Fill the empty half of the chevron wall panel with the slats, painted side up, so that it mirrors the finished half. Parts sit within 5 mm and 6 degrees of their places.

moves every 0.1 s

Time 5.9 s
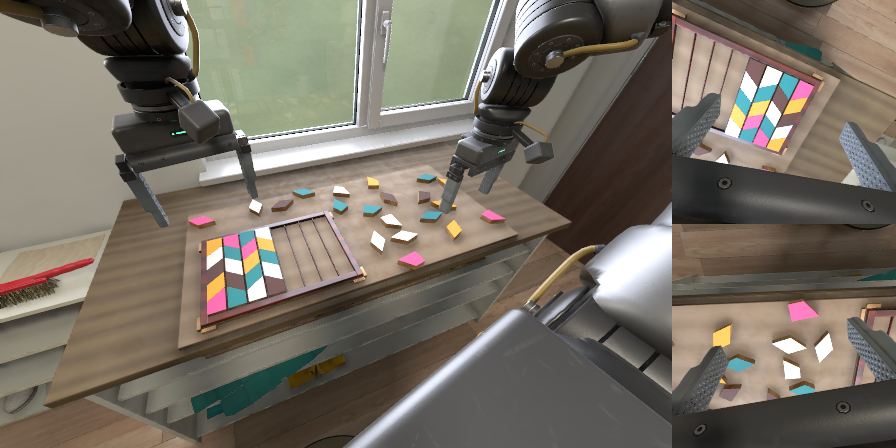C542 R562576354500600500415500447110e607490312 L453555321500600500415500447110e437473251 E468542

hold
B500500498
B500500493
B500500485
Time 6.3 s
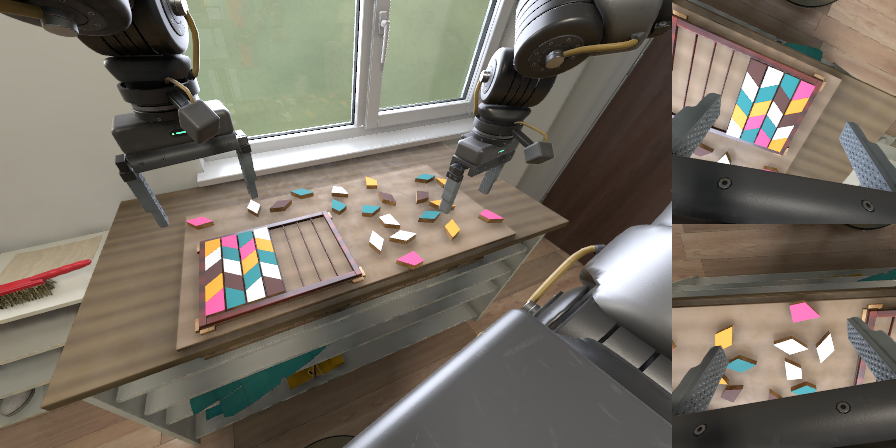C542 R562576354500600500415500447110e607490313 L453555321500600500415500447110e438473251 E468542

B500500477
B500500470
R501500499 B500500464
R501500499 L501500500 B500500458
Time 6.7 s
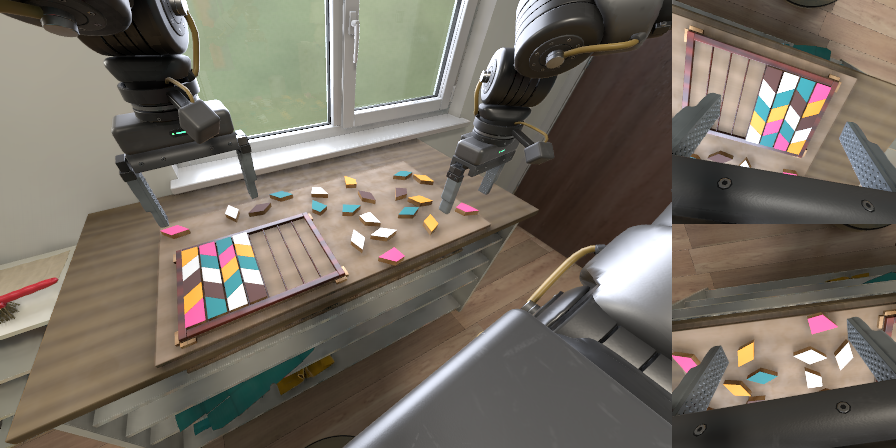C542 R562576354500600500415500447110e606490314 L453555321500600500415500447110e437473250 E468542

B500500451
B500500445
R501500500 B500500438
B500500434
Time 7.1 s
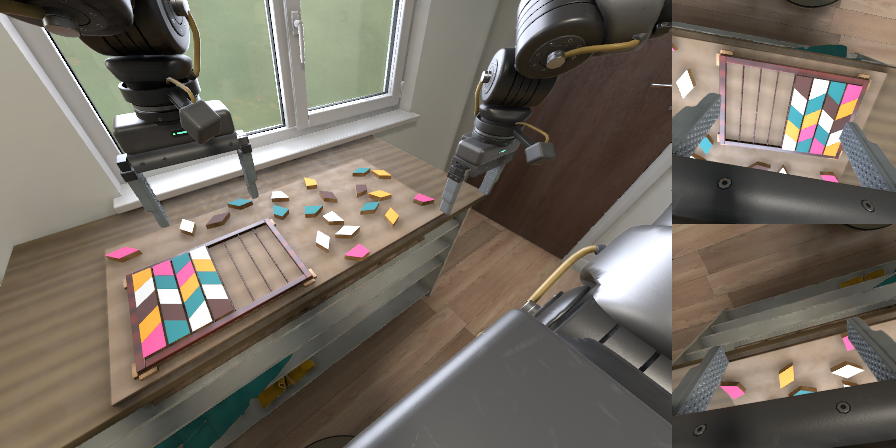C542 R562576354500600500415500447110e605490315 L453555321500600500415500447110e437473250 E468542

B500500430
R500499499 L501500500 B500500426
B500500422
B500500418
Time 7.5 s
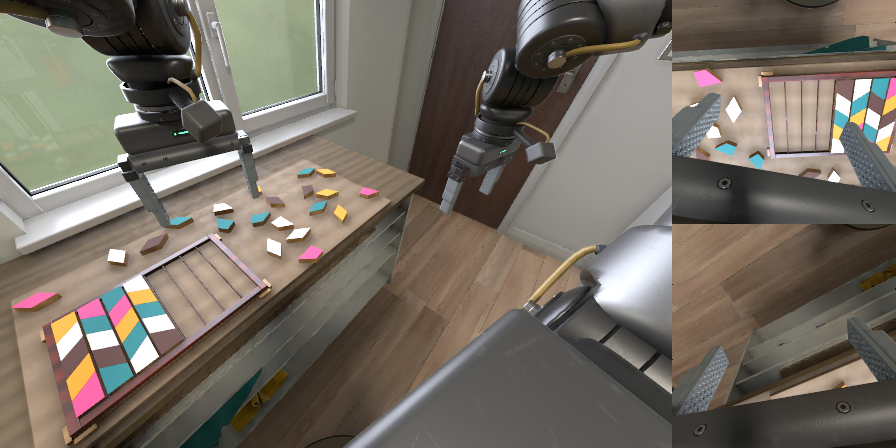C542 R562576354500600500415500447110e605490315 L454555322500600500415500447110e437474250 E468542

B500500416
B500500415
B500500413
B500500413
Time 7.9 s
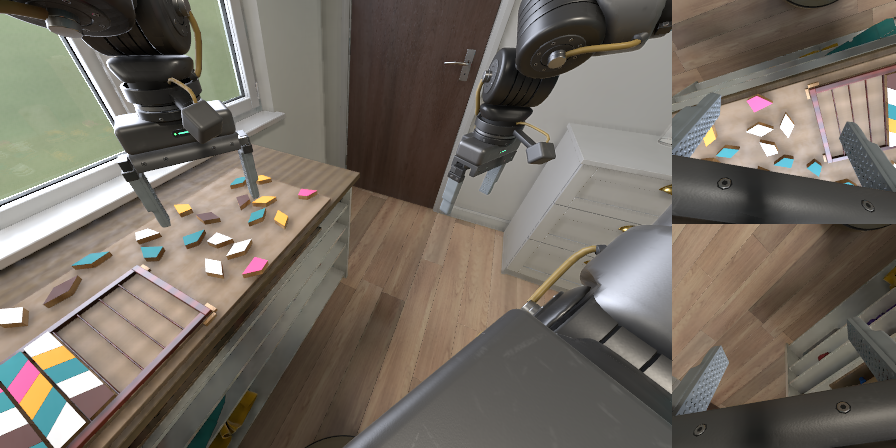C542 R562576354500600500415500447110e605490315 L454555322500600500415500447110e437474249 E468542

B500500414
B500500414
B500500415
B500500419
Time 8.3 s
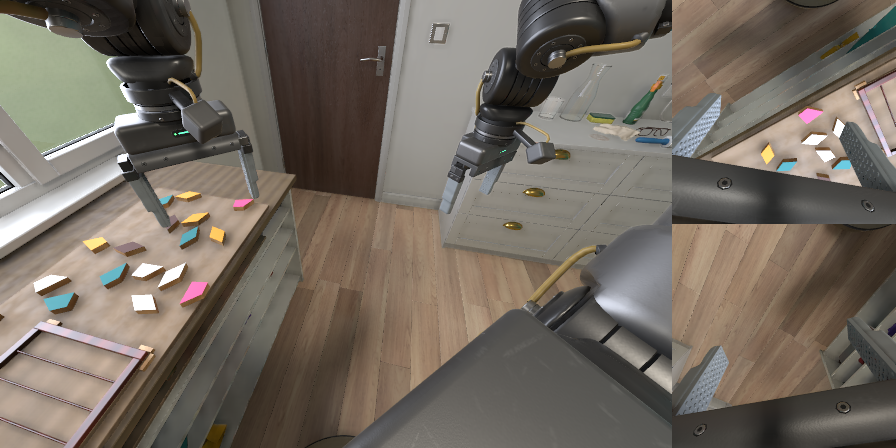C542 R562576354500600500415500447110e607490312 L454555321500600500415500447110e438474252 E468542

B500500420
B500500425
B500500430
B500500433
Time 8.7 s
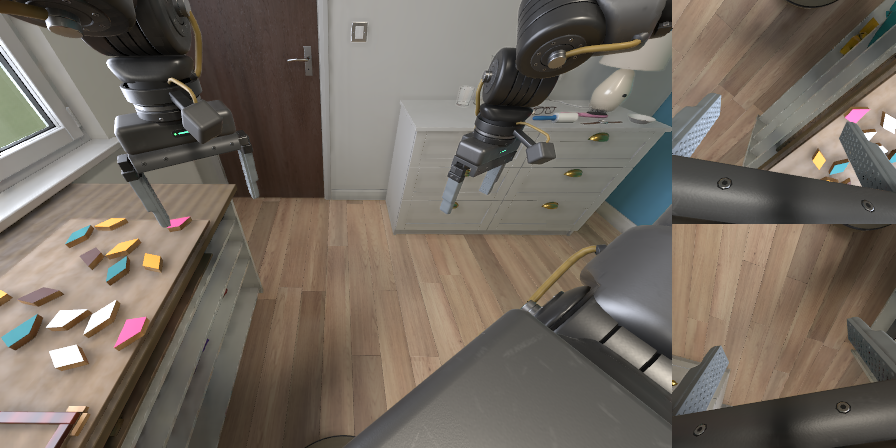C542 R562576354500600500415500447110e605490315 L454555322500600500415500447110e437474250 E468542

B500500438
B500500444
B500500449
L499499499 B500500456
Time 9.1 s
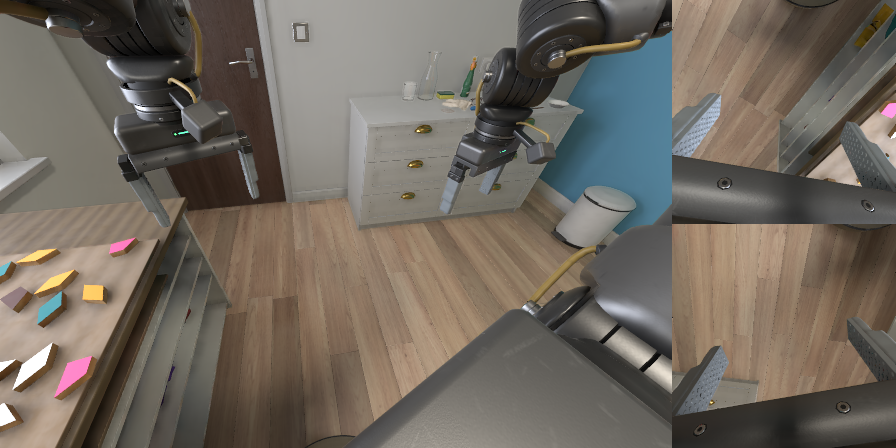C542 R562576354500600500415500447110e606490314 L454555321500600500415500447110e437474251 E468542

R499500500 B500500462
R499500500 B500500469
L499500500 B500500477
B500500484
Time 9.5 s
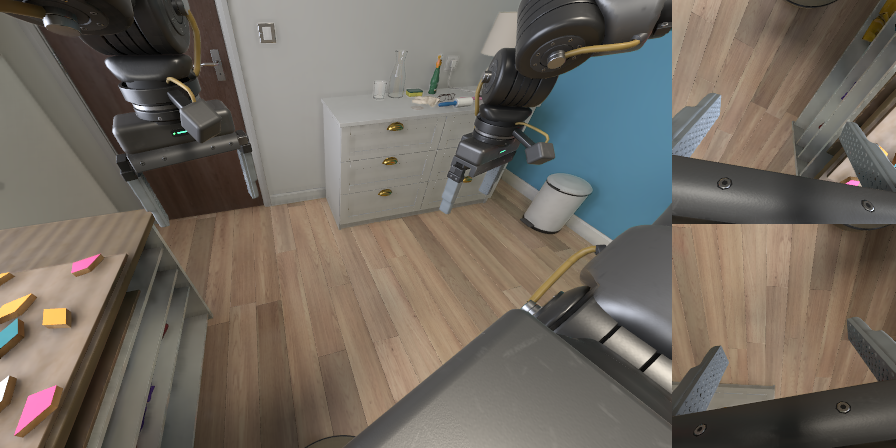C542 R562576354500600500415500447110e607490313 L453555321500600500415500447110e437473251 E468542

R498499501 L498500499 B500500491
B501500499
L499500500 B504500509
B508500522
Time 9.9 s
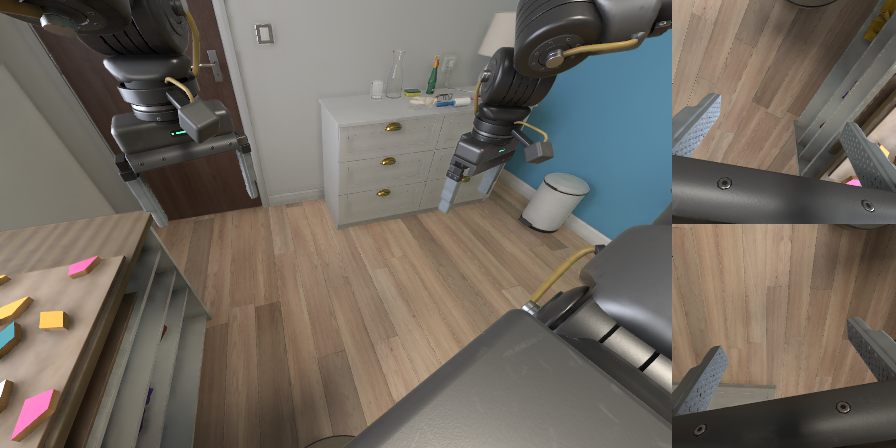C542 R562576354500600500415500447110e608490312 L453555321500600500415500447110e438473252 E468542

L498501501 B513500534
R497501501 B518501545
B523501555
B526501563
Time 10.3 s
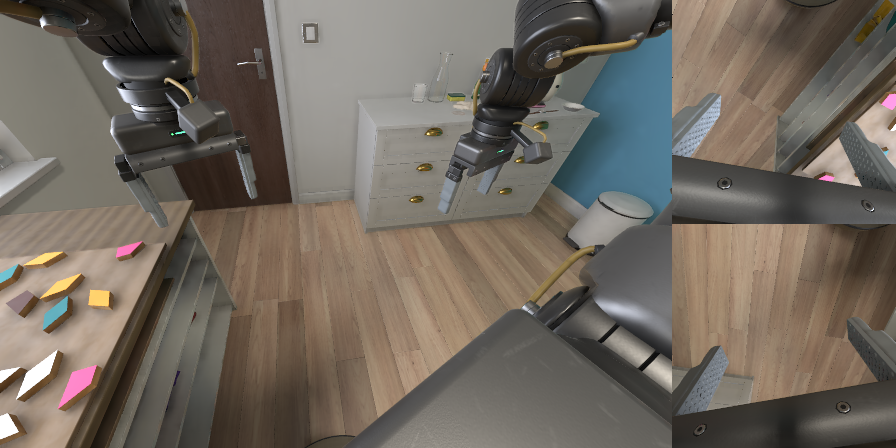C542 R561576354500600500415500447110e610490309 L453555321500600500415500447110e439473252 E468542

L498500500 B528502569
R499499500 B530502575
B532502578
L498500499 B533502579
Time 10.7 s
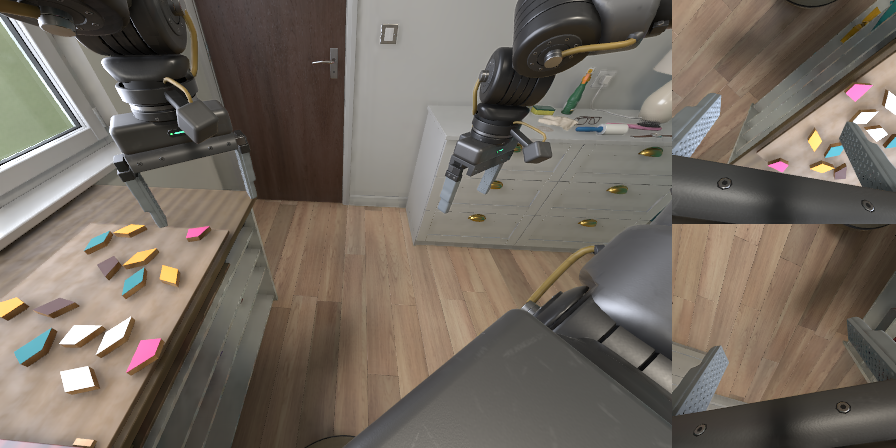C542 R561576354500600500415500447110e610490308 L453555321500600500415500447110e439473252 E468542

R499500500 B533503580
B532502578
B530502573
L500500499 B527502566
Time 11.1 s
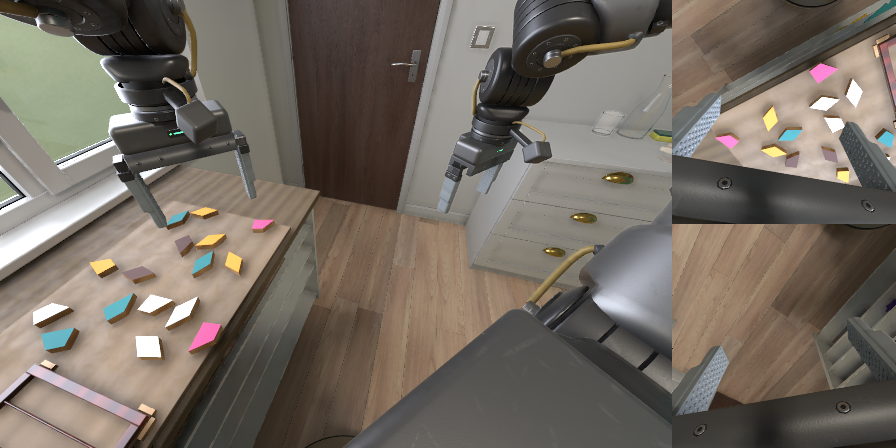C542 R561576354500600500415500447110e610490308 L453555321500600500415500447110e439473251 E468542

B525502562
B522501551
R501500499 B518501541
B512501530
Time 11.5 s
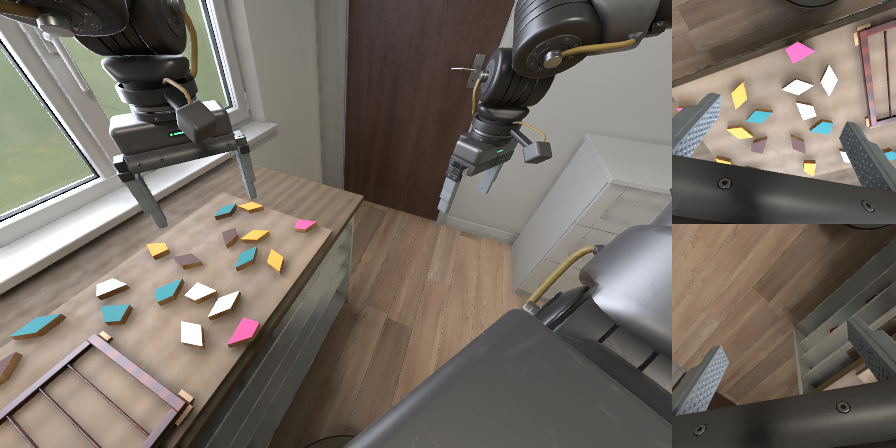C542 R562576354500600500415500447110e609490310 L453555321500600500415500447110e438473251 E468542

L503499499 B508501520
R502499498
R502499498 L502499499
hold
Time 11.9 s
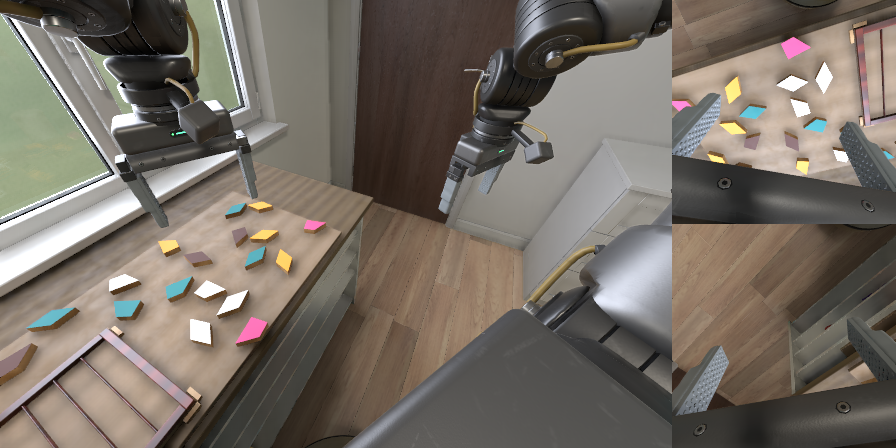C542 R562576354500600500415500447110e607490312 L453555321500600500415500447110e437473251 E468542

hold
hold
B500500500
R500498500 L500498500
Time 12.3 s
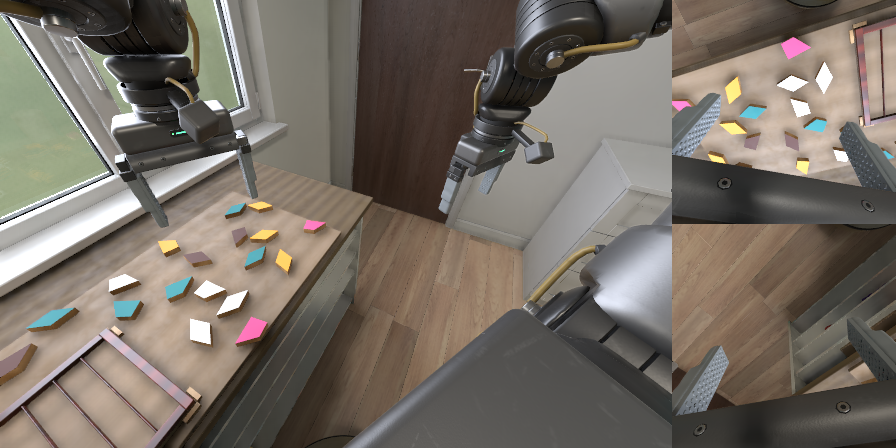C542 R562576354500600500415500447110e607490312 L453555321500600500415500447110e438473251 E468542

R500493500e500493500 L500493500e500493500
R500486499e500485501 L500486499e500485500
R500479499e500479500 L500479499e500479500
R500474499e499477498 L500474499e500478499
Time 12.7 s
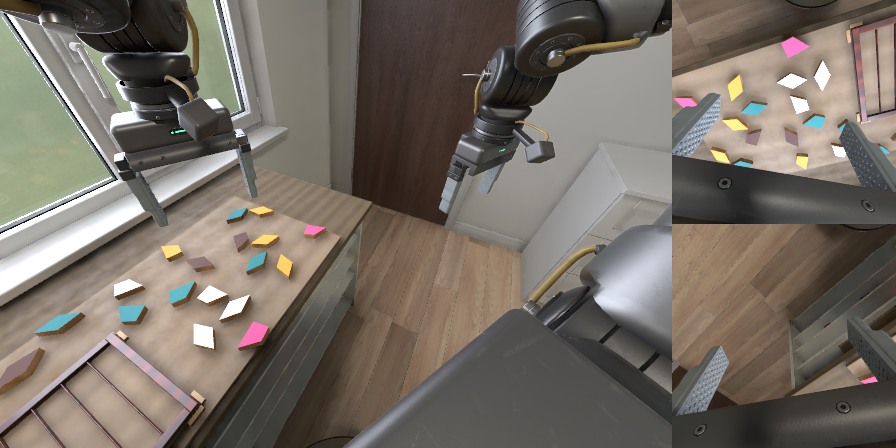C542 R562575354500600500415500447110e607491312 L453554321500600500415500447110e438474251 E468542

R500474500e499477498 L500475500e501479499
R500476500e499478499 L500477500e501479499
R500479500e500479500 L500478500e500479500
R499479500e500479501 L500478500e500478500
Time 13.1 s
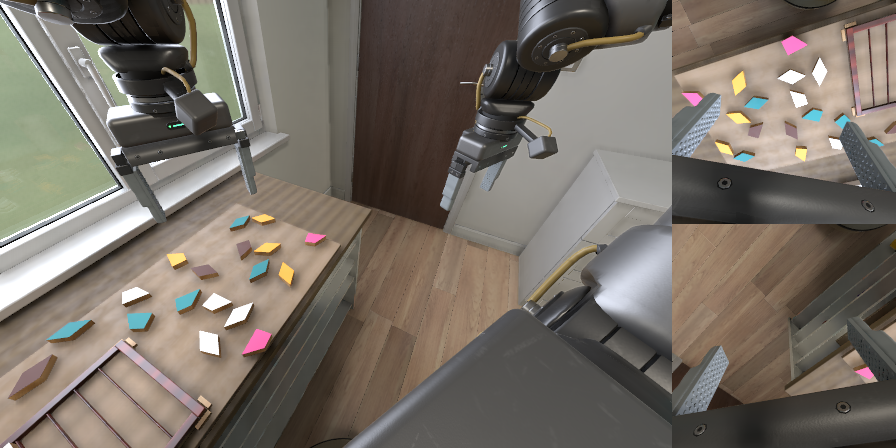C542 R562574354500600500415500447110e607490311 L453553321500600500415500447110e438474251 E468542

R499480500e500479501 L499480500e500479500
R500479500e500479501 L499480500e500479500
R500479500e500479500 L500479499e500479500
R500479500e500479500 L500479499e500479500
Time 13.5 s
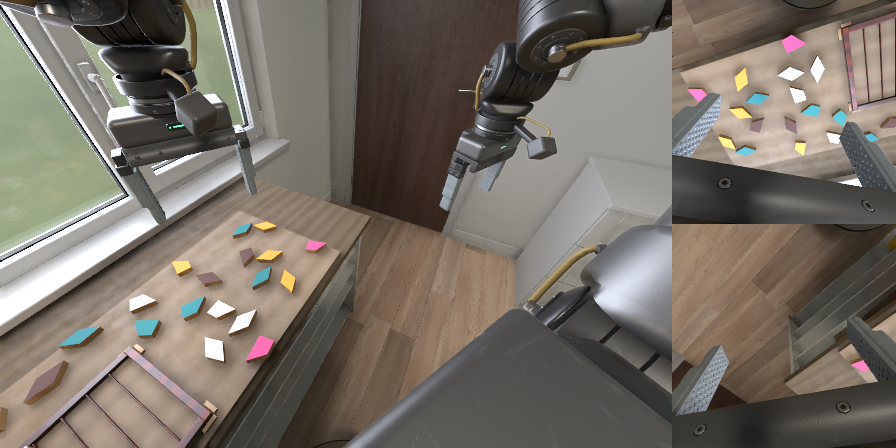C542 R562574354500600500415500447110e607490312 L453553321500600500415500447110e438474251 E468542

R500480499e500479500 L500479500e500479500
R500480499e500480501 L500480500e500479501
R500483500e501481502 L500483500e499480502
R500489500e501486503 L500490500e498485502
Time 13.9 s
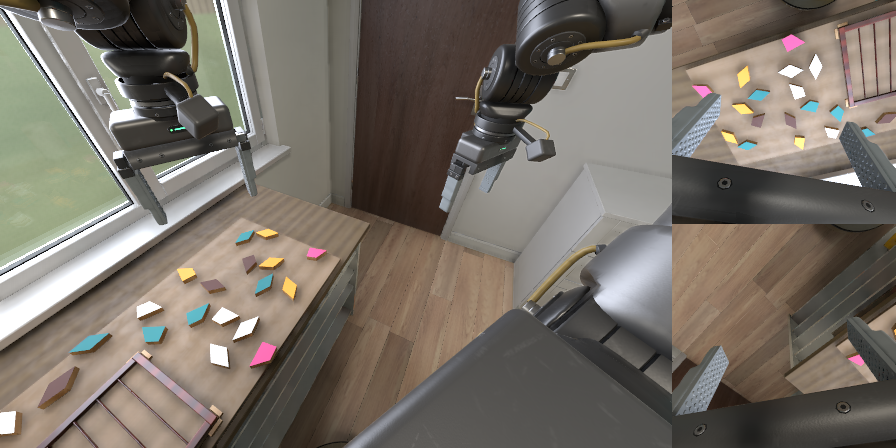C542 R562575354500600500415500447110e607491312 L453554321500600500415500447110e438474251 E468542

L500496500
hold
hold
hold
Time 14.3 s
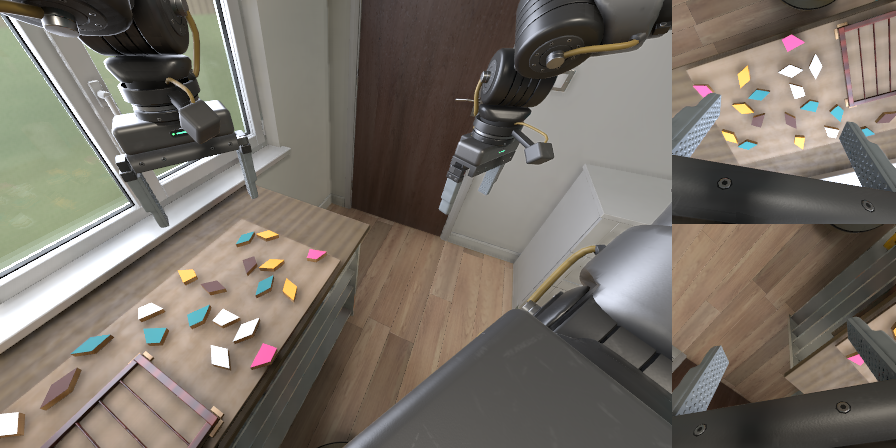C542 R562576354500600500415500447110e607490312 L453555321500600500415500447110e438473251 E468542

hold
E504500
E524500
E554500
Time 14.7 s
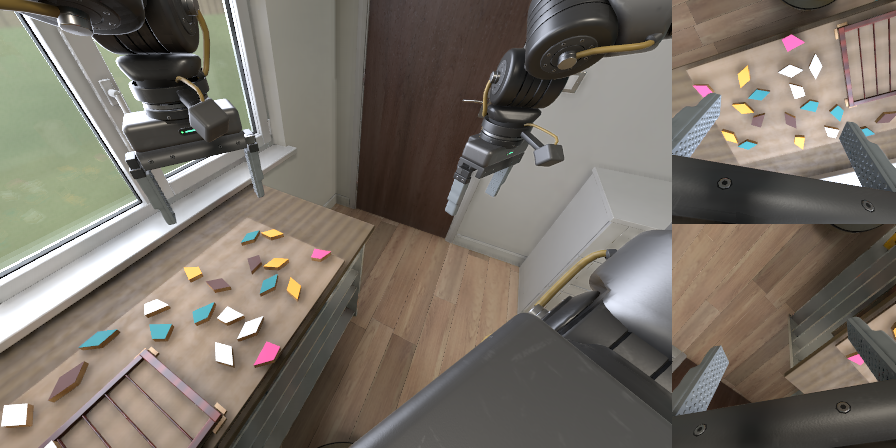C542 R568576351500600500413500451110e611490307 L458555323500600500413500451110e439473254 E471542

E585500
E602500
E599500
E575500
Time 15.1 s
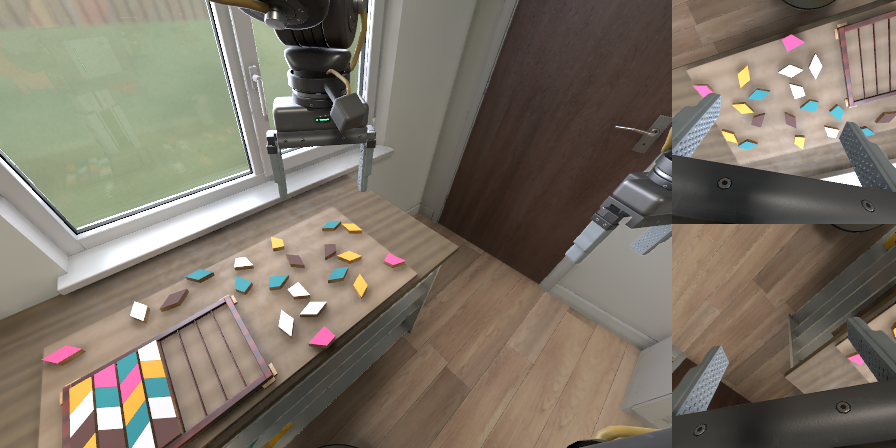C542 R609576314500600500401500489110e632490257 L497555332500600500401500489110e453473276 E494542

hold
hold
hold
hold
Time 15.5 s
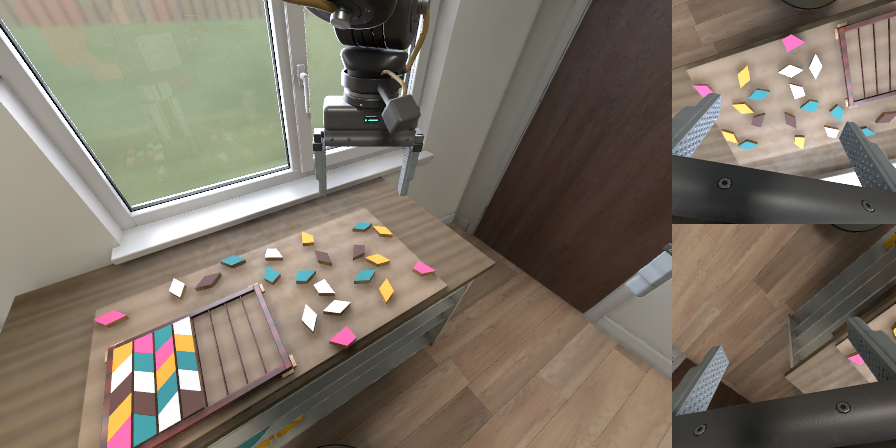C542 R617576302500600500400500499110e634490243 L508555331500600500400500499110e458473280 E500542

hold
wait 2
L498506500500499500460
L495513501500497500460
L492524502500494500460
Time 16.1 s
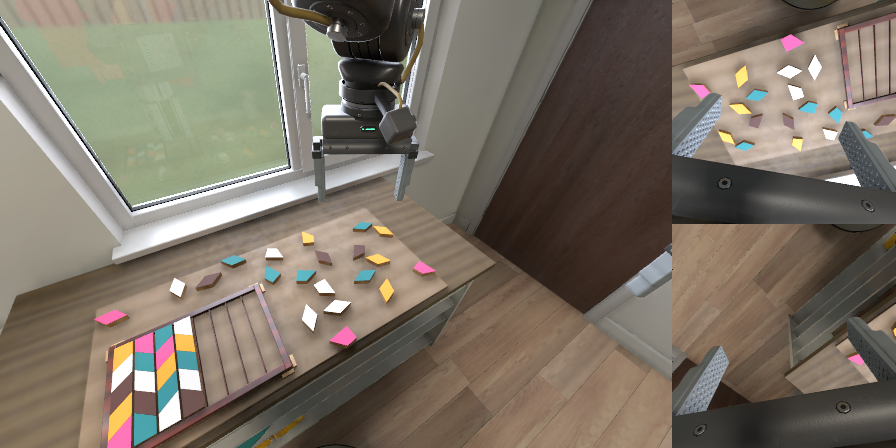C542 R617576302500600500400500499110e634490243 L507558332500600500400500497108e457474282 E500542

L488536503500491500460
L484549504500488500460e487517530
L481559505500487500500e485523537
L480564505500487500500e486528539
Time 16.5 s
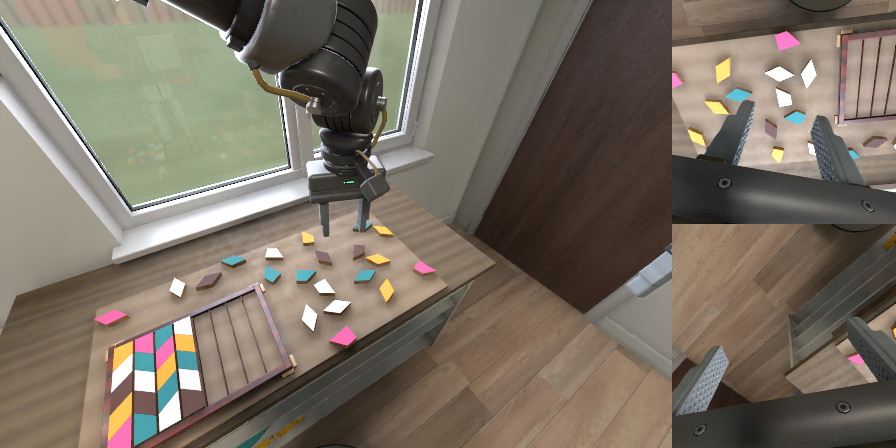C542 R617576302500600500400500499110e634490243 L500581333500600500402500479054e452481293 E500542

L479567505500486500500e486535541
L479567505500486500500e483543544
L479566504501487500500e483547542
L479566504501487500500e482553540
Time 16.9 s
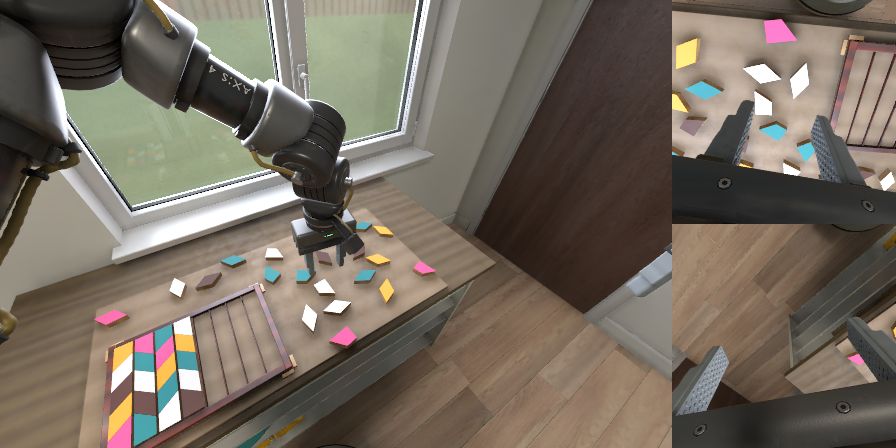C542 R617576302500600500400500499110e634490243 L491610335500600500409500460054e446498311 E500542

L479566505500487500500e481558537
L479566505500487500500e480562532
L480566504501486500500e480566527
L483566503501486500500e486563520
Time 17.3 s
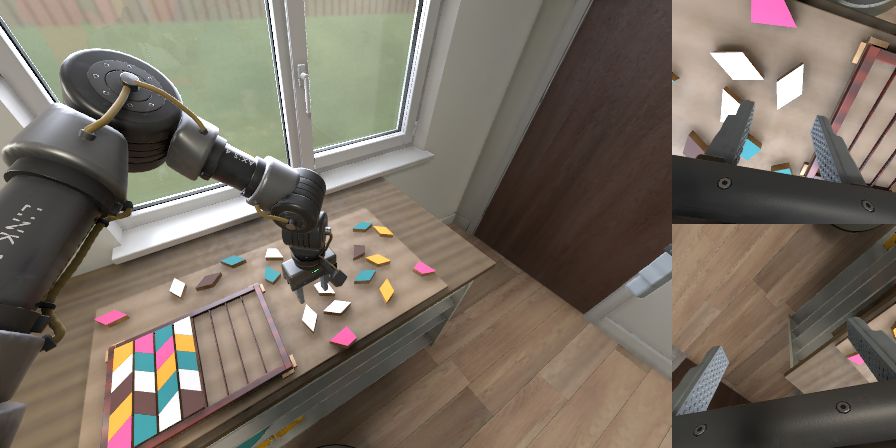C542 R617576302500600500400500499110e634490243 L483635337500600500417500444054e437525325 E500542

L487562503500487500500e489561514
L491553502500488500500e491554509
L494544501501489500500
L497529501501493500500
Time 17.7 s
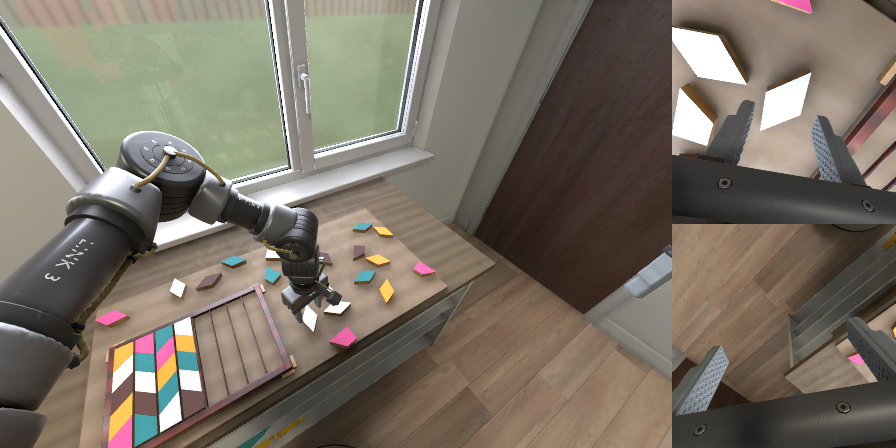C542 R617577302500600500400500499110e635490243 L479660338500600500429500429054e434548329 E500542

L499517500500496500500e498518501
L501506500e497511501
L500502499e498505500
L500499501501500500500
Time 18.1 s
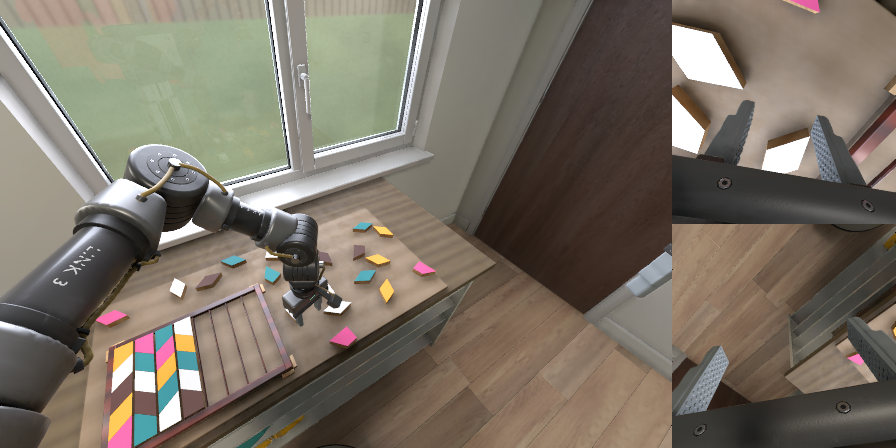C542 R617576302500600500400500499110e634490243 L479663338500600500431500428054e433553329 E500542

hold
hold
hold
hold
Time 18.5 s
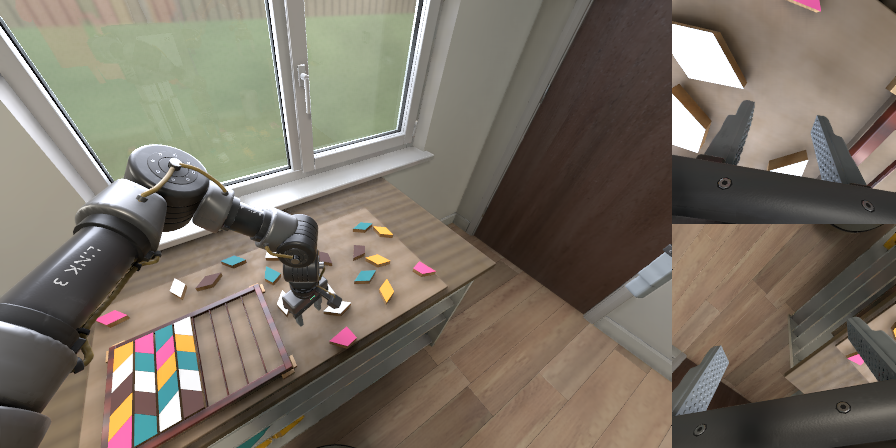C542 R617576302500600500400500499110e634490243 L479663338500600500431500427054e433553329 E500542

L498499500
L495498502
L486498509
L475498516
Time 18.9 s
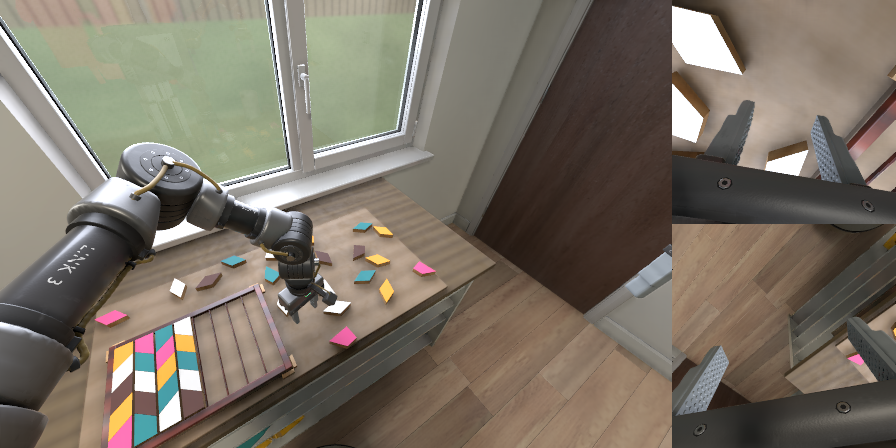C542 R617576302500600500400500499110e634490243 L475662341500600500431500428054e431552329 E500542

L466500522
L462501523500501500500
L468502519
L480502512
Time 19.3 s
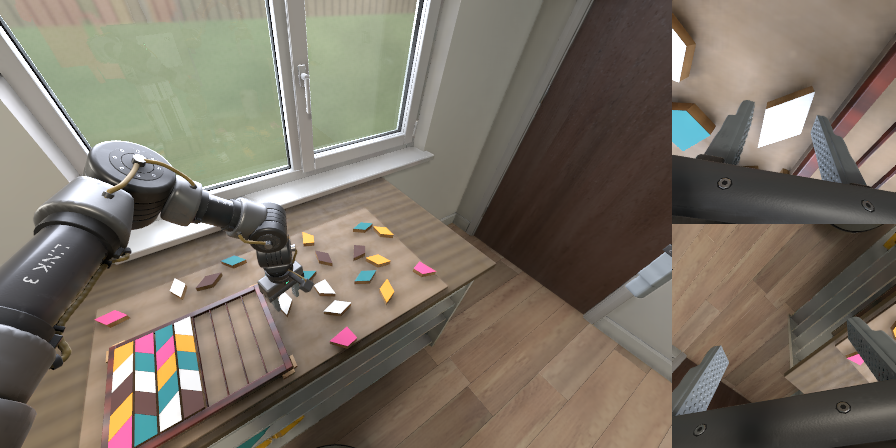C542 R617576302500600500400500499110e635490243 L461663349500600500430500428054e421551328 E500542

L491501505
hold
hold
L500500500
L500501500
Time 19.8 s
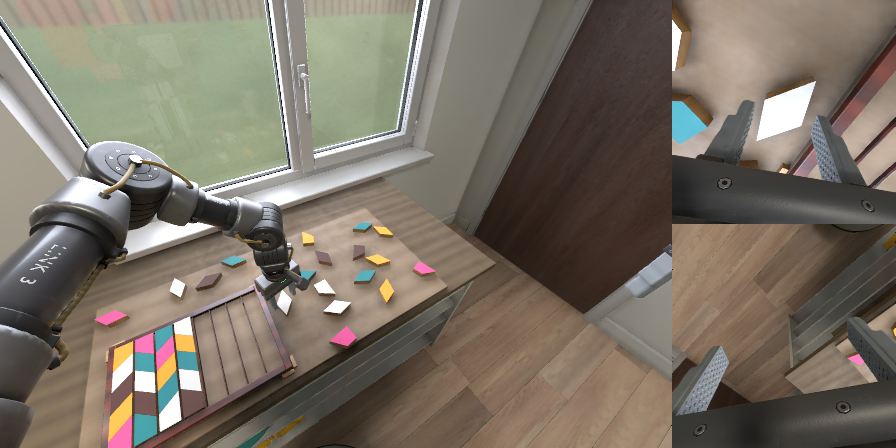C542 R617576302500600500400500499110e634490243 L460663350500600500430500428054e419551328 E500542

L499505501
L499509501
L500509500
L500506500500501500460
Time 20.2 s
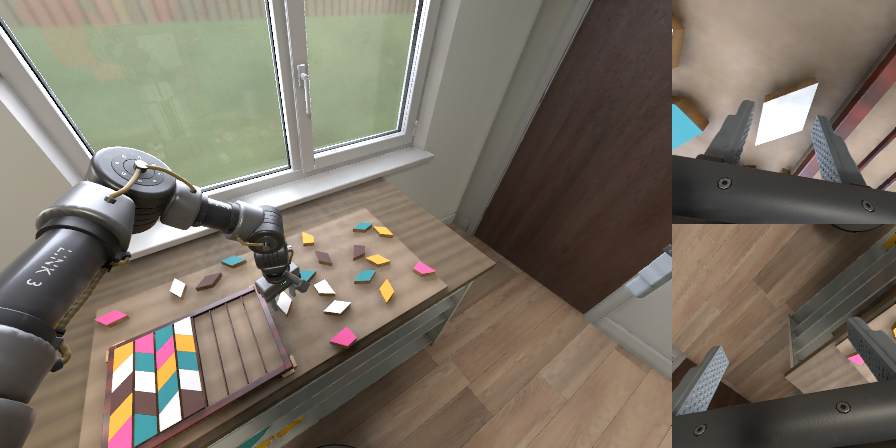C542 R617576302500600500400500499110e634490243 L459666350500600500430500428054e420554328 E500542

L500502500500500500460
L500500500500500500460
L500500500500500500460
L500500500500500500460
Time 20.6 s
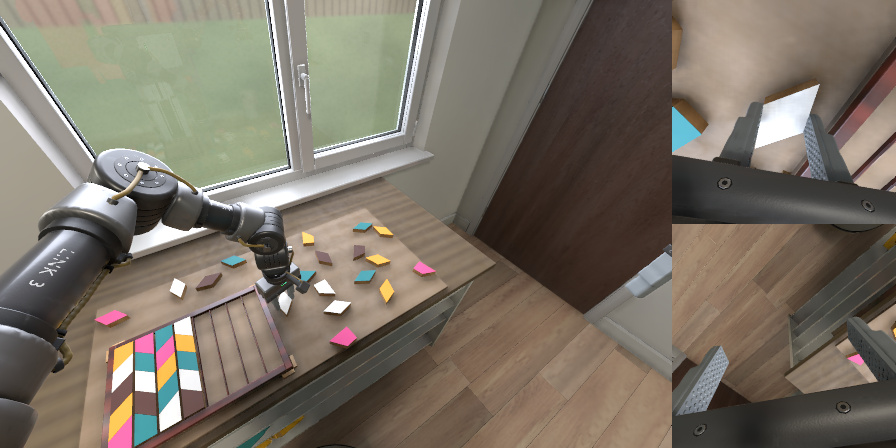C542 R617576302500600500400500499110e634490243 L459666350500600500430500428039e420554328 E500542

hold
L500499500
L500494500
L500487500
L500477499500499500500
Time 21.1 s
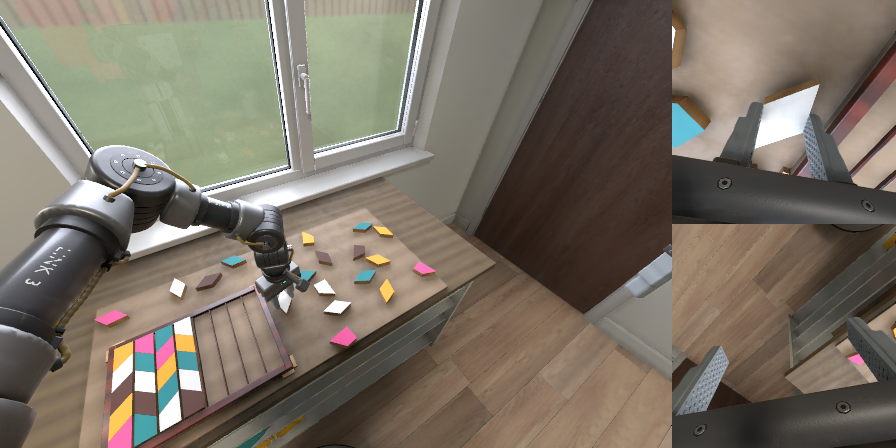C542 R617576302500600500400500499110e634490243 L459665350500600500430500428039e420552328 E500542

L498471497500496500500
L494475494500489500500
L491483489500480500500e479496496
L486491483500470500500e471507494
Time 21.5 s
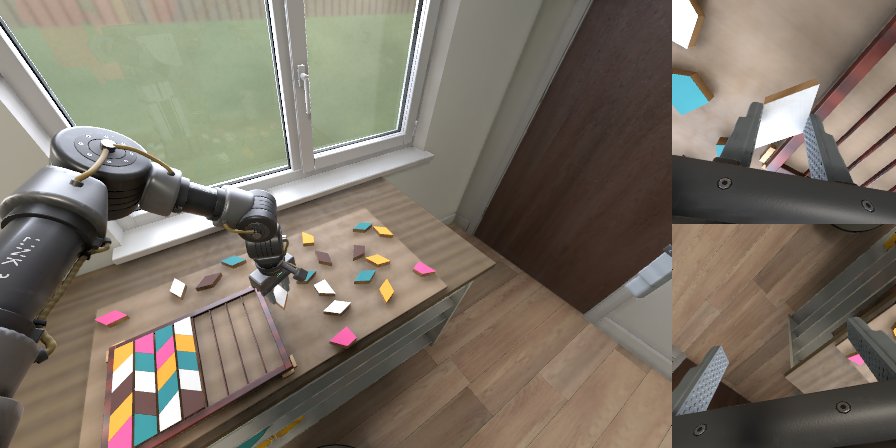C542 R617576302500600500400500499110e634490243 L457654348500600501443500418039e413546327 E500542

L482498479499462500500e469510493
L480500476499456500500e471507493
Re501497502 L480499475500454500500e473505492
L480501474500455500500e472506490
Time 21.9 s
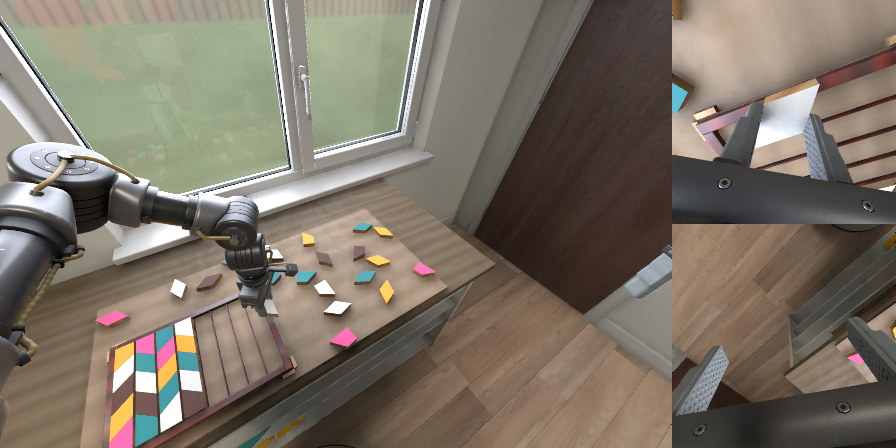C542 R617577302500600500400500499110e635490243 L450654338500600500501500400039e401550324 E500542

Re499503499 L480501474500455500500e473508490
Re501498501 L480498476500454500500e474505489
Re502497501 L479500475500453500500e476505489
L479502474499454500500e477507489
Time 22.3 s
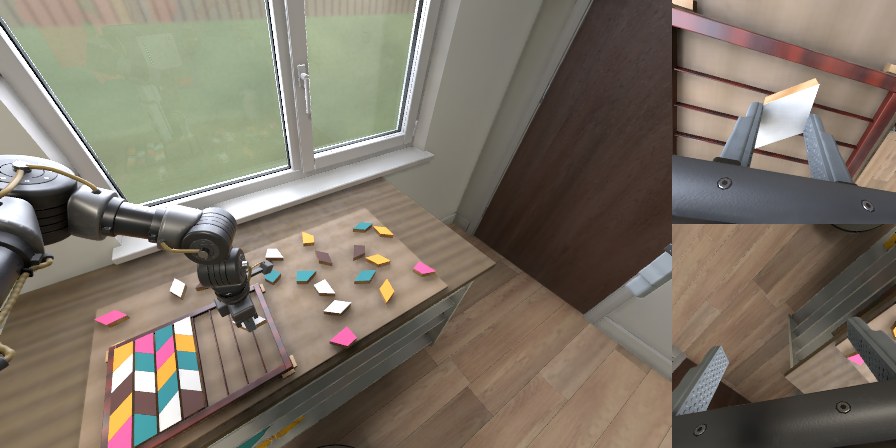C542 R617576302500600500400500499110e634490243 L441653327500600500562500422039e390552319 E500542

L480500474500454500500e477504488
L480500475500454500500
L480501475500454500500
L480503475499454500500
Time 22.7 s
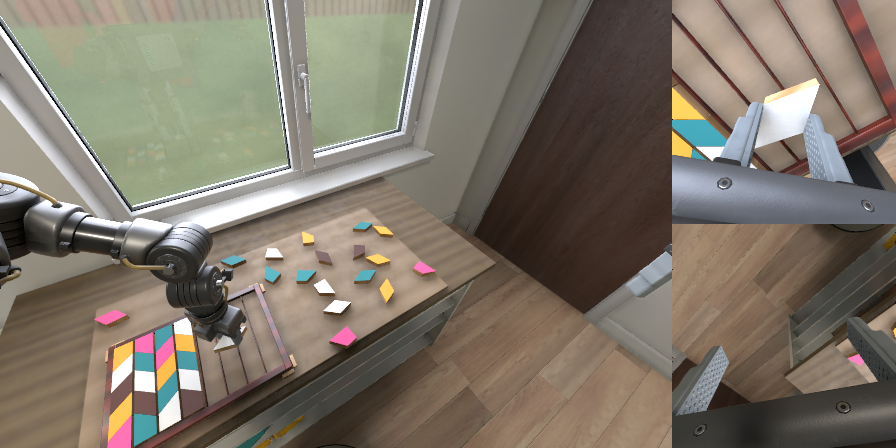C542 R617576302500600500400500499110e634490243 L433653316500600501597500478039e380554313 E500542

L480506474499454500500
L482508477500459501500e482507488
L485509481500465501500e486506490
L489507486499475500500
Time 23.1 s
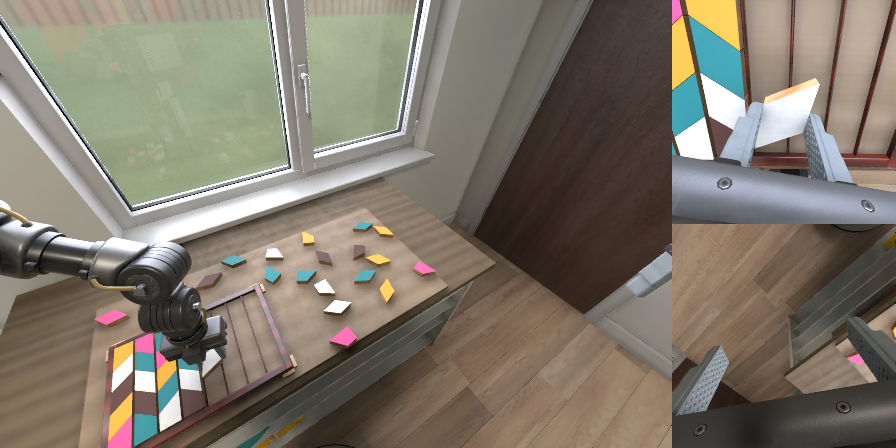C542 R617576302500600500400500499110e634490243 L425656306500600500593500537039e372557307 E500542

L493504492500484500500
L497502496
L499501499500498500500
L500500500
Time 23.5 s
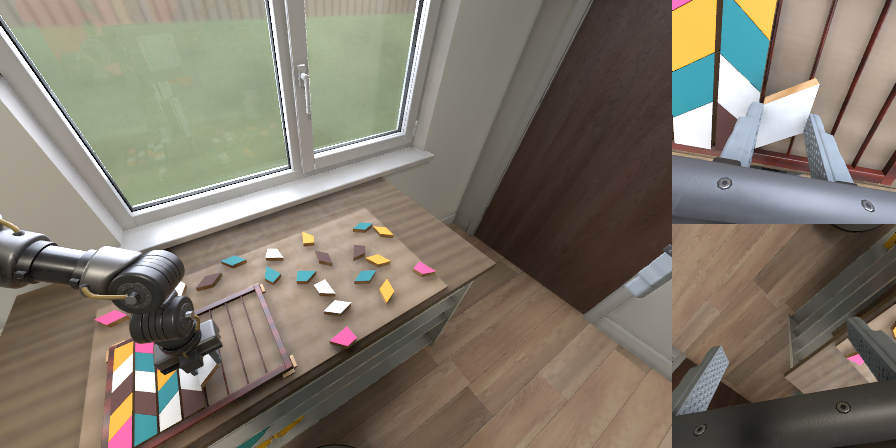C542 R617576302500600500400500499110e634490243 L423658304500600500586500551039e370559305 E500542

hold
hold
L500503499
L500506499
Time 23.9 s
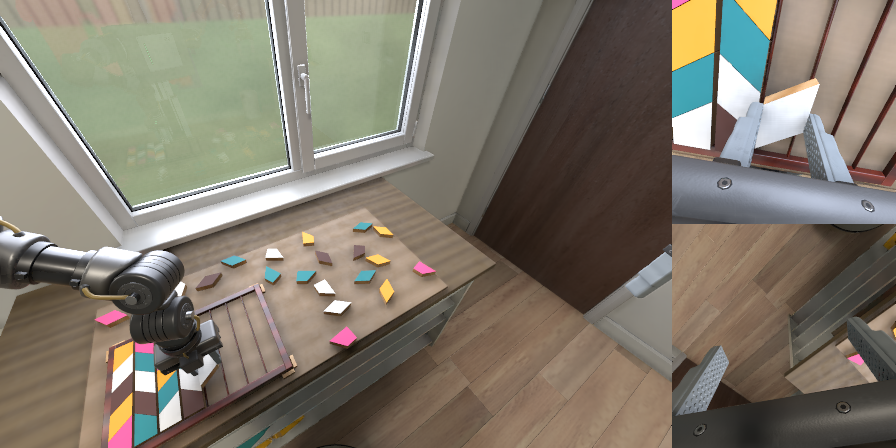C542 R617576302500600500400500499110e634490243 L423658304500600500586500551039e370559305 E500542

L500508500
L500508500
L500508500
L500507500
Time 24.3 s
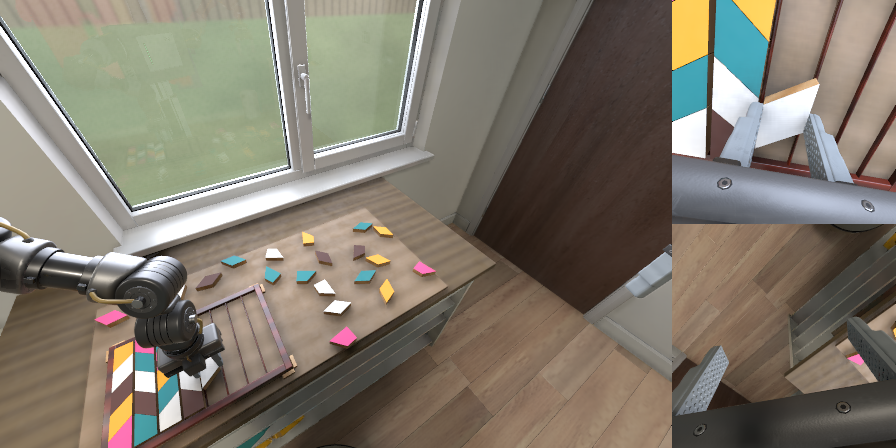C542 R617576302500600500400500499110e634490243 L423662304500600500586500551039e370562305 E500542

L500505500
L500503500
hold
L500500500500499500515
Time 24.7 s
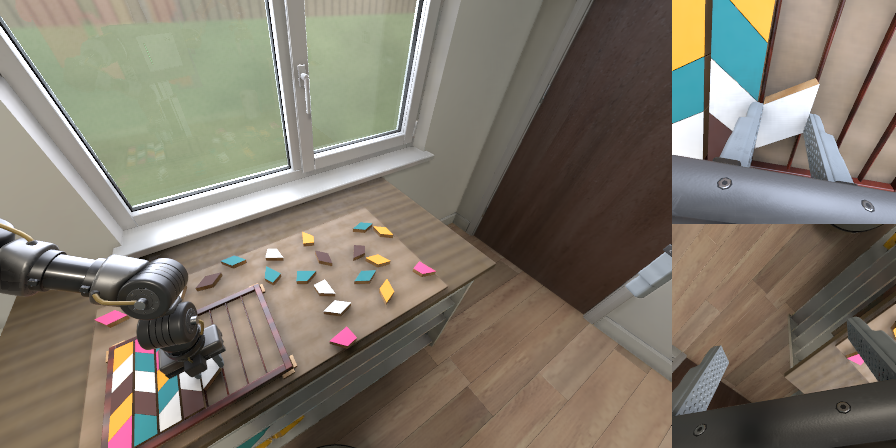C542 R617576302500600500400500499110e634490243 L423663304500600500586500551039e370563305 E500542

hold
L500500500500500500500
hold
hold
L500497500
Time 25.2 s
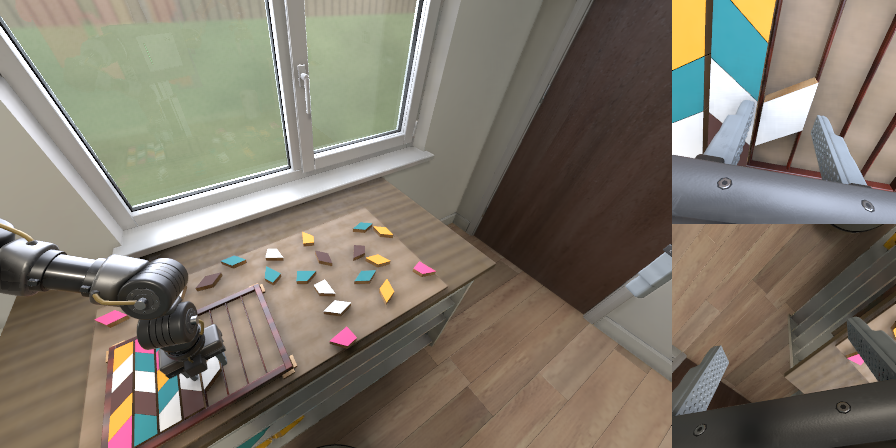C542 R617576302500600500400500499110e634490243 L423663304500600500586500551054e370563305 E500542

L498494500
L490489504500497500500
L479487508500495500500
L464488514500491500500
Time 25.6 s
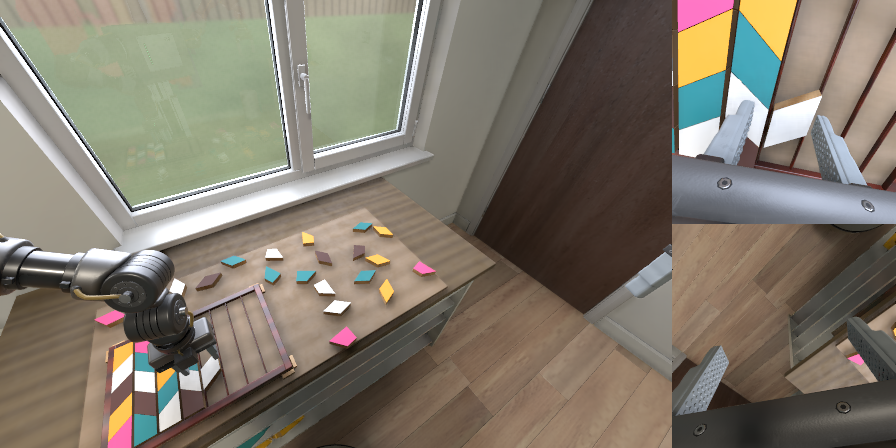C542 R617576302500600500400500499110e634490243 L417659306500600500583500555054e366559301 E500542

L452492519500488500500e468487465
L444496523500486500500e470487464
L440499525500485500500
L439500525500485500500
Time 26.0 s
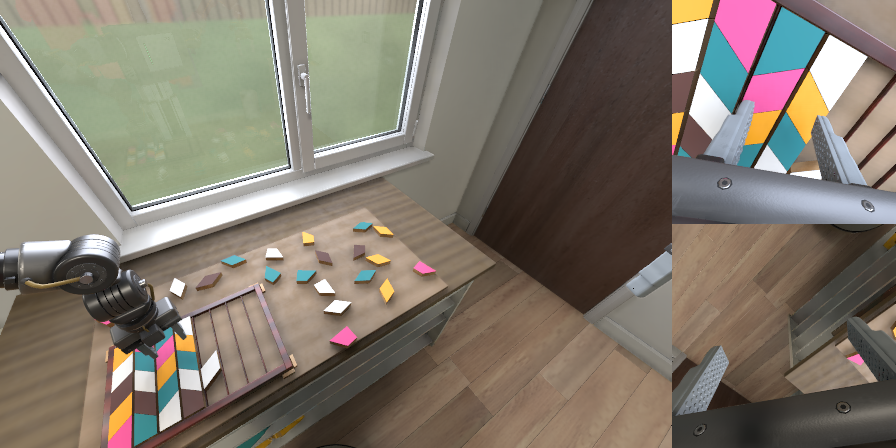C542 R617576302500600500400500499110e634490243 L397657315500600500572500569054e354554286 E500542

L438500525500484501500
L439500525500484501500
L438501525500485501500
L439505525501485500500e499500500
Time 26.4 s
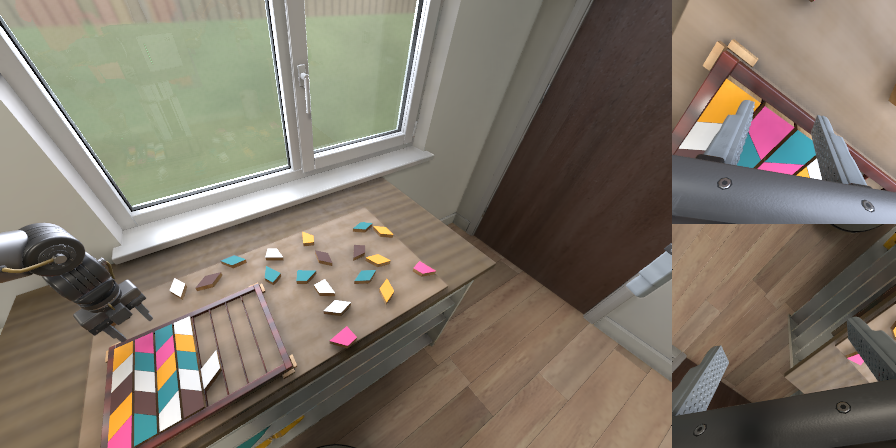C542 R617576302500600500400500499110e634490243 L367657326500600499552500586054e349555279 E500542

L439509525501484500500
L445512524500486501500
L453514520500488501500
L467512515500492501500
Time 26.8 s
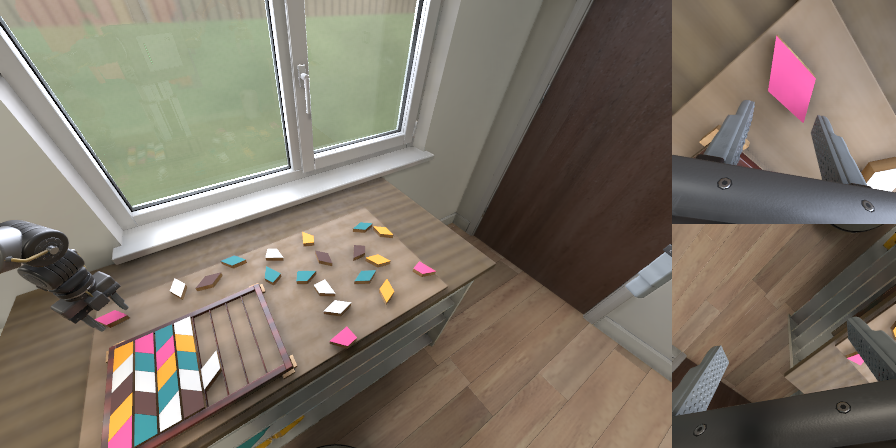C542 R617576302500600500400500499110e634490243 L344662335501600500534500594054e352558283 E500542

L480508509501495501500
L492504505
L497501501
hold
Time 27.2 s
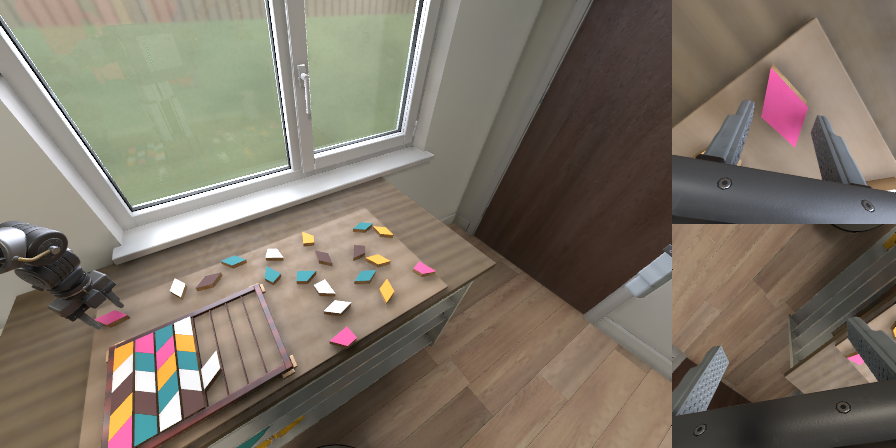C542 R617576302500600500400500499110e634490243 L341664337500600500531500595054e354560286 E500542

hold
hold
hold
L500503500
L499506501
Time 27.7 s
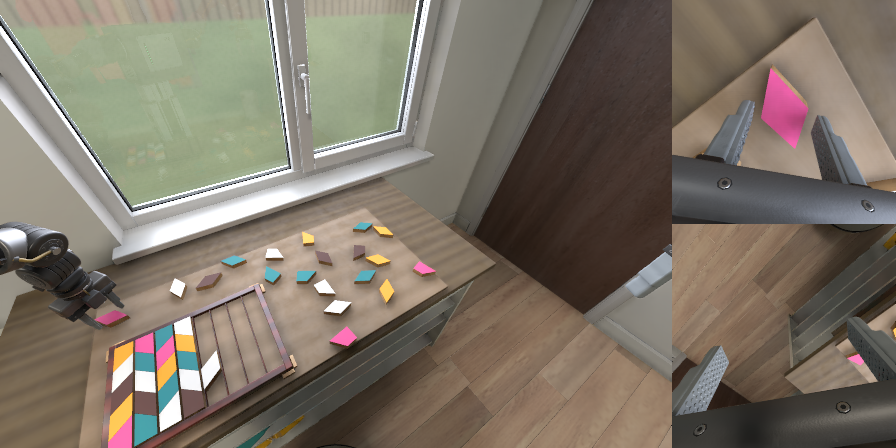C542 R617576302500600500400500499110e634490243 L341665337500600500531500595054e354561286 E500542

L499506501
L499504501500500500460
L500502500500500500460
L500501499500500500460
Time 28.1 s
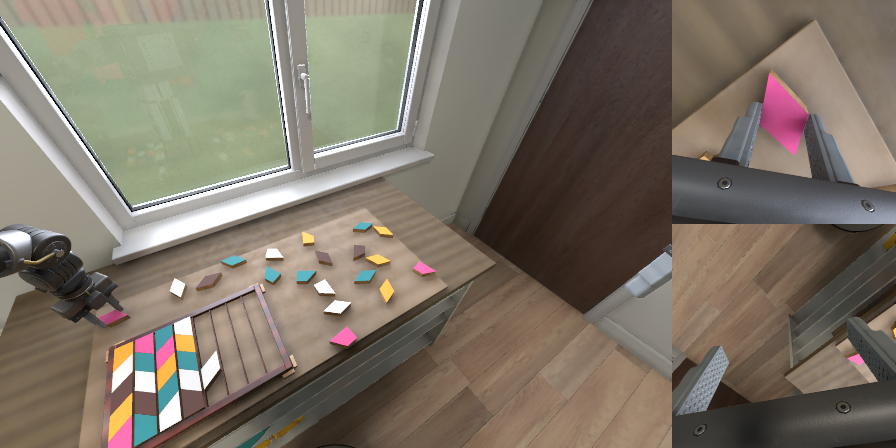C542 R617576302500600500400500499110e634490243 L340666337500600500532500595040e355562287 E500542

L500500499500500500460
L500499500
L500494500
L501487500
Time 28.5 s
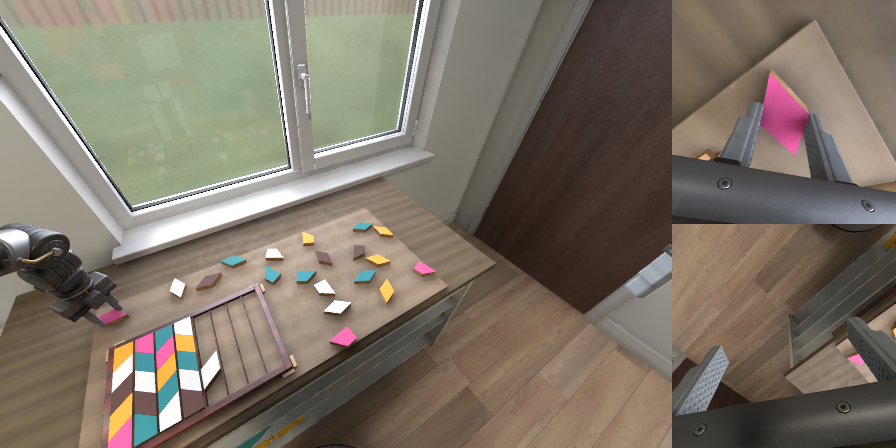C542 R617576302500600500400500499110e634490243 L340665337500600500532500595039e355561287 E500542

L502478499
L506471500500501500500
L516474498499504500500
L530482497499508500500
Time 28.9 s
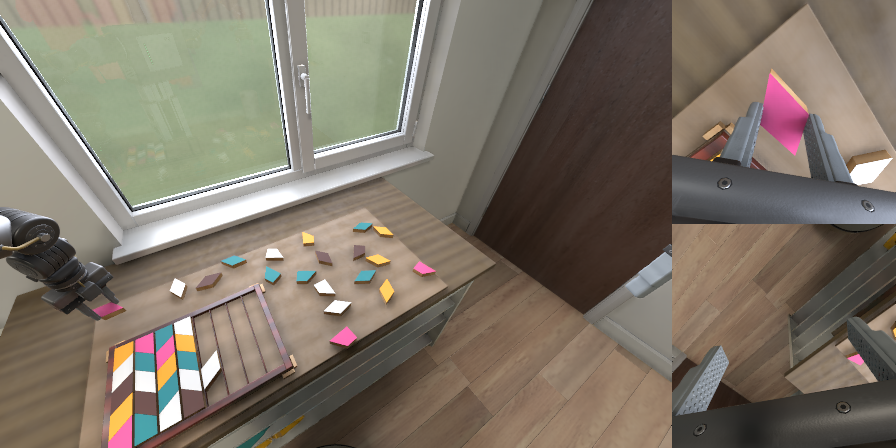C542 R617576302500600500400500499110e634490243 L345654337500600500535500594039e352555284 E500542

L545491496500512500500e497489497
L558497495500515500500
L566500494500517500500
L569500494500517499500
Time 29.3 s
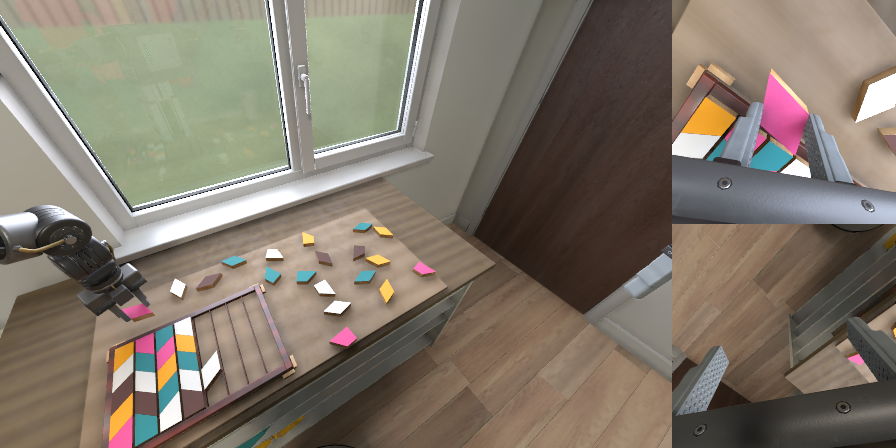C542 R617577302500600500400500499110e635490243 L367654335499600500553500585039e353553284 E500542

Re499500500 L569500494500517499500e514498521
L569501493499518499500e520497527
L569504493499518500500
L568506494500517500500
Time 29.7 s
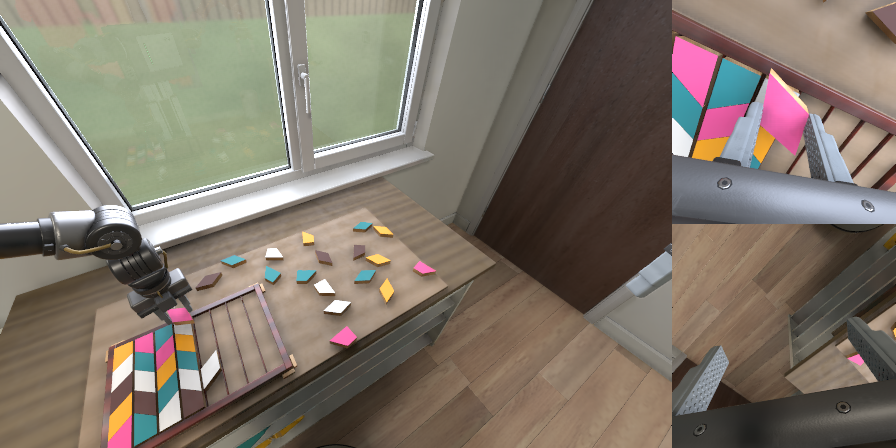C542 R617576302500600500400500499110e634490243 L399654332499600500575501566039e360552295 E500542

L562508495500515499500
L553509495500514499500
L537507496500510499500
L522504498500506500500e517501514
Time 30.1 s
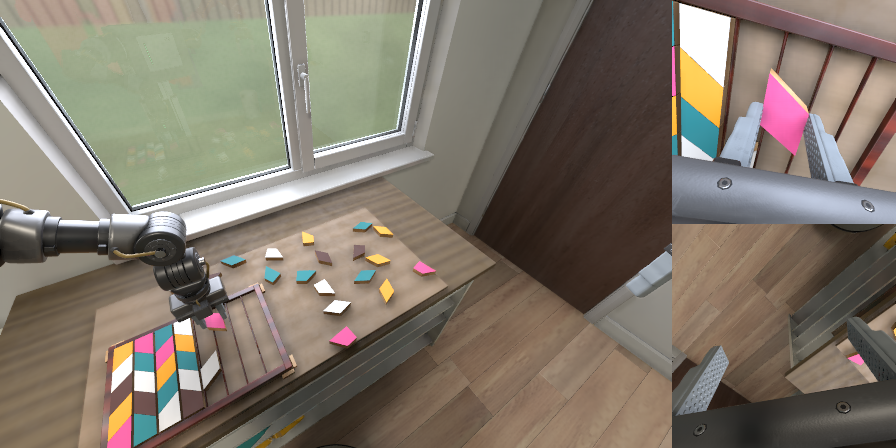C542 R617576302500600500400500499110e634490243 L419657330500600500585500552039e372556307 E500542

L510502499
hold
hold
hold
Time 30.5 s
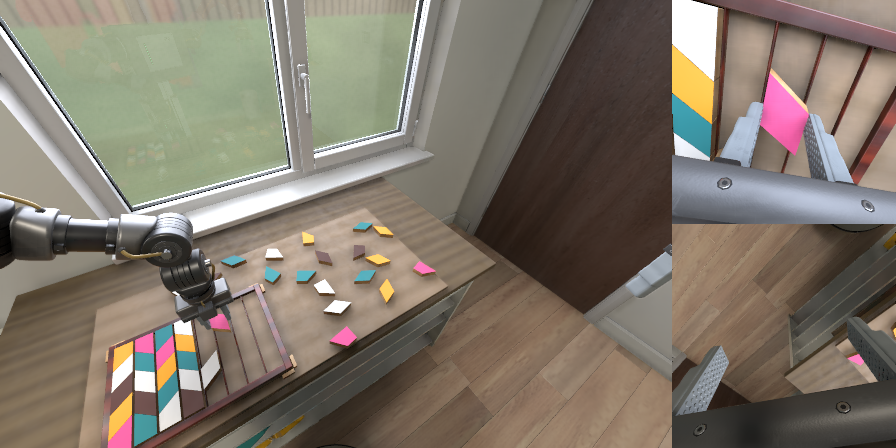C542 R617576302500600500400500499110e634490243 L421658330500600500586500551039e374555309 E500542

hold
L500502500
L500505499
L500509499
L500511500
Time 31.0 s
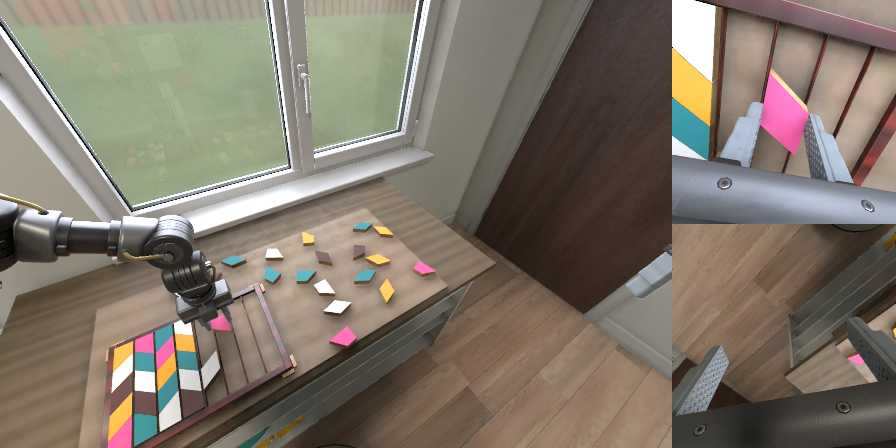C542 R617576302500600500400500499110e634490243 L421660330500600500586500551039e375557309 E500542

L500511500
L500508500
L500506500
hold
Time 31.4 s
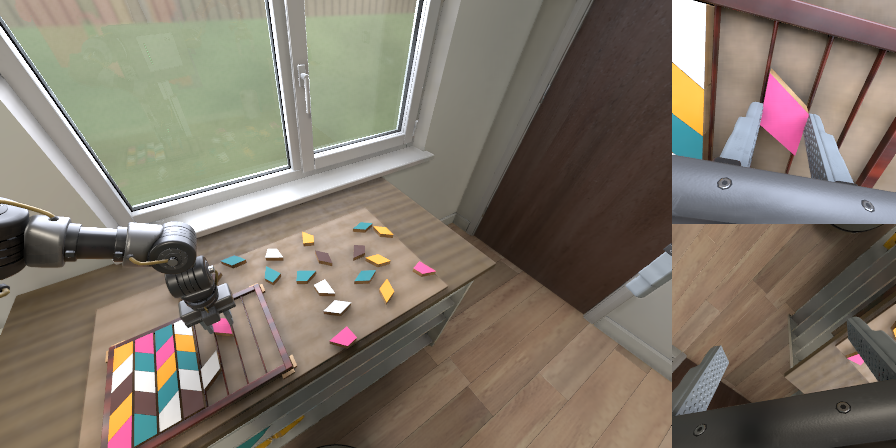C542 R617576302500600500400500499110e634490243 L421663330500600500586500551039e375559309 E500542

L500501500
L500500500500501500515
hold
hold
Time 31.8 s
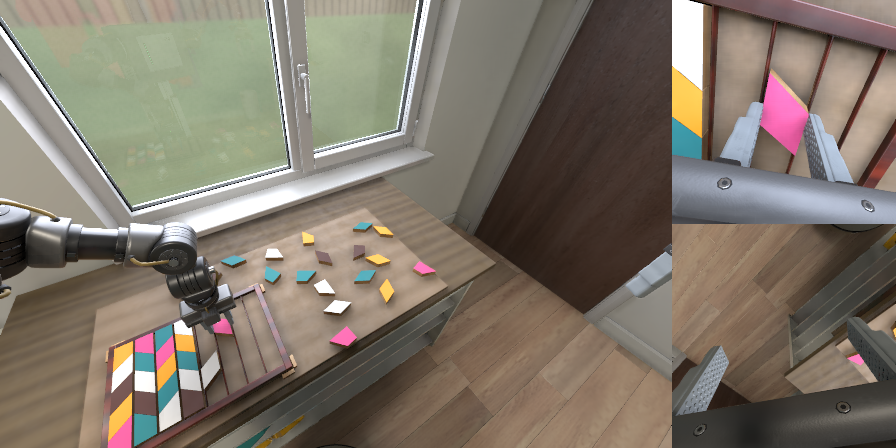C542 R617576302500600500400500499110e634490243 L421664330500600500586500550044e375560309 E500542

hold
hold
L499497500
L500493500
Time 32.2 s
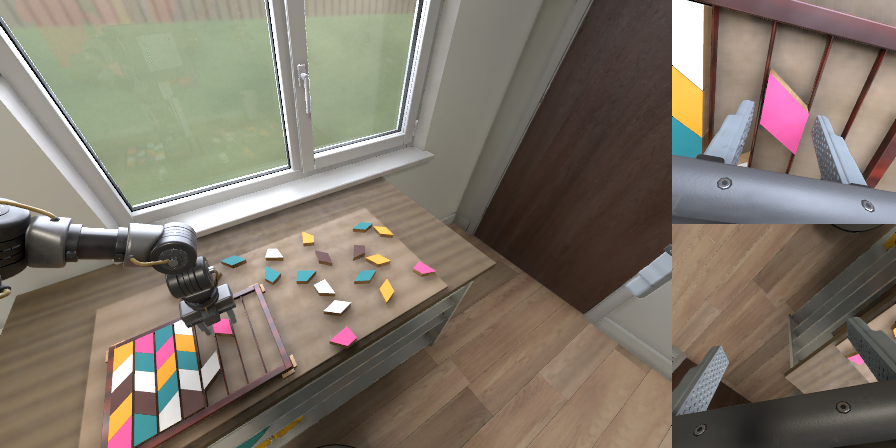C542 R617576302500600500400500499110e634490243 L421664330500600500586500550054e375559309 E500542

L504488499500501500500
L510485499500504500500
L523487498500511500500
L537490497500518500500
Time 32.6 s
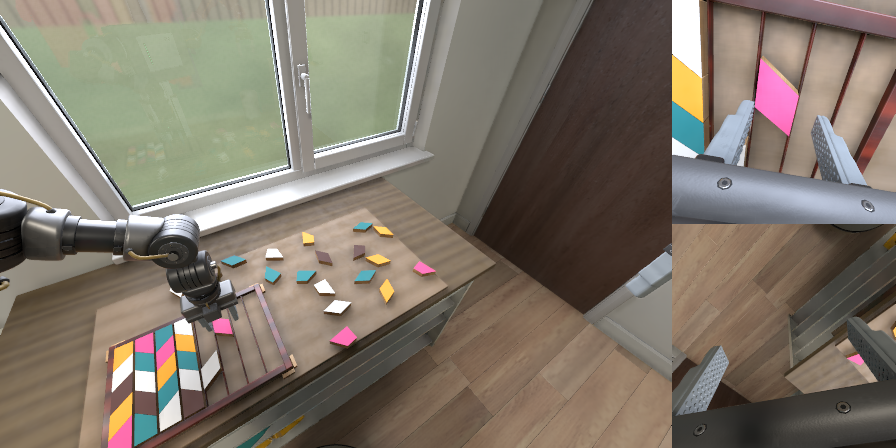C542 R617576302500600500400500499110e634490243 L425658330500600500590500544054e378556311 E500542

L552495496500525500500e542497526
L562499496500530500500e553498529
L567500495499532500500e562501528
L569500494499533500500e566502524
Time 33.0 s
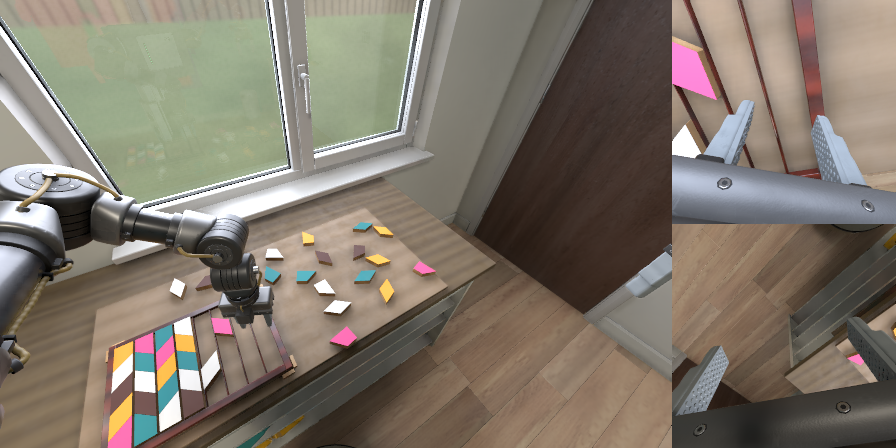C542 R617576302500600500400500499110e634490243 L450657328500600500600500504054e399556323 E500542

L567501494500532500500e565502518
L568501494500533499500e566503513
L568505494500533499500e568504508
L566509494500532500500
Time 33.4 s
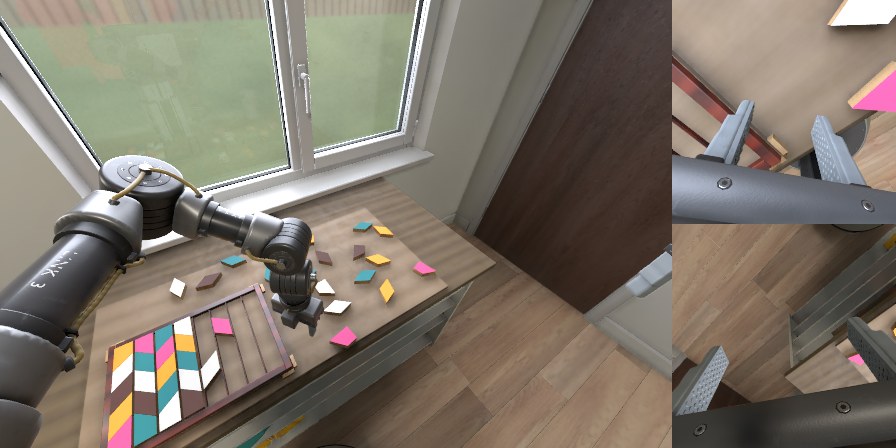C542 R617576302500600500400500499110e634490243 L479657326500600500590500456054e428556329 E500542

L559512496500529500500
L551513496500525499500
L537511497500518499500
L522507498501510499500
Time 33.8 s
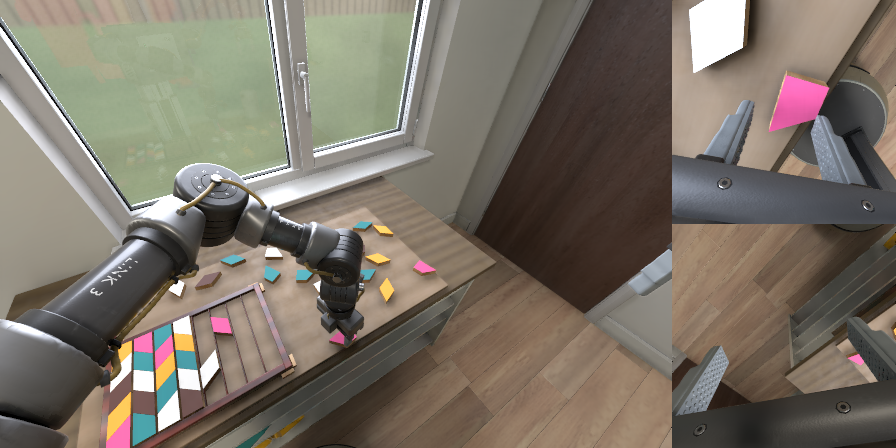C542 R617575302500600500400500499110e633489243 L501662325499600499568500427054e450560328 E500542

L510503499501505499500
hold
L499500501
hold
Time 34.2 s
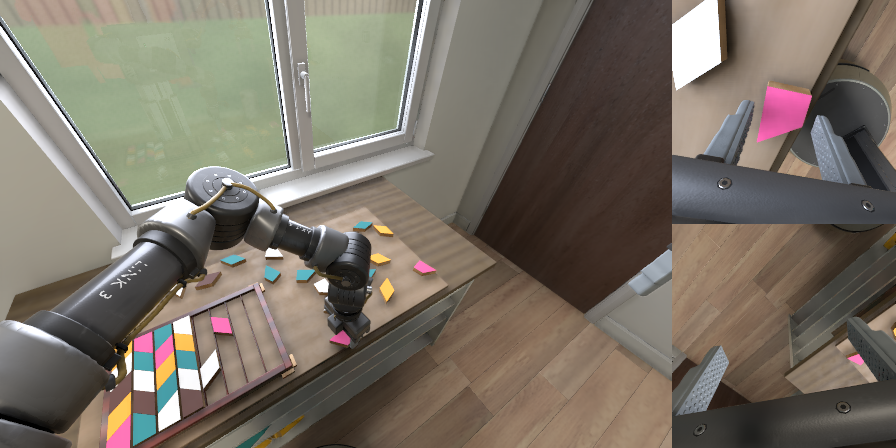C542 R617575302500600500400500499110e634489243 L504663324500600500565500424054e452560327 E500542

hold
L500503500
L500506500
L500506500
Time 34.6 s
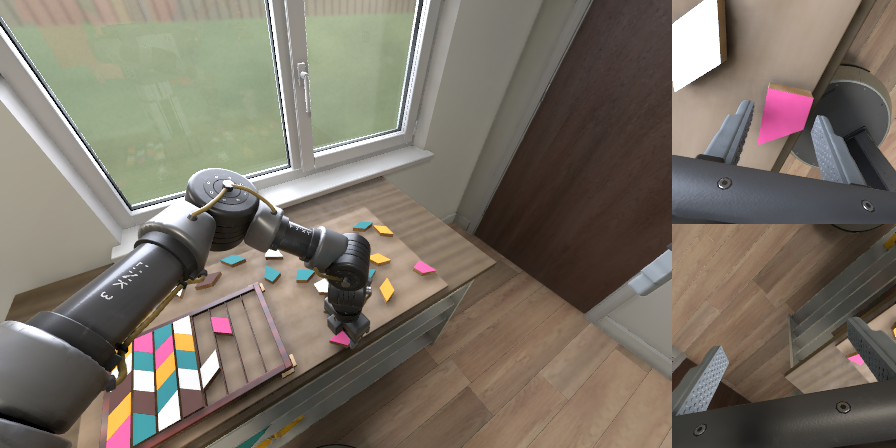C542 R617575302500600500400500499110e634489243 L503664325500600500565500424054e452561327 E500542

L500504500500499500460
L500502500500500500460
L500500500500500500460
L500500500500500500490
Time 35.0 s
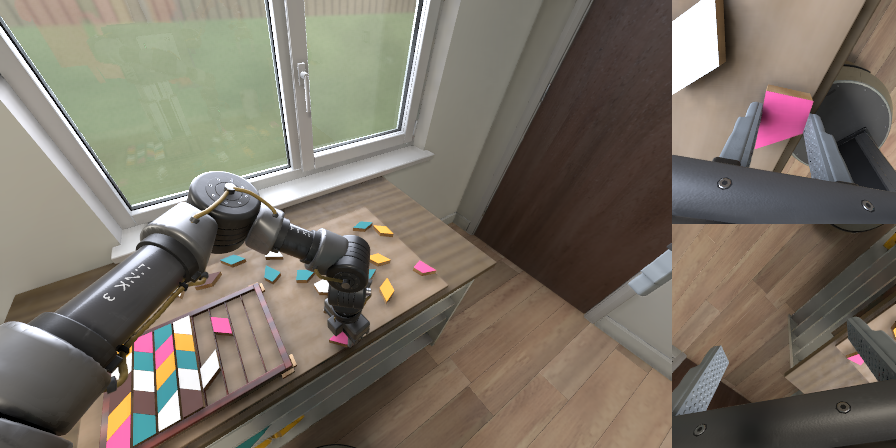C542 R617575302500600500400500499110e634489243 L504665325500600500565500424039e453562327 E500542

L500499500500500500490
L500494499500500500490
L500487500
L498478501500499500500
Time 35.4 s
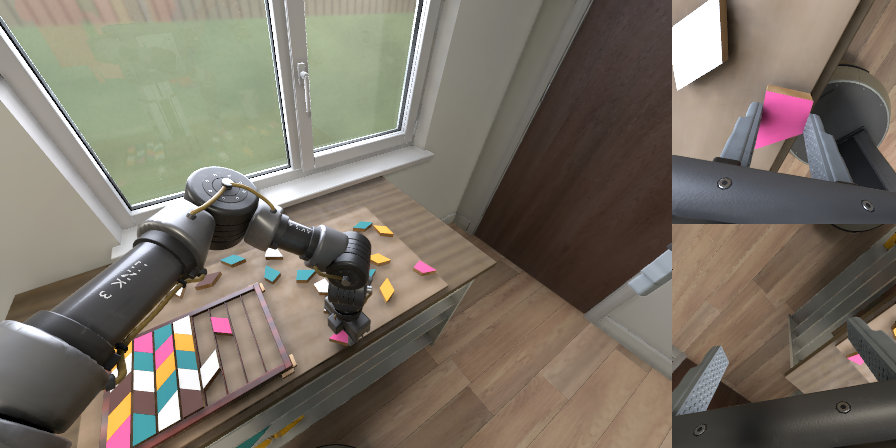C542 R617575302500600500400500499110e634489243 L504661325500600500566500424039e452560327 E500542

L494471502500497500500
L483474504499492500500
L470482508499485500500
L454491513500477500500
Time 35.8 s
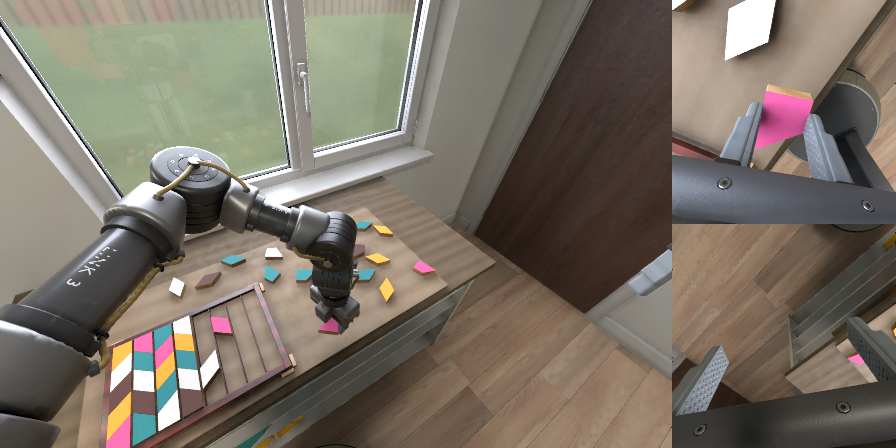C542 R617575302500600500400500499110e633489243 L496652327500600500574500433039e443553329 E500542

L442498516500471500500
Re500500500 L435500518500468500500e438499499
L433500518500466501500e438498495
L432500518500466501500e438499491
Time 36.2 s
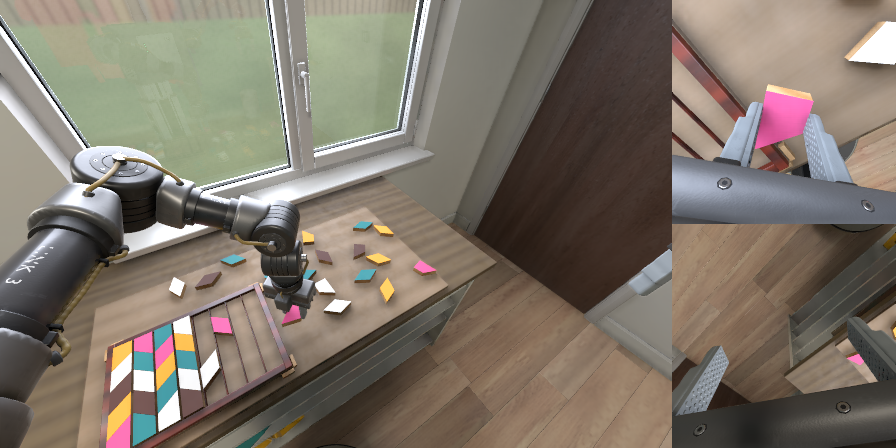C542 R617575302500600500400500499110e634489243 L467651334500600500598500479039e418552328 E500542

L432501519500466500500e438500485
L433504519500466500500
L434507518500467500500
L440508516500470500500
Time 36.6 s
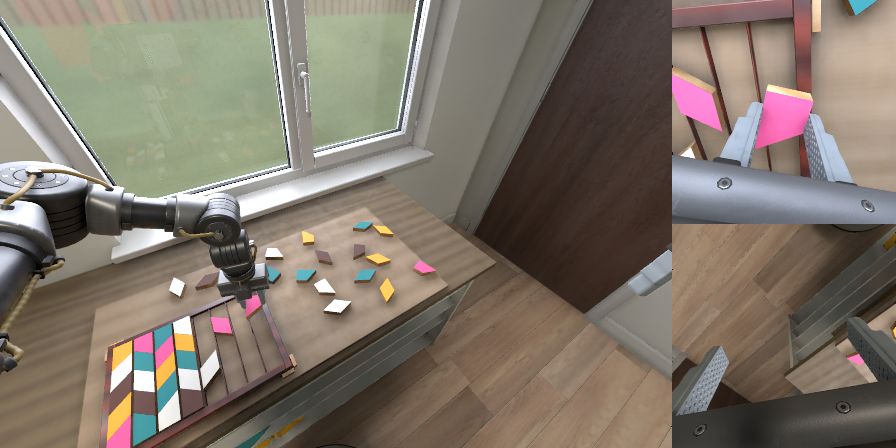C542 R617575302500600500400500499110e634490243 L438654342500600500596500528039e393554320 E500542

L448508514500474501500
L464506510500482501500
L478504507500488500500
L490502504
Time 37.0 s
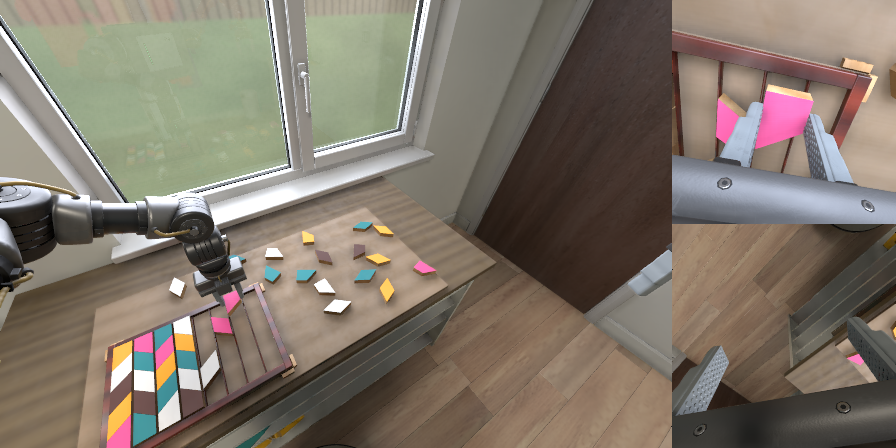C542 R617575302500600500400500499110e634490243 L425656346500600500587500550039e383556315 E500542

hold
L500500500500500501500
hold
hold
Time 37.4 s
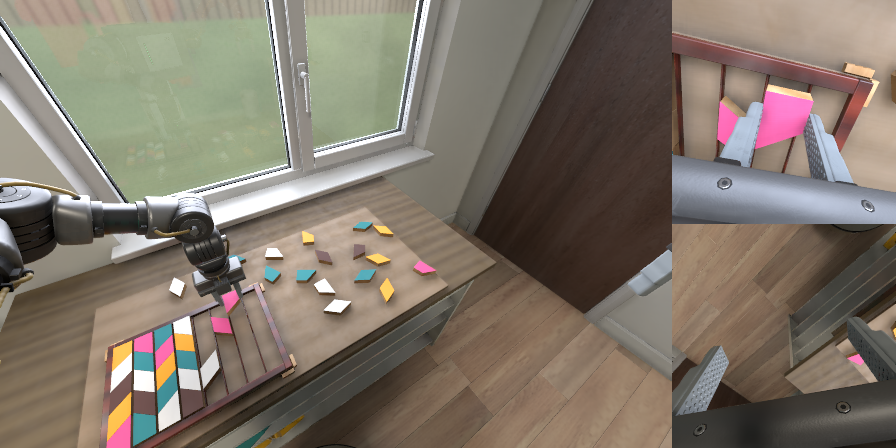C542 R617575302500600500400500499110e634490243 L424656346500600500586500551039e383556315 E500542

L501503500
L500506500
L500510501
L499511501
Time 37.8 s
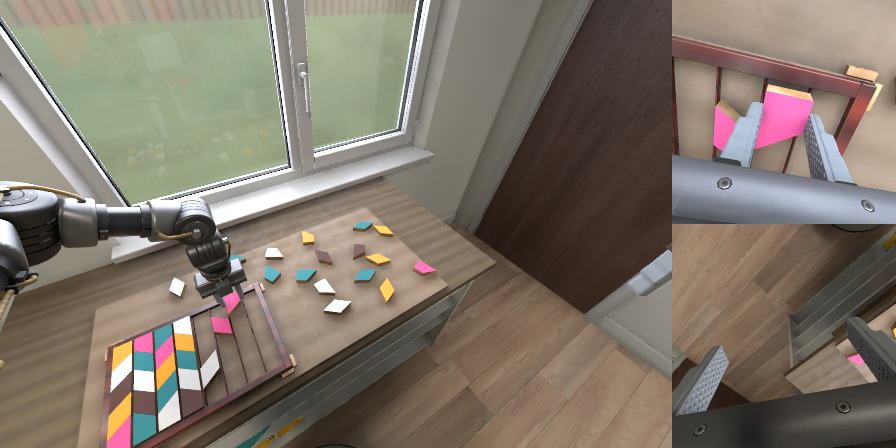C542 R617575302500600500400500499110e634490243 L425659346500600500586500551039e383558315 E500542

L499510501e501504500
L499508501e502502501
L500505500
L500503500
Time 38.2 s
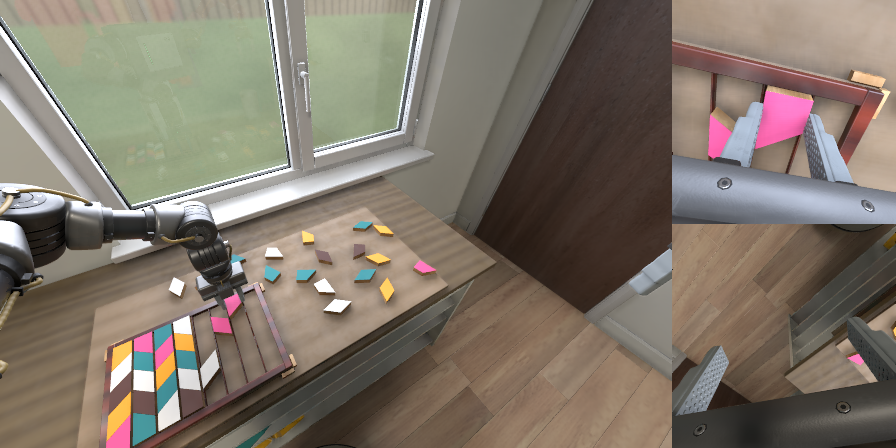C542 R617575302500600500400500499110e634489243 L424662346500600500586501551039e384559315 E500542

L500502500
L500501500500500500515
hold
hold
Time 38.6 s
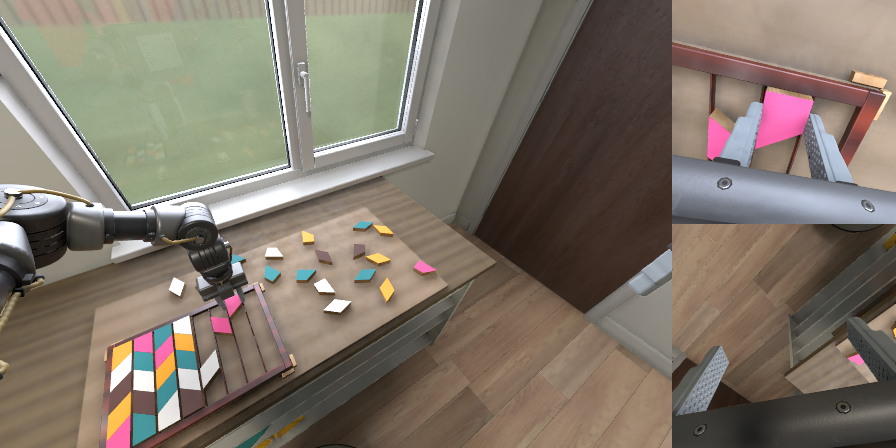C542 R617575302500600500400500499110e634489243 L424663347500600500586501551047e384560315 E500542

hold
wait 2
L500499500
L500496500
L500493500
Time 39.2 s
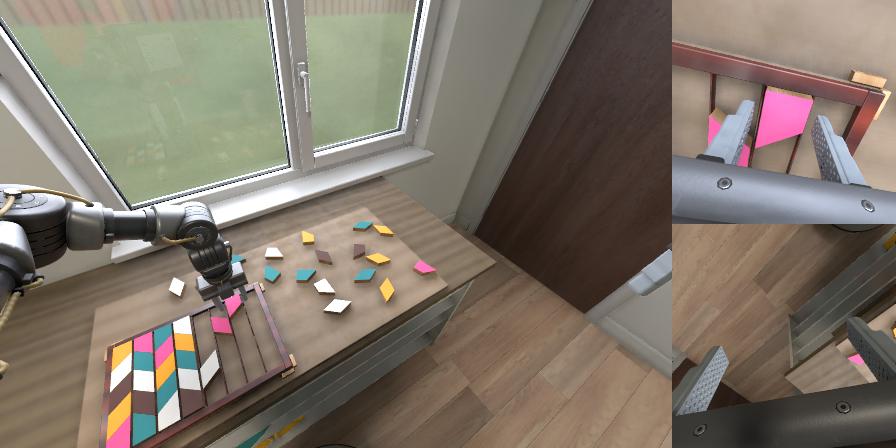C542 R617575302500600500400500499110e634489243 L424662347500600500586501551054e384559315 E500542

L497488501500501500500
L491485502500502500500
L479486506500505500500
L466490511500507500500
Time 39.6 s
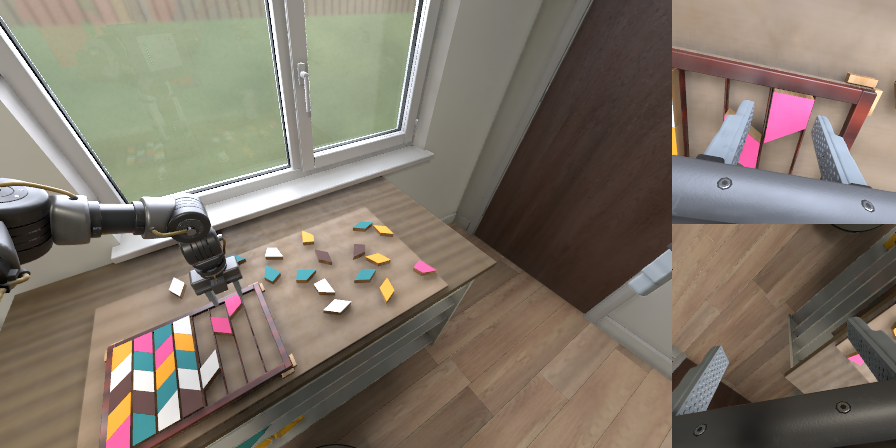C542 R617575302500600500400500499110e633489243 L420657348500600500588500548054e381556314 E500542

L453496515500510499500
L444501518500512499500
L440506518500513500500e488498491
L440509518500514501500e495500495
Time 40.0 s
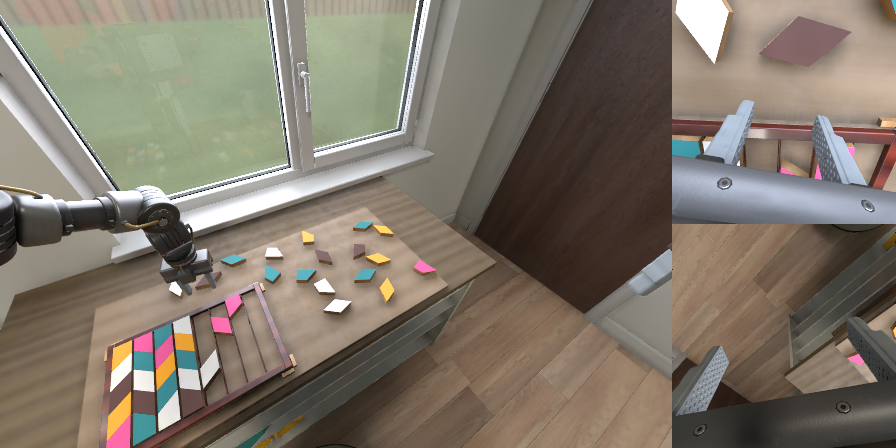C542 R617575302500600500400500499110e634489243 L398657355501600500594500533054e374554309 E500542

L445512518501513501500e497509497
L453513515501510500500e499516499
L466512510500507500500e503514502
L479508506500505500500e504508503
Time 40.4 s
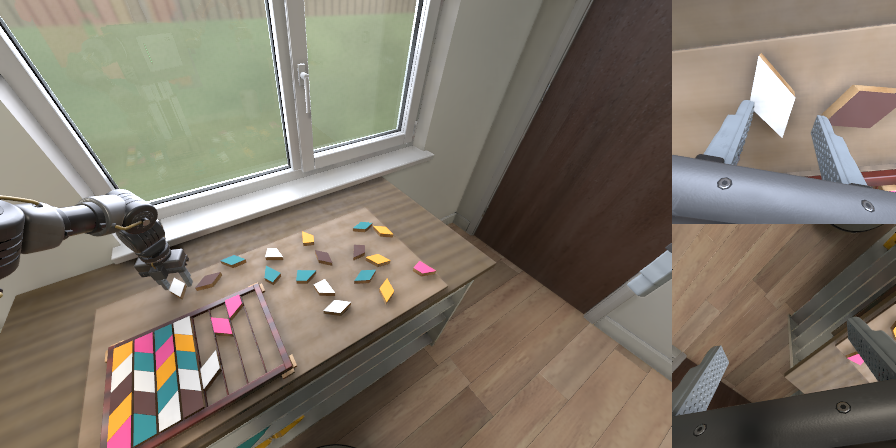C542 R617575302500600500400500499110e634490243 L378662361500600500598500518054e374559308 E500542

L491504503e502505501
hold
hold
hold
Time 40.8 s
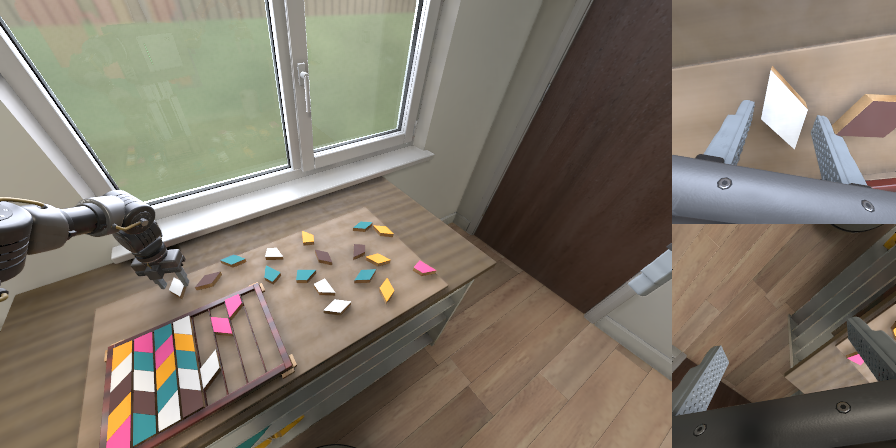C542 R617575302500600500400500499110e634489243 L375663361500600500599500516054e375560309 E500542

L501503500
L501506500
L501506500
L500504500500500500460
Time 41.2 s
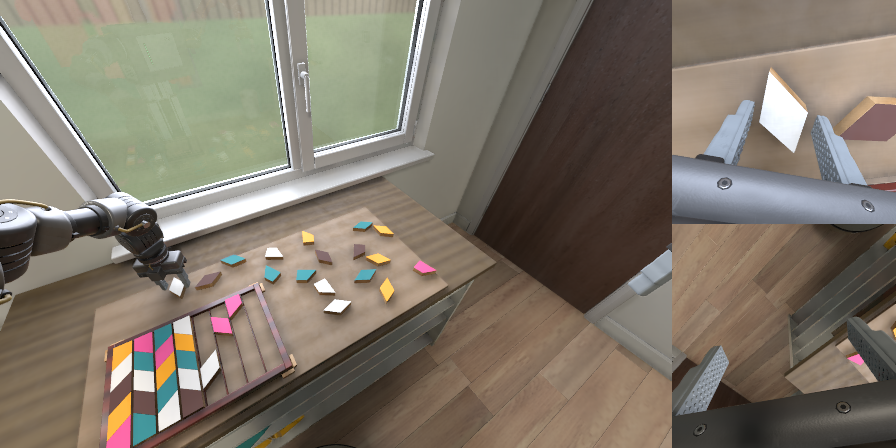C542 R617575302500600500400500499110e634489243 L375664361500600500599500516054e375561309 E500542

L500502500500500500460
L500500499500500500460
L500500499500500500460
L500499500
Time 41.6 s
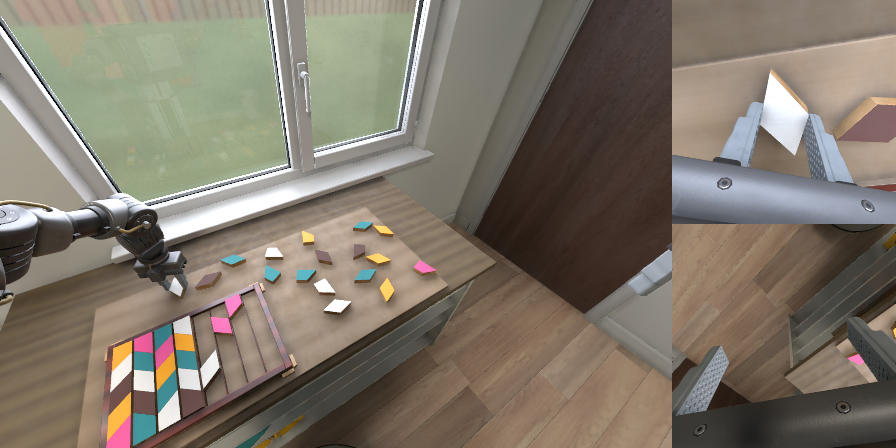C542 R617575302500600500400500499110e634489243 L375665361500600500599500516039e375562309 E500542

L500494500
L501487500
L502478499
L505471498500499500500
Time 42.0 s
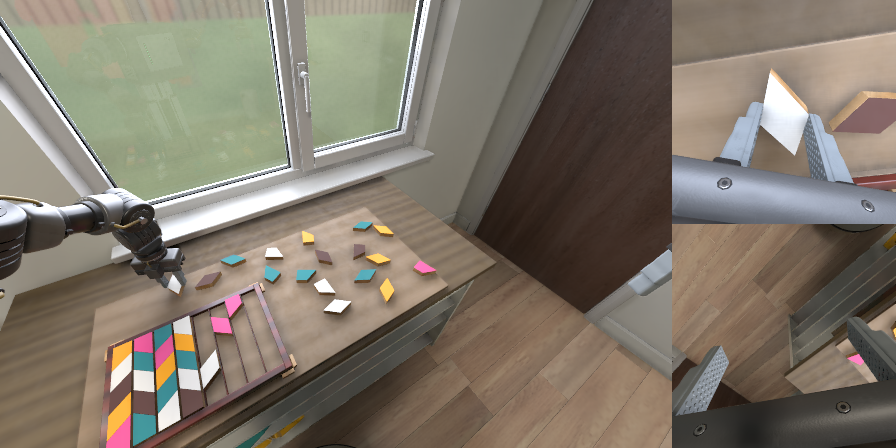C542 R617575302500600500400500499110e634489243 L376660361500600500599500516039e374558308 E500542

L516474495500497500500
L529482491500495500500
L546491486500493500500
L557497482499490500500
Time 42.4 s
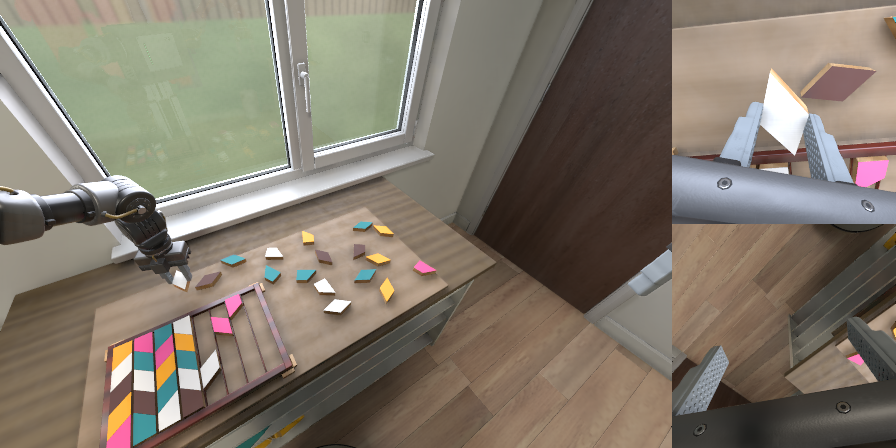C542 R617575302500600500400500499110e634489243 L388652358500600501597500523039e371553306 E500542

L564500479499489500500e511500510
L567502478500489500500e516502514
L569503479500489500500e523505516
L567506479499488499500e527510518
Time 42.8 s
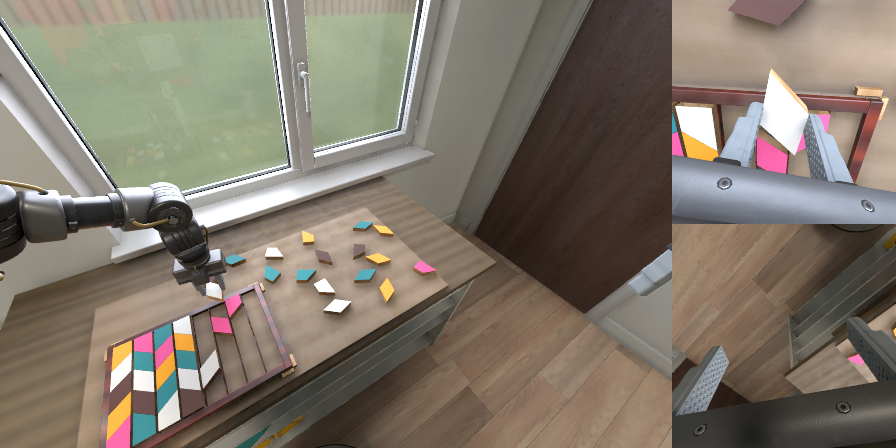C542 R617575302500600500400500499110e634489243 L416652349499600501593500538039e378553312 E500542

L560508481499489499500e529511518
L551509483500491500500
L536508488500494500500
L522504493500496500500
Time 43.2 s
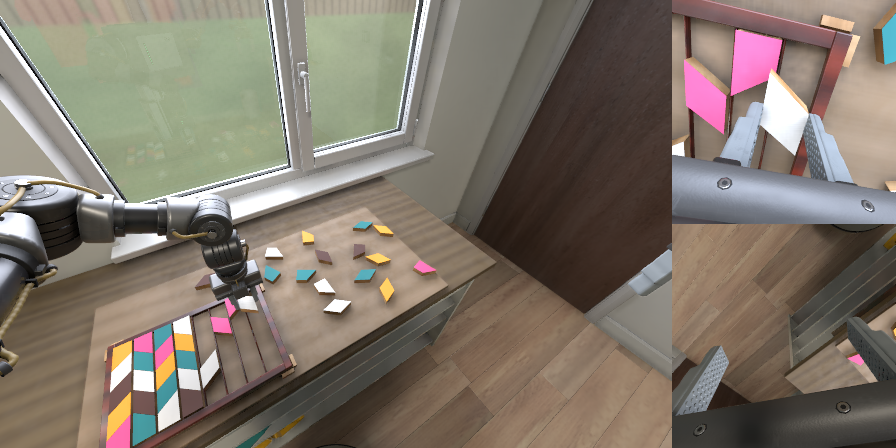C542 R617575302500600500400500499110e633489243 L437656342499600500587500550039e390558318 E500542

L510502496
hold
hold
hold
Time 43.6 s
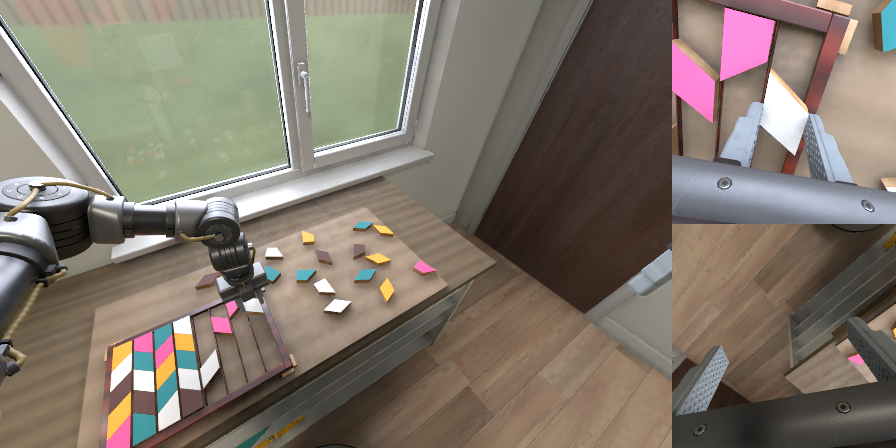C542 R617575302500600500400500499110e634489243 L440656342500600500586500551039e392559319 E500542

L499503501
L499506501
L499510500
L500511499
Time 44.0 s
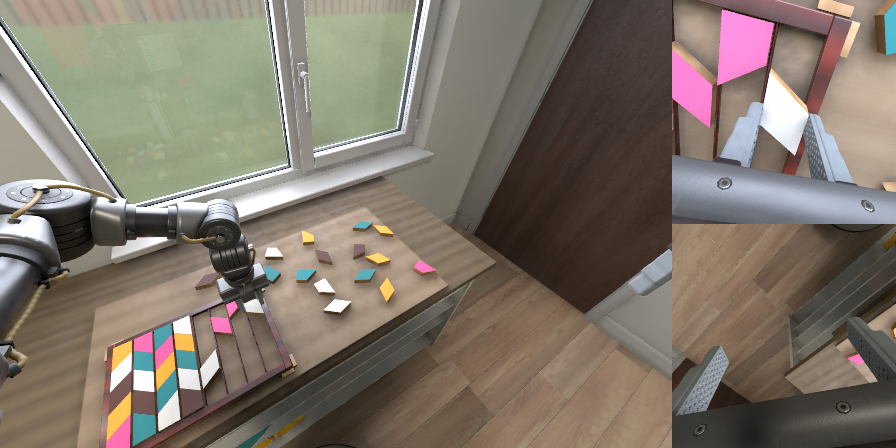C542 R617575302500600500400500499110e634489243 L440659342500600500586500551039e392561319 E500542

L500510499
L500508500
L500506500
L500503500
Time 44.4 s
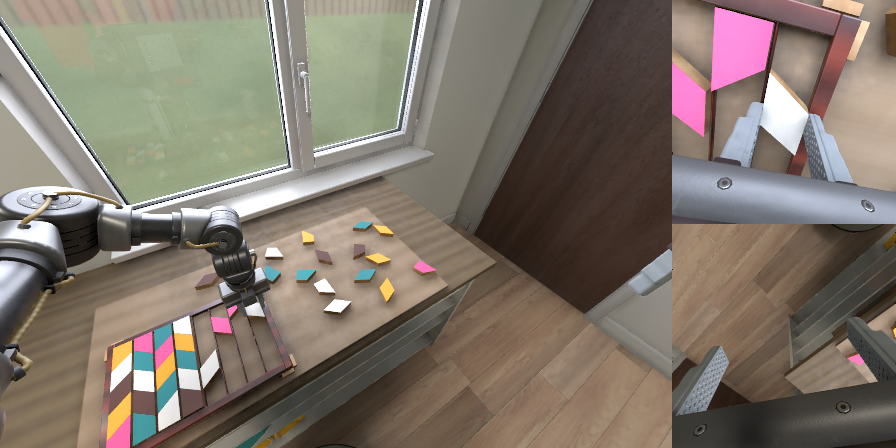C542 R617575302500600500400500499110e634489243 L440662342500600500586500551039e392563319 E500542

L500501500
L500501500500500500515
hold
hold
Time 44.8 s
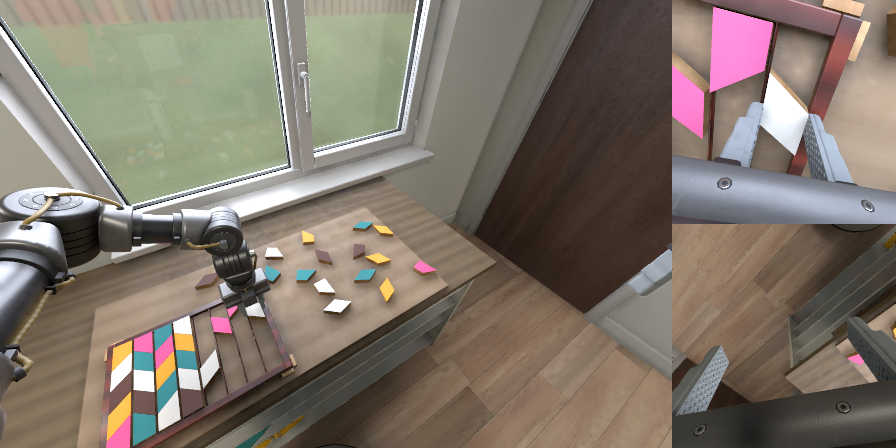C542 R617575302500600500400500499110e634489243 L440663342500600500586500551039e392564319 E500542

hold
hold
hold
L500498500
L500492500
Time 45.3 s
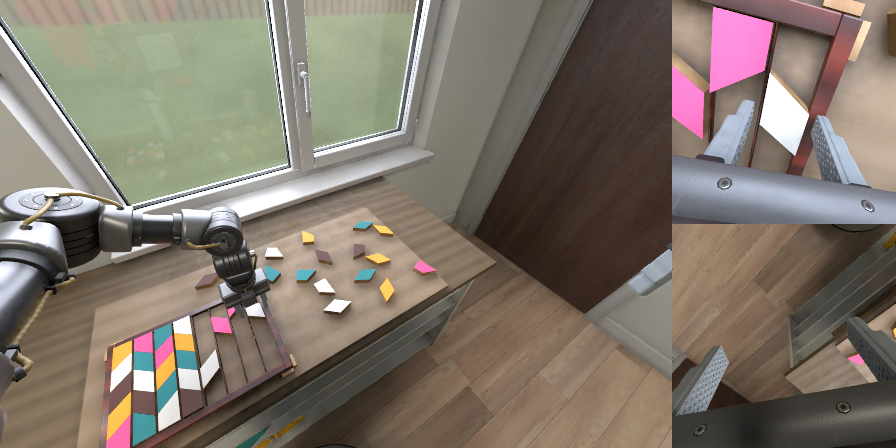C542 R617575302500600500400500499110e634489243 L440663342500600500586500551054e392564319 E500542

L499483500
L497471497
L491461494
L479456486e474466487
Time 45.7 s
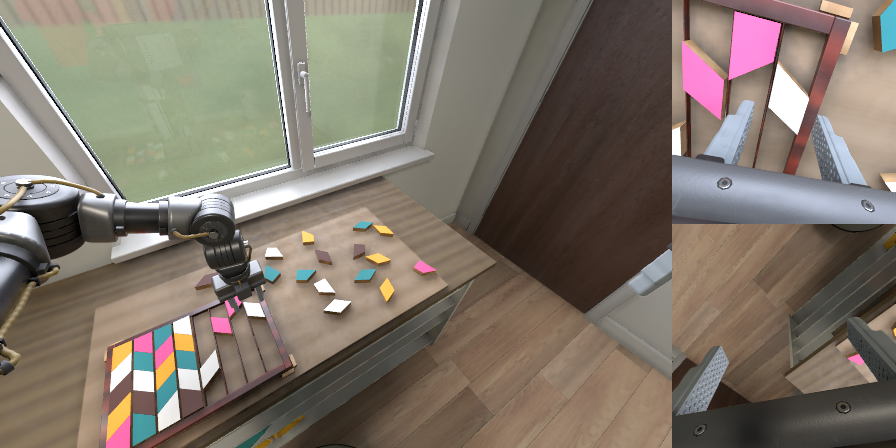C542 R617575302500600500400500499110e634489242 L438651340500600500586500551054e388556318 E500542

L467455477e466457479
L454454467e454458466
L445454461e446460453
L446456460e450463447
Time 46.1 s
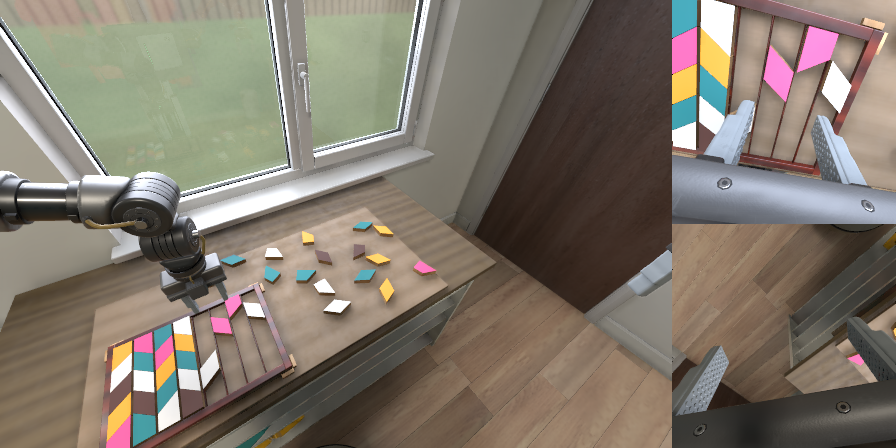C542 R617575302500600500400500499110e634490243 L423634330500600501586500551054e370540304 E500542

L454457466e458470448
L467466475e473478460
L479478485e484483473
L490489493e494489487
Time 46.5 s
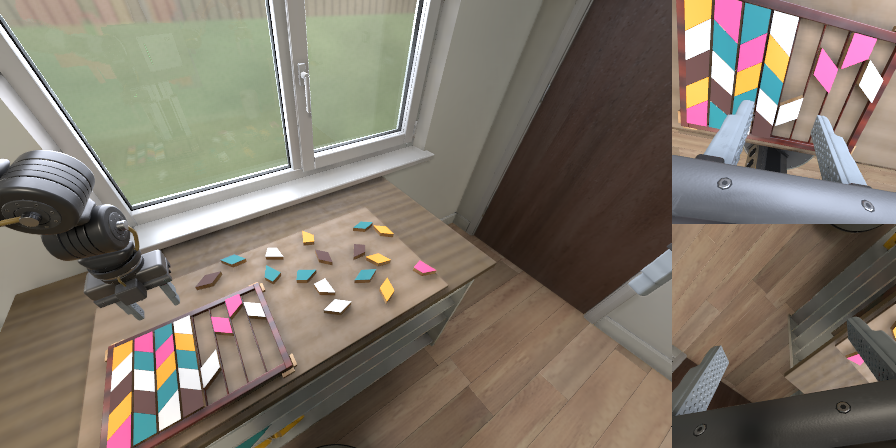C542 R617575302500600500400500499110e634489243 L406618317500600501586500551054e358529287 E500542

hold
hold
hold
hold
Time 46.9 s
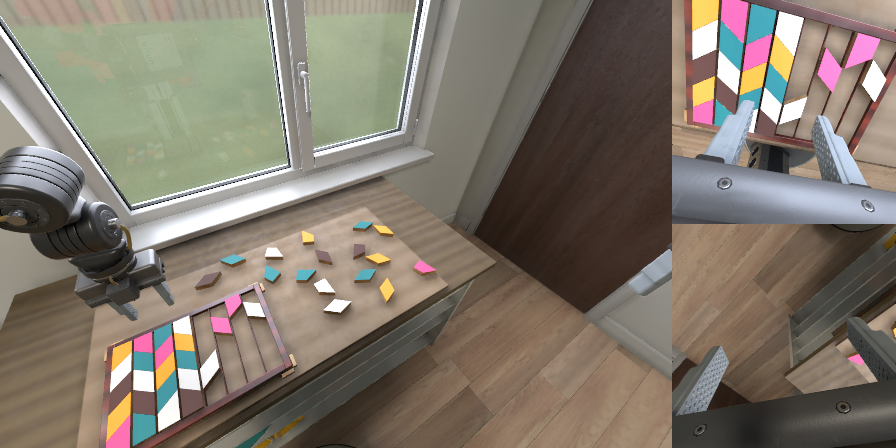C542 R617575302500600500400500499110e634489243 L405617316500600500586500551054e357528285 E500542

B500500505
B500500514
B500500525
R498499501 L498500500 B500500534
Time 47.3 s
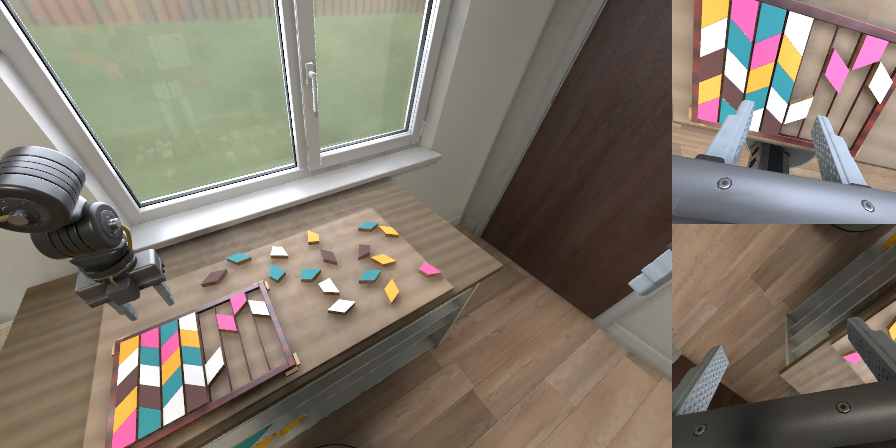C542 R617575302500600500400500499110e633489243 L405617316500600500586500551054e357528286 E500542

R498499501 B500500543
B500500552
B500500560
R500500500 L500500499 B500500566
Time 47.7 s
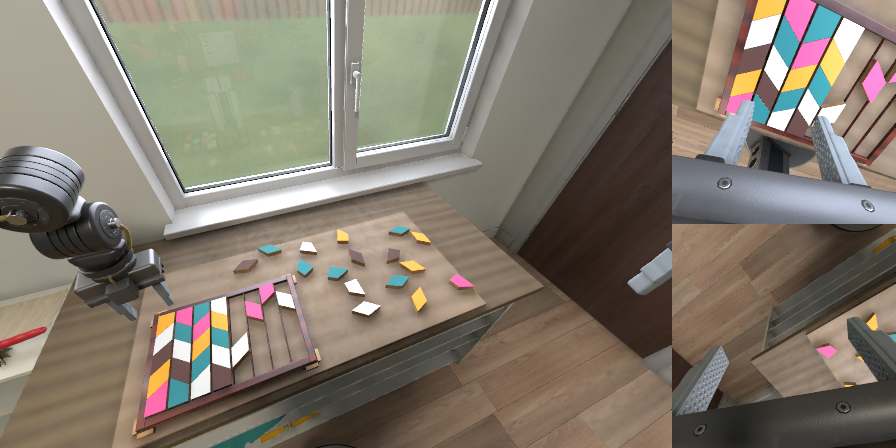C542 R617575302500600500400500499110e633489243 L405617316500600500586500551054e357528285 E500542

R499500500 L499500499 B500500570
B500500576
R499500500 B500500580
B500500582
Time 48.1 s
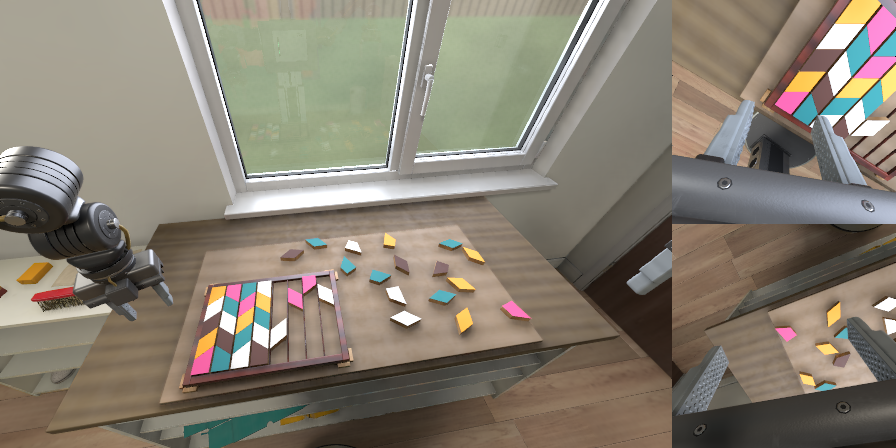C542 R617575302500600500400500499110e633489243 L405617316500600500586500551054e357528285 E500542

B500500582
B500500582
B500500580
B500500579
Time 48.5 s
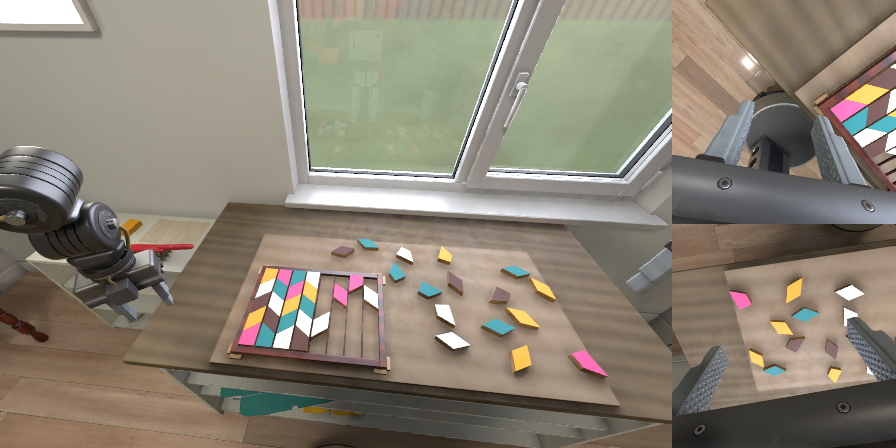C542 R617575303500600500400500499110e633489243 L405617316500600500586500551054e357528285 E500542

B500500574
B500500569
B500500562
B500500555
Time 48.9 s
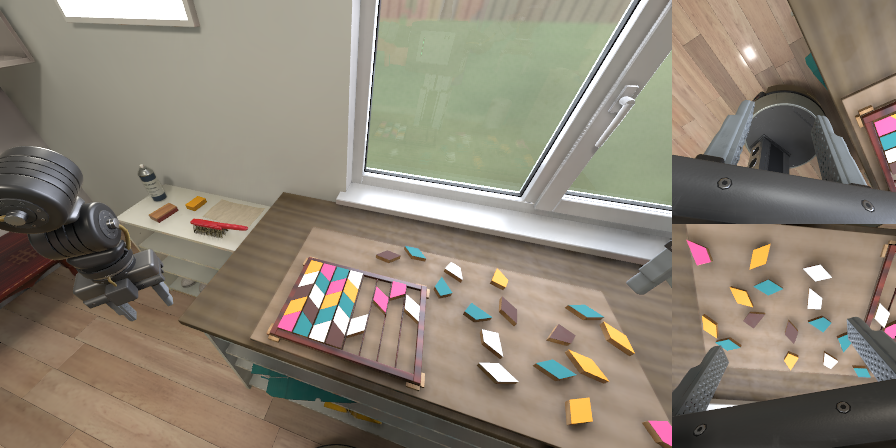C542 R617575302500600500400500499110e634489243 L405617316500600500586500551054e357528285 E500542

B500500547
R501500499 L501500500 B500500537
B500500528
B500500519
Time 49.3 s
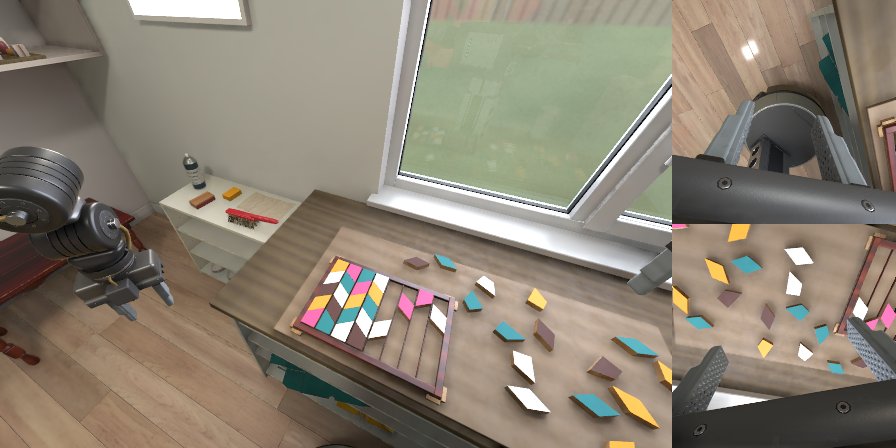C542 R617575302500600500400500499110e634489243 L405617316500600500586500551054e357528285 E500542

R501500499 L501499500 B500500509
L501499501
hold
hold
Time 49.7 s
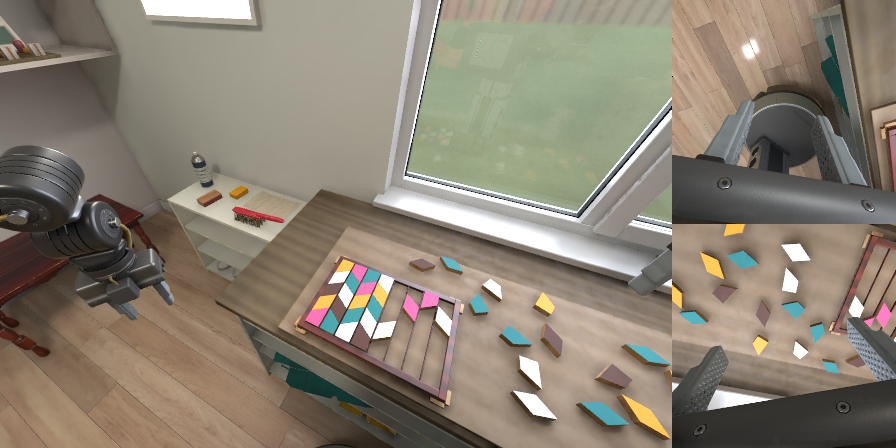C542 R617575302500600500400500499110e634489243 L405616316500600500586500551054e357528285 E500542

hold
E499500
E486500
E460500
E434500
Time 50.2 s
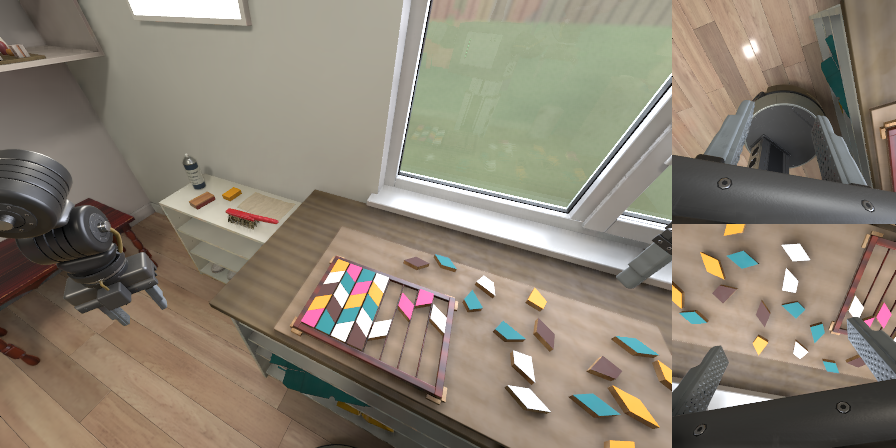C542 R613575308500600500400500494110e633489250 L401616312500600500583500556054e355528278 E497542

E423500
E436500
hold
hold
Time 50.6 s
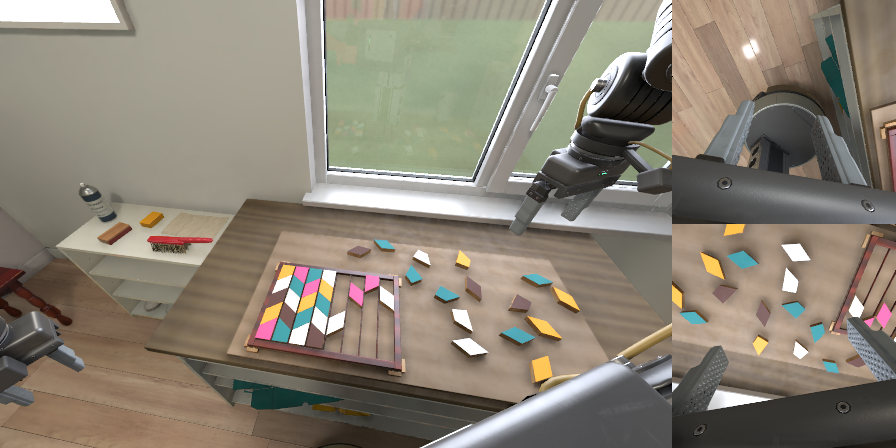C542 R587575337500600500406500467110e622489286 L382616281500600500565500576054e347528237 E481542

hold
hold
hold
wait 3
R502501500
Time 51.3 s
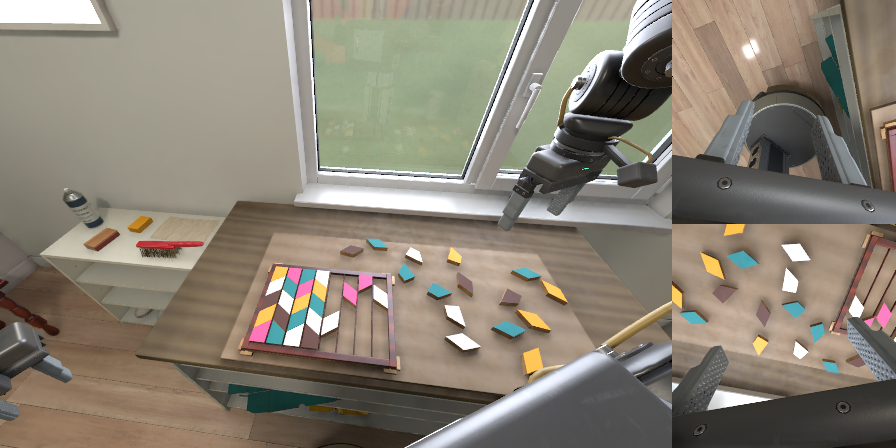C542 R585575339500600500406500465110e621489289 L381616279500600500563500578054e347528233 E480542

R505502500501501501500
R509503500501502502500
R513505499501502503500
R516507499502503504500e514511489
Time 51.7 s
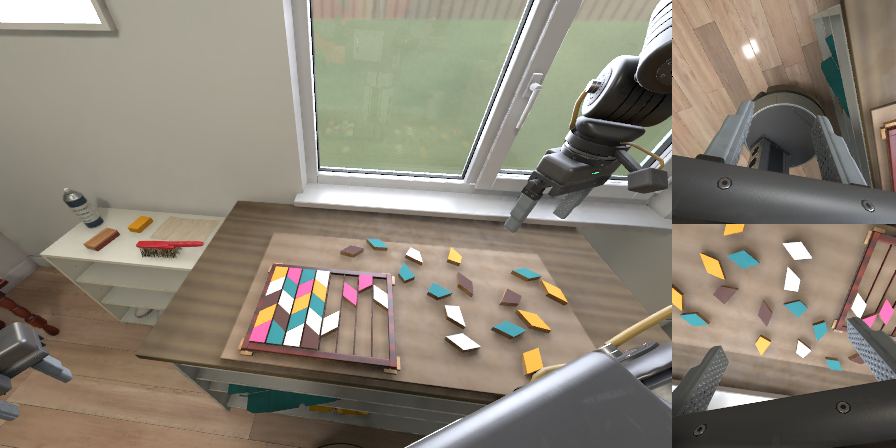C542 R589577339496600501406497467110e625493286 L381617279500600500563500578054e347528233 E480542

R517510499502503504500
R518512498502503505500
R519516498502503506500
R519520498502503506500
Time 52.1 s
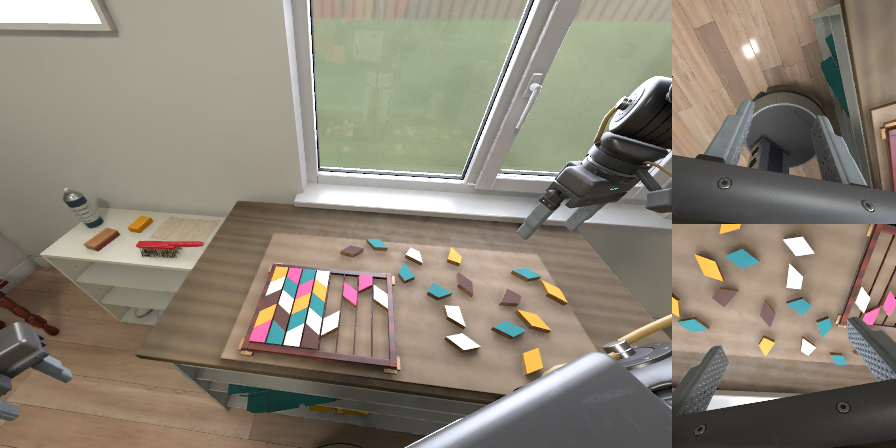C542 R597583338488599505405490471110e634501281 L381617279500600500563500578054e347528234 E480542

R517525497501502506500
R514529497501501507500e520533491
R510533498501500507500e520539494
R504535499500498507500e518542500
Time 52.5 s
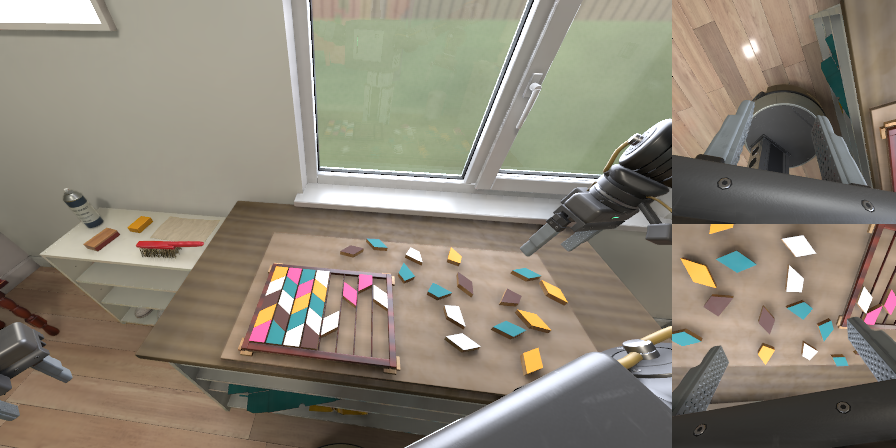C542 R602595337478597506406481472110e643515277 L381616279500600500563500578054e347528234 E480542

R499538499500496507500e515544504
R494540501500495507500e512544507
R488540502500493506500e508544512
R482539503500491505500e503542518
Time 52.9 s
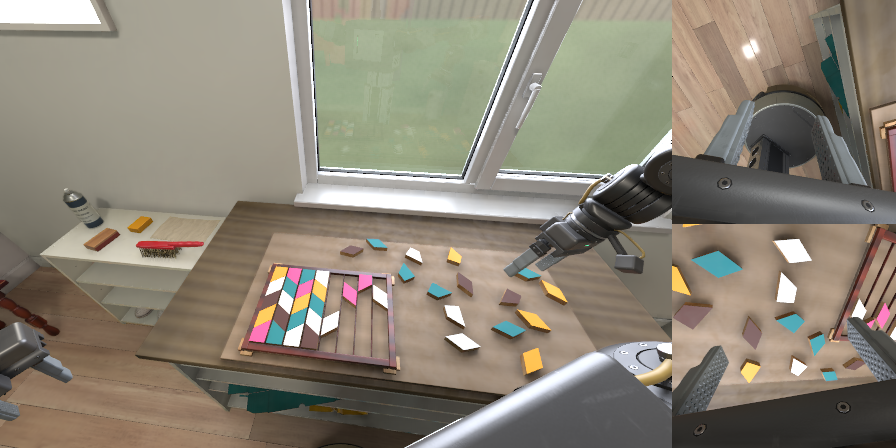C542 R599612338468595503412471463110e648534280 L381616279500600500563500578054e347528233 E480542

R478538505500489503500e500540523
R476535506500487502500e496535527
R473532507501485501500e492531531
R473528508501485500500e489525532
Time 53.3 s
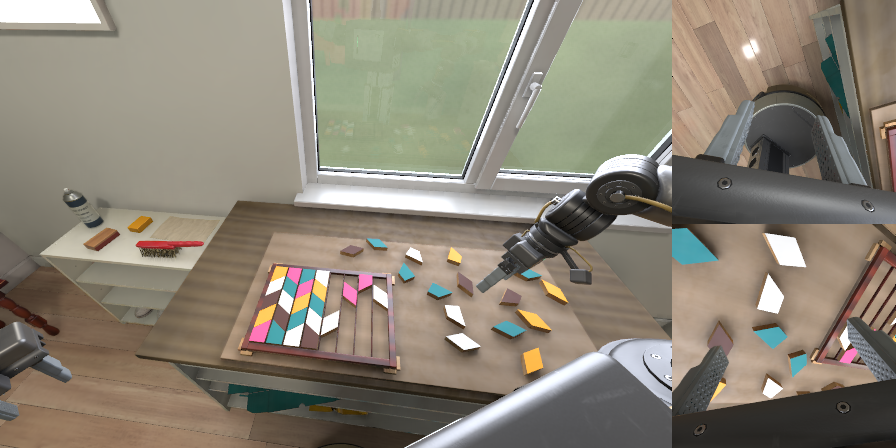C542 R588627340465594497422469446110e646549291 L381616279500600500563500578054e347528233 E480542

R474524509502484498500e487519533
R477520510502483497500e485515532
R480516511503483495500e483507533 Le501499501
R484511513504484494500e483501531
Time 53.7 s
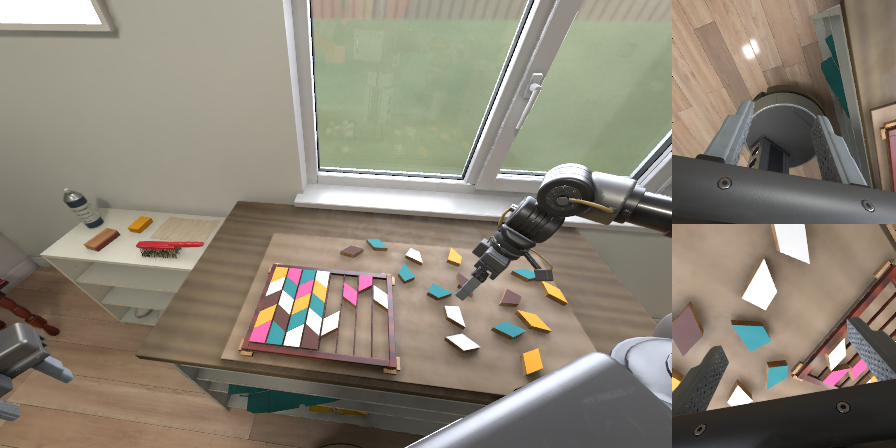C542 R579635344471595492434474429110e640556304 L381617279500600500563500578054e347528233 E480542

R487507515505483492500e481495532
R491505515505484492500e481491529 Le500500500
R496503514504486492500e483490523
R499500513504488492500e485488520
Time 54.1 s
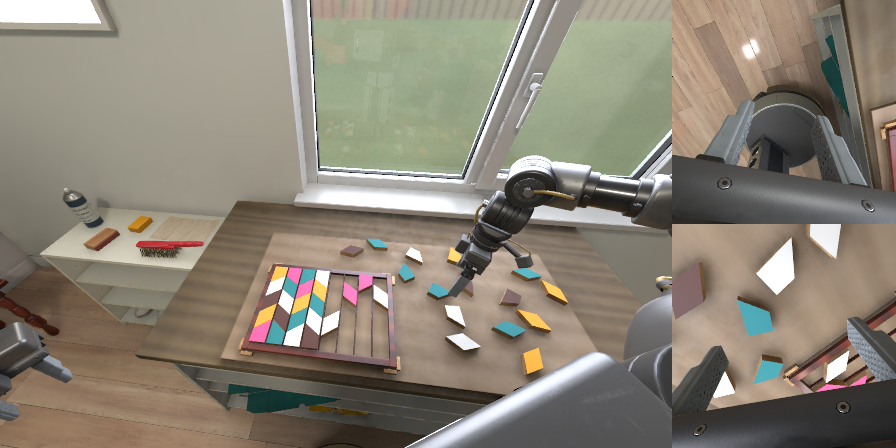C542 R576637351484598494451486414110e632553316 L381616279500600500563500578054e347528233 E480542

R501497513504489492500e484486518
R503496513504490492500e487487515
R504496512504492493500e487489512
R504496510503494494500e491490509
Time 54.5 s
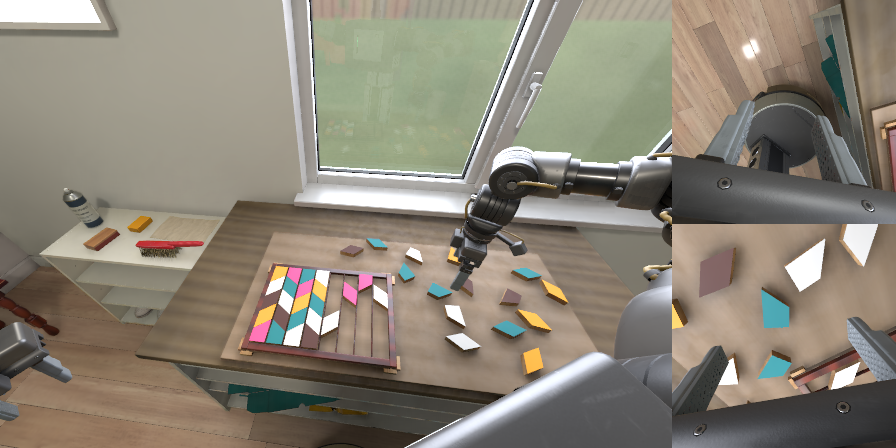C542 R577635356495600498462496408110e627547323 L381616279500600500563500578054e347528233 E480542

R504495508503495495500e492490507
R504497505502496496500e494492505
R502498503
hold
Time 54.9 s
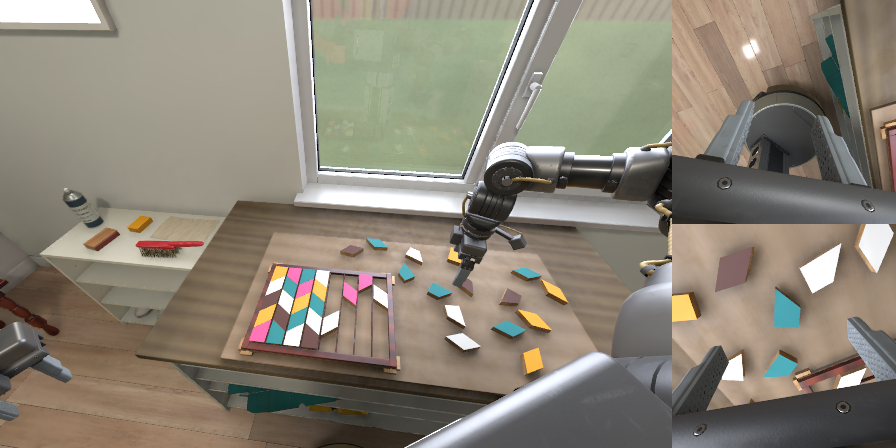C542 R578634358500600500466500406110e624544325 L381616279500600500563500578054e347528233 E480542

hold
hold
R504503497500497499460
R509507493500494499460
R517513486500489500460
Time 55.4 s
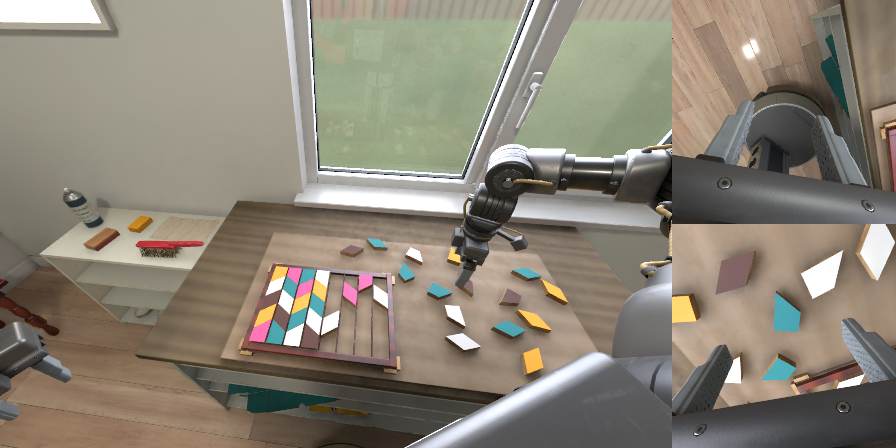C542 R580635357501600500470500405094e625545324 L381616279500600500563500578054e347528233 E480542

R526520479500484500460
R535527472500479500500
R541533467500476500500
R544535465500475500500
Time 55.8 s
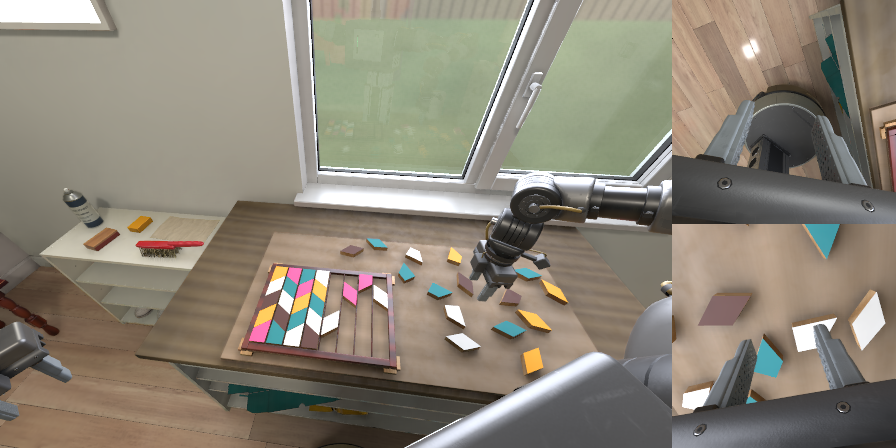C542 R594646346500600500498500400054e636552311 L381616279500600500563500578054e347528233 E480542

R543533465500476500500
R538529469500478500500
R530523476501481500500
R521515484501486500500
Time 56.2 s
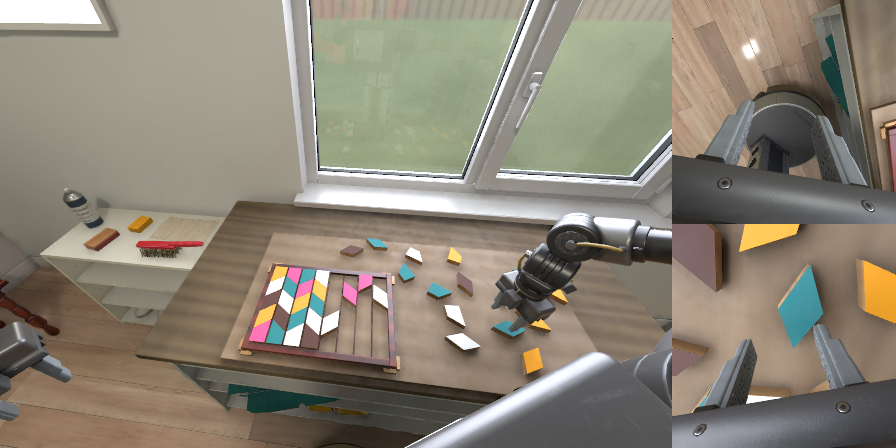C542 R610659334500600500530500405054e644557296 L381616279500600500563500578054e347528234 E480542

R513509490500491500500
R505504496500496500500
hold
R500500500
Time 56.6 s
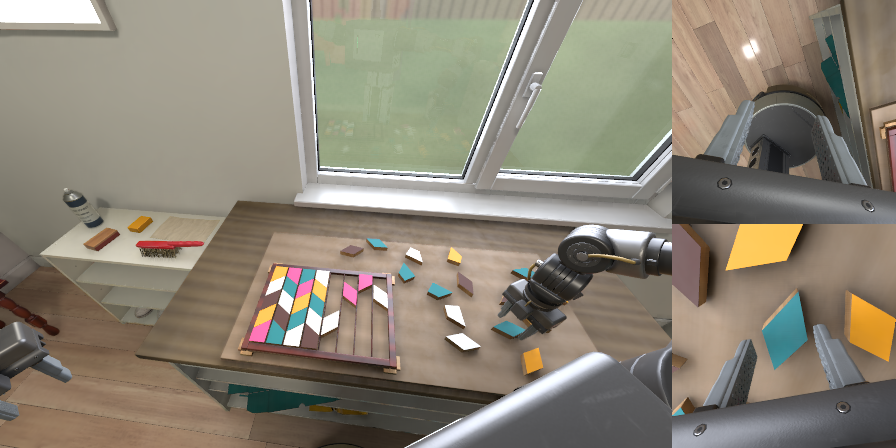C542 R613661331500600500538500407054e646558292 L381616279500600500563500578054e347528233 E480542

hold
R500501500
R501505500
R501509500
R501508500
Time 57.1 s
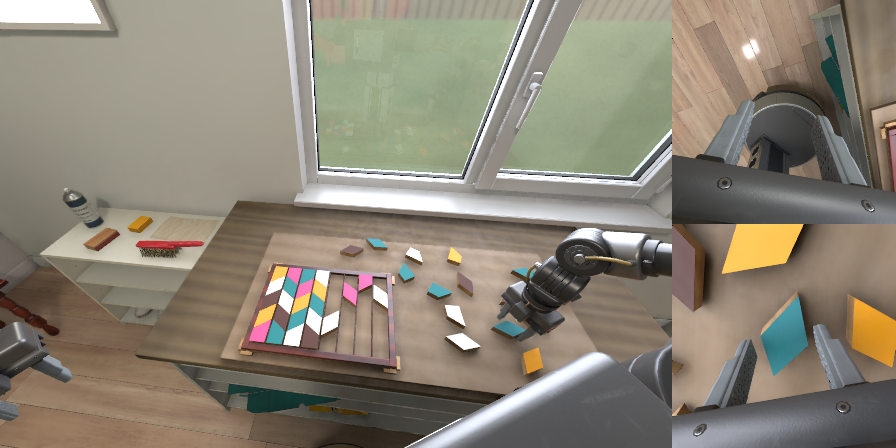C542 R614664331500600500538500407054e645558293 L381616279500600500563500578054e347528233 E480542

R500505500500500500460
R500502499500500500460
R499501500500500500460
R499500500500500500460
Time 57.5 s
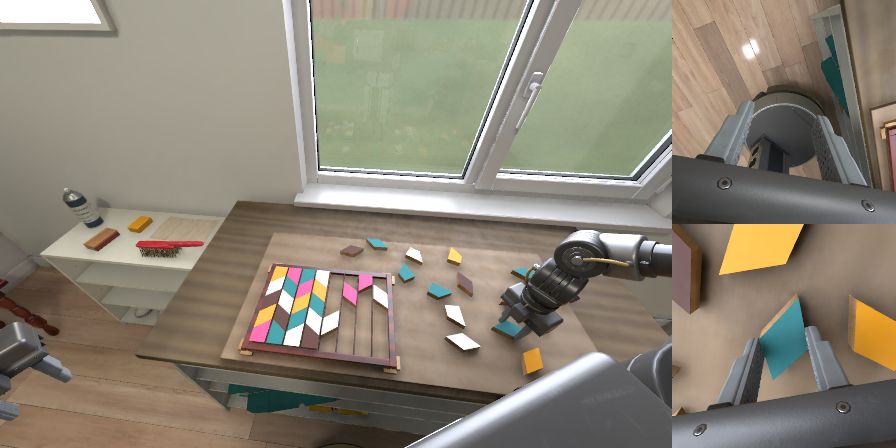C542 R614665331500600500538500407039e645558294 L381616279500600500563500578054e347528234 E480542

R500499500
R500494500
R500487500
R498478500e504496491
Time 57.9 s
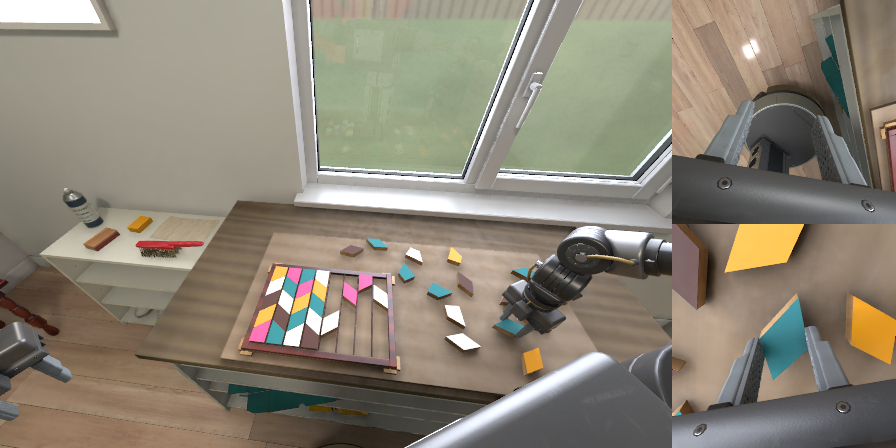C542 R614661331500600500538500407039e646558292 L381616279500600500563500578054e347528233 E480542

R495471500500499500500e504495492
R484475502500496500500
R472483504500492500500
R455491507500488500500
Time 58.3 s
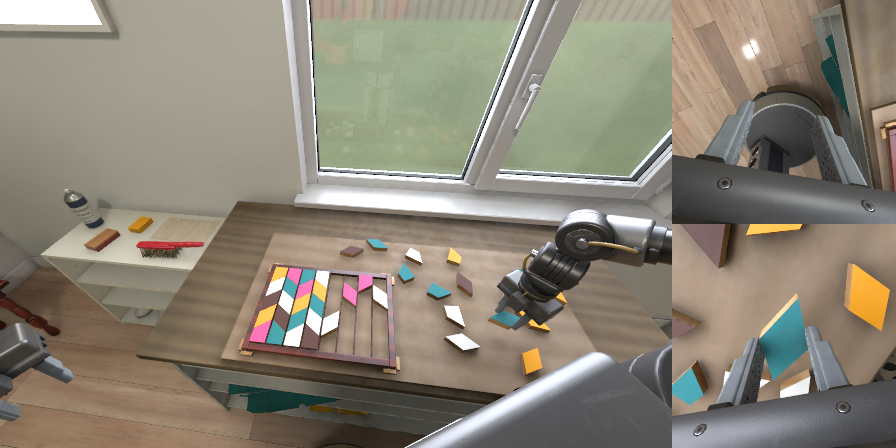C542 R607653332500600501543501410039e645556293 L381617279500600500563500578054e347528234 E480542

R444497508499485500500
R436500509499484500500e468502557
R434500509500483500500
R434500508500483500500
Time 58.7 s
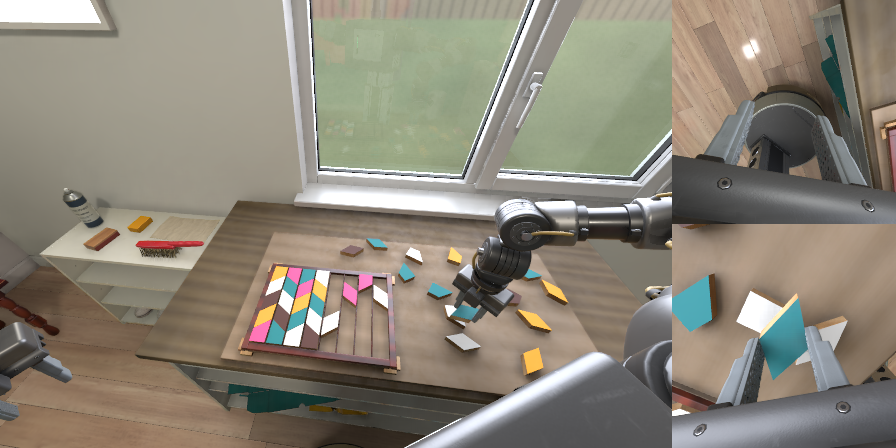C542 R582652335500600500563500422039e632556316 L381616279500600500563500578054e347528233 E480542

R435499508500483500500
R435500509500483501500
R435500509500483501500e439500545
R435500509500483500500
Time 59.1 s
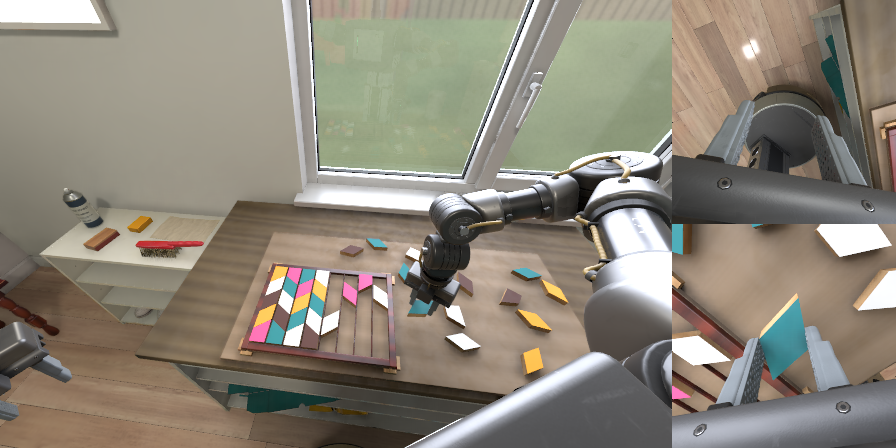C542 R550652339500600500582500443039e608557338 L381616279500600500563500578054e347527233 E480542

R435499509500483500500
R434500509500483500500
R434501509500483501500
R435503509500483501500
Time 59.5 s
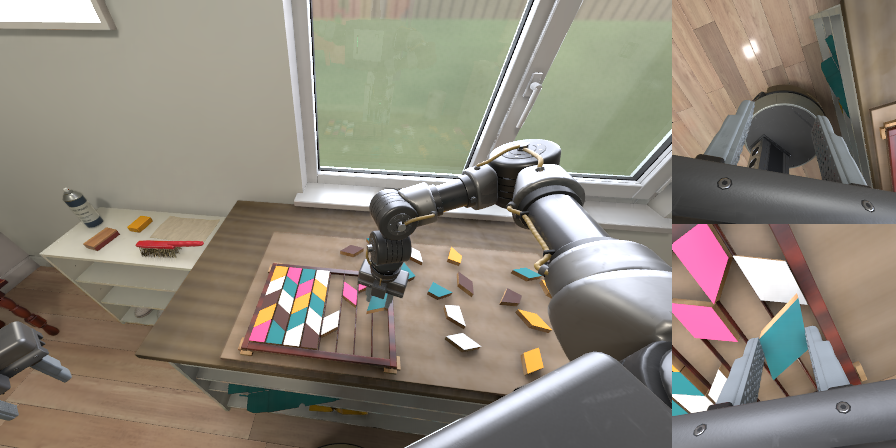C542 R522652342500600500594500466039e580558350 L381616279500600500563500578054e347527233 E480542

R437505508500483500500e436503510
R442507508501485500500e440503505
R450508507501487501500e450505501
R465507505500491501500e467505499
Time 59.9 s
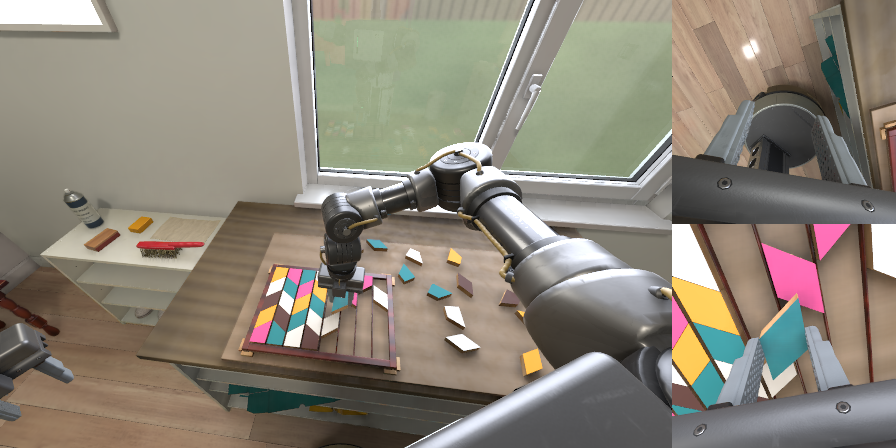C542 R501656345500600500599500484039e555561352 L381617279500600500563500578054e347528234 E480542

R479505503500495501500e479503499
R491502501501498501500
hold
hold
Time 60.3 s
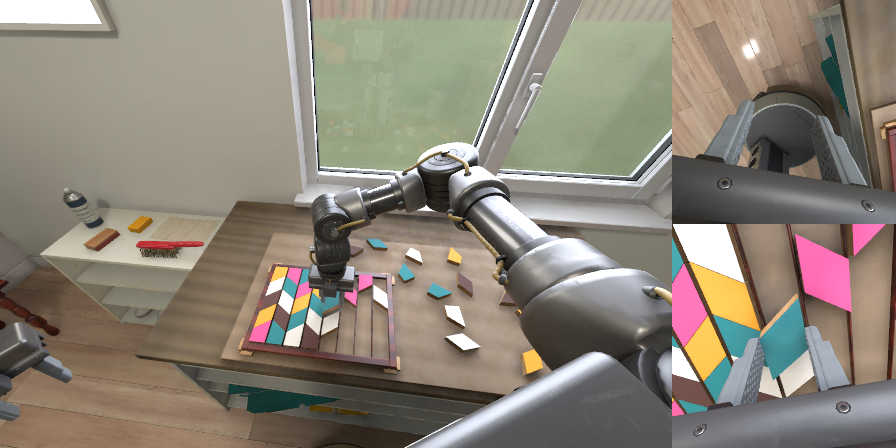C542 R495657346499600501599501489039e549561352 L381617279500600500563500578054e347528234 E480542

hold
R501500500
R502501499
R502502498
R501504498
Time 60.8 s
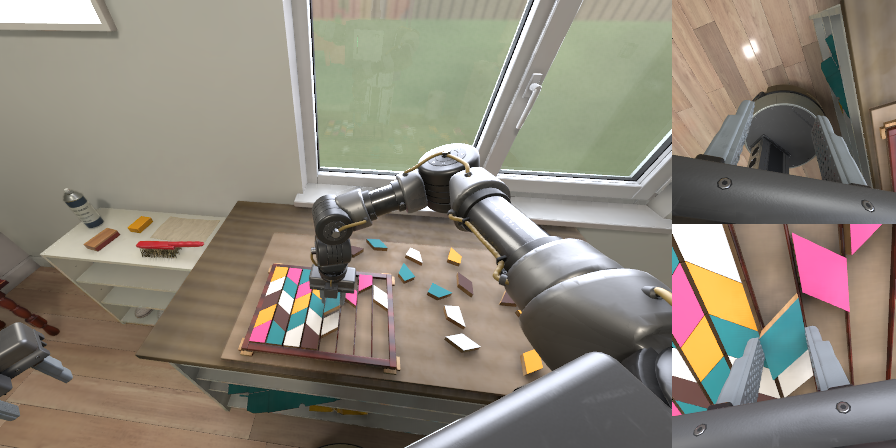C542 R495657345500600501599501489039e549561352 L381617279500600500563500578054e347528234 E480542

R500507499
R500509499
R500509499
R500507499
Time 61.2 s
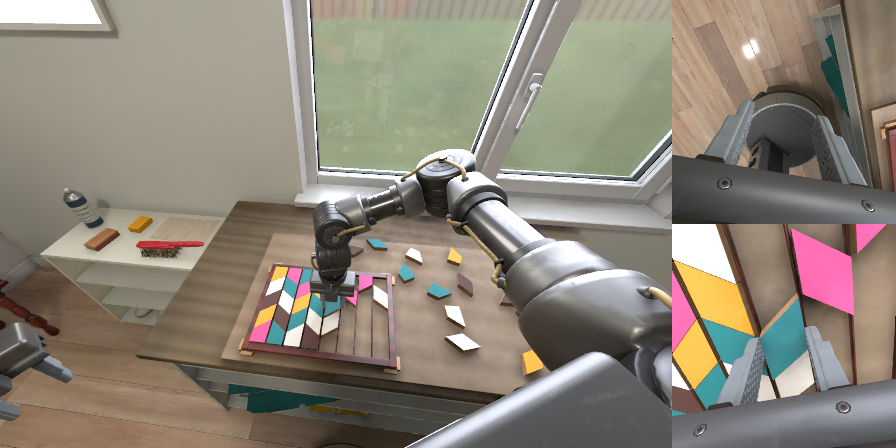C542 R495661345500600501599500489039e549564351 L381617279500600500563500578054e347528233 E480542

R500504499
R500503499
hold
R500500500500499500515
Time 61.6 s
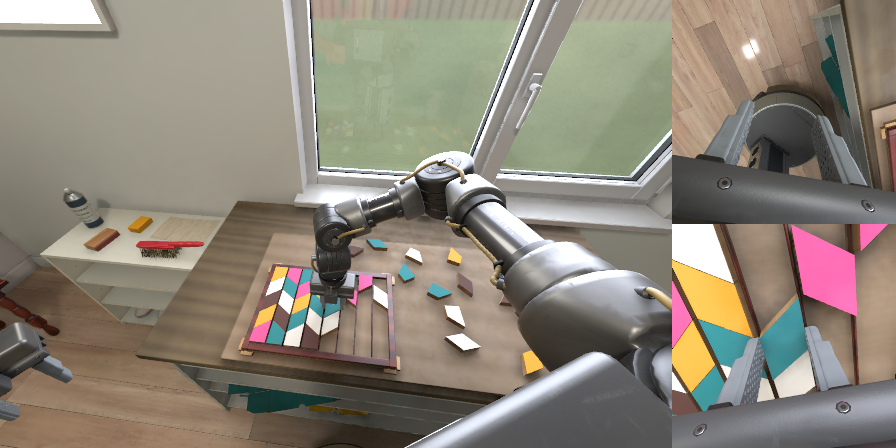C542 R495662345500600501599501489039e549565351 L381617279500600500563500578054e347528234 E480542

hold
hold
R500500500
hold
R500497500
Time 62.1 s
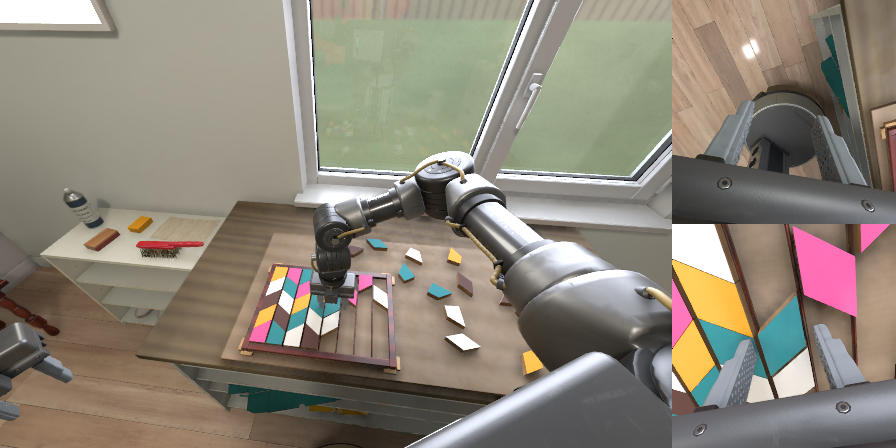C542 R495662345500600501600501490054e549565351 L381617279500600500563500578054e347528234 E480542

R503494500
R512489499500497500500
R523487498500493500500
R540488498500489500500
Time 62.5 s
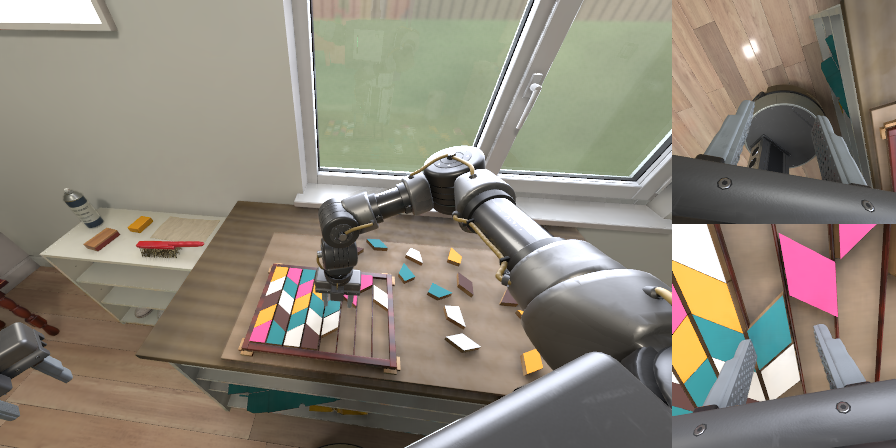C542 R500658344500600501600500495054e554562352 L381617279500600500563500578054e347528234 E480542

R555492497499485500500
R565496496499482500500
R569499495500481500500e565493488
R570500495500480500500e566491483
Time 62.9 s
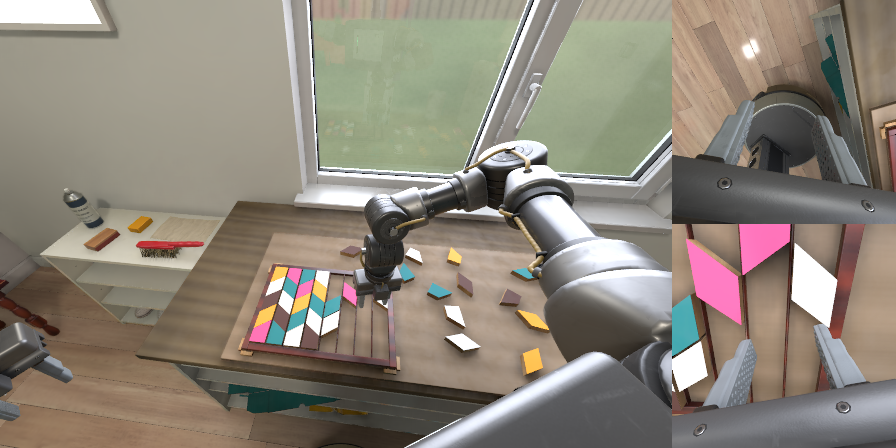C542 R522656343499600500599501516054e580559350 L381617279500600500563500578054e347528234 E480542

R569500495500480499500
R570500495500480499500
R571499496500480500500
R571501495500480500500
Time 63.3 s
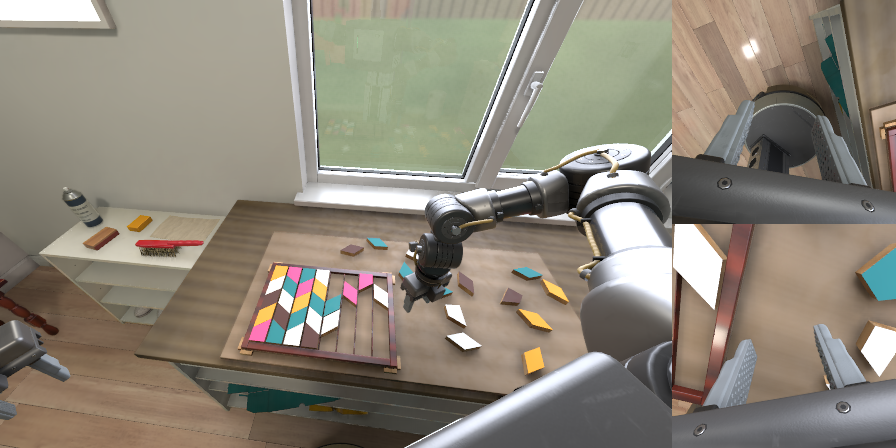C542 R556654342499600501588500547054e609555337 L381615279500600500563500578054e347527233 E480542

R571500494500479500500e559496451
R570500495500479499500e553495449
R569500496500480499500
R571501496500480499500
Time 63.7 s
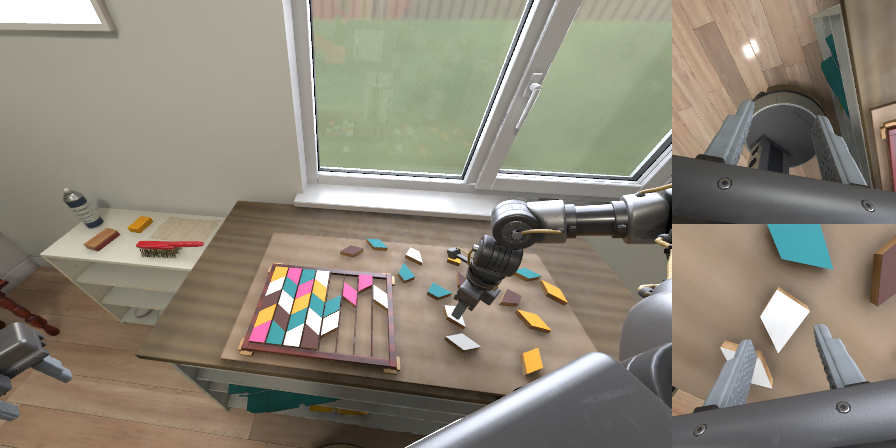C542 R585656340499600500570500571054e633555316 L381617279500600500563500578054e347528234 E480542

R570501496500479500500
R571505495500479500500
R569509495500480500500
R563513496500481499500
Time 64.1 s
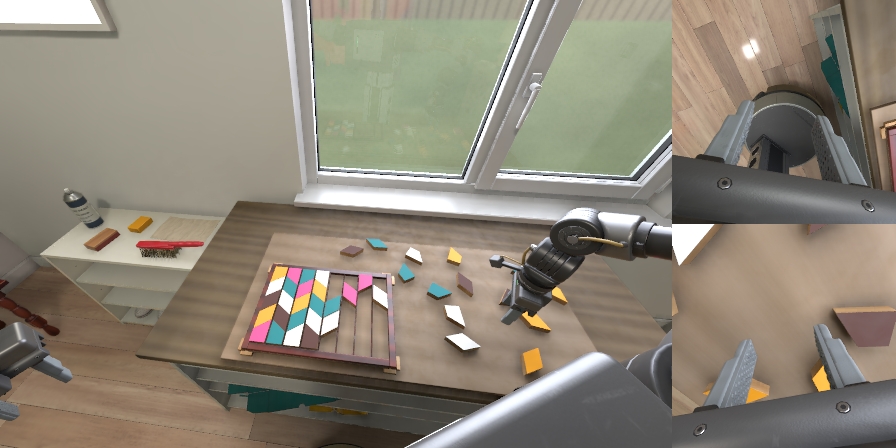C542 R615658338499600500547501588054e645557295 L381616279500600500563500578054e347528234 E480542

R553514497500484499500
R538511498500488499500
R523506499500493499500
R511503499501497500500
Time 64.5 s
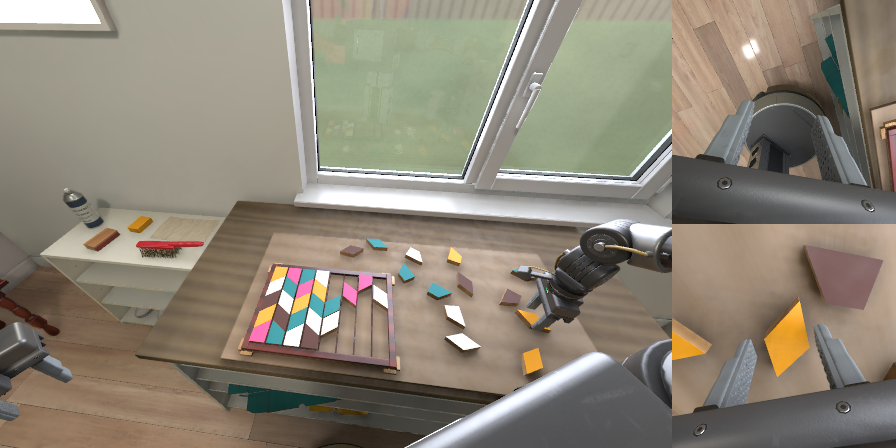C542 R632662337499600500531501595054e647557290 L381616279500600500563500578054e347528233 E480542

hold
hold
hold
hold
hold
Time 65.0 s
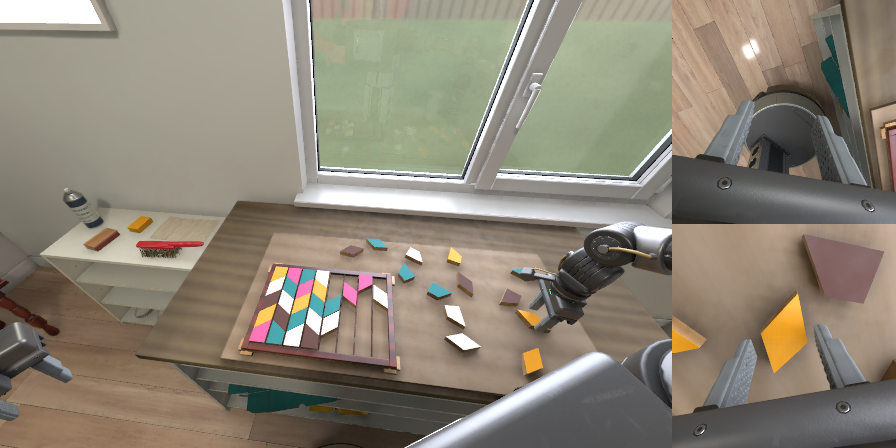C542 R633663337499600500530500596054e647557289 L381617279500600500563500578054e347528233 E480542

R499500501
hold
hold
hold
R500503500
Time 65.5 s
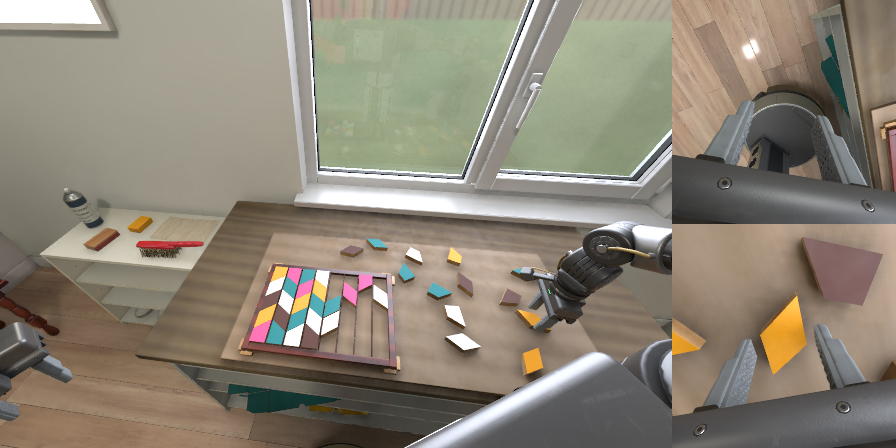C542 R633663337499600500530500596054e647557290 L381617279500600500563500578054e347528233 E480542

R501506499
R501506499
R500503500500500500460
R499501500500500500460
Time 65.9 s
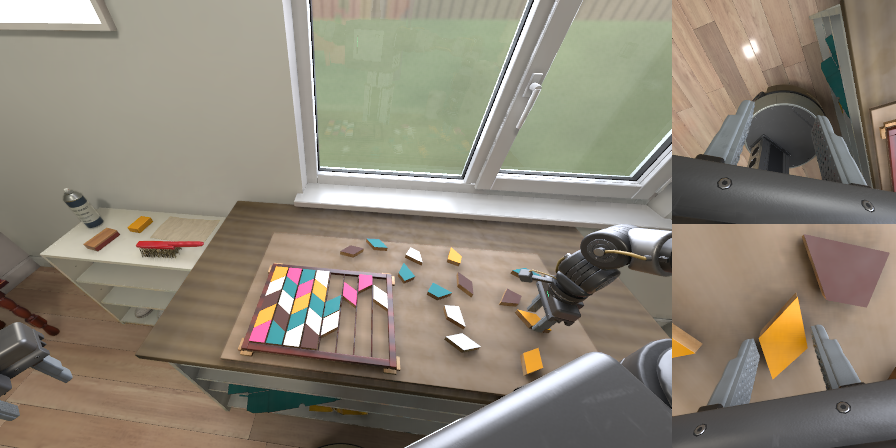C542 R633665337499600500530500596042e646557291 L381616279500600500563500578054e347528233 E480542

R499500500500500500460
R500500500500500500490
R500499500500500500490
R500494500500500500490
R500487500
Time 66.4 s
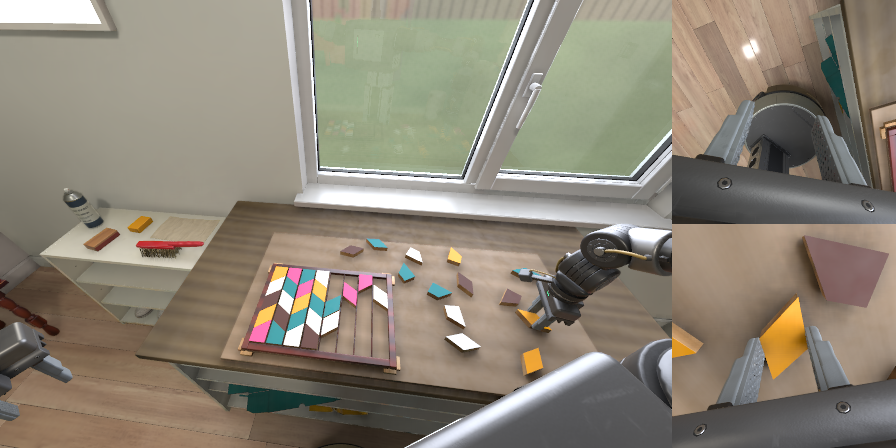C542 R633664337499600500530500596039e647557290 L381616279500600500563500578054e347528233 E480542

R498478500
R494472501500501500500
R483474502499505500500
R471482505499509500500
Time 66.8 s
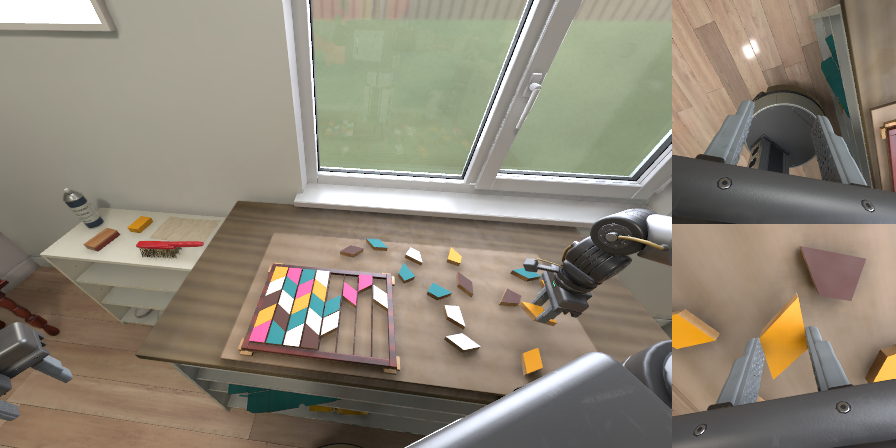C542 R630654338499600500533500595039e648556287 L381616279500600500563500578054e347528234 E480542

R454491508500513500500
R442498510500516500500
R435500510499518500500
R433500511500519500500
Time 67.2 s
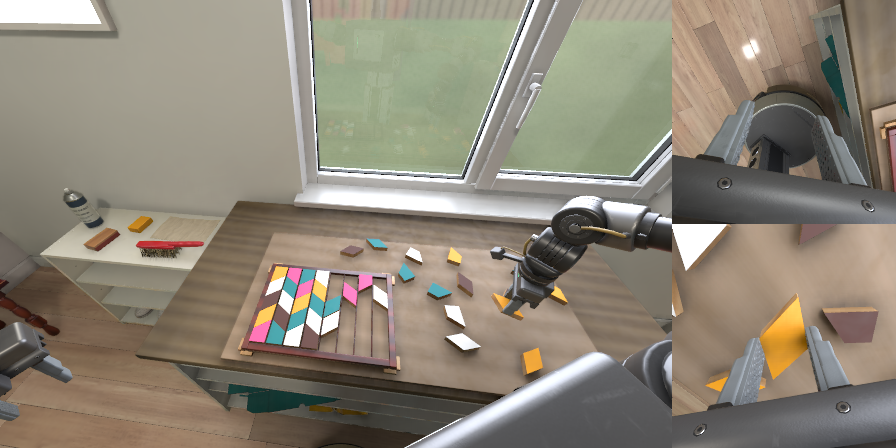C542 R608652341500600500552500585039e643556299 L381616279500600500563500578054e347528234 E480542

R431500511500520500500e470499553
R432500511500520501500e464499553
R433499511500520501500e459497552
R433500510500520500500e454502550
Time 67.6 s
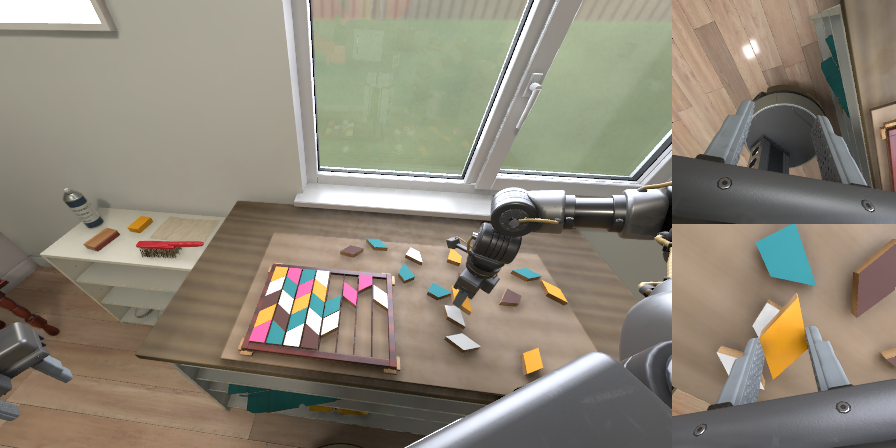C542 R579652345500600500575500567039e627555322 L381617279500600500563500578054e347528234 E480542

R433499511500520500500e448502548
R432500511500520501500
R432500511500520501500
R432500510500520500500
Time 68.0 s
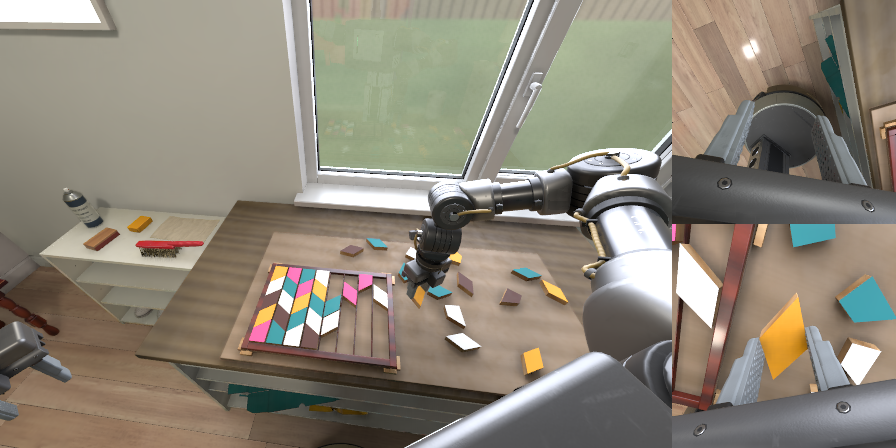C542 R550651350500600500591500542039e604557340 L381616279500600500563500578054e347527233 E480542

R433500511500520500500
R433501511500520500500
R434503511500520500500e434503518
R434505511501519500500
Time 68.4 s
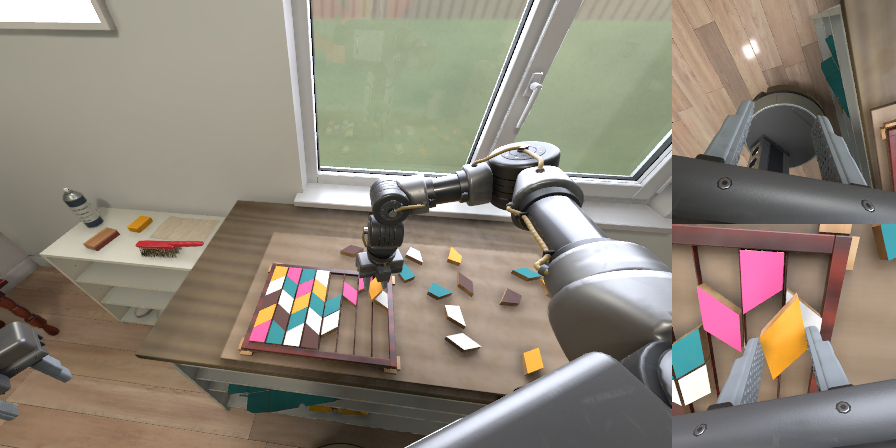C542 R521652354500600500599500514039e576559351 L381616279500600500563500578054e347528233 E480542

R439507510501517501500
R449508508501515501500
R464507506500511501500
R478504503500507500500
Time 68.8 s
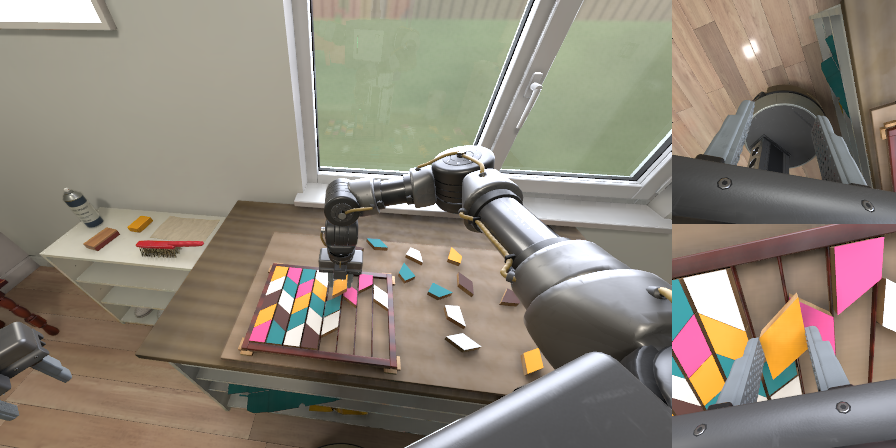C542 R499655357500600500600500493039e555563352 L381616279500600500563500578054e347528233 E480542

R490502502
hold
hold
hold
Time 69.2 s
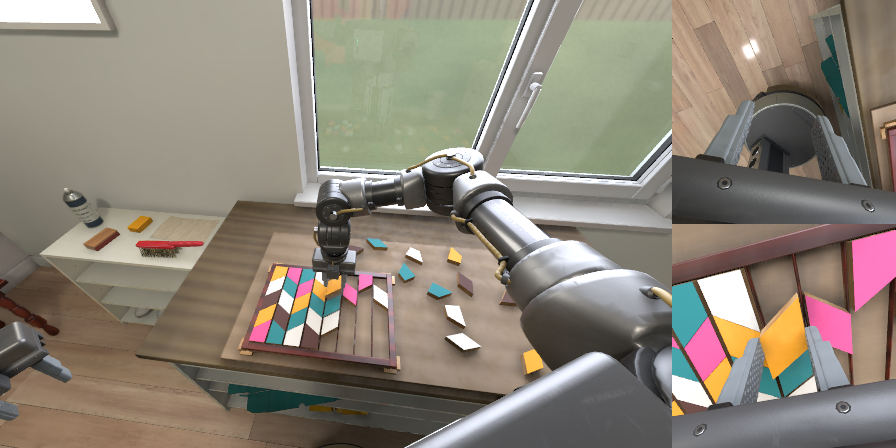C542 R496656358500600500599500490039e551563352 L381616279500600500563500578054e347528233 E480542

hold
hold
R501500499
hold
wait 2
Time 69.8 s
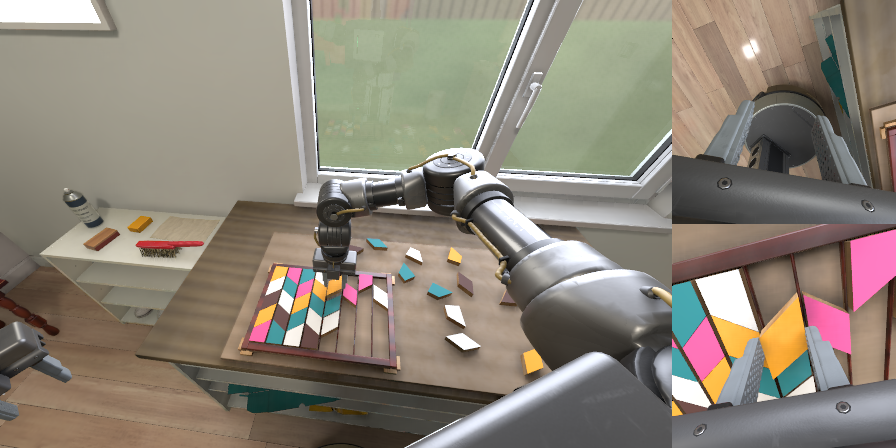C542 R496656358500600500599500490039e552563352 L381616279500600500563500578054e347528233 E480542

R500502499500501500500
R500505497
R500508496
R500509496
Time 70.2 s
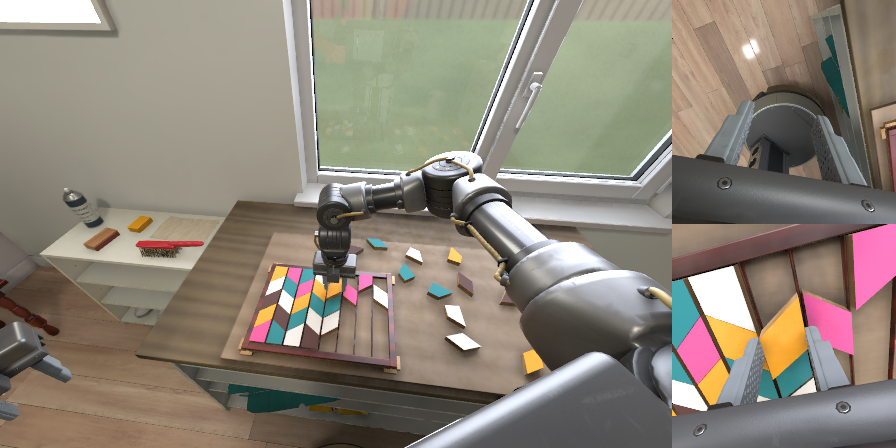C542 R496659357500600500599500489039e552565352 L381616279500600500563500578054e347528233 E480542

R500509498
R500508499
R500505500
R500503500
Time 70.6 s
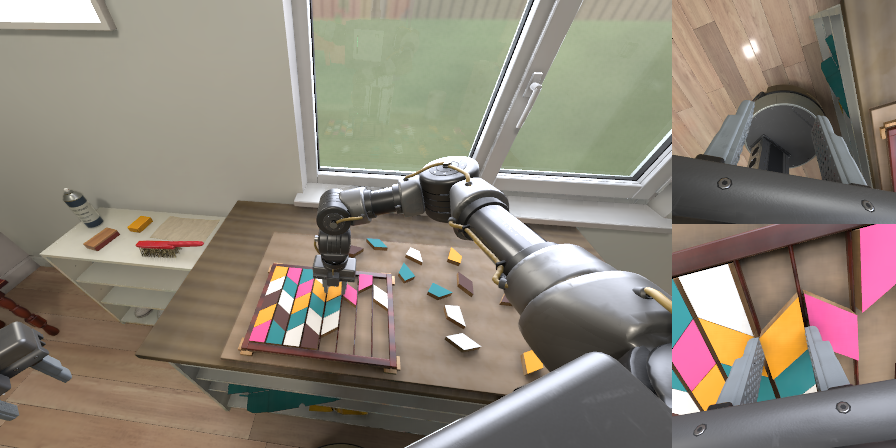C542 R496661356500600500599500489039e551567351 L381616279500600500563500578054e347528233 E480542

hold
R500500499500500500515
hold
hold
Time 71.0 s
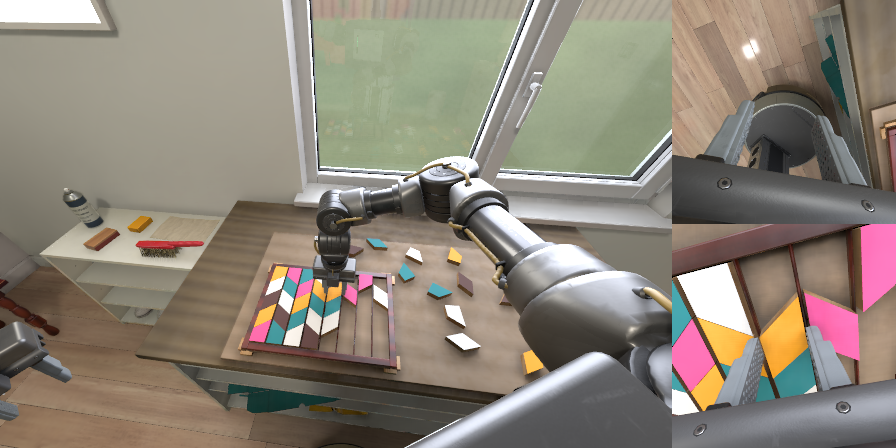C542 R496662356500600500599500489041e551567351 L381616279500600500563500578054e347528233 E480542

hold
hold
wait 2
R501497501
R503494502500499500500
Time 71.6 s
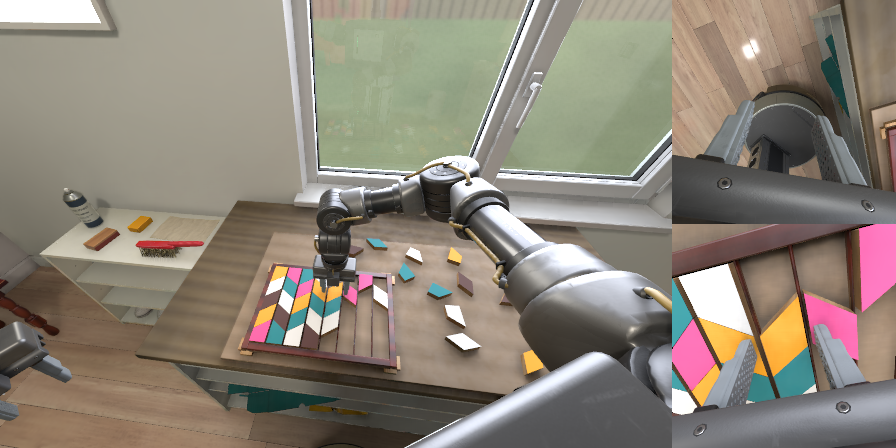C542 R496661356500600500599500489054e551567351 L381616279500600500563500578054e347528233 E480542

R510489506500496500500
R520487511500491500500
R535488520500485500500
R548492527500479500500
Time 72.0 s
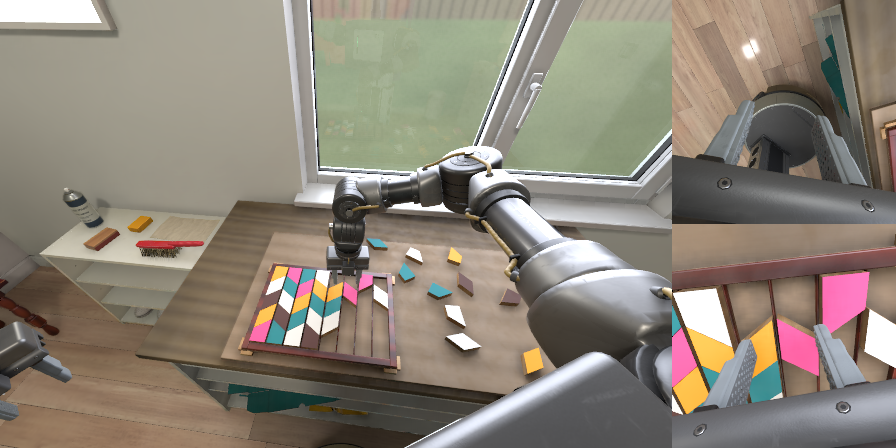C542 R507656363500600500600500506054e559562352 L381616279500600500563500578054e347528233 E480542

R556496532500475500500e544486497
R561498535500473500500e543485495
R561500535500473500500
R561502535500473500500
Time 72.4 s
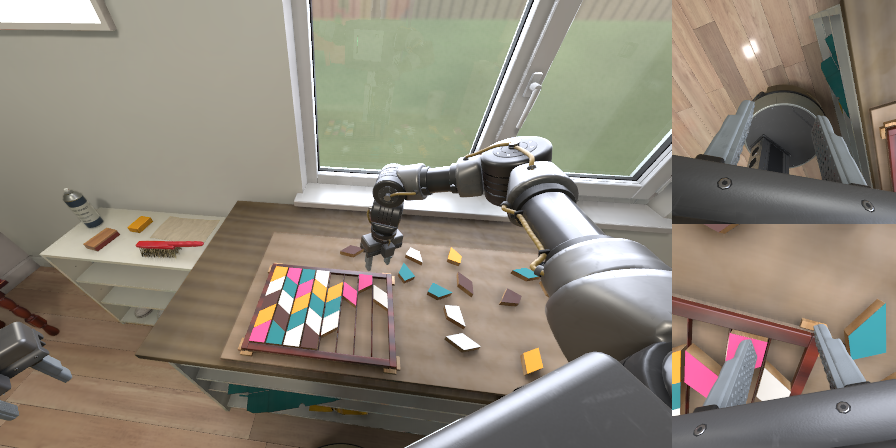C542 R532656378500600500590500543054e577557351 L381616279500600500563500578054e347528233 E480542

R561505535500472500500
R560509535500473500500
R555512531501475500500
R546513526501479500500
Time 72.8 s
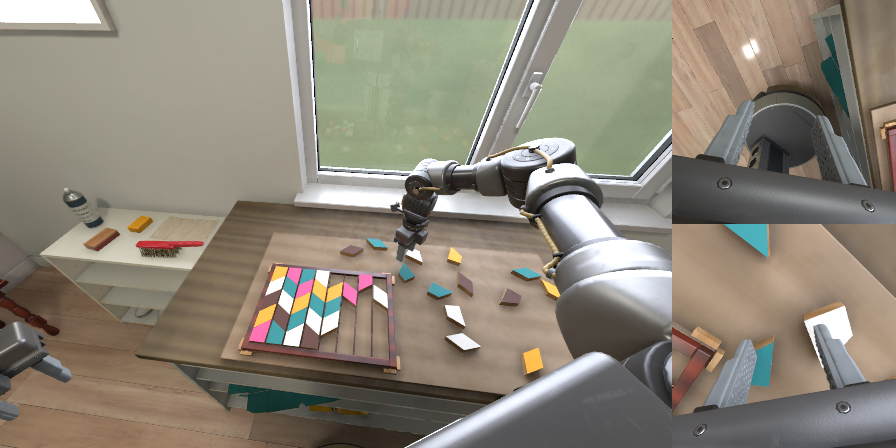C542 R557660392499600500568501573054e586557348 L381616279500600500563500578054e347528233 E480542

R534511519500484500500
R520507512500490500500
R509503506
R503501501501499499500
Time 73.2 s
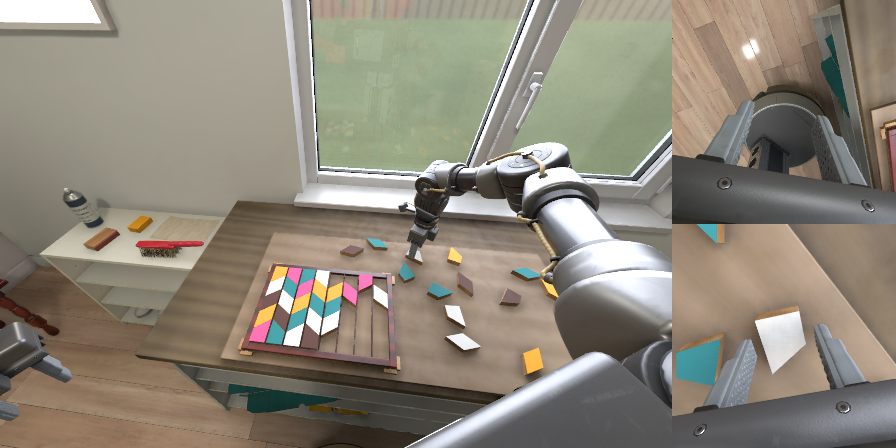C542 R564662396499600500558501581054e586560348 L381616279500600500563500578054e347528233 E480542

hold
hold
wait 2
R499500500
hold
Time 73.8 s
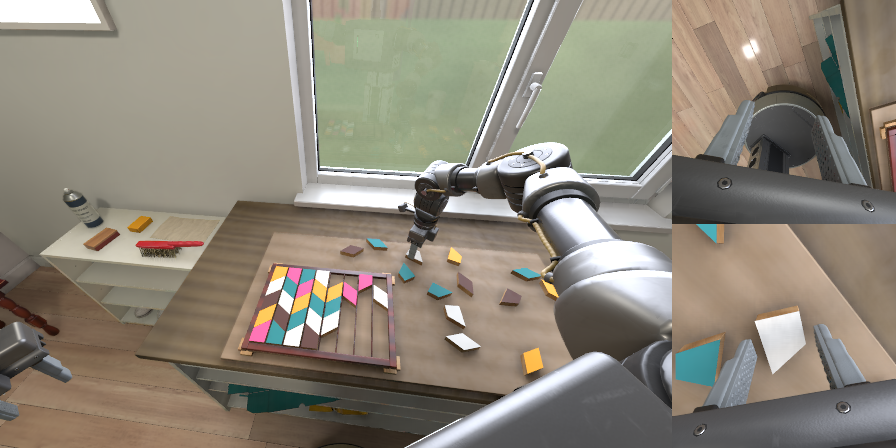C542 R564662396500600500558500581054e586559348 L381616279500600500563500578054e347528233 E480542

hold
hold
R499504499
R499507499500499500500
R499506499
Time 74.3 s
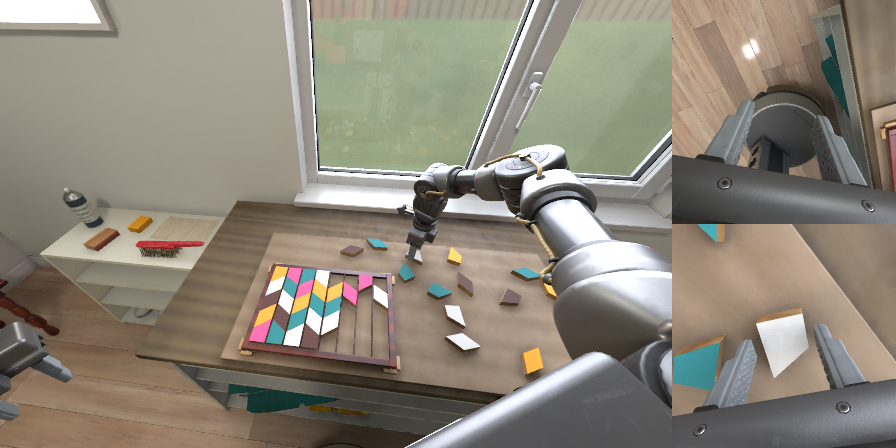C542 R564664396500600500558500582054e585561348 L381616279500600500563500578054e347528233 E480542

R500503500500500500460
R500501500500500500460
R500500500500500500460
R500500500500500500460
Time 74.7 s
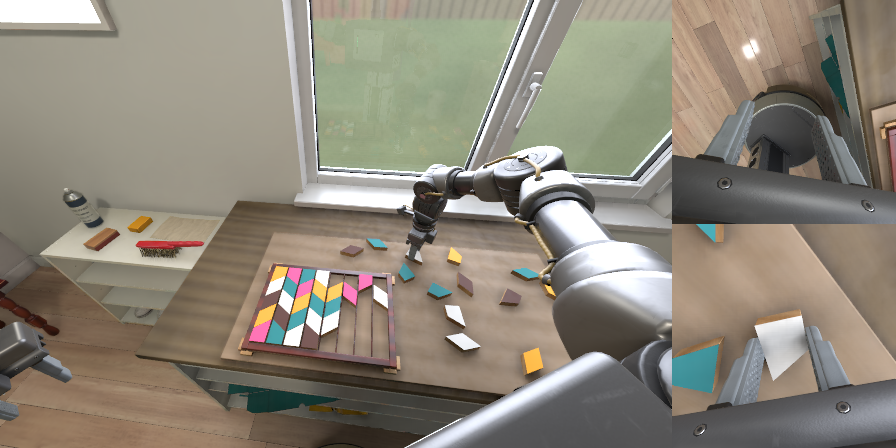C542 R564665396500600500558500582039e585561348 L381616279500600500563500578054e347528233 E480542

R500500500500500500460
hold
R500499500
R500494500
R500487500
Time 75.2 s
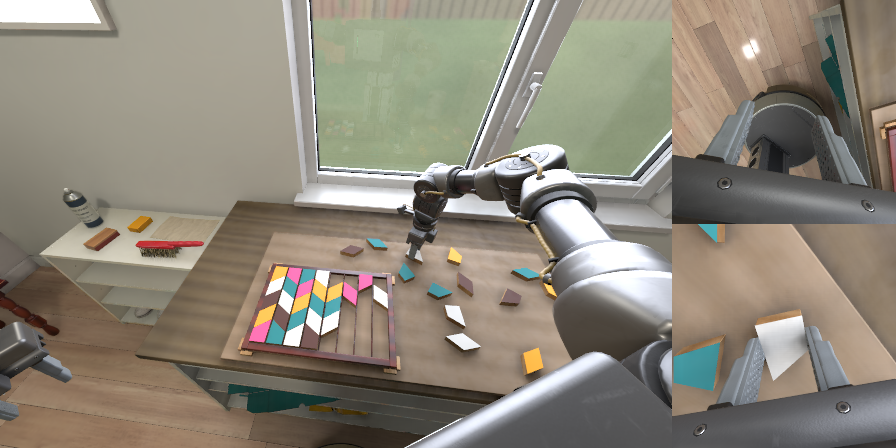C542 R564663396500600500558500582039e585560348 L381616279500600500563500578054e347528233 E480542

R498478499500501500500
R495471498500502500500
R487474495500506500500
R476483490499511500500
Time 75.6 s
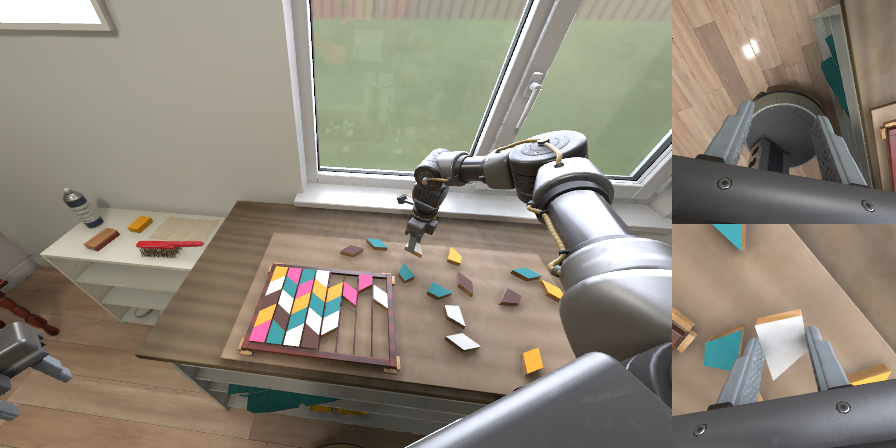C542 R561654395500600501561500579039e588554348 L381616279500600500563500578054e347528234 E480542

R461492484499517500500
R451497481500522500500
R446500478500525500500
R443500477500526500500
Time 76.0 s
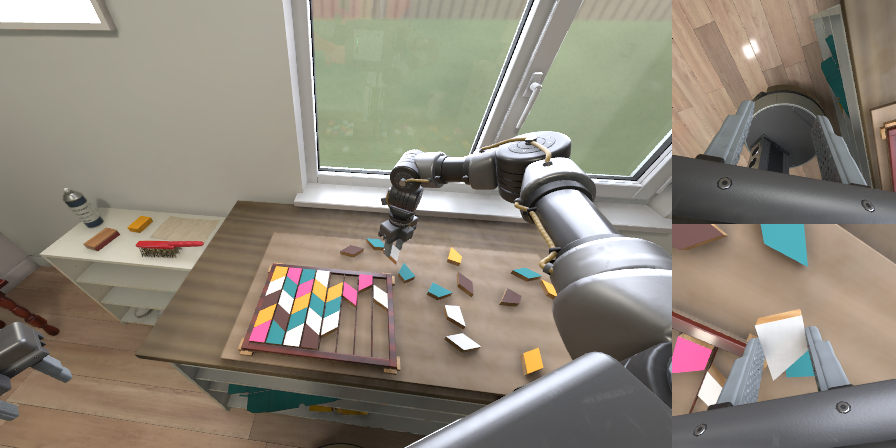C542 R539652386500600500585500553039e582555349 L381616279500600500563500578054e347528233 E480542

R443500477500526500500
R443501477500526500500e465505506
R443504477500526500500
R444506477500526501500
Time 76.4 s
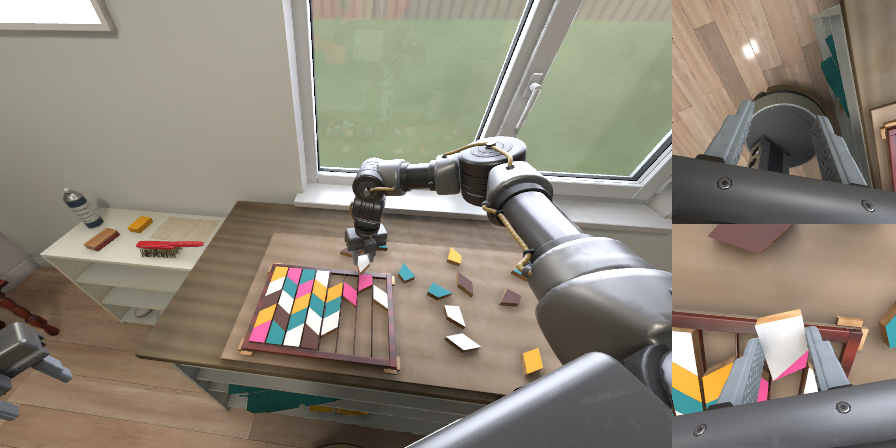C542 R515653376500600501598500518039e567558352 L381617279500600500563500578054e347528234 E480542

R450508479500523501500
R457508483500520500500
R469507488500515500500
R481504493500509501500
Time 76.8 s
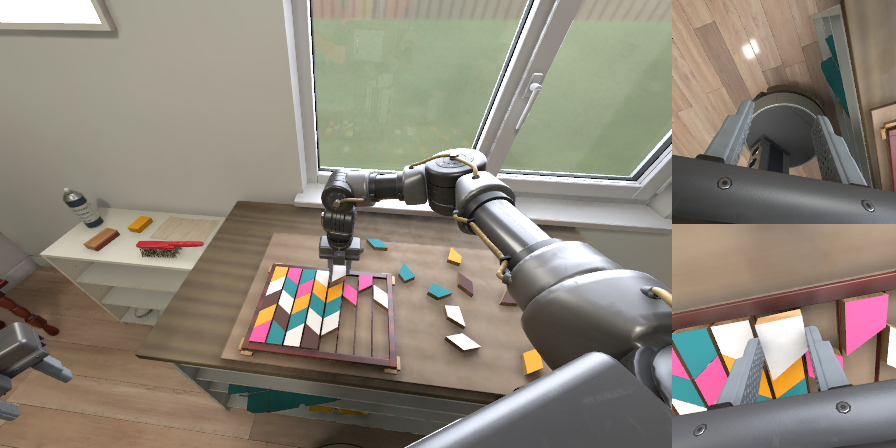C542 R499656369500600501600500492039e553564352 L381617279500600500563500578054e347528233 E480542

R492502496
R498501499500501500500
R500500500
hold
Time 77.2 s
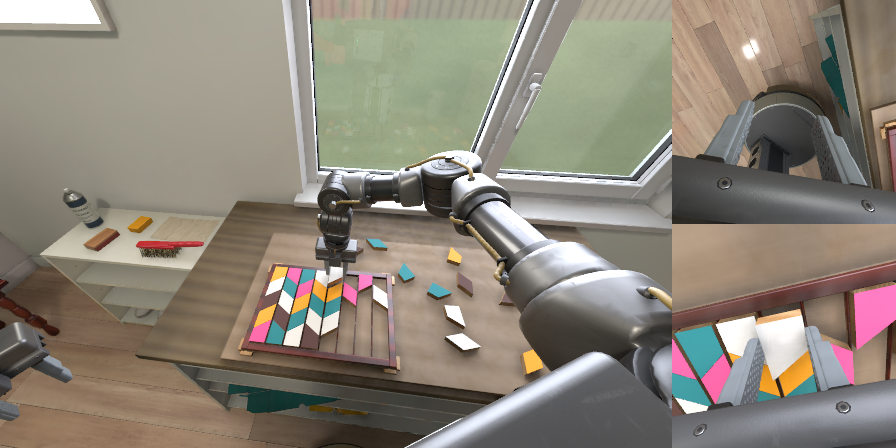C542 R497656369500600501599500490039e551564352 L381617279500600500563500578054e347528233 E480542

hold
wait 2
R501499501
hold
R501500500
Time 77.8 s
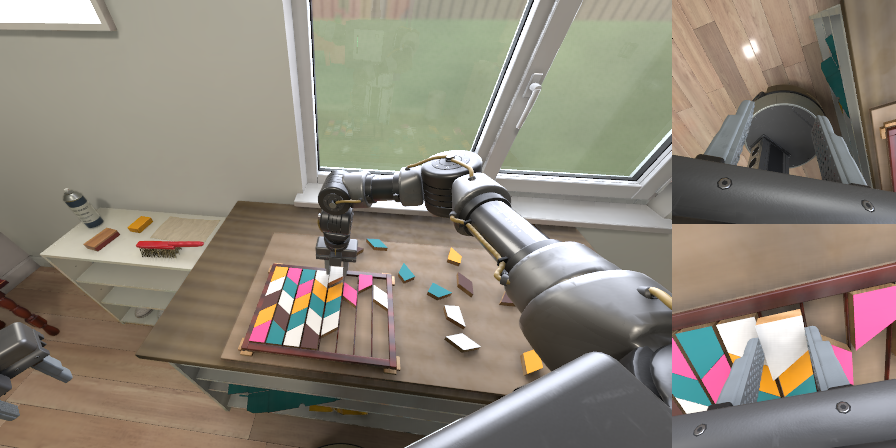C542 R498656369500600501599500490039e551564352 L381617279500600500563500578054e347528233 E480542

hold
hold
R500502499
R500505499500501500500
R499509498
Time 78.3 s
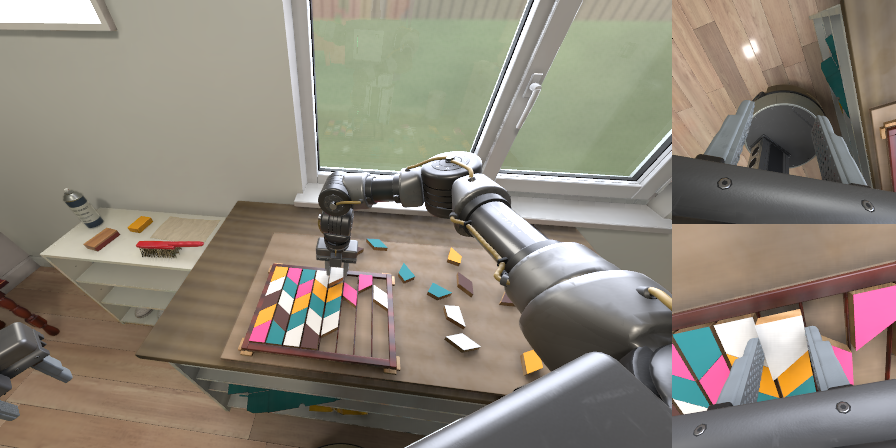C542 R498657369500600501599500489039e551565352 L381617279500600500563500578054e347528234 E480542

R499510498
R500509499
R501507499
R501505499
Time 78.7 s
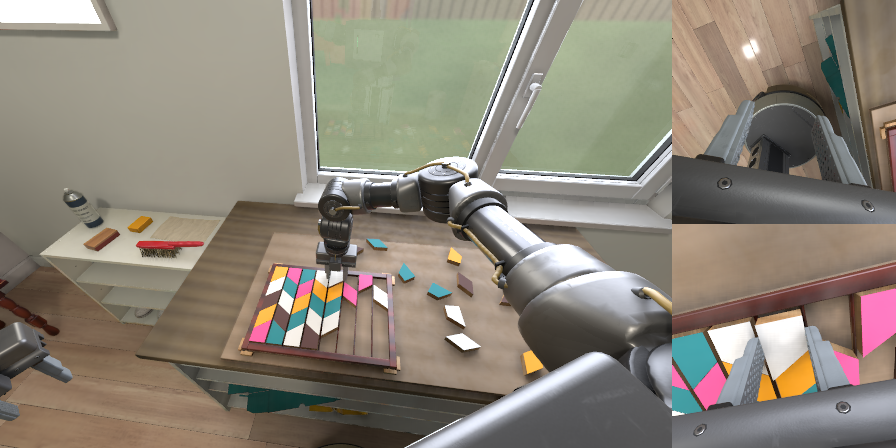C542 R498661368500600501599500489039e550568351 L381617279500600500563500578054e347528233 E480542

R500503500
hold
R500500500500500500515
hold
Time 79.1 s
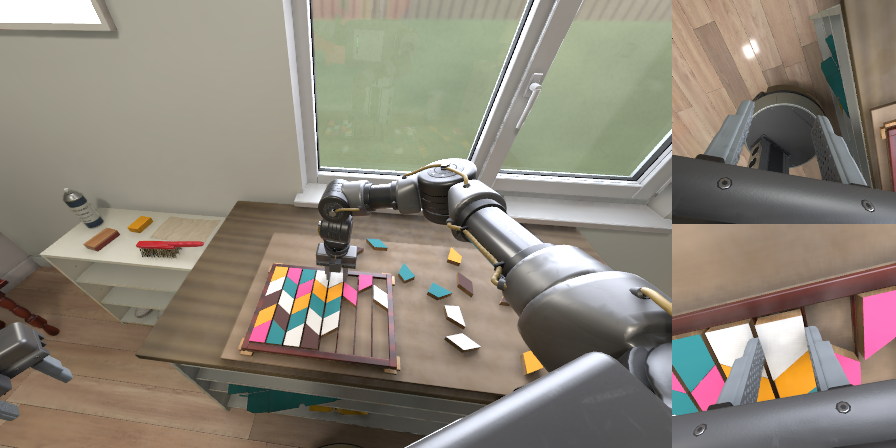C542 R498662368500600501599500489039e550568351 L381617279500600500563500578054e347528233 E480542

hold
hold
hold
R500497500
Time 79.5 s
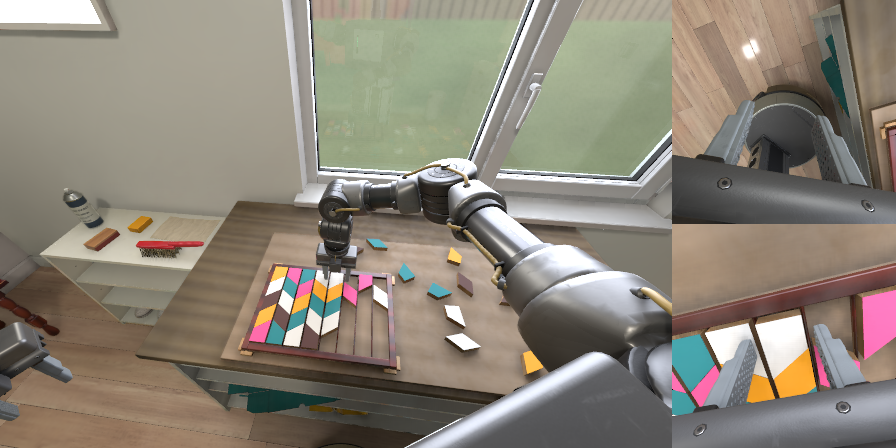C542 R498662368500600501599500489054e550568351 L381617279500600500563500578054e347528233 E480542

R502494499
R511489498500501500500
R523487497500503500500
R538488496500505500500
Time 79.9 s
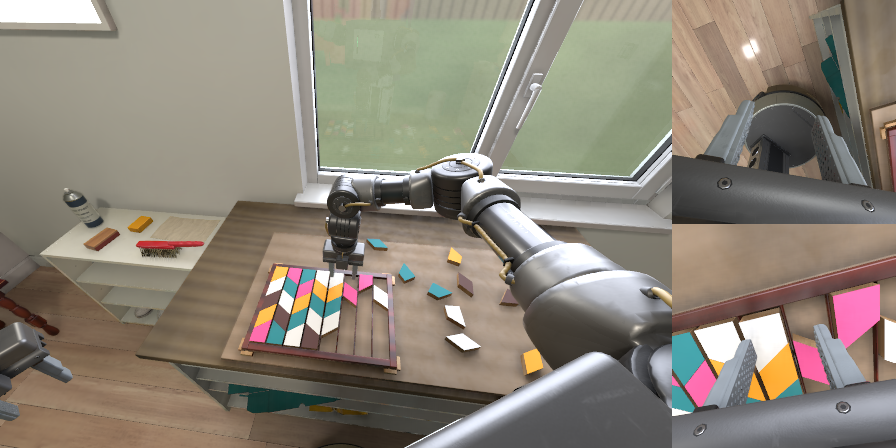C542 R504657367500600501599500486054e556566352 L381617279500600500563500578054e347528234 E480542

R551492494500507500500
R560496493499508500500e557493494
R565499493499509500500
R565500493500509500500
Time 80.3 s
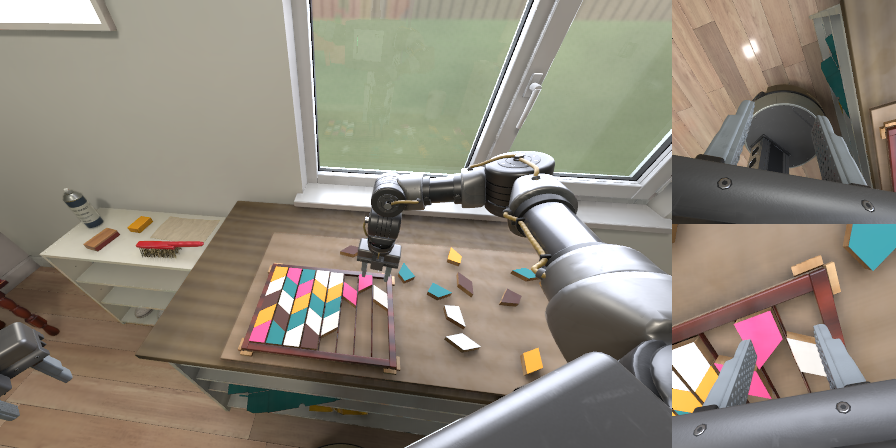C542 R530656365500600501597500474054e579563349 L381617279500600500563500578054e347528233 E480542

R566500492500509500500
R565500492500508500500
R566500492500509500500
R567500492499509500500
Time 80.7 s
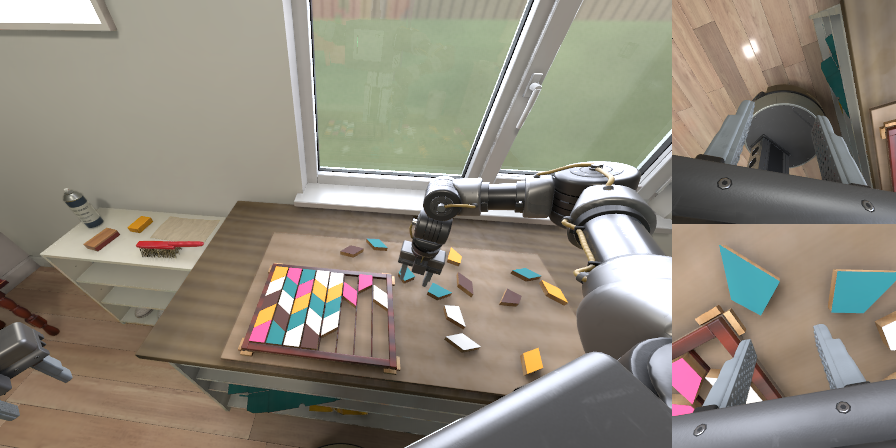C542 R558656362500600501592501462054e605562339 L381617279500600500563500578054e347528233 E480542

R567500492499509500500
R566500493500509500500
R565500493500509499500e539492465
R566500492500509499500e536492463
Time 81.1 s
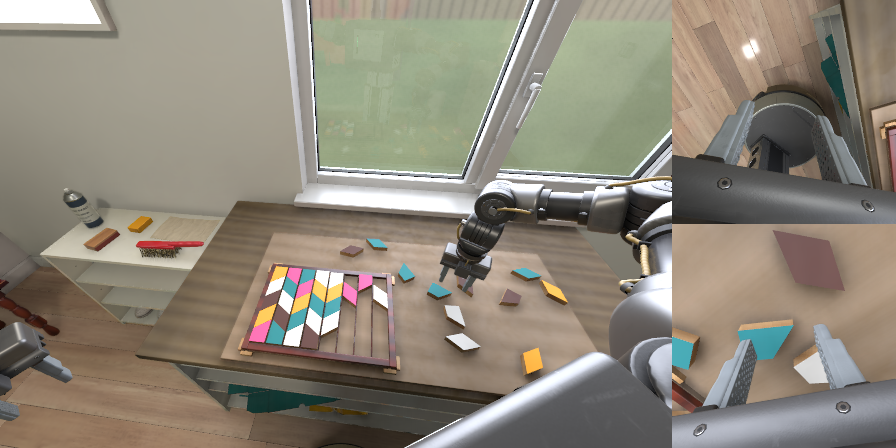C542 R586656359500600500587500450054e624560325 L381616279500600500563500578054e347528233 E480542

R566501492500509500500e532493464
R565505492500508500500
R565509493500508500500
R560512493500508499500
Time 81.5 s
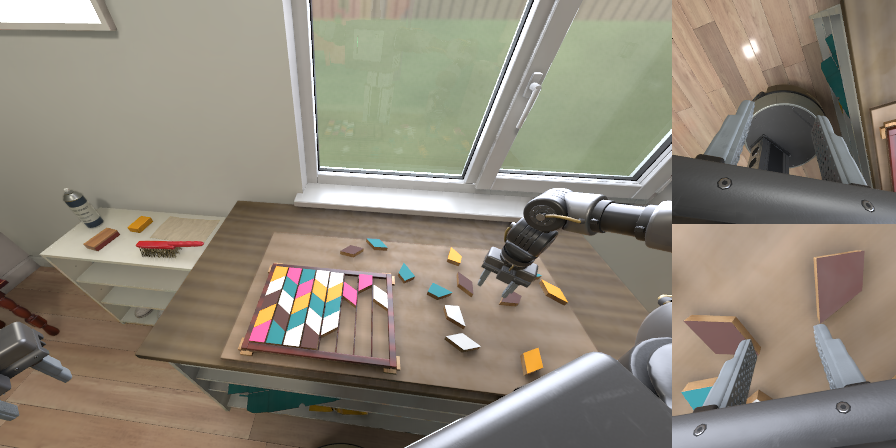C542 R614658356499600500580501440054e636558310 L381616279500600500563500578054e347528233 E480542

R551514494500507499500
R535511496500505500500
R522506498500503500500
R510502499
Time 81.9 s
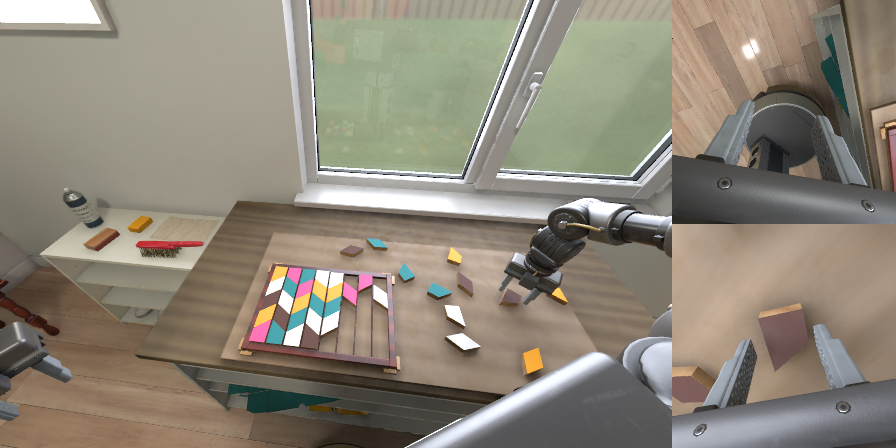C542 R627662355499600500576500435054e639559305 L381616279500600500563500578054e347528233 E480542

hold
hold
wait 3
R499500500
hold
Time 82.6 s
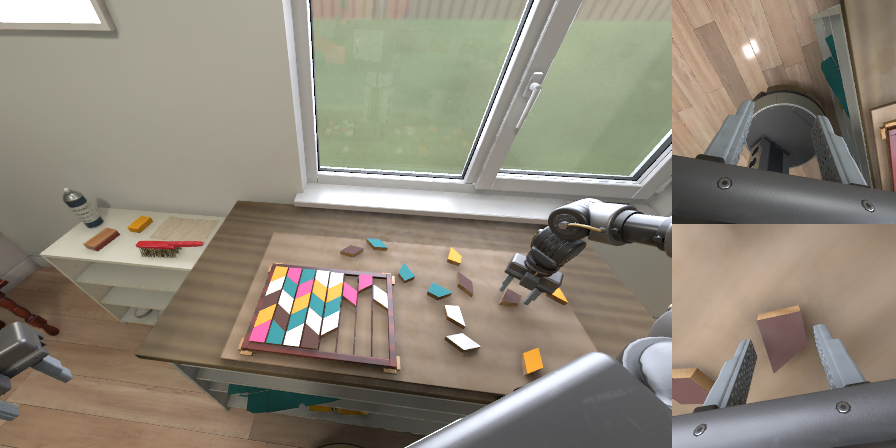C542 R627662355500600500576500435054e639559305 L381616279500600500563500578054e347528233 E480542

R499500500
hold
hold
R500504500
R501507500
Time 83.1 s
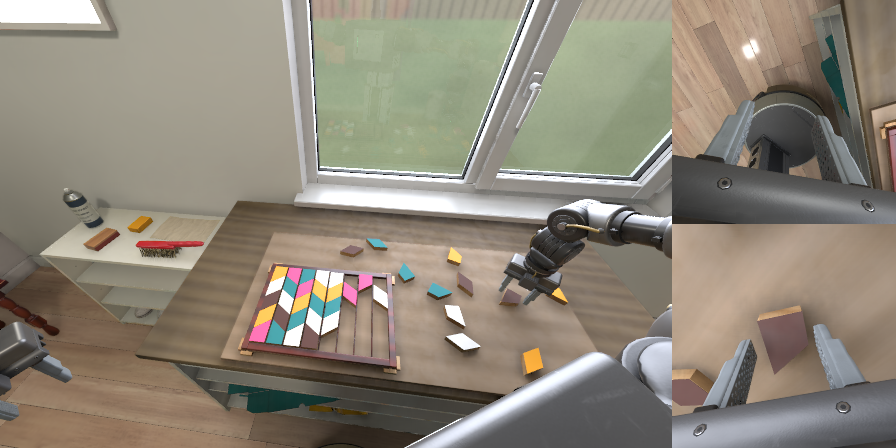C542 R627663355500600500576500435054e639559306 L381616279500600500563500578054e347528234 E480542

R501506500
R500504500500500500460
R500502500500500500460
R500500499500500500460
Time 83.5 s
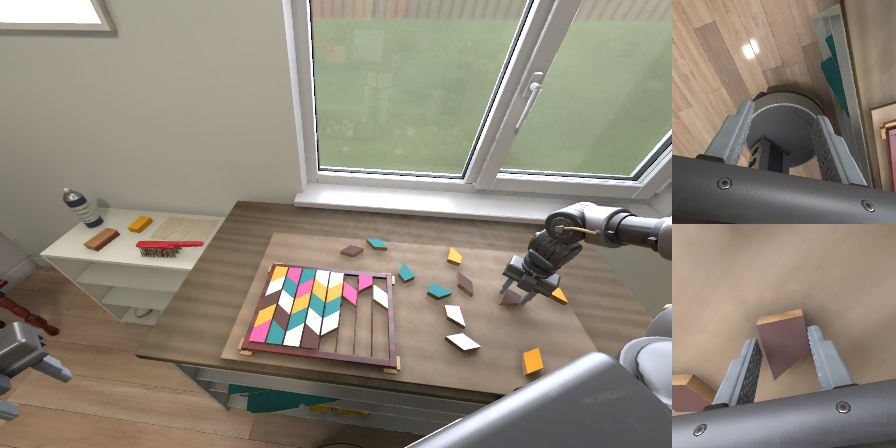C542 R627665355500600500576500435040e639559306 L381616279500600500563500578054e347528233 E480542

R500500499500500500460
R500500500500500500490
R500500500500500500490
R500499500500500500490
R500494500
R500487500
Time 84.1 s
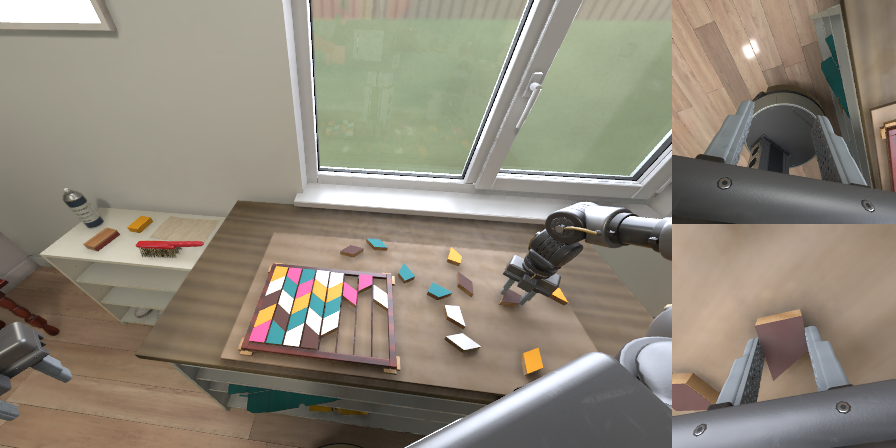C542 R627664355500600500576500435039e639559306 L381616279500600500563500578054e347528233 E480542

R499477500500499500500
R495471499500496500500
R485475496500488500500
R473483493500479500500
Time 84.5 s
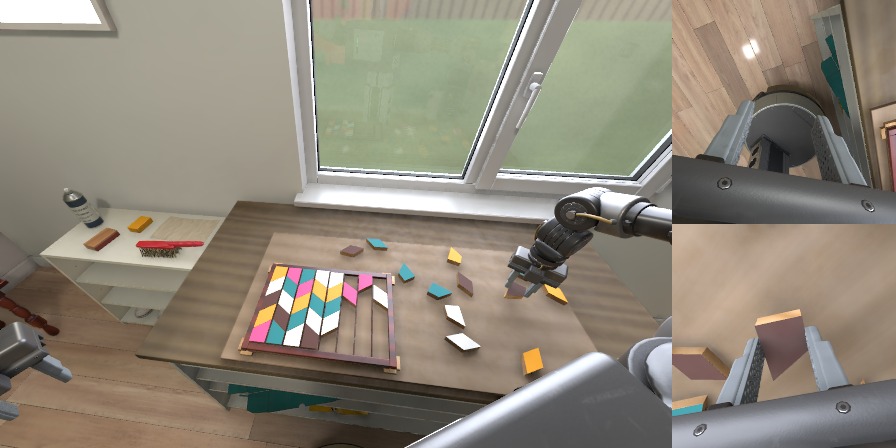C542 R626655354500600501579500438039e641557302 L381616279500600500563500578054e347528233 E480542

R459492490500468500500
R448497487500459500500
R442500486500454500500
R440500485499453500500e486502524
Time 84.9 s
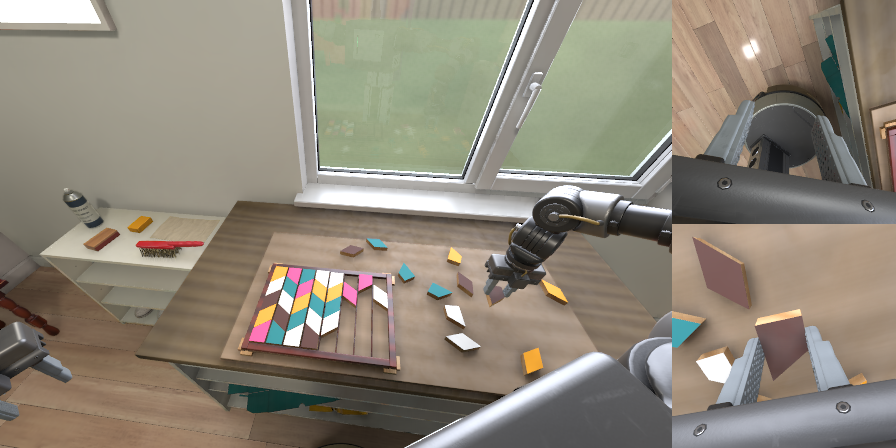C542 R604652349500600501600500493039e639557306 L381616279500600500563500578054e347528233 E480542

R439500484499452500500e481501530
R439500485500452500500e476501534
R439500485500452501500
R440500485499453501500
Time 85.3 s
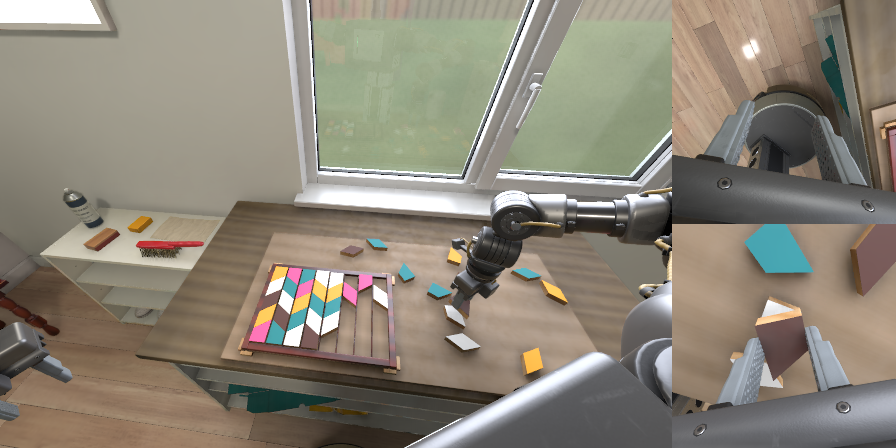C542 R578652342500600501580499560039e629558320 L381616279500600500563500578054e347528234 E480542

R440500484499452500500
R439500485500452500500e451503543
R439500485500452500500e443498543
R439499485499452500500e437497540
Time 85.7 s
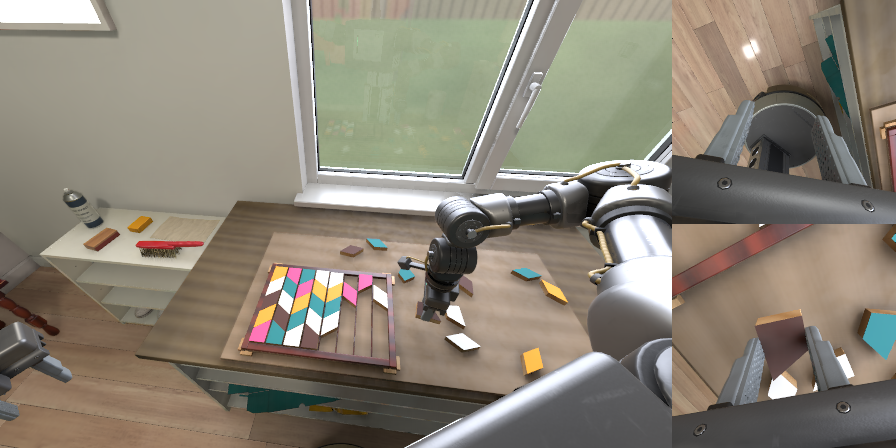C542 R553652335500600500521500598039e608559338 L381616279500600500563500578054e347528233 E480542

R439499484499452500500e429493536
R440500485500453500500e427493530
R440500485500452501500e428496522
R440501485499453501500
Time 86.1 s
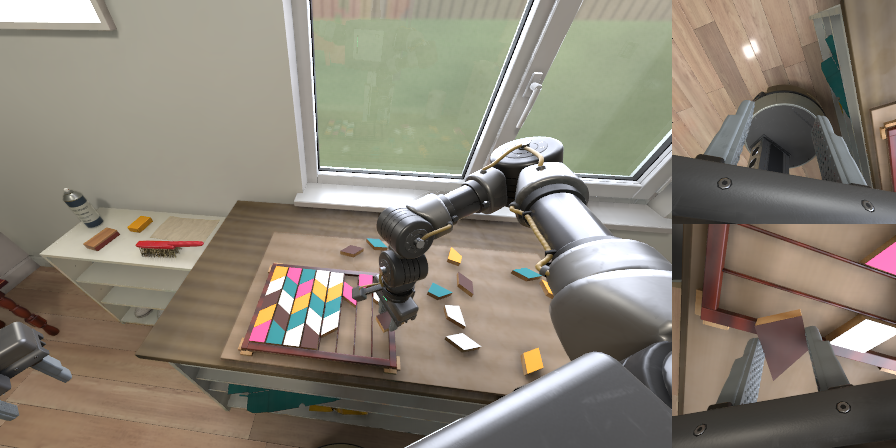C542 R527652328500600500451500587039e577557350 L381616279500600500563500578054e347528233 E480542

R440503485500453500500
R441505485500453500500
R445508486500456500500
R454509488500464501500
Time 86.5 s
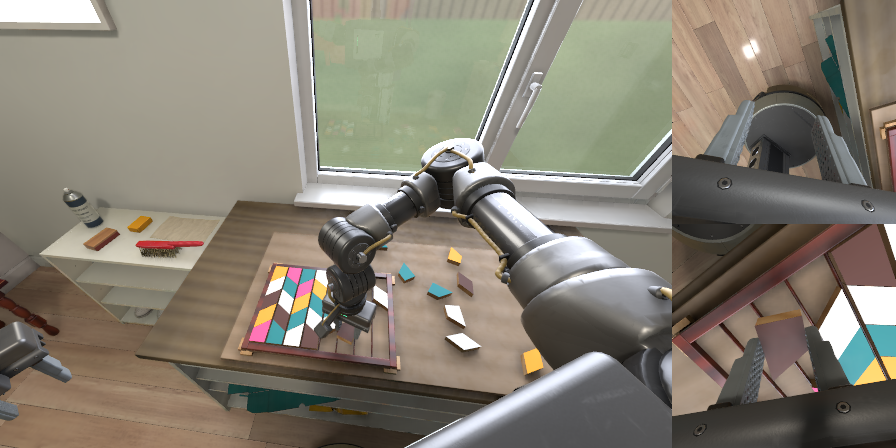C542 R502654322501600500407501537039e548560352 L381616279500600500563500578054e347528233 E480542

R468507492500474501500
R481504495500484501500
R491502498500492500500
hold
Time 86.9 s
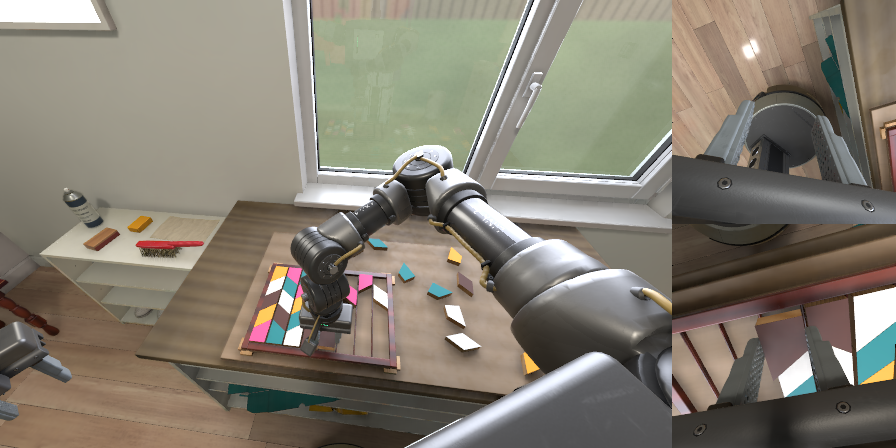C542 R492656319500600500401500510039e537562350 L381616279500600500563500578054e347528233 E480542

hold
hold
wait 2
R502500499
hold
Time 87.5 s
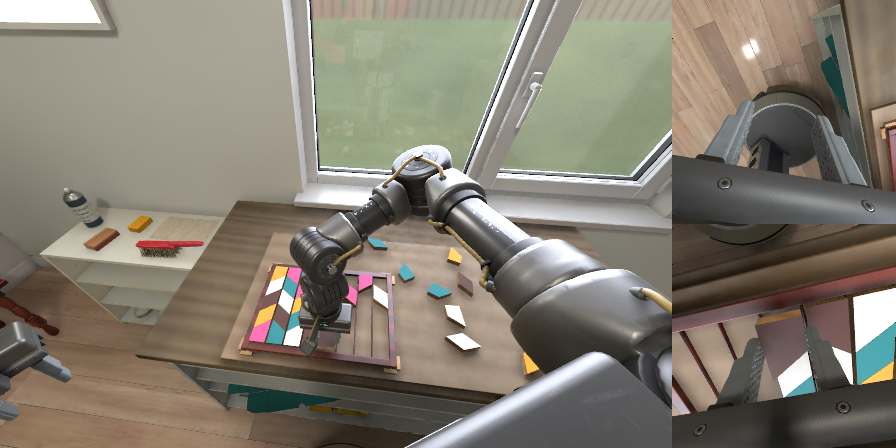C542 R492656319500600500401501510039e537562350 L381616279500600500563500578054e347528233 E480542

hold
hold
R500502501
R500504502
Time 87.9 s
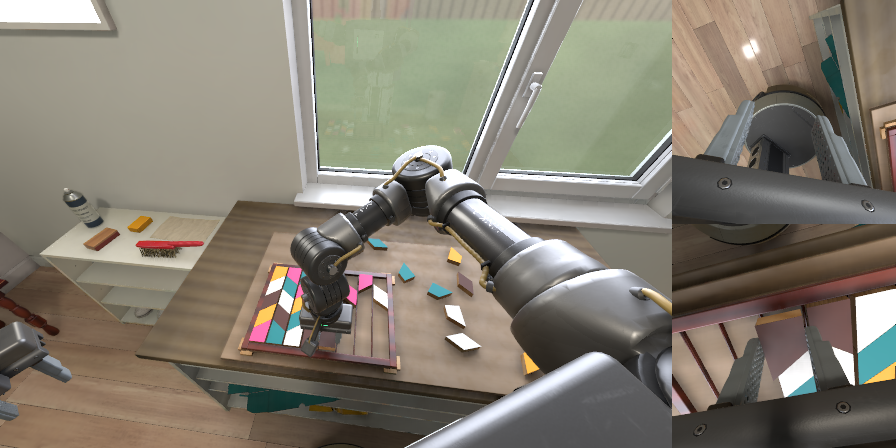C542 R493657320501600500401501510039e538562350 L381616279500600500563500578054e347528233 E480542

R500507502
R500509502
R500509501
R500507501
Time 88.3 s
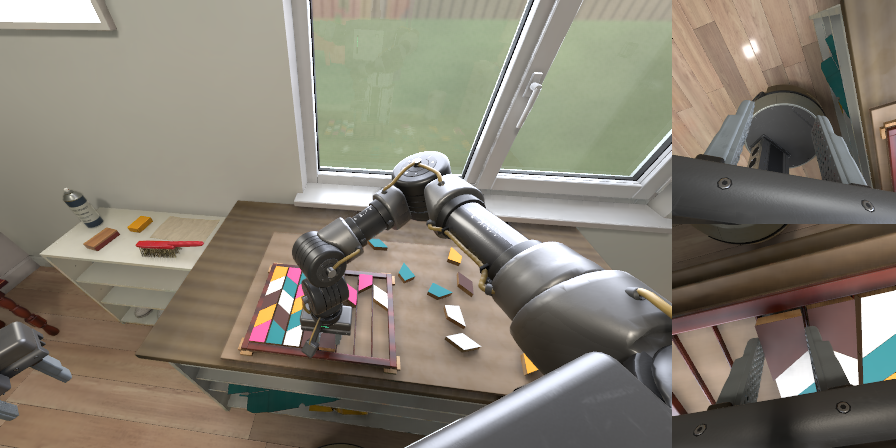C542 R492660320501600500401501510039e538565350 L381616279500600500563500578054e347528233 E480542

R500505500
hold
R500501500
R501500500500500500515
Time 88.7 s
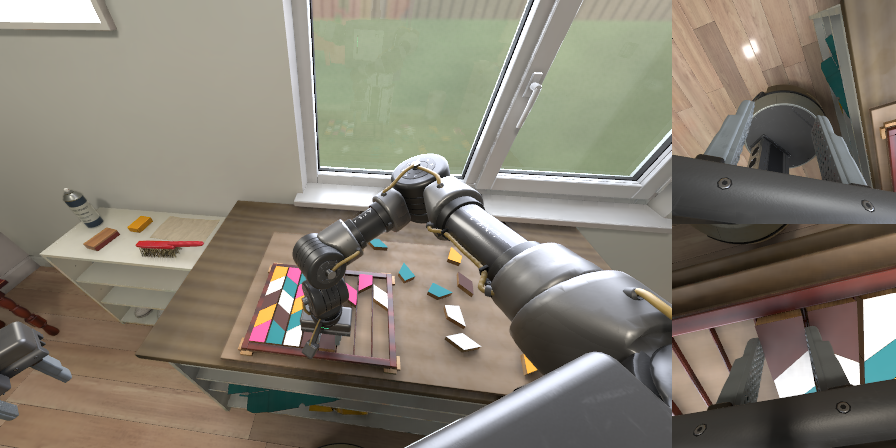C542 R492661320500600500401501510039e538566350 L381616279500600500563500578054e347528233 E480542

R501500500
hold
hold
hold
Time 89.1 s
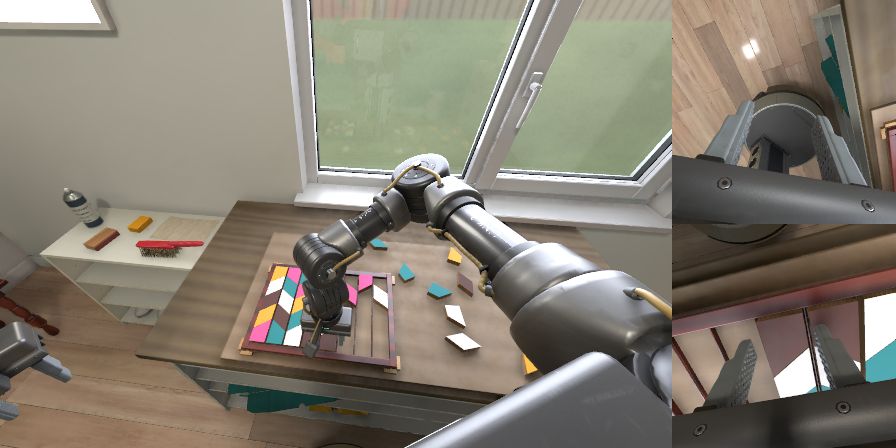C542 R493661320500600500401501510054e538566350 L381616279500600500563500578054e347528233 E480542

R500497500
R502494501500502500500e503492502
R510490505500508500500e512488504
R521487510500515500500
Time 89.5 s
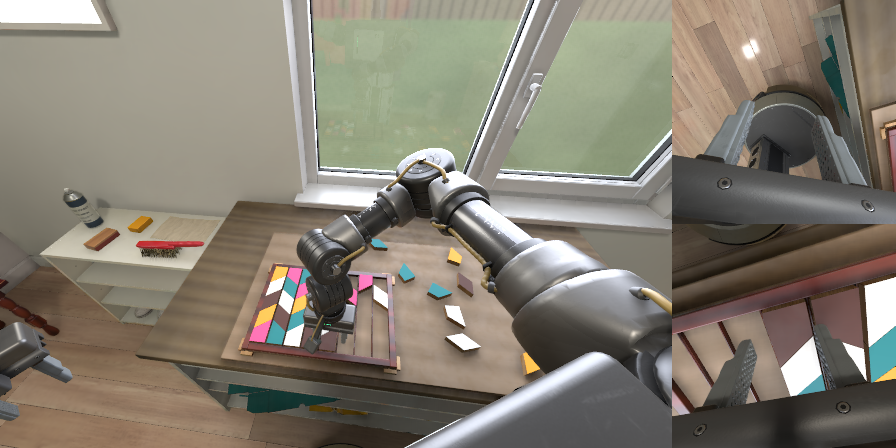C542 R496659322500600500402501518054e540563350 L381617279500600500563500578054e347528234 E480542

R535488516500525500500
R548492522500534500500
R557496526500541500500
R561499529500544500500
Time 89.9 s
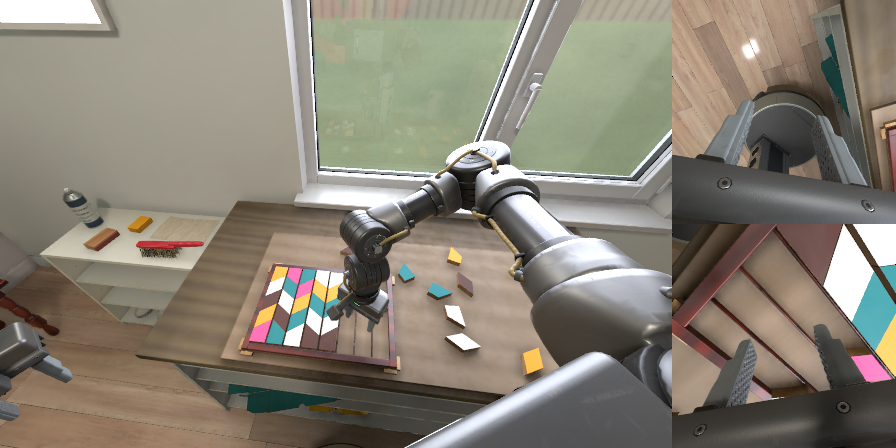C542 R516656332500600500424500565054e562560352 L381617279500600500563500578054e347528233 E480542

R561500529500545500500
R561500528500545500500e568496483
R561500528500544500500e563493479
R561501529500544500500
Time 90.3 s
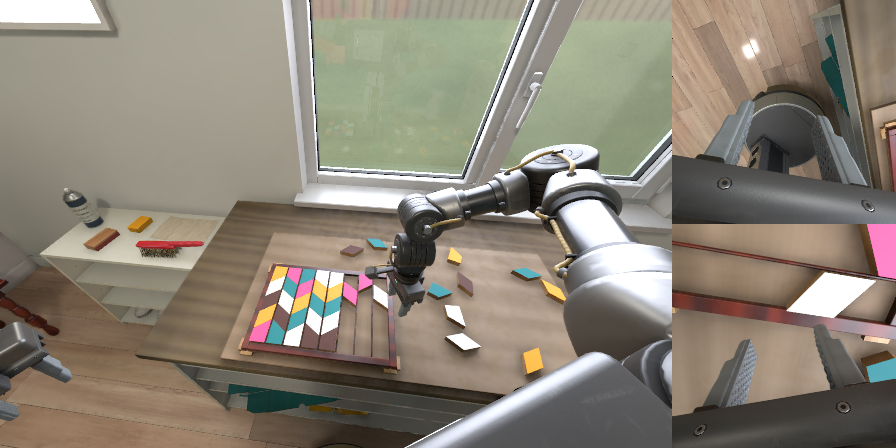C542 R542655344499600499480501598054e593558346 L381616279500600500563500578054e347528233 E480542

R561505528500545500500
R560510528500544500500
R554513525500539499500
R547513522501534499500
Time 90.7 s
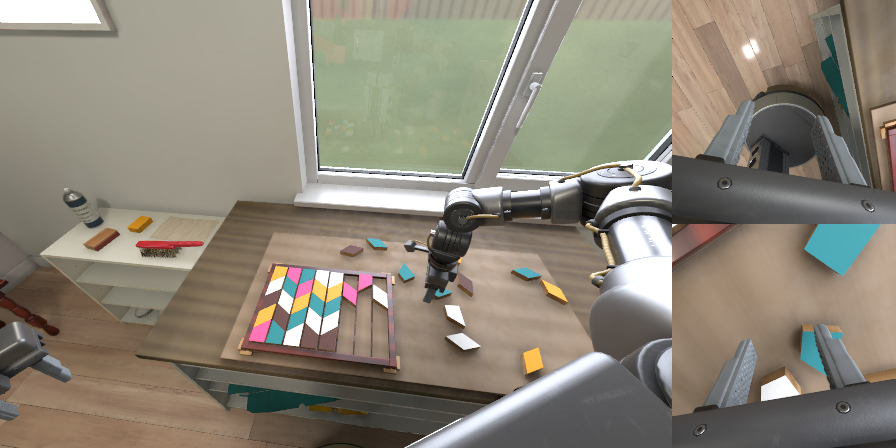C542 R566660356499600499541501591054e612559335 L381616279500600500563500578054e347528233 E480542

R533511516501525499500
R520507510501515500500
R509503505500507500500
hold
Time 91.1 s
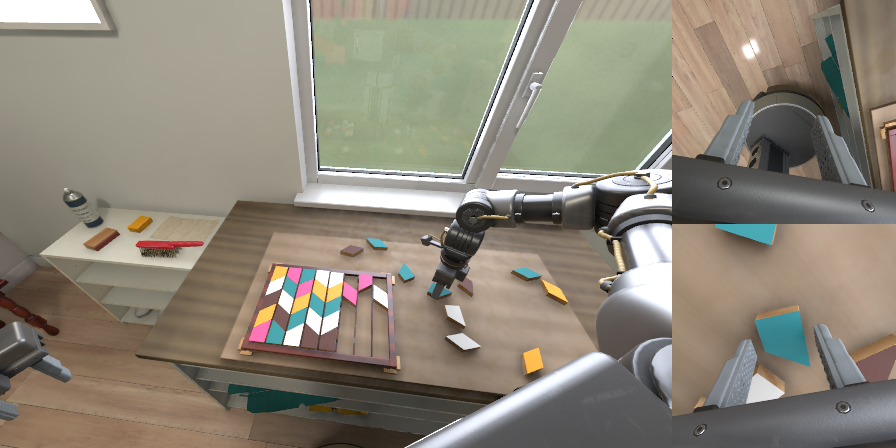C542 R574662360499600500559501581054e617561331 L381616279500600500563500578054e347528233 E480542

hold
hold
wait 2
R499500500
hold
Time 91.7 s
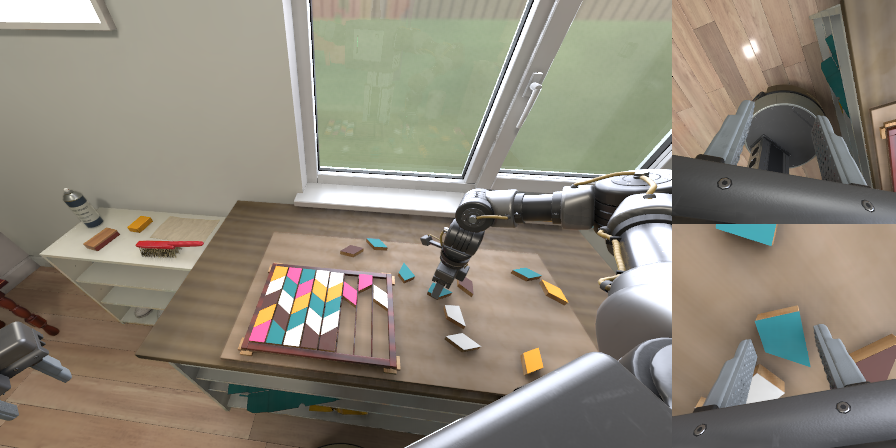C542 R574662360500600500559501581054e617561331 L381616279500600500563500578054e347528233 E480542

hold
hold
R499503499
R499506499
R500506499
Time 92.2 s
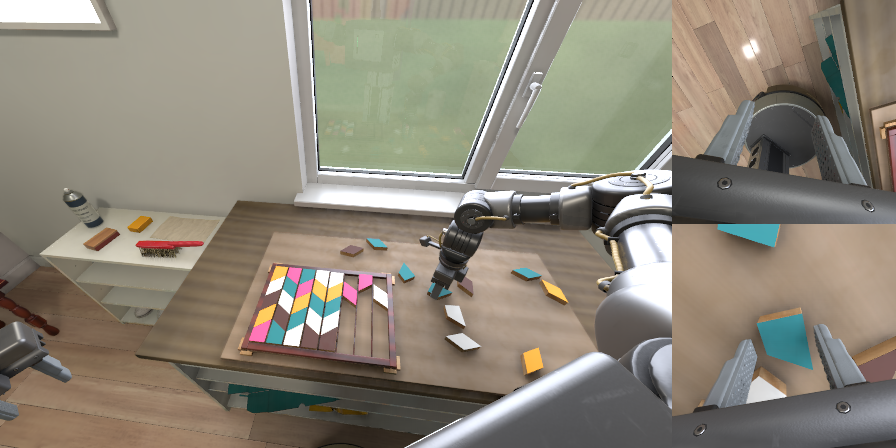C542 R573664360499600500559501581054e617562331 L381616279500600500563500578054e347528233 E480542

R500504499500500500460
R500502500500500500460
R500500500500500500460
R500500500500500500460
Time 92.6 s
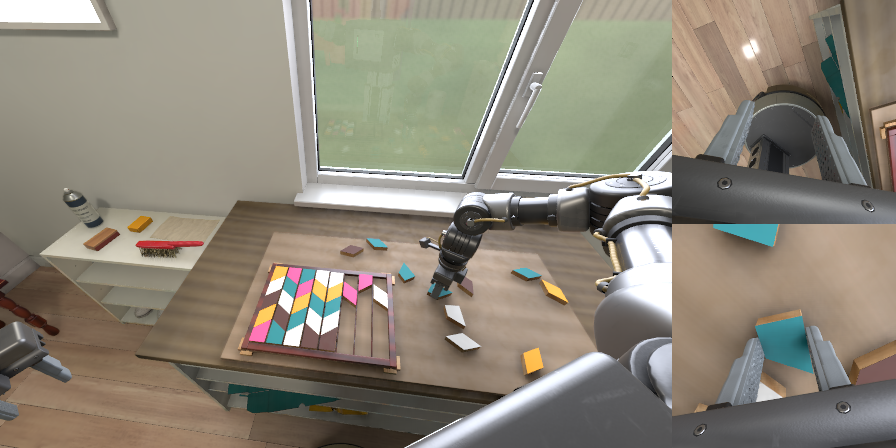C542 R573665359500600500559501581040e616562332 L381616279500600500563500578054e347528233 E480542

R500500500500500500490
R500500500500500500490
R500499500500500500490
R500494500e502494499
R500487500e501490500
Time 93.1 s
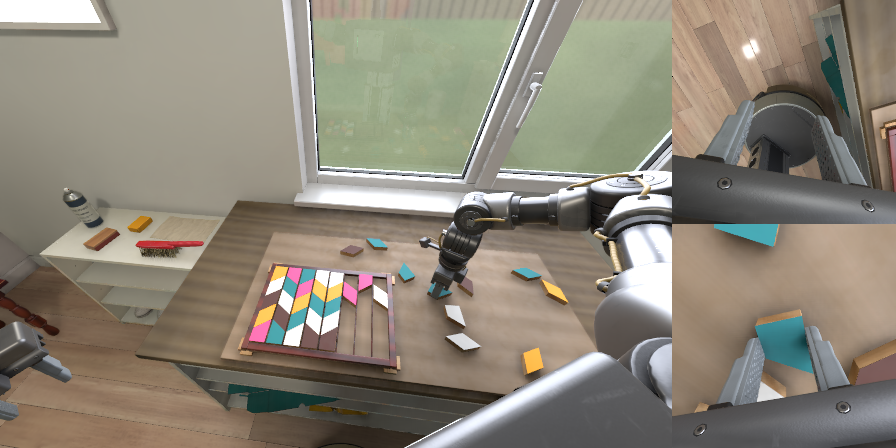C542 R573664359499600500559501581039e617561331 L381616279500600500563500578054e347528233 E480542

R498477500
R495471500500502500500
R484475502500508500500
R470482504500514500500
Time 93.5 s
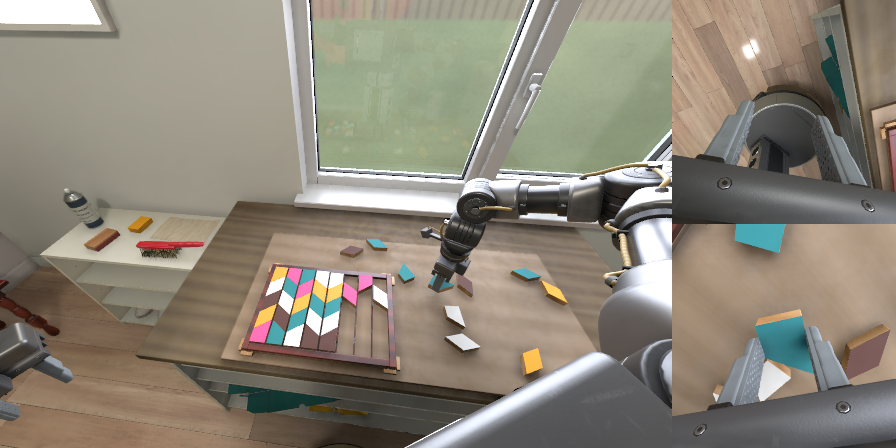C542 R570654360499600500563500578039e617557332 L381617279500600500563500578054e347528234 E480542

R454491507500521500500
R442498509500526500500
R435501509500530499500
R432501510500532500500e440506529
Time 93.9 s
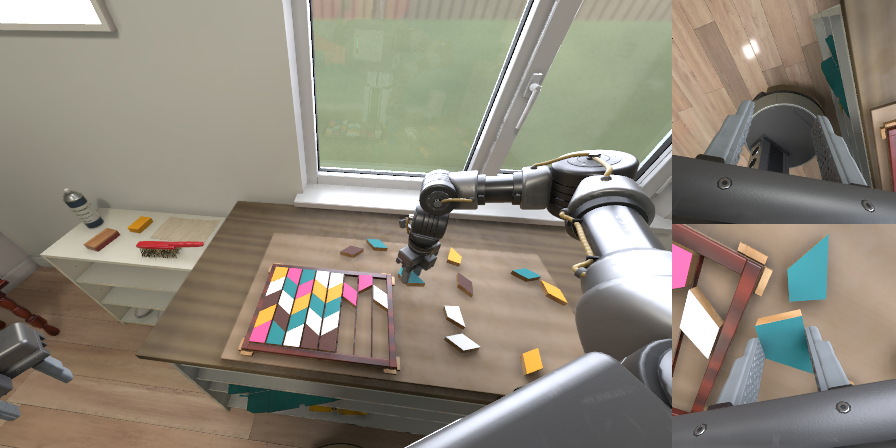C542 R548652363500600500586500551039e599559343 L381617279500600500563500578054e347528234 E480542

R432503510500532500500e439505524
R434505509500531500500
R440507508501528500500
R448509507501524501500e450507508
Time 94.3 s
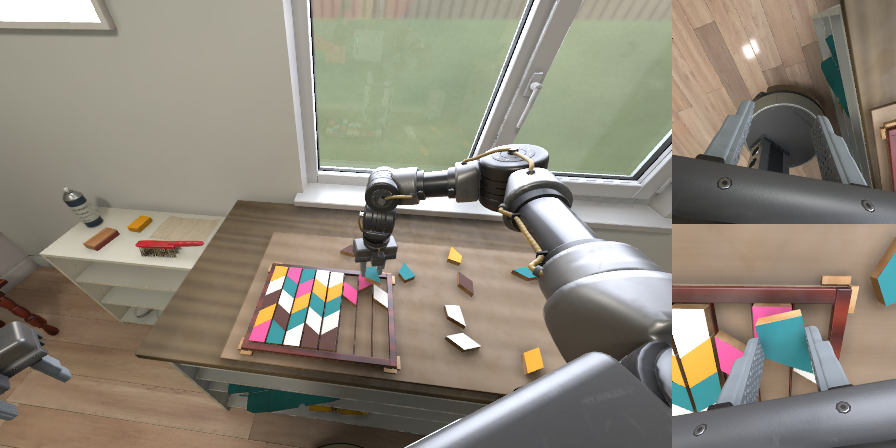C542 R520653367500600500600500509039e573561351 L381616279500600500563500578054e347527233 E480542

R463507505500518501500e461500505
R478504503500511500500e476499502
R491502502501505500500e489501501
hold
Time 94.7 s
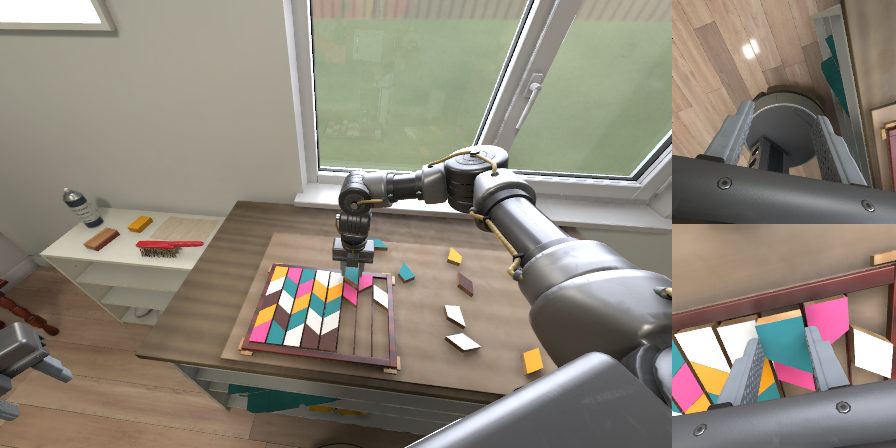C542 R509656368500600500599500490039e562562352 L381617279500600500563500578054e347528234 E480542

hold
hold
R500500500
R500501500500501500500
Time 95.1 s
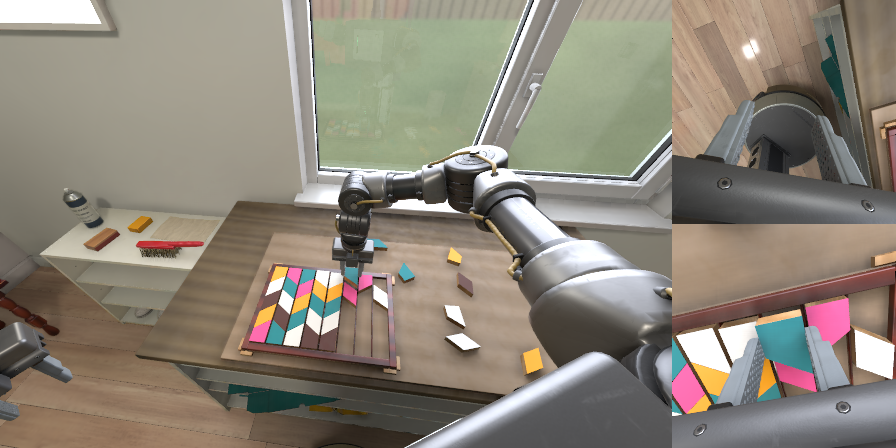C542 R509656368500600501599500490039e561562352 L381617279500600500563500578054e347528233 E480542

R500503500
R500505500
R500507499
R500509498
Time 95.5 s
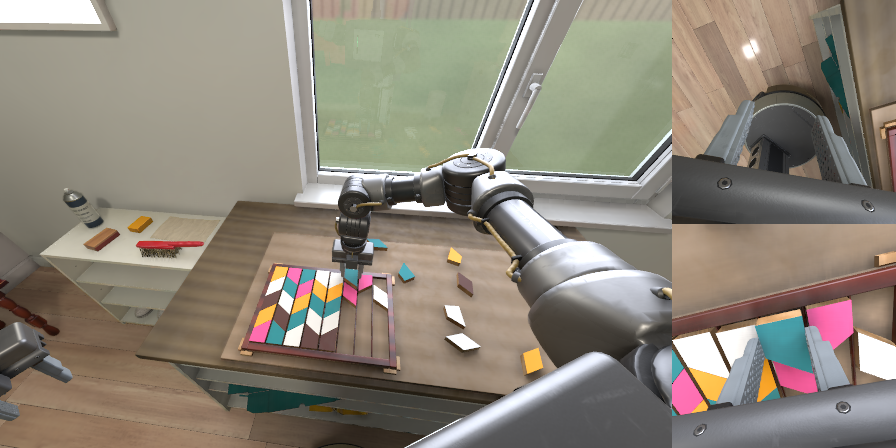C542 R509659368500600501599500489039e561563352 L381617279500600500563500578054e347528233 E480542

R500509498
R500507499
R500504499
R500503499
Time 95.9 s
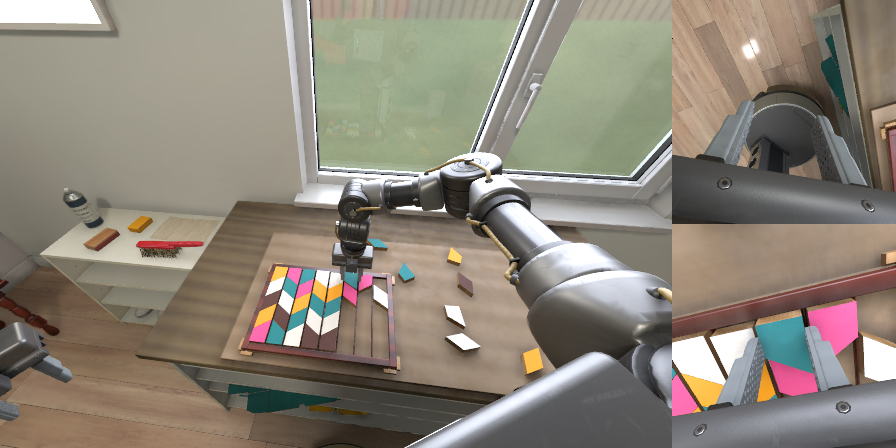C542 R509662368500600501599500489039e561565352 L381617279500600500563500578054e347528233 E480542

hold
R500501500500500500515
hold
hold
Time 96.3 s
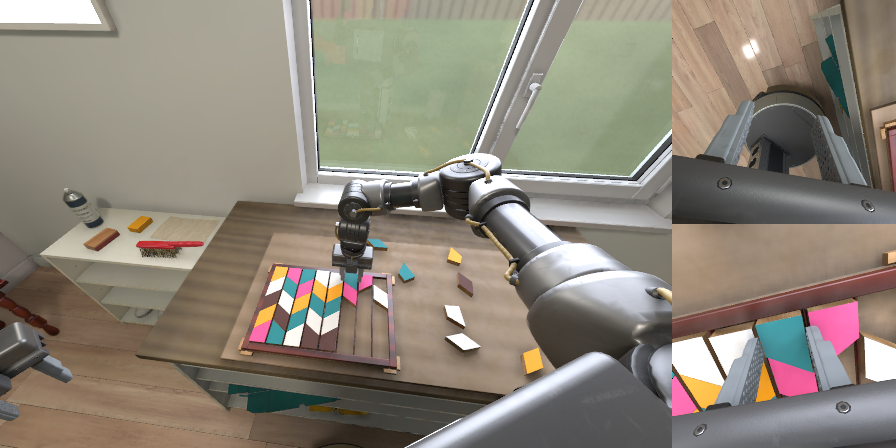C542 R509662368500600501599500489048e561566352 L381617279500600500563500578054e347528233 E480542

hold
hold
hold
R500499500
R501497500
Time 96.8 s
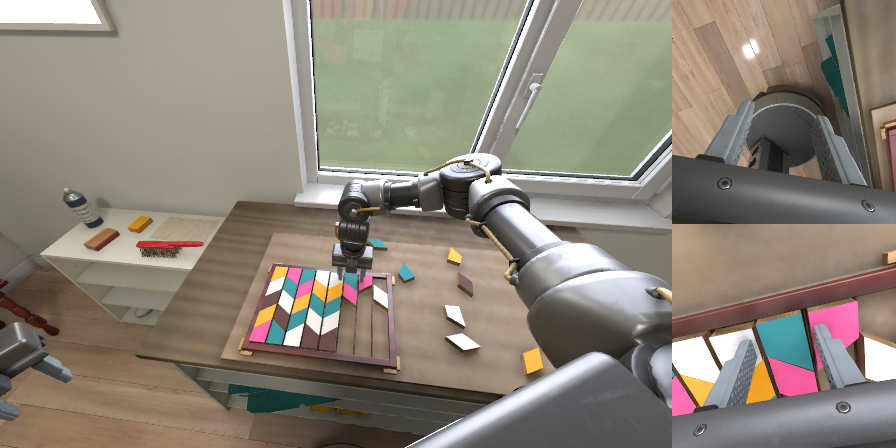C542 R509662368500600501599500489054e561566352 L381617279500600500563500578054e347528233 E480542

R503494500
R512489499
R523486499
R541487498
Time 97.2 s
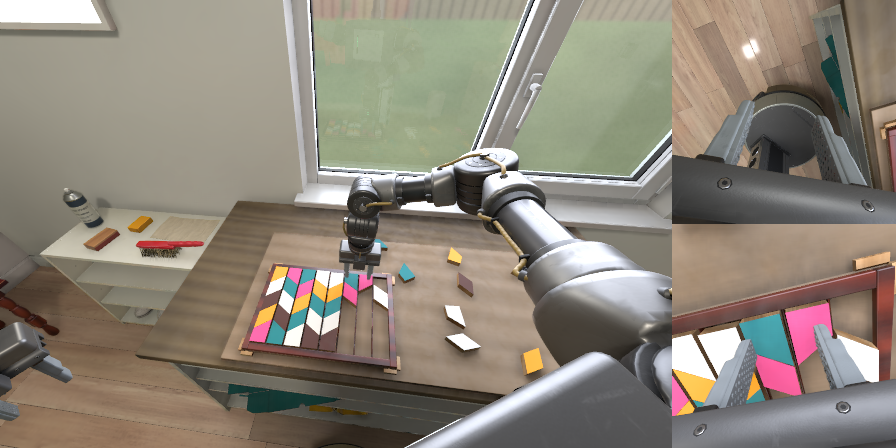C542 R516657367500600501599500489054e566563352 L381617279500600500563500578054e347528233 E480542

R555492497
R565496496
R568499496e559494482
R569500496e559494477
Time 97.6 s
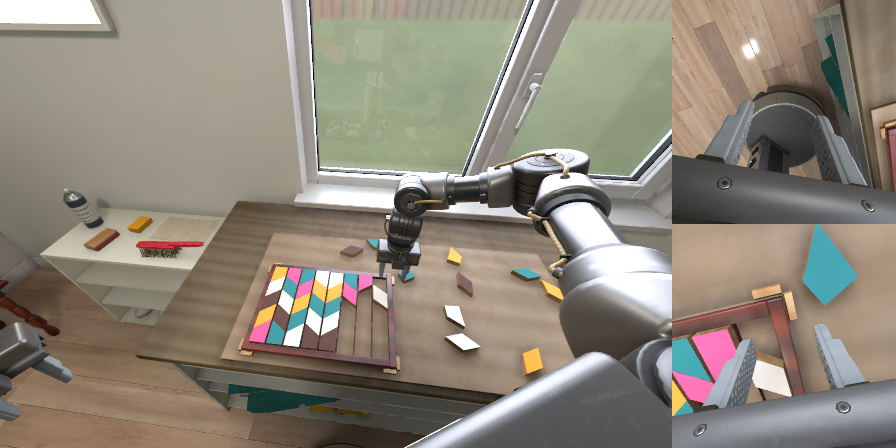C542 R543656366500600501599500489054e590561346 L381617279500600500563500578054e347528233 E480542

R570500495499501500500e556493474
R570500495
R570500496
R570500496
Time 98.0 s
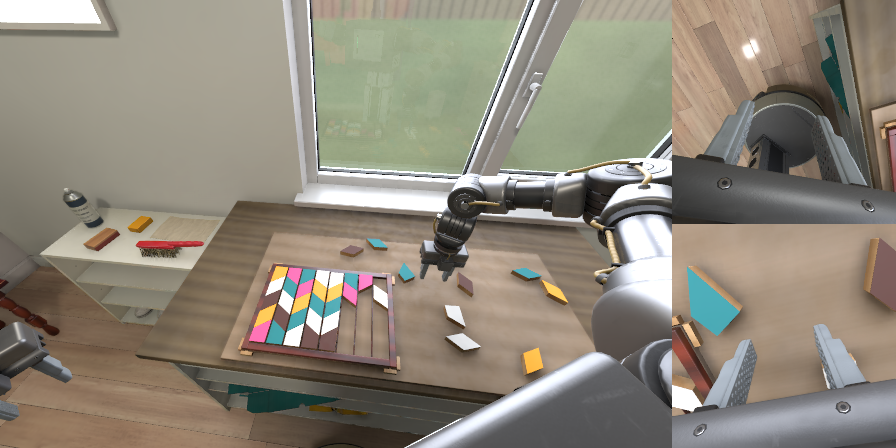C542 R573656365500600500599500488054e614558334 L381616279500600500563500578054e347528233 E480542

R570500496
R569500496
R570500495
R570500495
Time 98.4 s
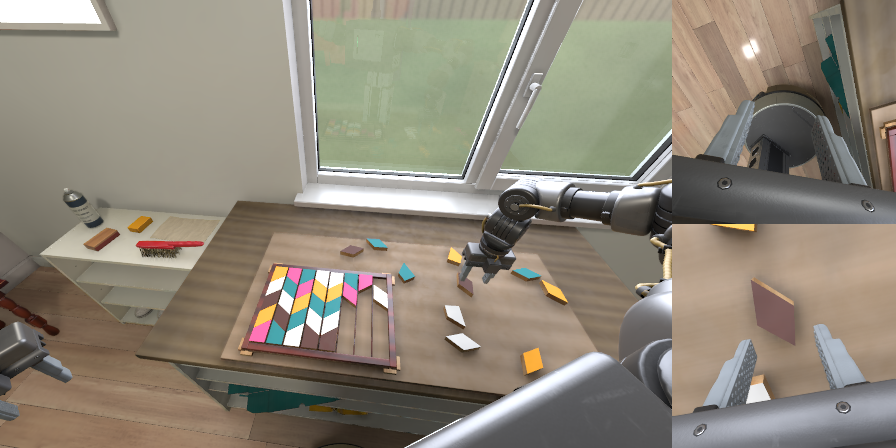C542 R599656363499600500599501488054e630557319 L381616279500600500563500578054e347528233 E480542

R571500496
R571500496
R570501496500501500500
R570505496
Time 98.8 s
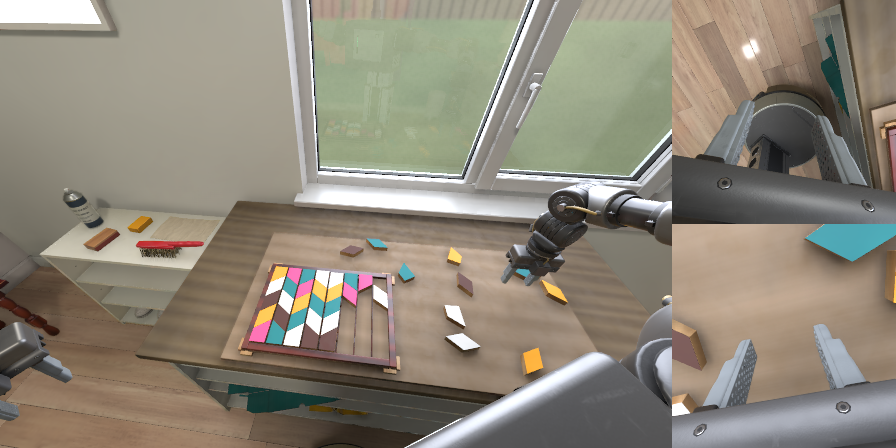C542 R632656362499600500599501487054e637557309 L381616279500600500563500578054e347528233 E480542

R569509496
R563513496e496504505
R554514497501500499500
R538510499
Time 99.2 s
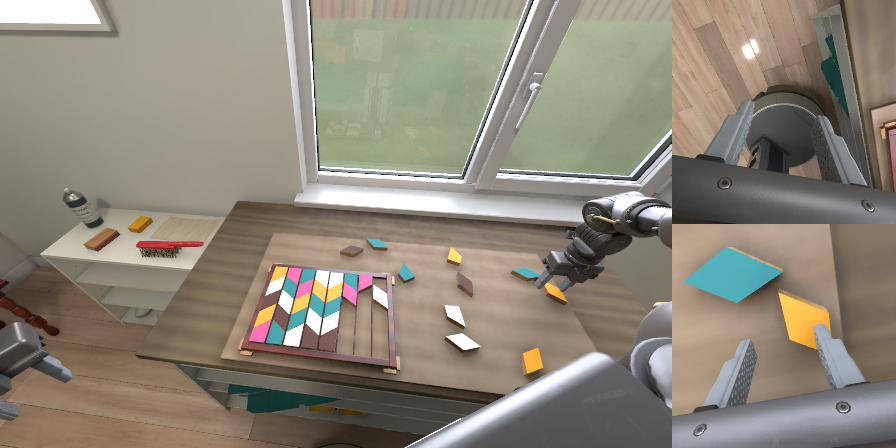C542 R658661360499600500599501487054e636559310 L381616279500600500563500578054e347528233 E480542

R523507499
R510503500
R503501500
hold
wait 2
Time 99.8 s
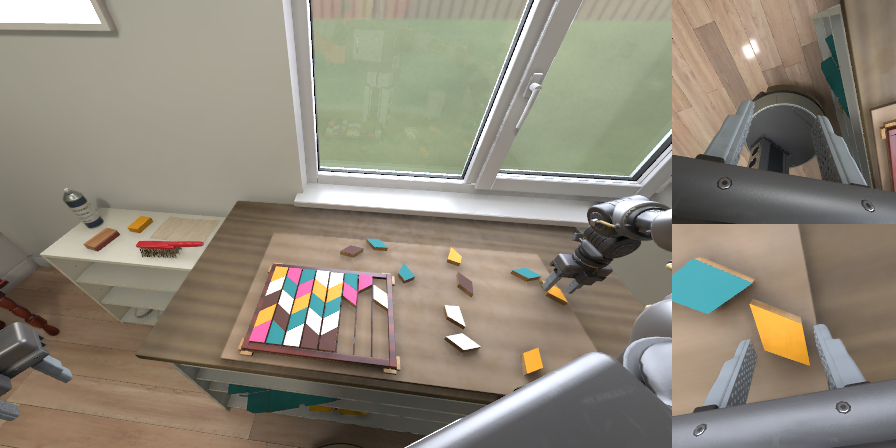C542 R662663360500600501599500487054e635562312 L381616279500600500563500578054e347528233 E480542

hold
R499504501
R498507501
R499506501
R500503500500500500460
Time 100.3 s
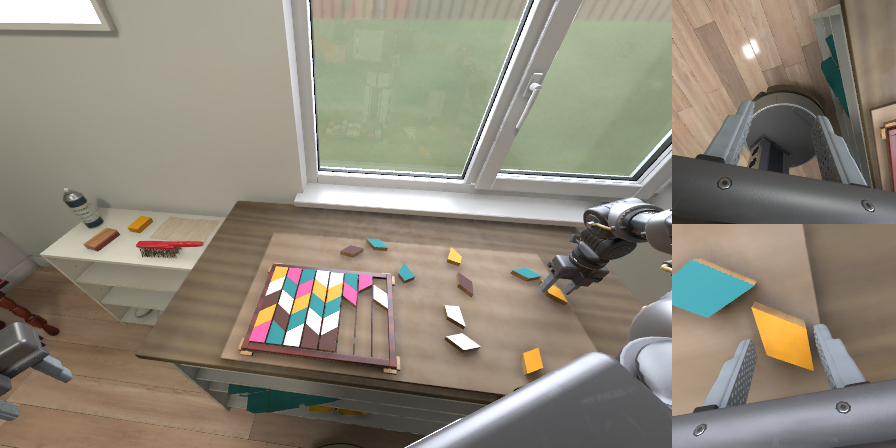C542 R661665360500600501599501487054e634563313 L381616279500600500563500578054e347528233 E480542

R500502500500500500460
R500500500500500500460
R500500500500500500460
R500500500500500500460
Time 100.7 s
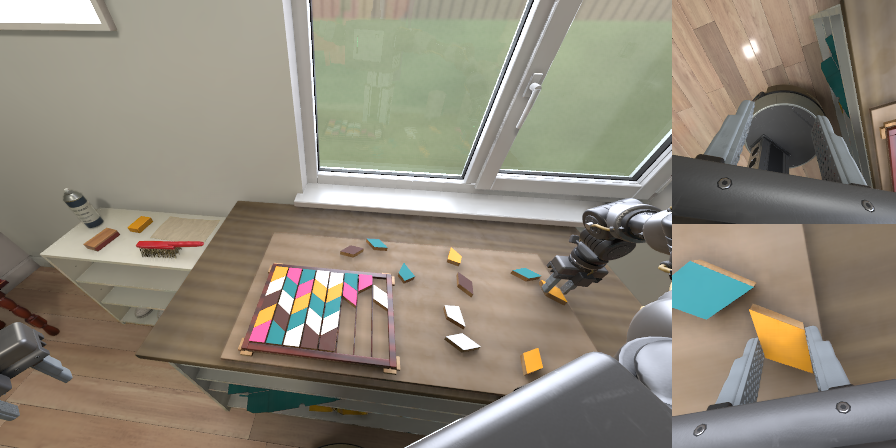C542 R662665361500600501599501487039e634563313 L381616279500600500563500578054e347528234 E480542

hold
R500499500
R500494500
R499487500
R498477500
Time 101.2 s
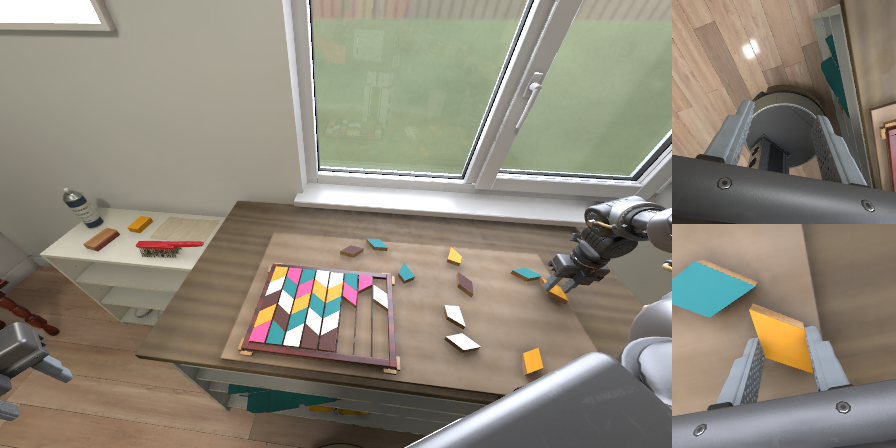C542 R661663361500600501599500487039e634562312 L381616279500600500563500578054e347528233 E480542

R494471499
R483474498
R469482496
R453491495
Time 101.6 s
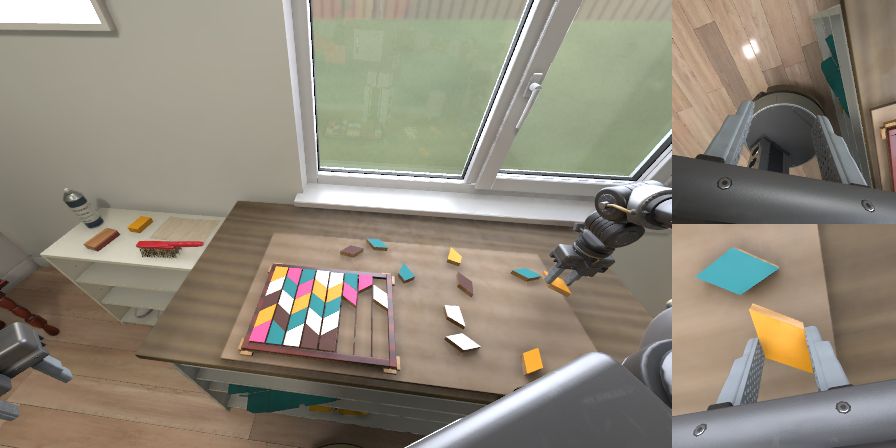C542 R654652360500600501599500487039e639557306 L381616279500600500563500578054e347528234 E480542

R441497494
R433500493
R431501492
R429501492
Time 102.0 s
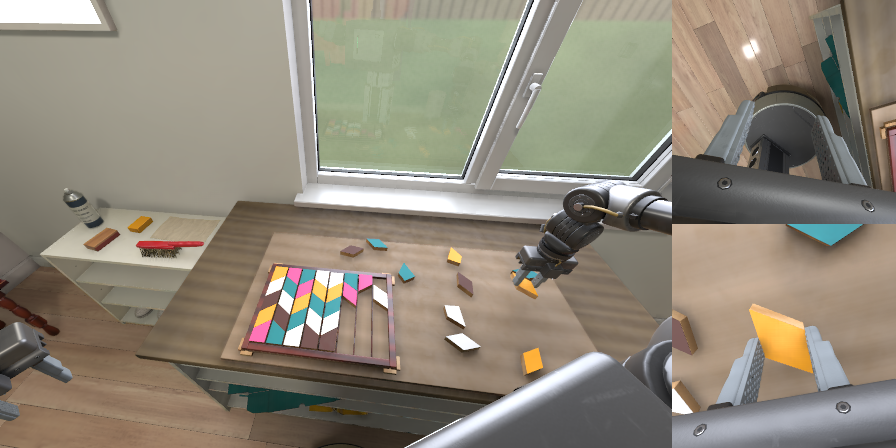C542 R628652357500600501599500487039e641556303 L381616279500600500563500578054e347528234 E480542

R430500493499499501500e489497519 Le500501500
R430500492
R428500493
R429501492
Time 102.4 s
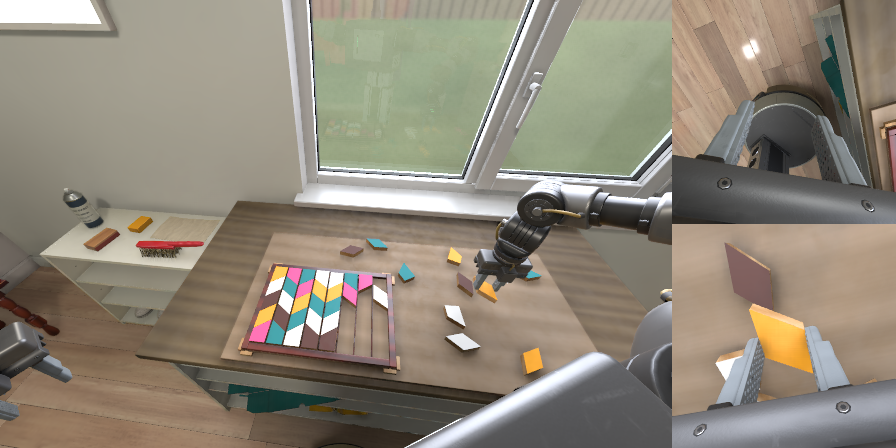C542 R602651354500600501599500488039e634555313 L381616279500600500563500578054e347528233 E480542

R429500493
R429500492500499500500e462500542
R430500492e456499543
R430500493e450500542
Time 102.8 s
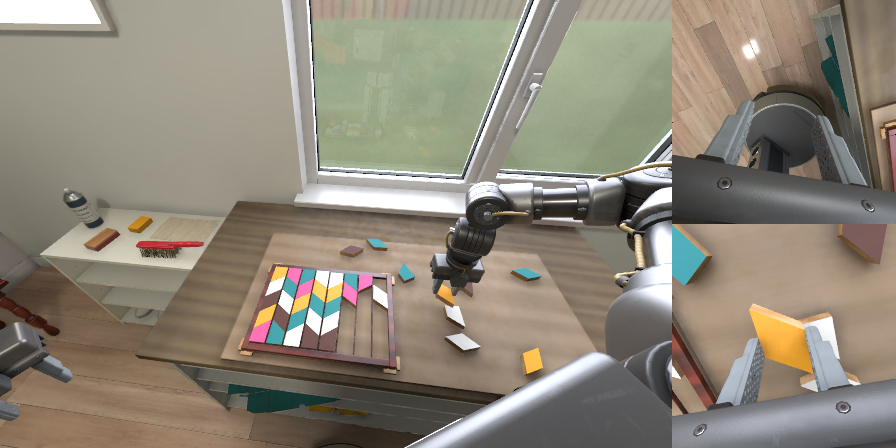C542 R568652350500600501599500489039e619555330 L381616279500600500563500578054e347528233 E480542

R430500493
R430500492
R430501492
R430503493
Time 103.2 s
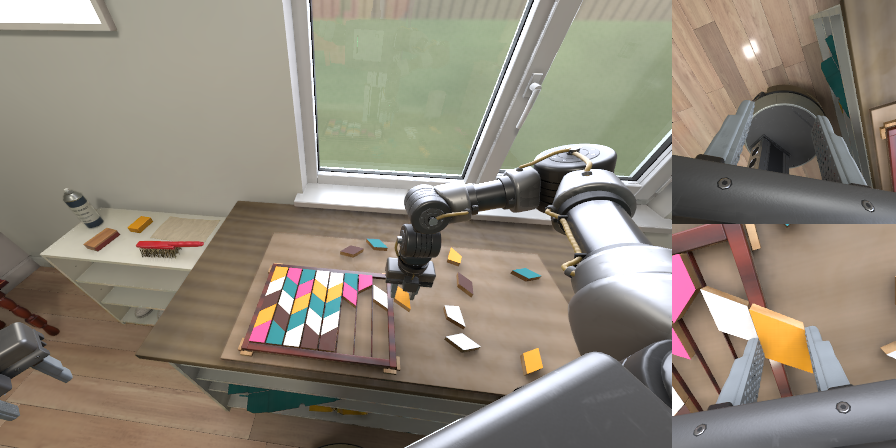C542 R542652347500600500599500489039e593558346 L381617279500600500563500578054e347528234 E480542

R432506493500499501500e433507520
R438508493e437507514
R446508494e444508508
R463507495e462506504
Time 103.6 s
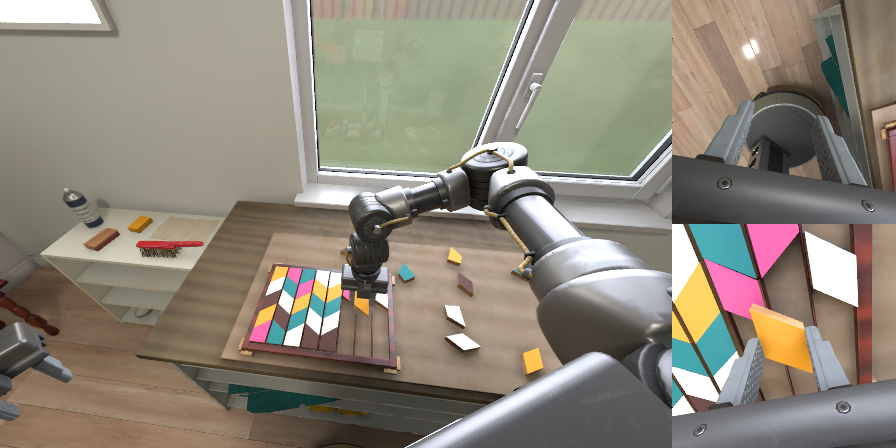C542 R512655343500600500599500490039e566561352 L381617279500600500563500578054e347528234 E480542

R478504498e476505501
R491502499e490503500
R497500500
hold
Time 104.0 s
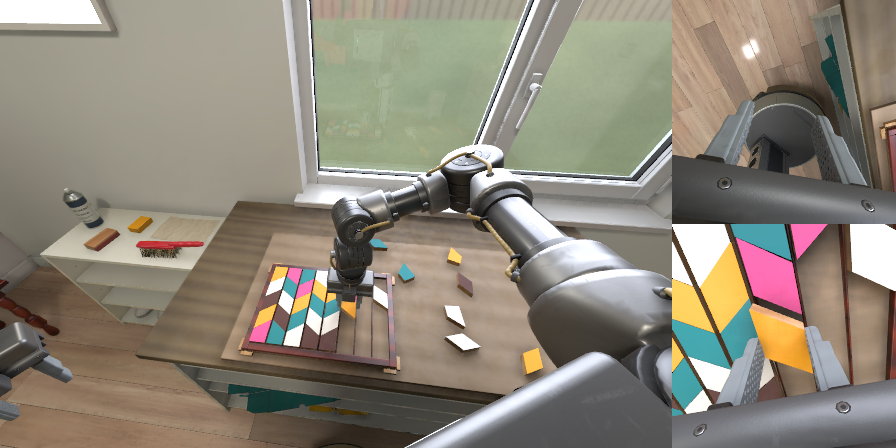C542 R506656342500600500599500490039e560562352 L381617279500600500563500578054e347528234 E480542

hold
R500502501
R500505502
R501508502
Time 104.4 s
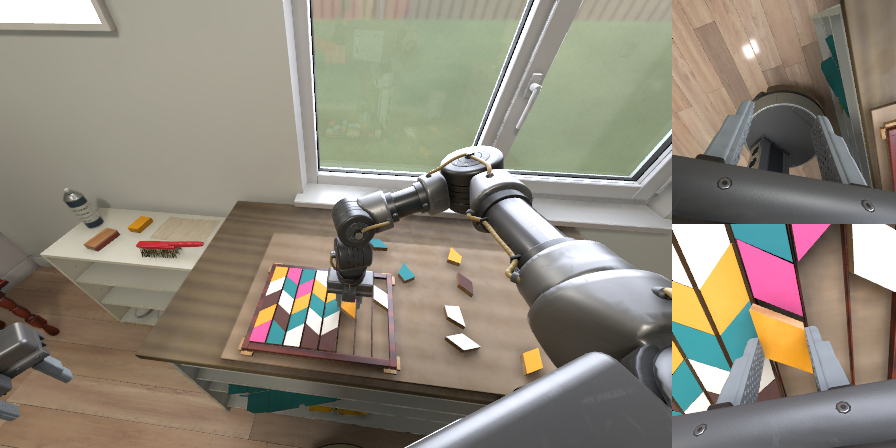C542 R506658343500600500599501490039e560563352 L381617279500600500563500578054e347528234 E480542

R501509502
R501509501
R500507500
R500505500
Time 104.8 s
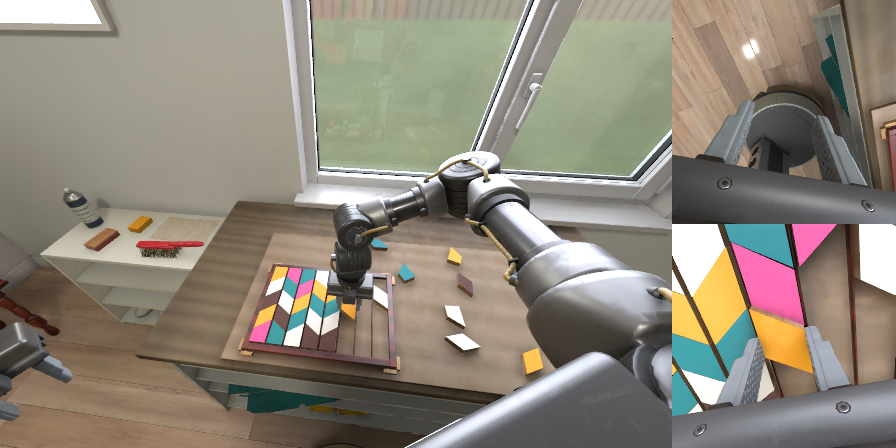C542 R506661343500600500599501490039e560565352 L381617279500600500563500578054e347528233 E480542

R500503500
hold
R500500500500500500515
hold
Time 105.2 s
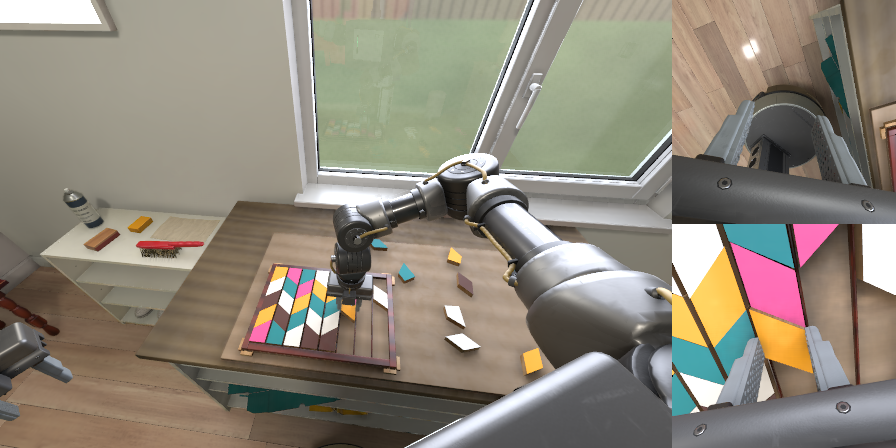C542 R506662343500600500599501490039e560566352 L381617279500600500563500578054e347528233 E480542

hold
hold
hold
R501497500
R503494501500499500500
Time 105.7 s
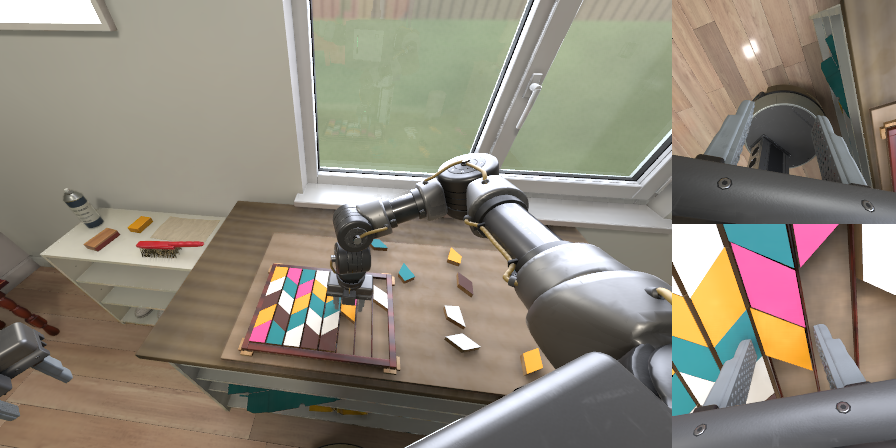C542 R506662343500600500599500490054e560566352 L381617279500600500563500578054e347528233 E480542

R511490503500498500500
R522487505500496500500
R538488508500493500500
R552492511500491500500
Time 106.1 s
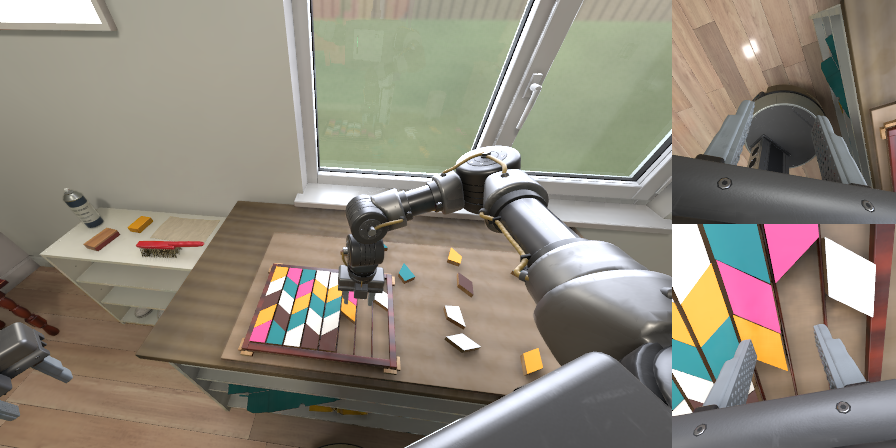C542 R515657346500600501600500496054e570562351 L381617279500600500563500578054e347528234 E480542

R561496513500489500500
R564498513500488500500e560490483
R566500514500488500500
R567500514500488499500
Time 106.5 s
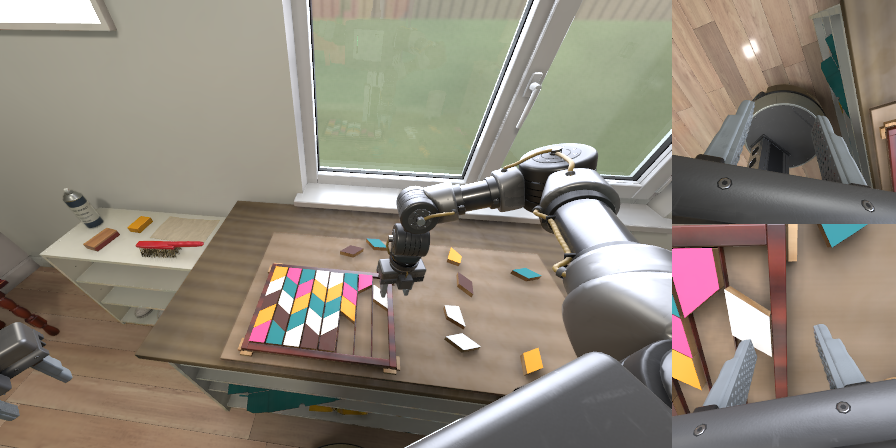C542 R541656352499600501599501513054e595558345 L381616279500600500563500578054e347528233 E480542

R567500514500488499500
R566500514500488500500
R567500515500488500500e542495470
R566500515500487500500e536494471
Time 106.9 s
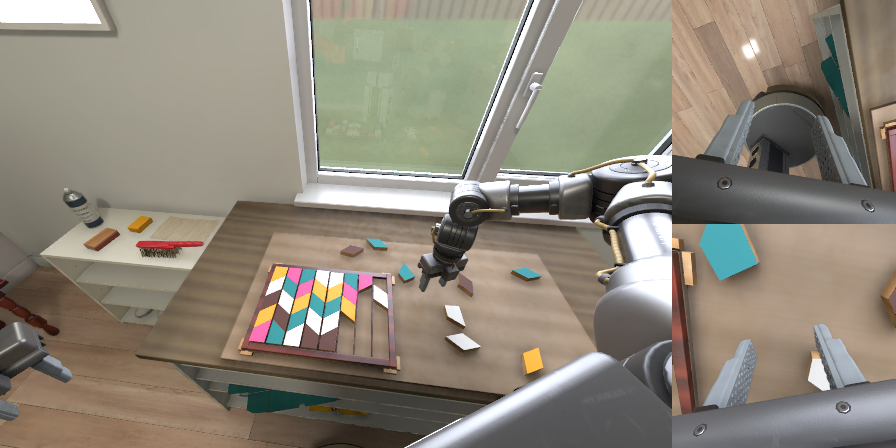C542 R570656358499600500595501530054e616556332 L381616279500600500563500578054e347528233 E480542

R565500515500487500500e530494473
R565500514500488499500
R567499514500488499500
R566500514500487500500
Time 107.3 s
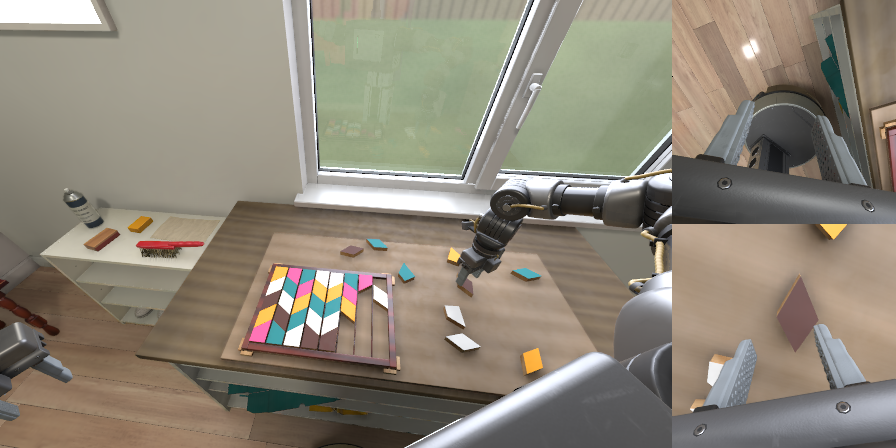C542 R598656365499600500589501546054e628555322 L381617279500600500563500578054e347528233 E480542

R566501515501487500500
R566502515501488499500
R567505514500488499500
R565508514500487499500
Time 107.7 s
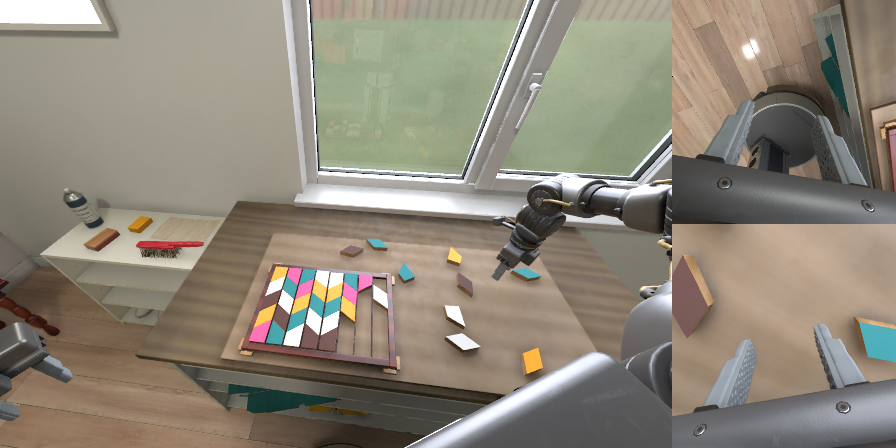C542 R626657371499600500579501561054e630556318 L381617279500600500563500578054e347528234 E480542

R559512513500488500500
R551514512500490499500
R536512509501493499500
R521508506501496499500e487518511
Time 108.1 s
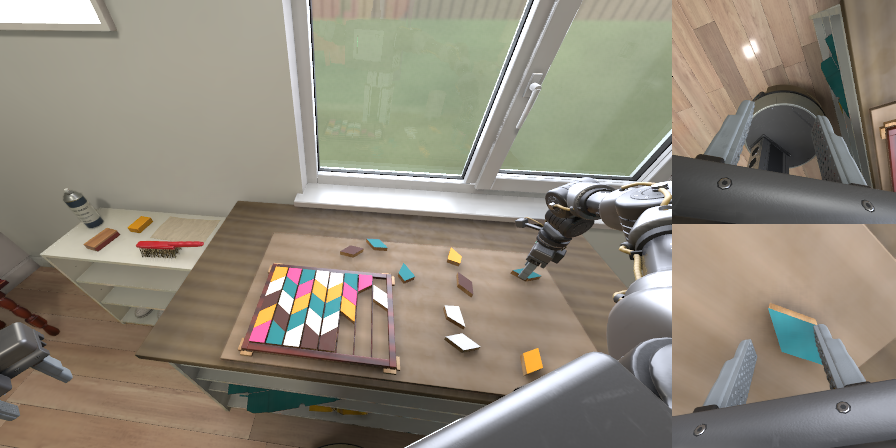C542 R648662376499600500569501572054e623563325 L381617279500600500563500578054e347528233 E480542

R509504502
R502501501500499500500
hold
R499500500
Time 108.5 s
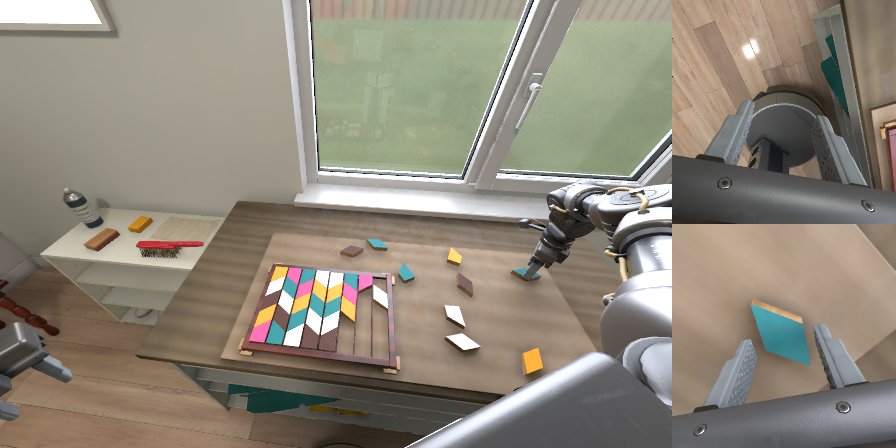C542 R650663377499600500568500573054e621566327 L381617279500600500563500578054e347528234 E480542

hold
hold
R500503500
R499507500
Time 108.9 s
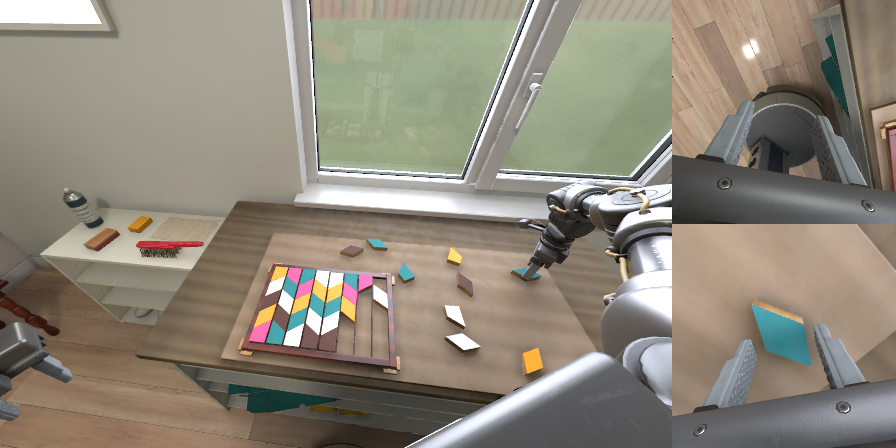C542 R650663377499600500568500573054e621566327 L381617279500600500563500578054e347528234 E480542

R499506500
R500504500500500500460
R500502500500500500460
R500500500500500500460
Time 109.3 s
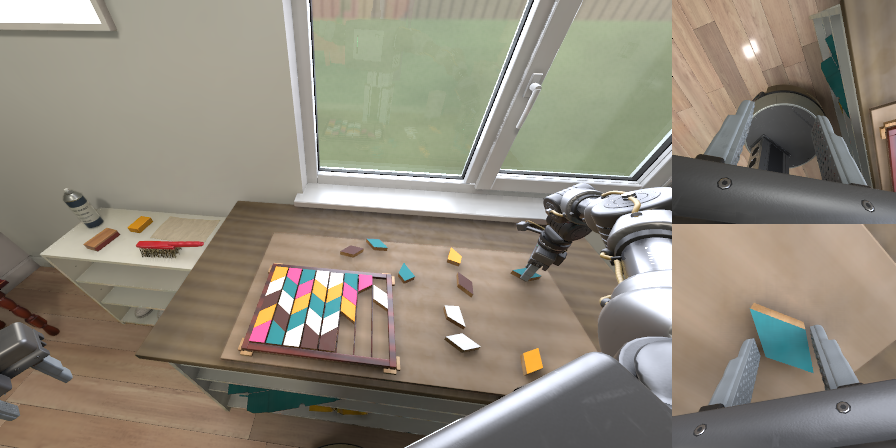C542 R650665377499600500568500573041e620568327 L381617279500600500563500578054e347528233 E480542

R500499500500501500460
R500499500
R500494500
R500487500
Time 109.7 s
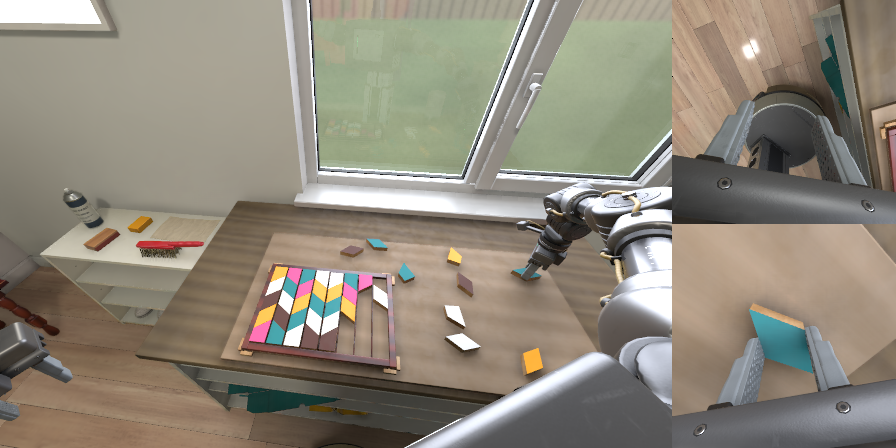C542 R650664377499600500568500573039e621567327 L381617279500600500563500578054e347528233 E480542

R498477499
R495471498
R484474494500503500500
R471482491500505500500
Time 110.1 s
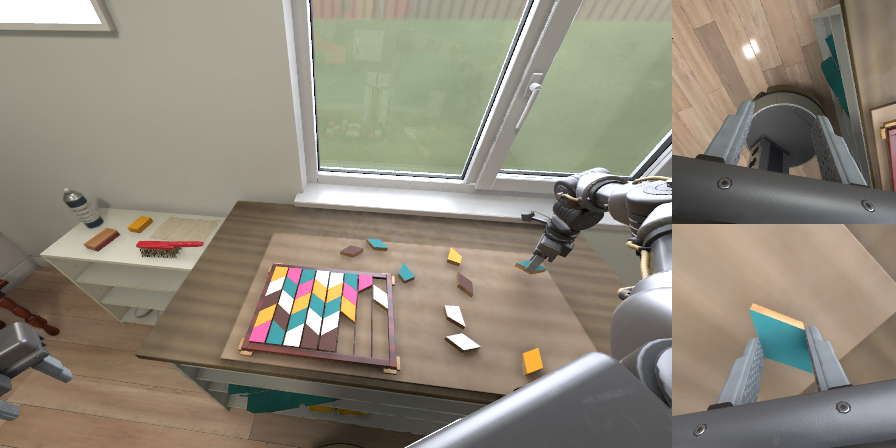C542 R648655376499600500569500573039e626559323 L381617279500600500563500578054e347528233 E480542

R456491486500508500500
R445497483499510500500
R437500481499511501500
R434500481500512501500
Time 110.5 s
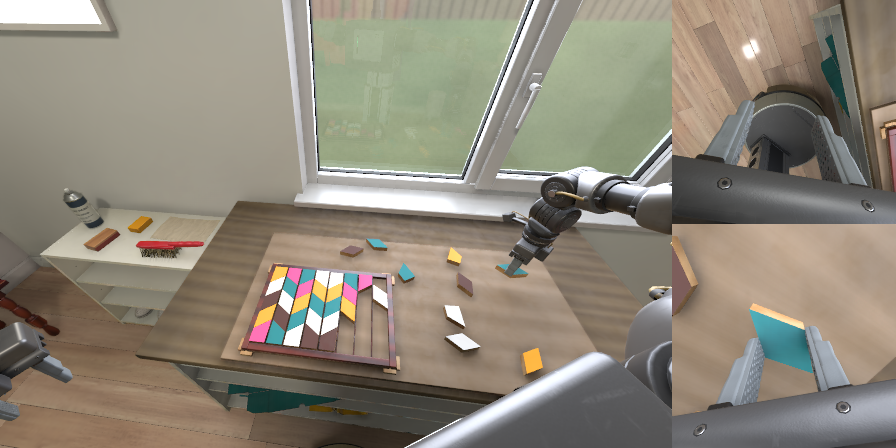C542 R625652369500600500579500562039e633556315 L381617279500600500563500578054e347528234 E480542

R434500480500512501500
R435501479499512501500
R434501479499512501500e488499516
R432501479499512501500e483498522
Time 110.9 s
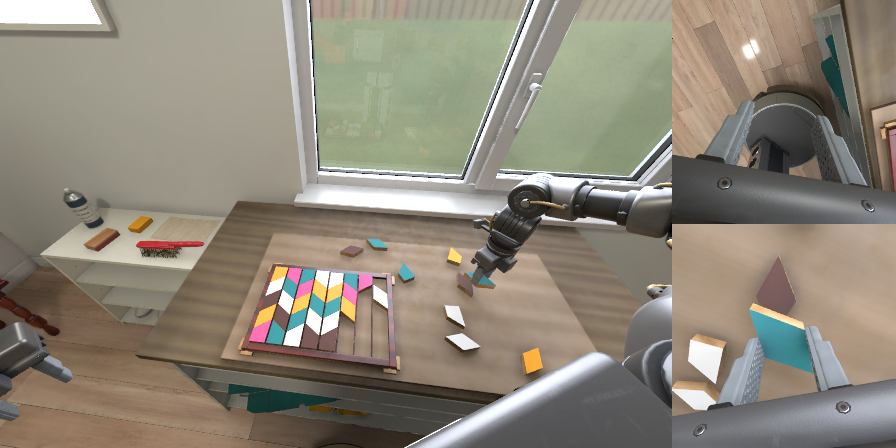C542 R601652361500600501587500548039e631556317 L381617279500600500563500578054e347528234 E480542

R434501480499512501500
R433501479500512500500
R434500479500512500500
R435500479499512500500
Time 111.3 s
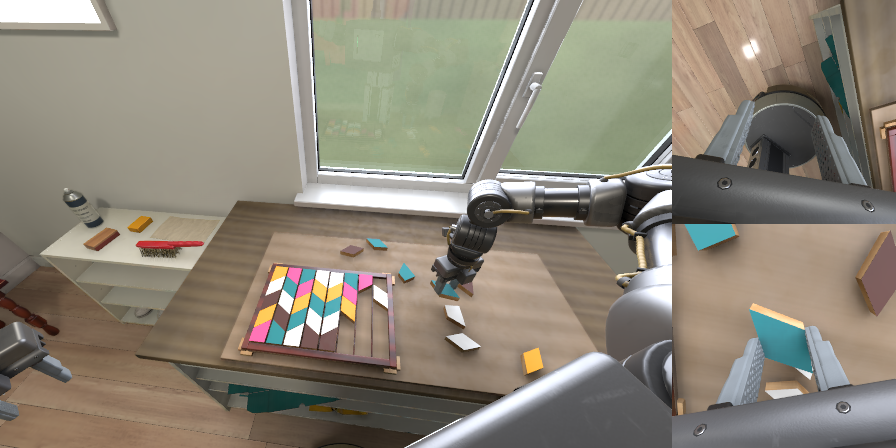C542 R573652352500600501594499533039e620557329 L381616279500600500563500578054e347528233 E480542

R435500480499512501500e454503535
R435500480499512501500
R435500481500512500500e441502533
R434501480500512500500e431496532
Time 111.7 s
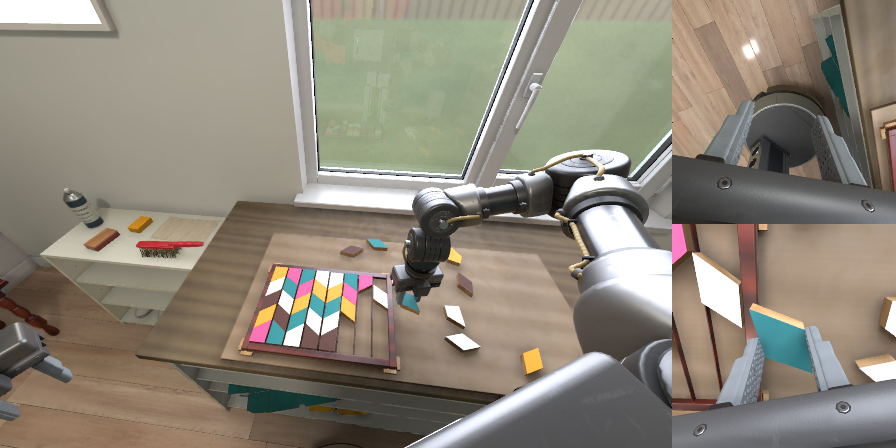C542 R542652342500600500599500514039e597559344 L381617279500600500563500578054e347528234 E480542

R435503480500512500500e429498526
R437505480500512500500e429506518
R441507482500511500500e435512511
R451510484500510500500e446511506
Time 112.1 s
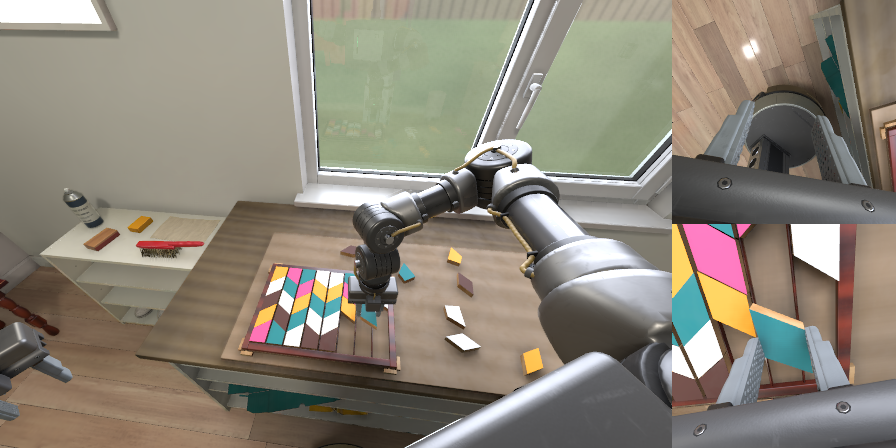C542 R518654335500600501600500499039e567560352 L381617279500600500563500578054e347528234 E480542

R464507489500507501500e458502502
R478504493500504501500e473494501
R491501497e487494500
R498501499500501500500
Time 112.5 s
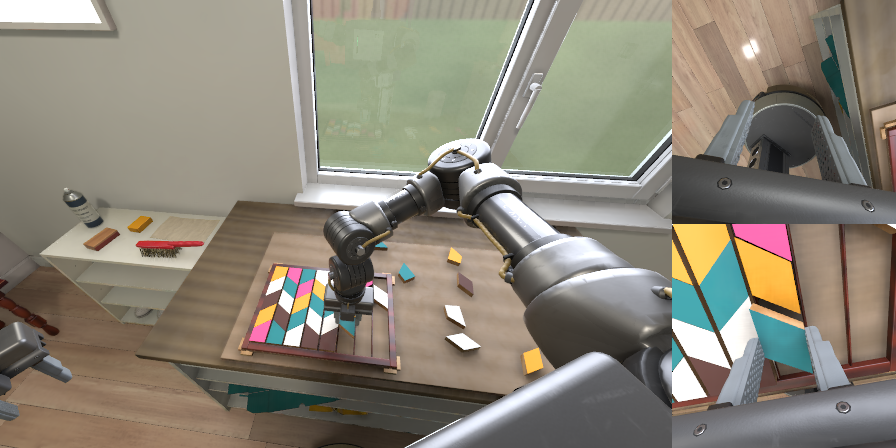C542 R505656330500600501599500490039e554559352 L381616279500600500563500578054e347528234 E480542

hold
hold
hold
hold
R501502501
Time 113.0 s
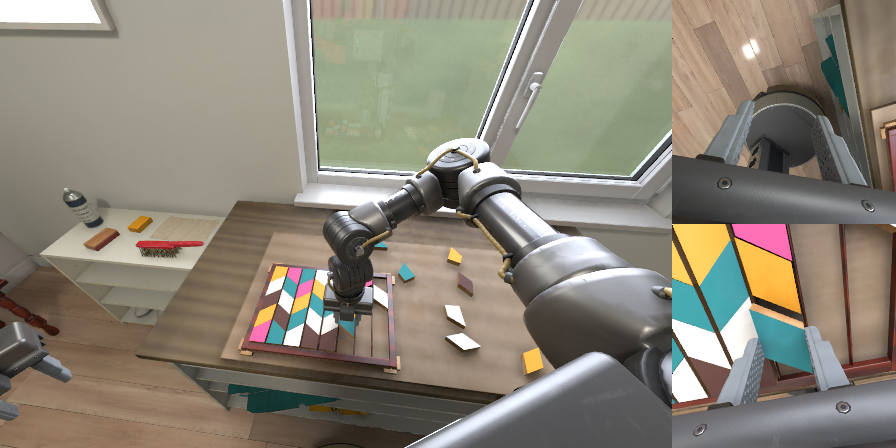C542 R505656330500600500599500489039e554559352 L381616279500600500563500578054e347528233 E480542

R501505502500499500500
R501508502
R500509502
R500509502
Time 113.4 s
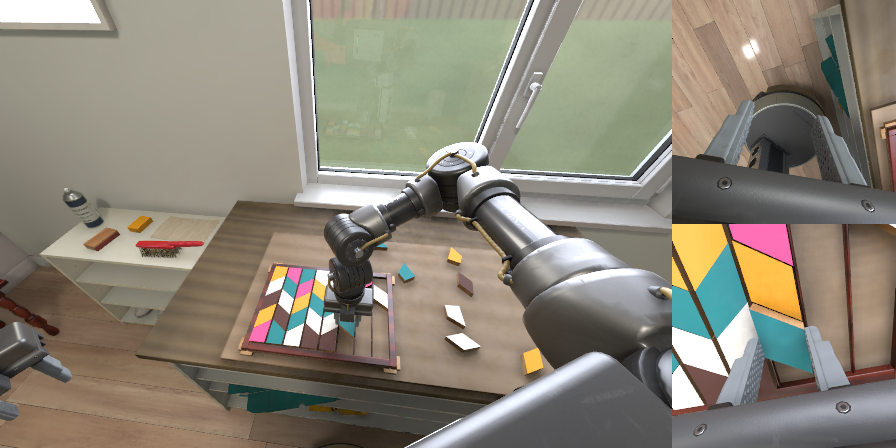C542 R505659331500600500600500490039e554562352 L381616279500600500563500578054e347528233 E480542

R500507501
R500505500
hold
R500501500
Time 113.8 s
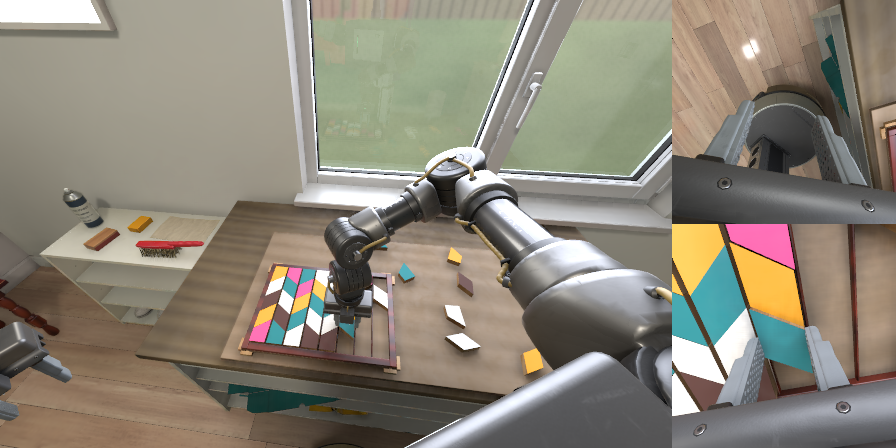C542 R505661331500600500600500490039e554563352 L381616279500600500563500578054e347528233 E480542

R500500500500500500515
hold
hold
hold
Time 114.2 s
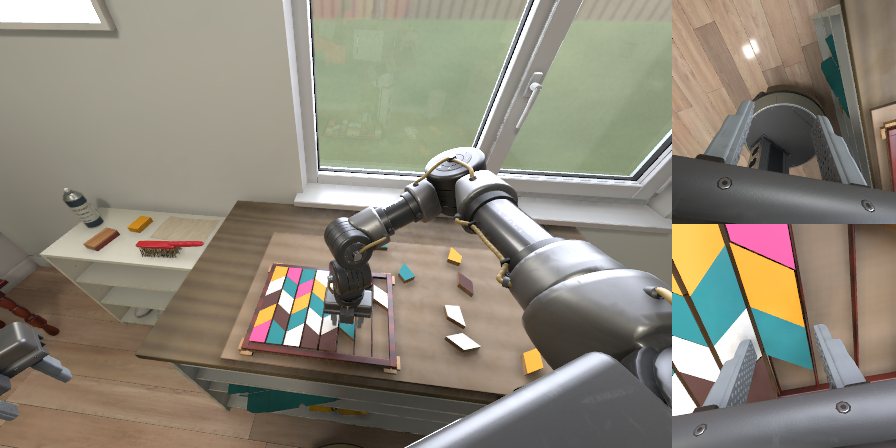C542 R505661332500600500600500490054e554563352 L381616279500600500563500578054e347528233 E480542

hold
R501498500
R503494500
R511489501
R522486503
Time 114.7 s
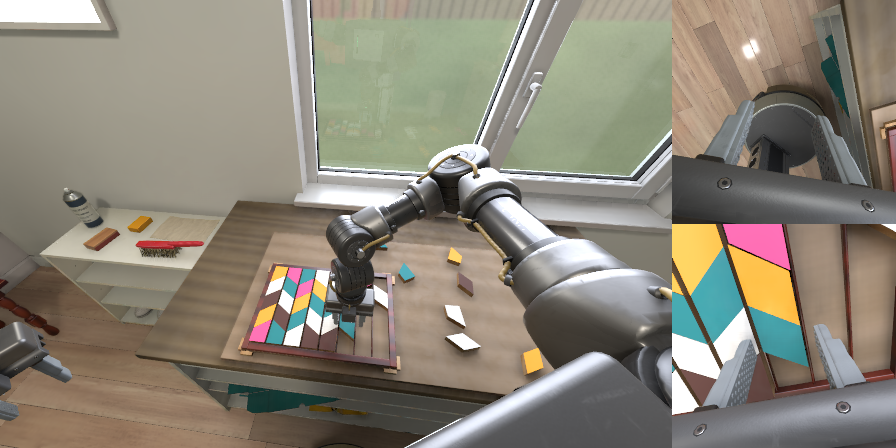C542 R506660331500600500600500490054e556562352 L381616279500600500563500578054e347528233 E480542

R539488505500499500500
R553492506
R562496507500499500500e565490490
R566499508
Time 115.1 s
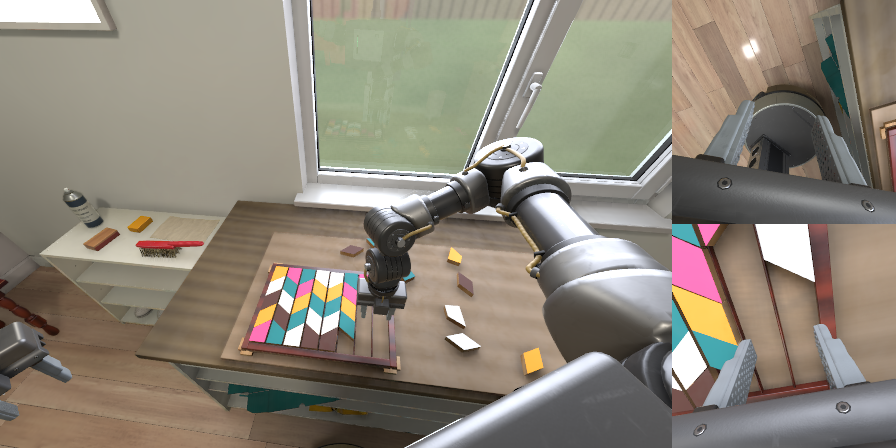C542 R527655334500600501600500491054e578557350 L381616279500600500563500578054e347528233 E480542

R567501508500499500500
R568502508500498500500
R567505508
R565509508500499500500e559499461
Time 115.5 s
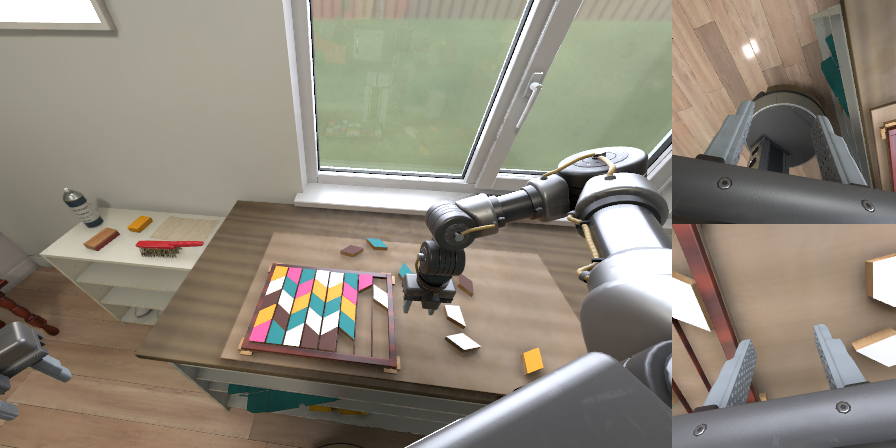C542 R552656338499600501600501494054e609557338 L381616279500600500563500578054e347528233 E480542

R561513507e548501462
R552514507500499499500e537503468
R536511505e522503479
R522507503e513502487
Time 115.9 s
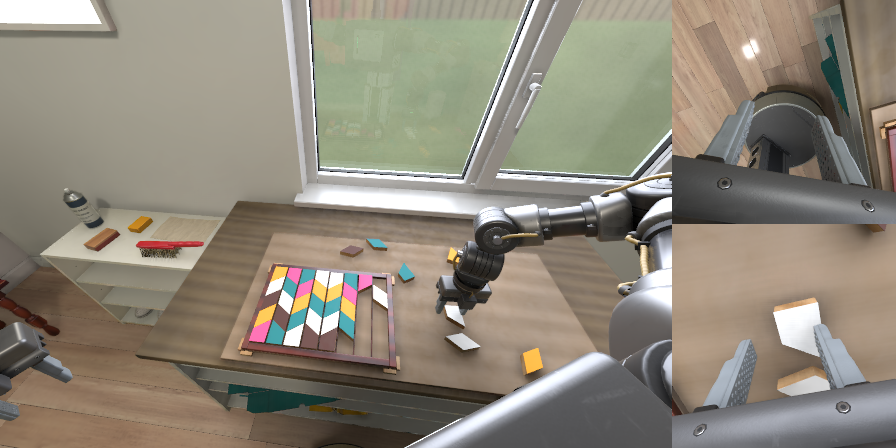C542 R577662341500600500600500495054e625558324 L381616279500600500563500578054e347528234 E480542

R510503501e506500494
R503501500
hold
hold
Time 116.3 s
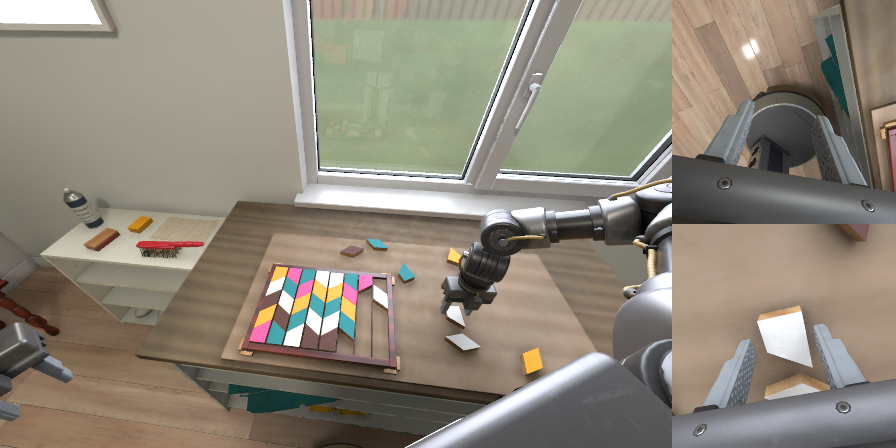C542 R580663342500600500600500495054e626558323 L381617279500600500563500578054e347528234 E480542

R500503500
R501506500
R501506500
R500504500500500500460
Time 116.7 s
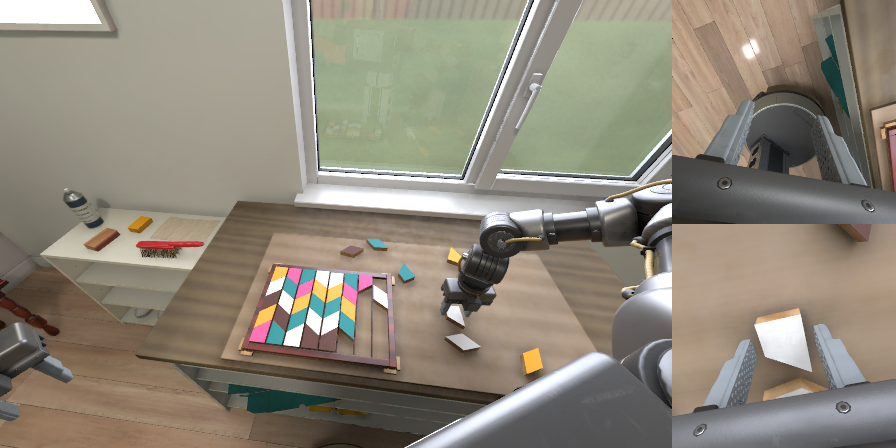C542 R580665342500600500600500495054e626559323 L381617279500600500563500578054e347528234 E480542

R499502500500500501460
R500500500500500500460
R500499500500500500500
R500500500500500500460
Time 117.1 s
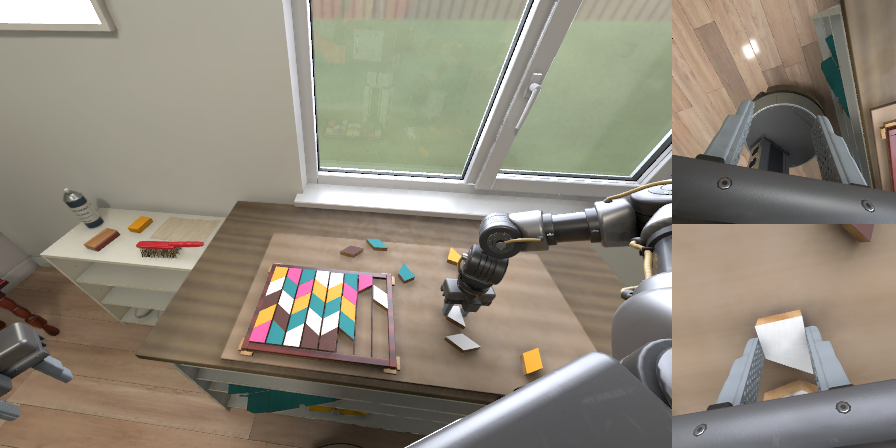C542 R580665342500600500600500495039e626559323 L381617279500600500563500578054e347528234 E480542

hold
R500499500
R500494500
R500487500
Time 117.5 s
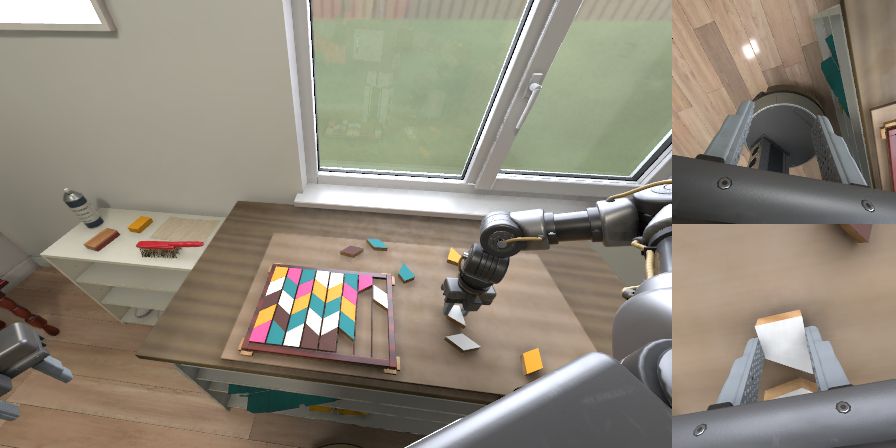C542 R580664342500600500600500495039e626559323 L381617279500600500563500578054e347528233 E480542

R499478499500499500500
R497471499500496500500
R489474497500488500500
R481482494500478500500
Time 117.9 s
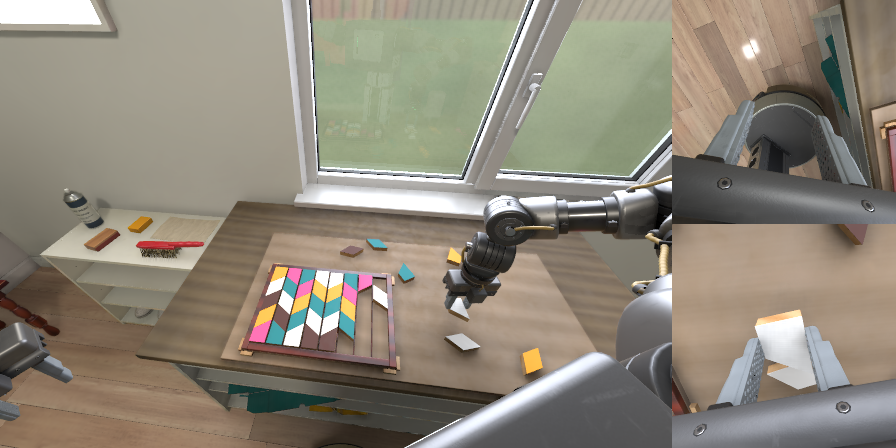C542 R577653341499600501600501507039e628555322 L381617279500600500563500578054e347528234 E480542

R471491492500467500500e481493520
R463498490499459500500
R459500489499454500500
R457500487500451500500
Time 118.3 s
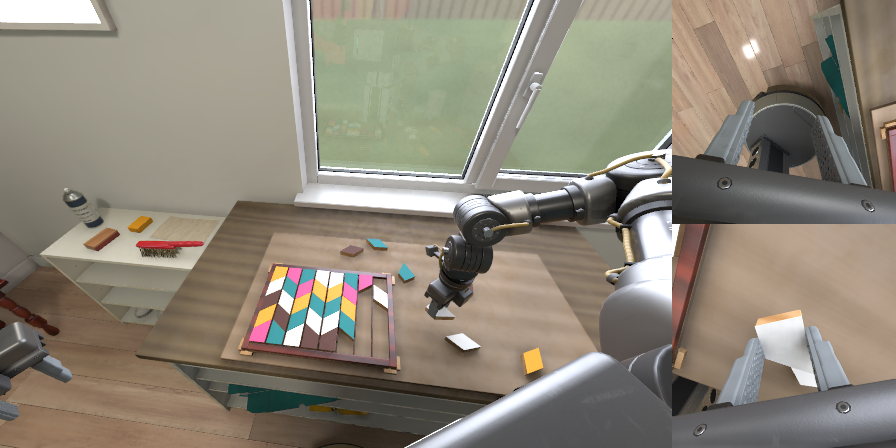C542 R562652336500600500577500563039e617553332 L381616279500600500563500578054e347528233 E480542

R458500487500451500500
R457500487500450500500e455500530
R457500487500451500500e452499526 Le500501500
R458499488500452500500e451500523
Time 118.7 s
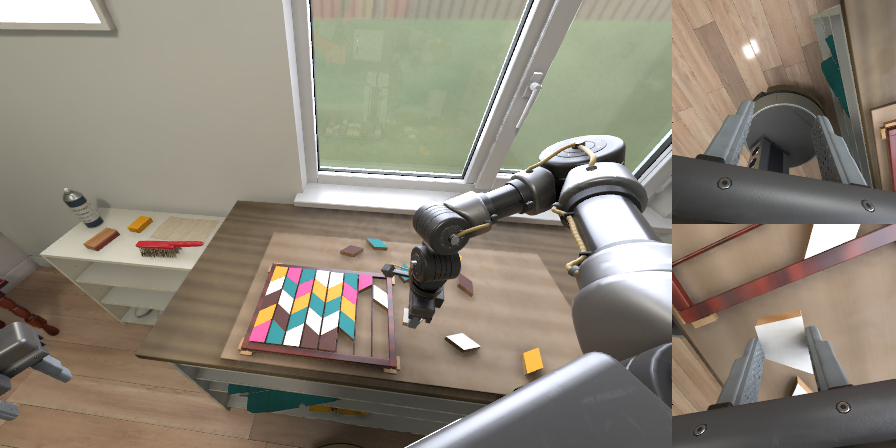C542 R546652331500600500524500597039e598554344 L381616279500600500563500578054e347528233 E480542

R457500487500451500500e450502520 Le500500500
R457500487499451500500e448503517 Le500501500
R458500487499451500500e448503513
R458500488500451501500e450501510
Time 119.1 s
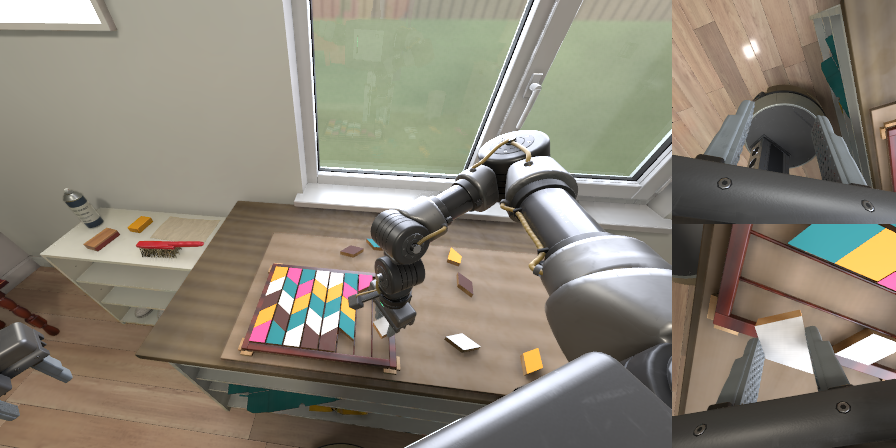C542 R526652325500600499445501584039e575555351 L381617279500600500563500578054e347528233 E480542

R457503488500451501500
R458506488500452500500
R462508489500456500500
R468509490500462500500
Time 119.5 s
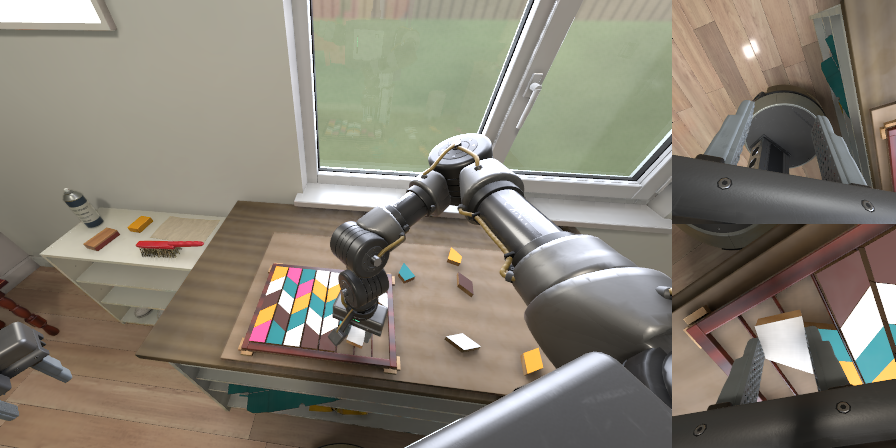C542 R509655320501600500405501532039e554558352 L381616279500600500563500578054e347528233 E480542

R477507493500473500500
R486504496500483501500
R494502498500492501500
hold
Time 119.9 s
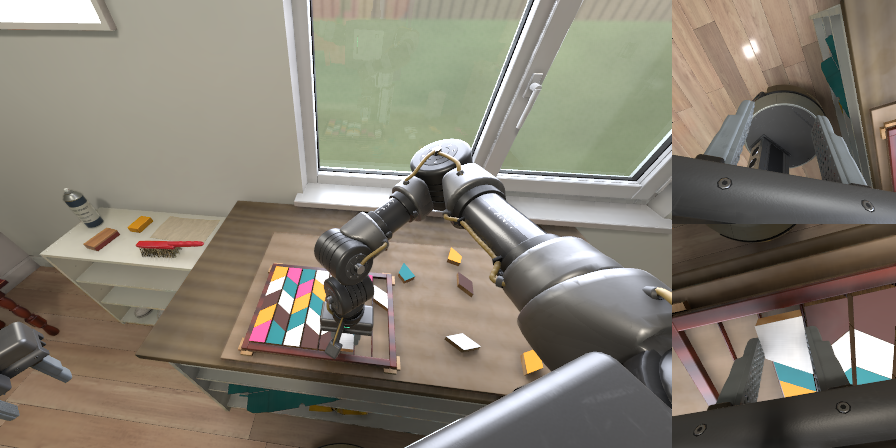C542 R503656318500600500401500510039e546560352 L381616279500600500563500578054e347528233 E480542

R500500500
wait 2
R500502500
R501505500
R501508501
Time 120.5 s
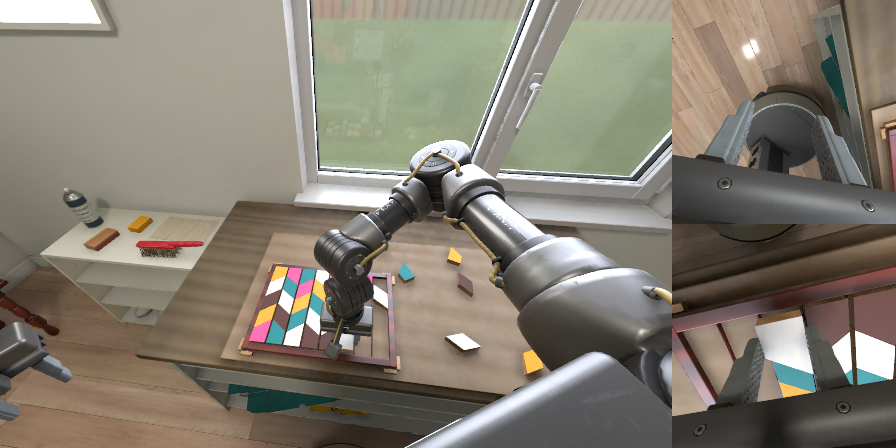C542 R503657318500600500401500510039e546561352 L381616279500600500563500578054e347528233 E480542

R501509502
R500509501
R500507501
R500505500
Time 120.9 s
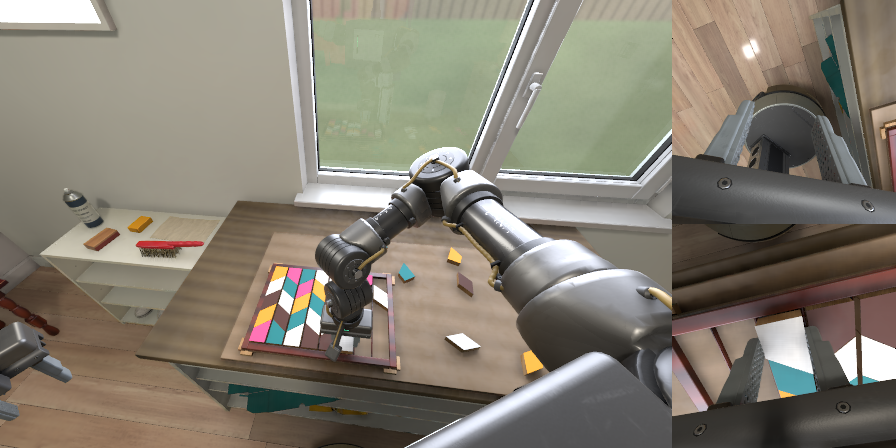C542 R503661319500600500401500510039e546564351 L381616279500600500563500578054e347528233 E480542

hold
R500501500
R500501500500500500515
hold
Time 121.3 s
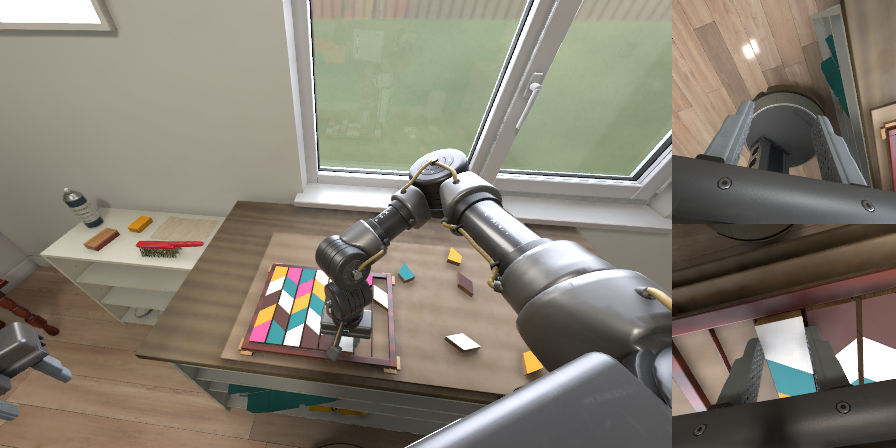C542 R503662319500600500401500510039e547564351 L381616279500600500563500578054e347528233 E480542

hold
hold
R501499500
R501497500e499493501
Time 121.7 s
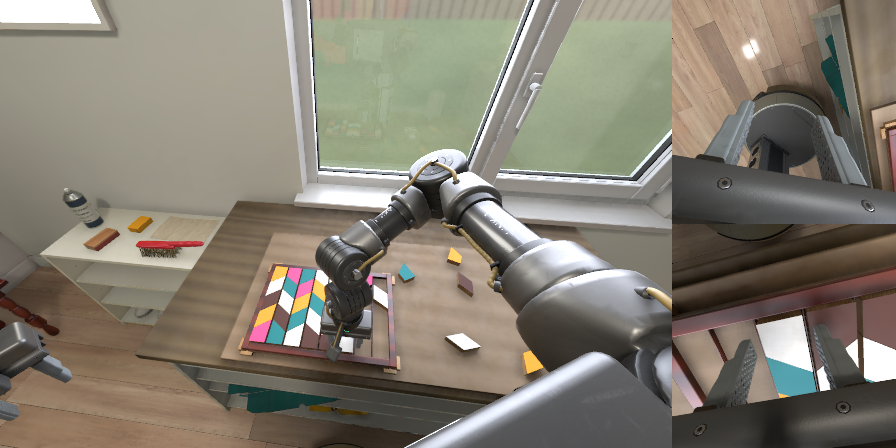C542 R504662319500600500401500510054e547564351 L381616279500600500563500578054e347528233 E480542

R501494502500501500500e500491501
R503489511500506500500
R507486523500511500500
R514489538500519500500
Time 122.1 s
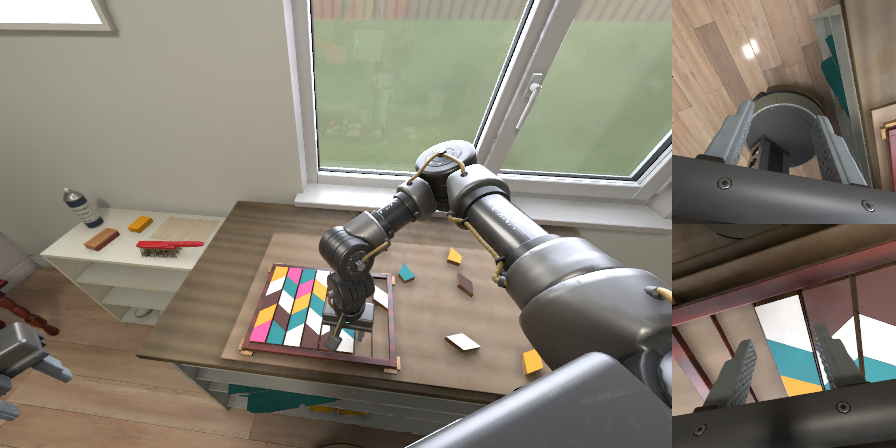C542 R505659322500600500401500516054e550560352 L381617279500600500563500578054e347528234 E480542

R519492552500526500500
R522496561500530500500
R522498566500532500500
R523500568500533500500
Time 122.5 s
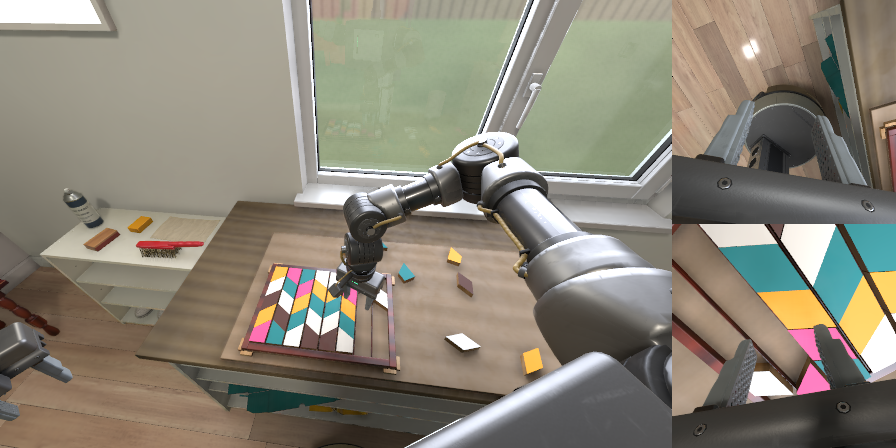C542 R513656348500600499418500557054e565556352 L381616279500600500563500578054e347528233 E480542

R523500568500533500500
R523500567501533500500
R523501567501533500500
R523505567501533500500
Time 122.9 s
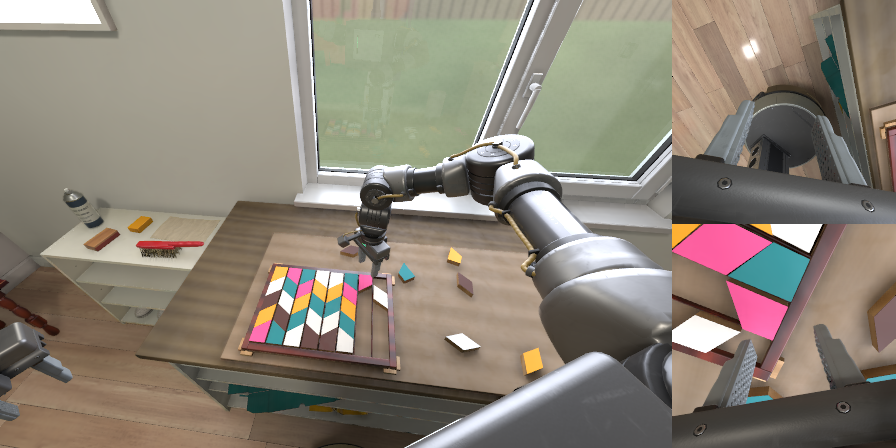C542 R523656377500600499454501589054e570558352 L381617279500600500563500578054e347528233 E480542

R523510566501532500500
R520513558500529499500
R516514548500524499500e453519499
R511512536501518499500e453520496
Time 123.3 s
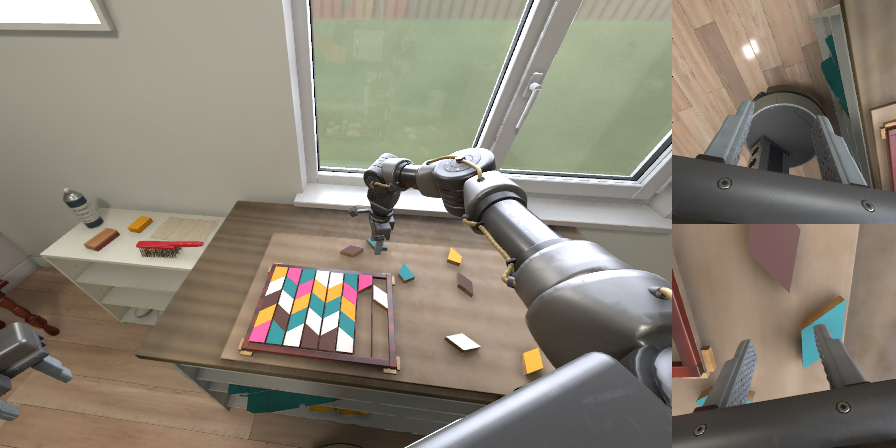C542 R530660399499600498492502600054e555565352 L381616279500600500563500578054e347528233 E480542

R506508525502511499500e460521494
R502504514502506500500e474517495
R500502506501502500500e488508497
Re497502499
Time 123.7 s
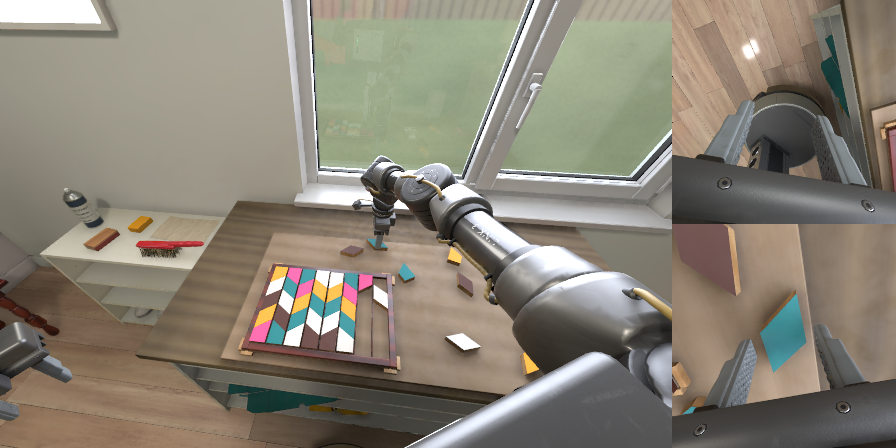C542 R534663409499600500507500600054e544571350 L381617279500600500563500578054e347528233 E480542

hold
hold
R500502499
R499506499
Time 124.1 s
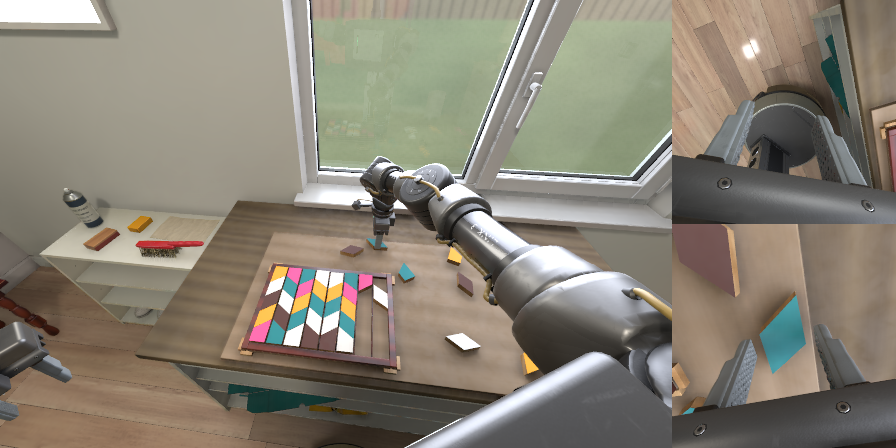C542 R533663409500600500507500600054e544571350 L381616279500600500563500578054e347528233 E480542

R499507499
R500505499500500500460
R500502500500500500460
R500500500500500500460
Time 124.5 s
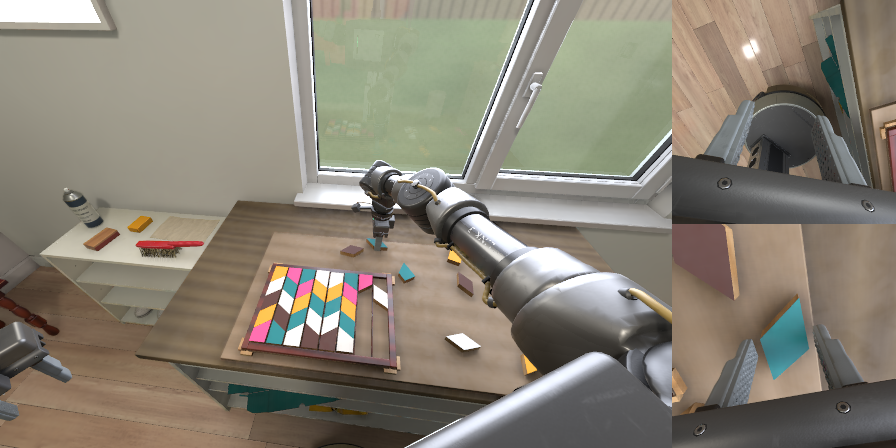C542 R533665408500600500507500600045e543573349 L381616279500600500563500578054e347528233 E480542

R500500500500500500460
R500500500500500500490
R500496500500500500490
R500489500500500500490
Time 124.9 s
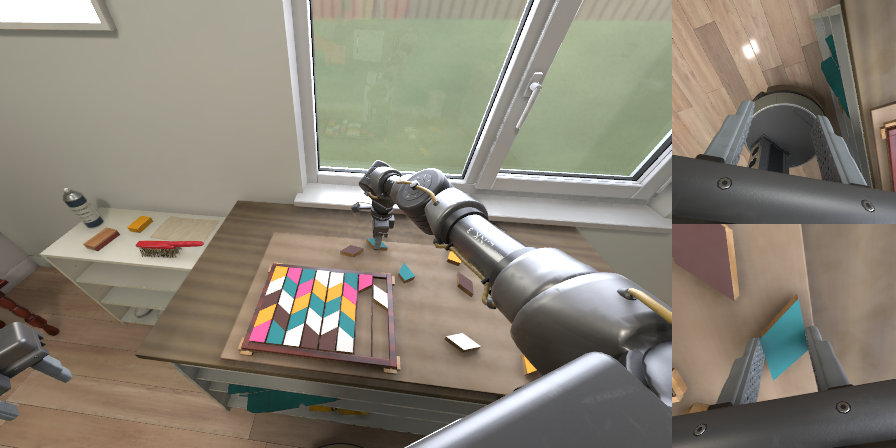C542 R533664408500600500507500600039e543573349 L381616279500600500563500578054e347528233 E480542

R500480499
R500472496500502500500
R497472488500509500500
R494479478499518500500
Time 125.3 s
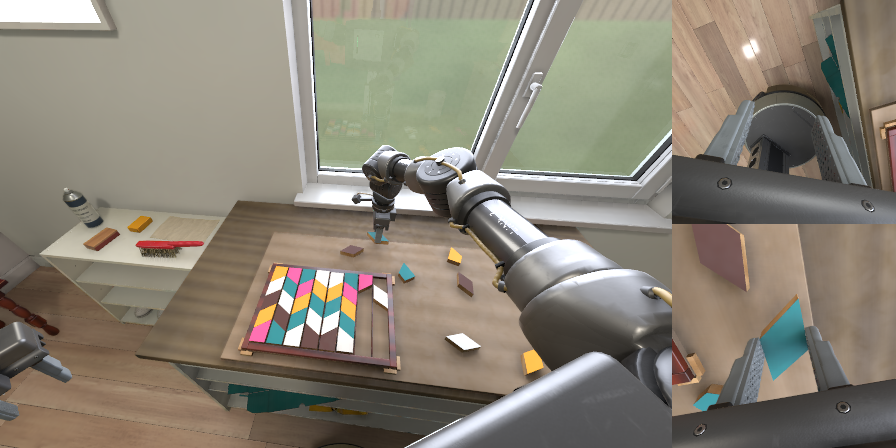C542 R533655406500600500512500599039e553563352 L381616279500600500563500578054e347528233 E480542

R491489465499529500500
R487496453500539500500
R485499447500544500500
R484500443500547501500
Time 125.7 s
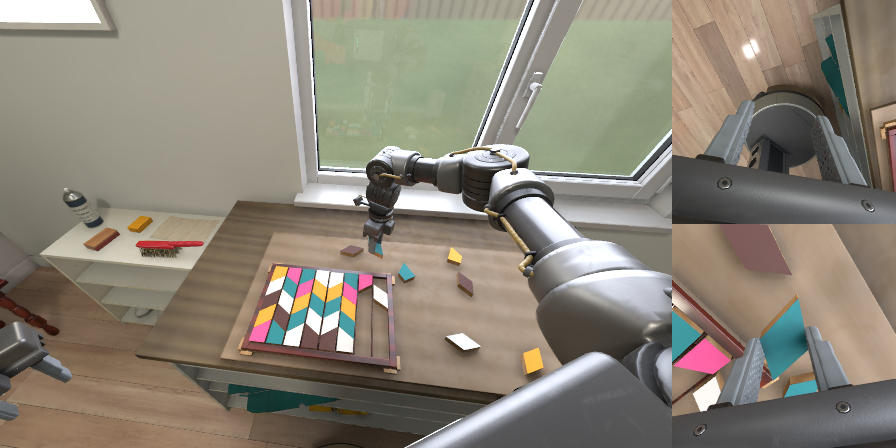C542 R528651389500600501560499580039e570562351 L381616279500600500563500578054e347528233 E480542

R484503442499548501500
R484506443499547501500e512511496
R485508447499544500500e500500500
R487510451498540500500e494494502
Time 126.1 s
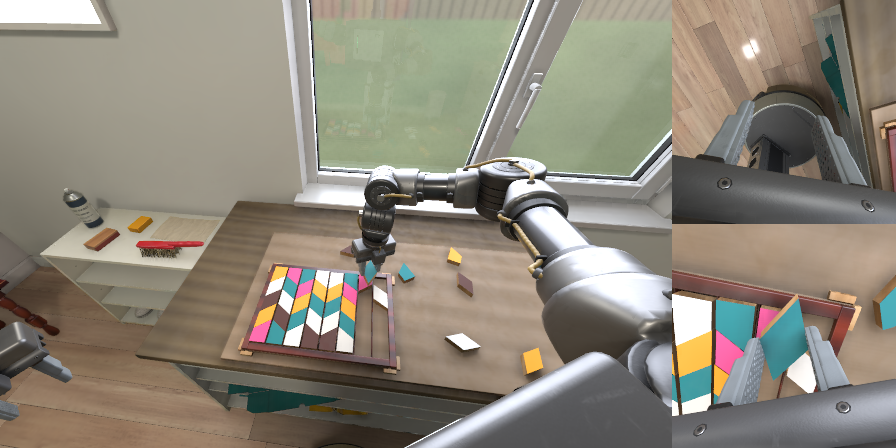C542 R521653365500600502597500524039e577565350 L381616279500600500563500578054e347528233 E480542

R490510461498531500500e491491503
R493507474499521500500e490491503
R497504486499511500500e493494502
R499502494499505500500
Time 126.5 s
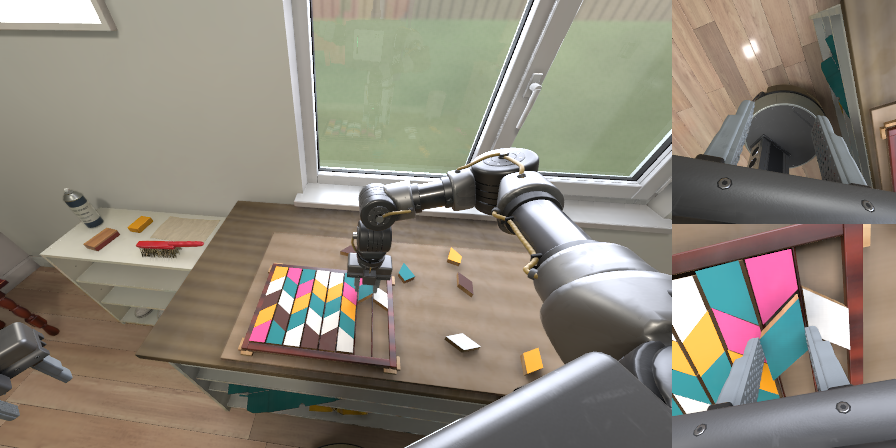C542 R519656354500600501600500491039e574562351 L381617279500600500563500578054e347528234 E480542

hold
hold
hold
R500503501
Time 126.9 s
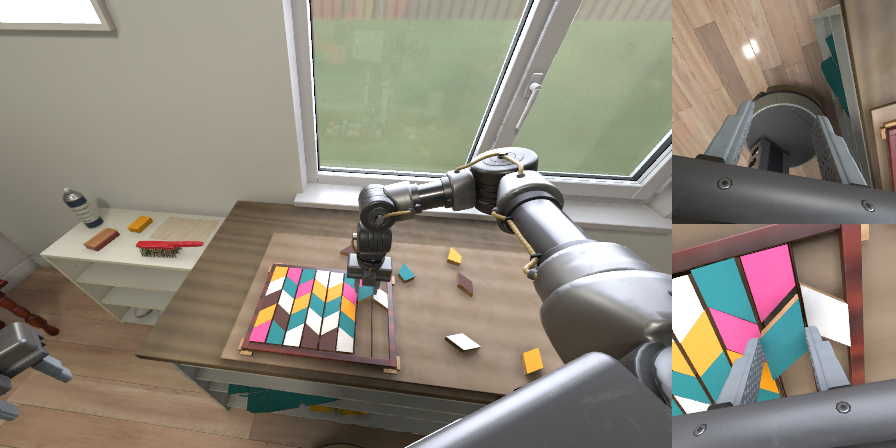C542 R518656353500600500599500489039e573562351 L381616279500600500563500578054e347528233 E480542

R500506502
R500509502
R500509502
R500508501
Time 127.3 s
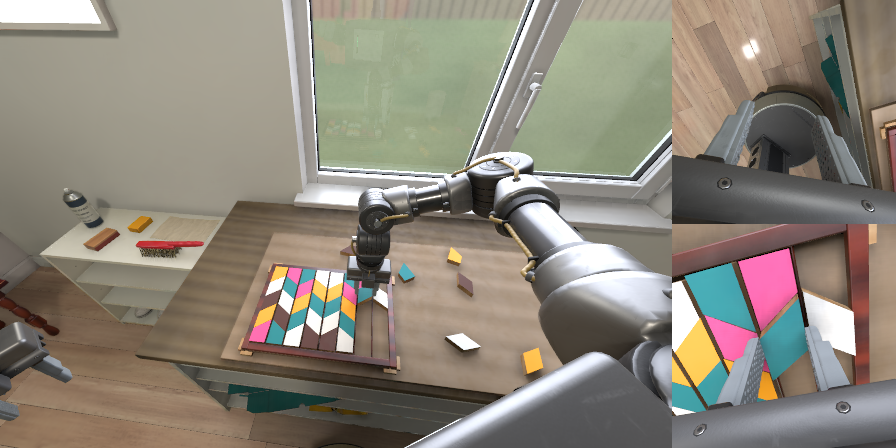C542 R518660354500600500599500489039e573564351 L381616279500600500563500578054e347528233 E480542

R500507501
R500505500
R500503500
hold
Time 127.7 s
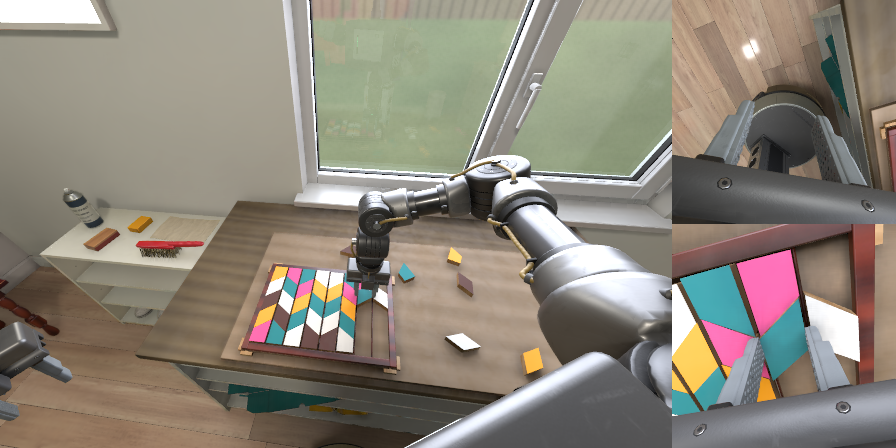C542 R518662354500600500599500489039e573566350 L381616279500600500563500578054e347528233 E480542

R501501500500500500515
hold
R500500500
hold
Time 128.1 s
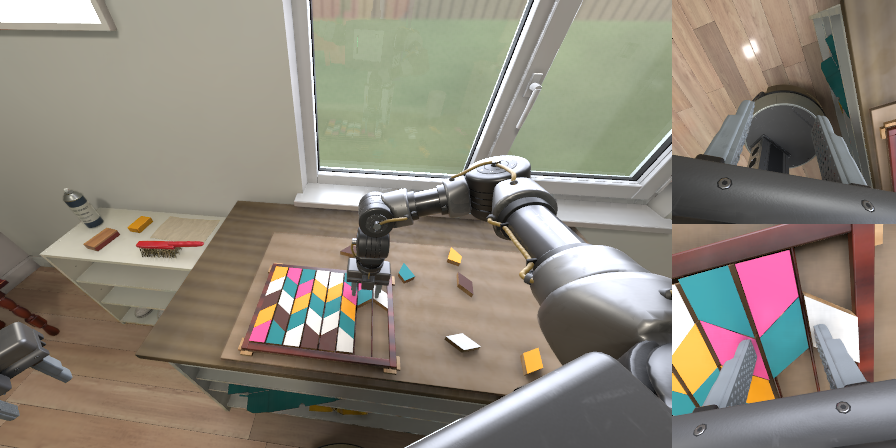C542 R518662354500600500599500489054e573566350 L381616279500600500563500578054e347528233 E480542

R500499500
R501497500
R502494499500501500500
R509489495500505500500
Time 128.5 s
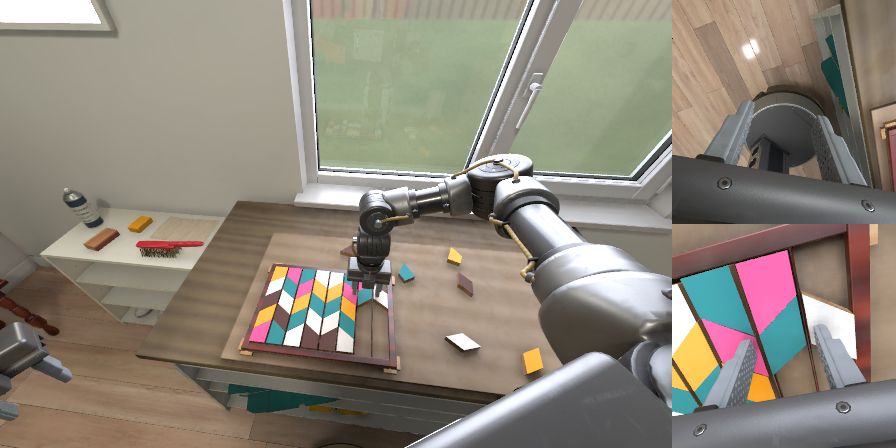C542 R519660354500600500599500488054e573565350 L381616279500600500563500578054e347528233 E480542

R518486490500511500500
R531488483500519500500
R542492477500525500500
R550496473500530500500
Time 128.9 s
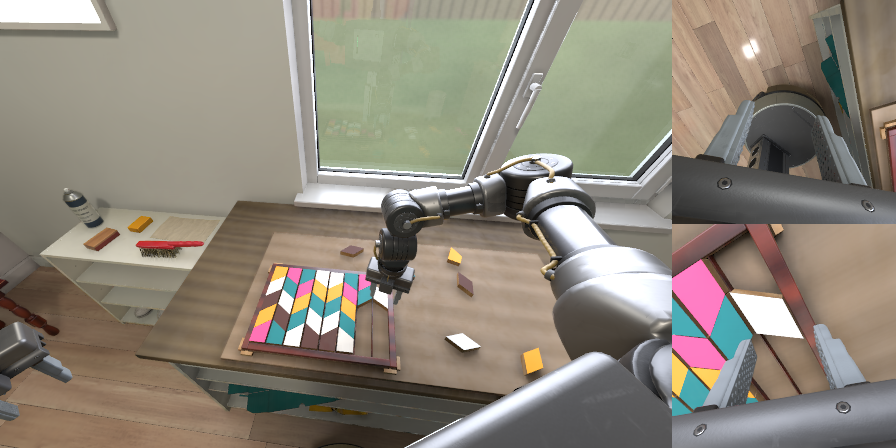C542 R533656346500600501591500460054e586563348 L381616279500600500563500578054e347528233 E480542

R553499471500532500500e552497479
R555501470500533500500
R554502470500533500500
R554505470499533500500
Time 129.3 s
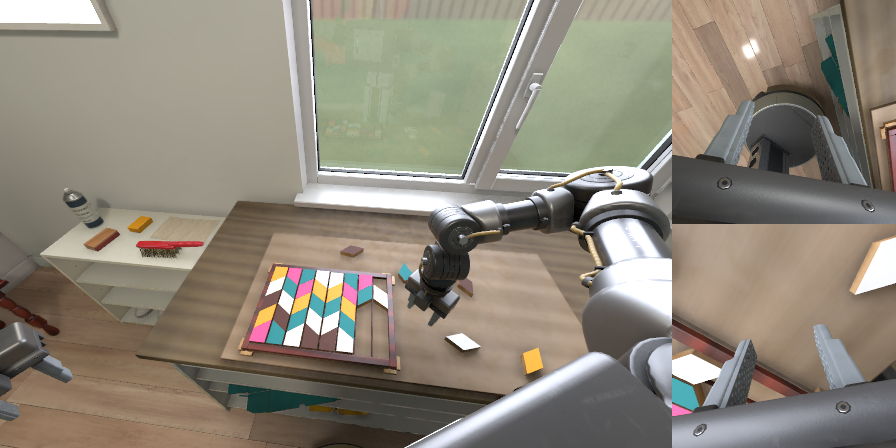C542 R557656334500600501562501421054e609563337 L381617279500600500563500578054e347528233 E480542

R554509471499532500500
R549513473499529500500
R541514477500525500500
R529510484500518500500
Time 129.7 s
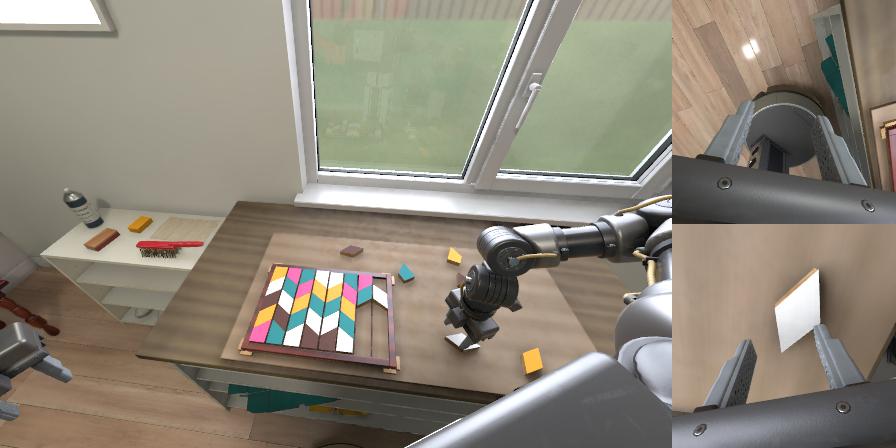C542 R576662324500600500526500403054e628564320 L381616279500600500563500578054e346528233 E480542

R518506490500511500500
R508503496500505500500
hold
hold
hold
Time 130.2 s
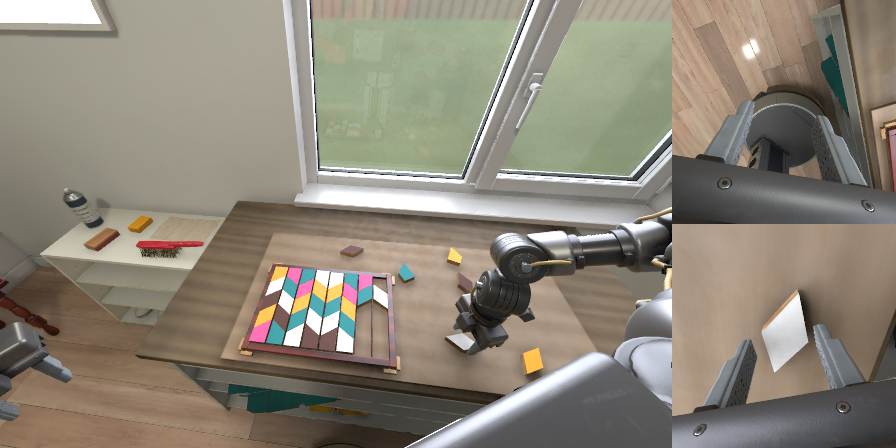C542 R579663322500600500519500402054e632563315 L381617279500600500563500578054e347528233 E480542

R501504500
R501507499
R501506499
R500503500500500500460
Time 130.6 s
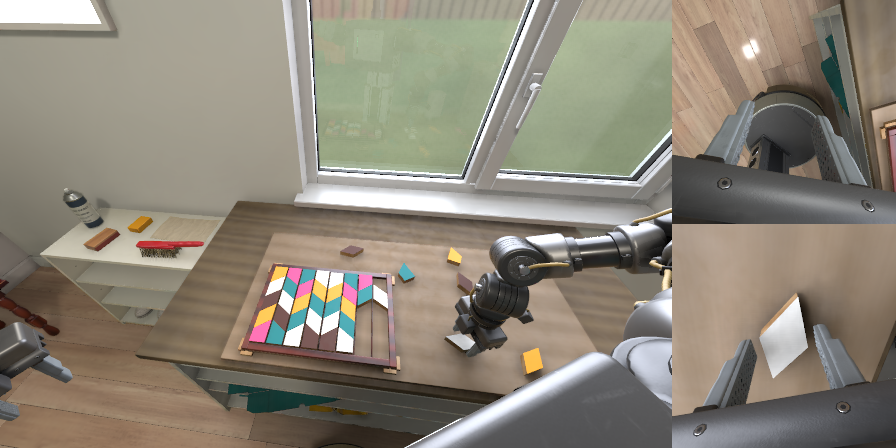C542 R580665322500600500519500402054e632564315 L381617279500600500563500578054e347528233 E480542

R500502500500500500460
R500501500500500500460
R500500500500500500460
R500499500500500500490
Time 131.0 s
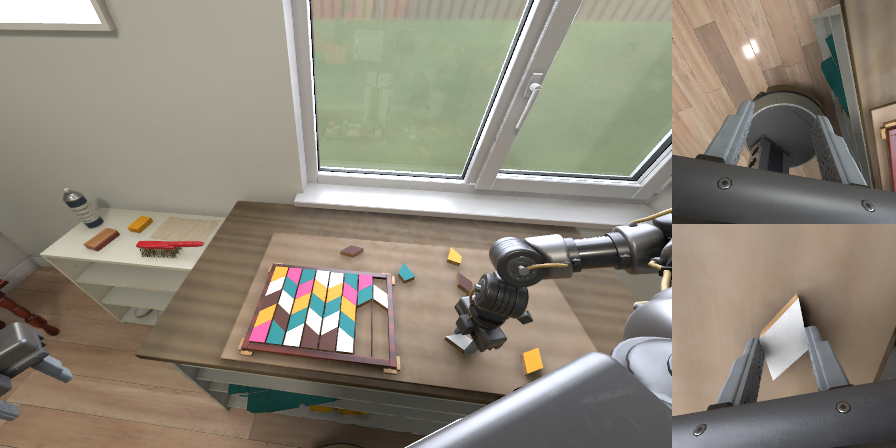C542 R580665322500600500519500402039e632564315 L381617279500600500563500578054e347528233 E480542

R500499500500500500490
R500499500500500500490
R500494500
R500487500
R498478500500499499500
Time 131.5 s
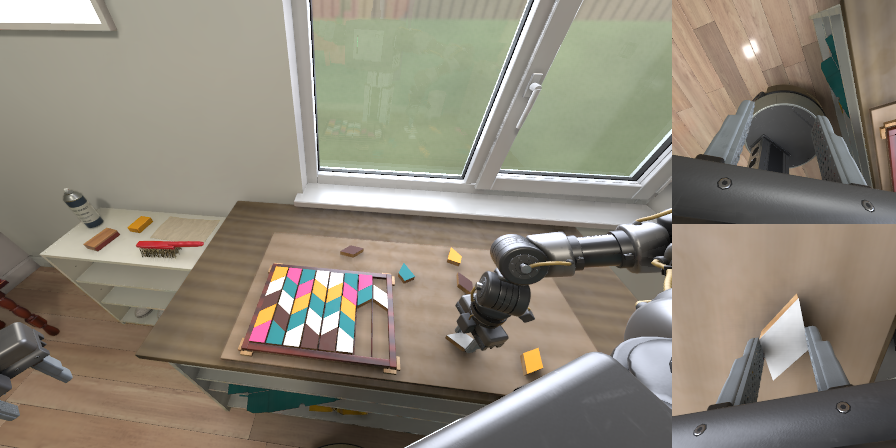C542 R580663322500600500519500402039e633563315 L381617279500600500563500578054e347528233 E480542

R494472501500497500500
R484475505500491500500
R472482509500483500500e476494529
R456491515500474499500
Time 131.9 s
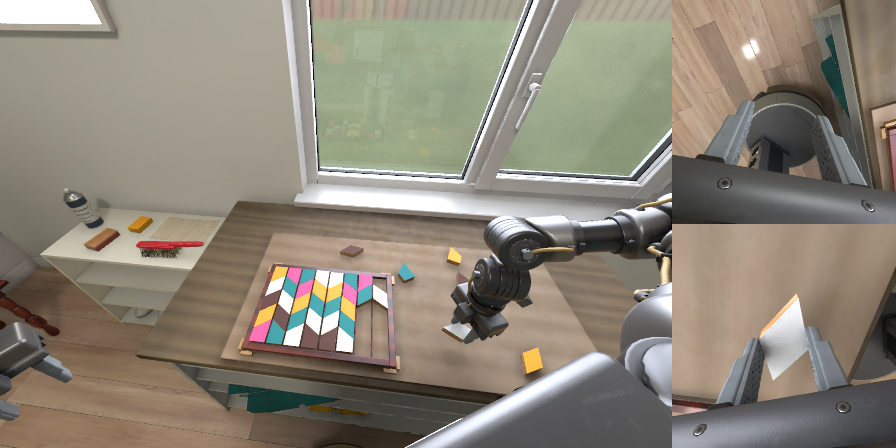C542 R573652324500600501532501405039e628560321 L381616279500600500563500578054e346528234 E480542

R444497519500468499500e443498554
R437501520499464500500e435499551
R435502520500463501500e431494544
R435503521500462501500e428492537
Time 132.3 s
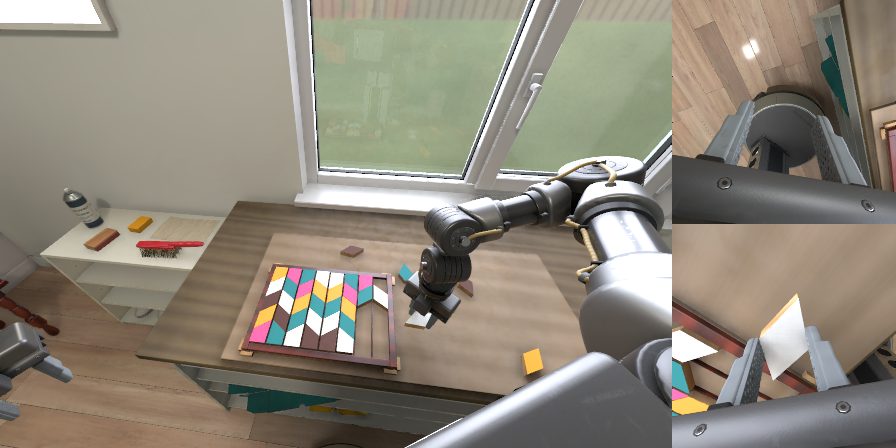C542 R548652332500600500574500433039e602559341 L381617279500600500563500578054e347528233 E480542

R436504521500462500500e430497529
R442507518500466500500e439502520
R451509515501471501500
R465507512501479501500
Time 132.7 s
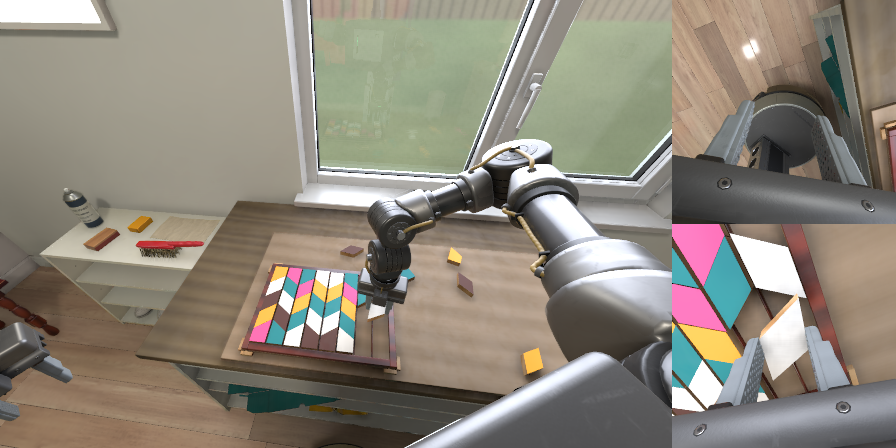C542 R523655339501600500597500478039e576559351 L381617279500600500563500578054e347528233 E480542

R479504507500487501500
R491502503
hold
hold
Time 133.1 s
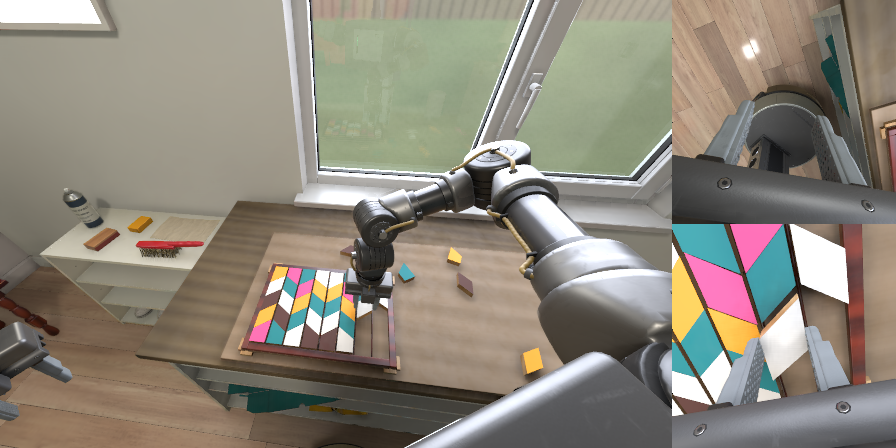C542 R517656341500600500599500489039e570560352 L381616279500600500563500578054e347528233 E480542

R500500500500500500500
hold
R500502501500499500500
R501505502
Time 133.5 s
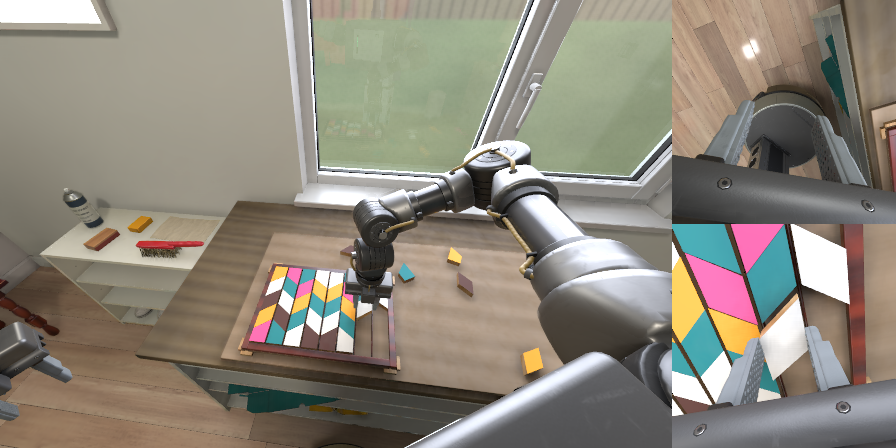C542 R517656341500600500599500489039e570560351 L381616279500600500563500578054e347528233 E480542

R501508502
R501509502
R501508501
R500507500
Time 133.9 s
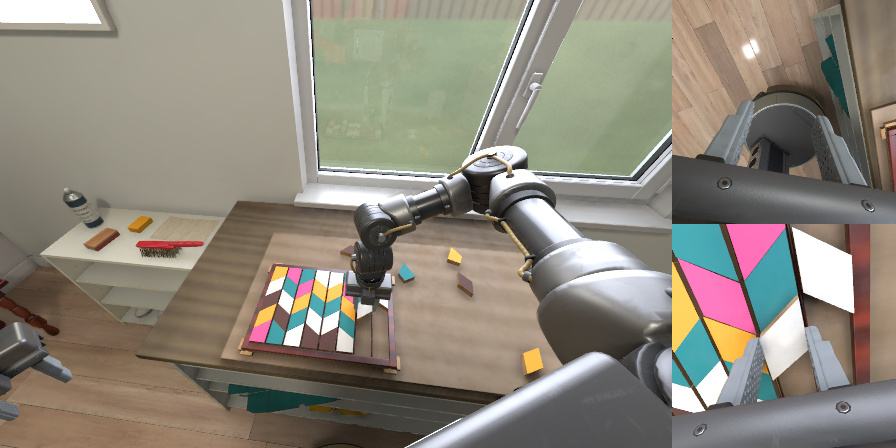C542 R517660342500600500600500490039e570562351 L381616279500600500563500578054e347528233 E480542

R500505500
R500503500
hold
R500500500500500500515
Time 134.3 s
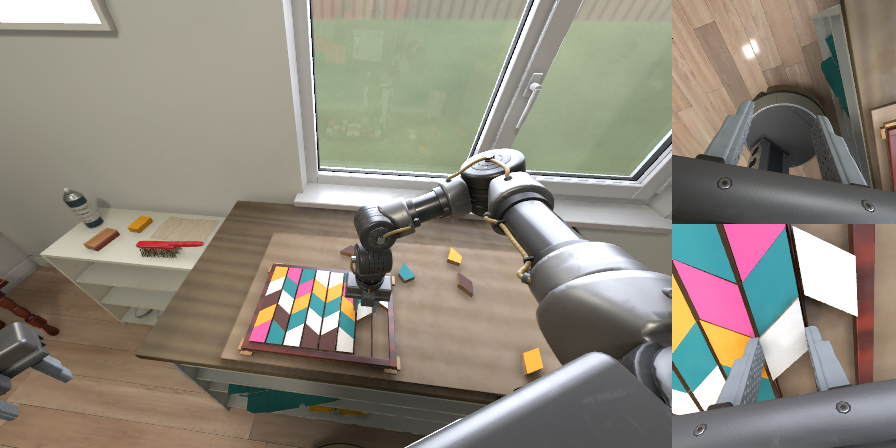C542 R517662342500600500599500490039e570564351 L381616279500600500563500578054e347528233 E480542

hold
hold
hold
hold
R500497500
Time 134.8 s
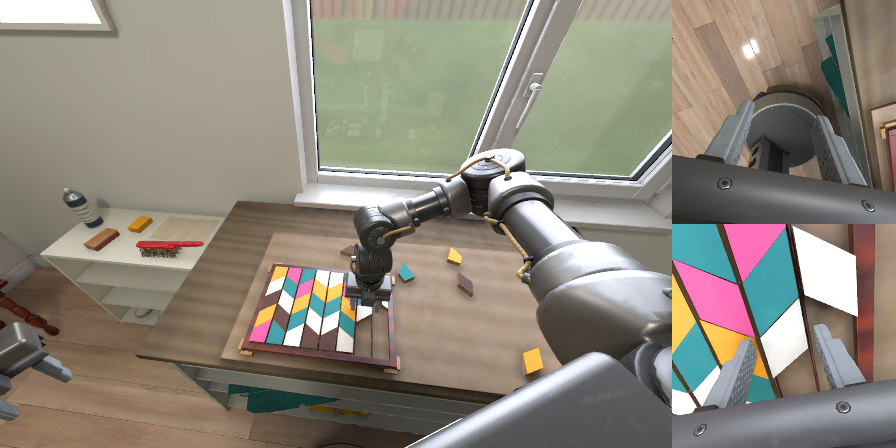C542 R517662342500600500599500490054e570563351 L381616279500600500563500578054e347528233 E480542

R500494502500501500500
R499490510500504500500
R498487521500509500500
R496488537500515500500
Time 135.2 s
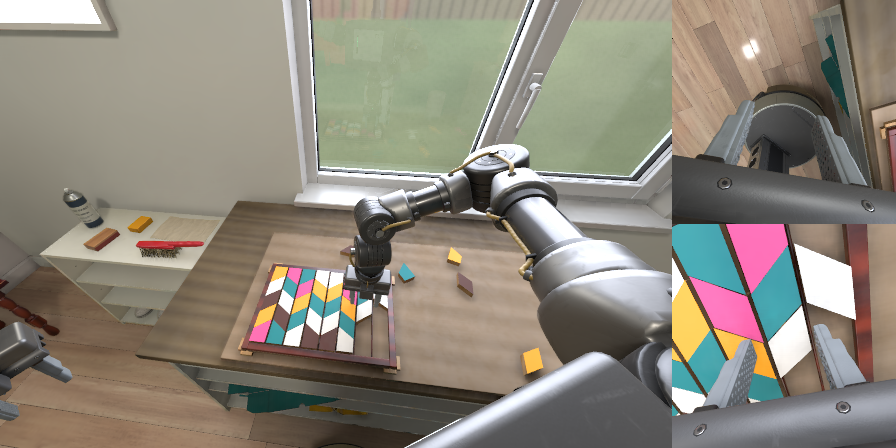C542 R517658347500600500599500483054e571561351 L381616279500600500563500578054e347528234 E480542

R495492549500520500500
R494496558500523500500e487496502
R494500562500525500500e478499503
R494505565501526500500e471505502
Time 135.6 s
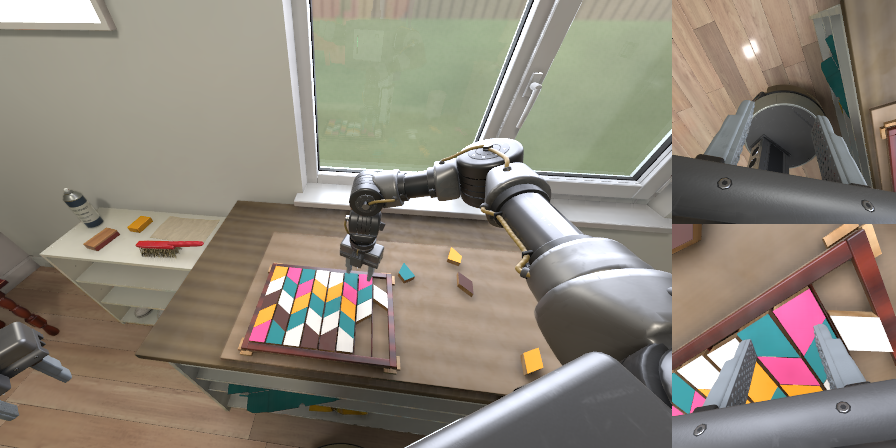C542 R514656370500600500588500453054e565559352 L381616279500600500563500578054e347528233 E480542

R493509563501525500500e461511501
R494513558501523500500e453515499
R495515549501520499500e446517495
R496511535501514499500
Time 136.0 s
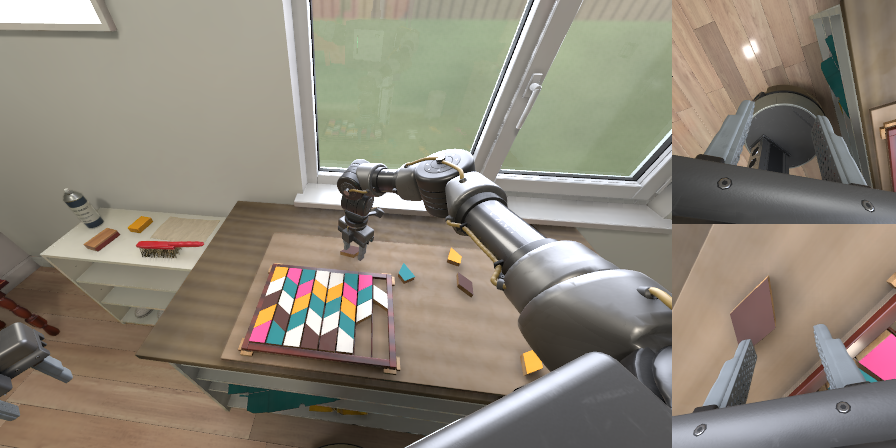C542 R511661394500600499567500426054e546565351 L381617279500600500563500578054e347528233 E480542

R497507522501508500500
R499503511501504500500
hold
R501501500
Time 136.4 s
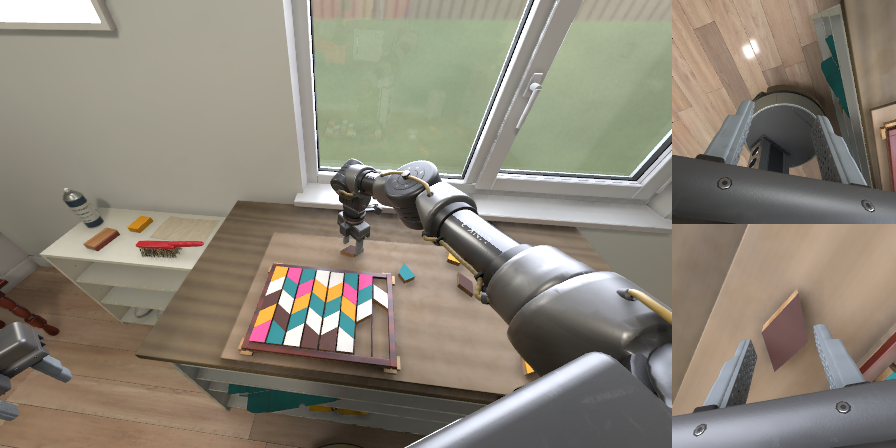C542 R511662400500600500561500421054e536569349 L381616279500600500563500578054e347528233 E480542

hold
hold
hold
R500503500
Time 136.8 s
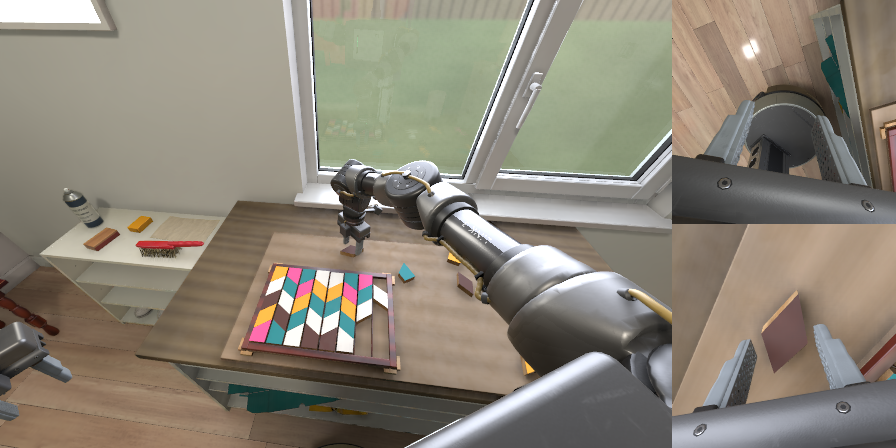C542 R511663400500600500561500421054e536569349 L381616279500600500563500578054e347528233 E480542

R500506500
R500506499
R500504499500500500460
R500502500500500500460
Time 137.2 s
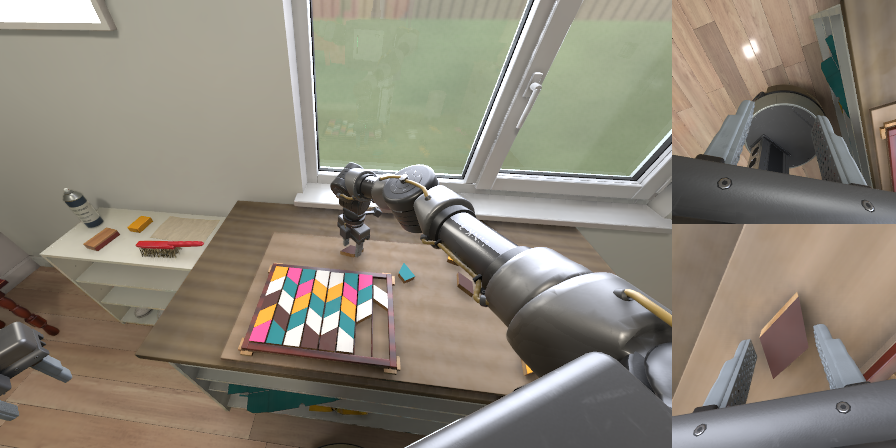C542 R511665400500600500561500421053e535571348 L381616279500600500563500578054e347528233 E480542

R500501500500500500460
R500500500500500500460
R501500500500500500490
R501500500500500500490
R500499500500500500490
R500494500
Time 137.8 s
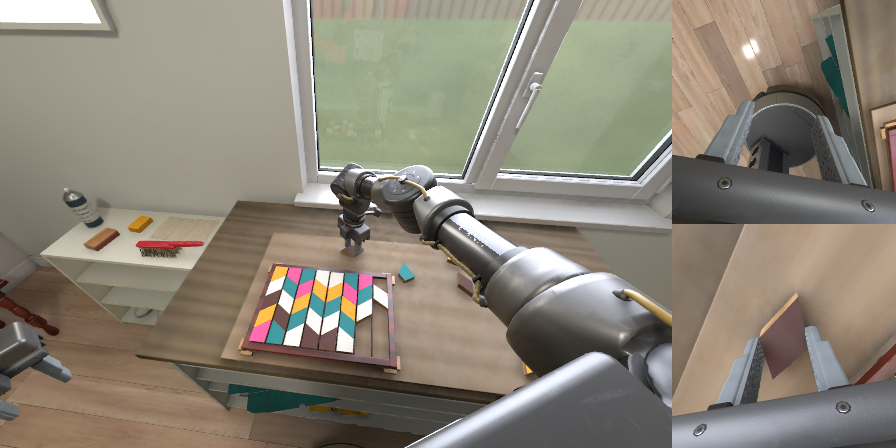C542 R511665400500600500561500421039e535571348 L381616279500600500563500578054e347528233 E480542

R500487499
R501477498
R501470494500498500500
R501474482500494500500
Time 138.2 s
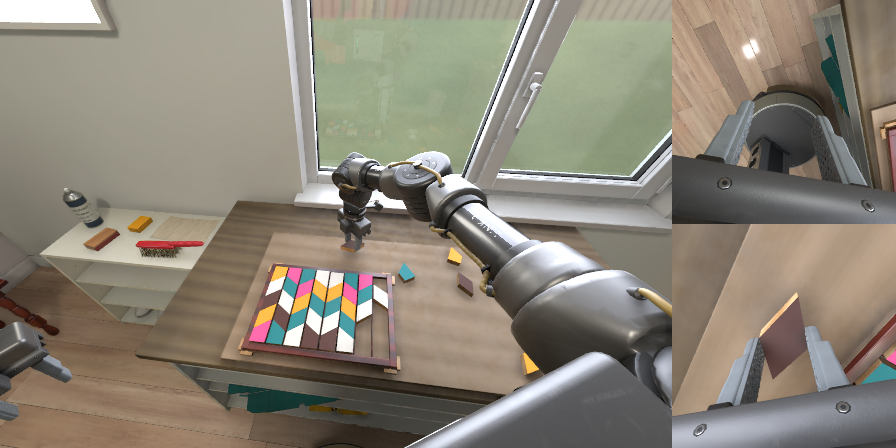C542 R511658400500600500562500421039e541564350 L381616279500600500563500578054e347528233 E480542

R502482467500489500500
R504492451499484500500
R504497439499480501500
R504500431499478500500
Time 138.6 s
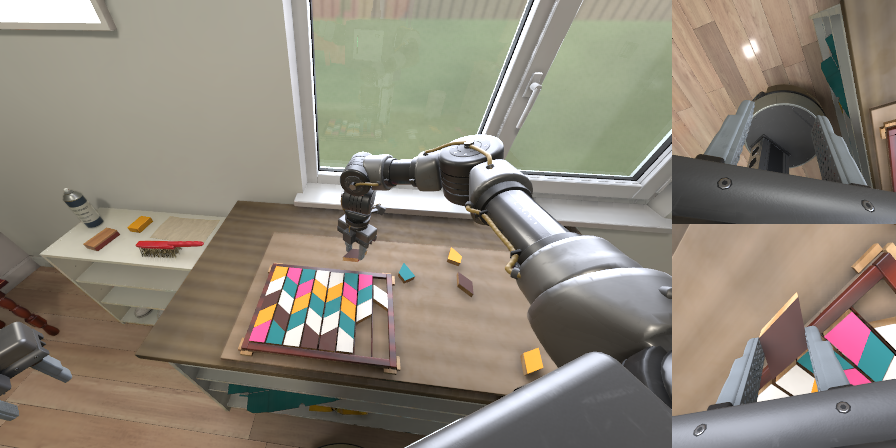C542 R512652380500600501578501437039e560557352 L381616279500600500563500578054e347528233 E480542

R504501427499477500500
R504504425499476500500
R505507425499475500500
R505509431498477499500e498505500
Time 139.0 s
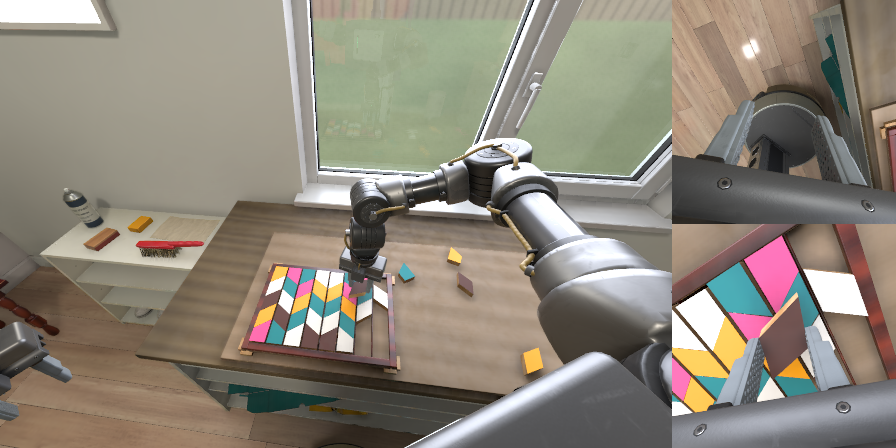C542 R514653350499600502595501467039e570559352 L381616279500600500563500578054e347528233 E480542

R504510440498481499500e491505501
R502509455499486500500e491506501
R502506472499491500500
R501503486
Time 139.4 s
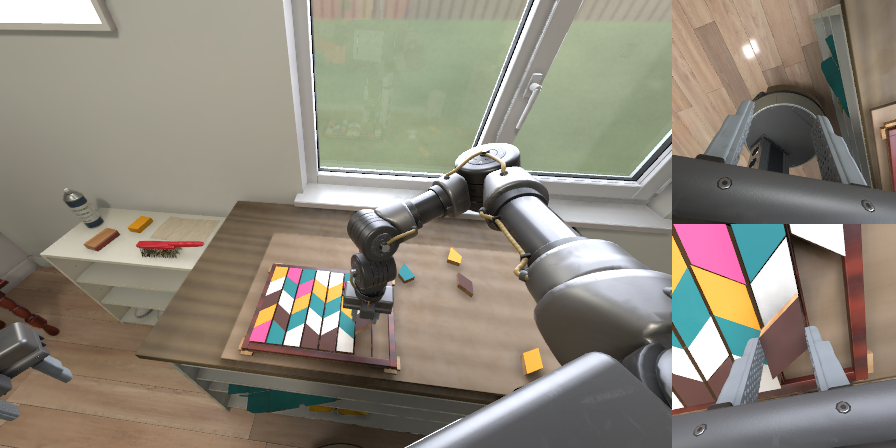C542 R516656331499600501599501488039e567561352 L381617279500600500563500578054e347528234 E480542

hold
hold
hold
R500503500500499500500
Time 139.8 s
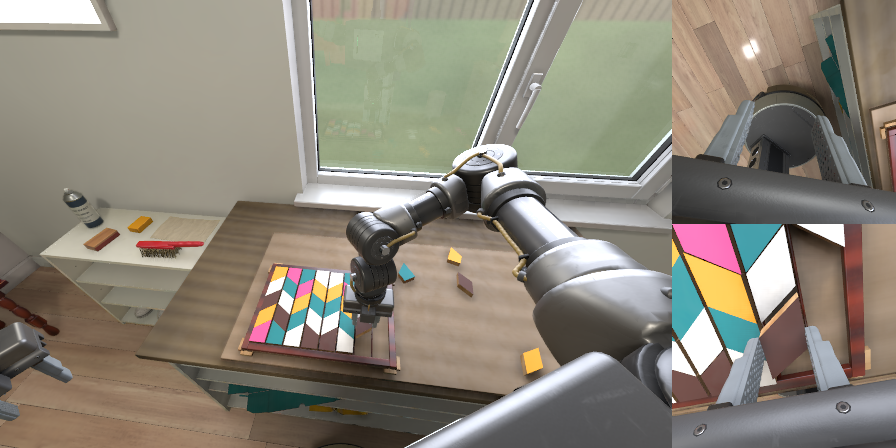C542 R516656329500600500599500489039e566562352 L381617279500600500563500578054e347528233 E480542

R500506501
R501509501
R501509502
R501509501
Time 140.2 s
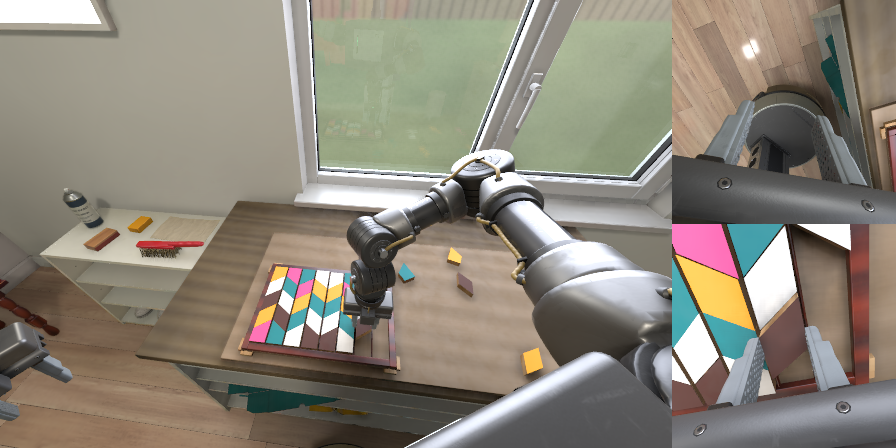C542 R516660330500600500600500490039e566564351 L381617279500600500563500578054e347528233 E480542

R500507501
R500505501
R500503500
hold
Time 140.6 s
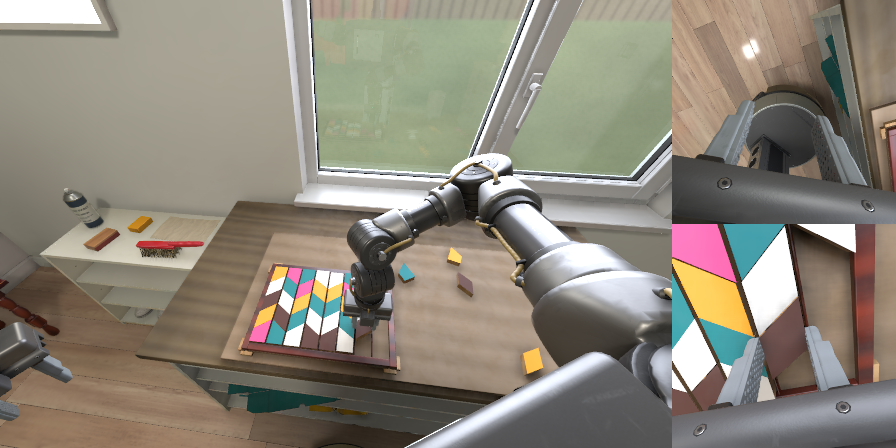C542 R516662330500600500600500490039e566566351 L381617279500600500563500578054e347528233 E480542

R500500500500500500515
R500500500
hold
hold
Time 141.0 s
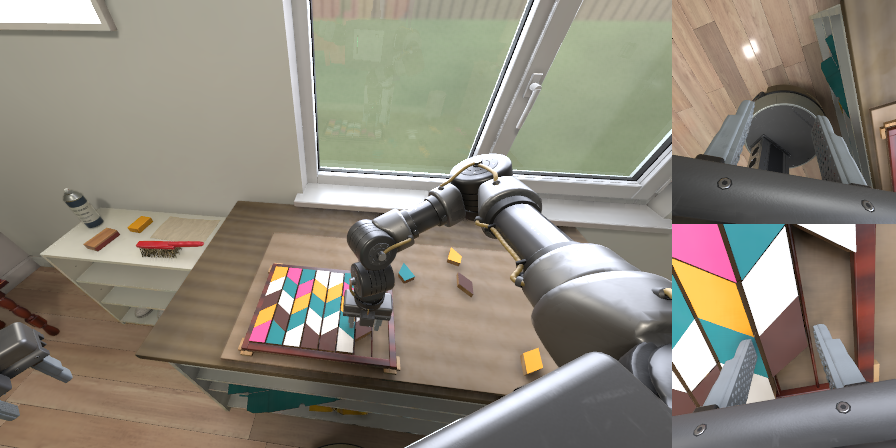C542 R516662330500600500600500490054e566566351 L381617279500600500563500578054e347528233 E480542

hold
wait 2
R500497500
R502494501500499500500
R507489508500497500500
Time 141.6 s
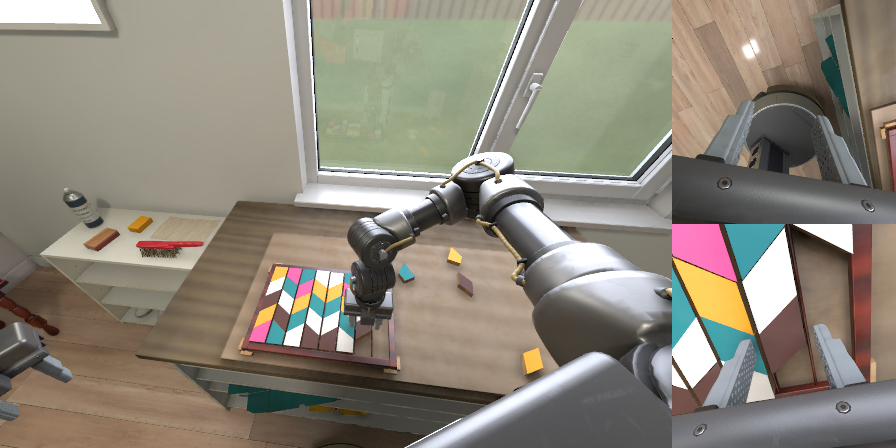C542 R516661330500600500600500491054e566565351 L381617279500600500563500578054e347528233 E480542

R514487517500494500500
R523488529500491500500
R532492539500487500500
R538496545500485500500
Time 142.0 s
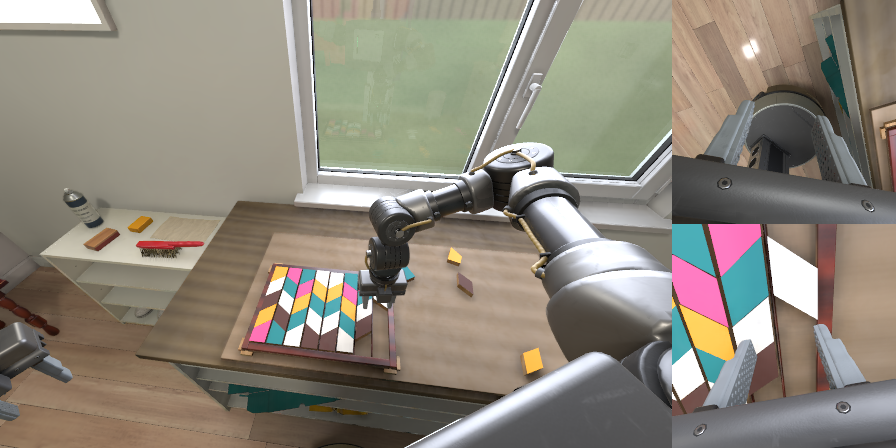C542 R527656344500600500600500507054e579560350 L381617279500600500563500578054e347528233 E480542

R541501548500483500500e536491490
R541505550500483500500e530494490
R540509549500483500500e522497492
R537512544501484500500e515501494
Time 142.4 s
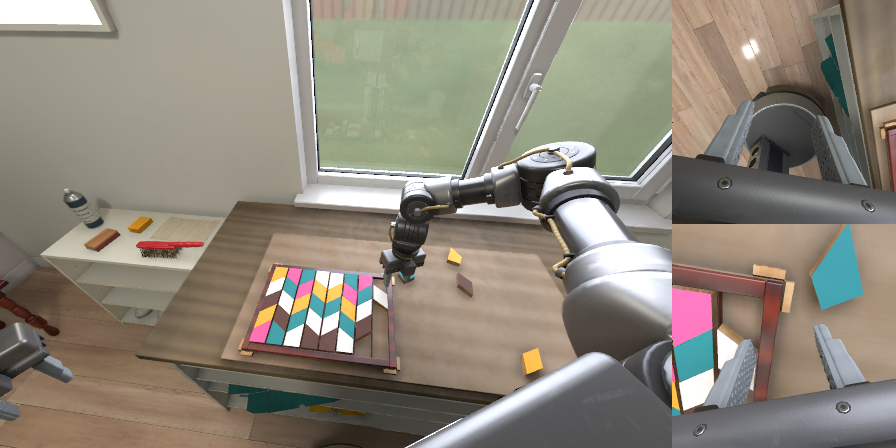C542 R544659365500600499595500531054e591557346 L381616279500600500563500578054e347528234 E480542

R533514539501486500500e509504496
R523510528501491500500e501503500
R514507517501494500500
R505502507
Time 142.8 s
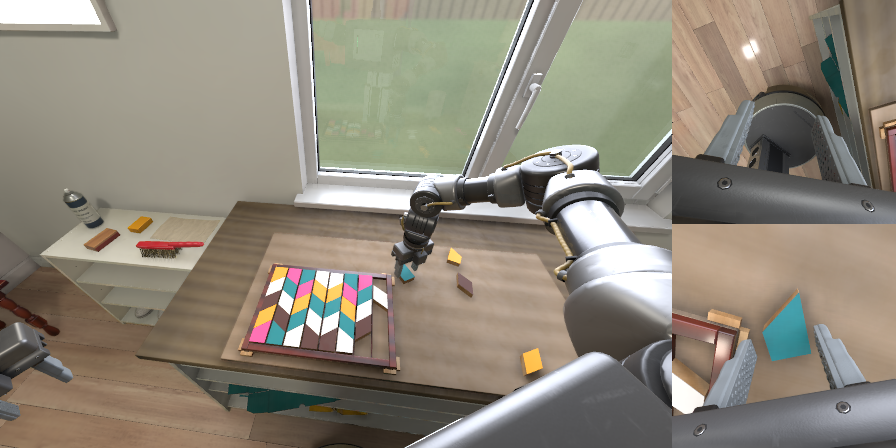C542 R553663376499600500591500542054e593559345 L381617279500600500563500578054e347528233 E480542

R501501501
hold
hold
R500504499
R500507499
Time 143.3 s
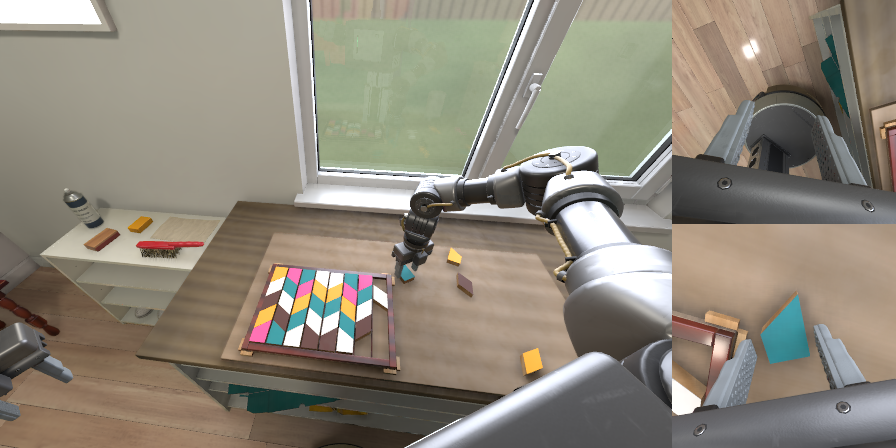C542 R553664376499600501591500542054e594559345 L381617279500600500563500578054e347528234 E480542

R500506499
R500503500500500500460
R500501500500500500460
R500500500500500500460
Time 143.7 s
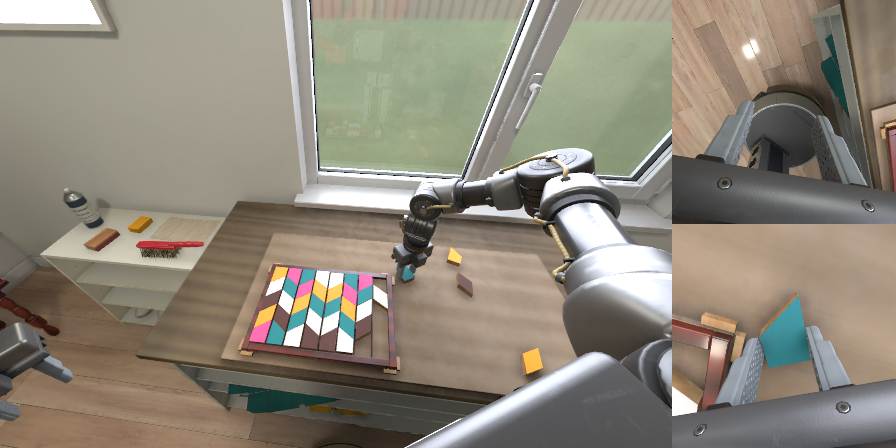C542 R553665375499600500591500542039e593560345 L381617279500600500563500578054e347528234 E480542

R500500500500500500460
R500499500
R500494500
R500487500
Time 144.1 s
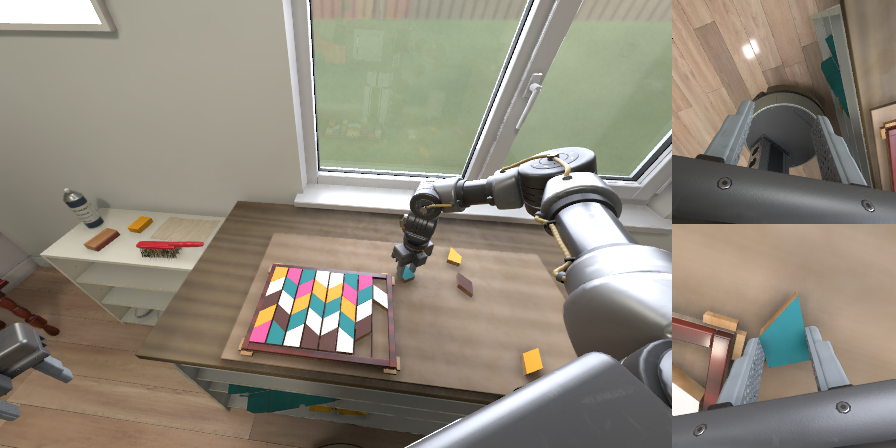C542 R553664375499600500591500542039e593560345 L381617279500600500563500578054e347528233 E480542

R499478498
R497472494500501500500
R491475485500504500500
R482482474499507500500
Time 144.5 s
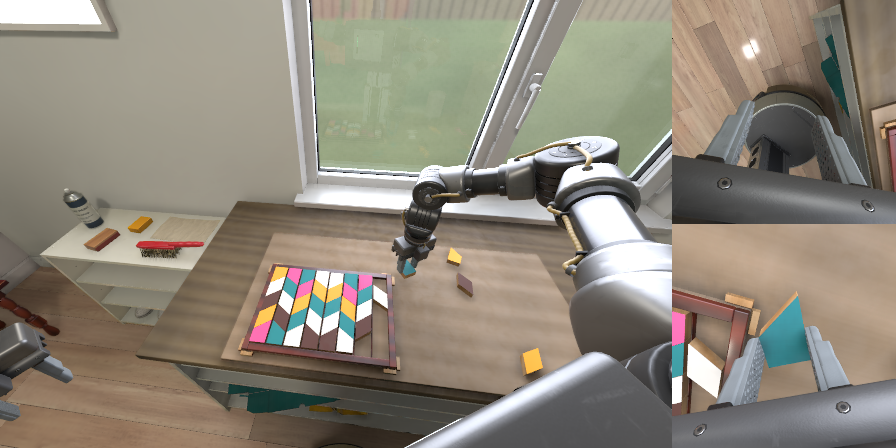C542 R550654371499600501592500539039e596554344 L381617279500600500563500578054e347528234 E480542

R472491460499511500500
R465497449499514500500
R461501442500515500500e476504510
R459501440500516500500
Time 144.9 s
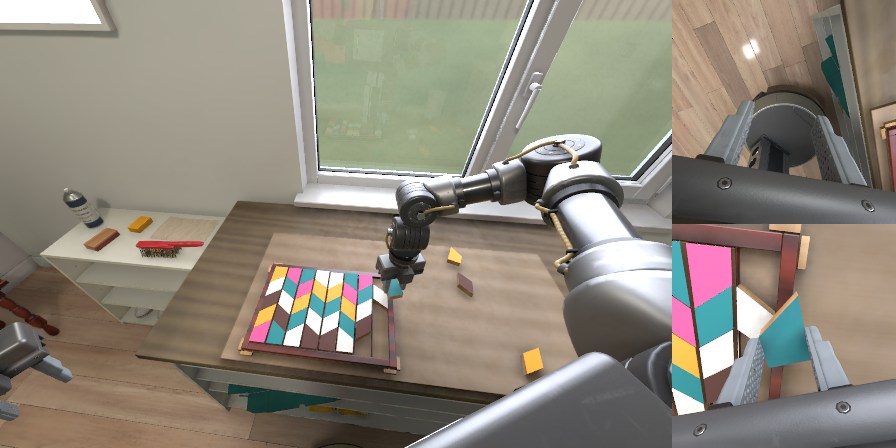C542 R535652349500600501598500520039e591554346 L381616279500600500563500578054e347528233 E480542

R459503439499517500500
R460506440499516500500
R464509445499515500500
R469509453499513500500
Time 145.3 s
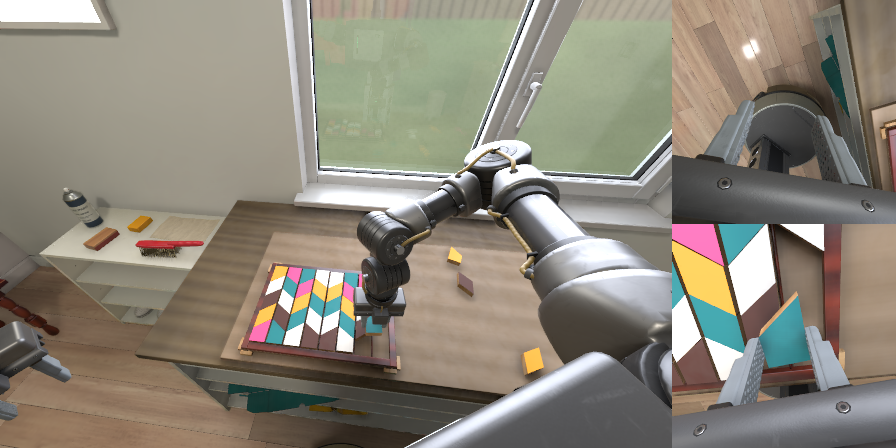C542 R520654325500600500600500497039e571560351 L381616279500600500563500578054e347528233 E480542

R478507467500510500500e457509503
R486504479500506500500e470500502
R494502491e484497500
hold
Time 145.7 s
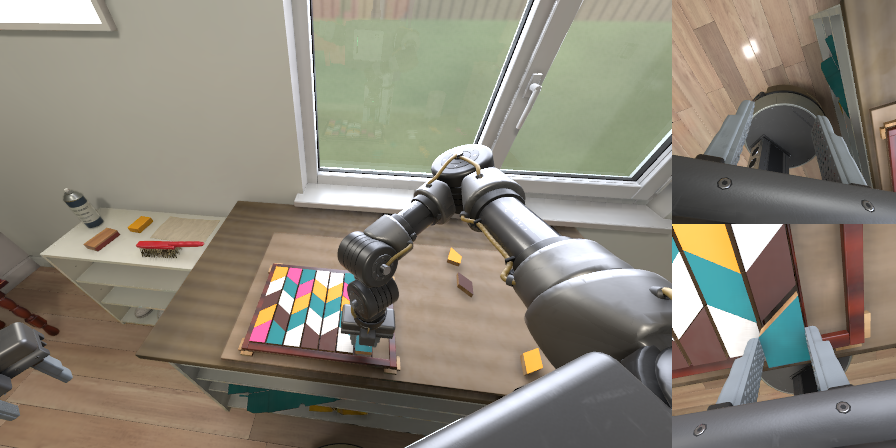C542 R515657317500600501600500490039e557562352 L381617279500600500563500578054e347528234 E480542

hold
hold
R500502500500501500500
R500505501
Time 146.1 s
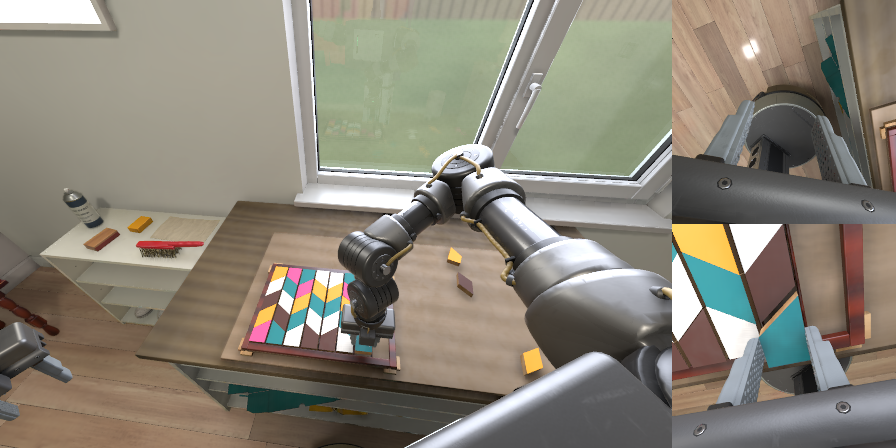C542 R515657317500600500599500489039e557562352 L381617279500600500563500578054e347528234 E480542

R500508502
R501509503
R501509502
R500507501
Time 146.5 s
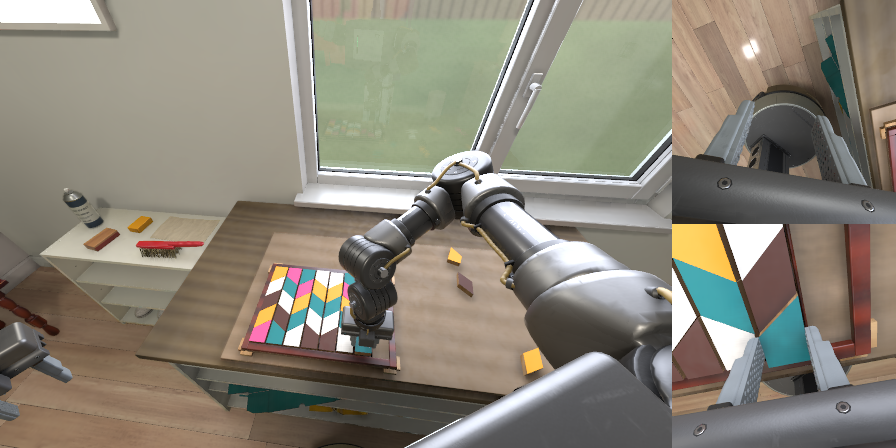C542 R515661318500600500599500489039e558565352 L381616279500600500563500578054e347528233 E480542

R500505500
hold
R500501500
R500500500500500500515
hold
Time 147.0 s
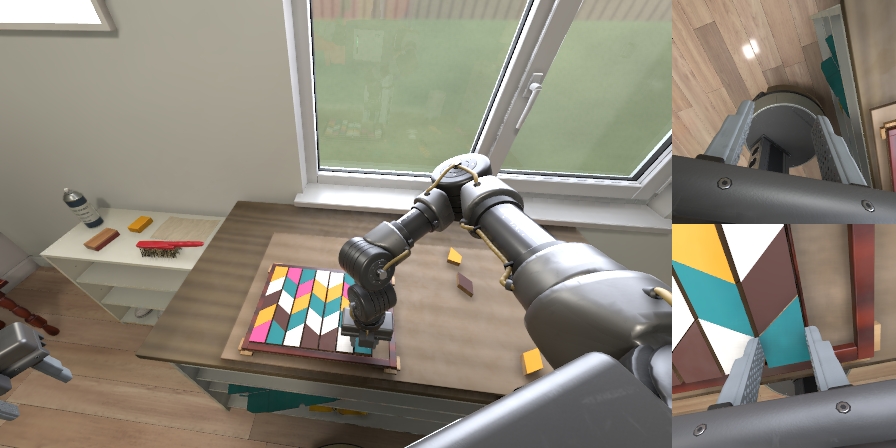C542 R515662318500600501599500489039e558566352 L381617279500600500563500578054e347528233 E480542

hold
hold
hold
hold
hold
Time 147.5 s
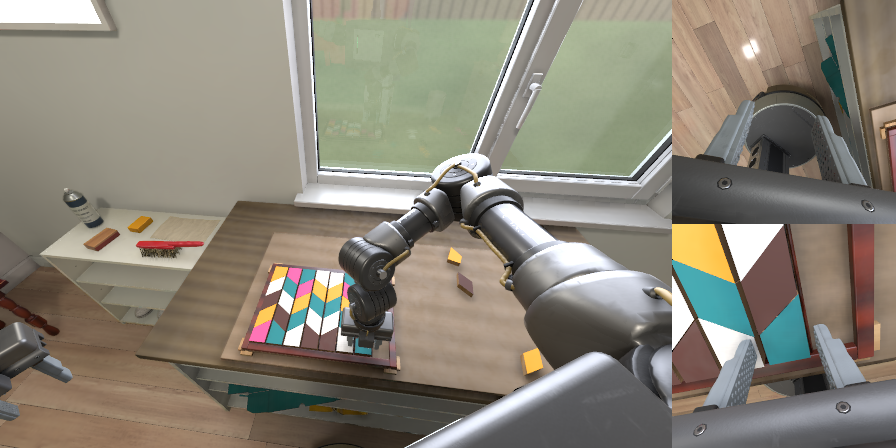C542 R515662318500600501599500489054e558566352 L381617279500600500563500578054e347528233 E480542

R500498500
R502494501500502500500
R507489505500508500500
R513486511500516500500
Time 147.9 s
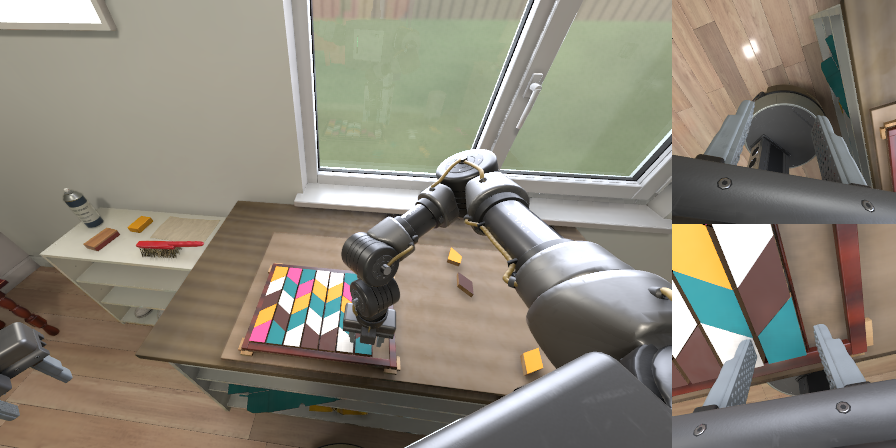C542 R517659320500600501598500481054e560564352 L381617279500600500563500578054e347528233 E480542

R522488519500526500500
R530492526500535500500
R535497531500542500500e552490493
R538499533500545500500e550491489
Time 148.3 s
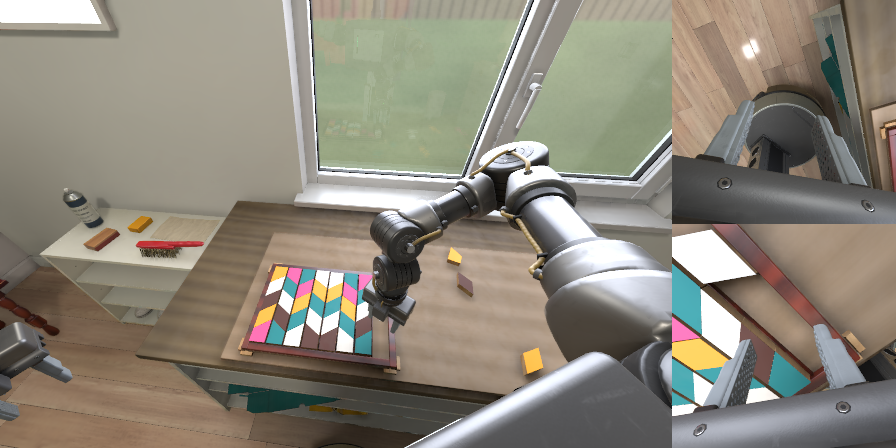C542 R529656331500600500575500434054e577560350 L381616279500600500563500578054e347528233 E480542

R538500534500545500500
R539500534500546500500
R539500533500546500500
R539500533500546500500
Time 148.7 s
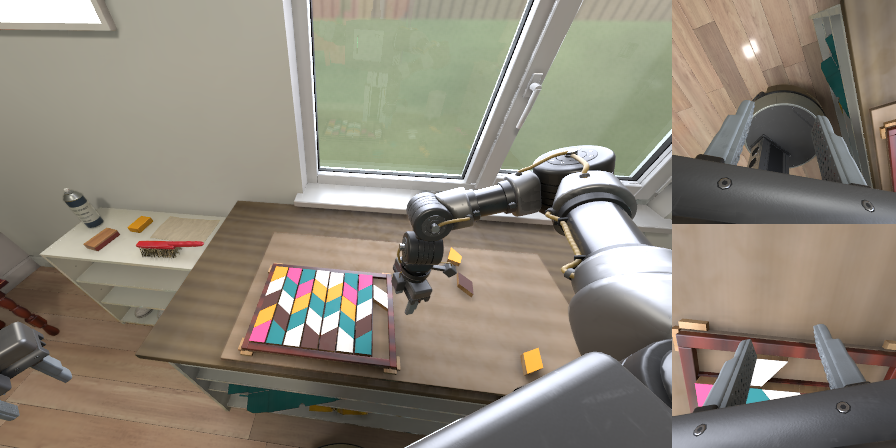C542 R546656346500600500515500401054e597558344 L381616279500600500563500578054e347528233 E480542

R538500533501545500500e529495485
R538500534501546499500
R538500535500546499500
R538500533500545500500
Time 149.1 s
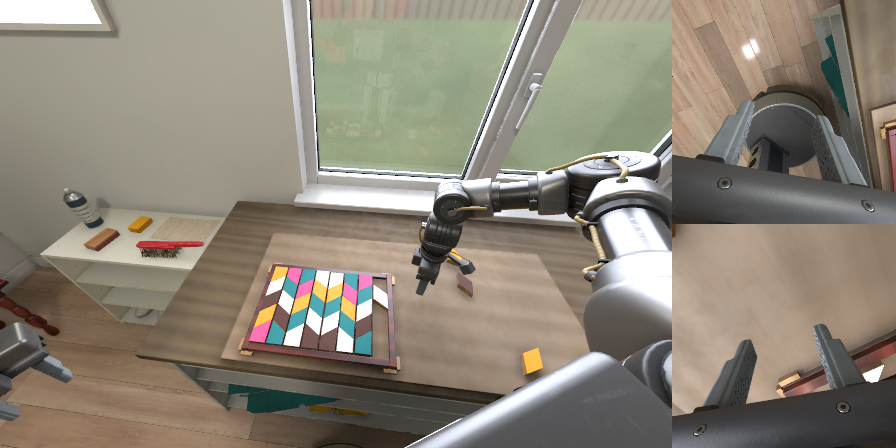C542 R562656361501600499450500413054e608557338 L381617279500600500563500578054e347528234 E480542

R539499534501546500500
R539500533500546500500
R539501534500547500500
R539502534501546499500e501501499
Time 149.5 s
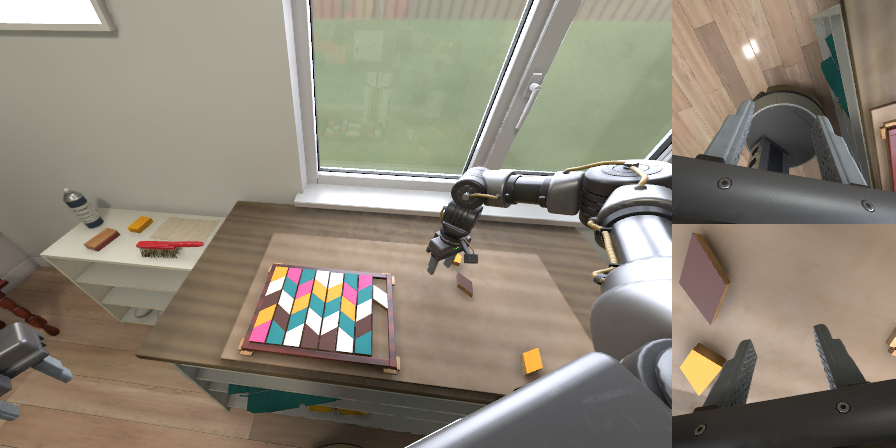C542 R578656375500600499406500465054e613559335 L381617279500600500563500578054e347528233 E480542

R539505534501546499500
R537508534500545500500
R534512530500541500500
R529514526501535499500
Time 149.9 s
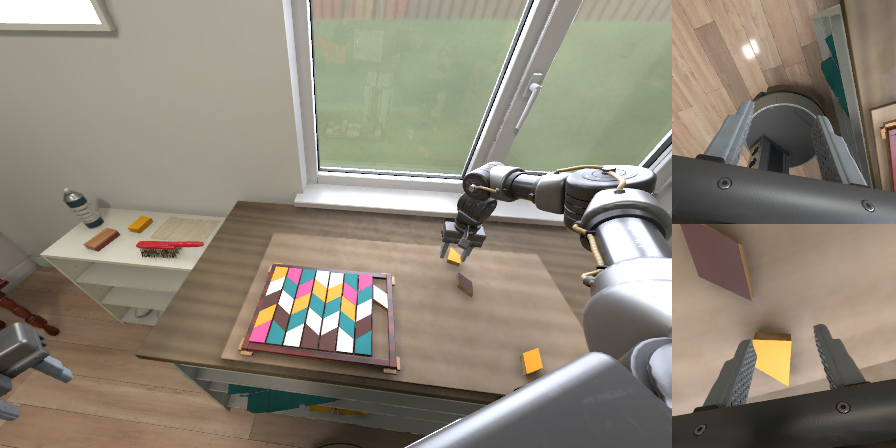C542 R593660389500600499404500527054e609562337 L381617279500600500563500578054e347528233 E480542

R521511519501525499500
R512507512501516500500
R505503505501507500500
R502501501
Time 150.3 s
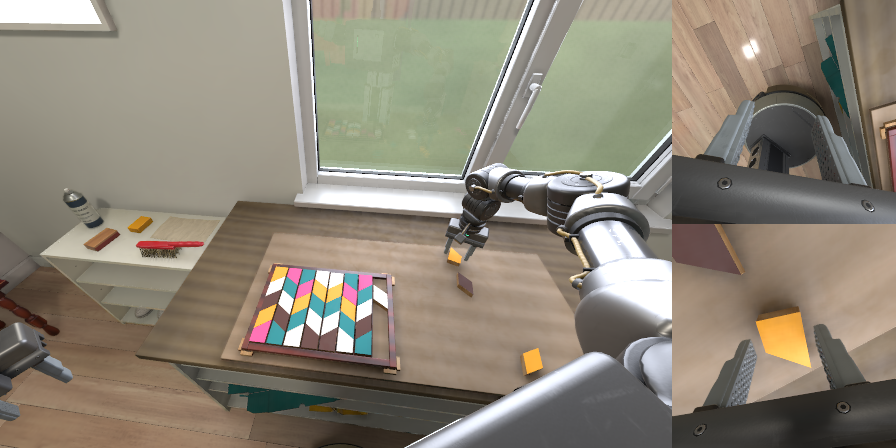C542 R598663393500600500411500546054e605566339 L381617279500600500563500578054e347528233 E480542

hold
hold
R500503500
R500506500
R500506500
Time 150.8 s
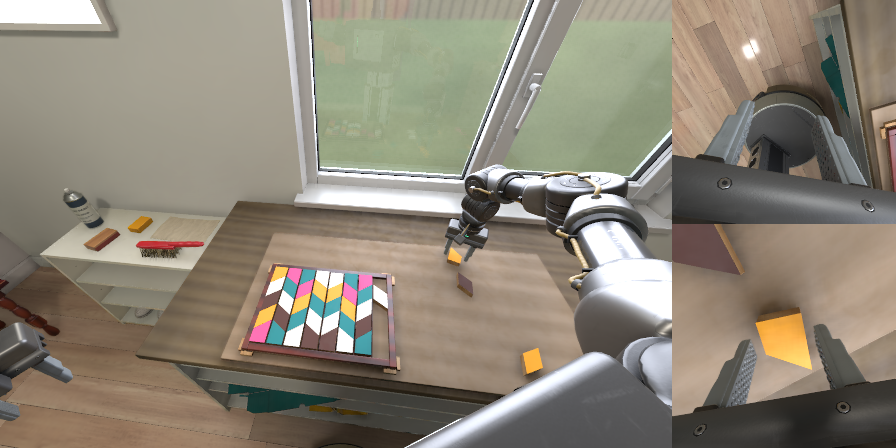C542 R598664393500600500411500546054e605567339 L381617279500600500563500578054e347528234 E480542

R500504500500500500460
R500502500500500500460
R500500500500500500460
R500500500500500500460
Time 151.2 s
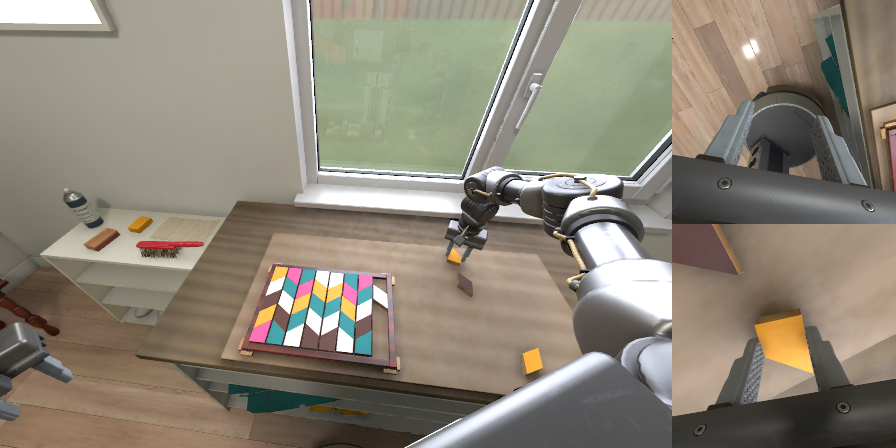C542 R598665393500600500411500546039e604568339 L381617279500600500563500578054e347528233 E480542

R500499500
R500494500
R500487500
R499478499500499500500
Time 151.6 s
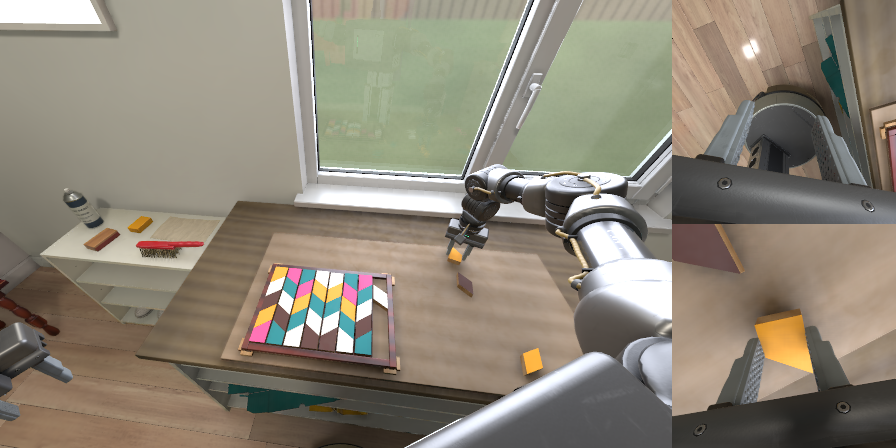C542 R598664393500600500411500546039e605566339 L381617279500600500563500578054e347528233 E480542

R497471498500496500500
R492474496499488500500e506481498
R486482494499478500500e503484500
R478492491500467500500e503489501
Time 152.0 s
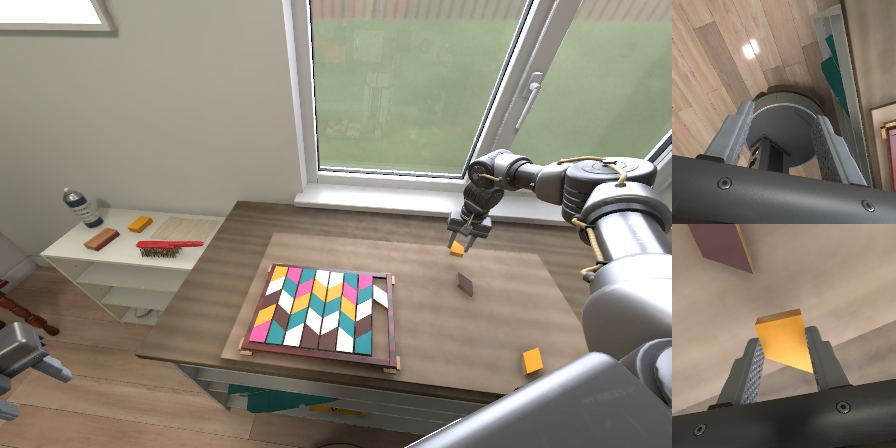C542 R596653392500600500406500535039e608559338 L381616279500600500563500578054e347528234 E480542

R471497489500458500500
R468500487500453500500
R466500487500450500500
R466500487500450500500
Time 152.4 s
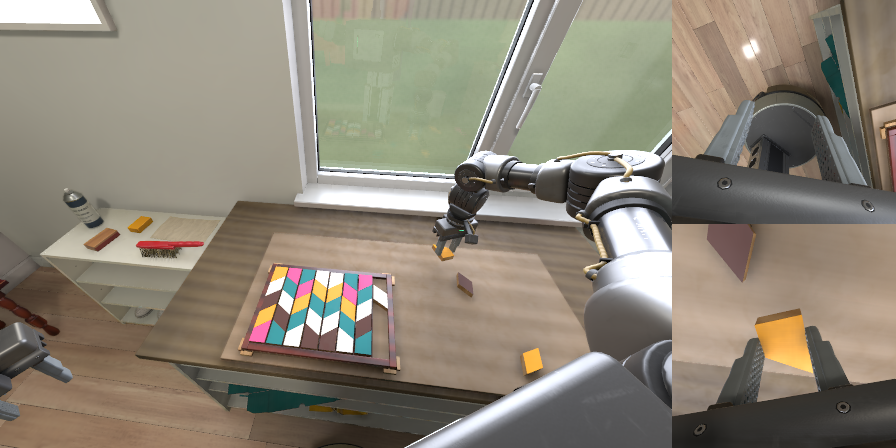C542 R582652387501600500407501464039e608557338 L381617279500600500563500578054e347528233 E480542

R466500487499450500500e489491506
R467500487499450500500
R467500487500450500500
R467500486500450500500
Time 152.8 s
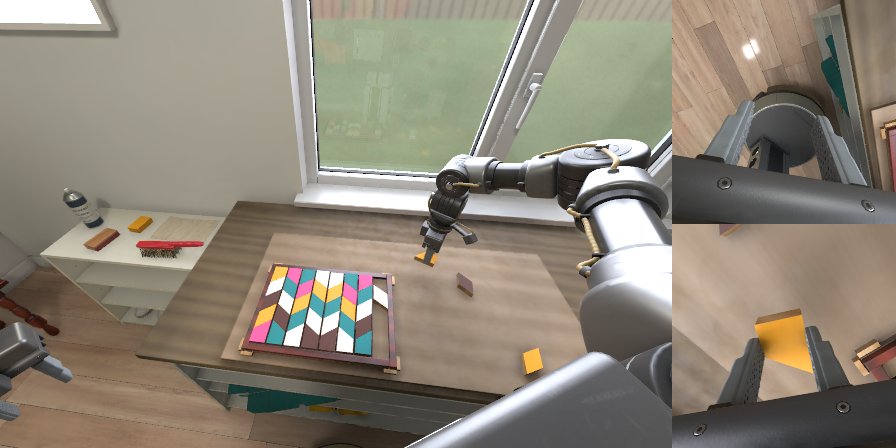C542 R568652381501600500455501411039e603554341 L381617279500600500563500578054e347528233 E480542

R466499486500449501500
R467499487500450501500e482492509
R466500487500450500500e479491510 Le500499500
R466501487500450500500e477492510
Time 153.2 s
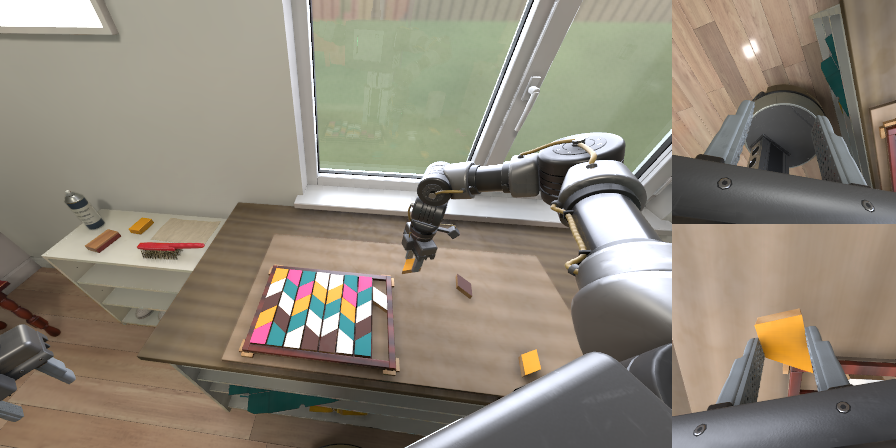C542 R553654375500600501528501404039e596552345 L381618279500600500563500578054e347529234 E480542

R468502486499451500500
R466501487500450500500
R468506487500451500500
R470508488500455500500
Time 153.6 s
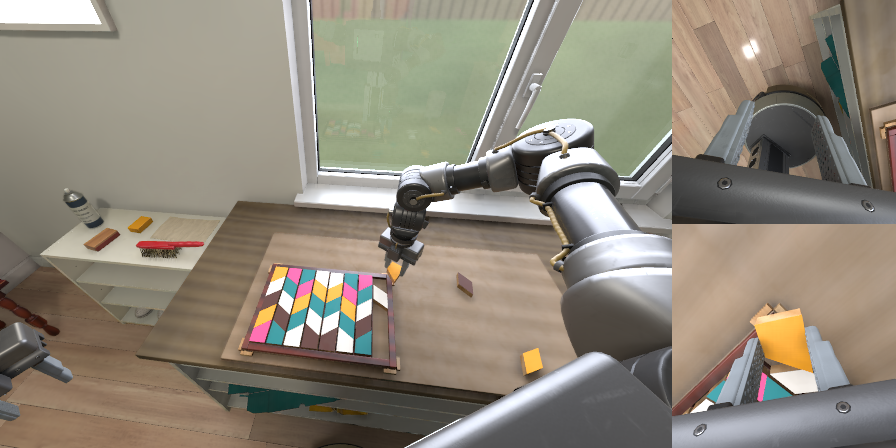C542 R541653370500600500580500440039e585549348 L381617279500600500563500578054e347528234 E480542

R475508490500462500500e483507506
R482507493500472500500
R489505495500483501500
R495502498500492501500
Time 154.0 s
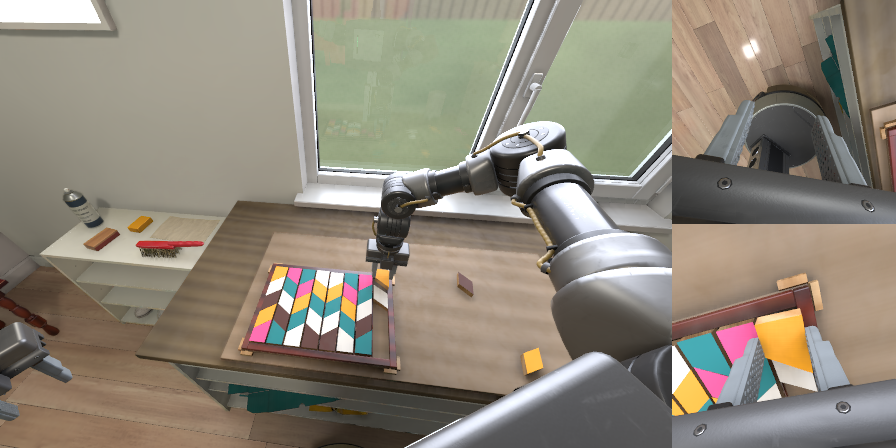C542 R532656366500600500599500485039e579551350 L381617279500600500563500578054e347528233 E480542

hold
hold
hold
R500502500
R500504499
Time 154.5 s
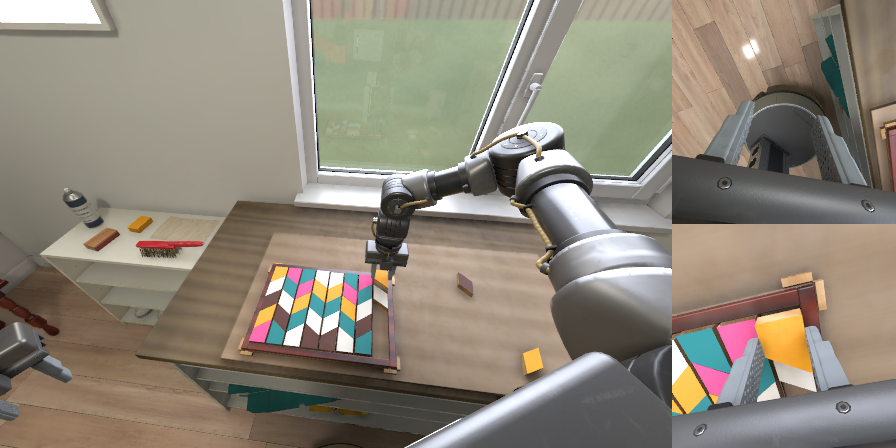C542 R531657366499600500599501490039e579552350 L381616279500600500563500578054e347528233 E480542

R500507498
R500509498
R499509498
R499507499
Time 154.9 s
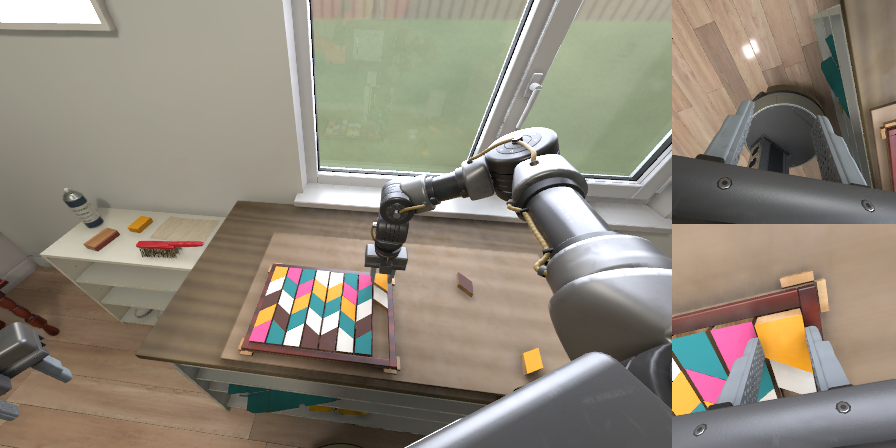C542 R531660365499600500599501489039e578554350 L381616279500600500563500578054e347528233 E480542

R500505499
R501503500
hold
R500500500500500500515
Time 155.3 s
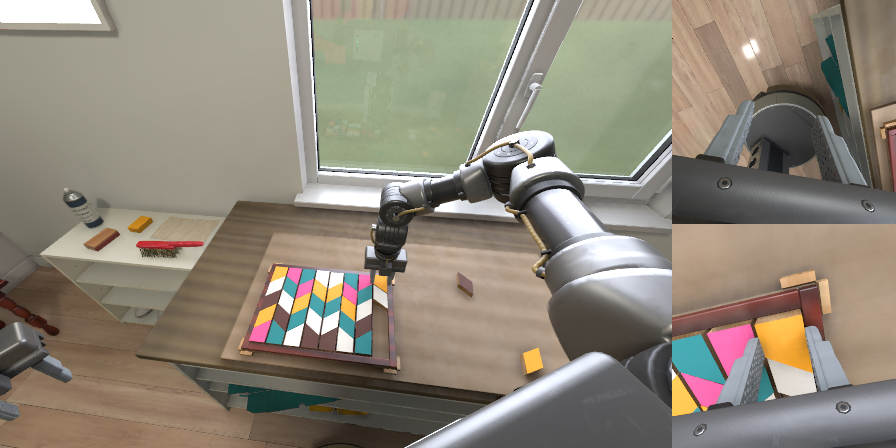C542 R531662365499600500599501489039e578555350 L381616279500600500563500578054e347528233 E480542

R500500500
hold
hold
R500499500
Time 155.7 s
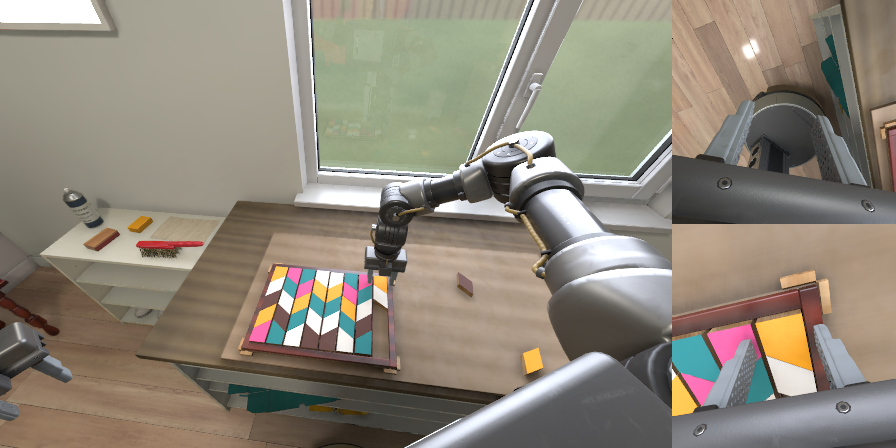C542 R531662365499600500599501490054e578555350 L381616279500600500563500578054e347528233 E480542

R501497500
R503494500
R512489500500501500500
R524486500500502500500
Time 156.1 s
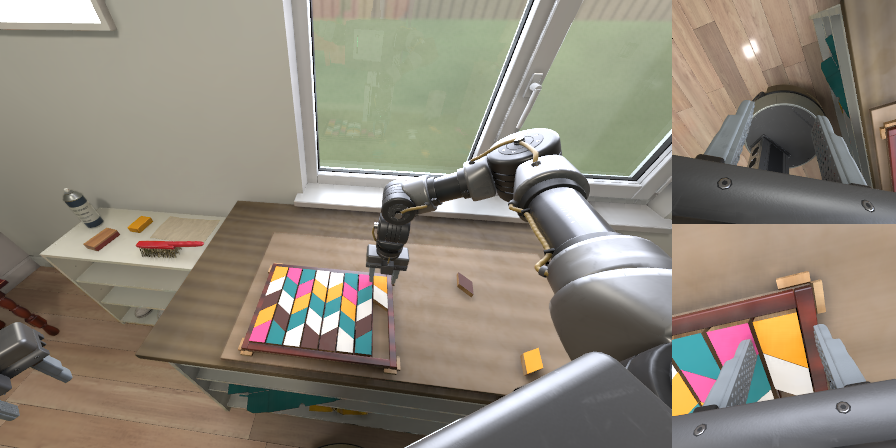C542 R533659365500600500599500489054e581554350 L381617279500600500563500578054e347528233 E480542

R542488500500504500500e541496487
R557492501500505500500e553500481
R568497501500505500500
R572501501500505500500
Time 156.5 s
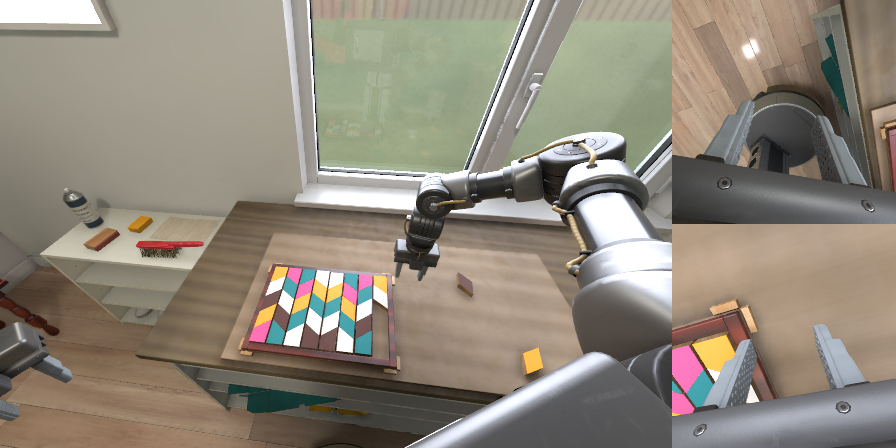C542 R551656366499600501599501484054e601553342 L381617279500600500563500578054e347528233 E480542

R574505501500506500500
R572509501500506499500e544510468 Le500500500
R566513501500505499500e535511471
R557515501500504500500e525509478
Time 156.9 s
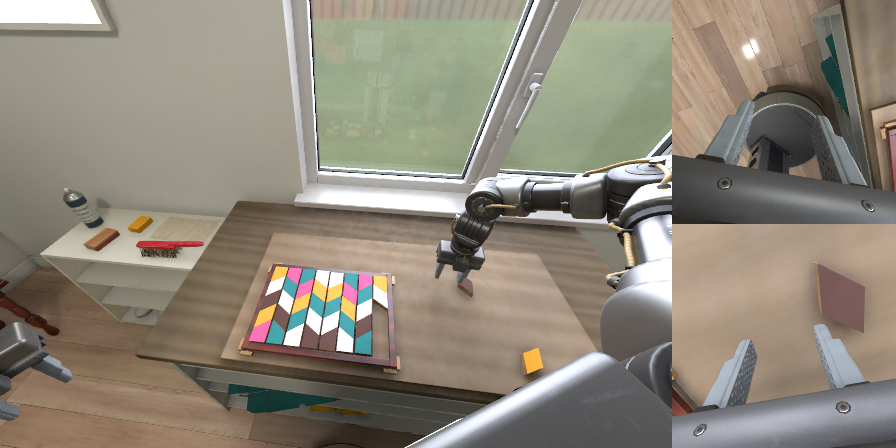C542 R585659367500600500597500475054e620556329 L381616279500600500563500578054e347528233 E480542

R540511501500503500500e515505486
R525506501e508501492
R511503500
hold
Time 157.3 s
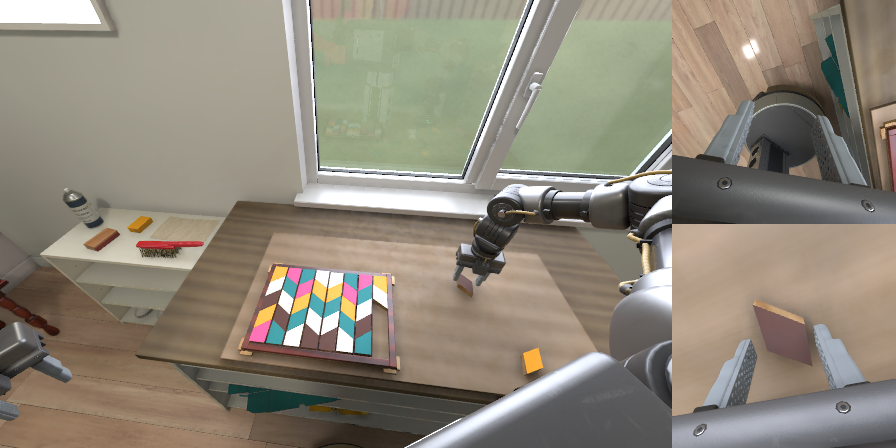C542 R597663367499600500596501472054e624557325 L381616279500600500563500578054e347528233 E480542

hold
hold
R500503500
R500506499500501500500
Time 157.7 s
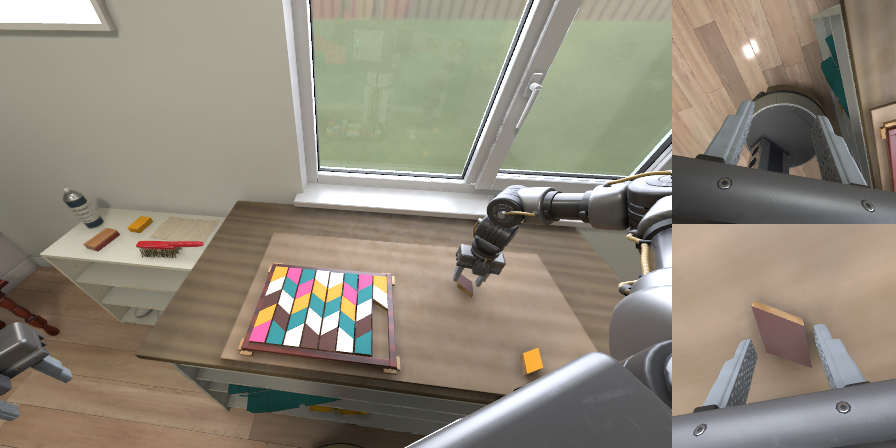C542 R597664367500600500596500472054e624557325 L381616279500600500563500578054e347528233 E480542

R500506499
R500504500500500500460
R500502501500500500460
R500500500500500500460
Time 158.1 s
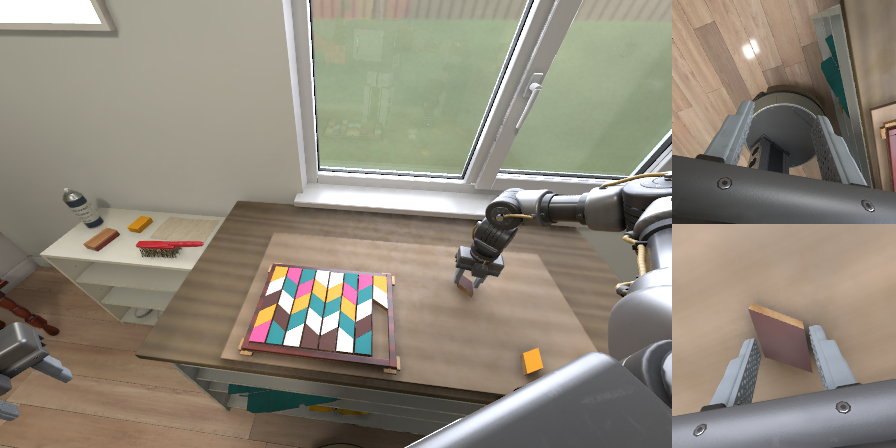C542 R598665367500600500596500471046e624558326 L381616279500600500563500578054e347528233 E480542

R500499500500500500460
R500500500500500500490
R500500500500500500490
R500499500500500500490
R500494500
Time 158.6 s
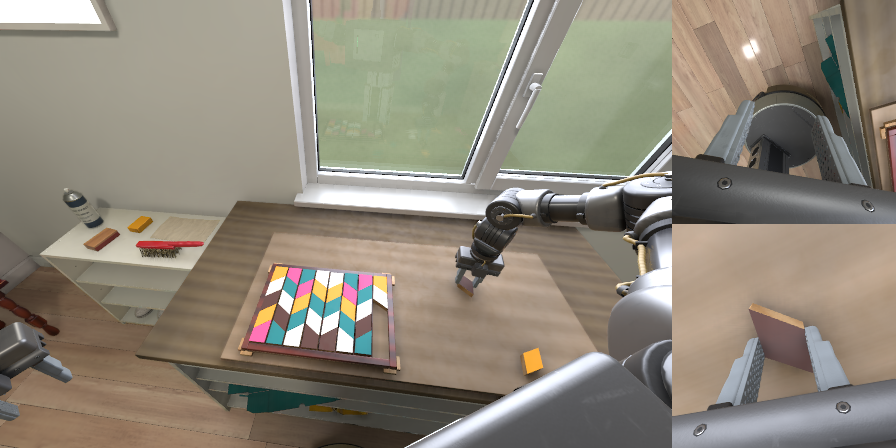C542 R598665367500600500596500471039e624558326 L381616279500600500563500578054e347528233 E480542

R499487500
R498477499
R495471497
R486474494500499500500
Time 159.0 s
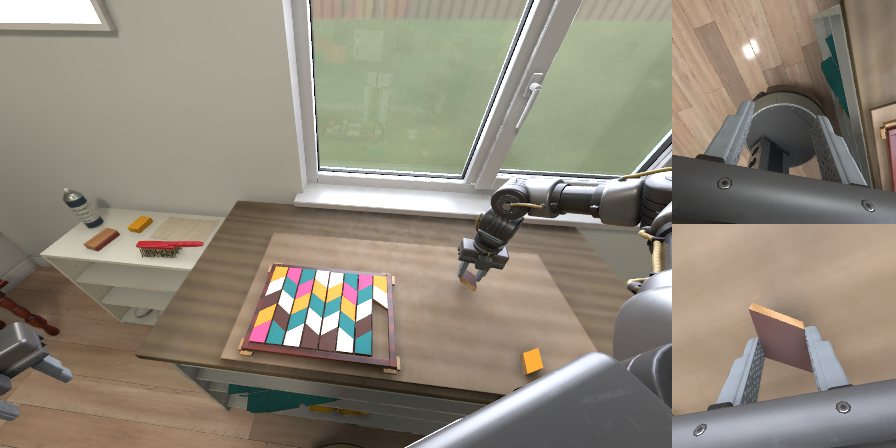C542 R596655366500600501596501471039e626555323 L381616279500600500563500578054e347528233 E480542

R474482491500498500500
R461492486500497500500
R449497482500496500500e483496517
R443500479499495500500
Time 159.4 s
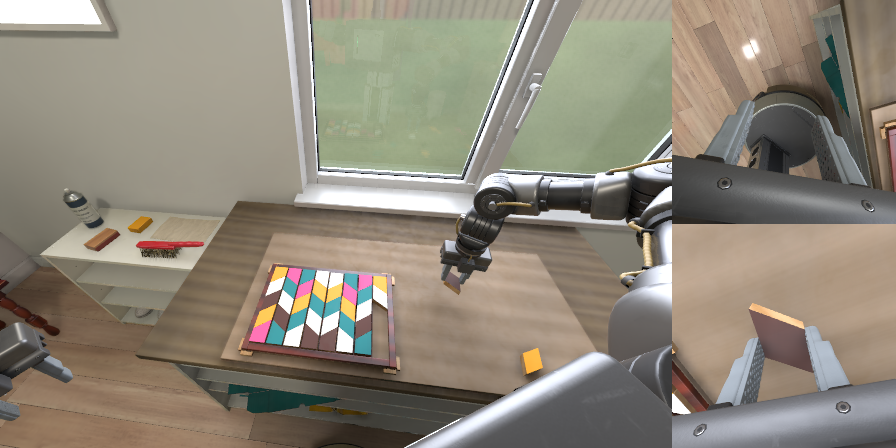C542 R578652359500600501597500477039e622553327 L381617279500600500563500578054e347529234 E480542

R441500478499495500500
R441501477500495500500
R441501478500495500500e460501529
R441503478500496500500e454503529
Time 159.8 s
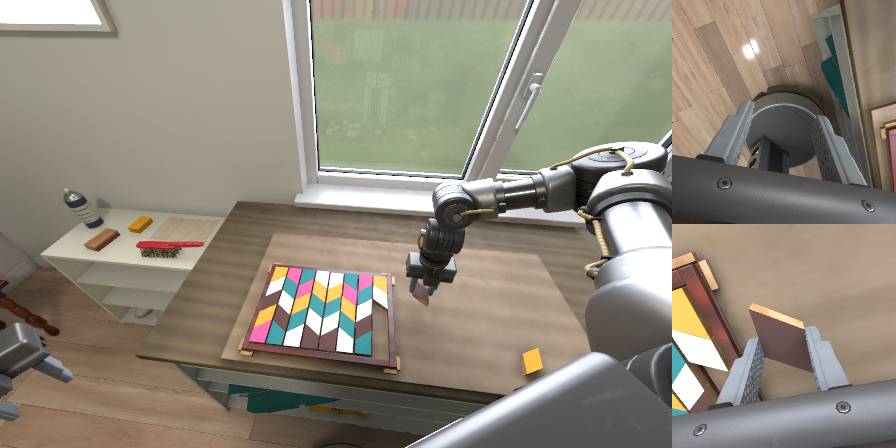C542 R553652350500600501599500484039e607553338 L381617279500600500563500578054e347528234 E480542

R441505478500496500500e449504528
R446507480500496501500
R455509483499496501500
R468508487
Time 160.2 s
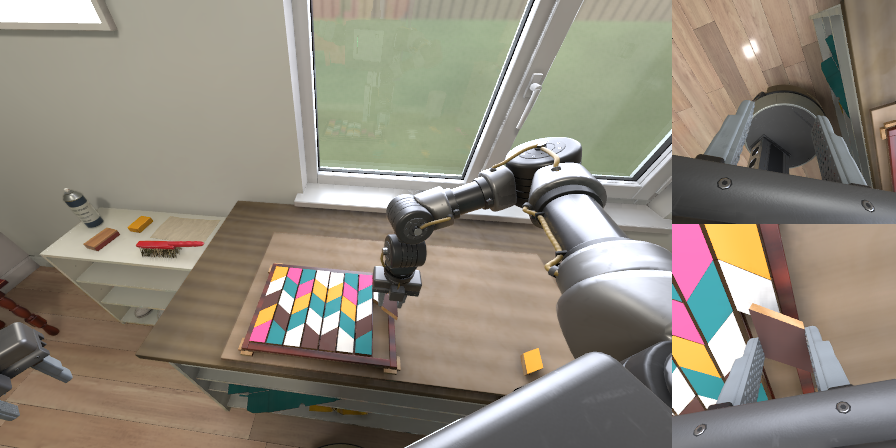C542 R532655342500600500599500489039e587556348 L381617279500600500563500578054e347528234 E480542

R481505492500498500500
R491501497
R497500499
hold
hold
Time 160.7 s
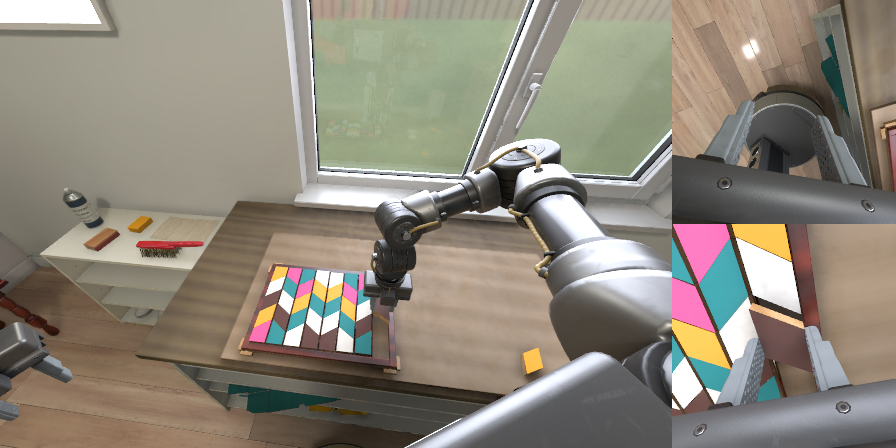C542 R528656340500600501600500490039e581558350 L381617279500600500563500578054e347528233 E480542

hold
hold
R501500500
hold
R501500500
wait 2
R500502501500501500500
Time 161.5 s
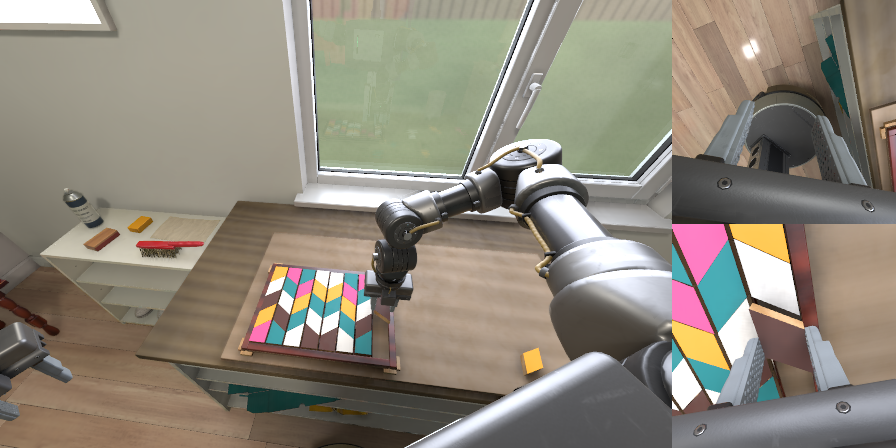C542 R529656340500600500600500490039e581558349 L381617279500600500563500578054e347528233 E480542

R500505501
R500508501
R500510502
R500509502
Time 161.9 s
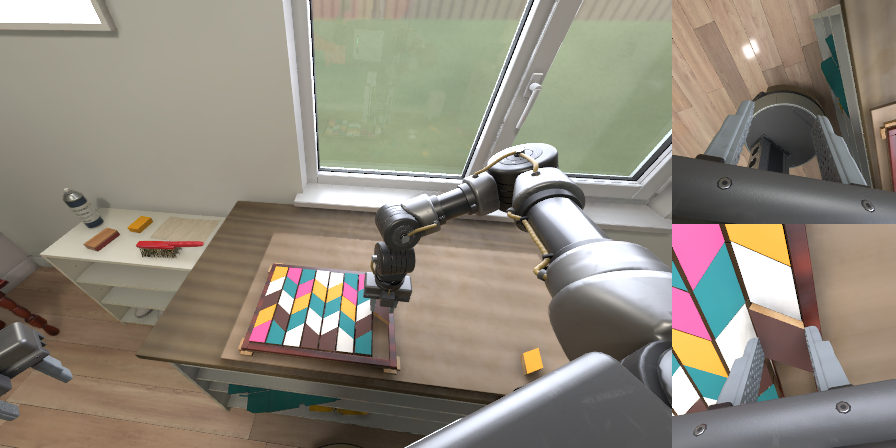C542 R528660341500600500599500489039e581560349 L381617279500600500563500578054e347528233 E480542

R500507501
R500504500
R500502500
R500501500
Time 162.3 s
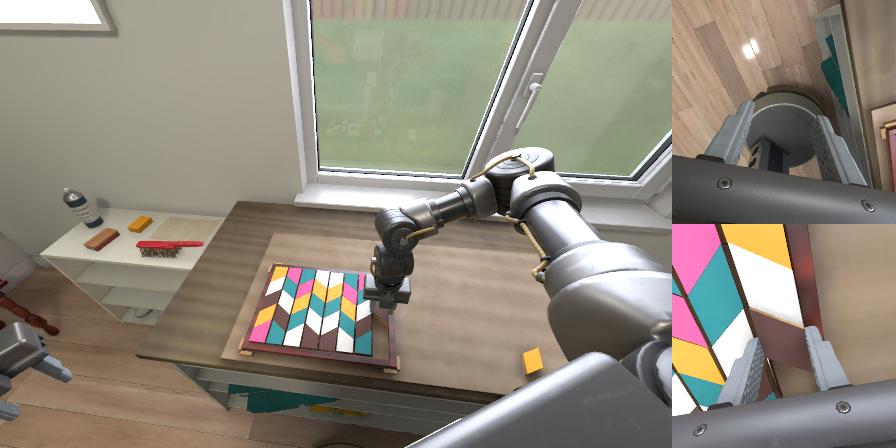C542 R529662341500600500599500489039e580562349 L381617279500600500563500578054e347528233 E480542

R500501500500500500515
hold
hold
hold
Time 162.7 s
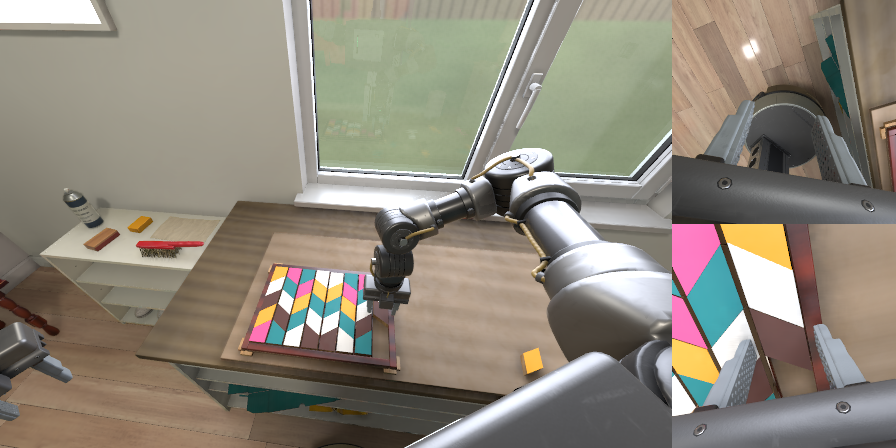C542 R529662341500600500599500489054e580562349 L381617279500600500563500578054e347528233 E480542

R500499500
R501497500
R503494499500501500500
R511489496500505500500
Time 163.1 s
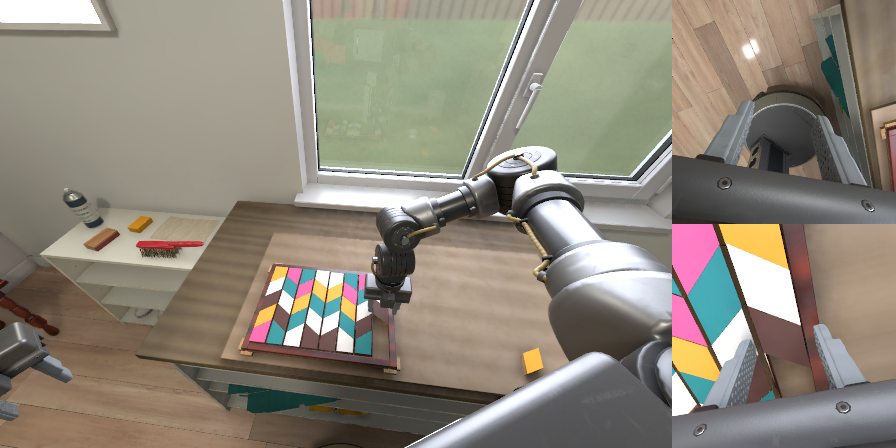C542 R529660341500600500599500488054e581561349 L381617279500600500563500578054e347528233 E480542

R522486492500509500500
R539488486500514500500e538490487
R552492482500519500500e553491480
R561496479500523500500
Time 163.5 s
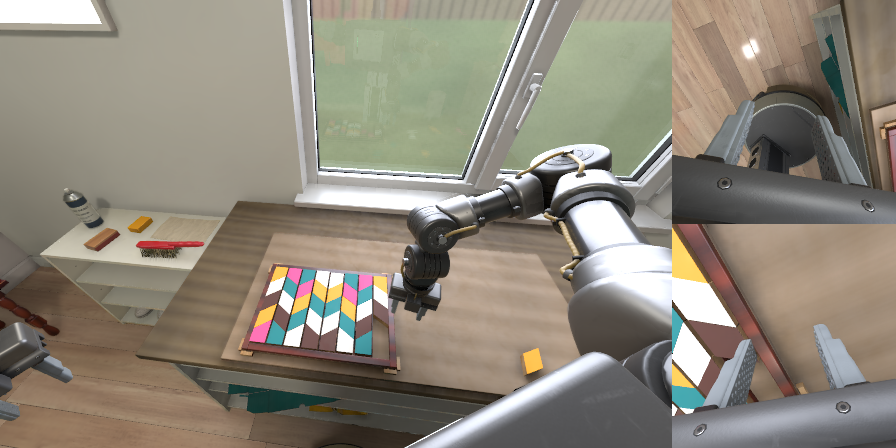C542 R547656335500600501594500465054e597557344 L381617279500600500563500578054e347528233 E480542

R567499477500525500500
R567500476500525500500
R567501476499525500500
R566501476499524500500
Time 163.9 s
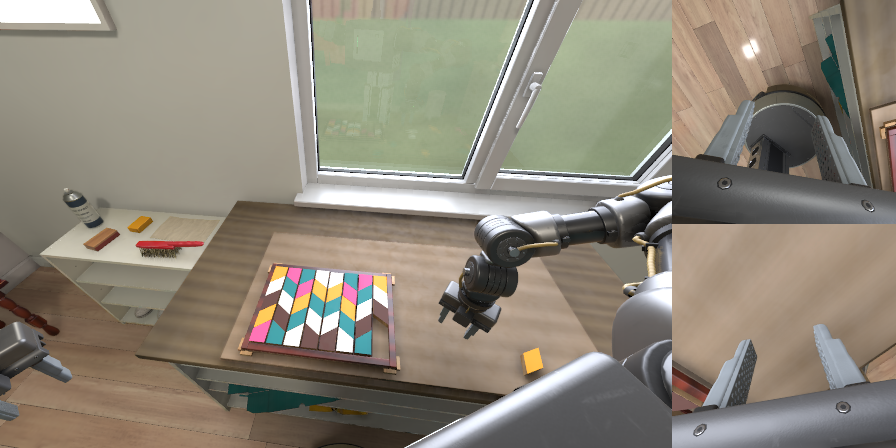C542 R576656325500600500575500434054e626558323 L381616279500600500563500578054e347528233 E480542

R567502476500525500500
R567505477500525499500
R567509477500525499500
R560512479500522500500e524499432
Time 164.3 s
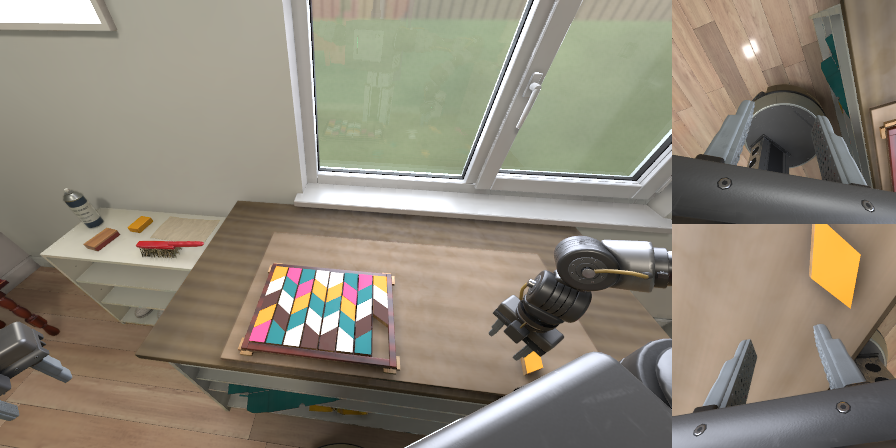C542 R604658316500600500546500411054e646557292 L381616279500600500563500578054e347528233 E480542

R552514481500520500500e515501445
R536511487500514500500
R524507492500509499500
R510503497
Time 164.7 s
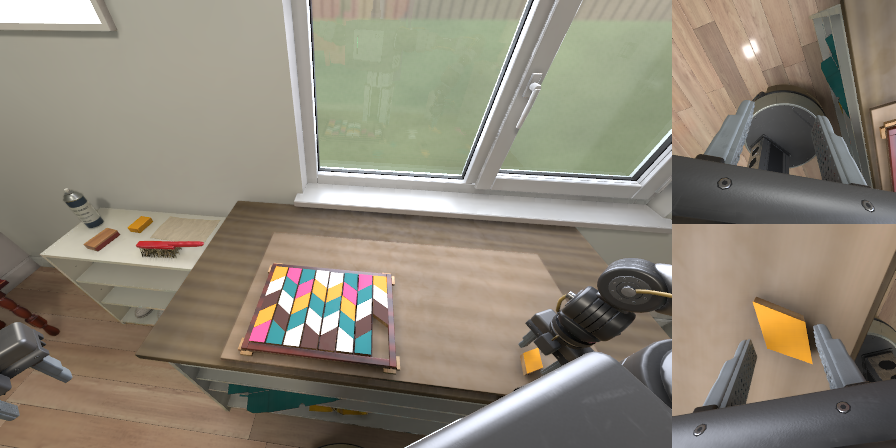C542 R618663311500600500529500404054e651557274 L381616279500600500563500578054e347528233 E480542

R503501500
hold
hold
R499503500
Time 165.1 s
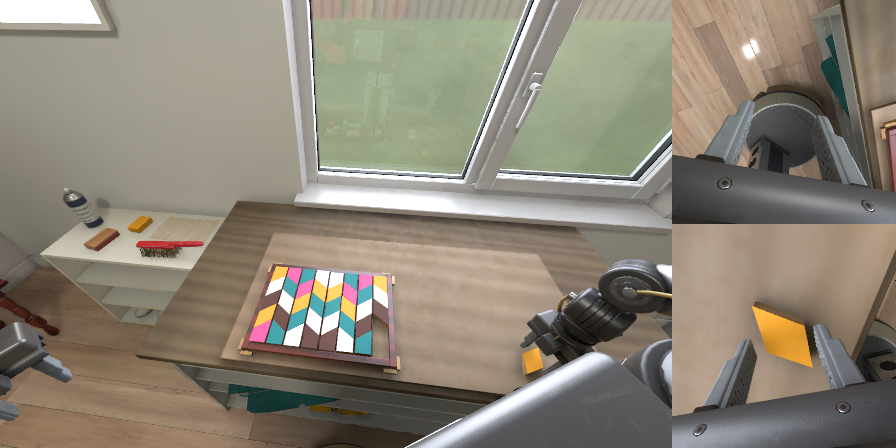C542 R618663311500600500529500404054e651557274 L381616279500600500563500578054e347528233 E480542

R499506499
R499506500e499498507
R500504500500500500460e500495506
R500501500500500500460
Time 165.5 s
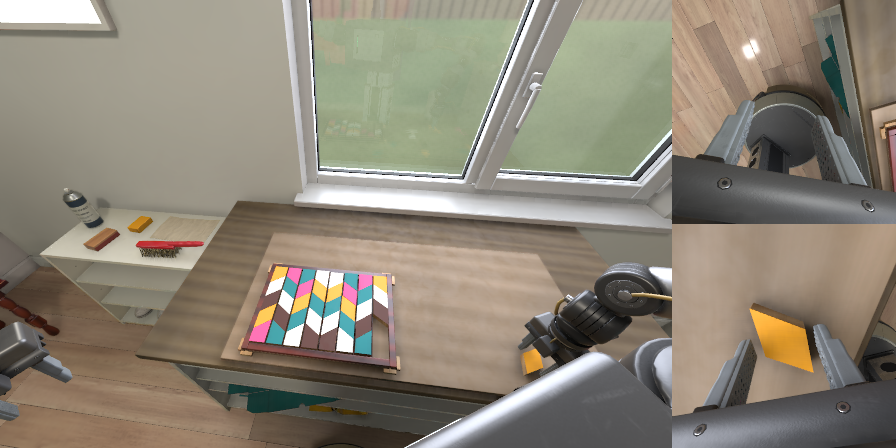C542 R618665311500600500529500404054e650556276 L381616279500600500563500578054e347528233 E480542

R500500500500500500460
R500500500500500500460
R500500500500500500490
R500500500500500500490
R500499500500500500490
R500494500
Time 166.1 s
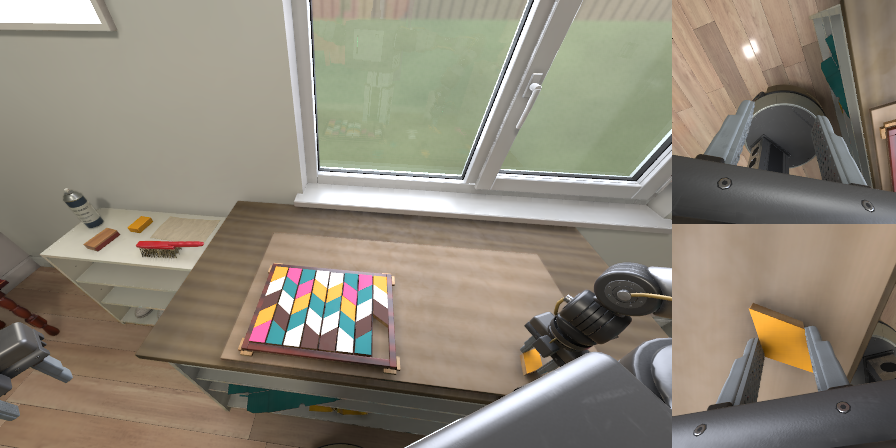C542 R618665311500600500529500404039e650556277 L381617279500600500563500578054e347528233 E480542

R499487500
R498478500500499500500
R495472500500498500500
R484475503500494500500
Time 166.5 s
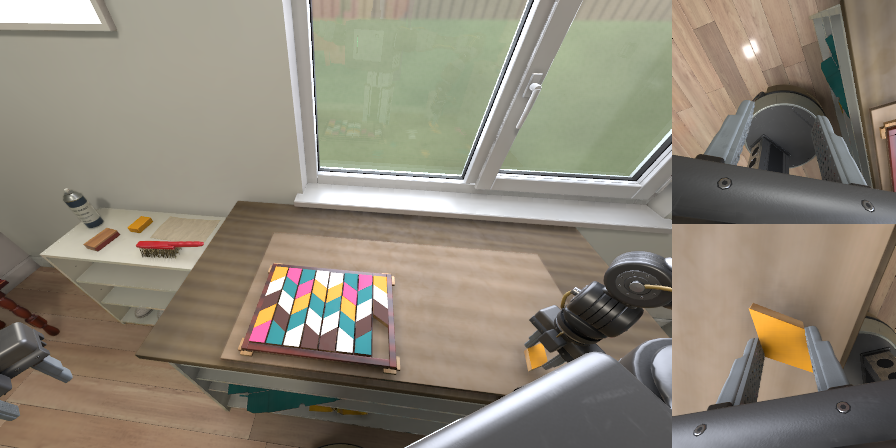C542 R617657311500600500531500405039e651554273 L381617279500600500563500578054e347528234 E480542

R471483506500490500500
R456492509500484500500
R444498512499479500500
R437500513499476500500
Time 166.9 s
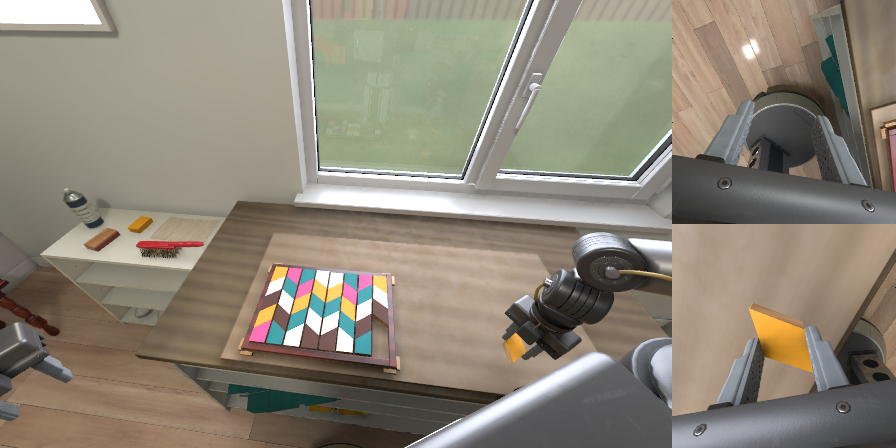C542 R603652314500600501547501412039e647556289 L381617279500600500563500578054e347528234 E480542

R436500513500476500500
R435499513500476500500e454509578
R434499513500476501500e443506575
R435500513500476500500
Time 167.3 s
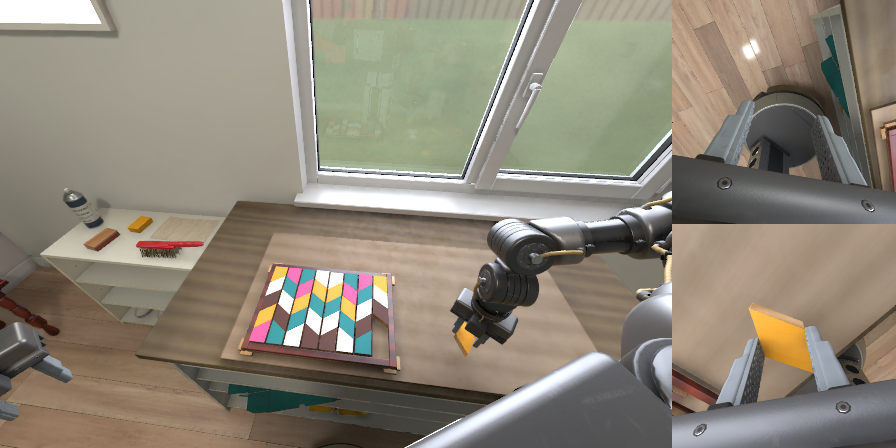C542 R575652319500600500575500434039e627559322 L381616279500600500563500578054e347528233 E480542

R434501513500476500500e429503562
R434503513500476501500e425498551
R436505512500476501500e427499540
R441508511500478500500e434505530
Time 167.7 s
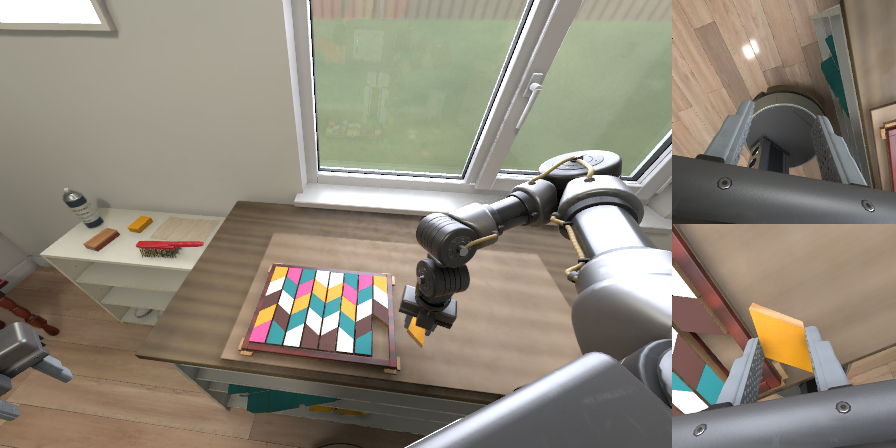C542 R544653325500600500595500468039e596560344 L381617279500600500563500578054e347528233 E480542

R449509510500481500500e445507520
R464507507500486501500
R478504505500492501500
R491502502
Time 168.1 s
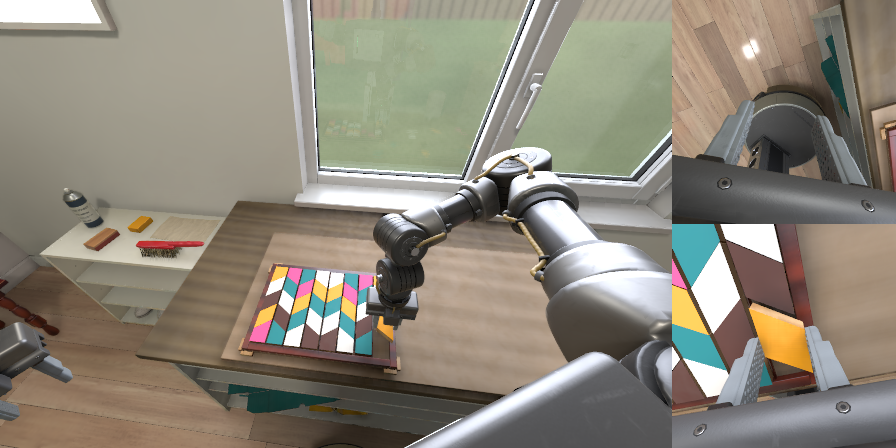C542 R528656328500600500599500489039e579562350 L381617279500600500563500578054e347528233 E480542

R498500500500499500500
hold
hold
R500503501
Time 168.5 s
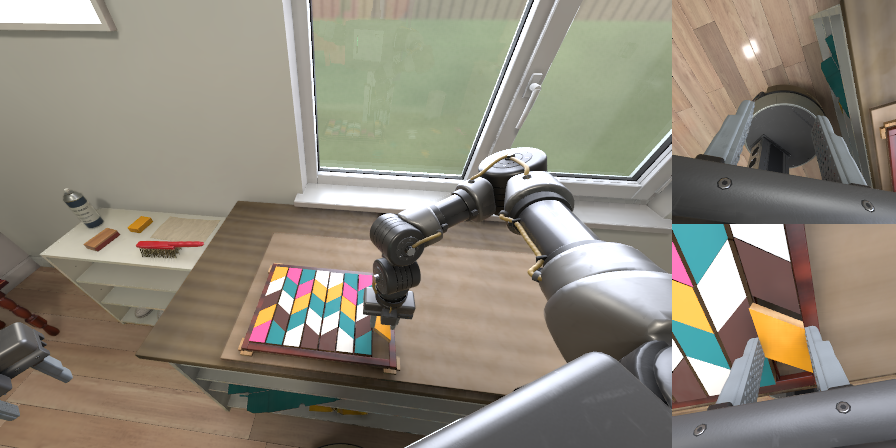C542 R527656328500600500600500490039e578562350 L381617279500600500563500578054e347528233 E480542

R500505502
R500508502
R501509501
R501509501
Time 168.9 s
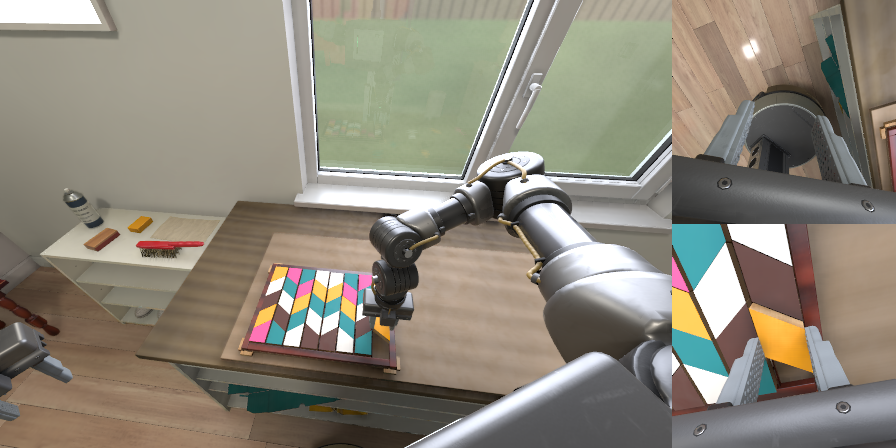C542 R527660329500600500599500490039e578564350 L381617279500600500563500578054e347528233 E480542

R500507501
R500505500
R500503500
hold
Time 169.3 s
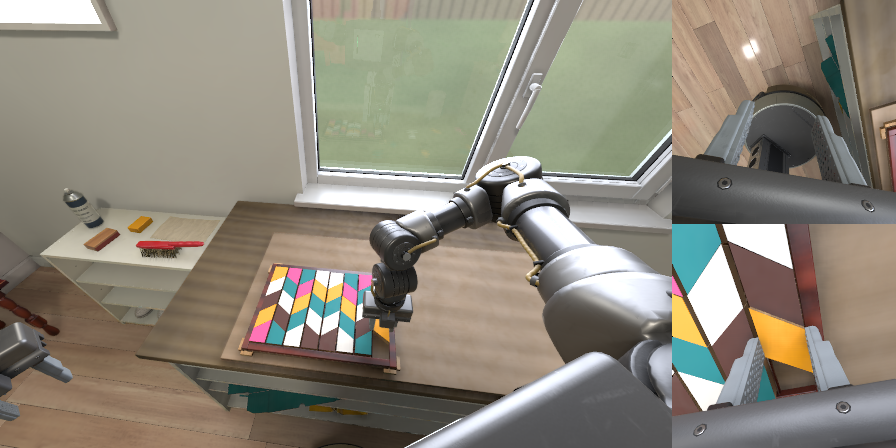C542 R527662329500600500599500490039e578566349 L381617279500600500563500578054e347528233 E480542

R500500500500500500515
hold
hold
hold
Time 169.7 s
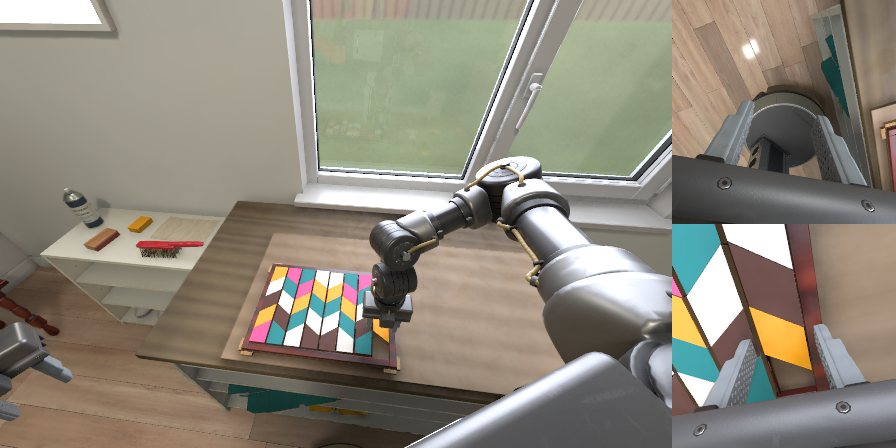C542 R527662329500600500599500490054e578566349 L381617279500600500563500578054e347528233 E480542

hold
R500497500
R503494499500501500500
R511490498500507500500
R522487496500514500500
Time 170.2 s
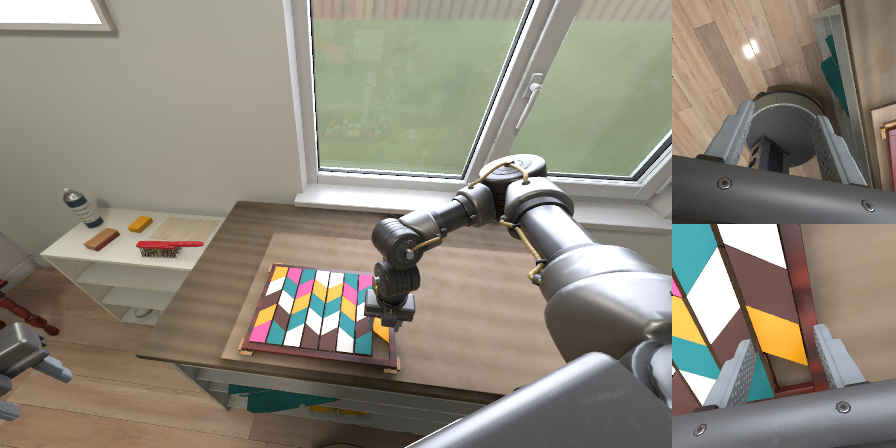C542 R529660329500600500599500486054e580565349 L381617279500600500563500578054e347528233 E480542

R537488494500523500500
R551491491500532500500
R560496489500538500500e564492472
R564499489500540500500
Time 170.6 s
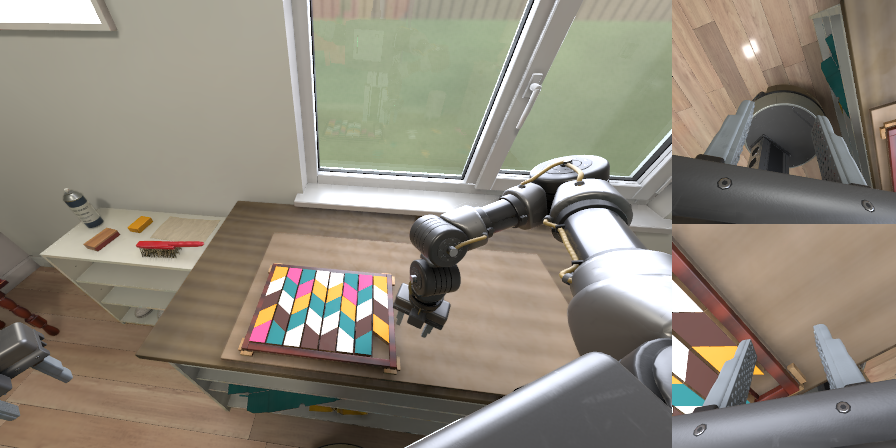C542 R549656326500600500584500446054e601561341 L381617279500600500563500578054e347528233 E480542

R566500489500542500500
R566500489500542500500
R565500488500542500500
R566500488500542499500
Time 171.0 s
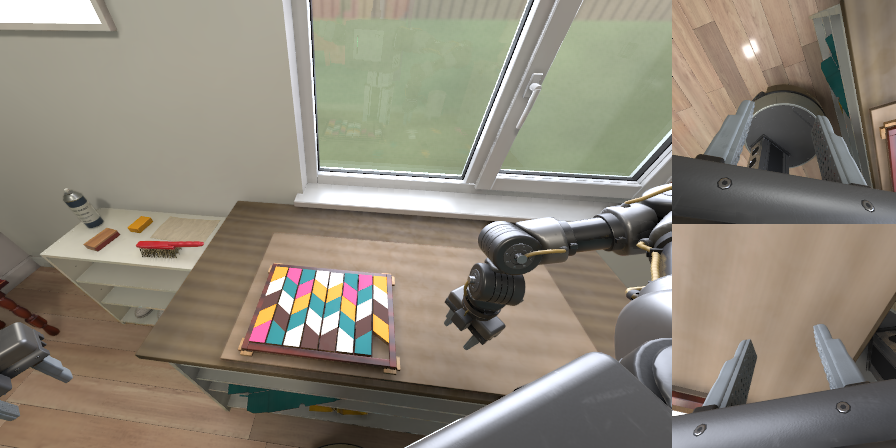C542 R573656322500600500544501410054e631559318 L381617279500600500563500578054e347528233 E480542

R566500489500541499500
R565500489500541500500
R564500489500541500500e528495429
R565500489500542500500e521496433
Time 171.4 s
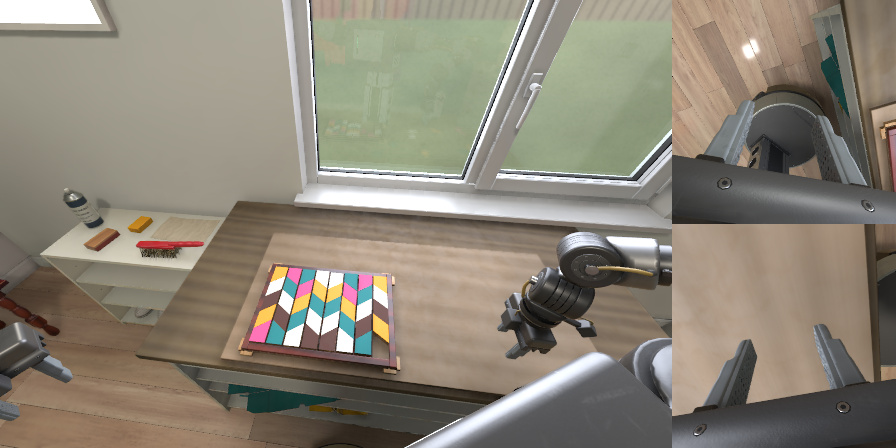C542 R604656317500600500476500403054e648556287 L381617279500600500563500578054e347528233 E480542

R565501489500542500500e514498440
R565502489500541499500e508498451
R565505489500541499500e504500461
R563508490500540499500e502500471
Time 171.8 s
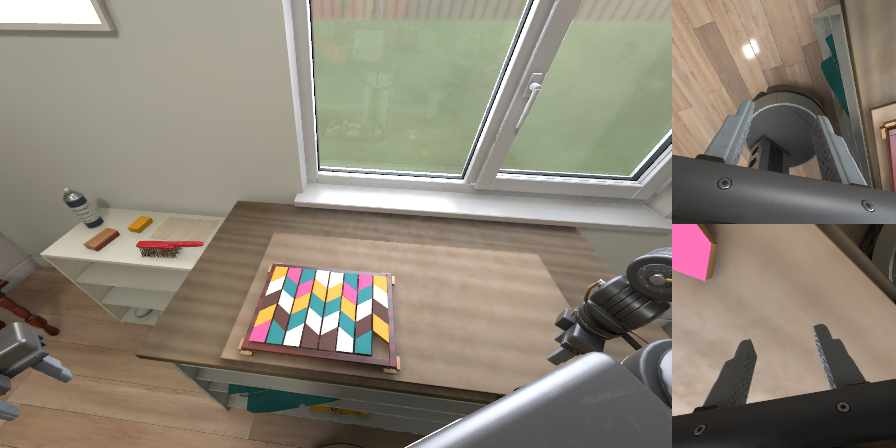C542 R629656313500600500430500429054e652555265 L381616279500600500563500578054e347528234 E480542

R559512490500537500500e501503482
R550514491500532500500e500505490
R536511494500523499500e500504497
R522507497500514499500e500503501
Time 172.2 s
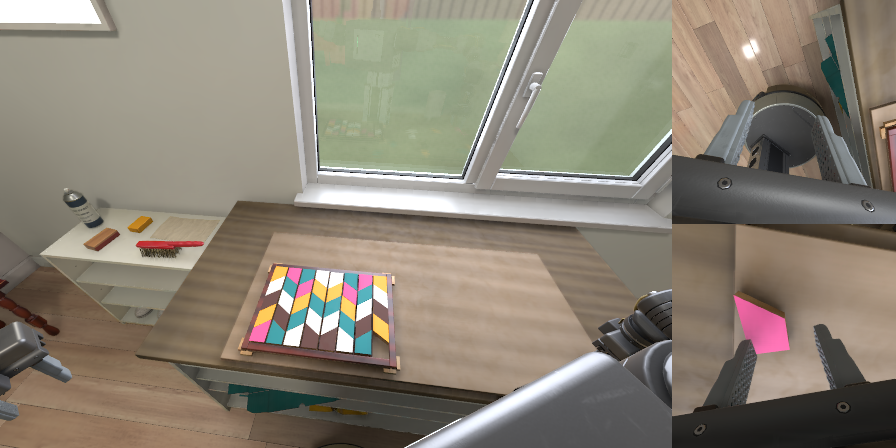C542 R653662309500600500403500476054e652557260 L381616279500600500563500578054e347528233 E480542

R509503499500506499500e500503500
hold
hold
R500500500
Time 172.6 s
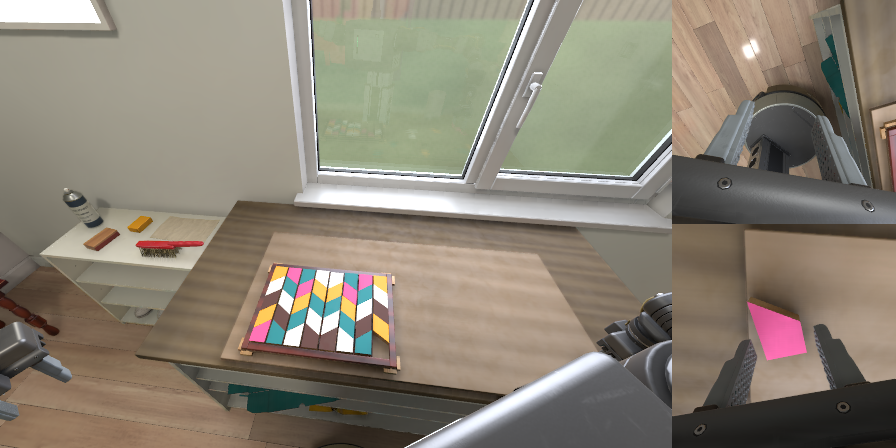C542 R656662309501600500402500482054e652557260 L381616279500600500563500578054e347528233 E480542

hold
R501503499
R502506498500499500500
R501506499
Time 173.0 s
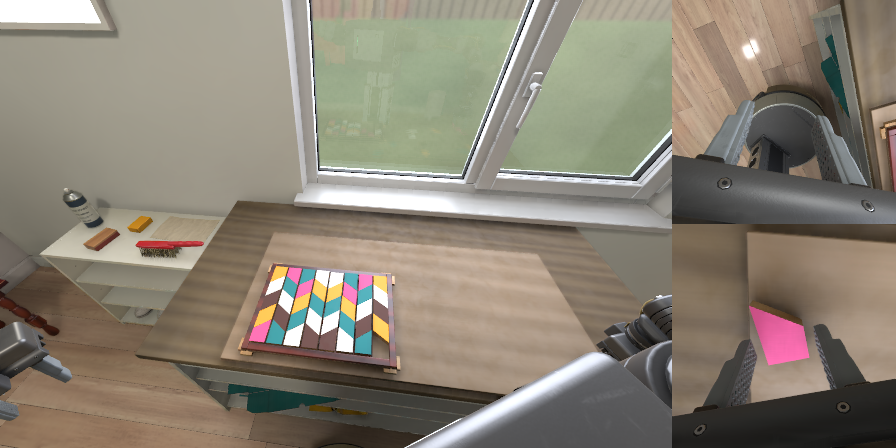C542 R656664308501600500402500481054e652557260 L381616279500600500563500578054e347528233 E480542

R500504500500500500460
R500502500500500500460
R500501500500500500460
R500500500500500500460
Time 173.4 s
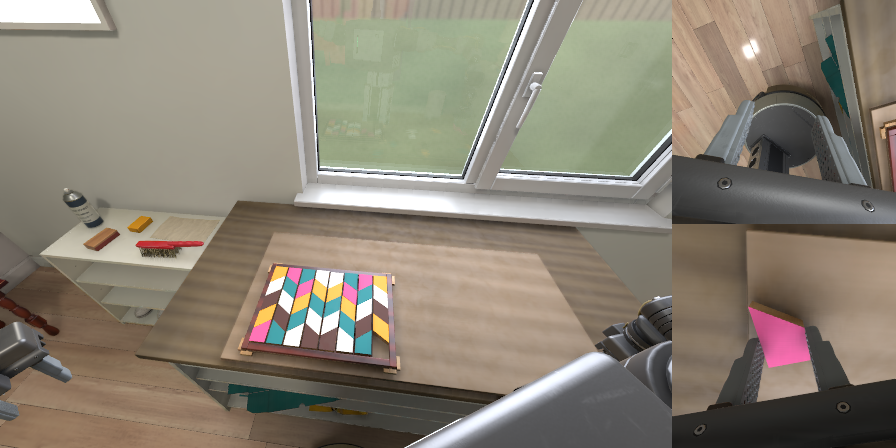C542 R656665308500600500402500481039e652558261 L381616279500600500563500578054e347528233 E480542

R500500500500500500490
R500500500500500500490
R500499500500500500490
R500494500
R500487499
R499477500500499500500
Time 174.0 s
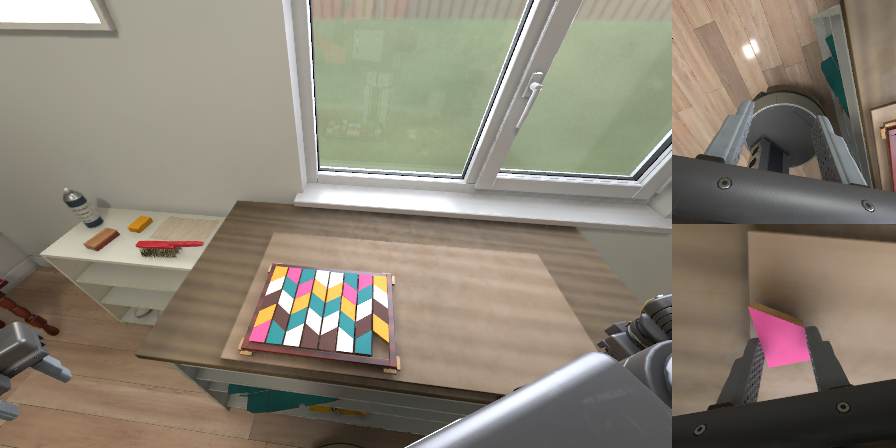C542 R656662308500600500402500481039e652557259 L381616279500600500563500578054e347528233 E480542

R495471502500497500500
R485475505500490500500
R472483510500482500500
R457491515500473500500e501500516
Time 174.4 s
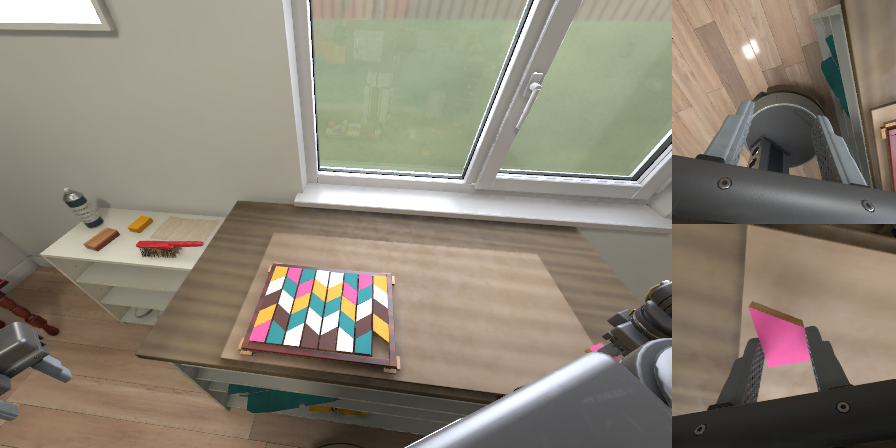C542 R650652311501600500406501467039e652553258 L381616279500600500563500578054e347528234 E480542

R446497518500466500500e500503526
R440500518499462500500e498503534
R437501517499460501500
R436500515500460501500
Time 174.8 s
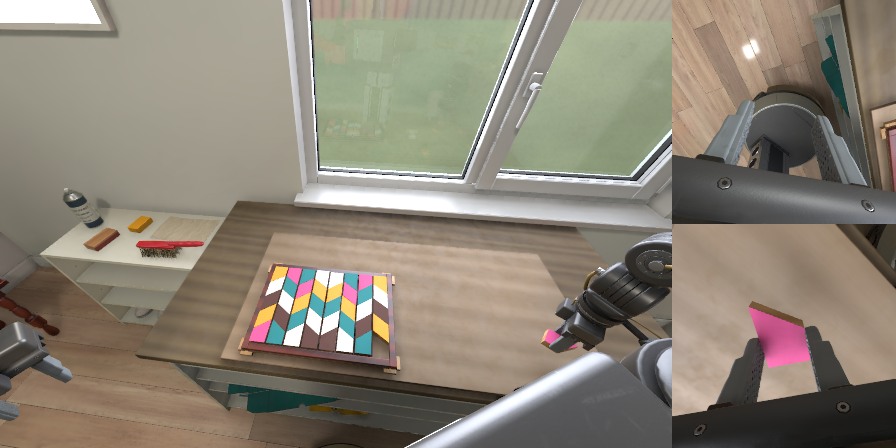C542 R626652318501600500436501423039e651554272 L381616279500600500563500578054e347528233 E480542

R435500512500459501500
R435500510500459500500
R437500508500460500500
R435499506500460501500
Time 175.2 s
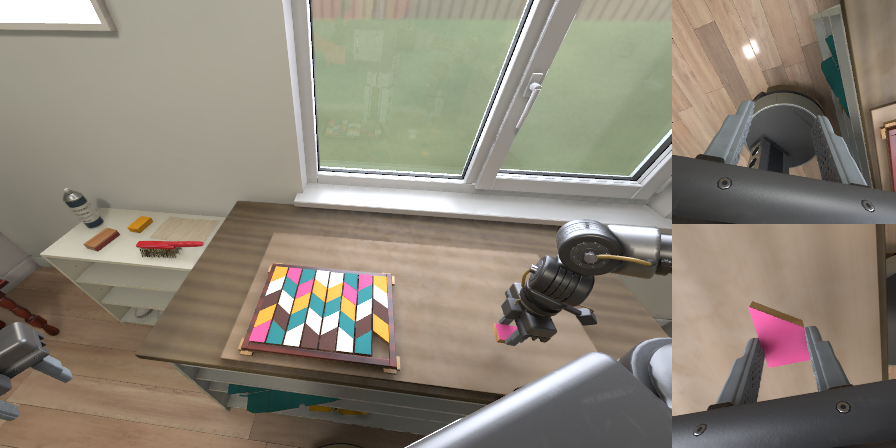C542 R598652322501600501492501400039e645556295 L381616279500600500563500578054e347528234 E480542

R436499504499460501500
R435500502500460500500e454507569
R435500500500460500500e445507568
R435500498500460500500e436504565
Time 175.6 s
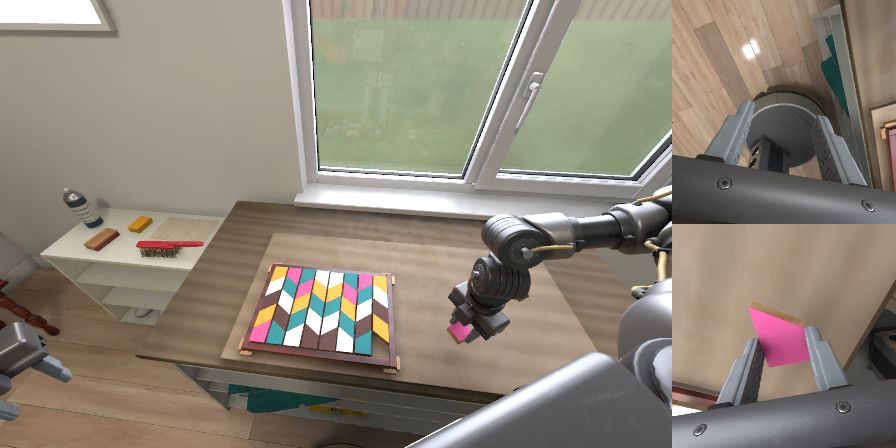C542 R571652323500600501549501413039e626559323 L381616279500600500563500578054e347528233 E480542

R434501495499459500500e425500562
R435503493500460500500e420501554
R435505491500460501500e414500543
R441508490500464500500e420503532
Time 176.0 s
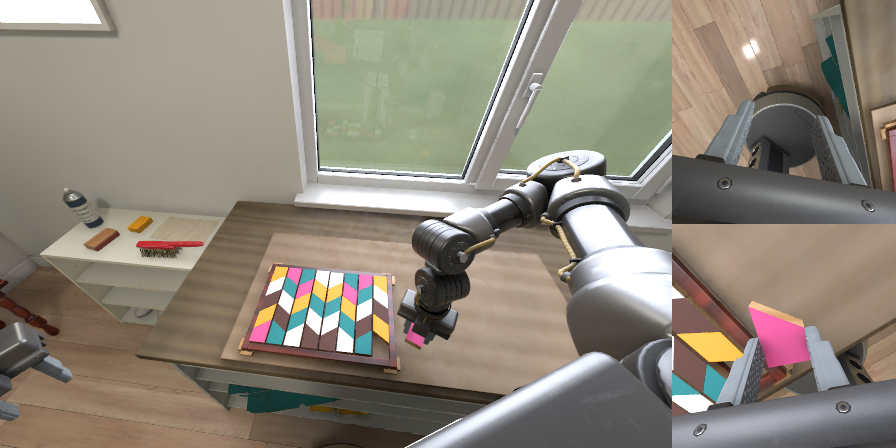C542 R546653320500600501586500449039e592560346 L381617279500600500563500578054e347528233 E480542

R449508491500469500500e431506520
R464507492500478501500e454508509
R479504495500487501500
R490502498500494501500
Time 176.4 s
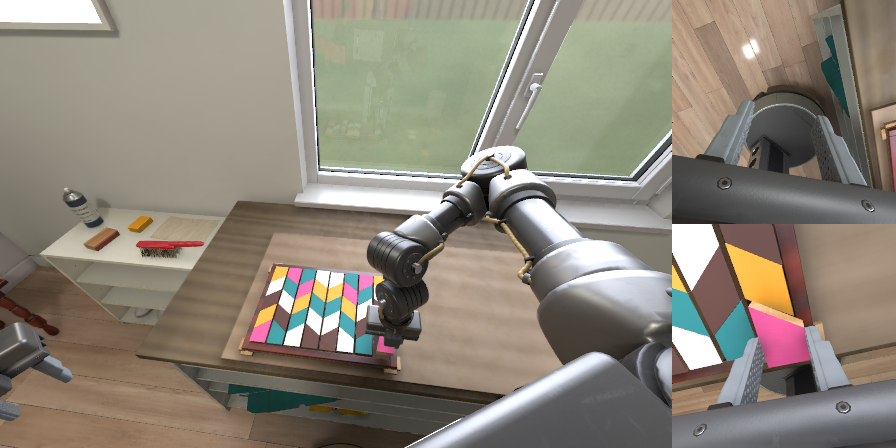C542 R528656317500600501599500487039e570563351 L381617279500600500563500578054e347528233 E480542

R497500499
hold
hold
R500503500
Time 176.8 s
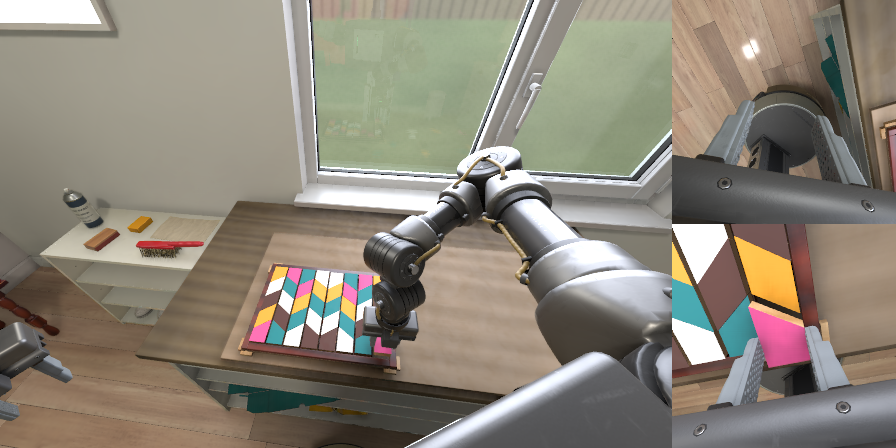C542 R526656316499600501600501490039e569563351 L381617279500600500563500578054e347528233 E480542

R501506501
R501508501
R501509502500501500500
R500509501
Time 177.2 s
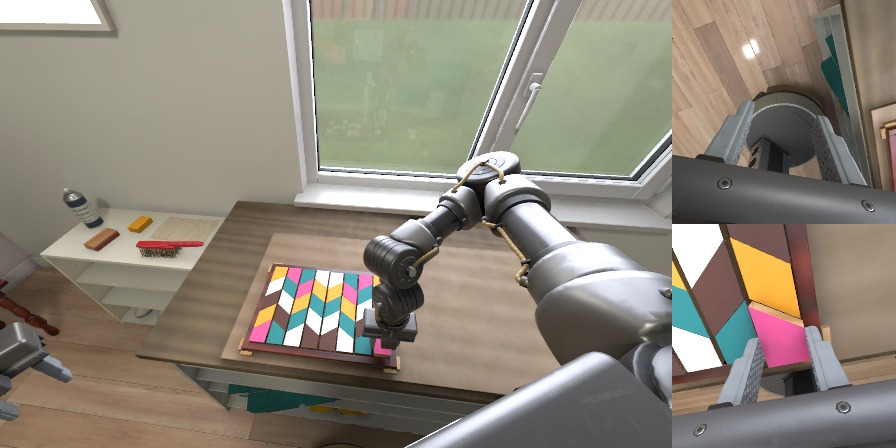C542 R526659317500600500599500490039e570566351 L381617279500600500563500578054e347528233 E480542

R500507501
R500505500
hold
R500501500
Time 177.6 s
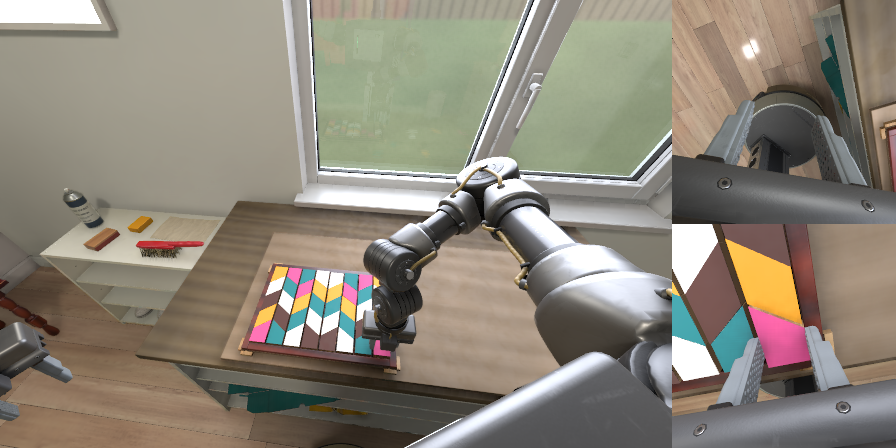C542 R526662317500600500599500489039e570567351 L381617279500600500563500578054e347528233 E480542

R500500500500500500515
hold
hold
R500500500
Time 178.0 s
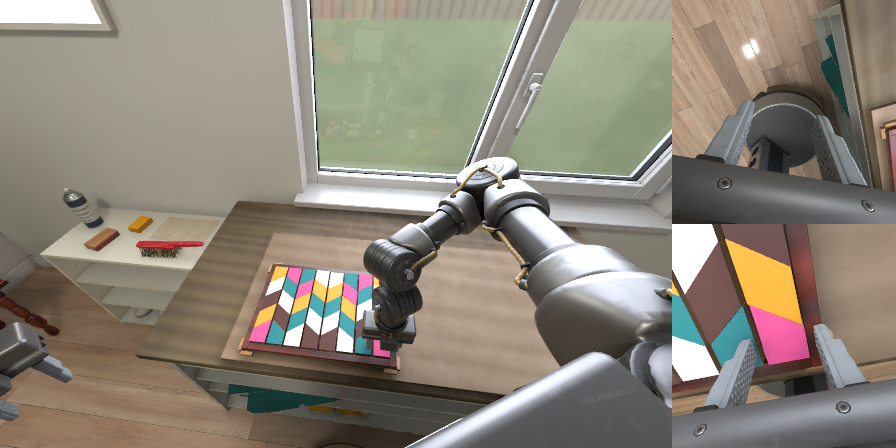C542 R526662317500600500599500489054e570568351 L381617279500600500563500578054e347528233 E480542

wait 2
R500499500
R500495500
R501488501
R507480506
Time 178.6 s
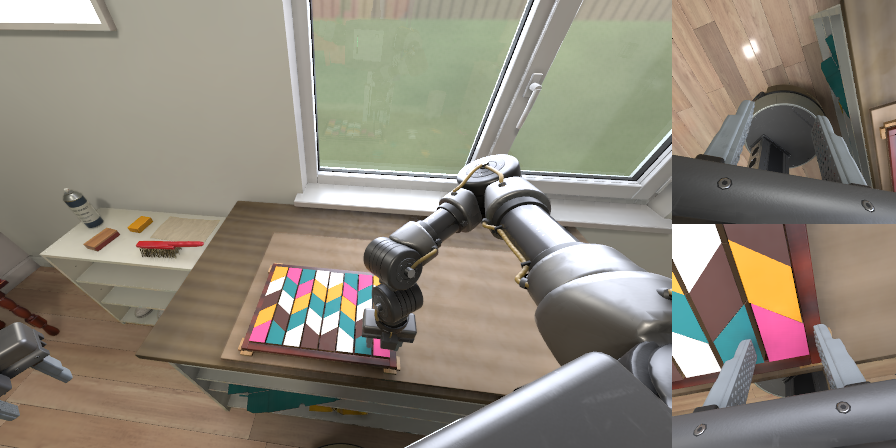C542 R526660317500600501599501489054e570566351 L381617279500600500563500578054e347528233 E480542

R514473513
R524469522
R532468529
R538468535
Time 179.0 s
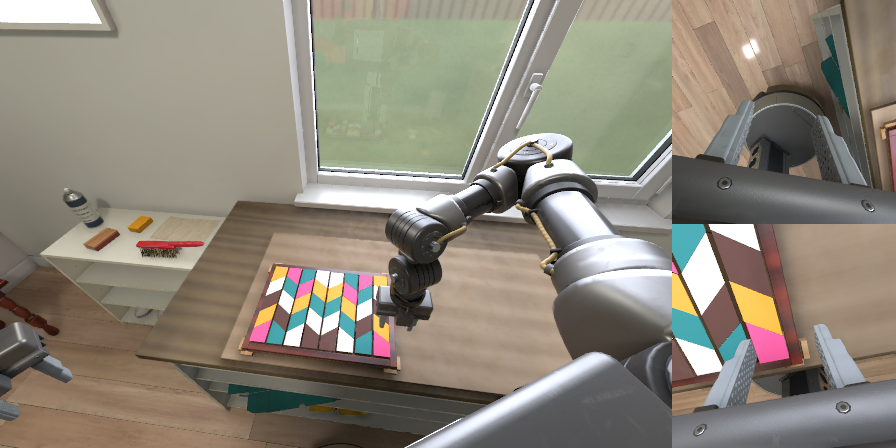C542 R535647326499600501599501489054e586554348 L381617279500600500563500578054e347528233 E480542

R540468537e556472475
R536469534e544468476
R531470529e533470478
R522476521
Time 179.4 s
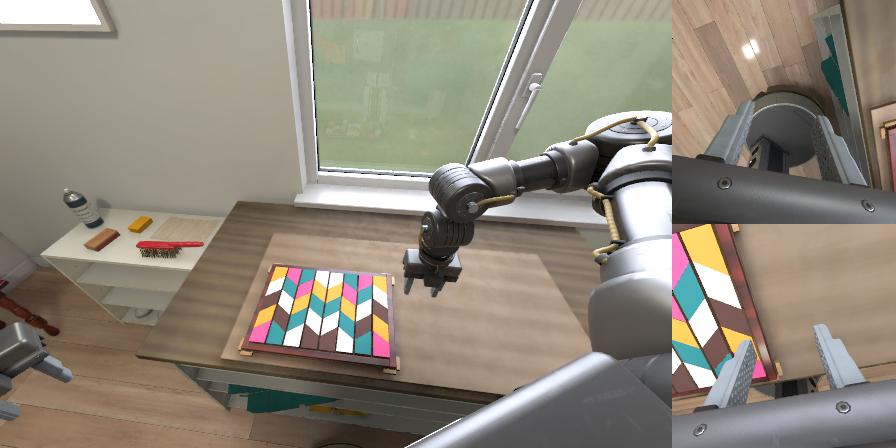C542 R550634340499600500599501489054e606541338 L381617279500600500563500578054e347528234 E480542

R514484513
R507492507
hold
hold
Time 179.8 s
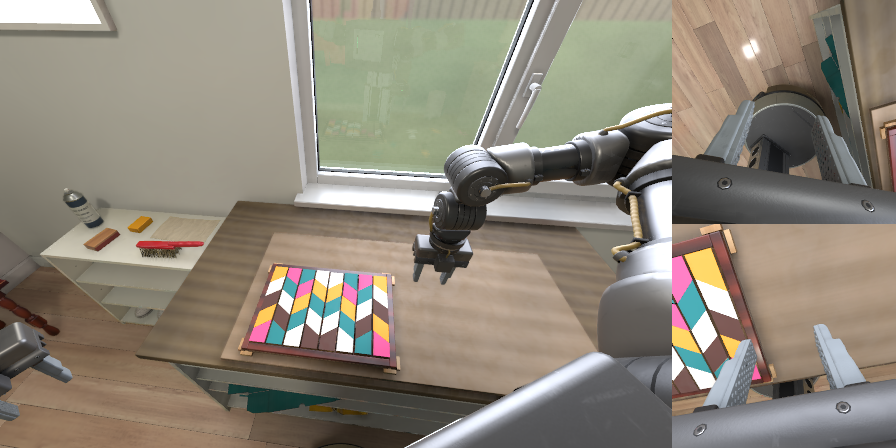C542 R554629344499600500599501489054e610539335 L381616279500600500563500578054e347528233 E480542

hold
hold
hold
hold
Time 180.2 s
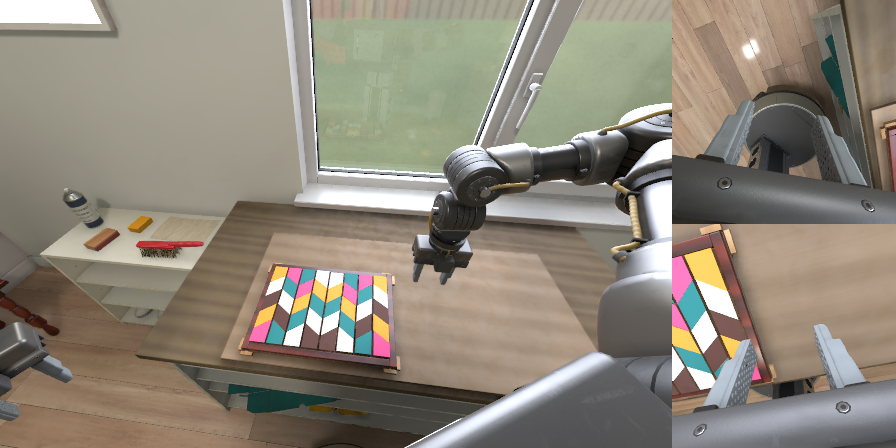C542 R554629344500600500599500489054e610539335 L381617279500600500563500578054e347528233 E480542

hold
hold
hold
hold
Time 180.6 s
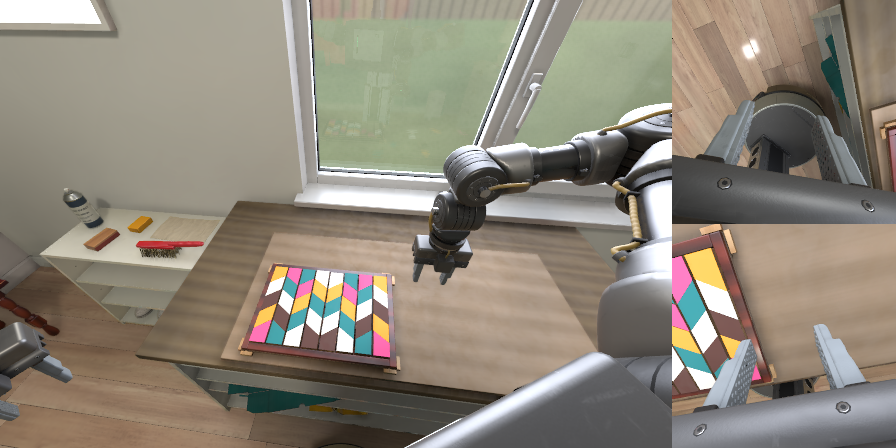C542 R554629344500600500599500489054e610539335 L381617279500600500563500578054e347528233 E480542

done
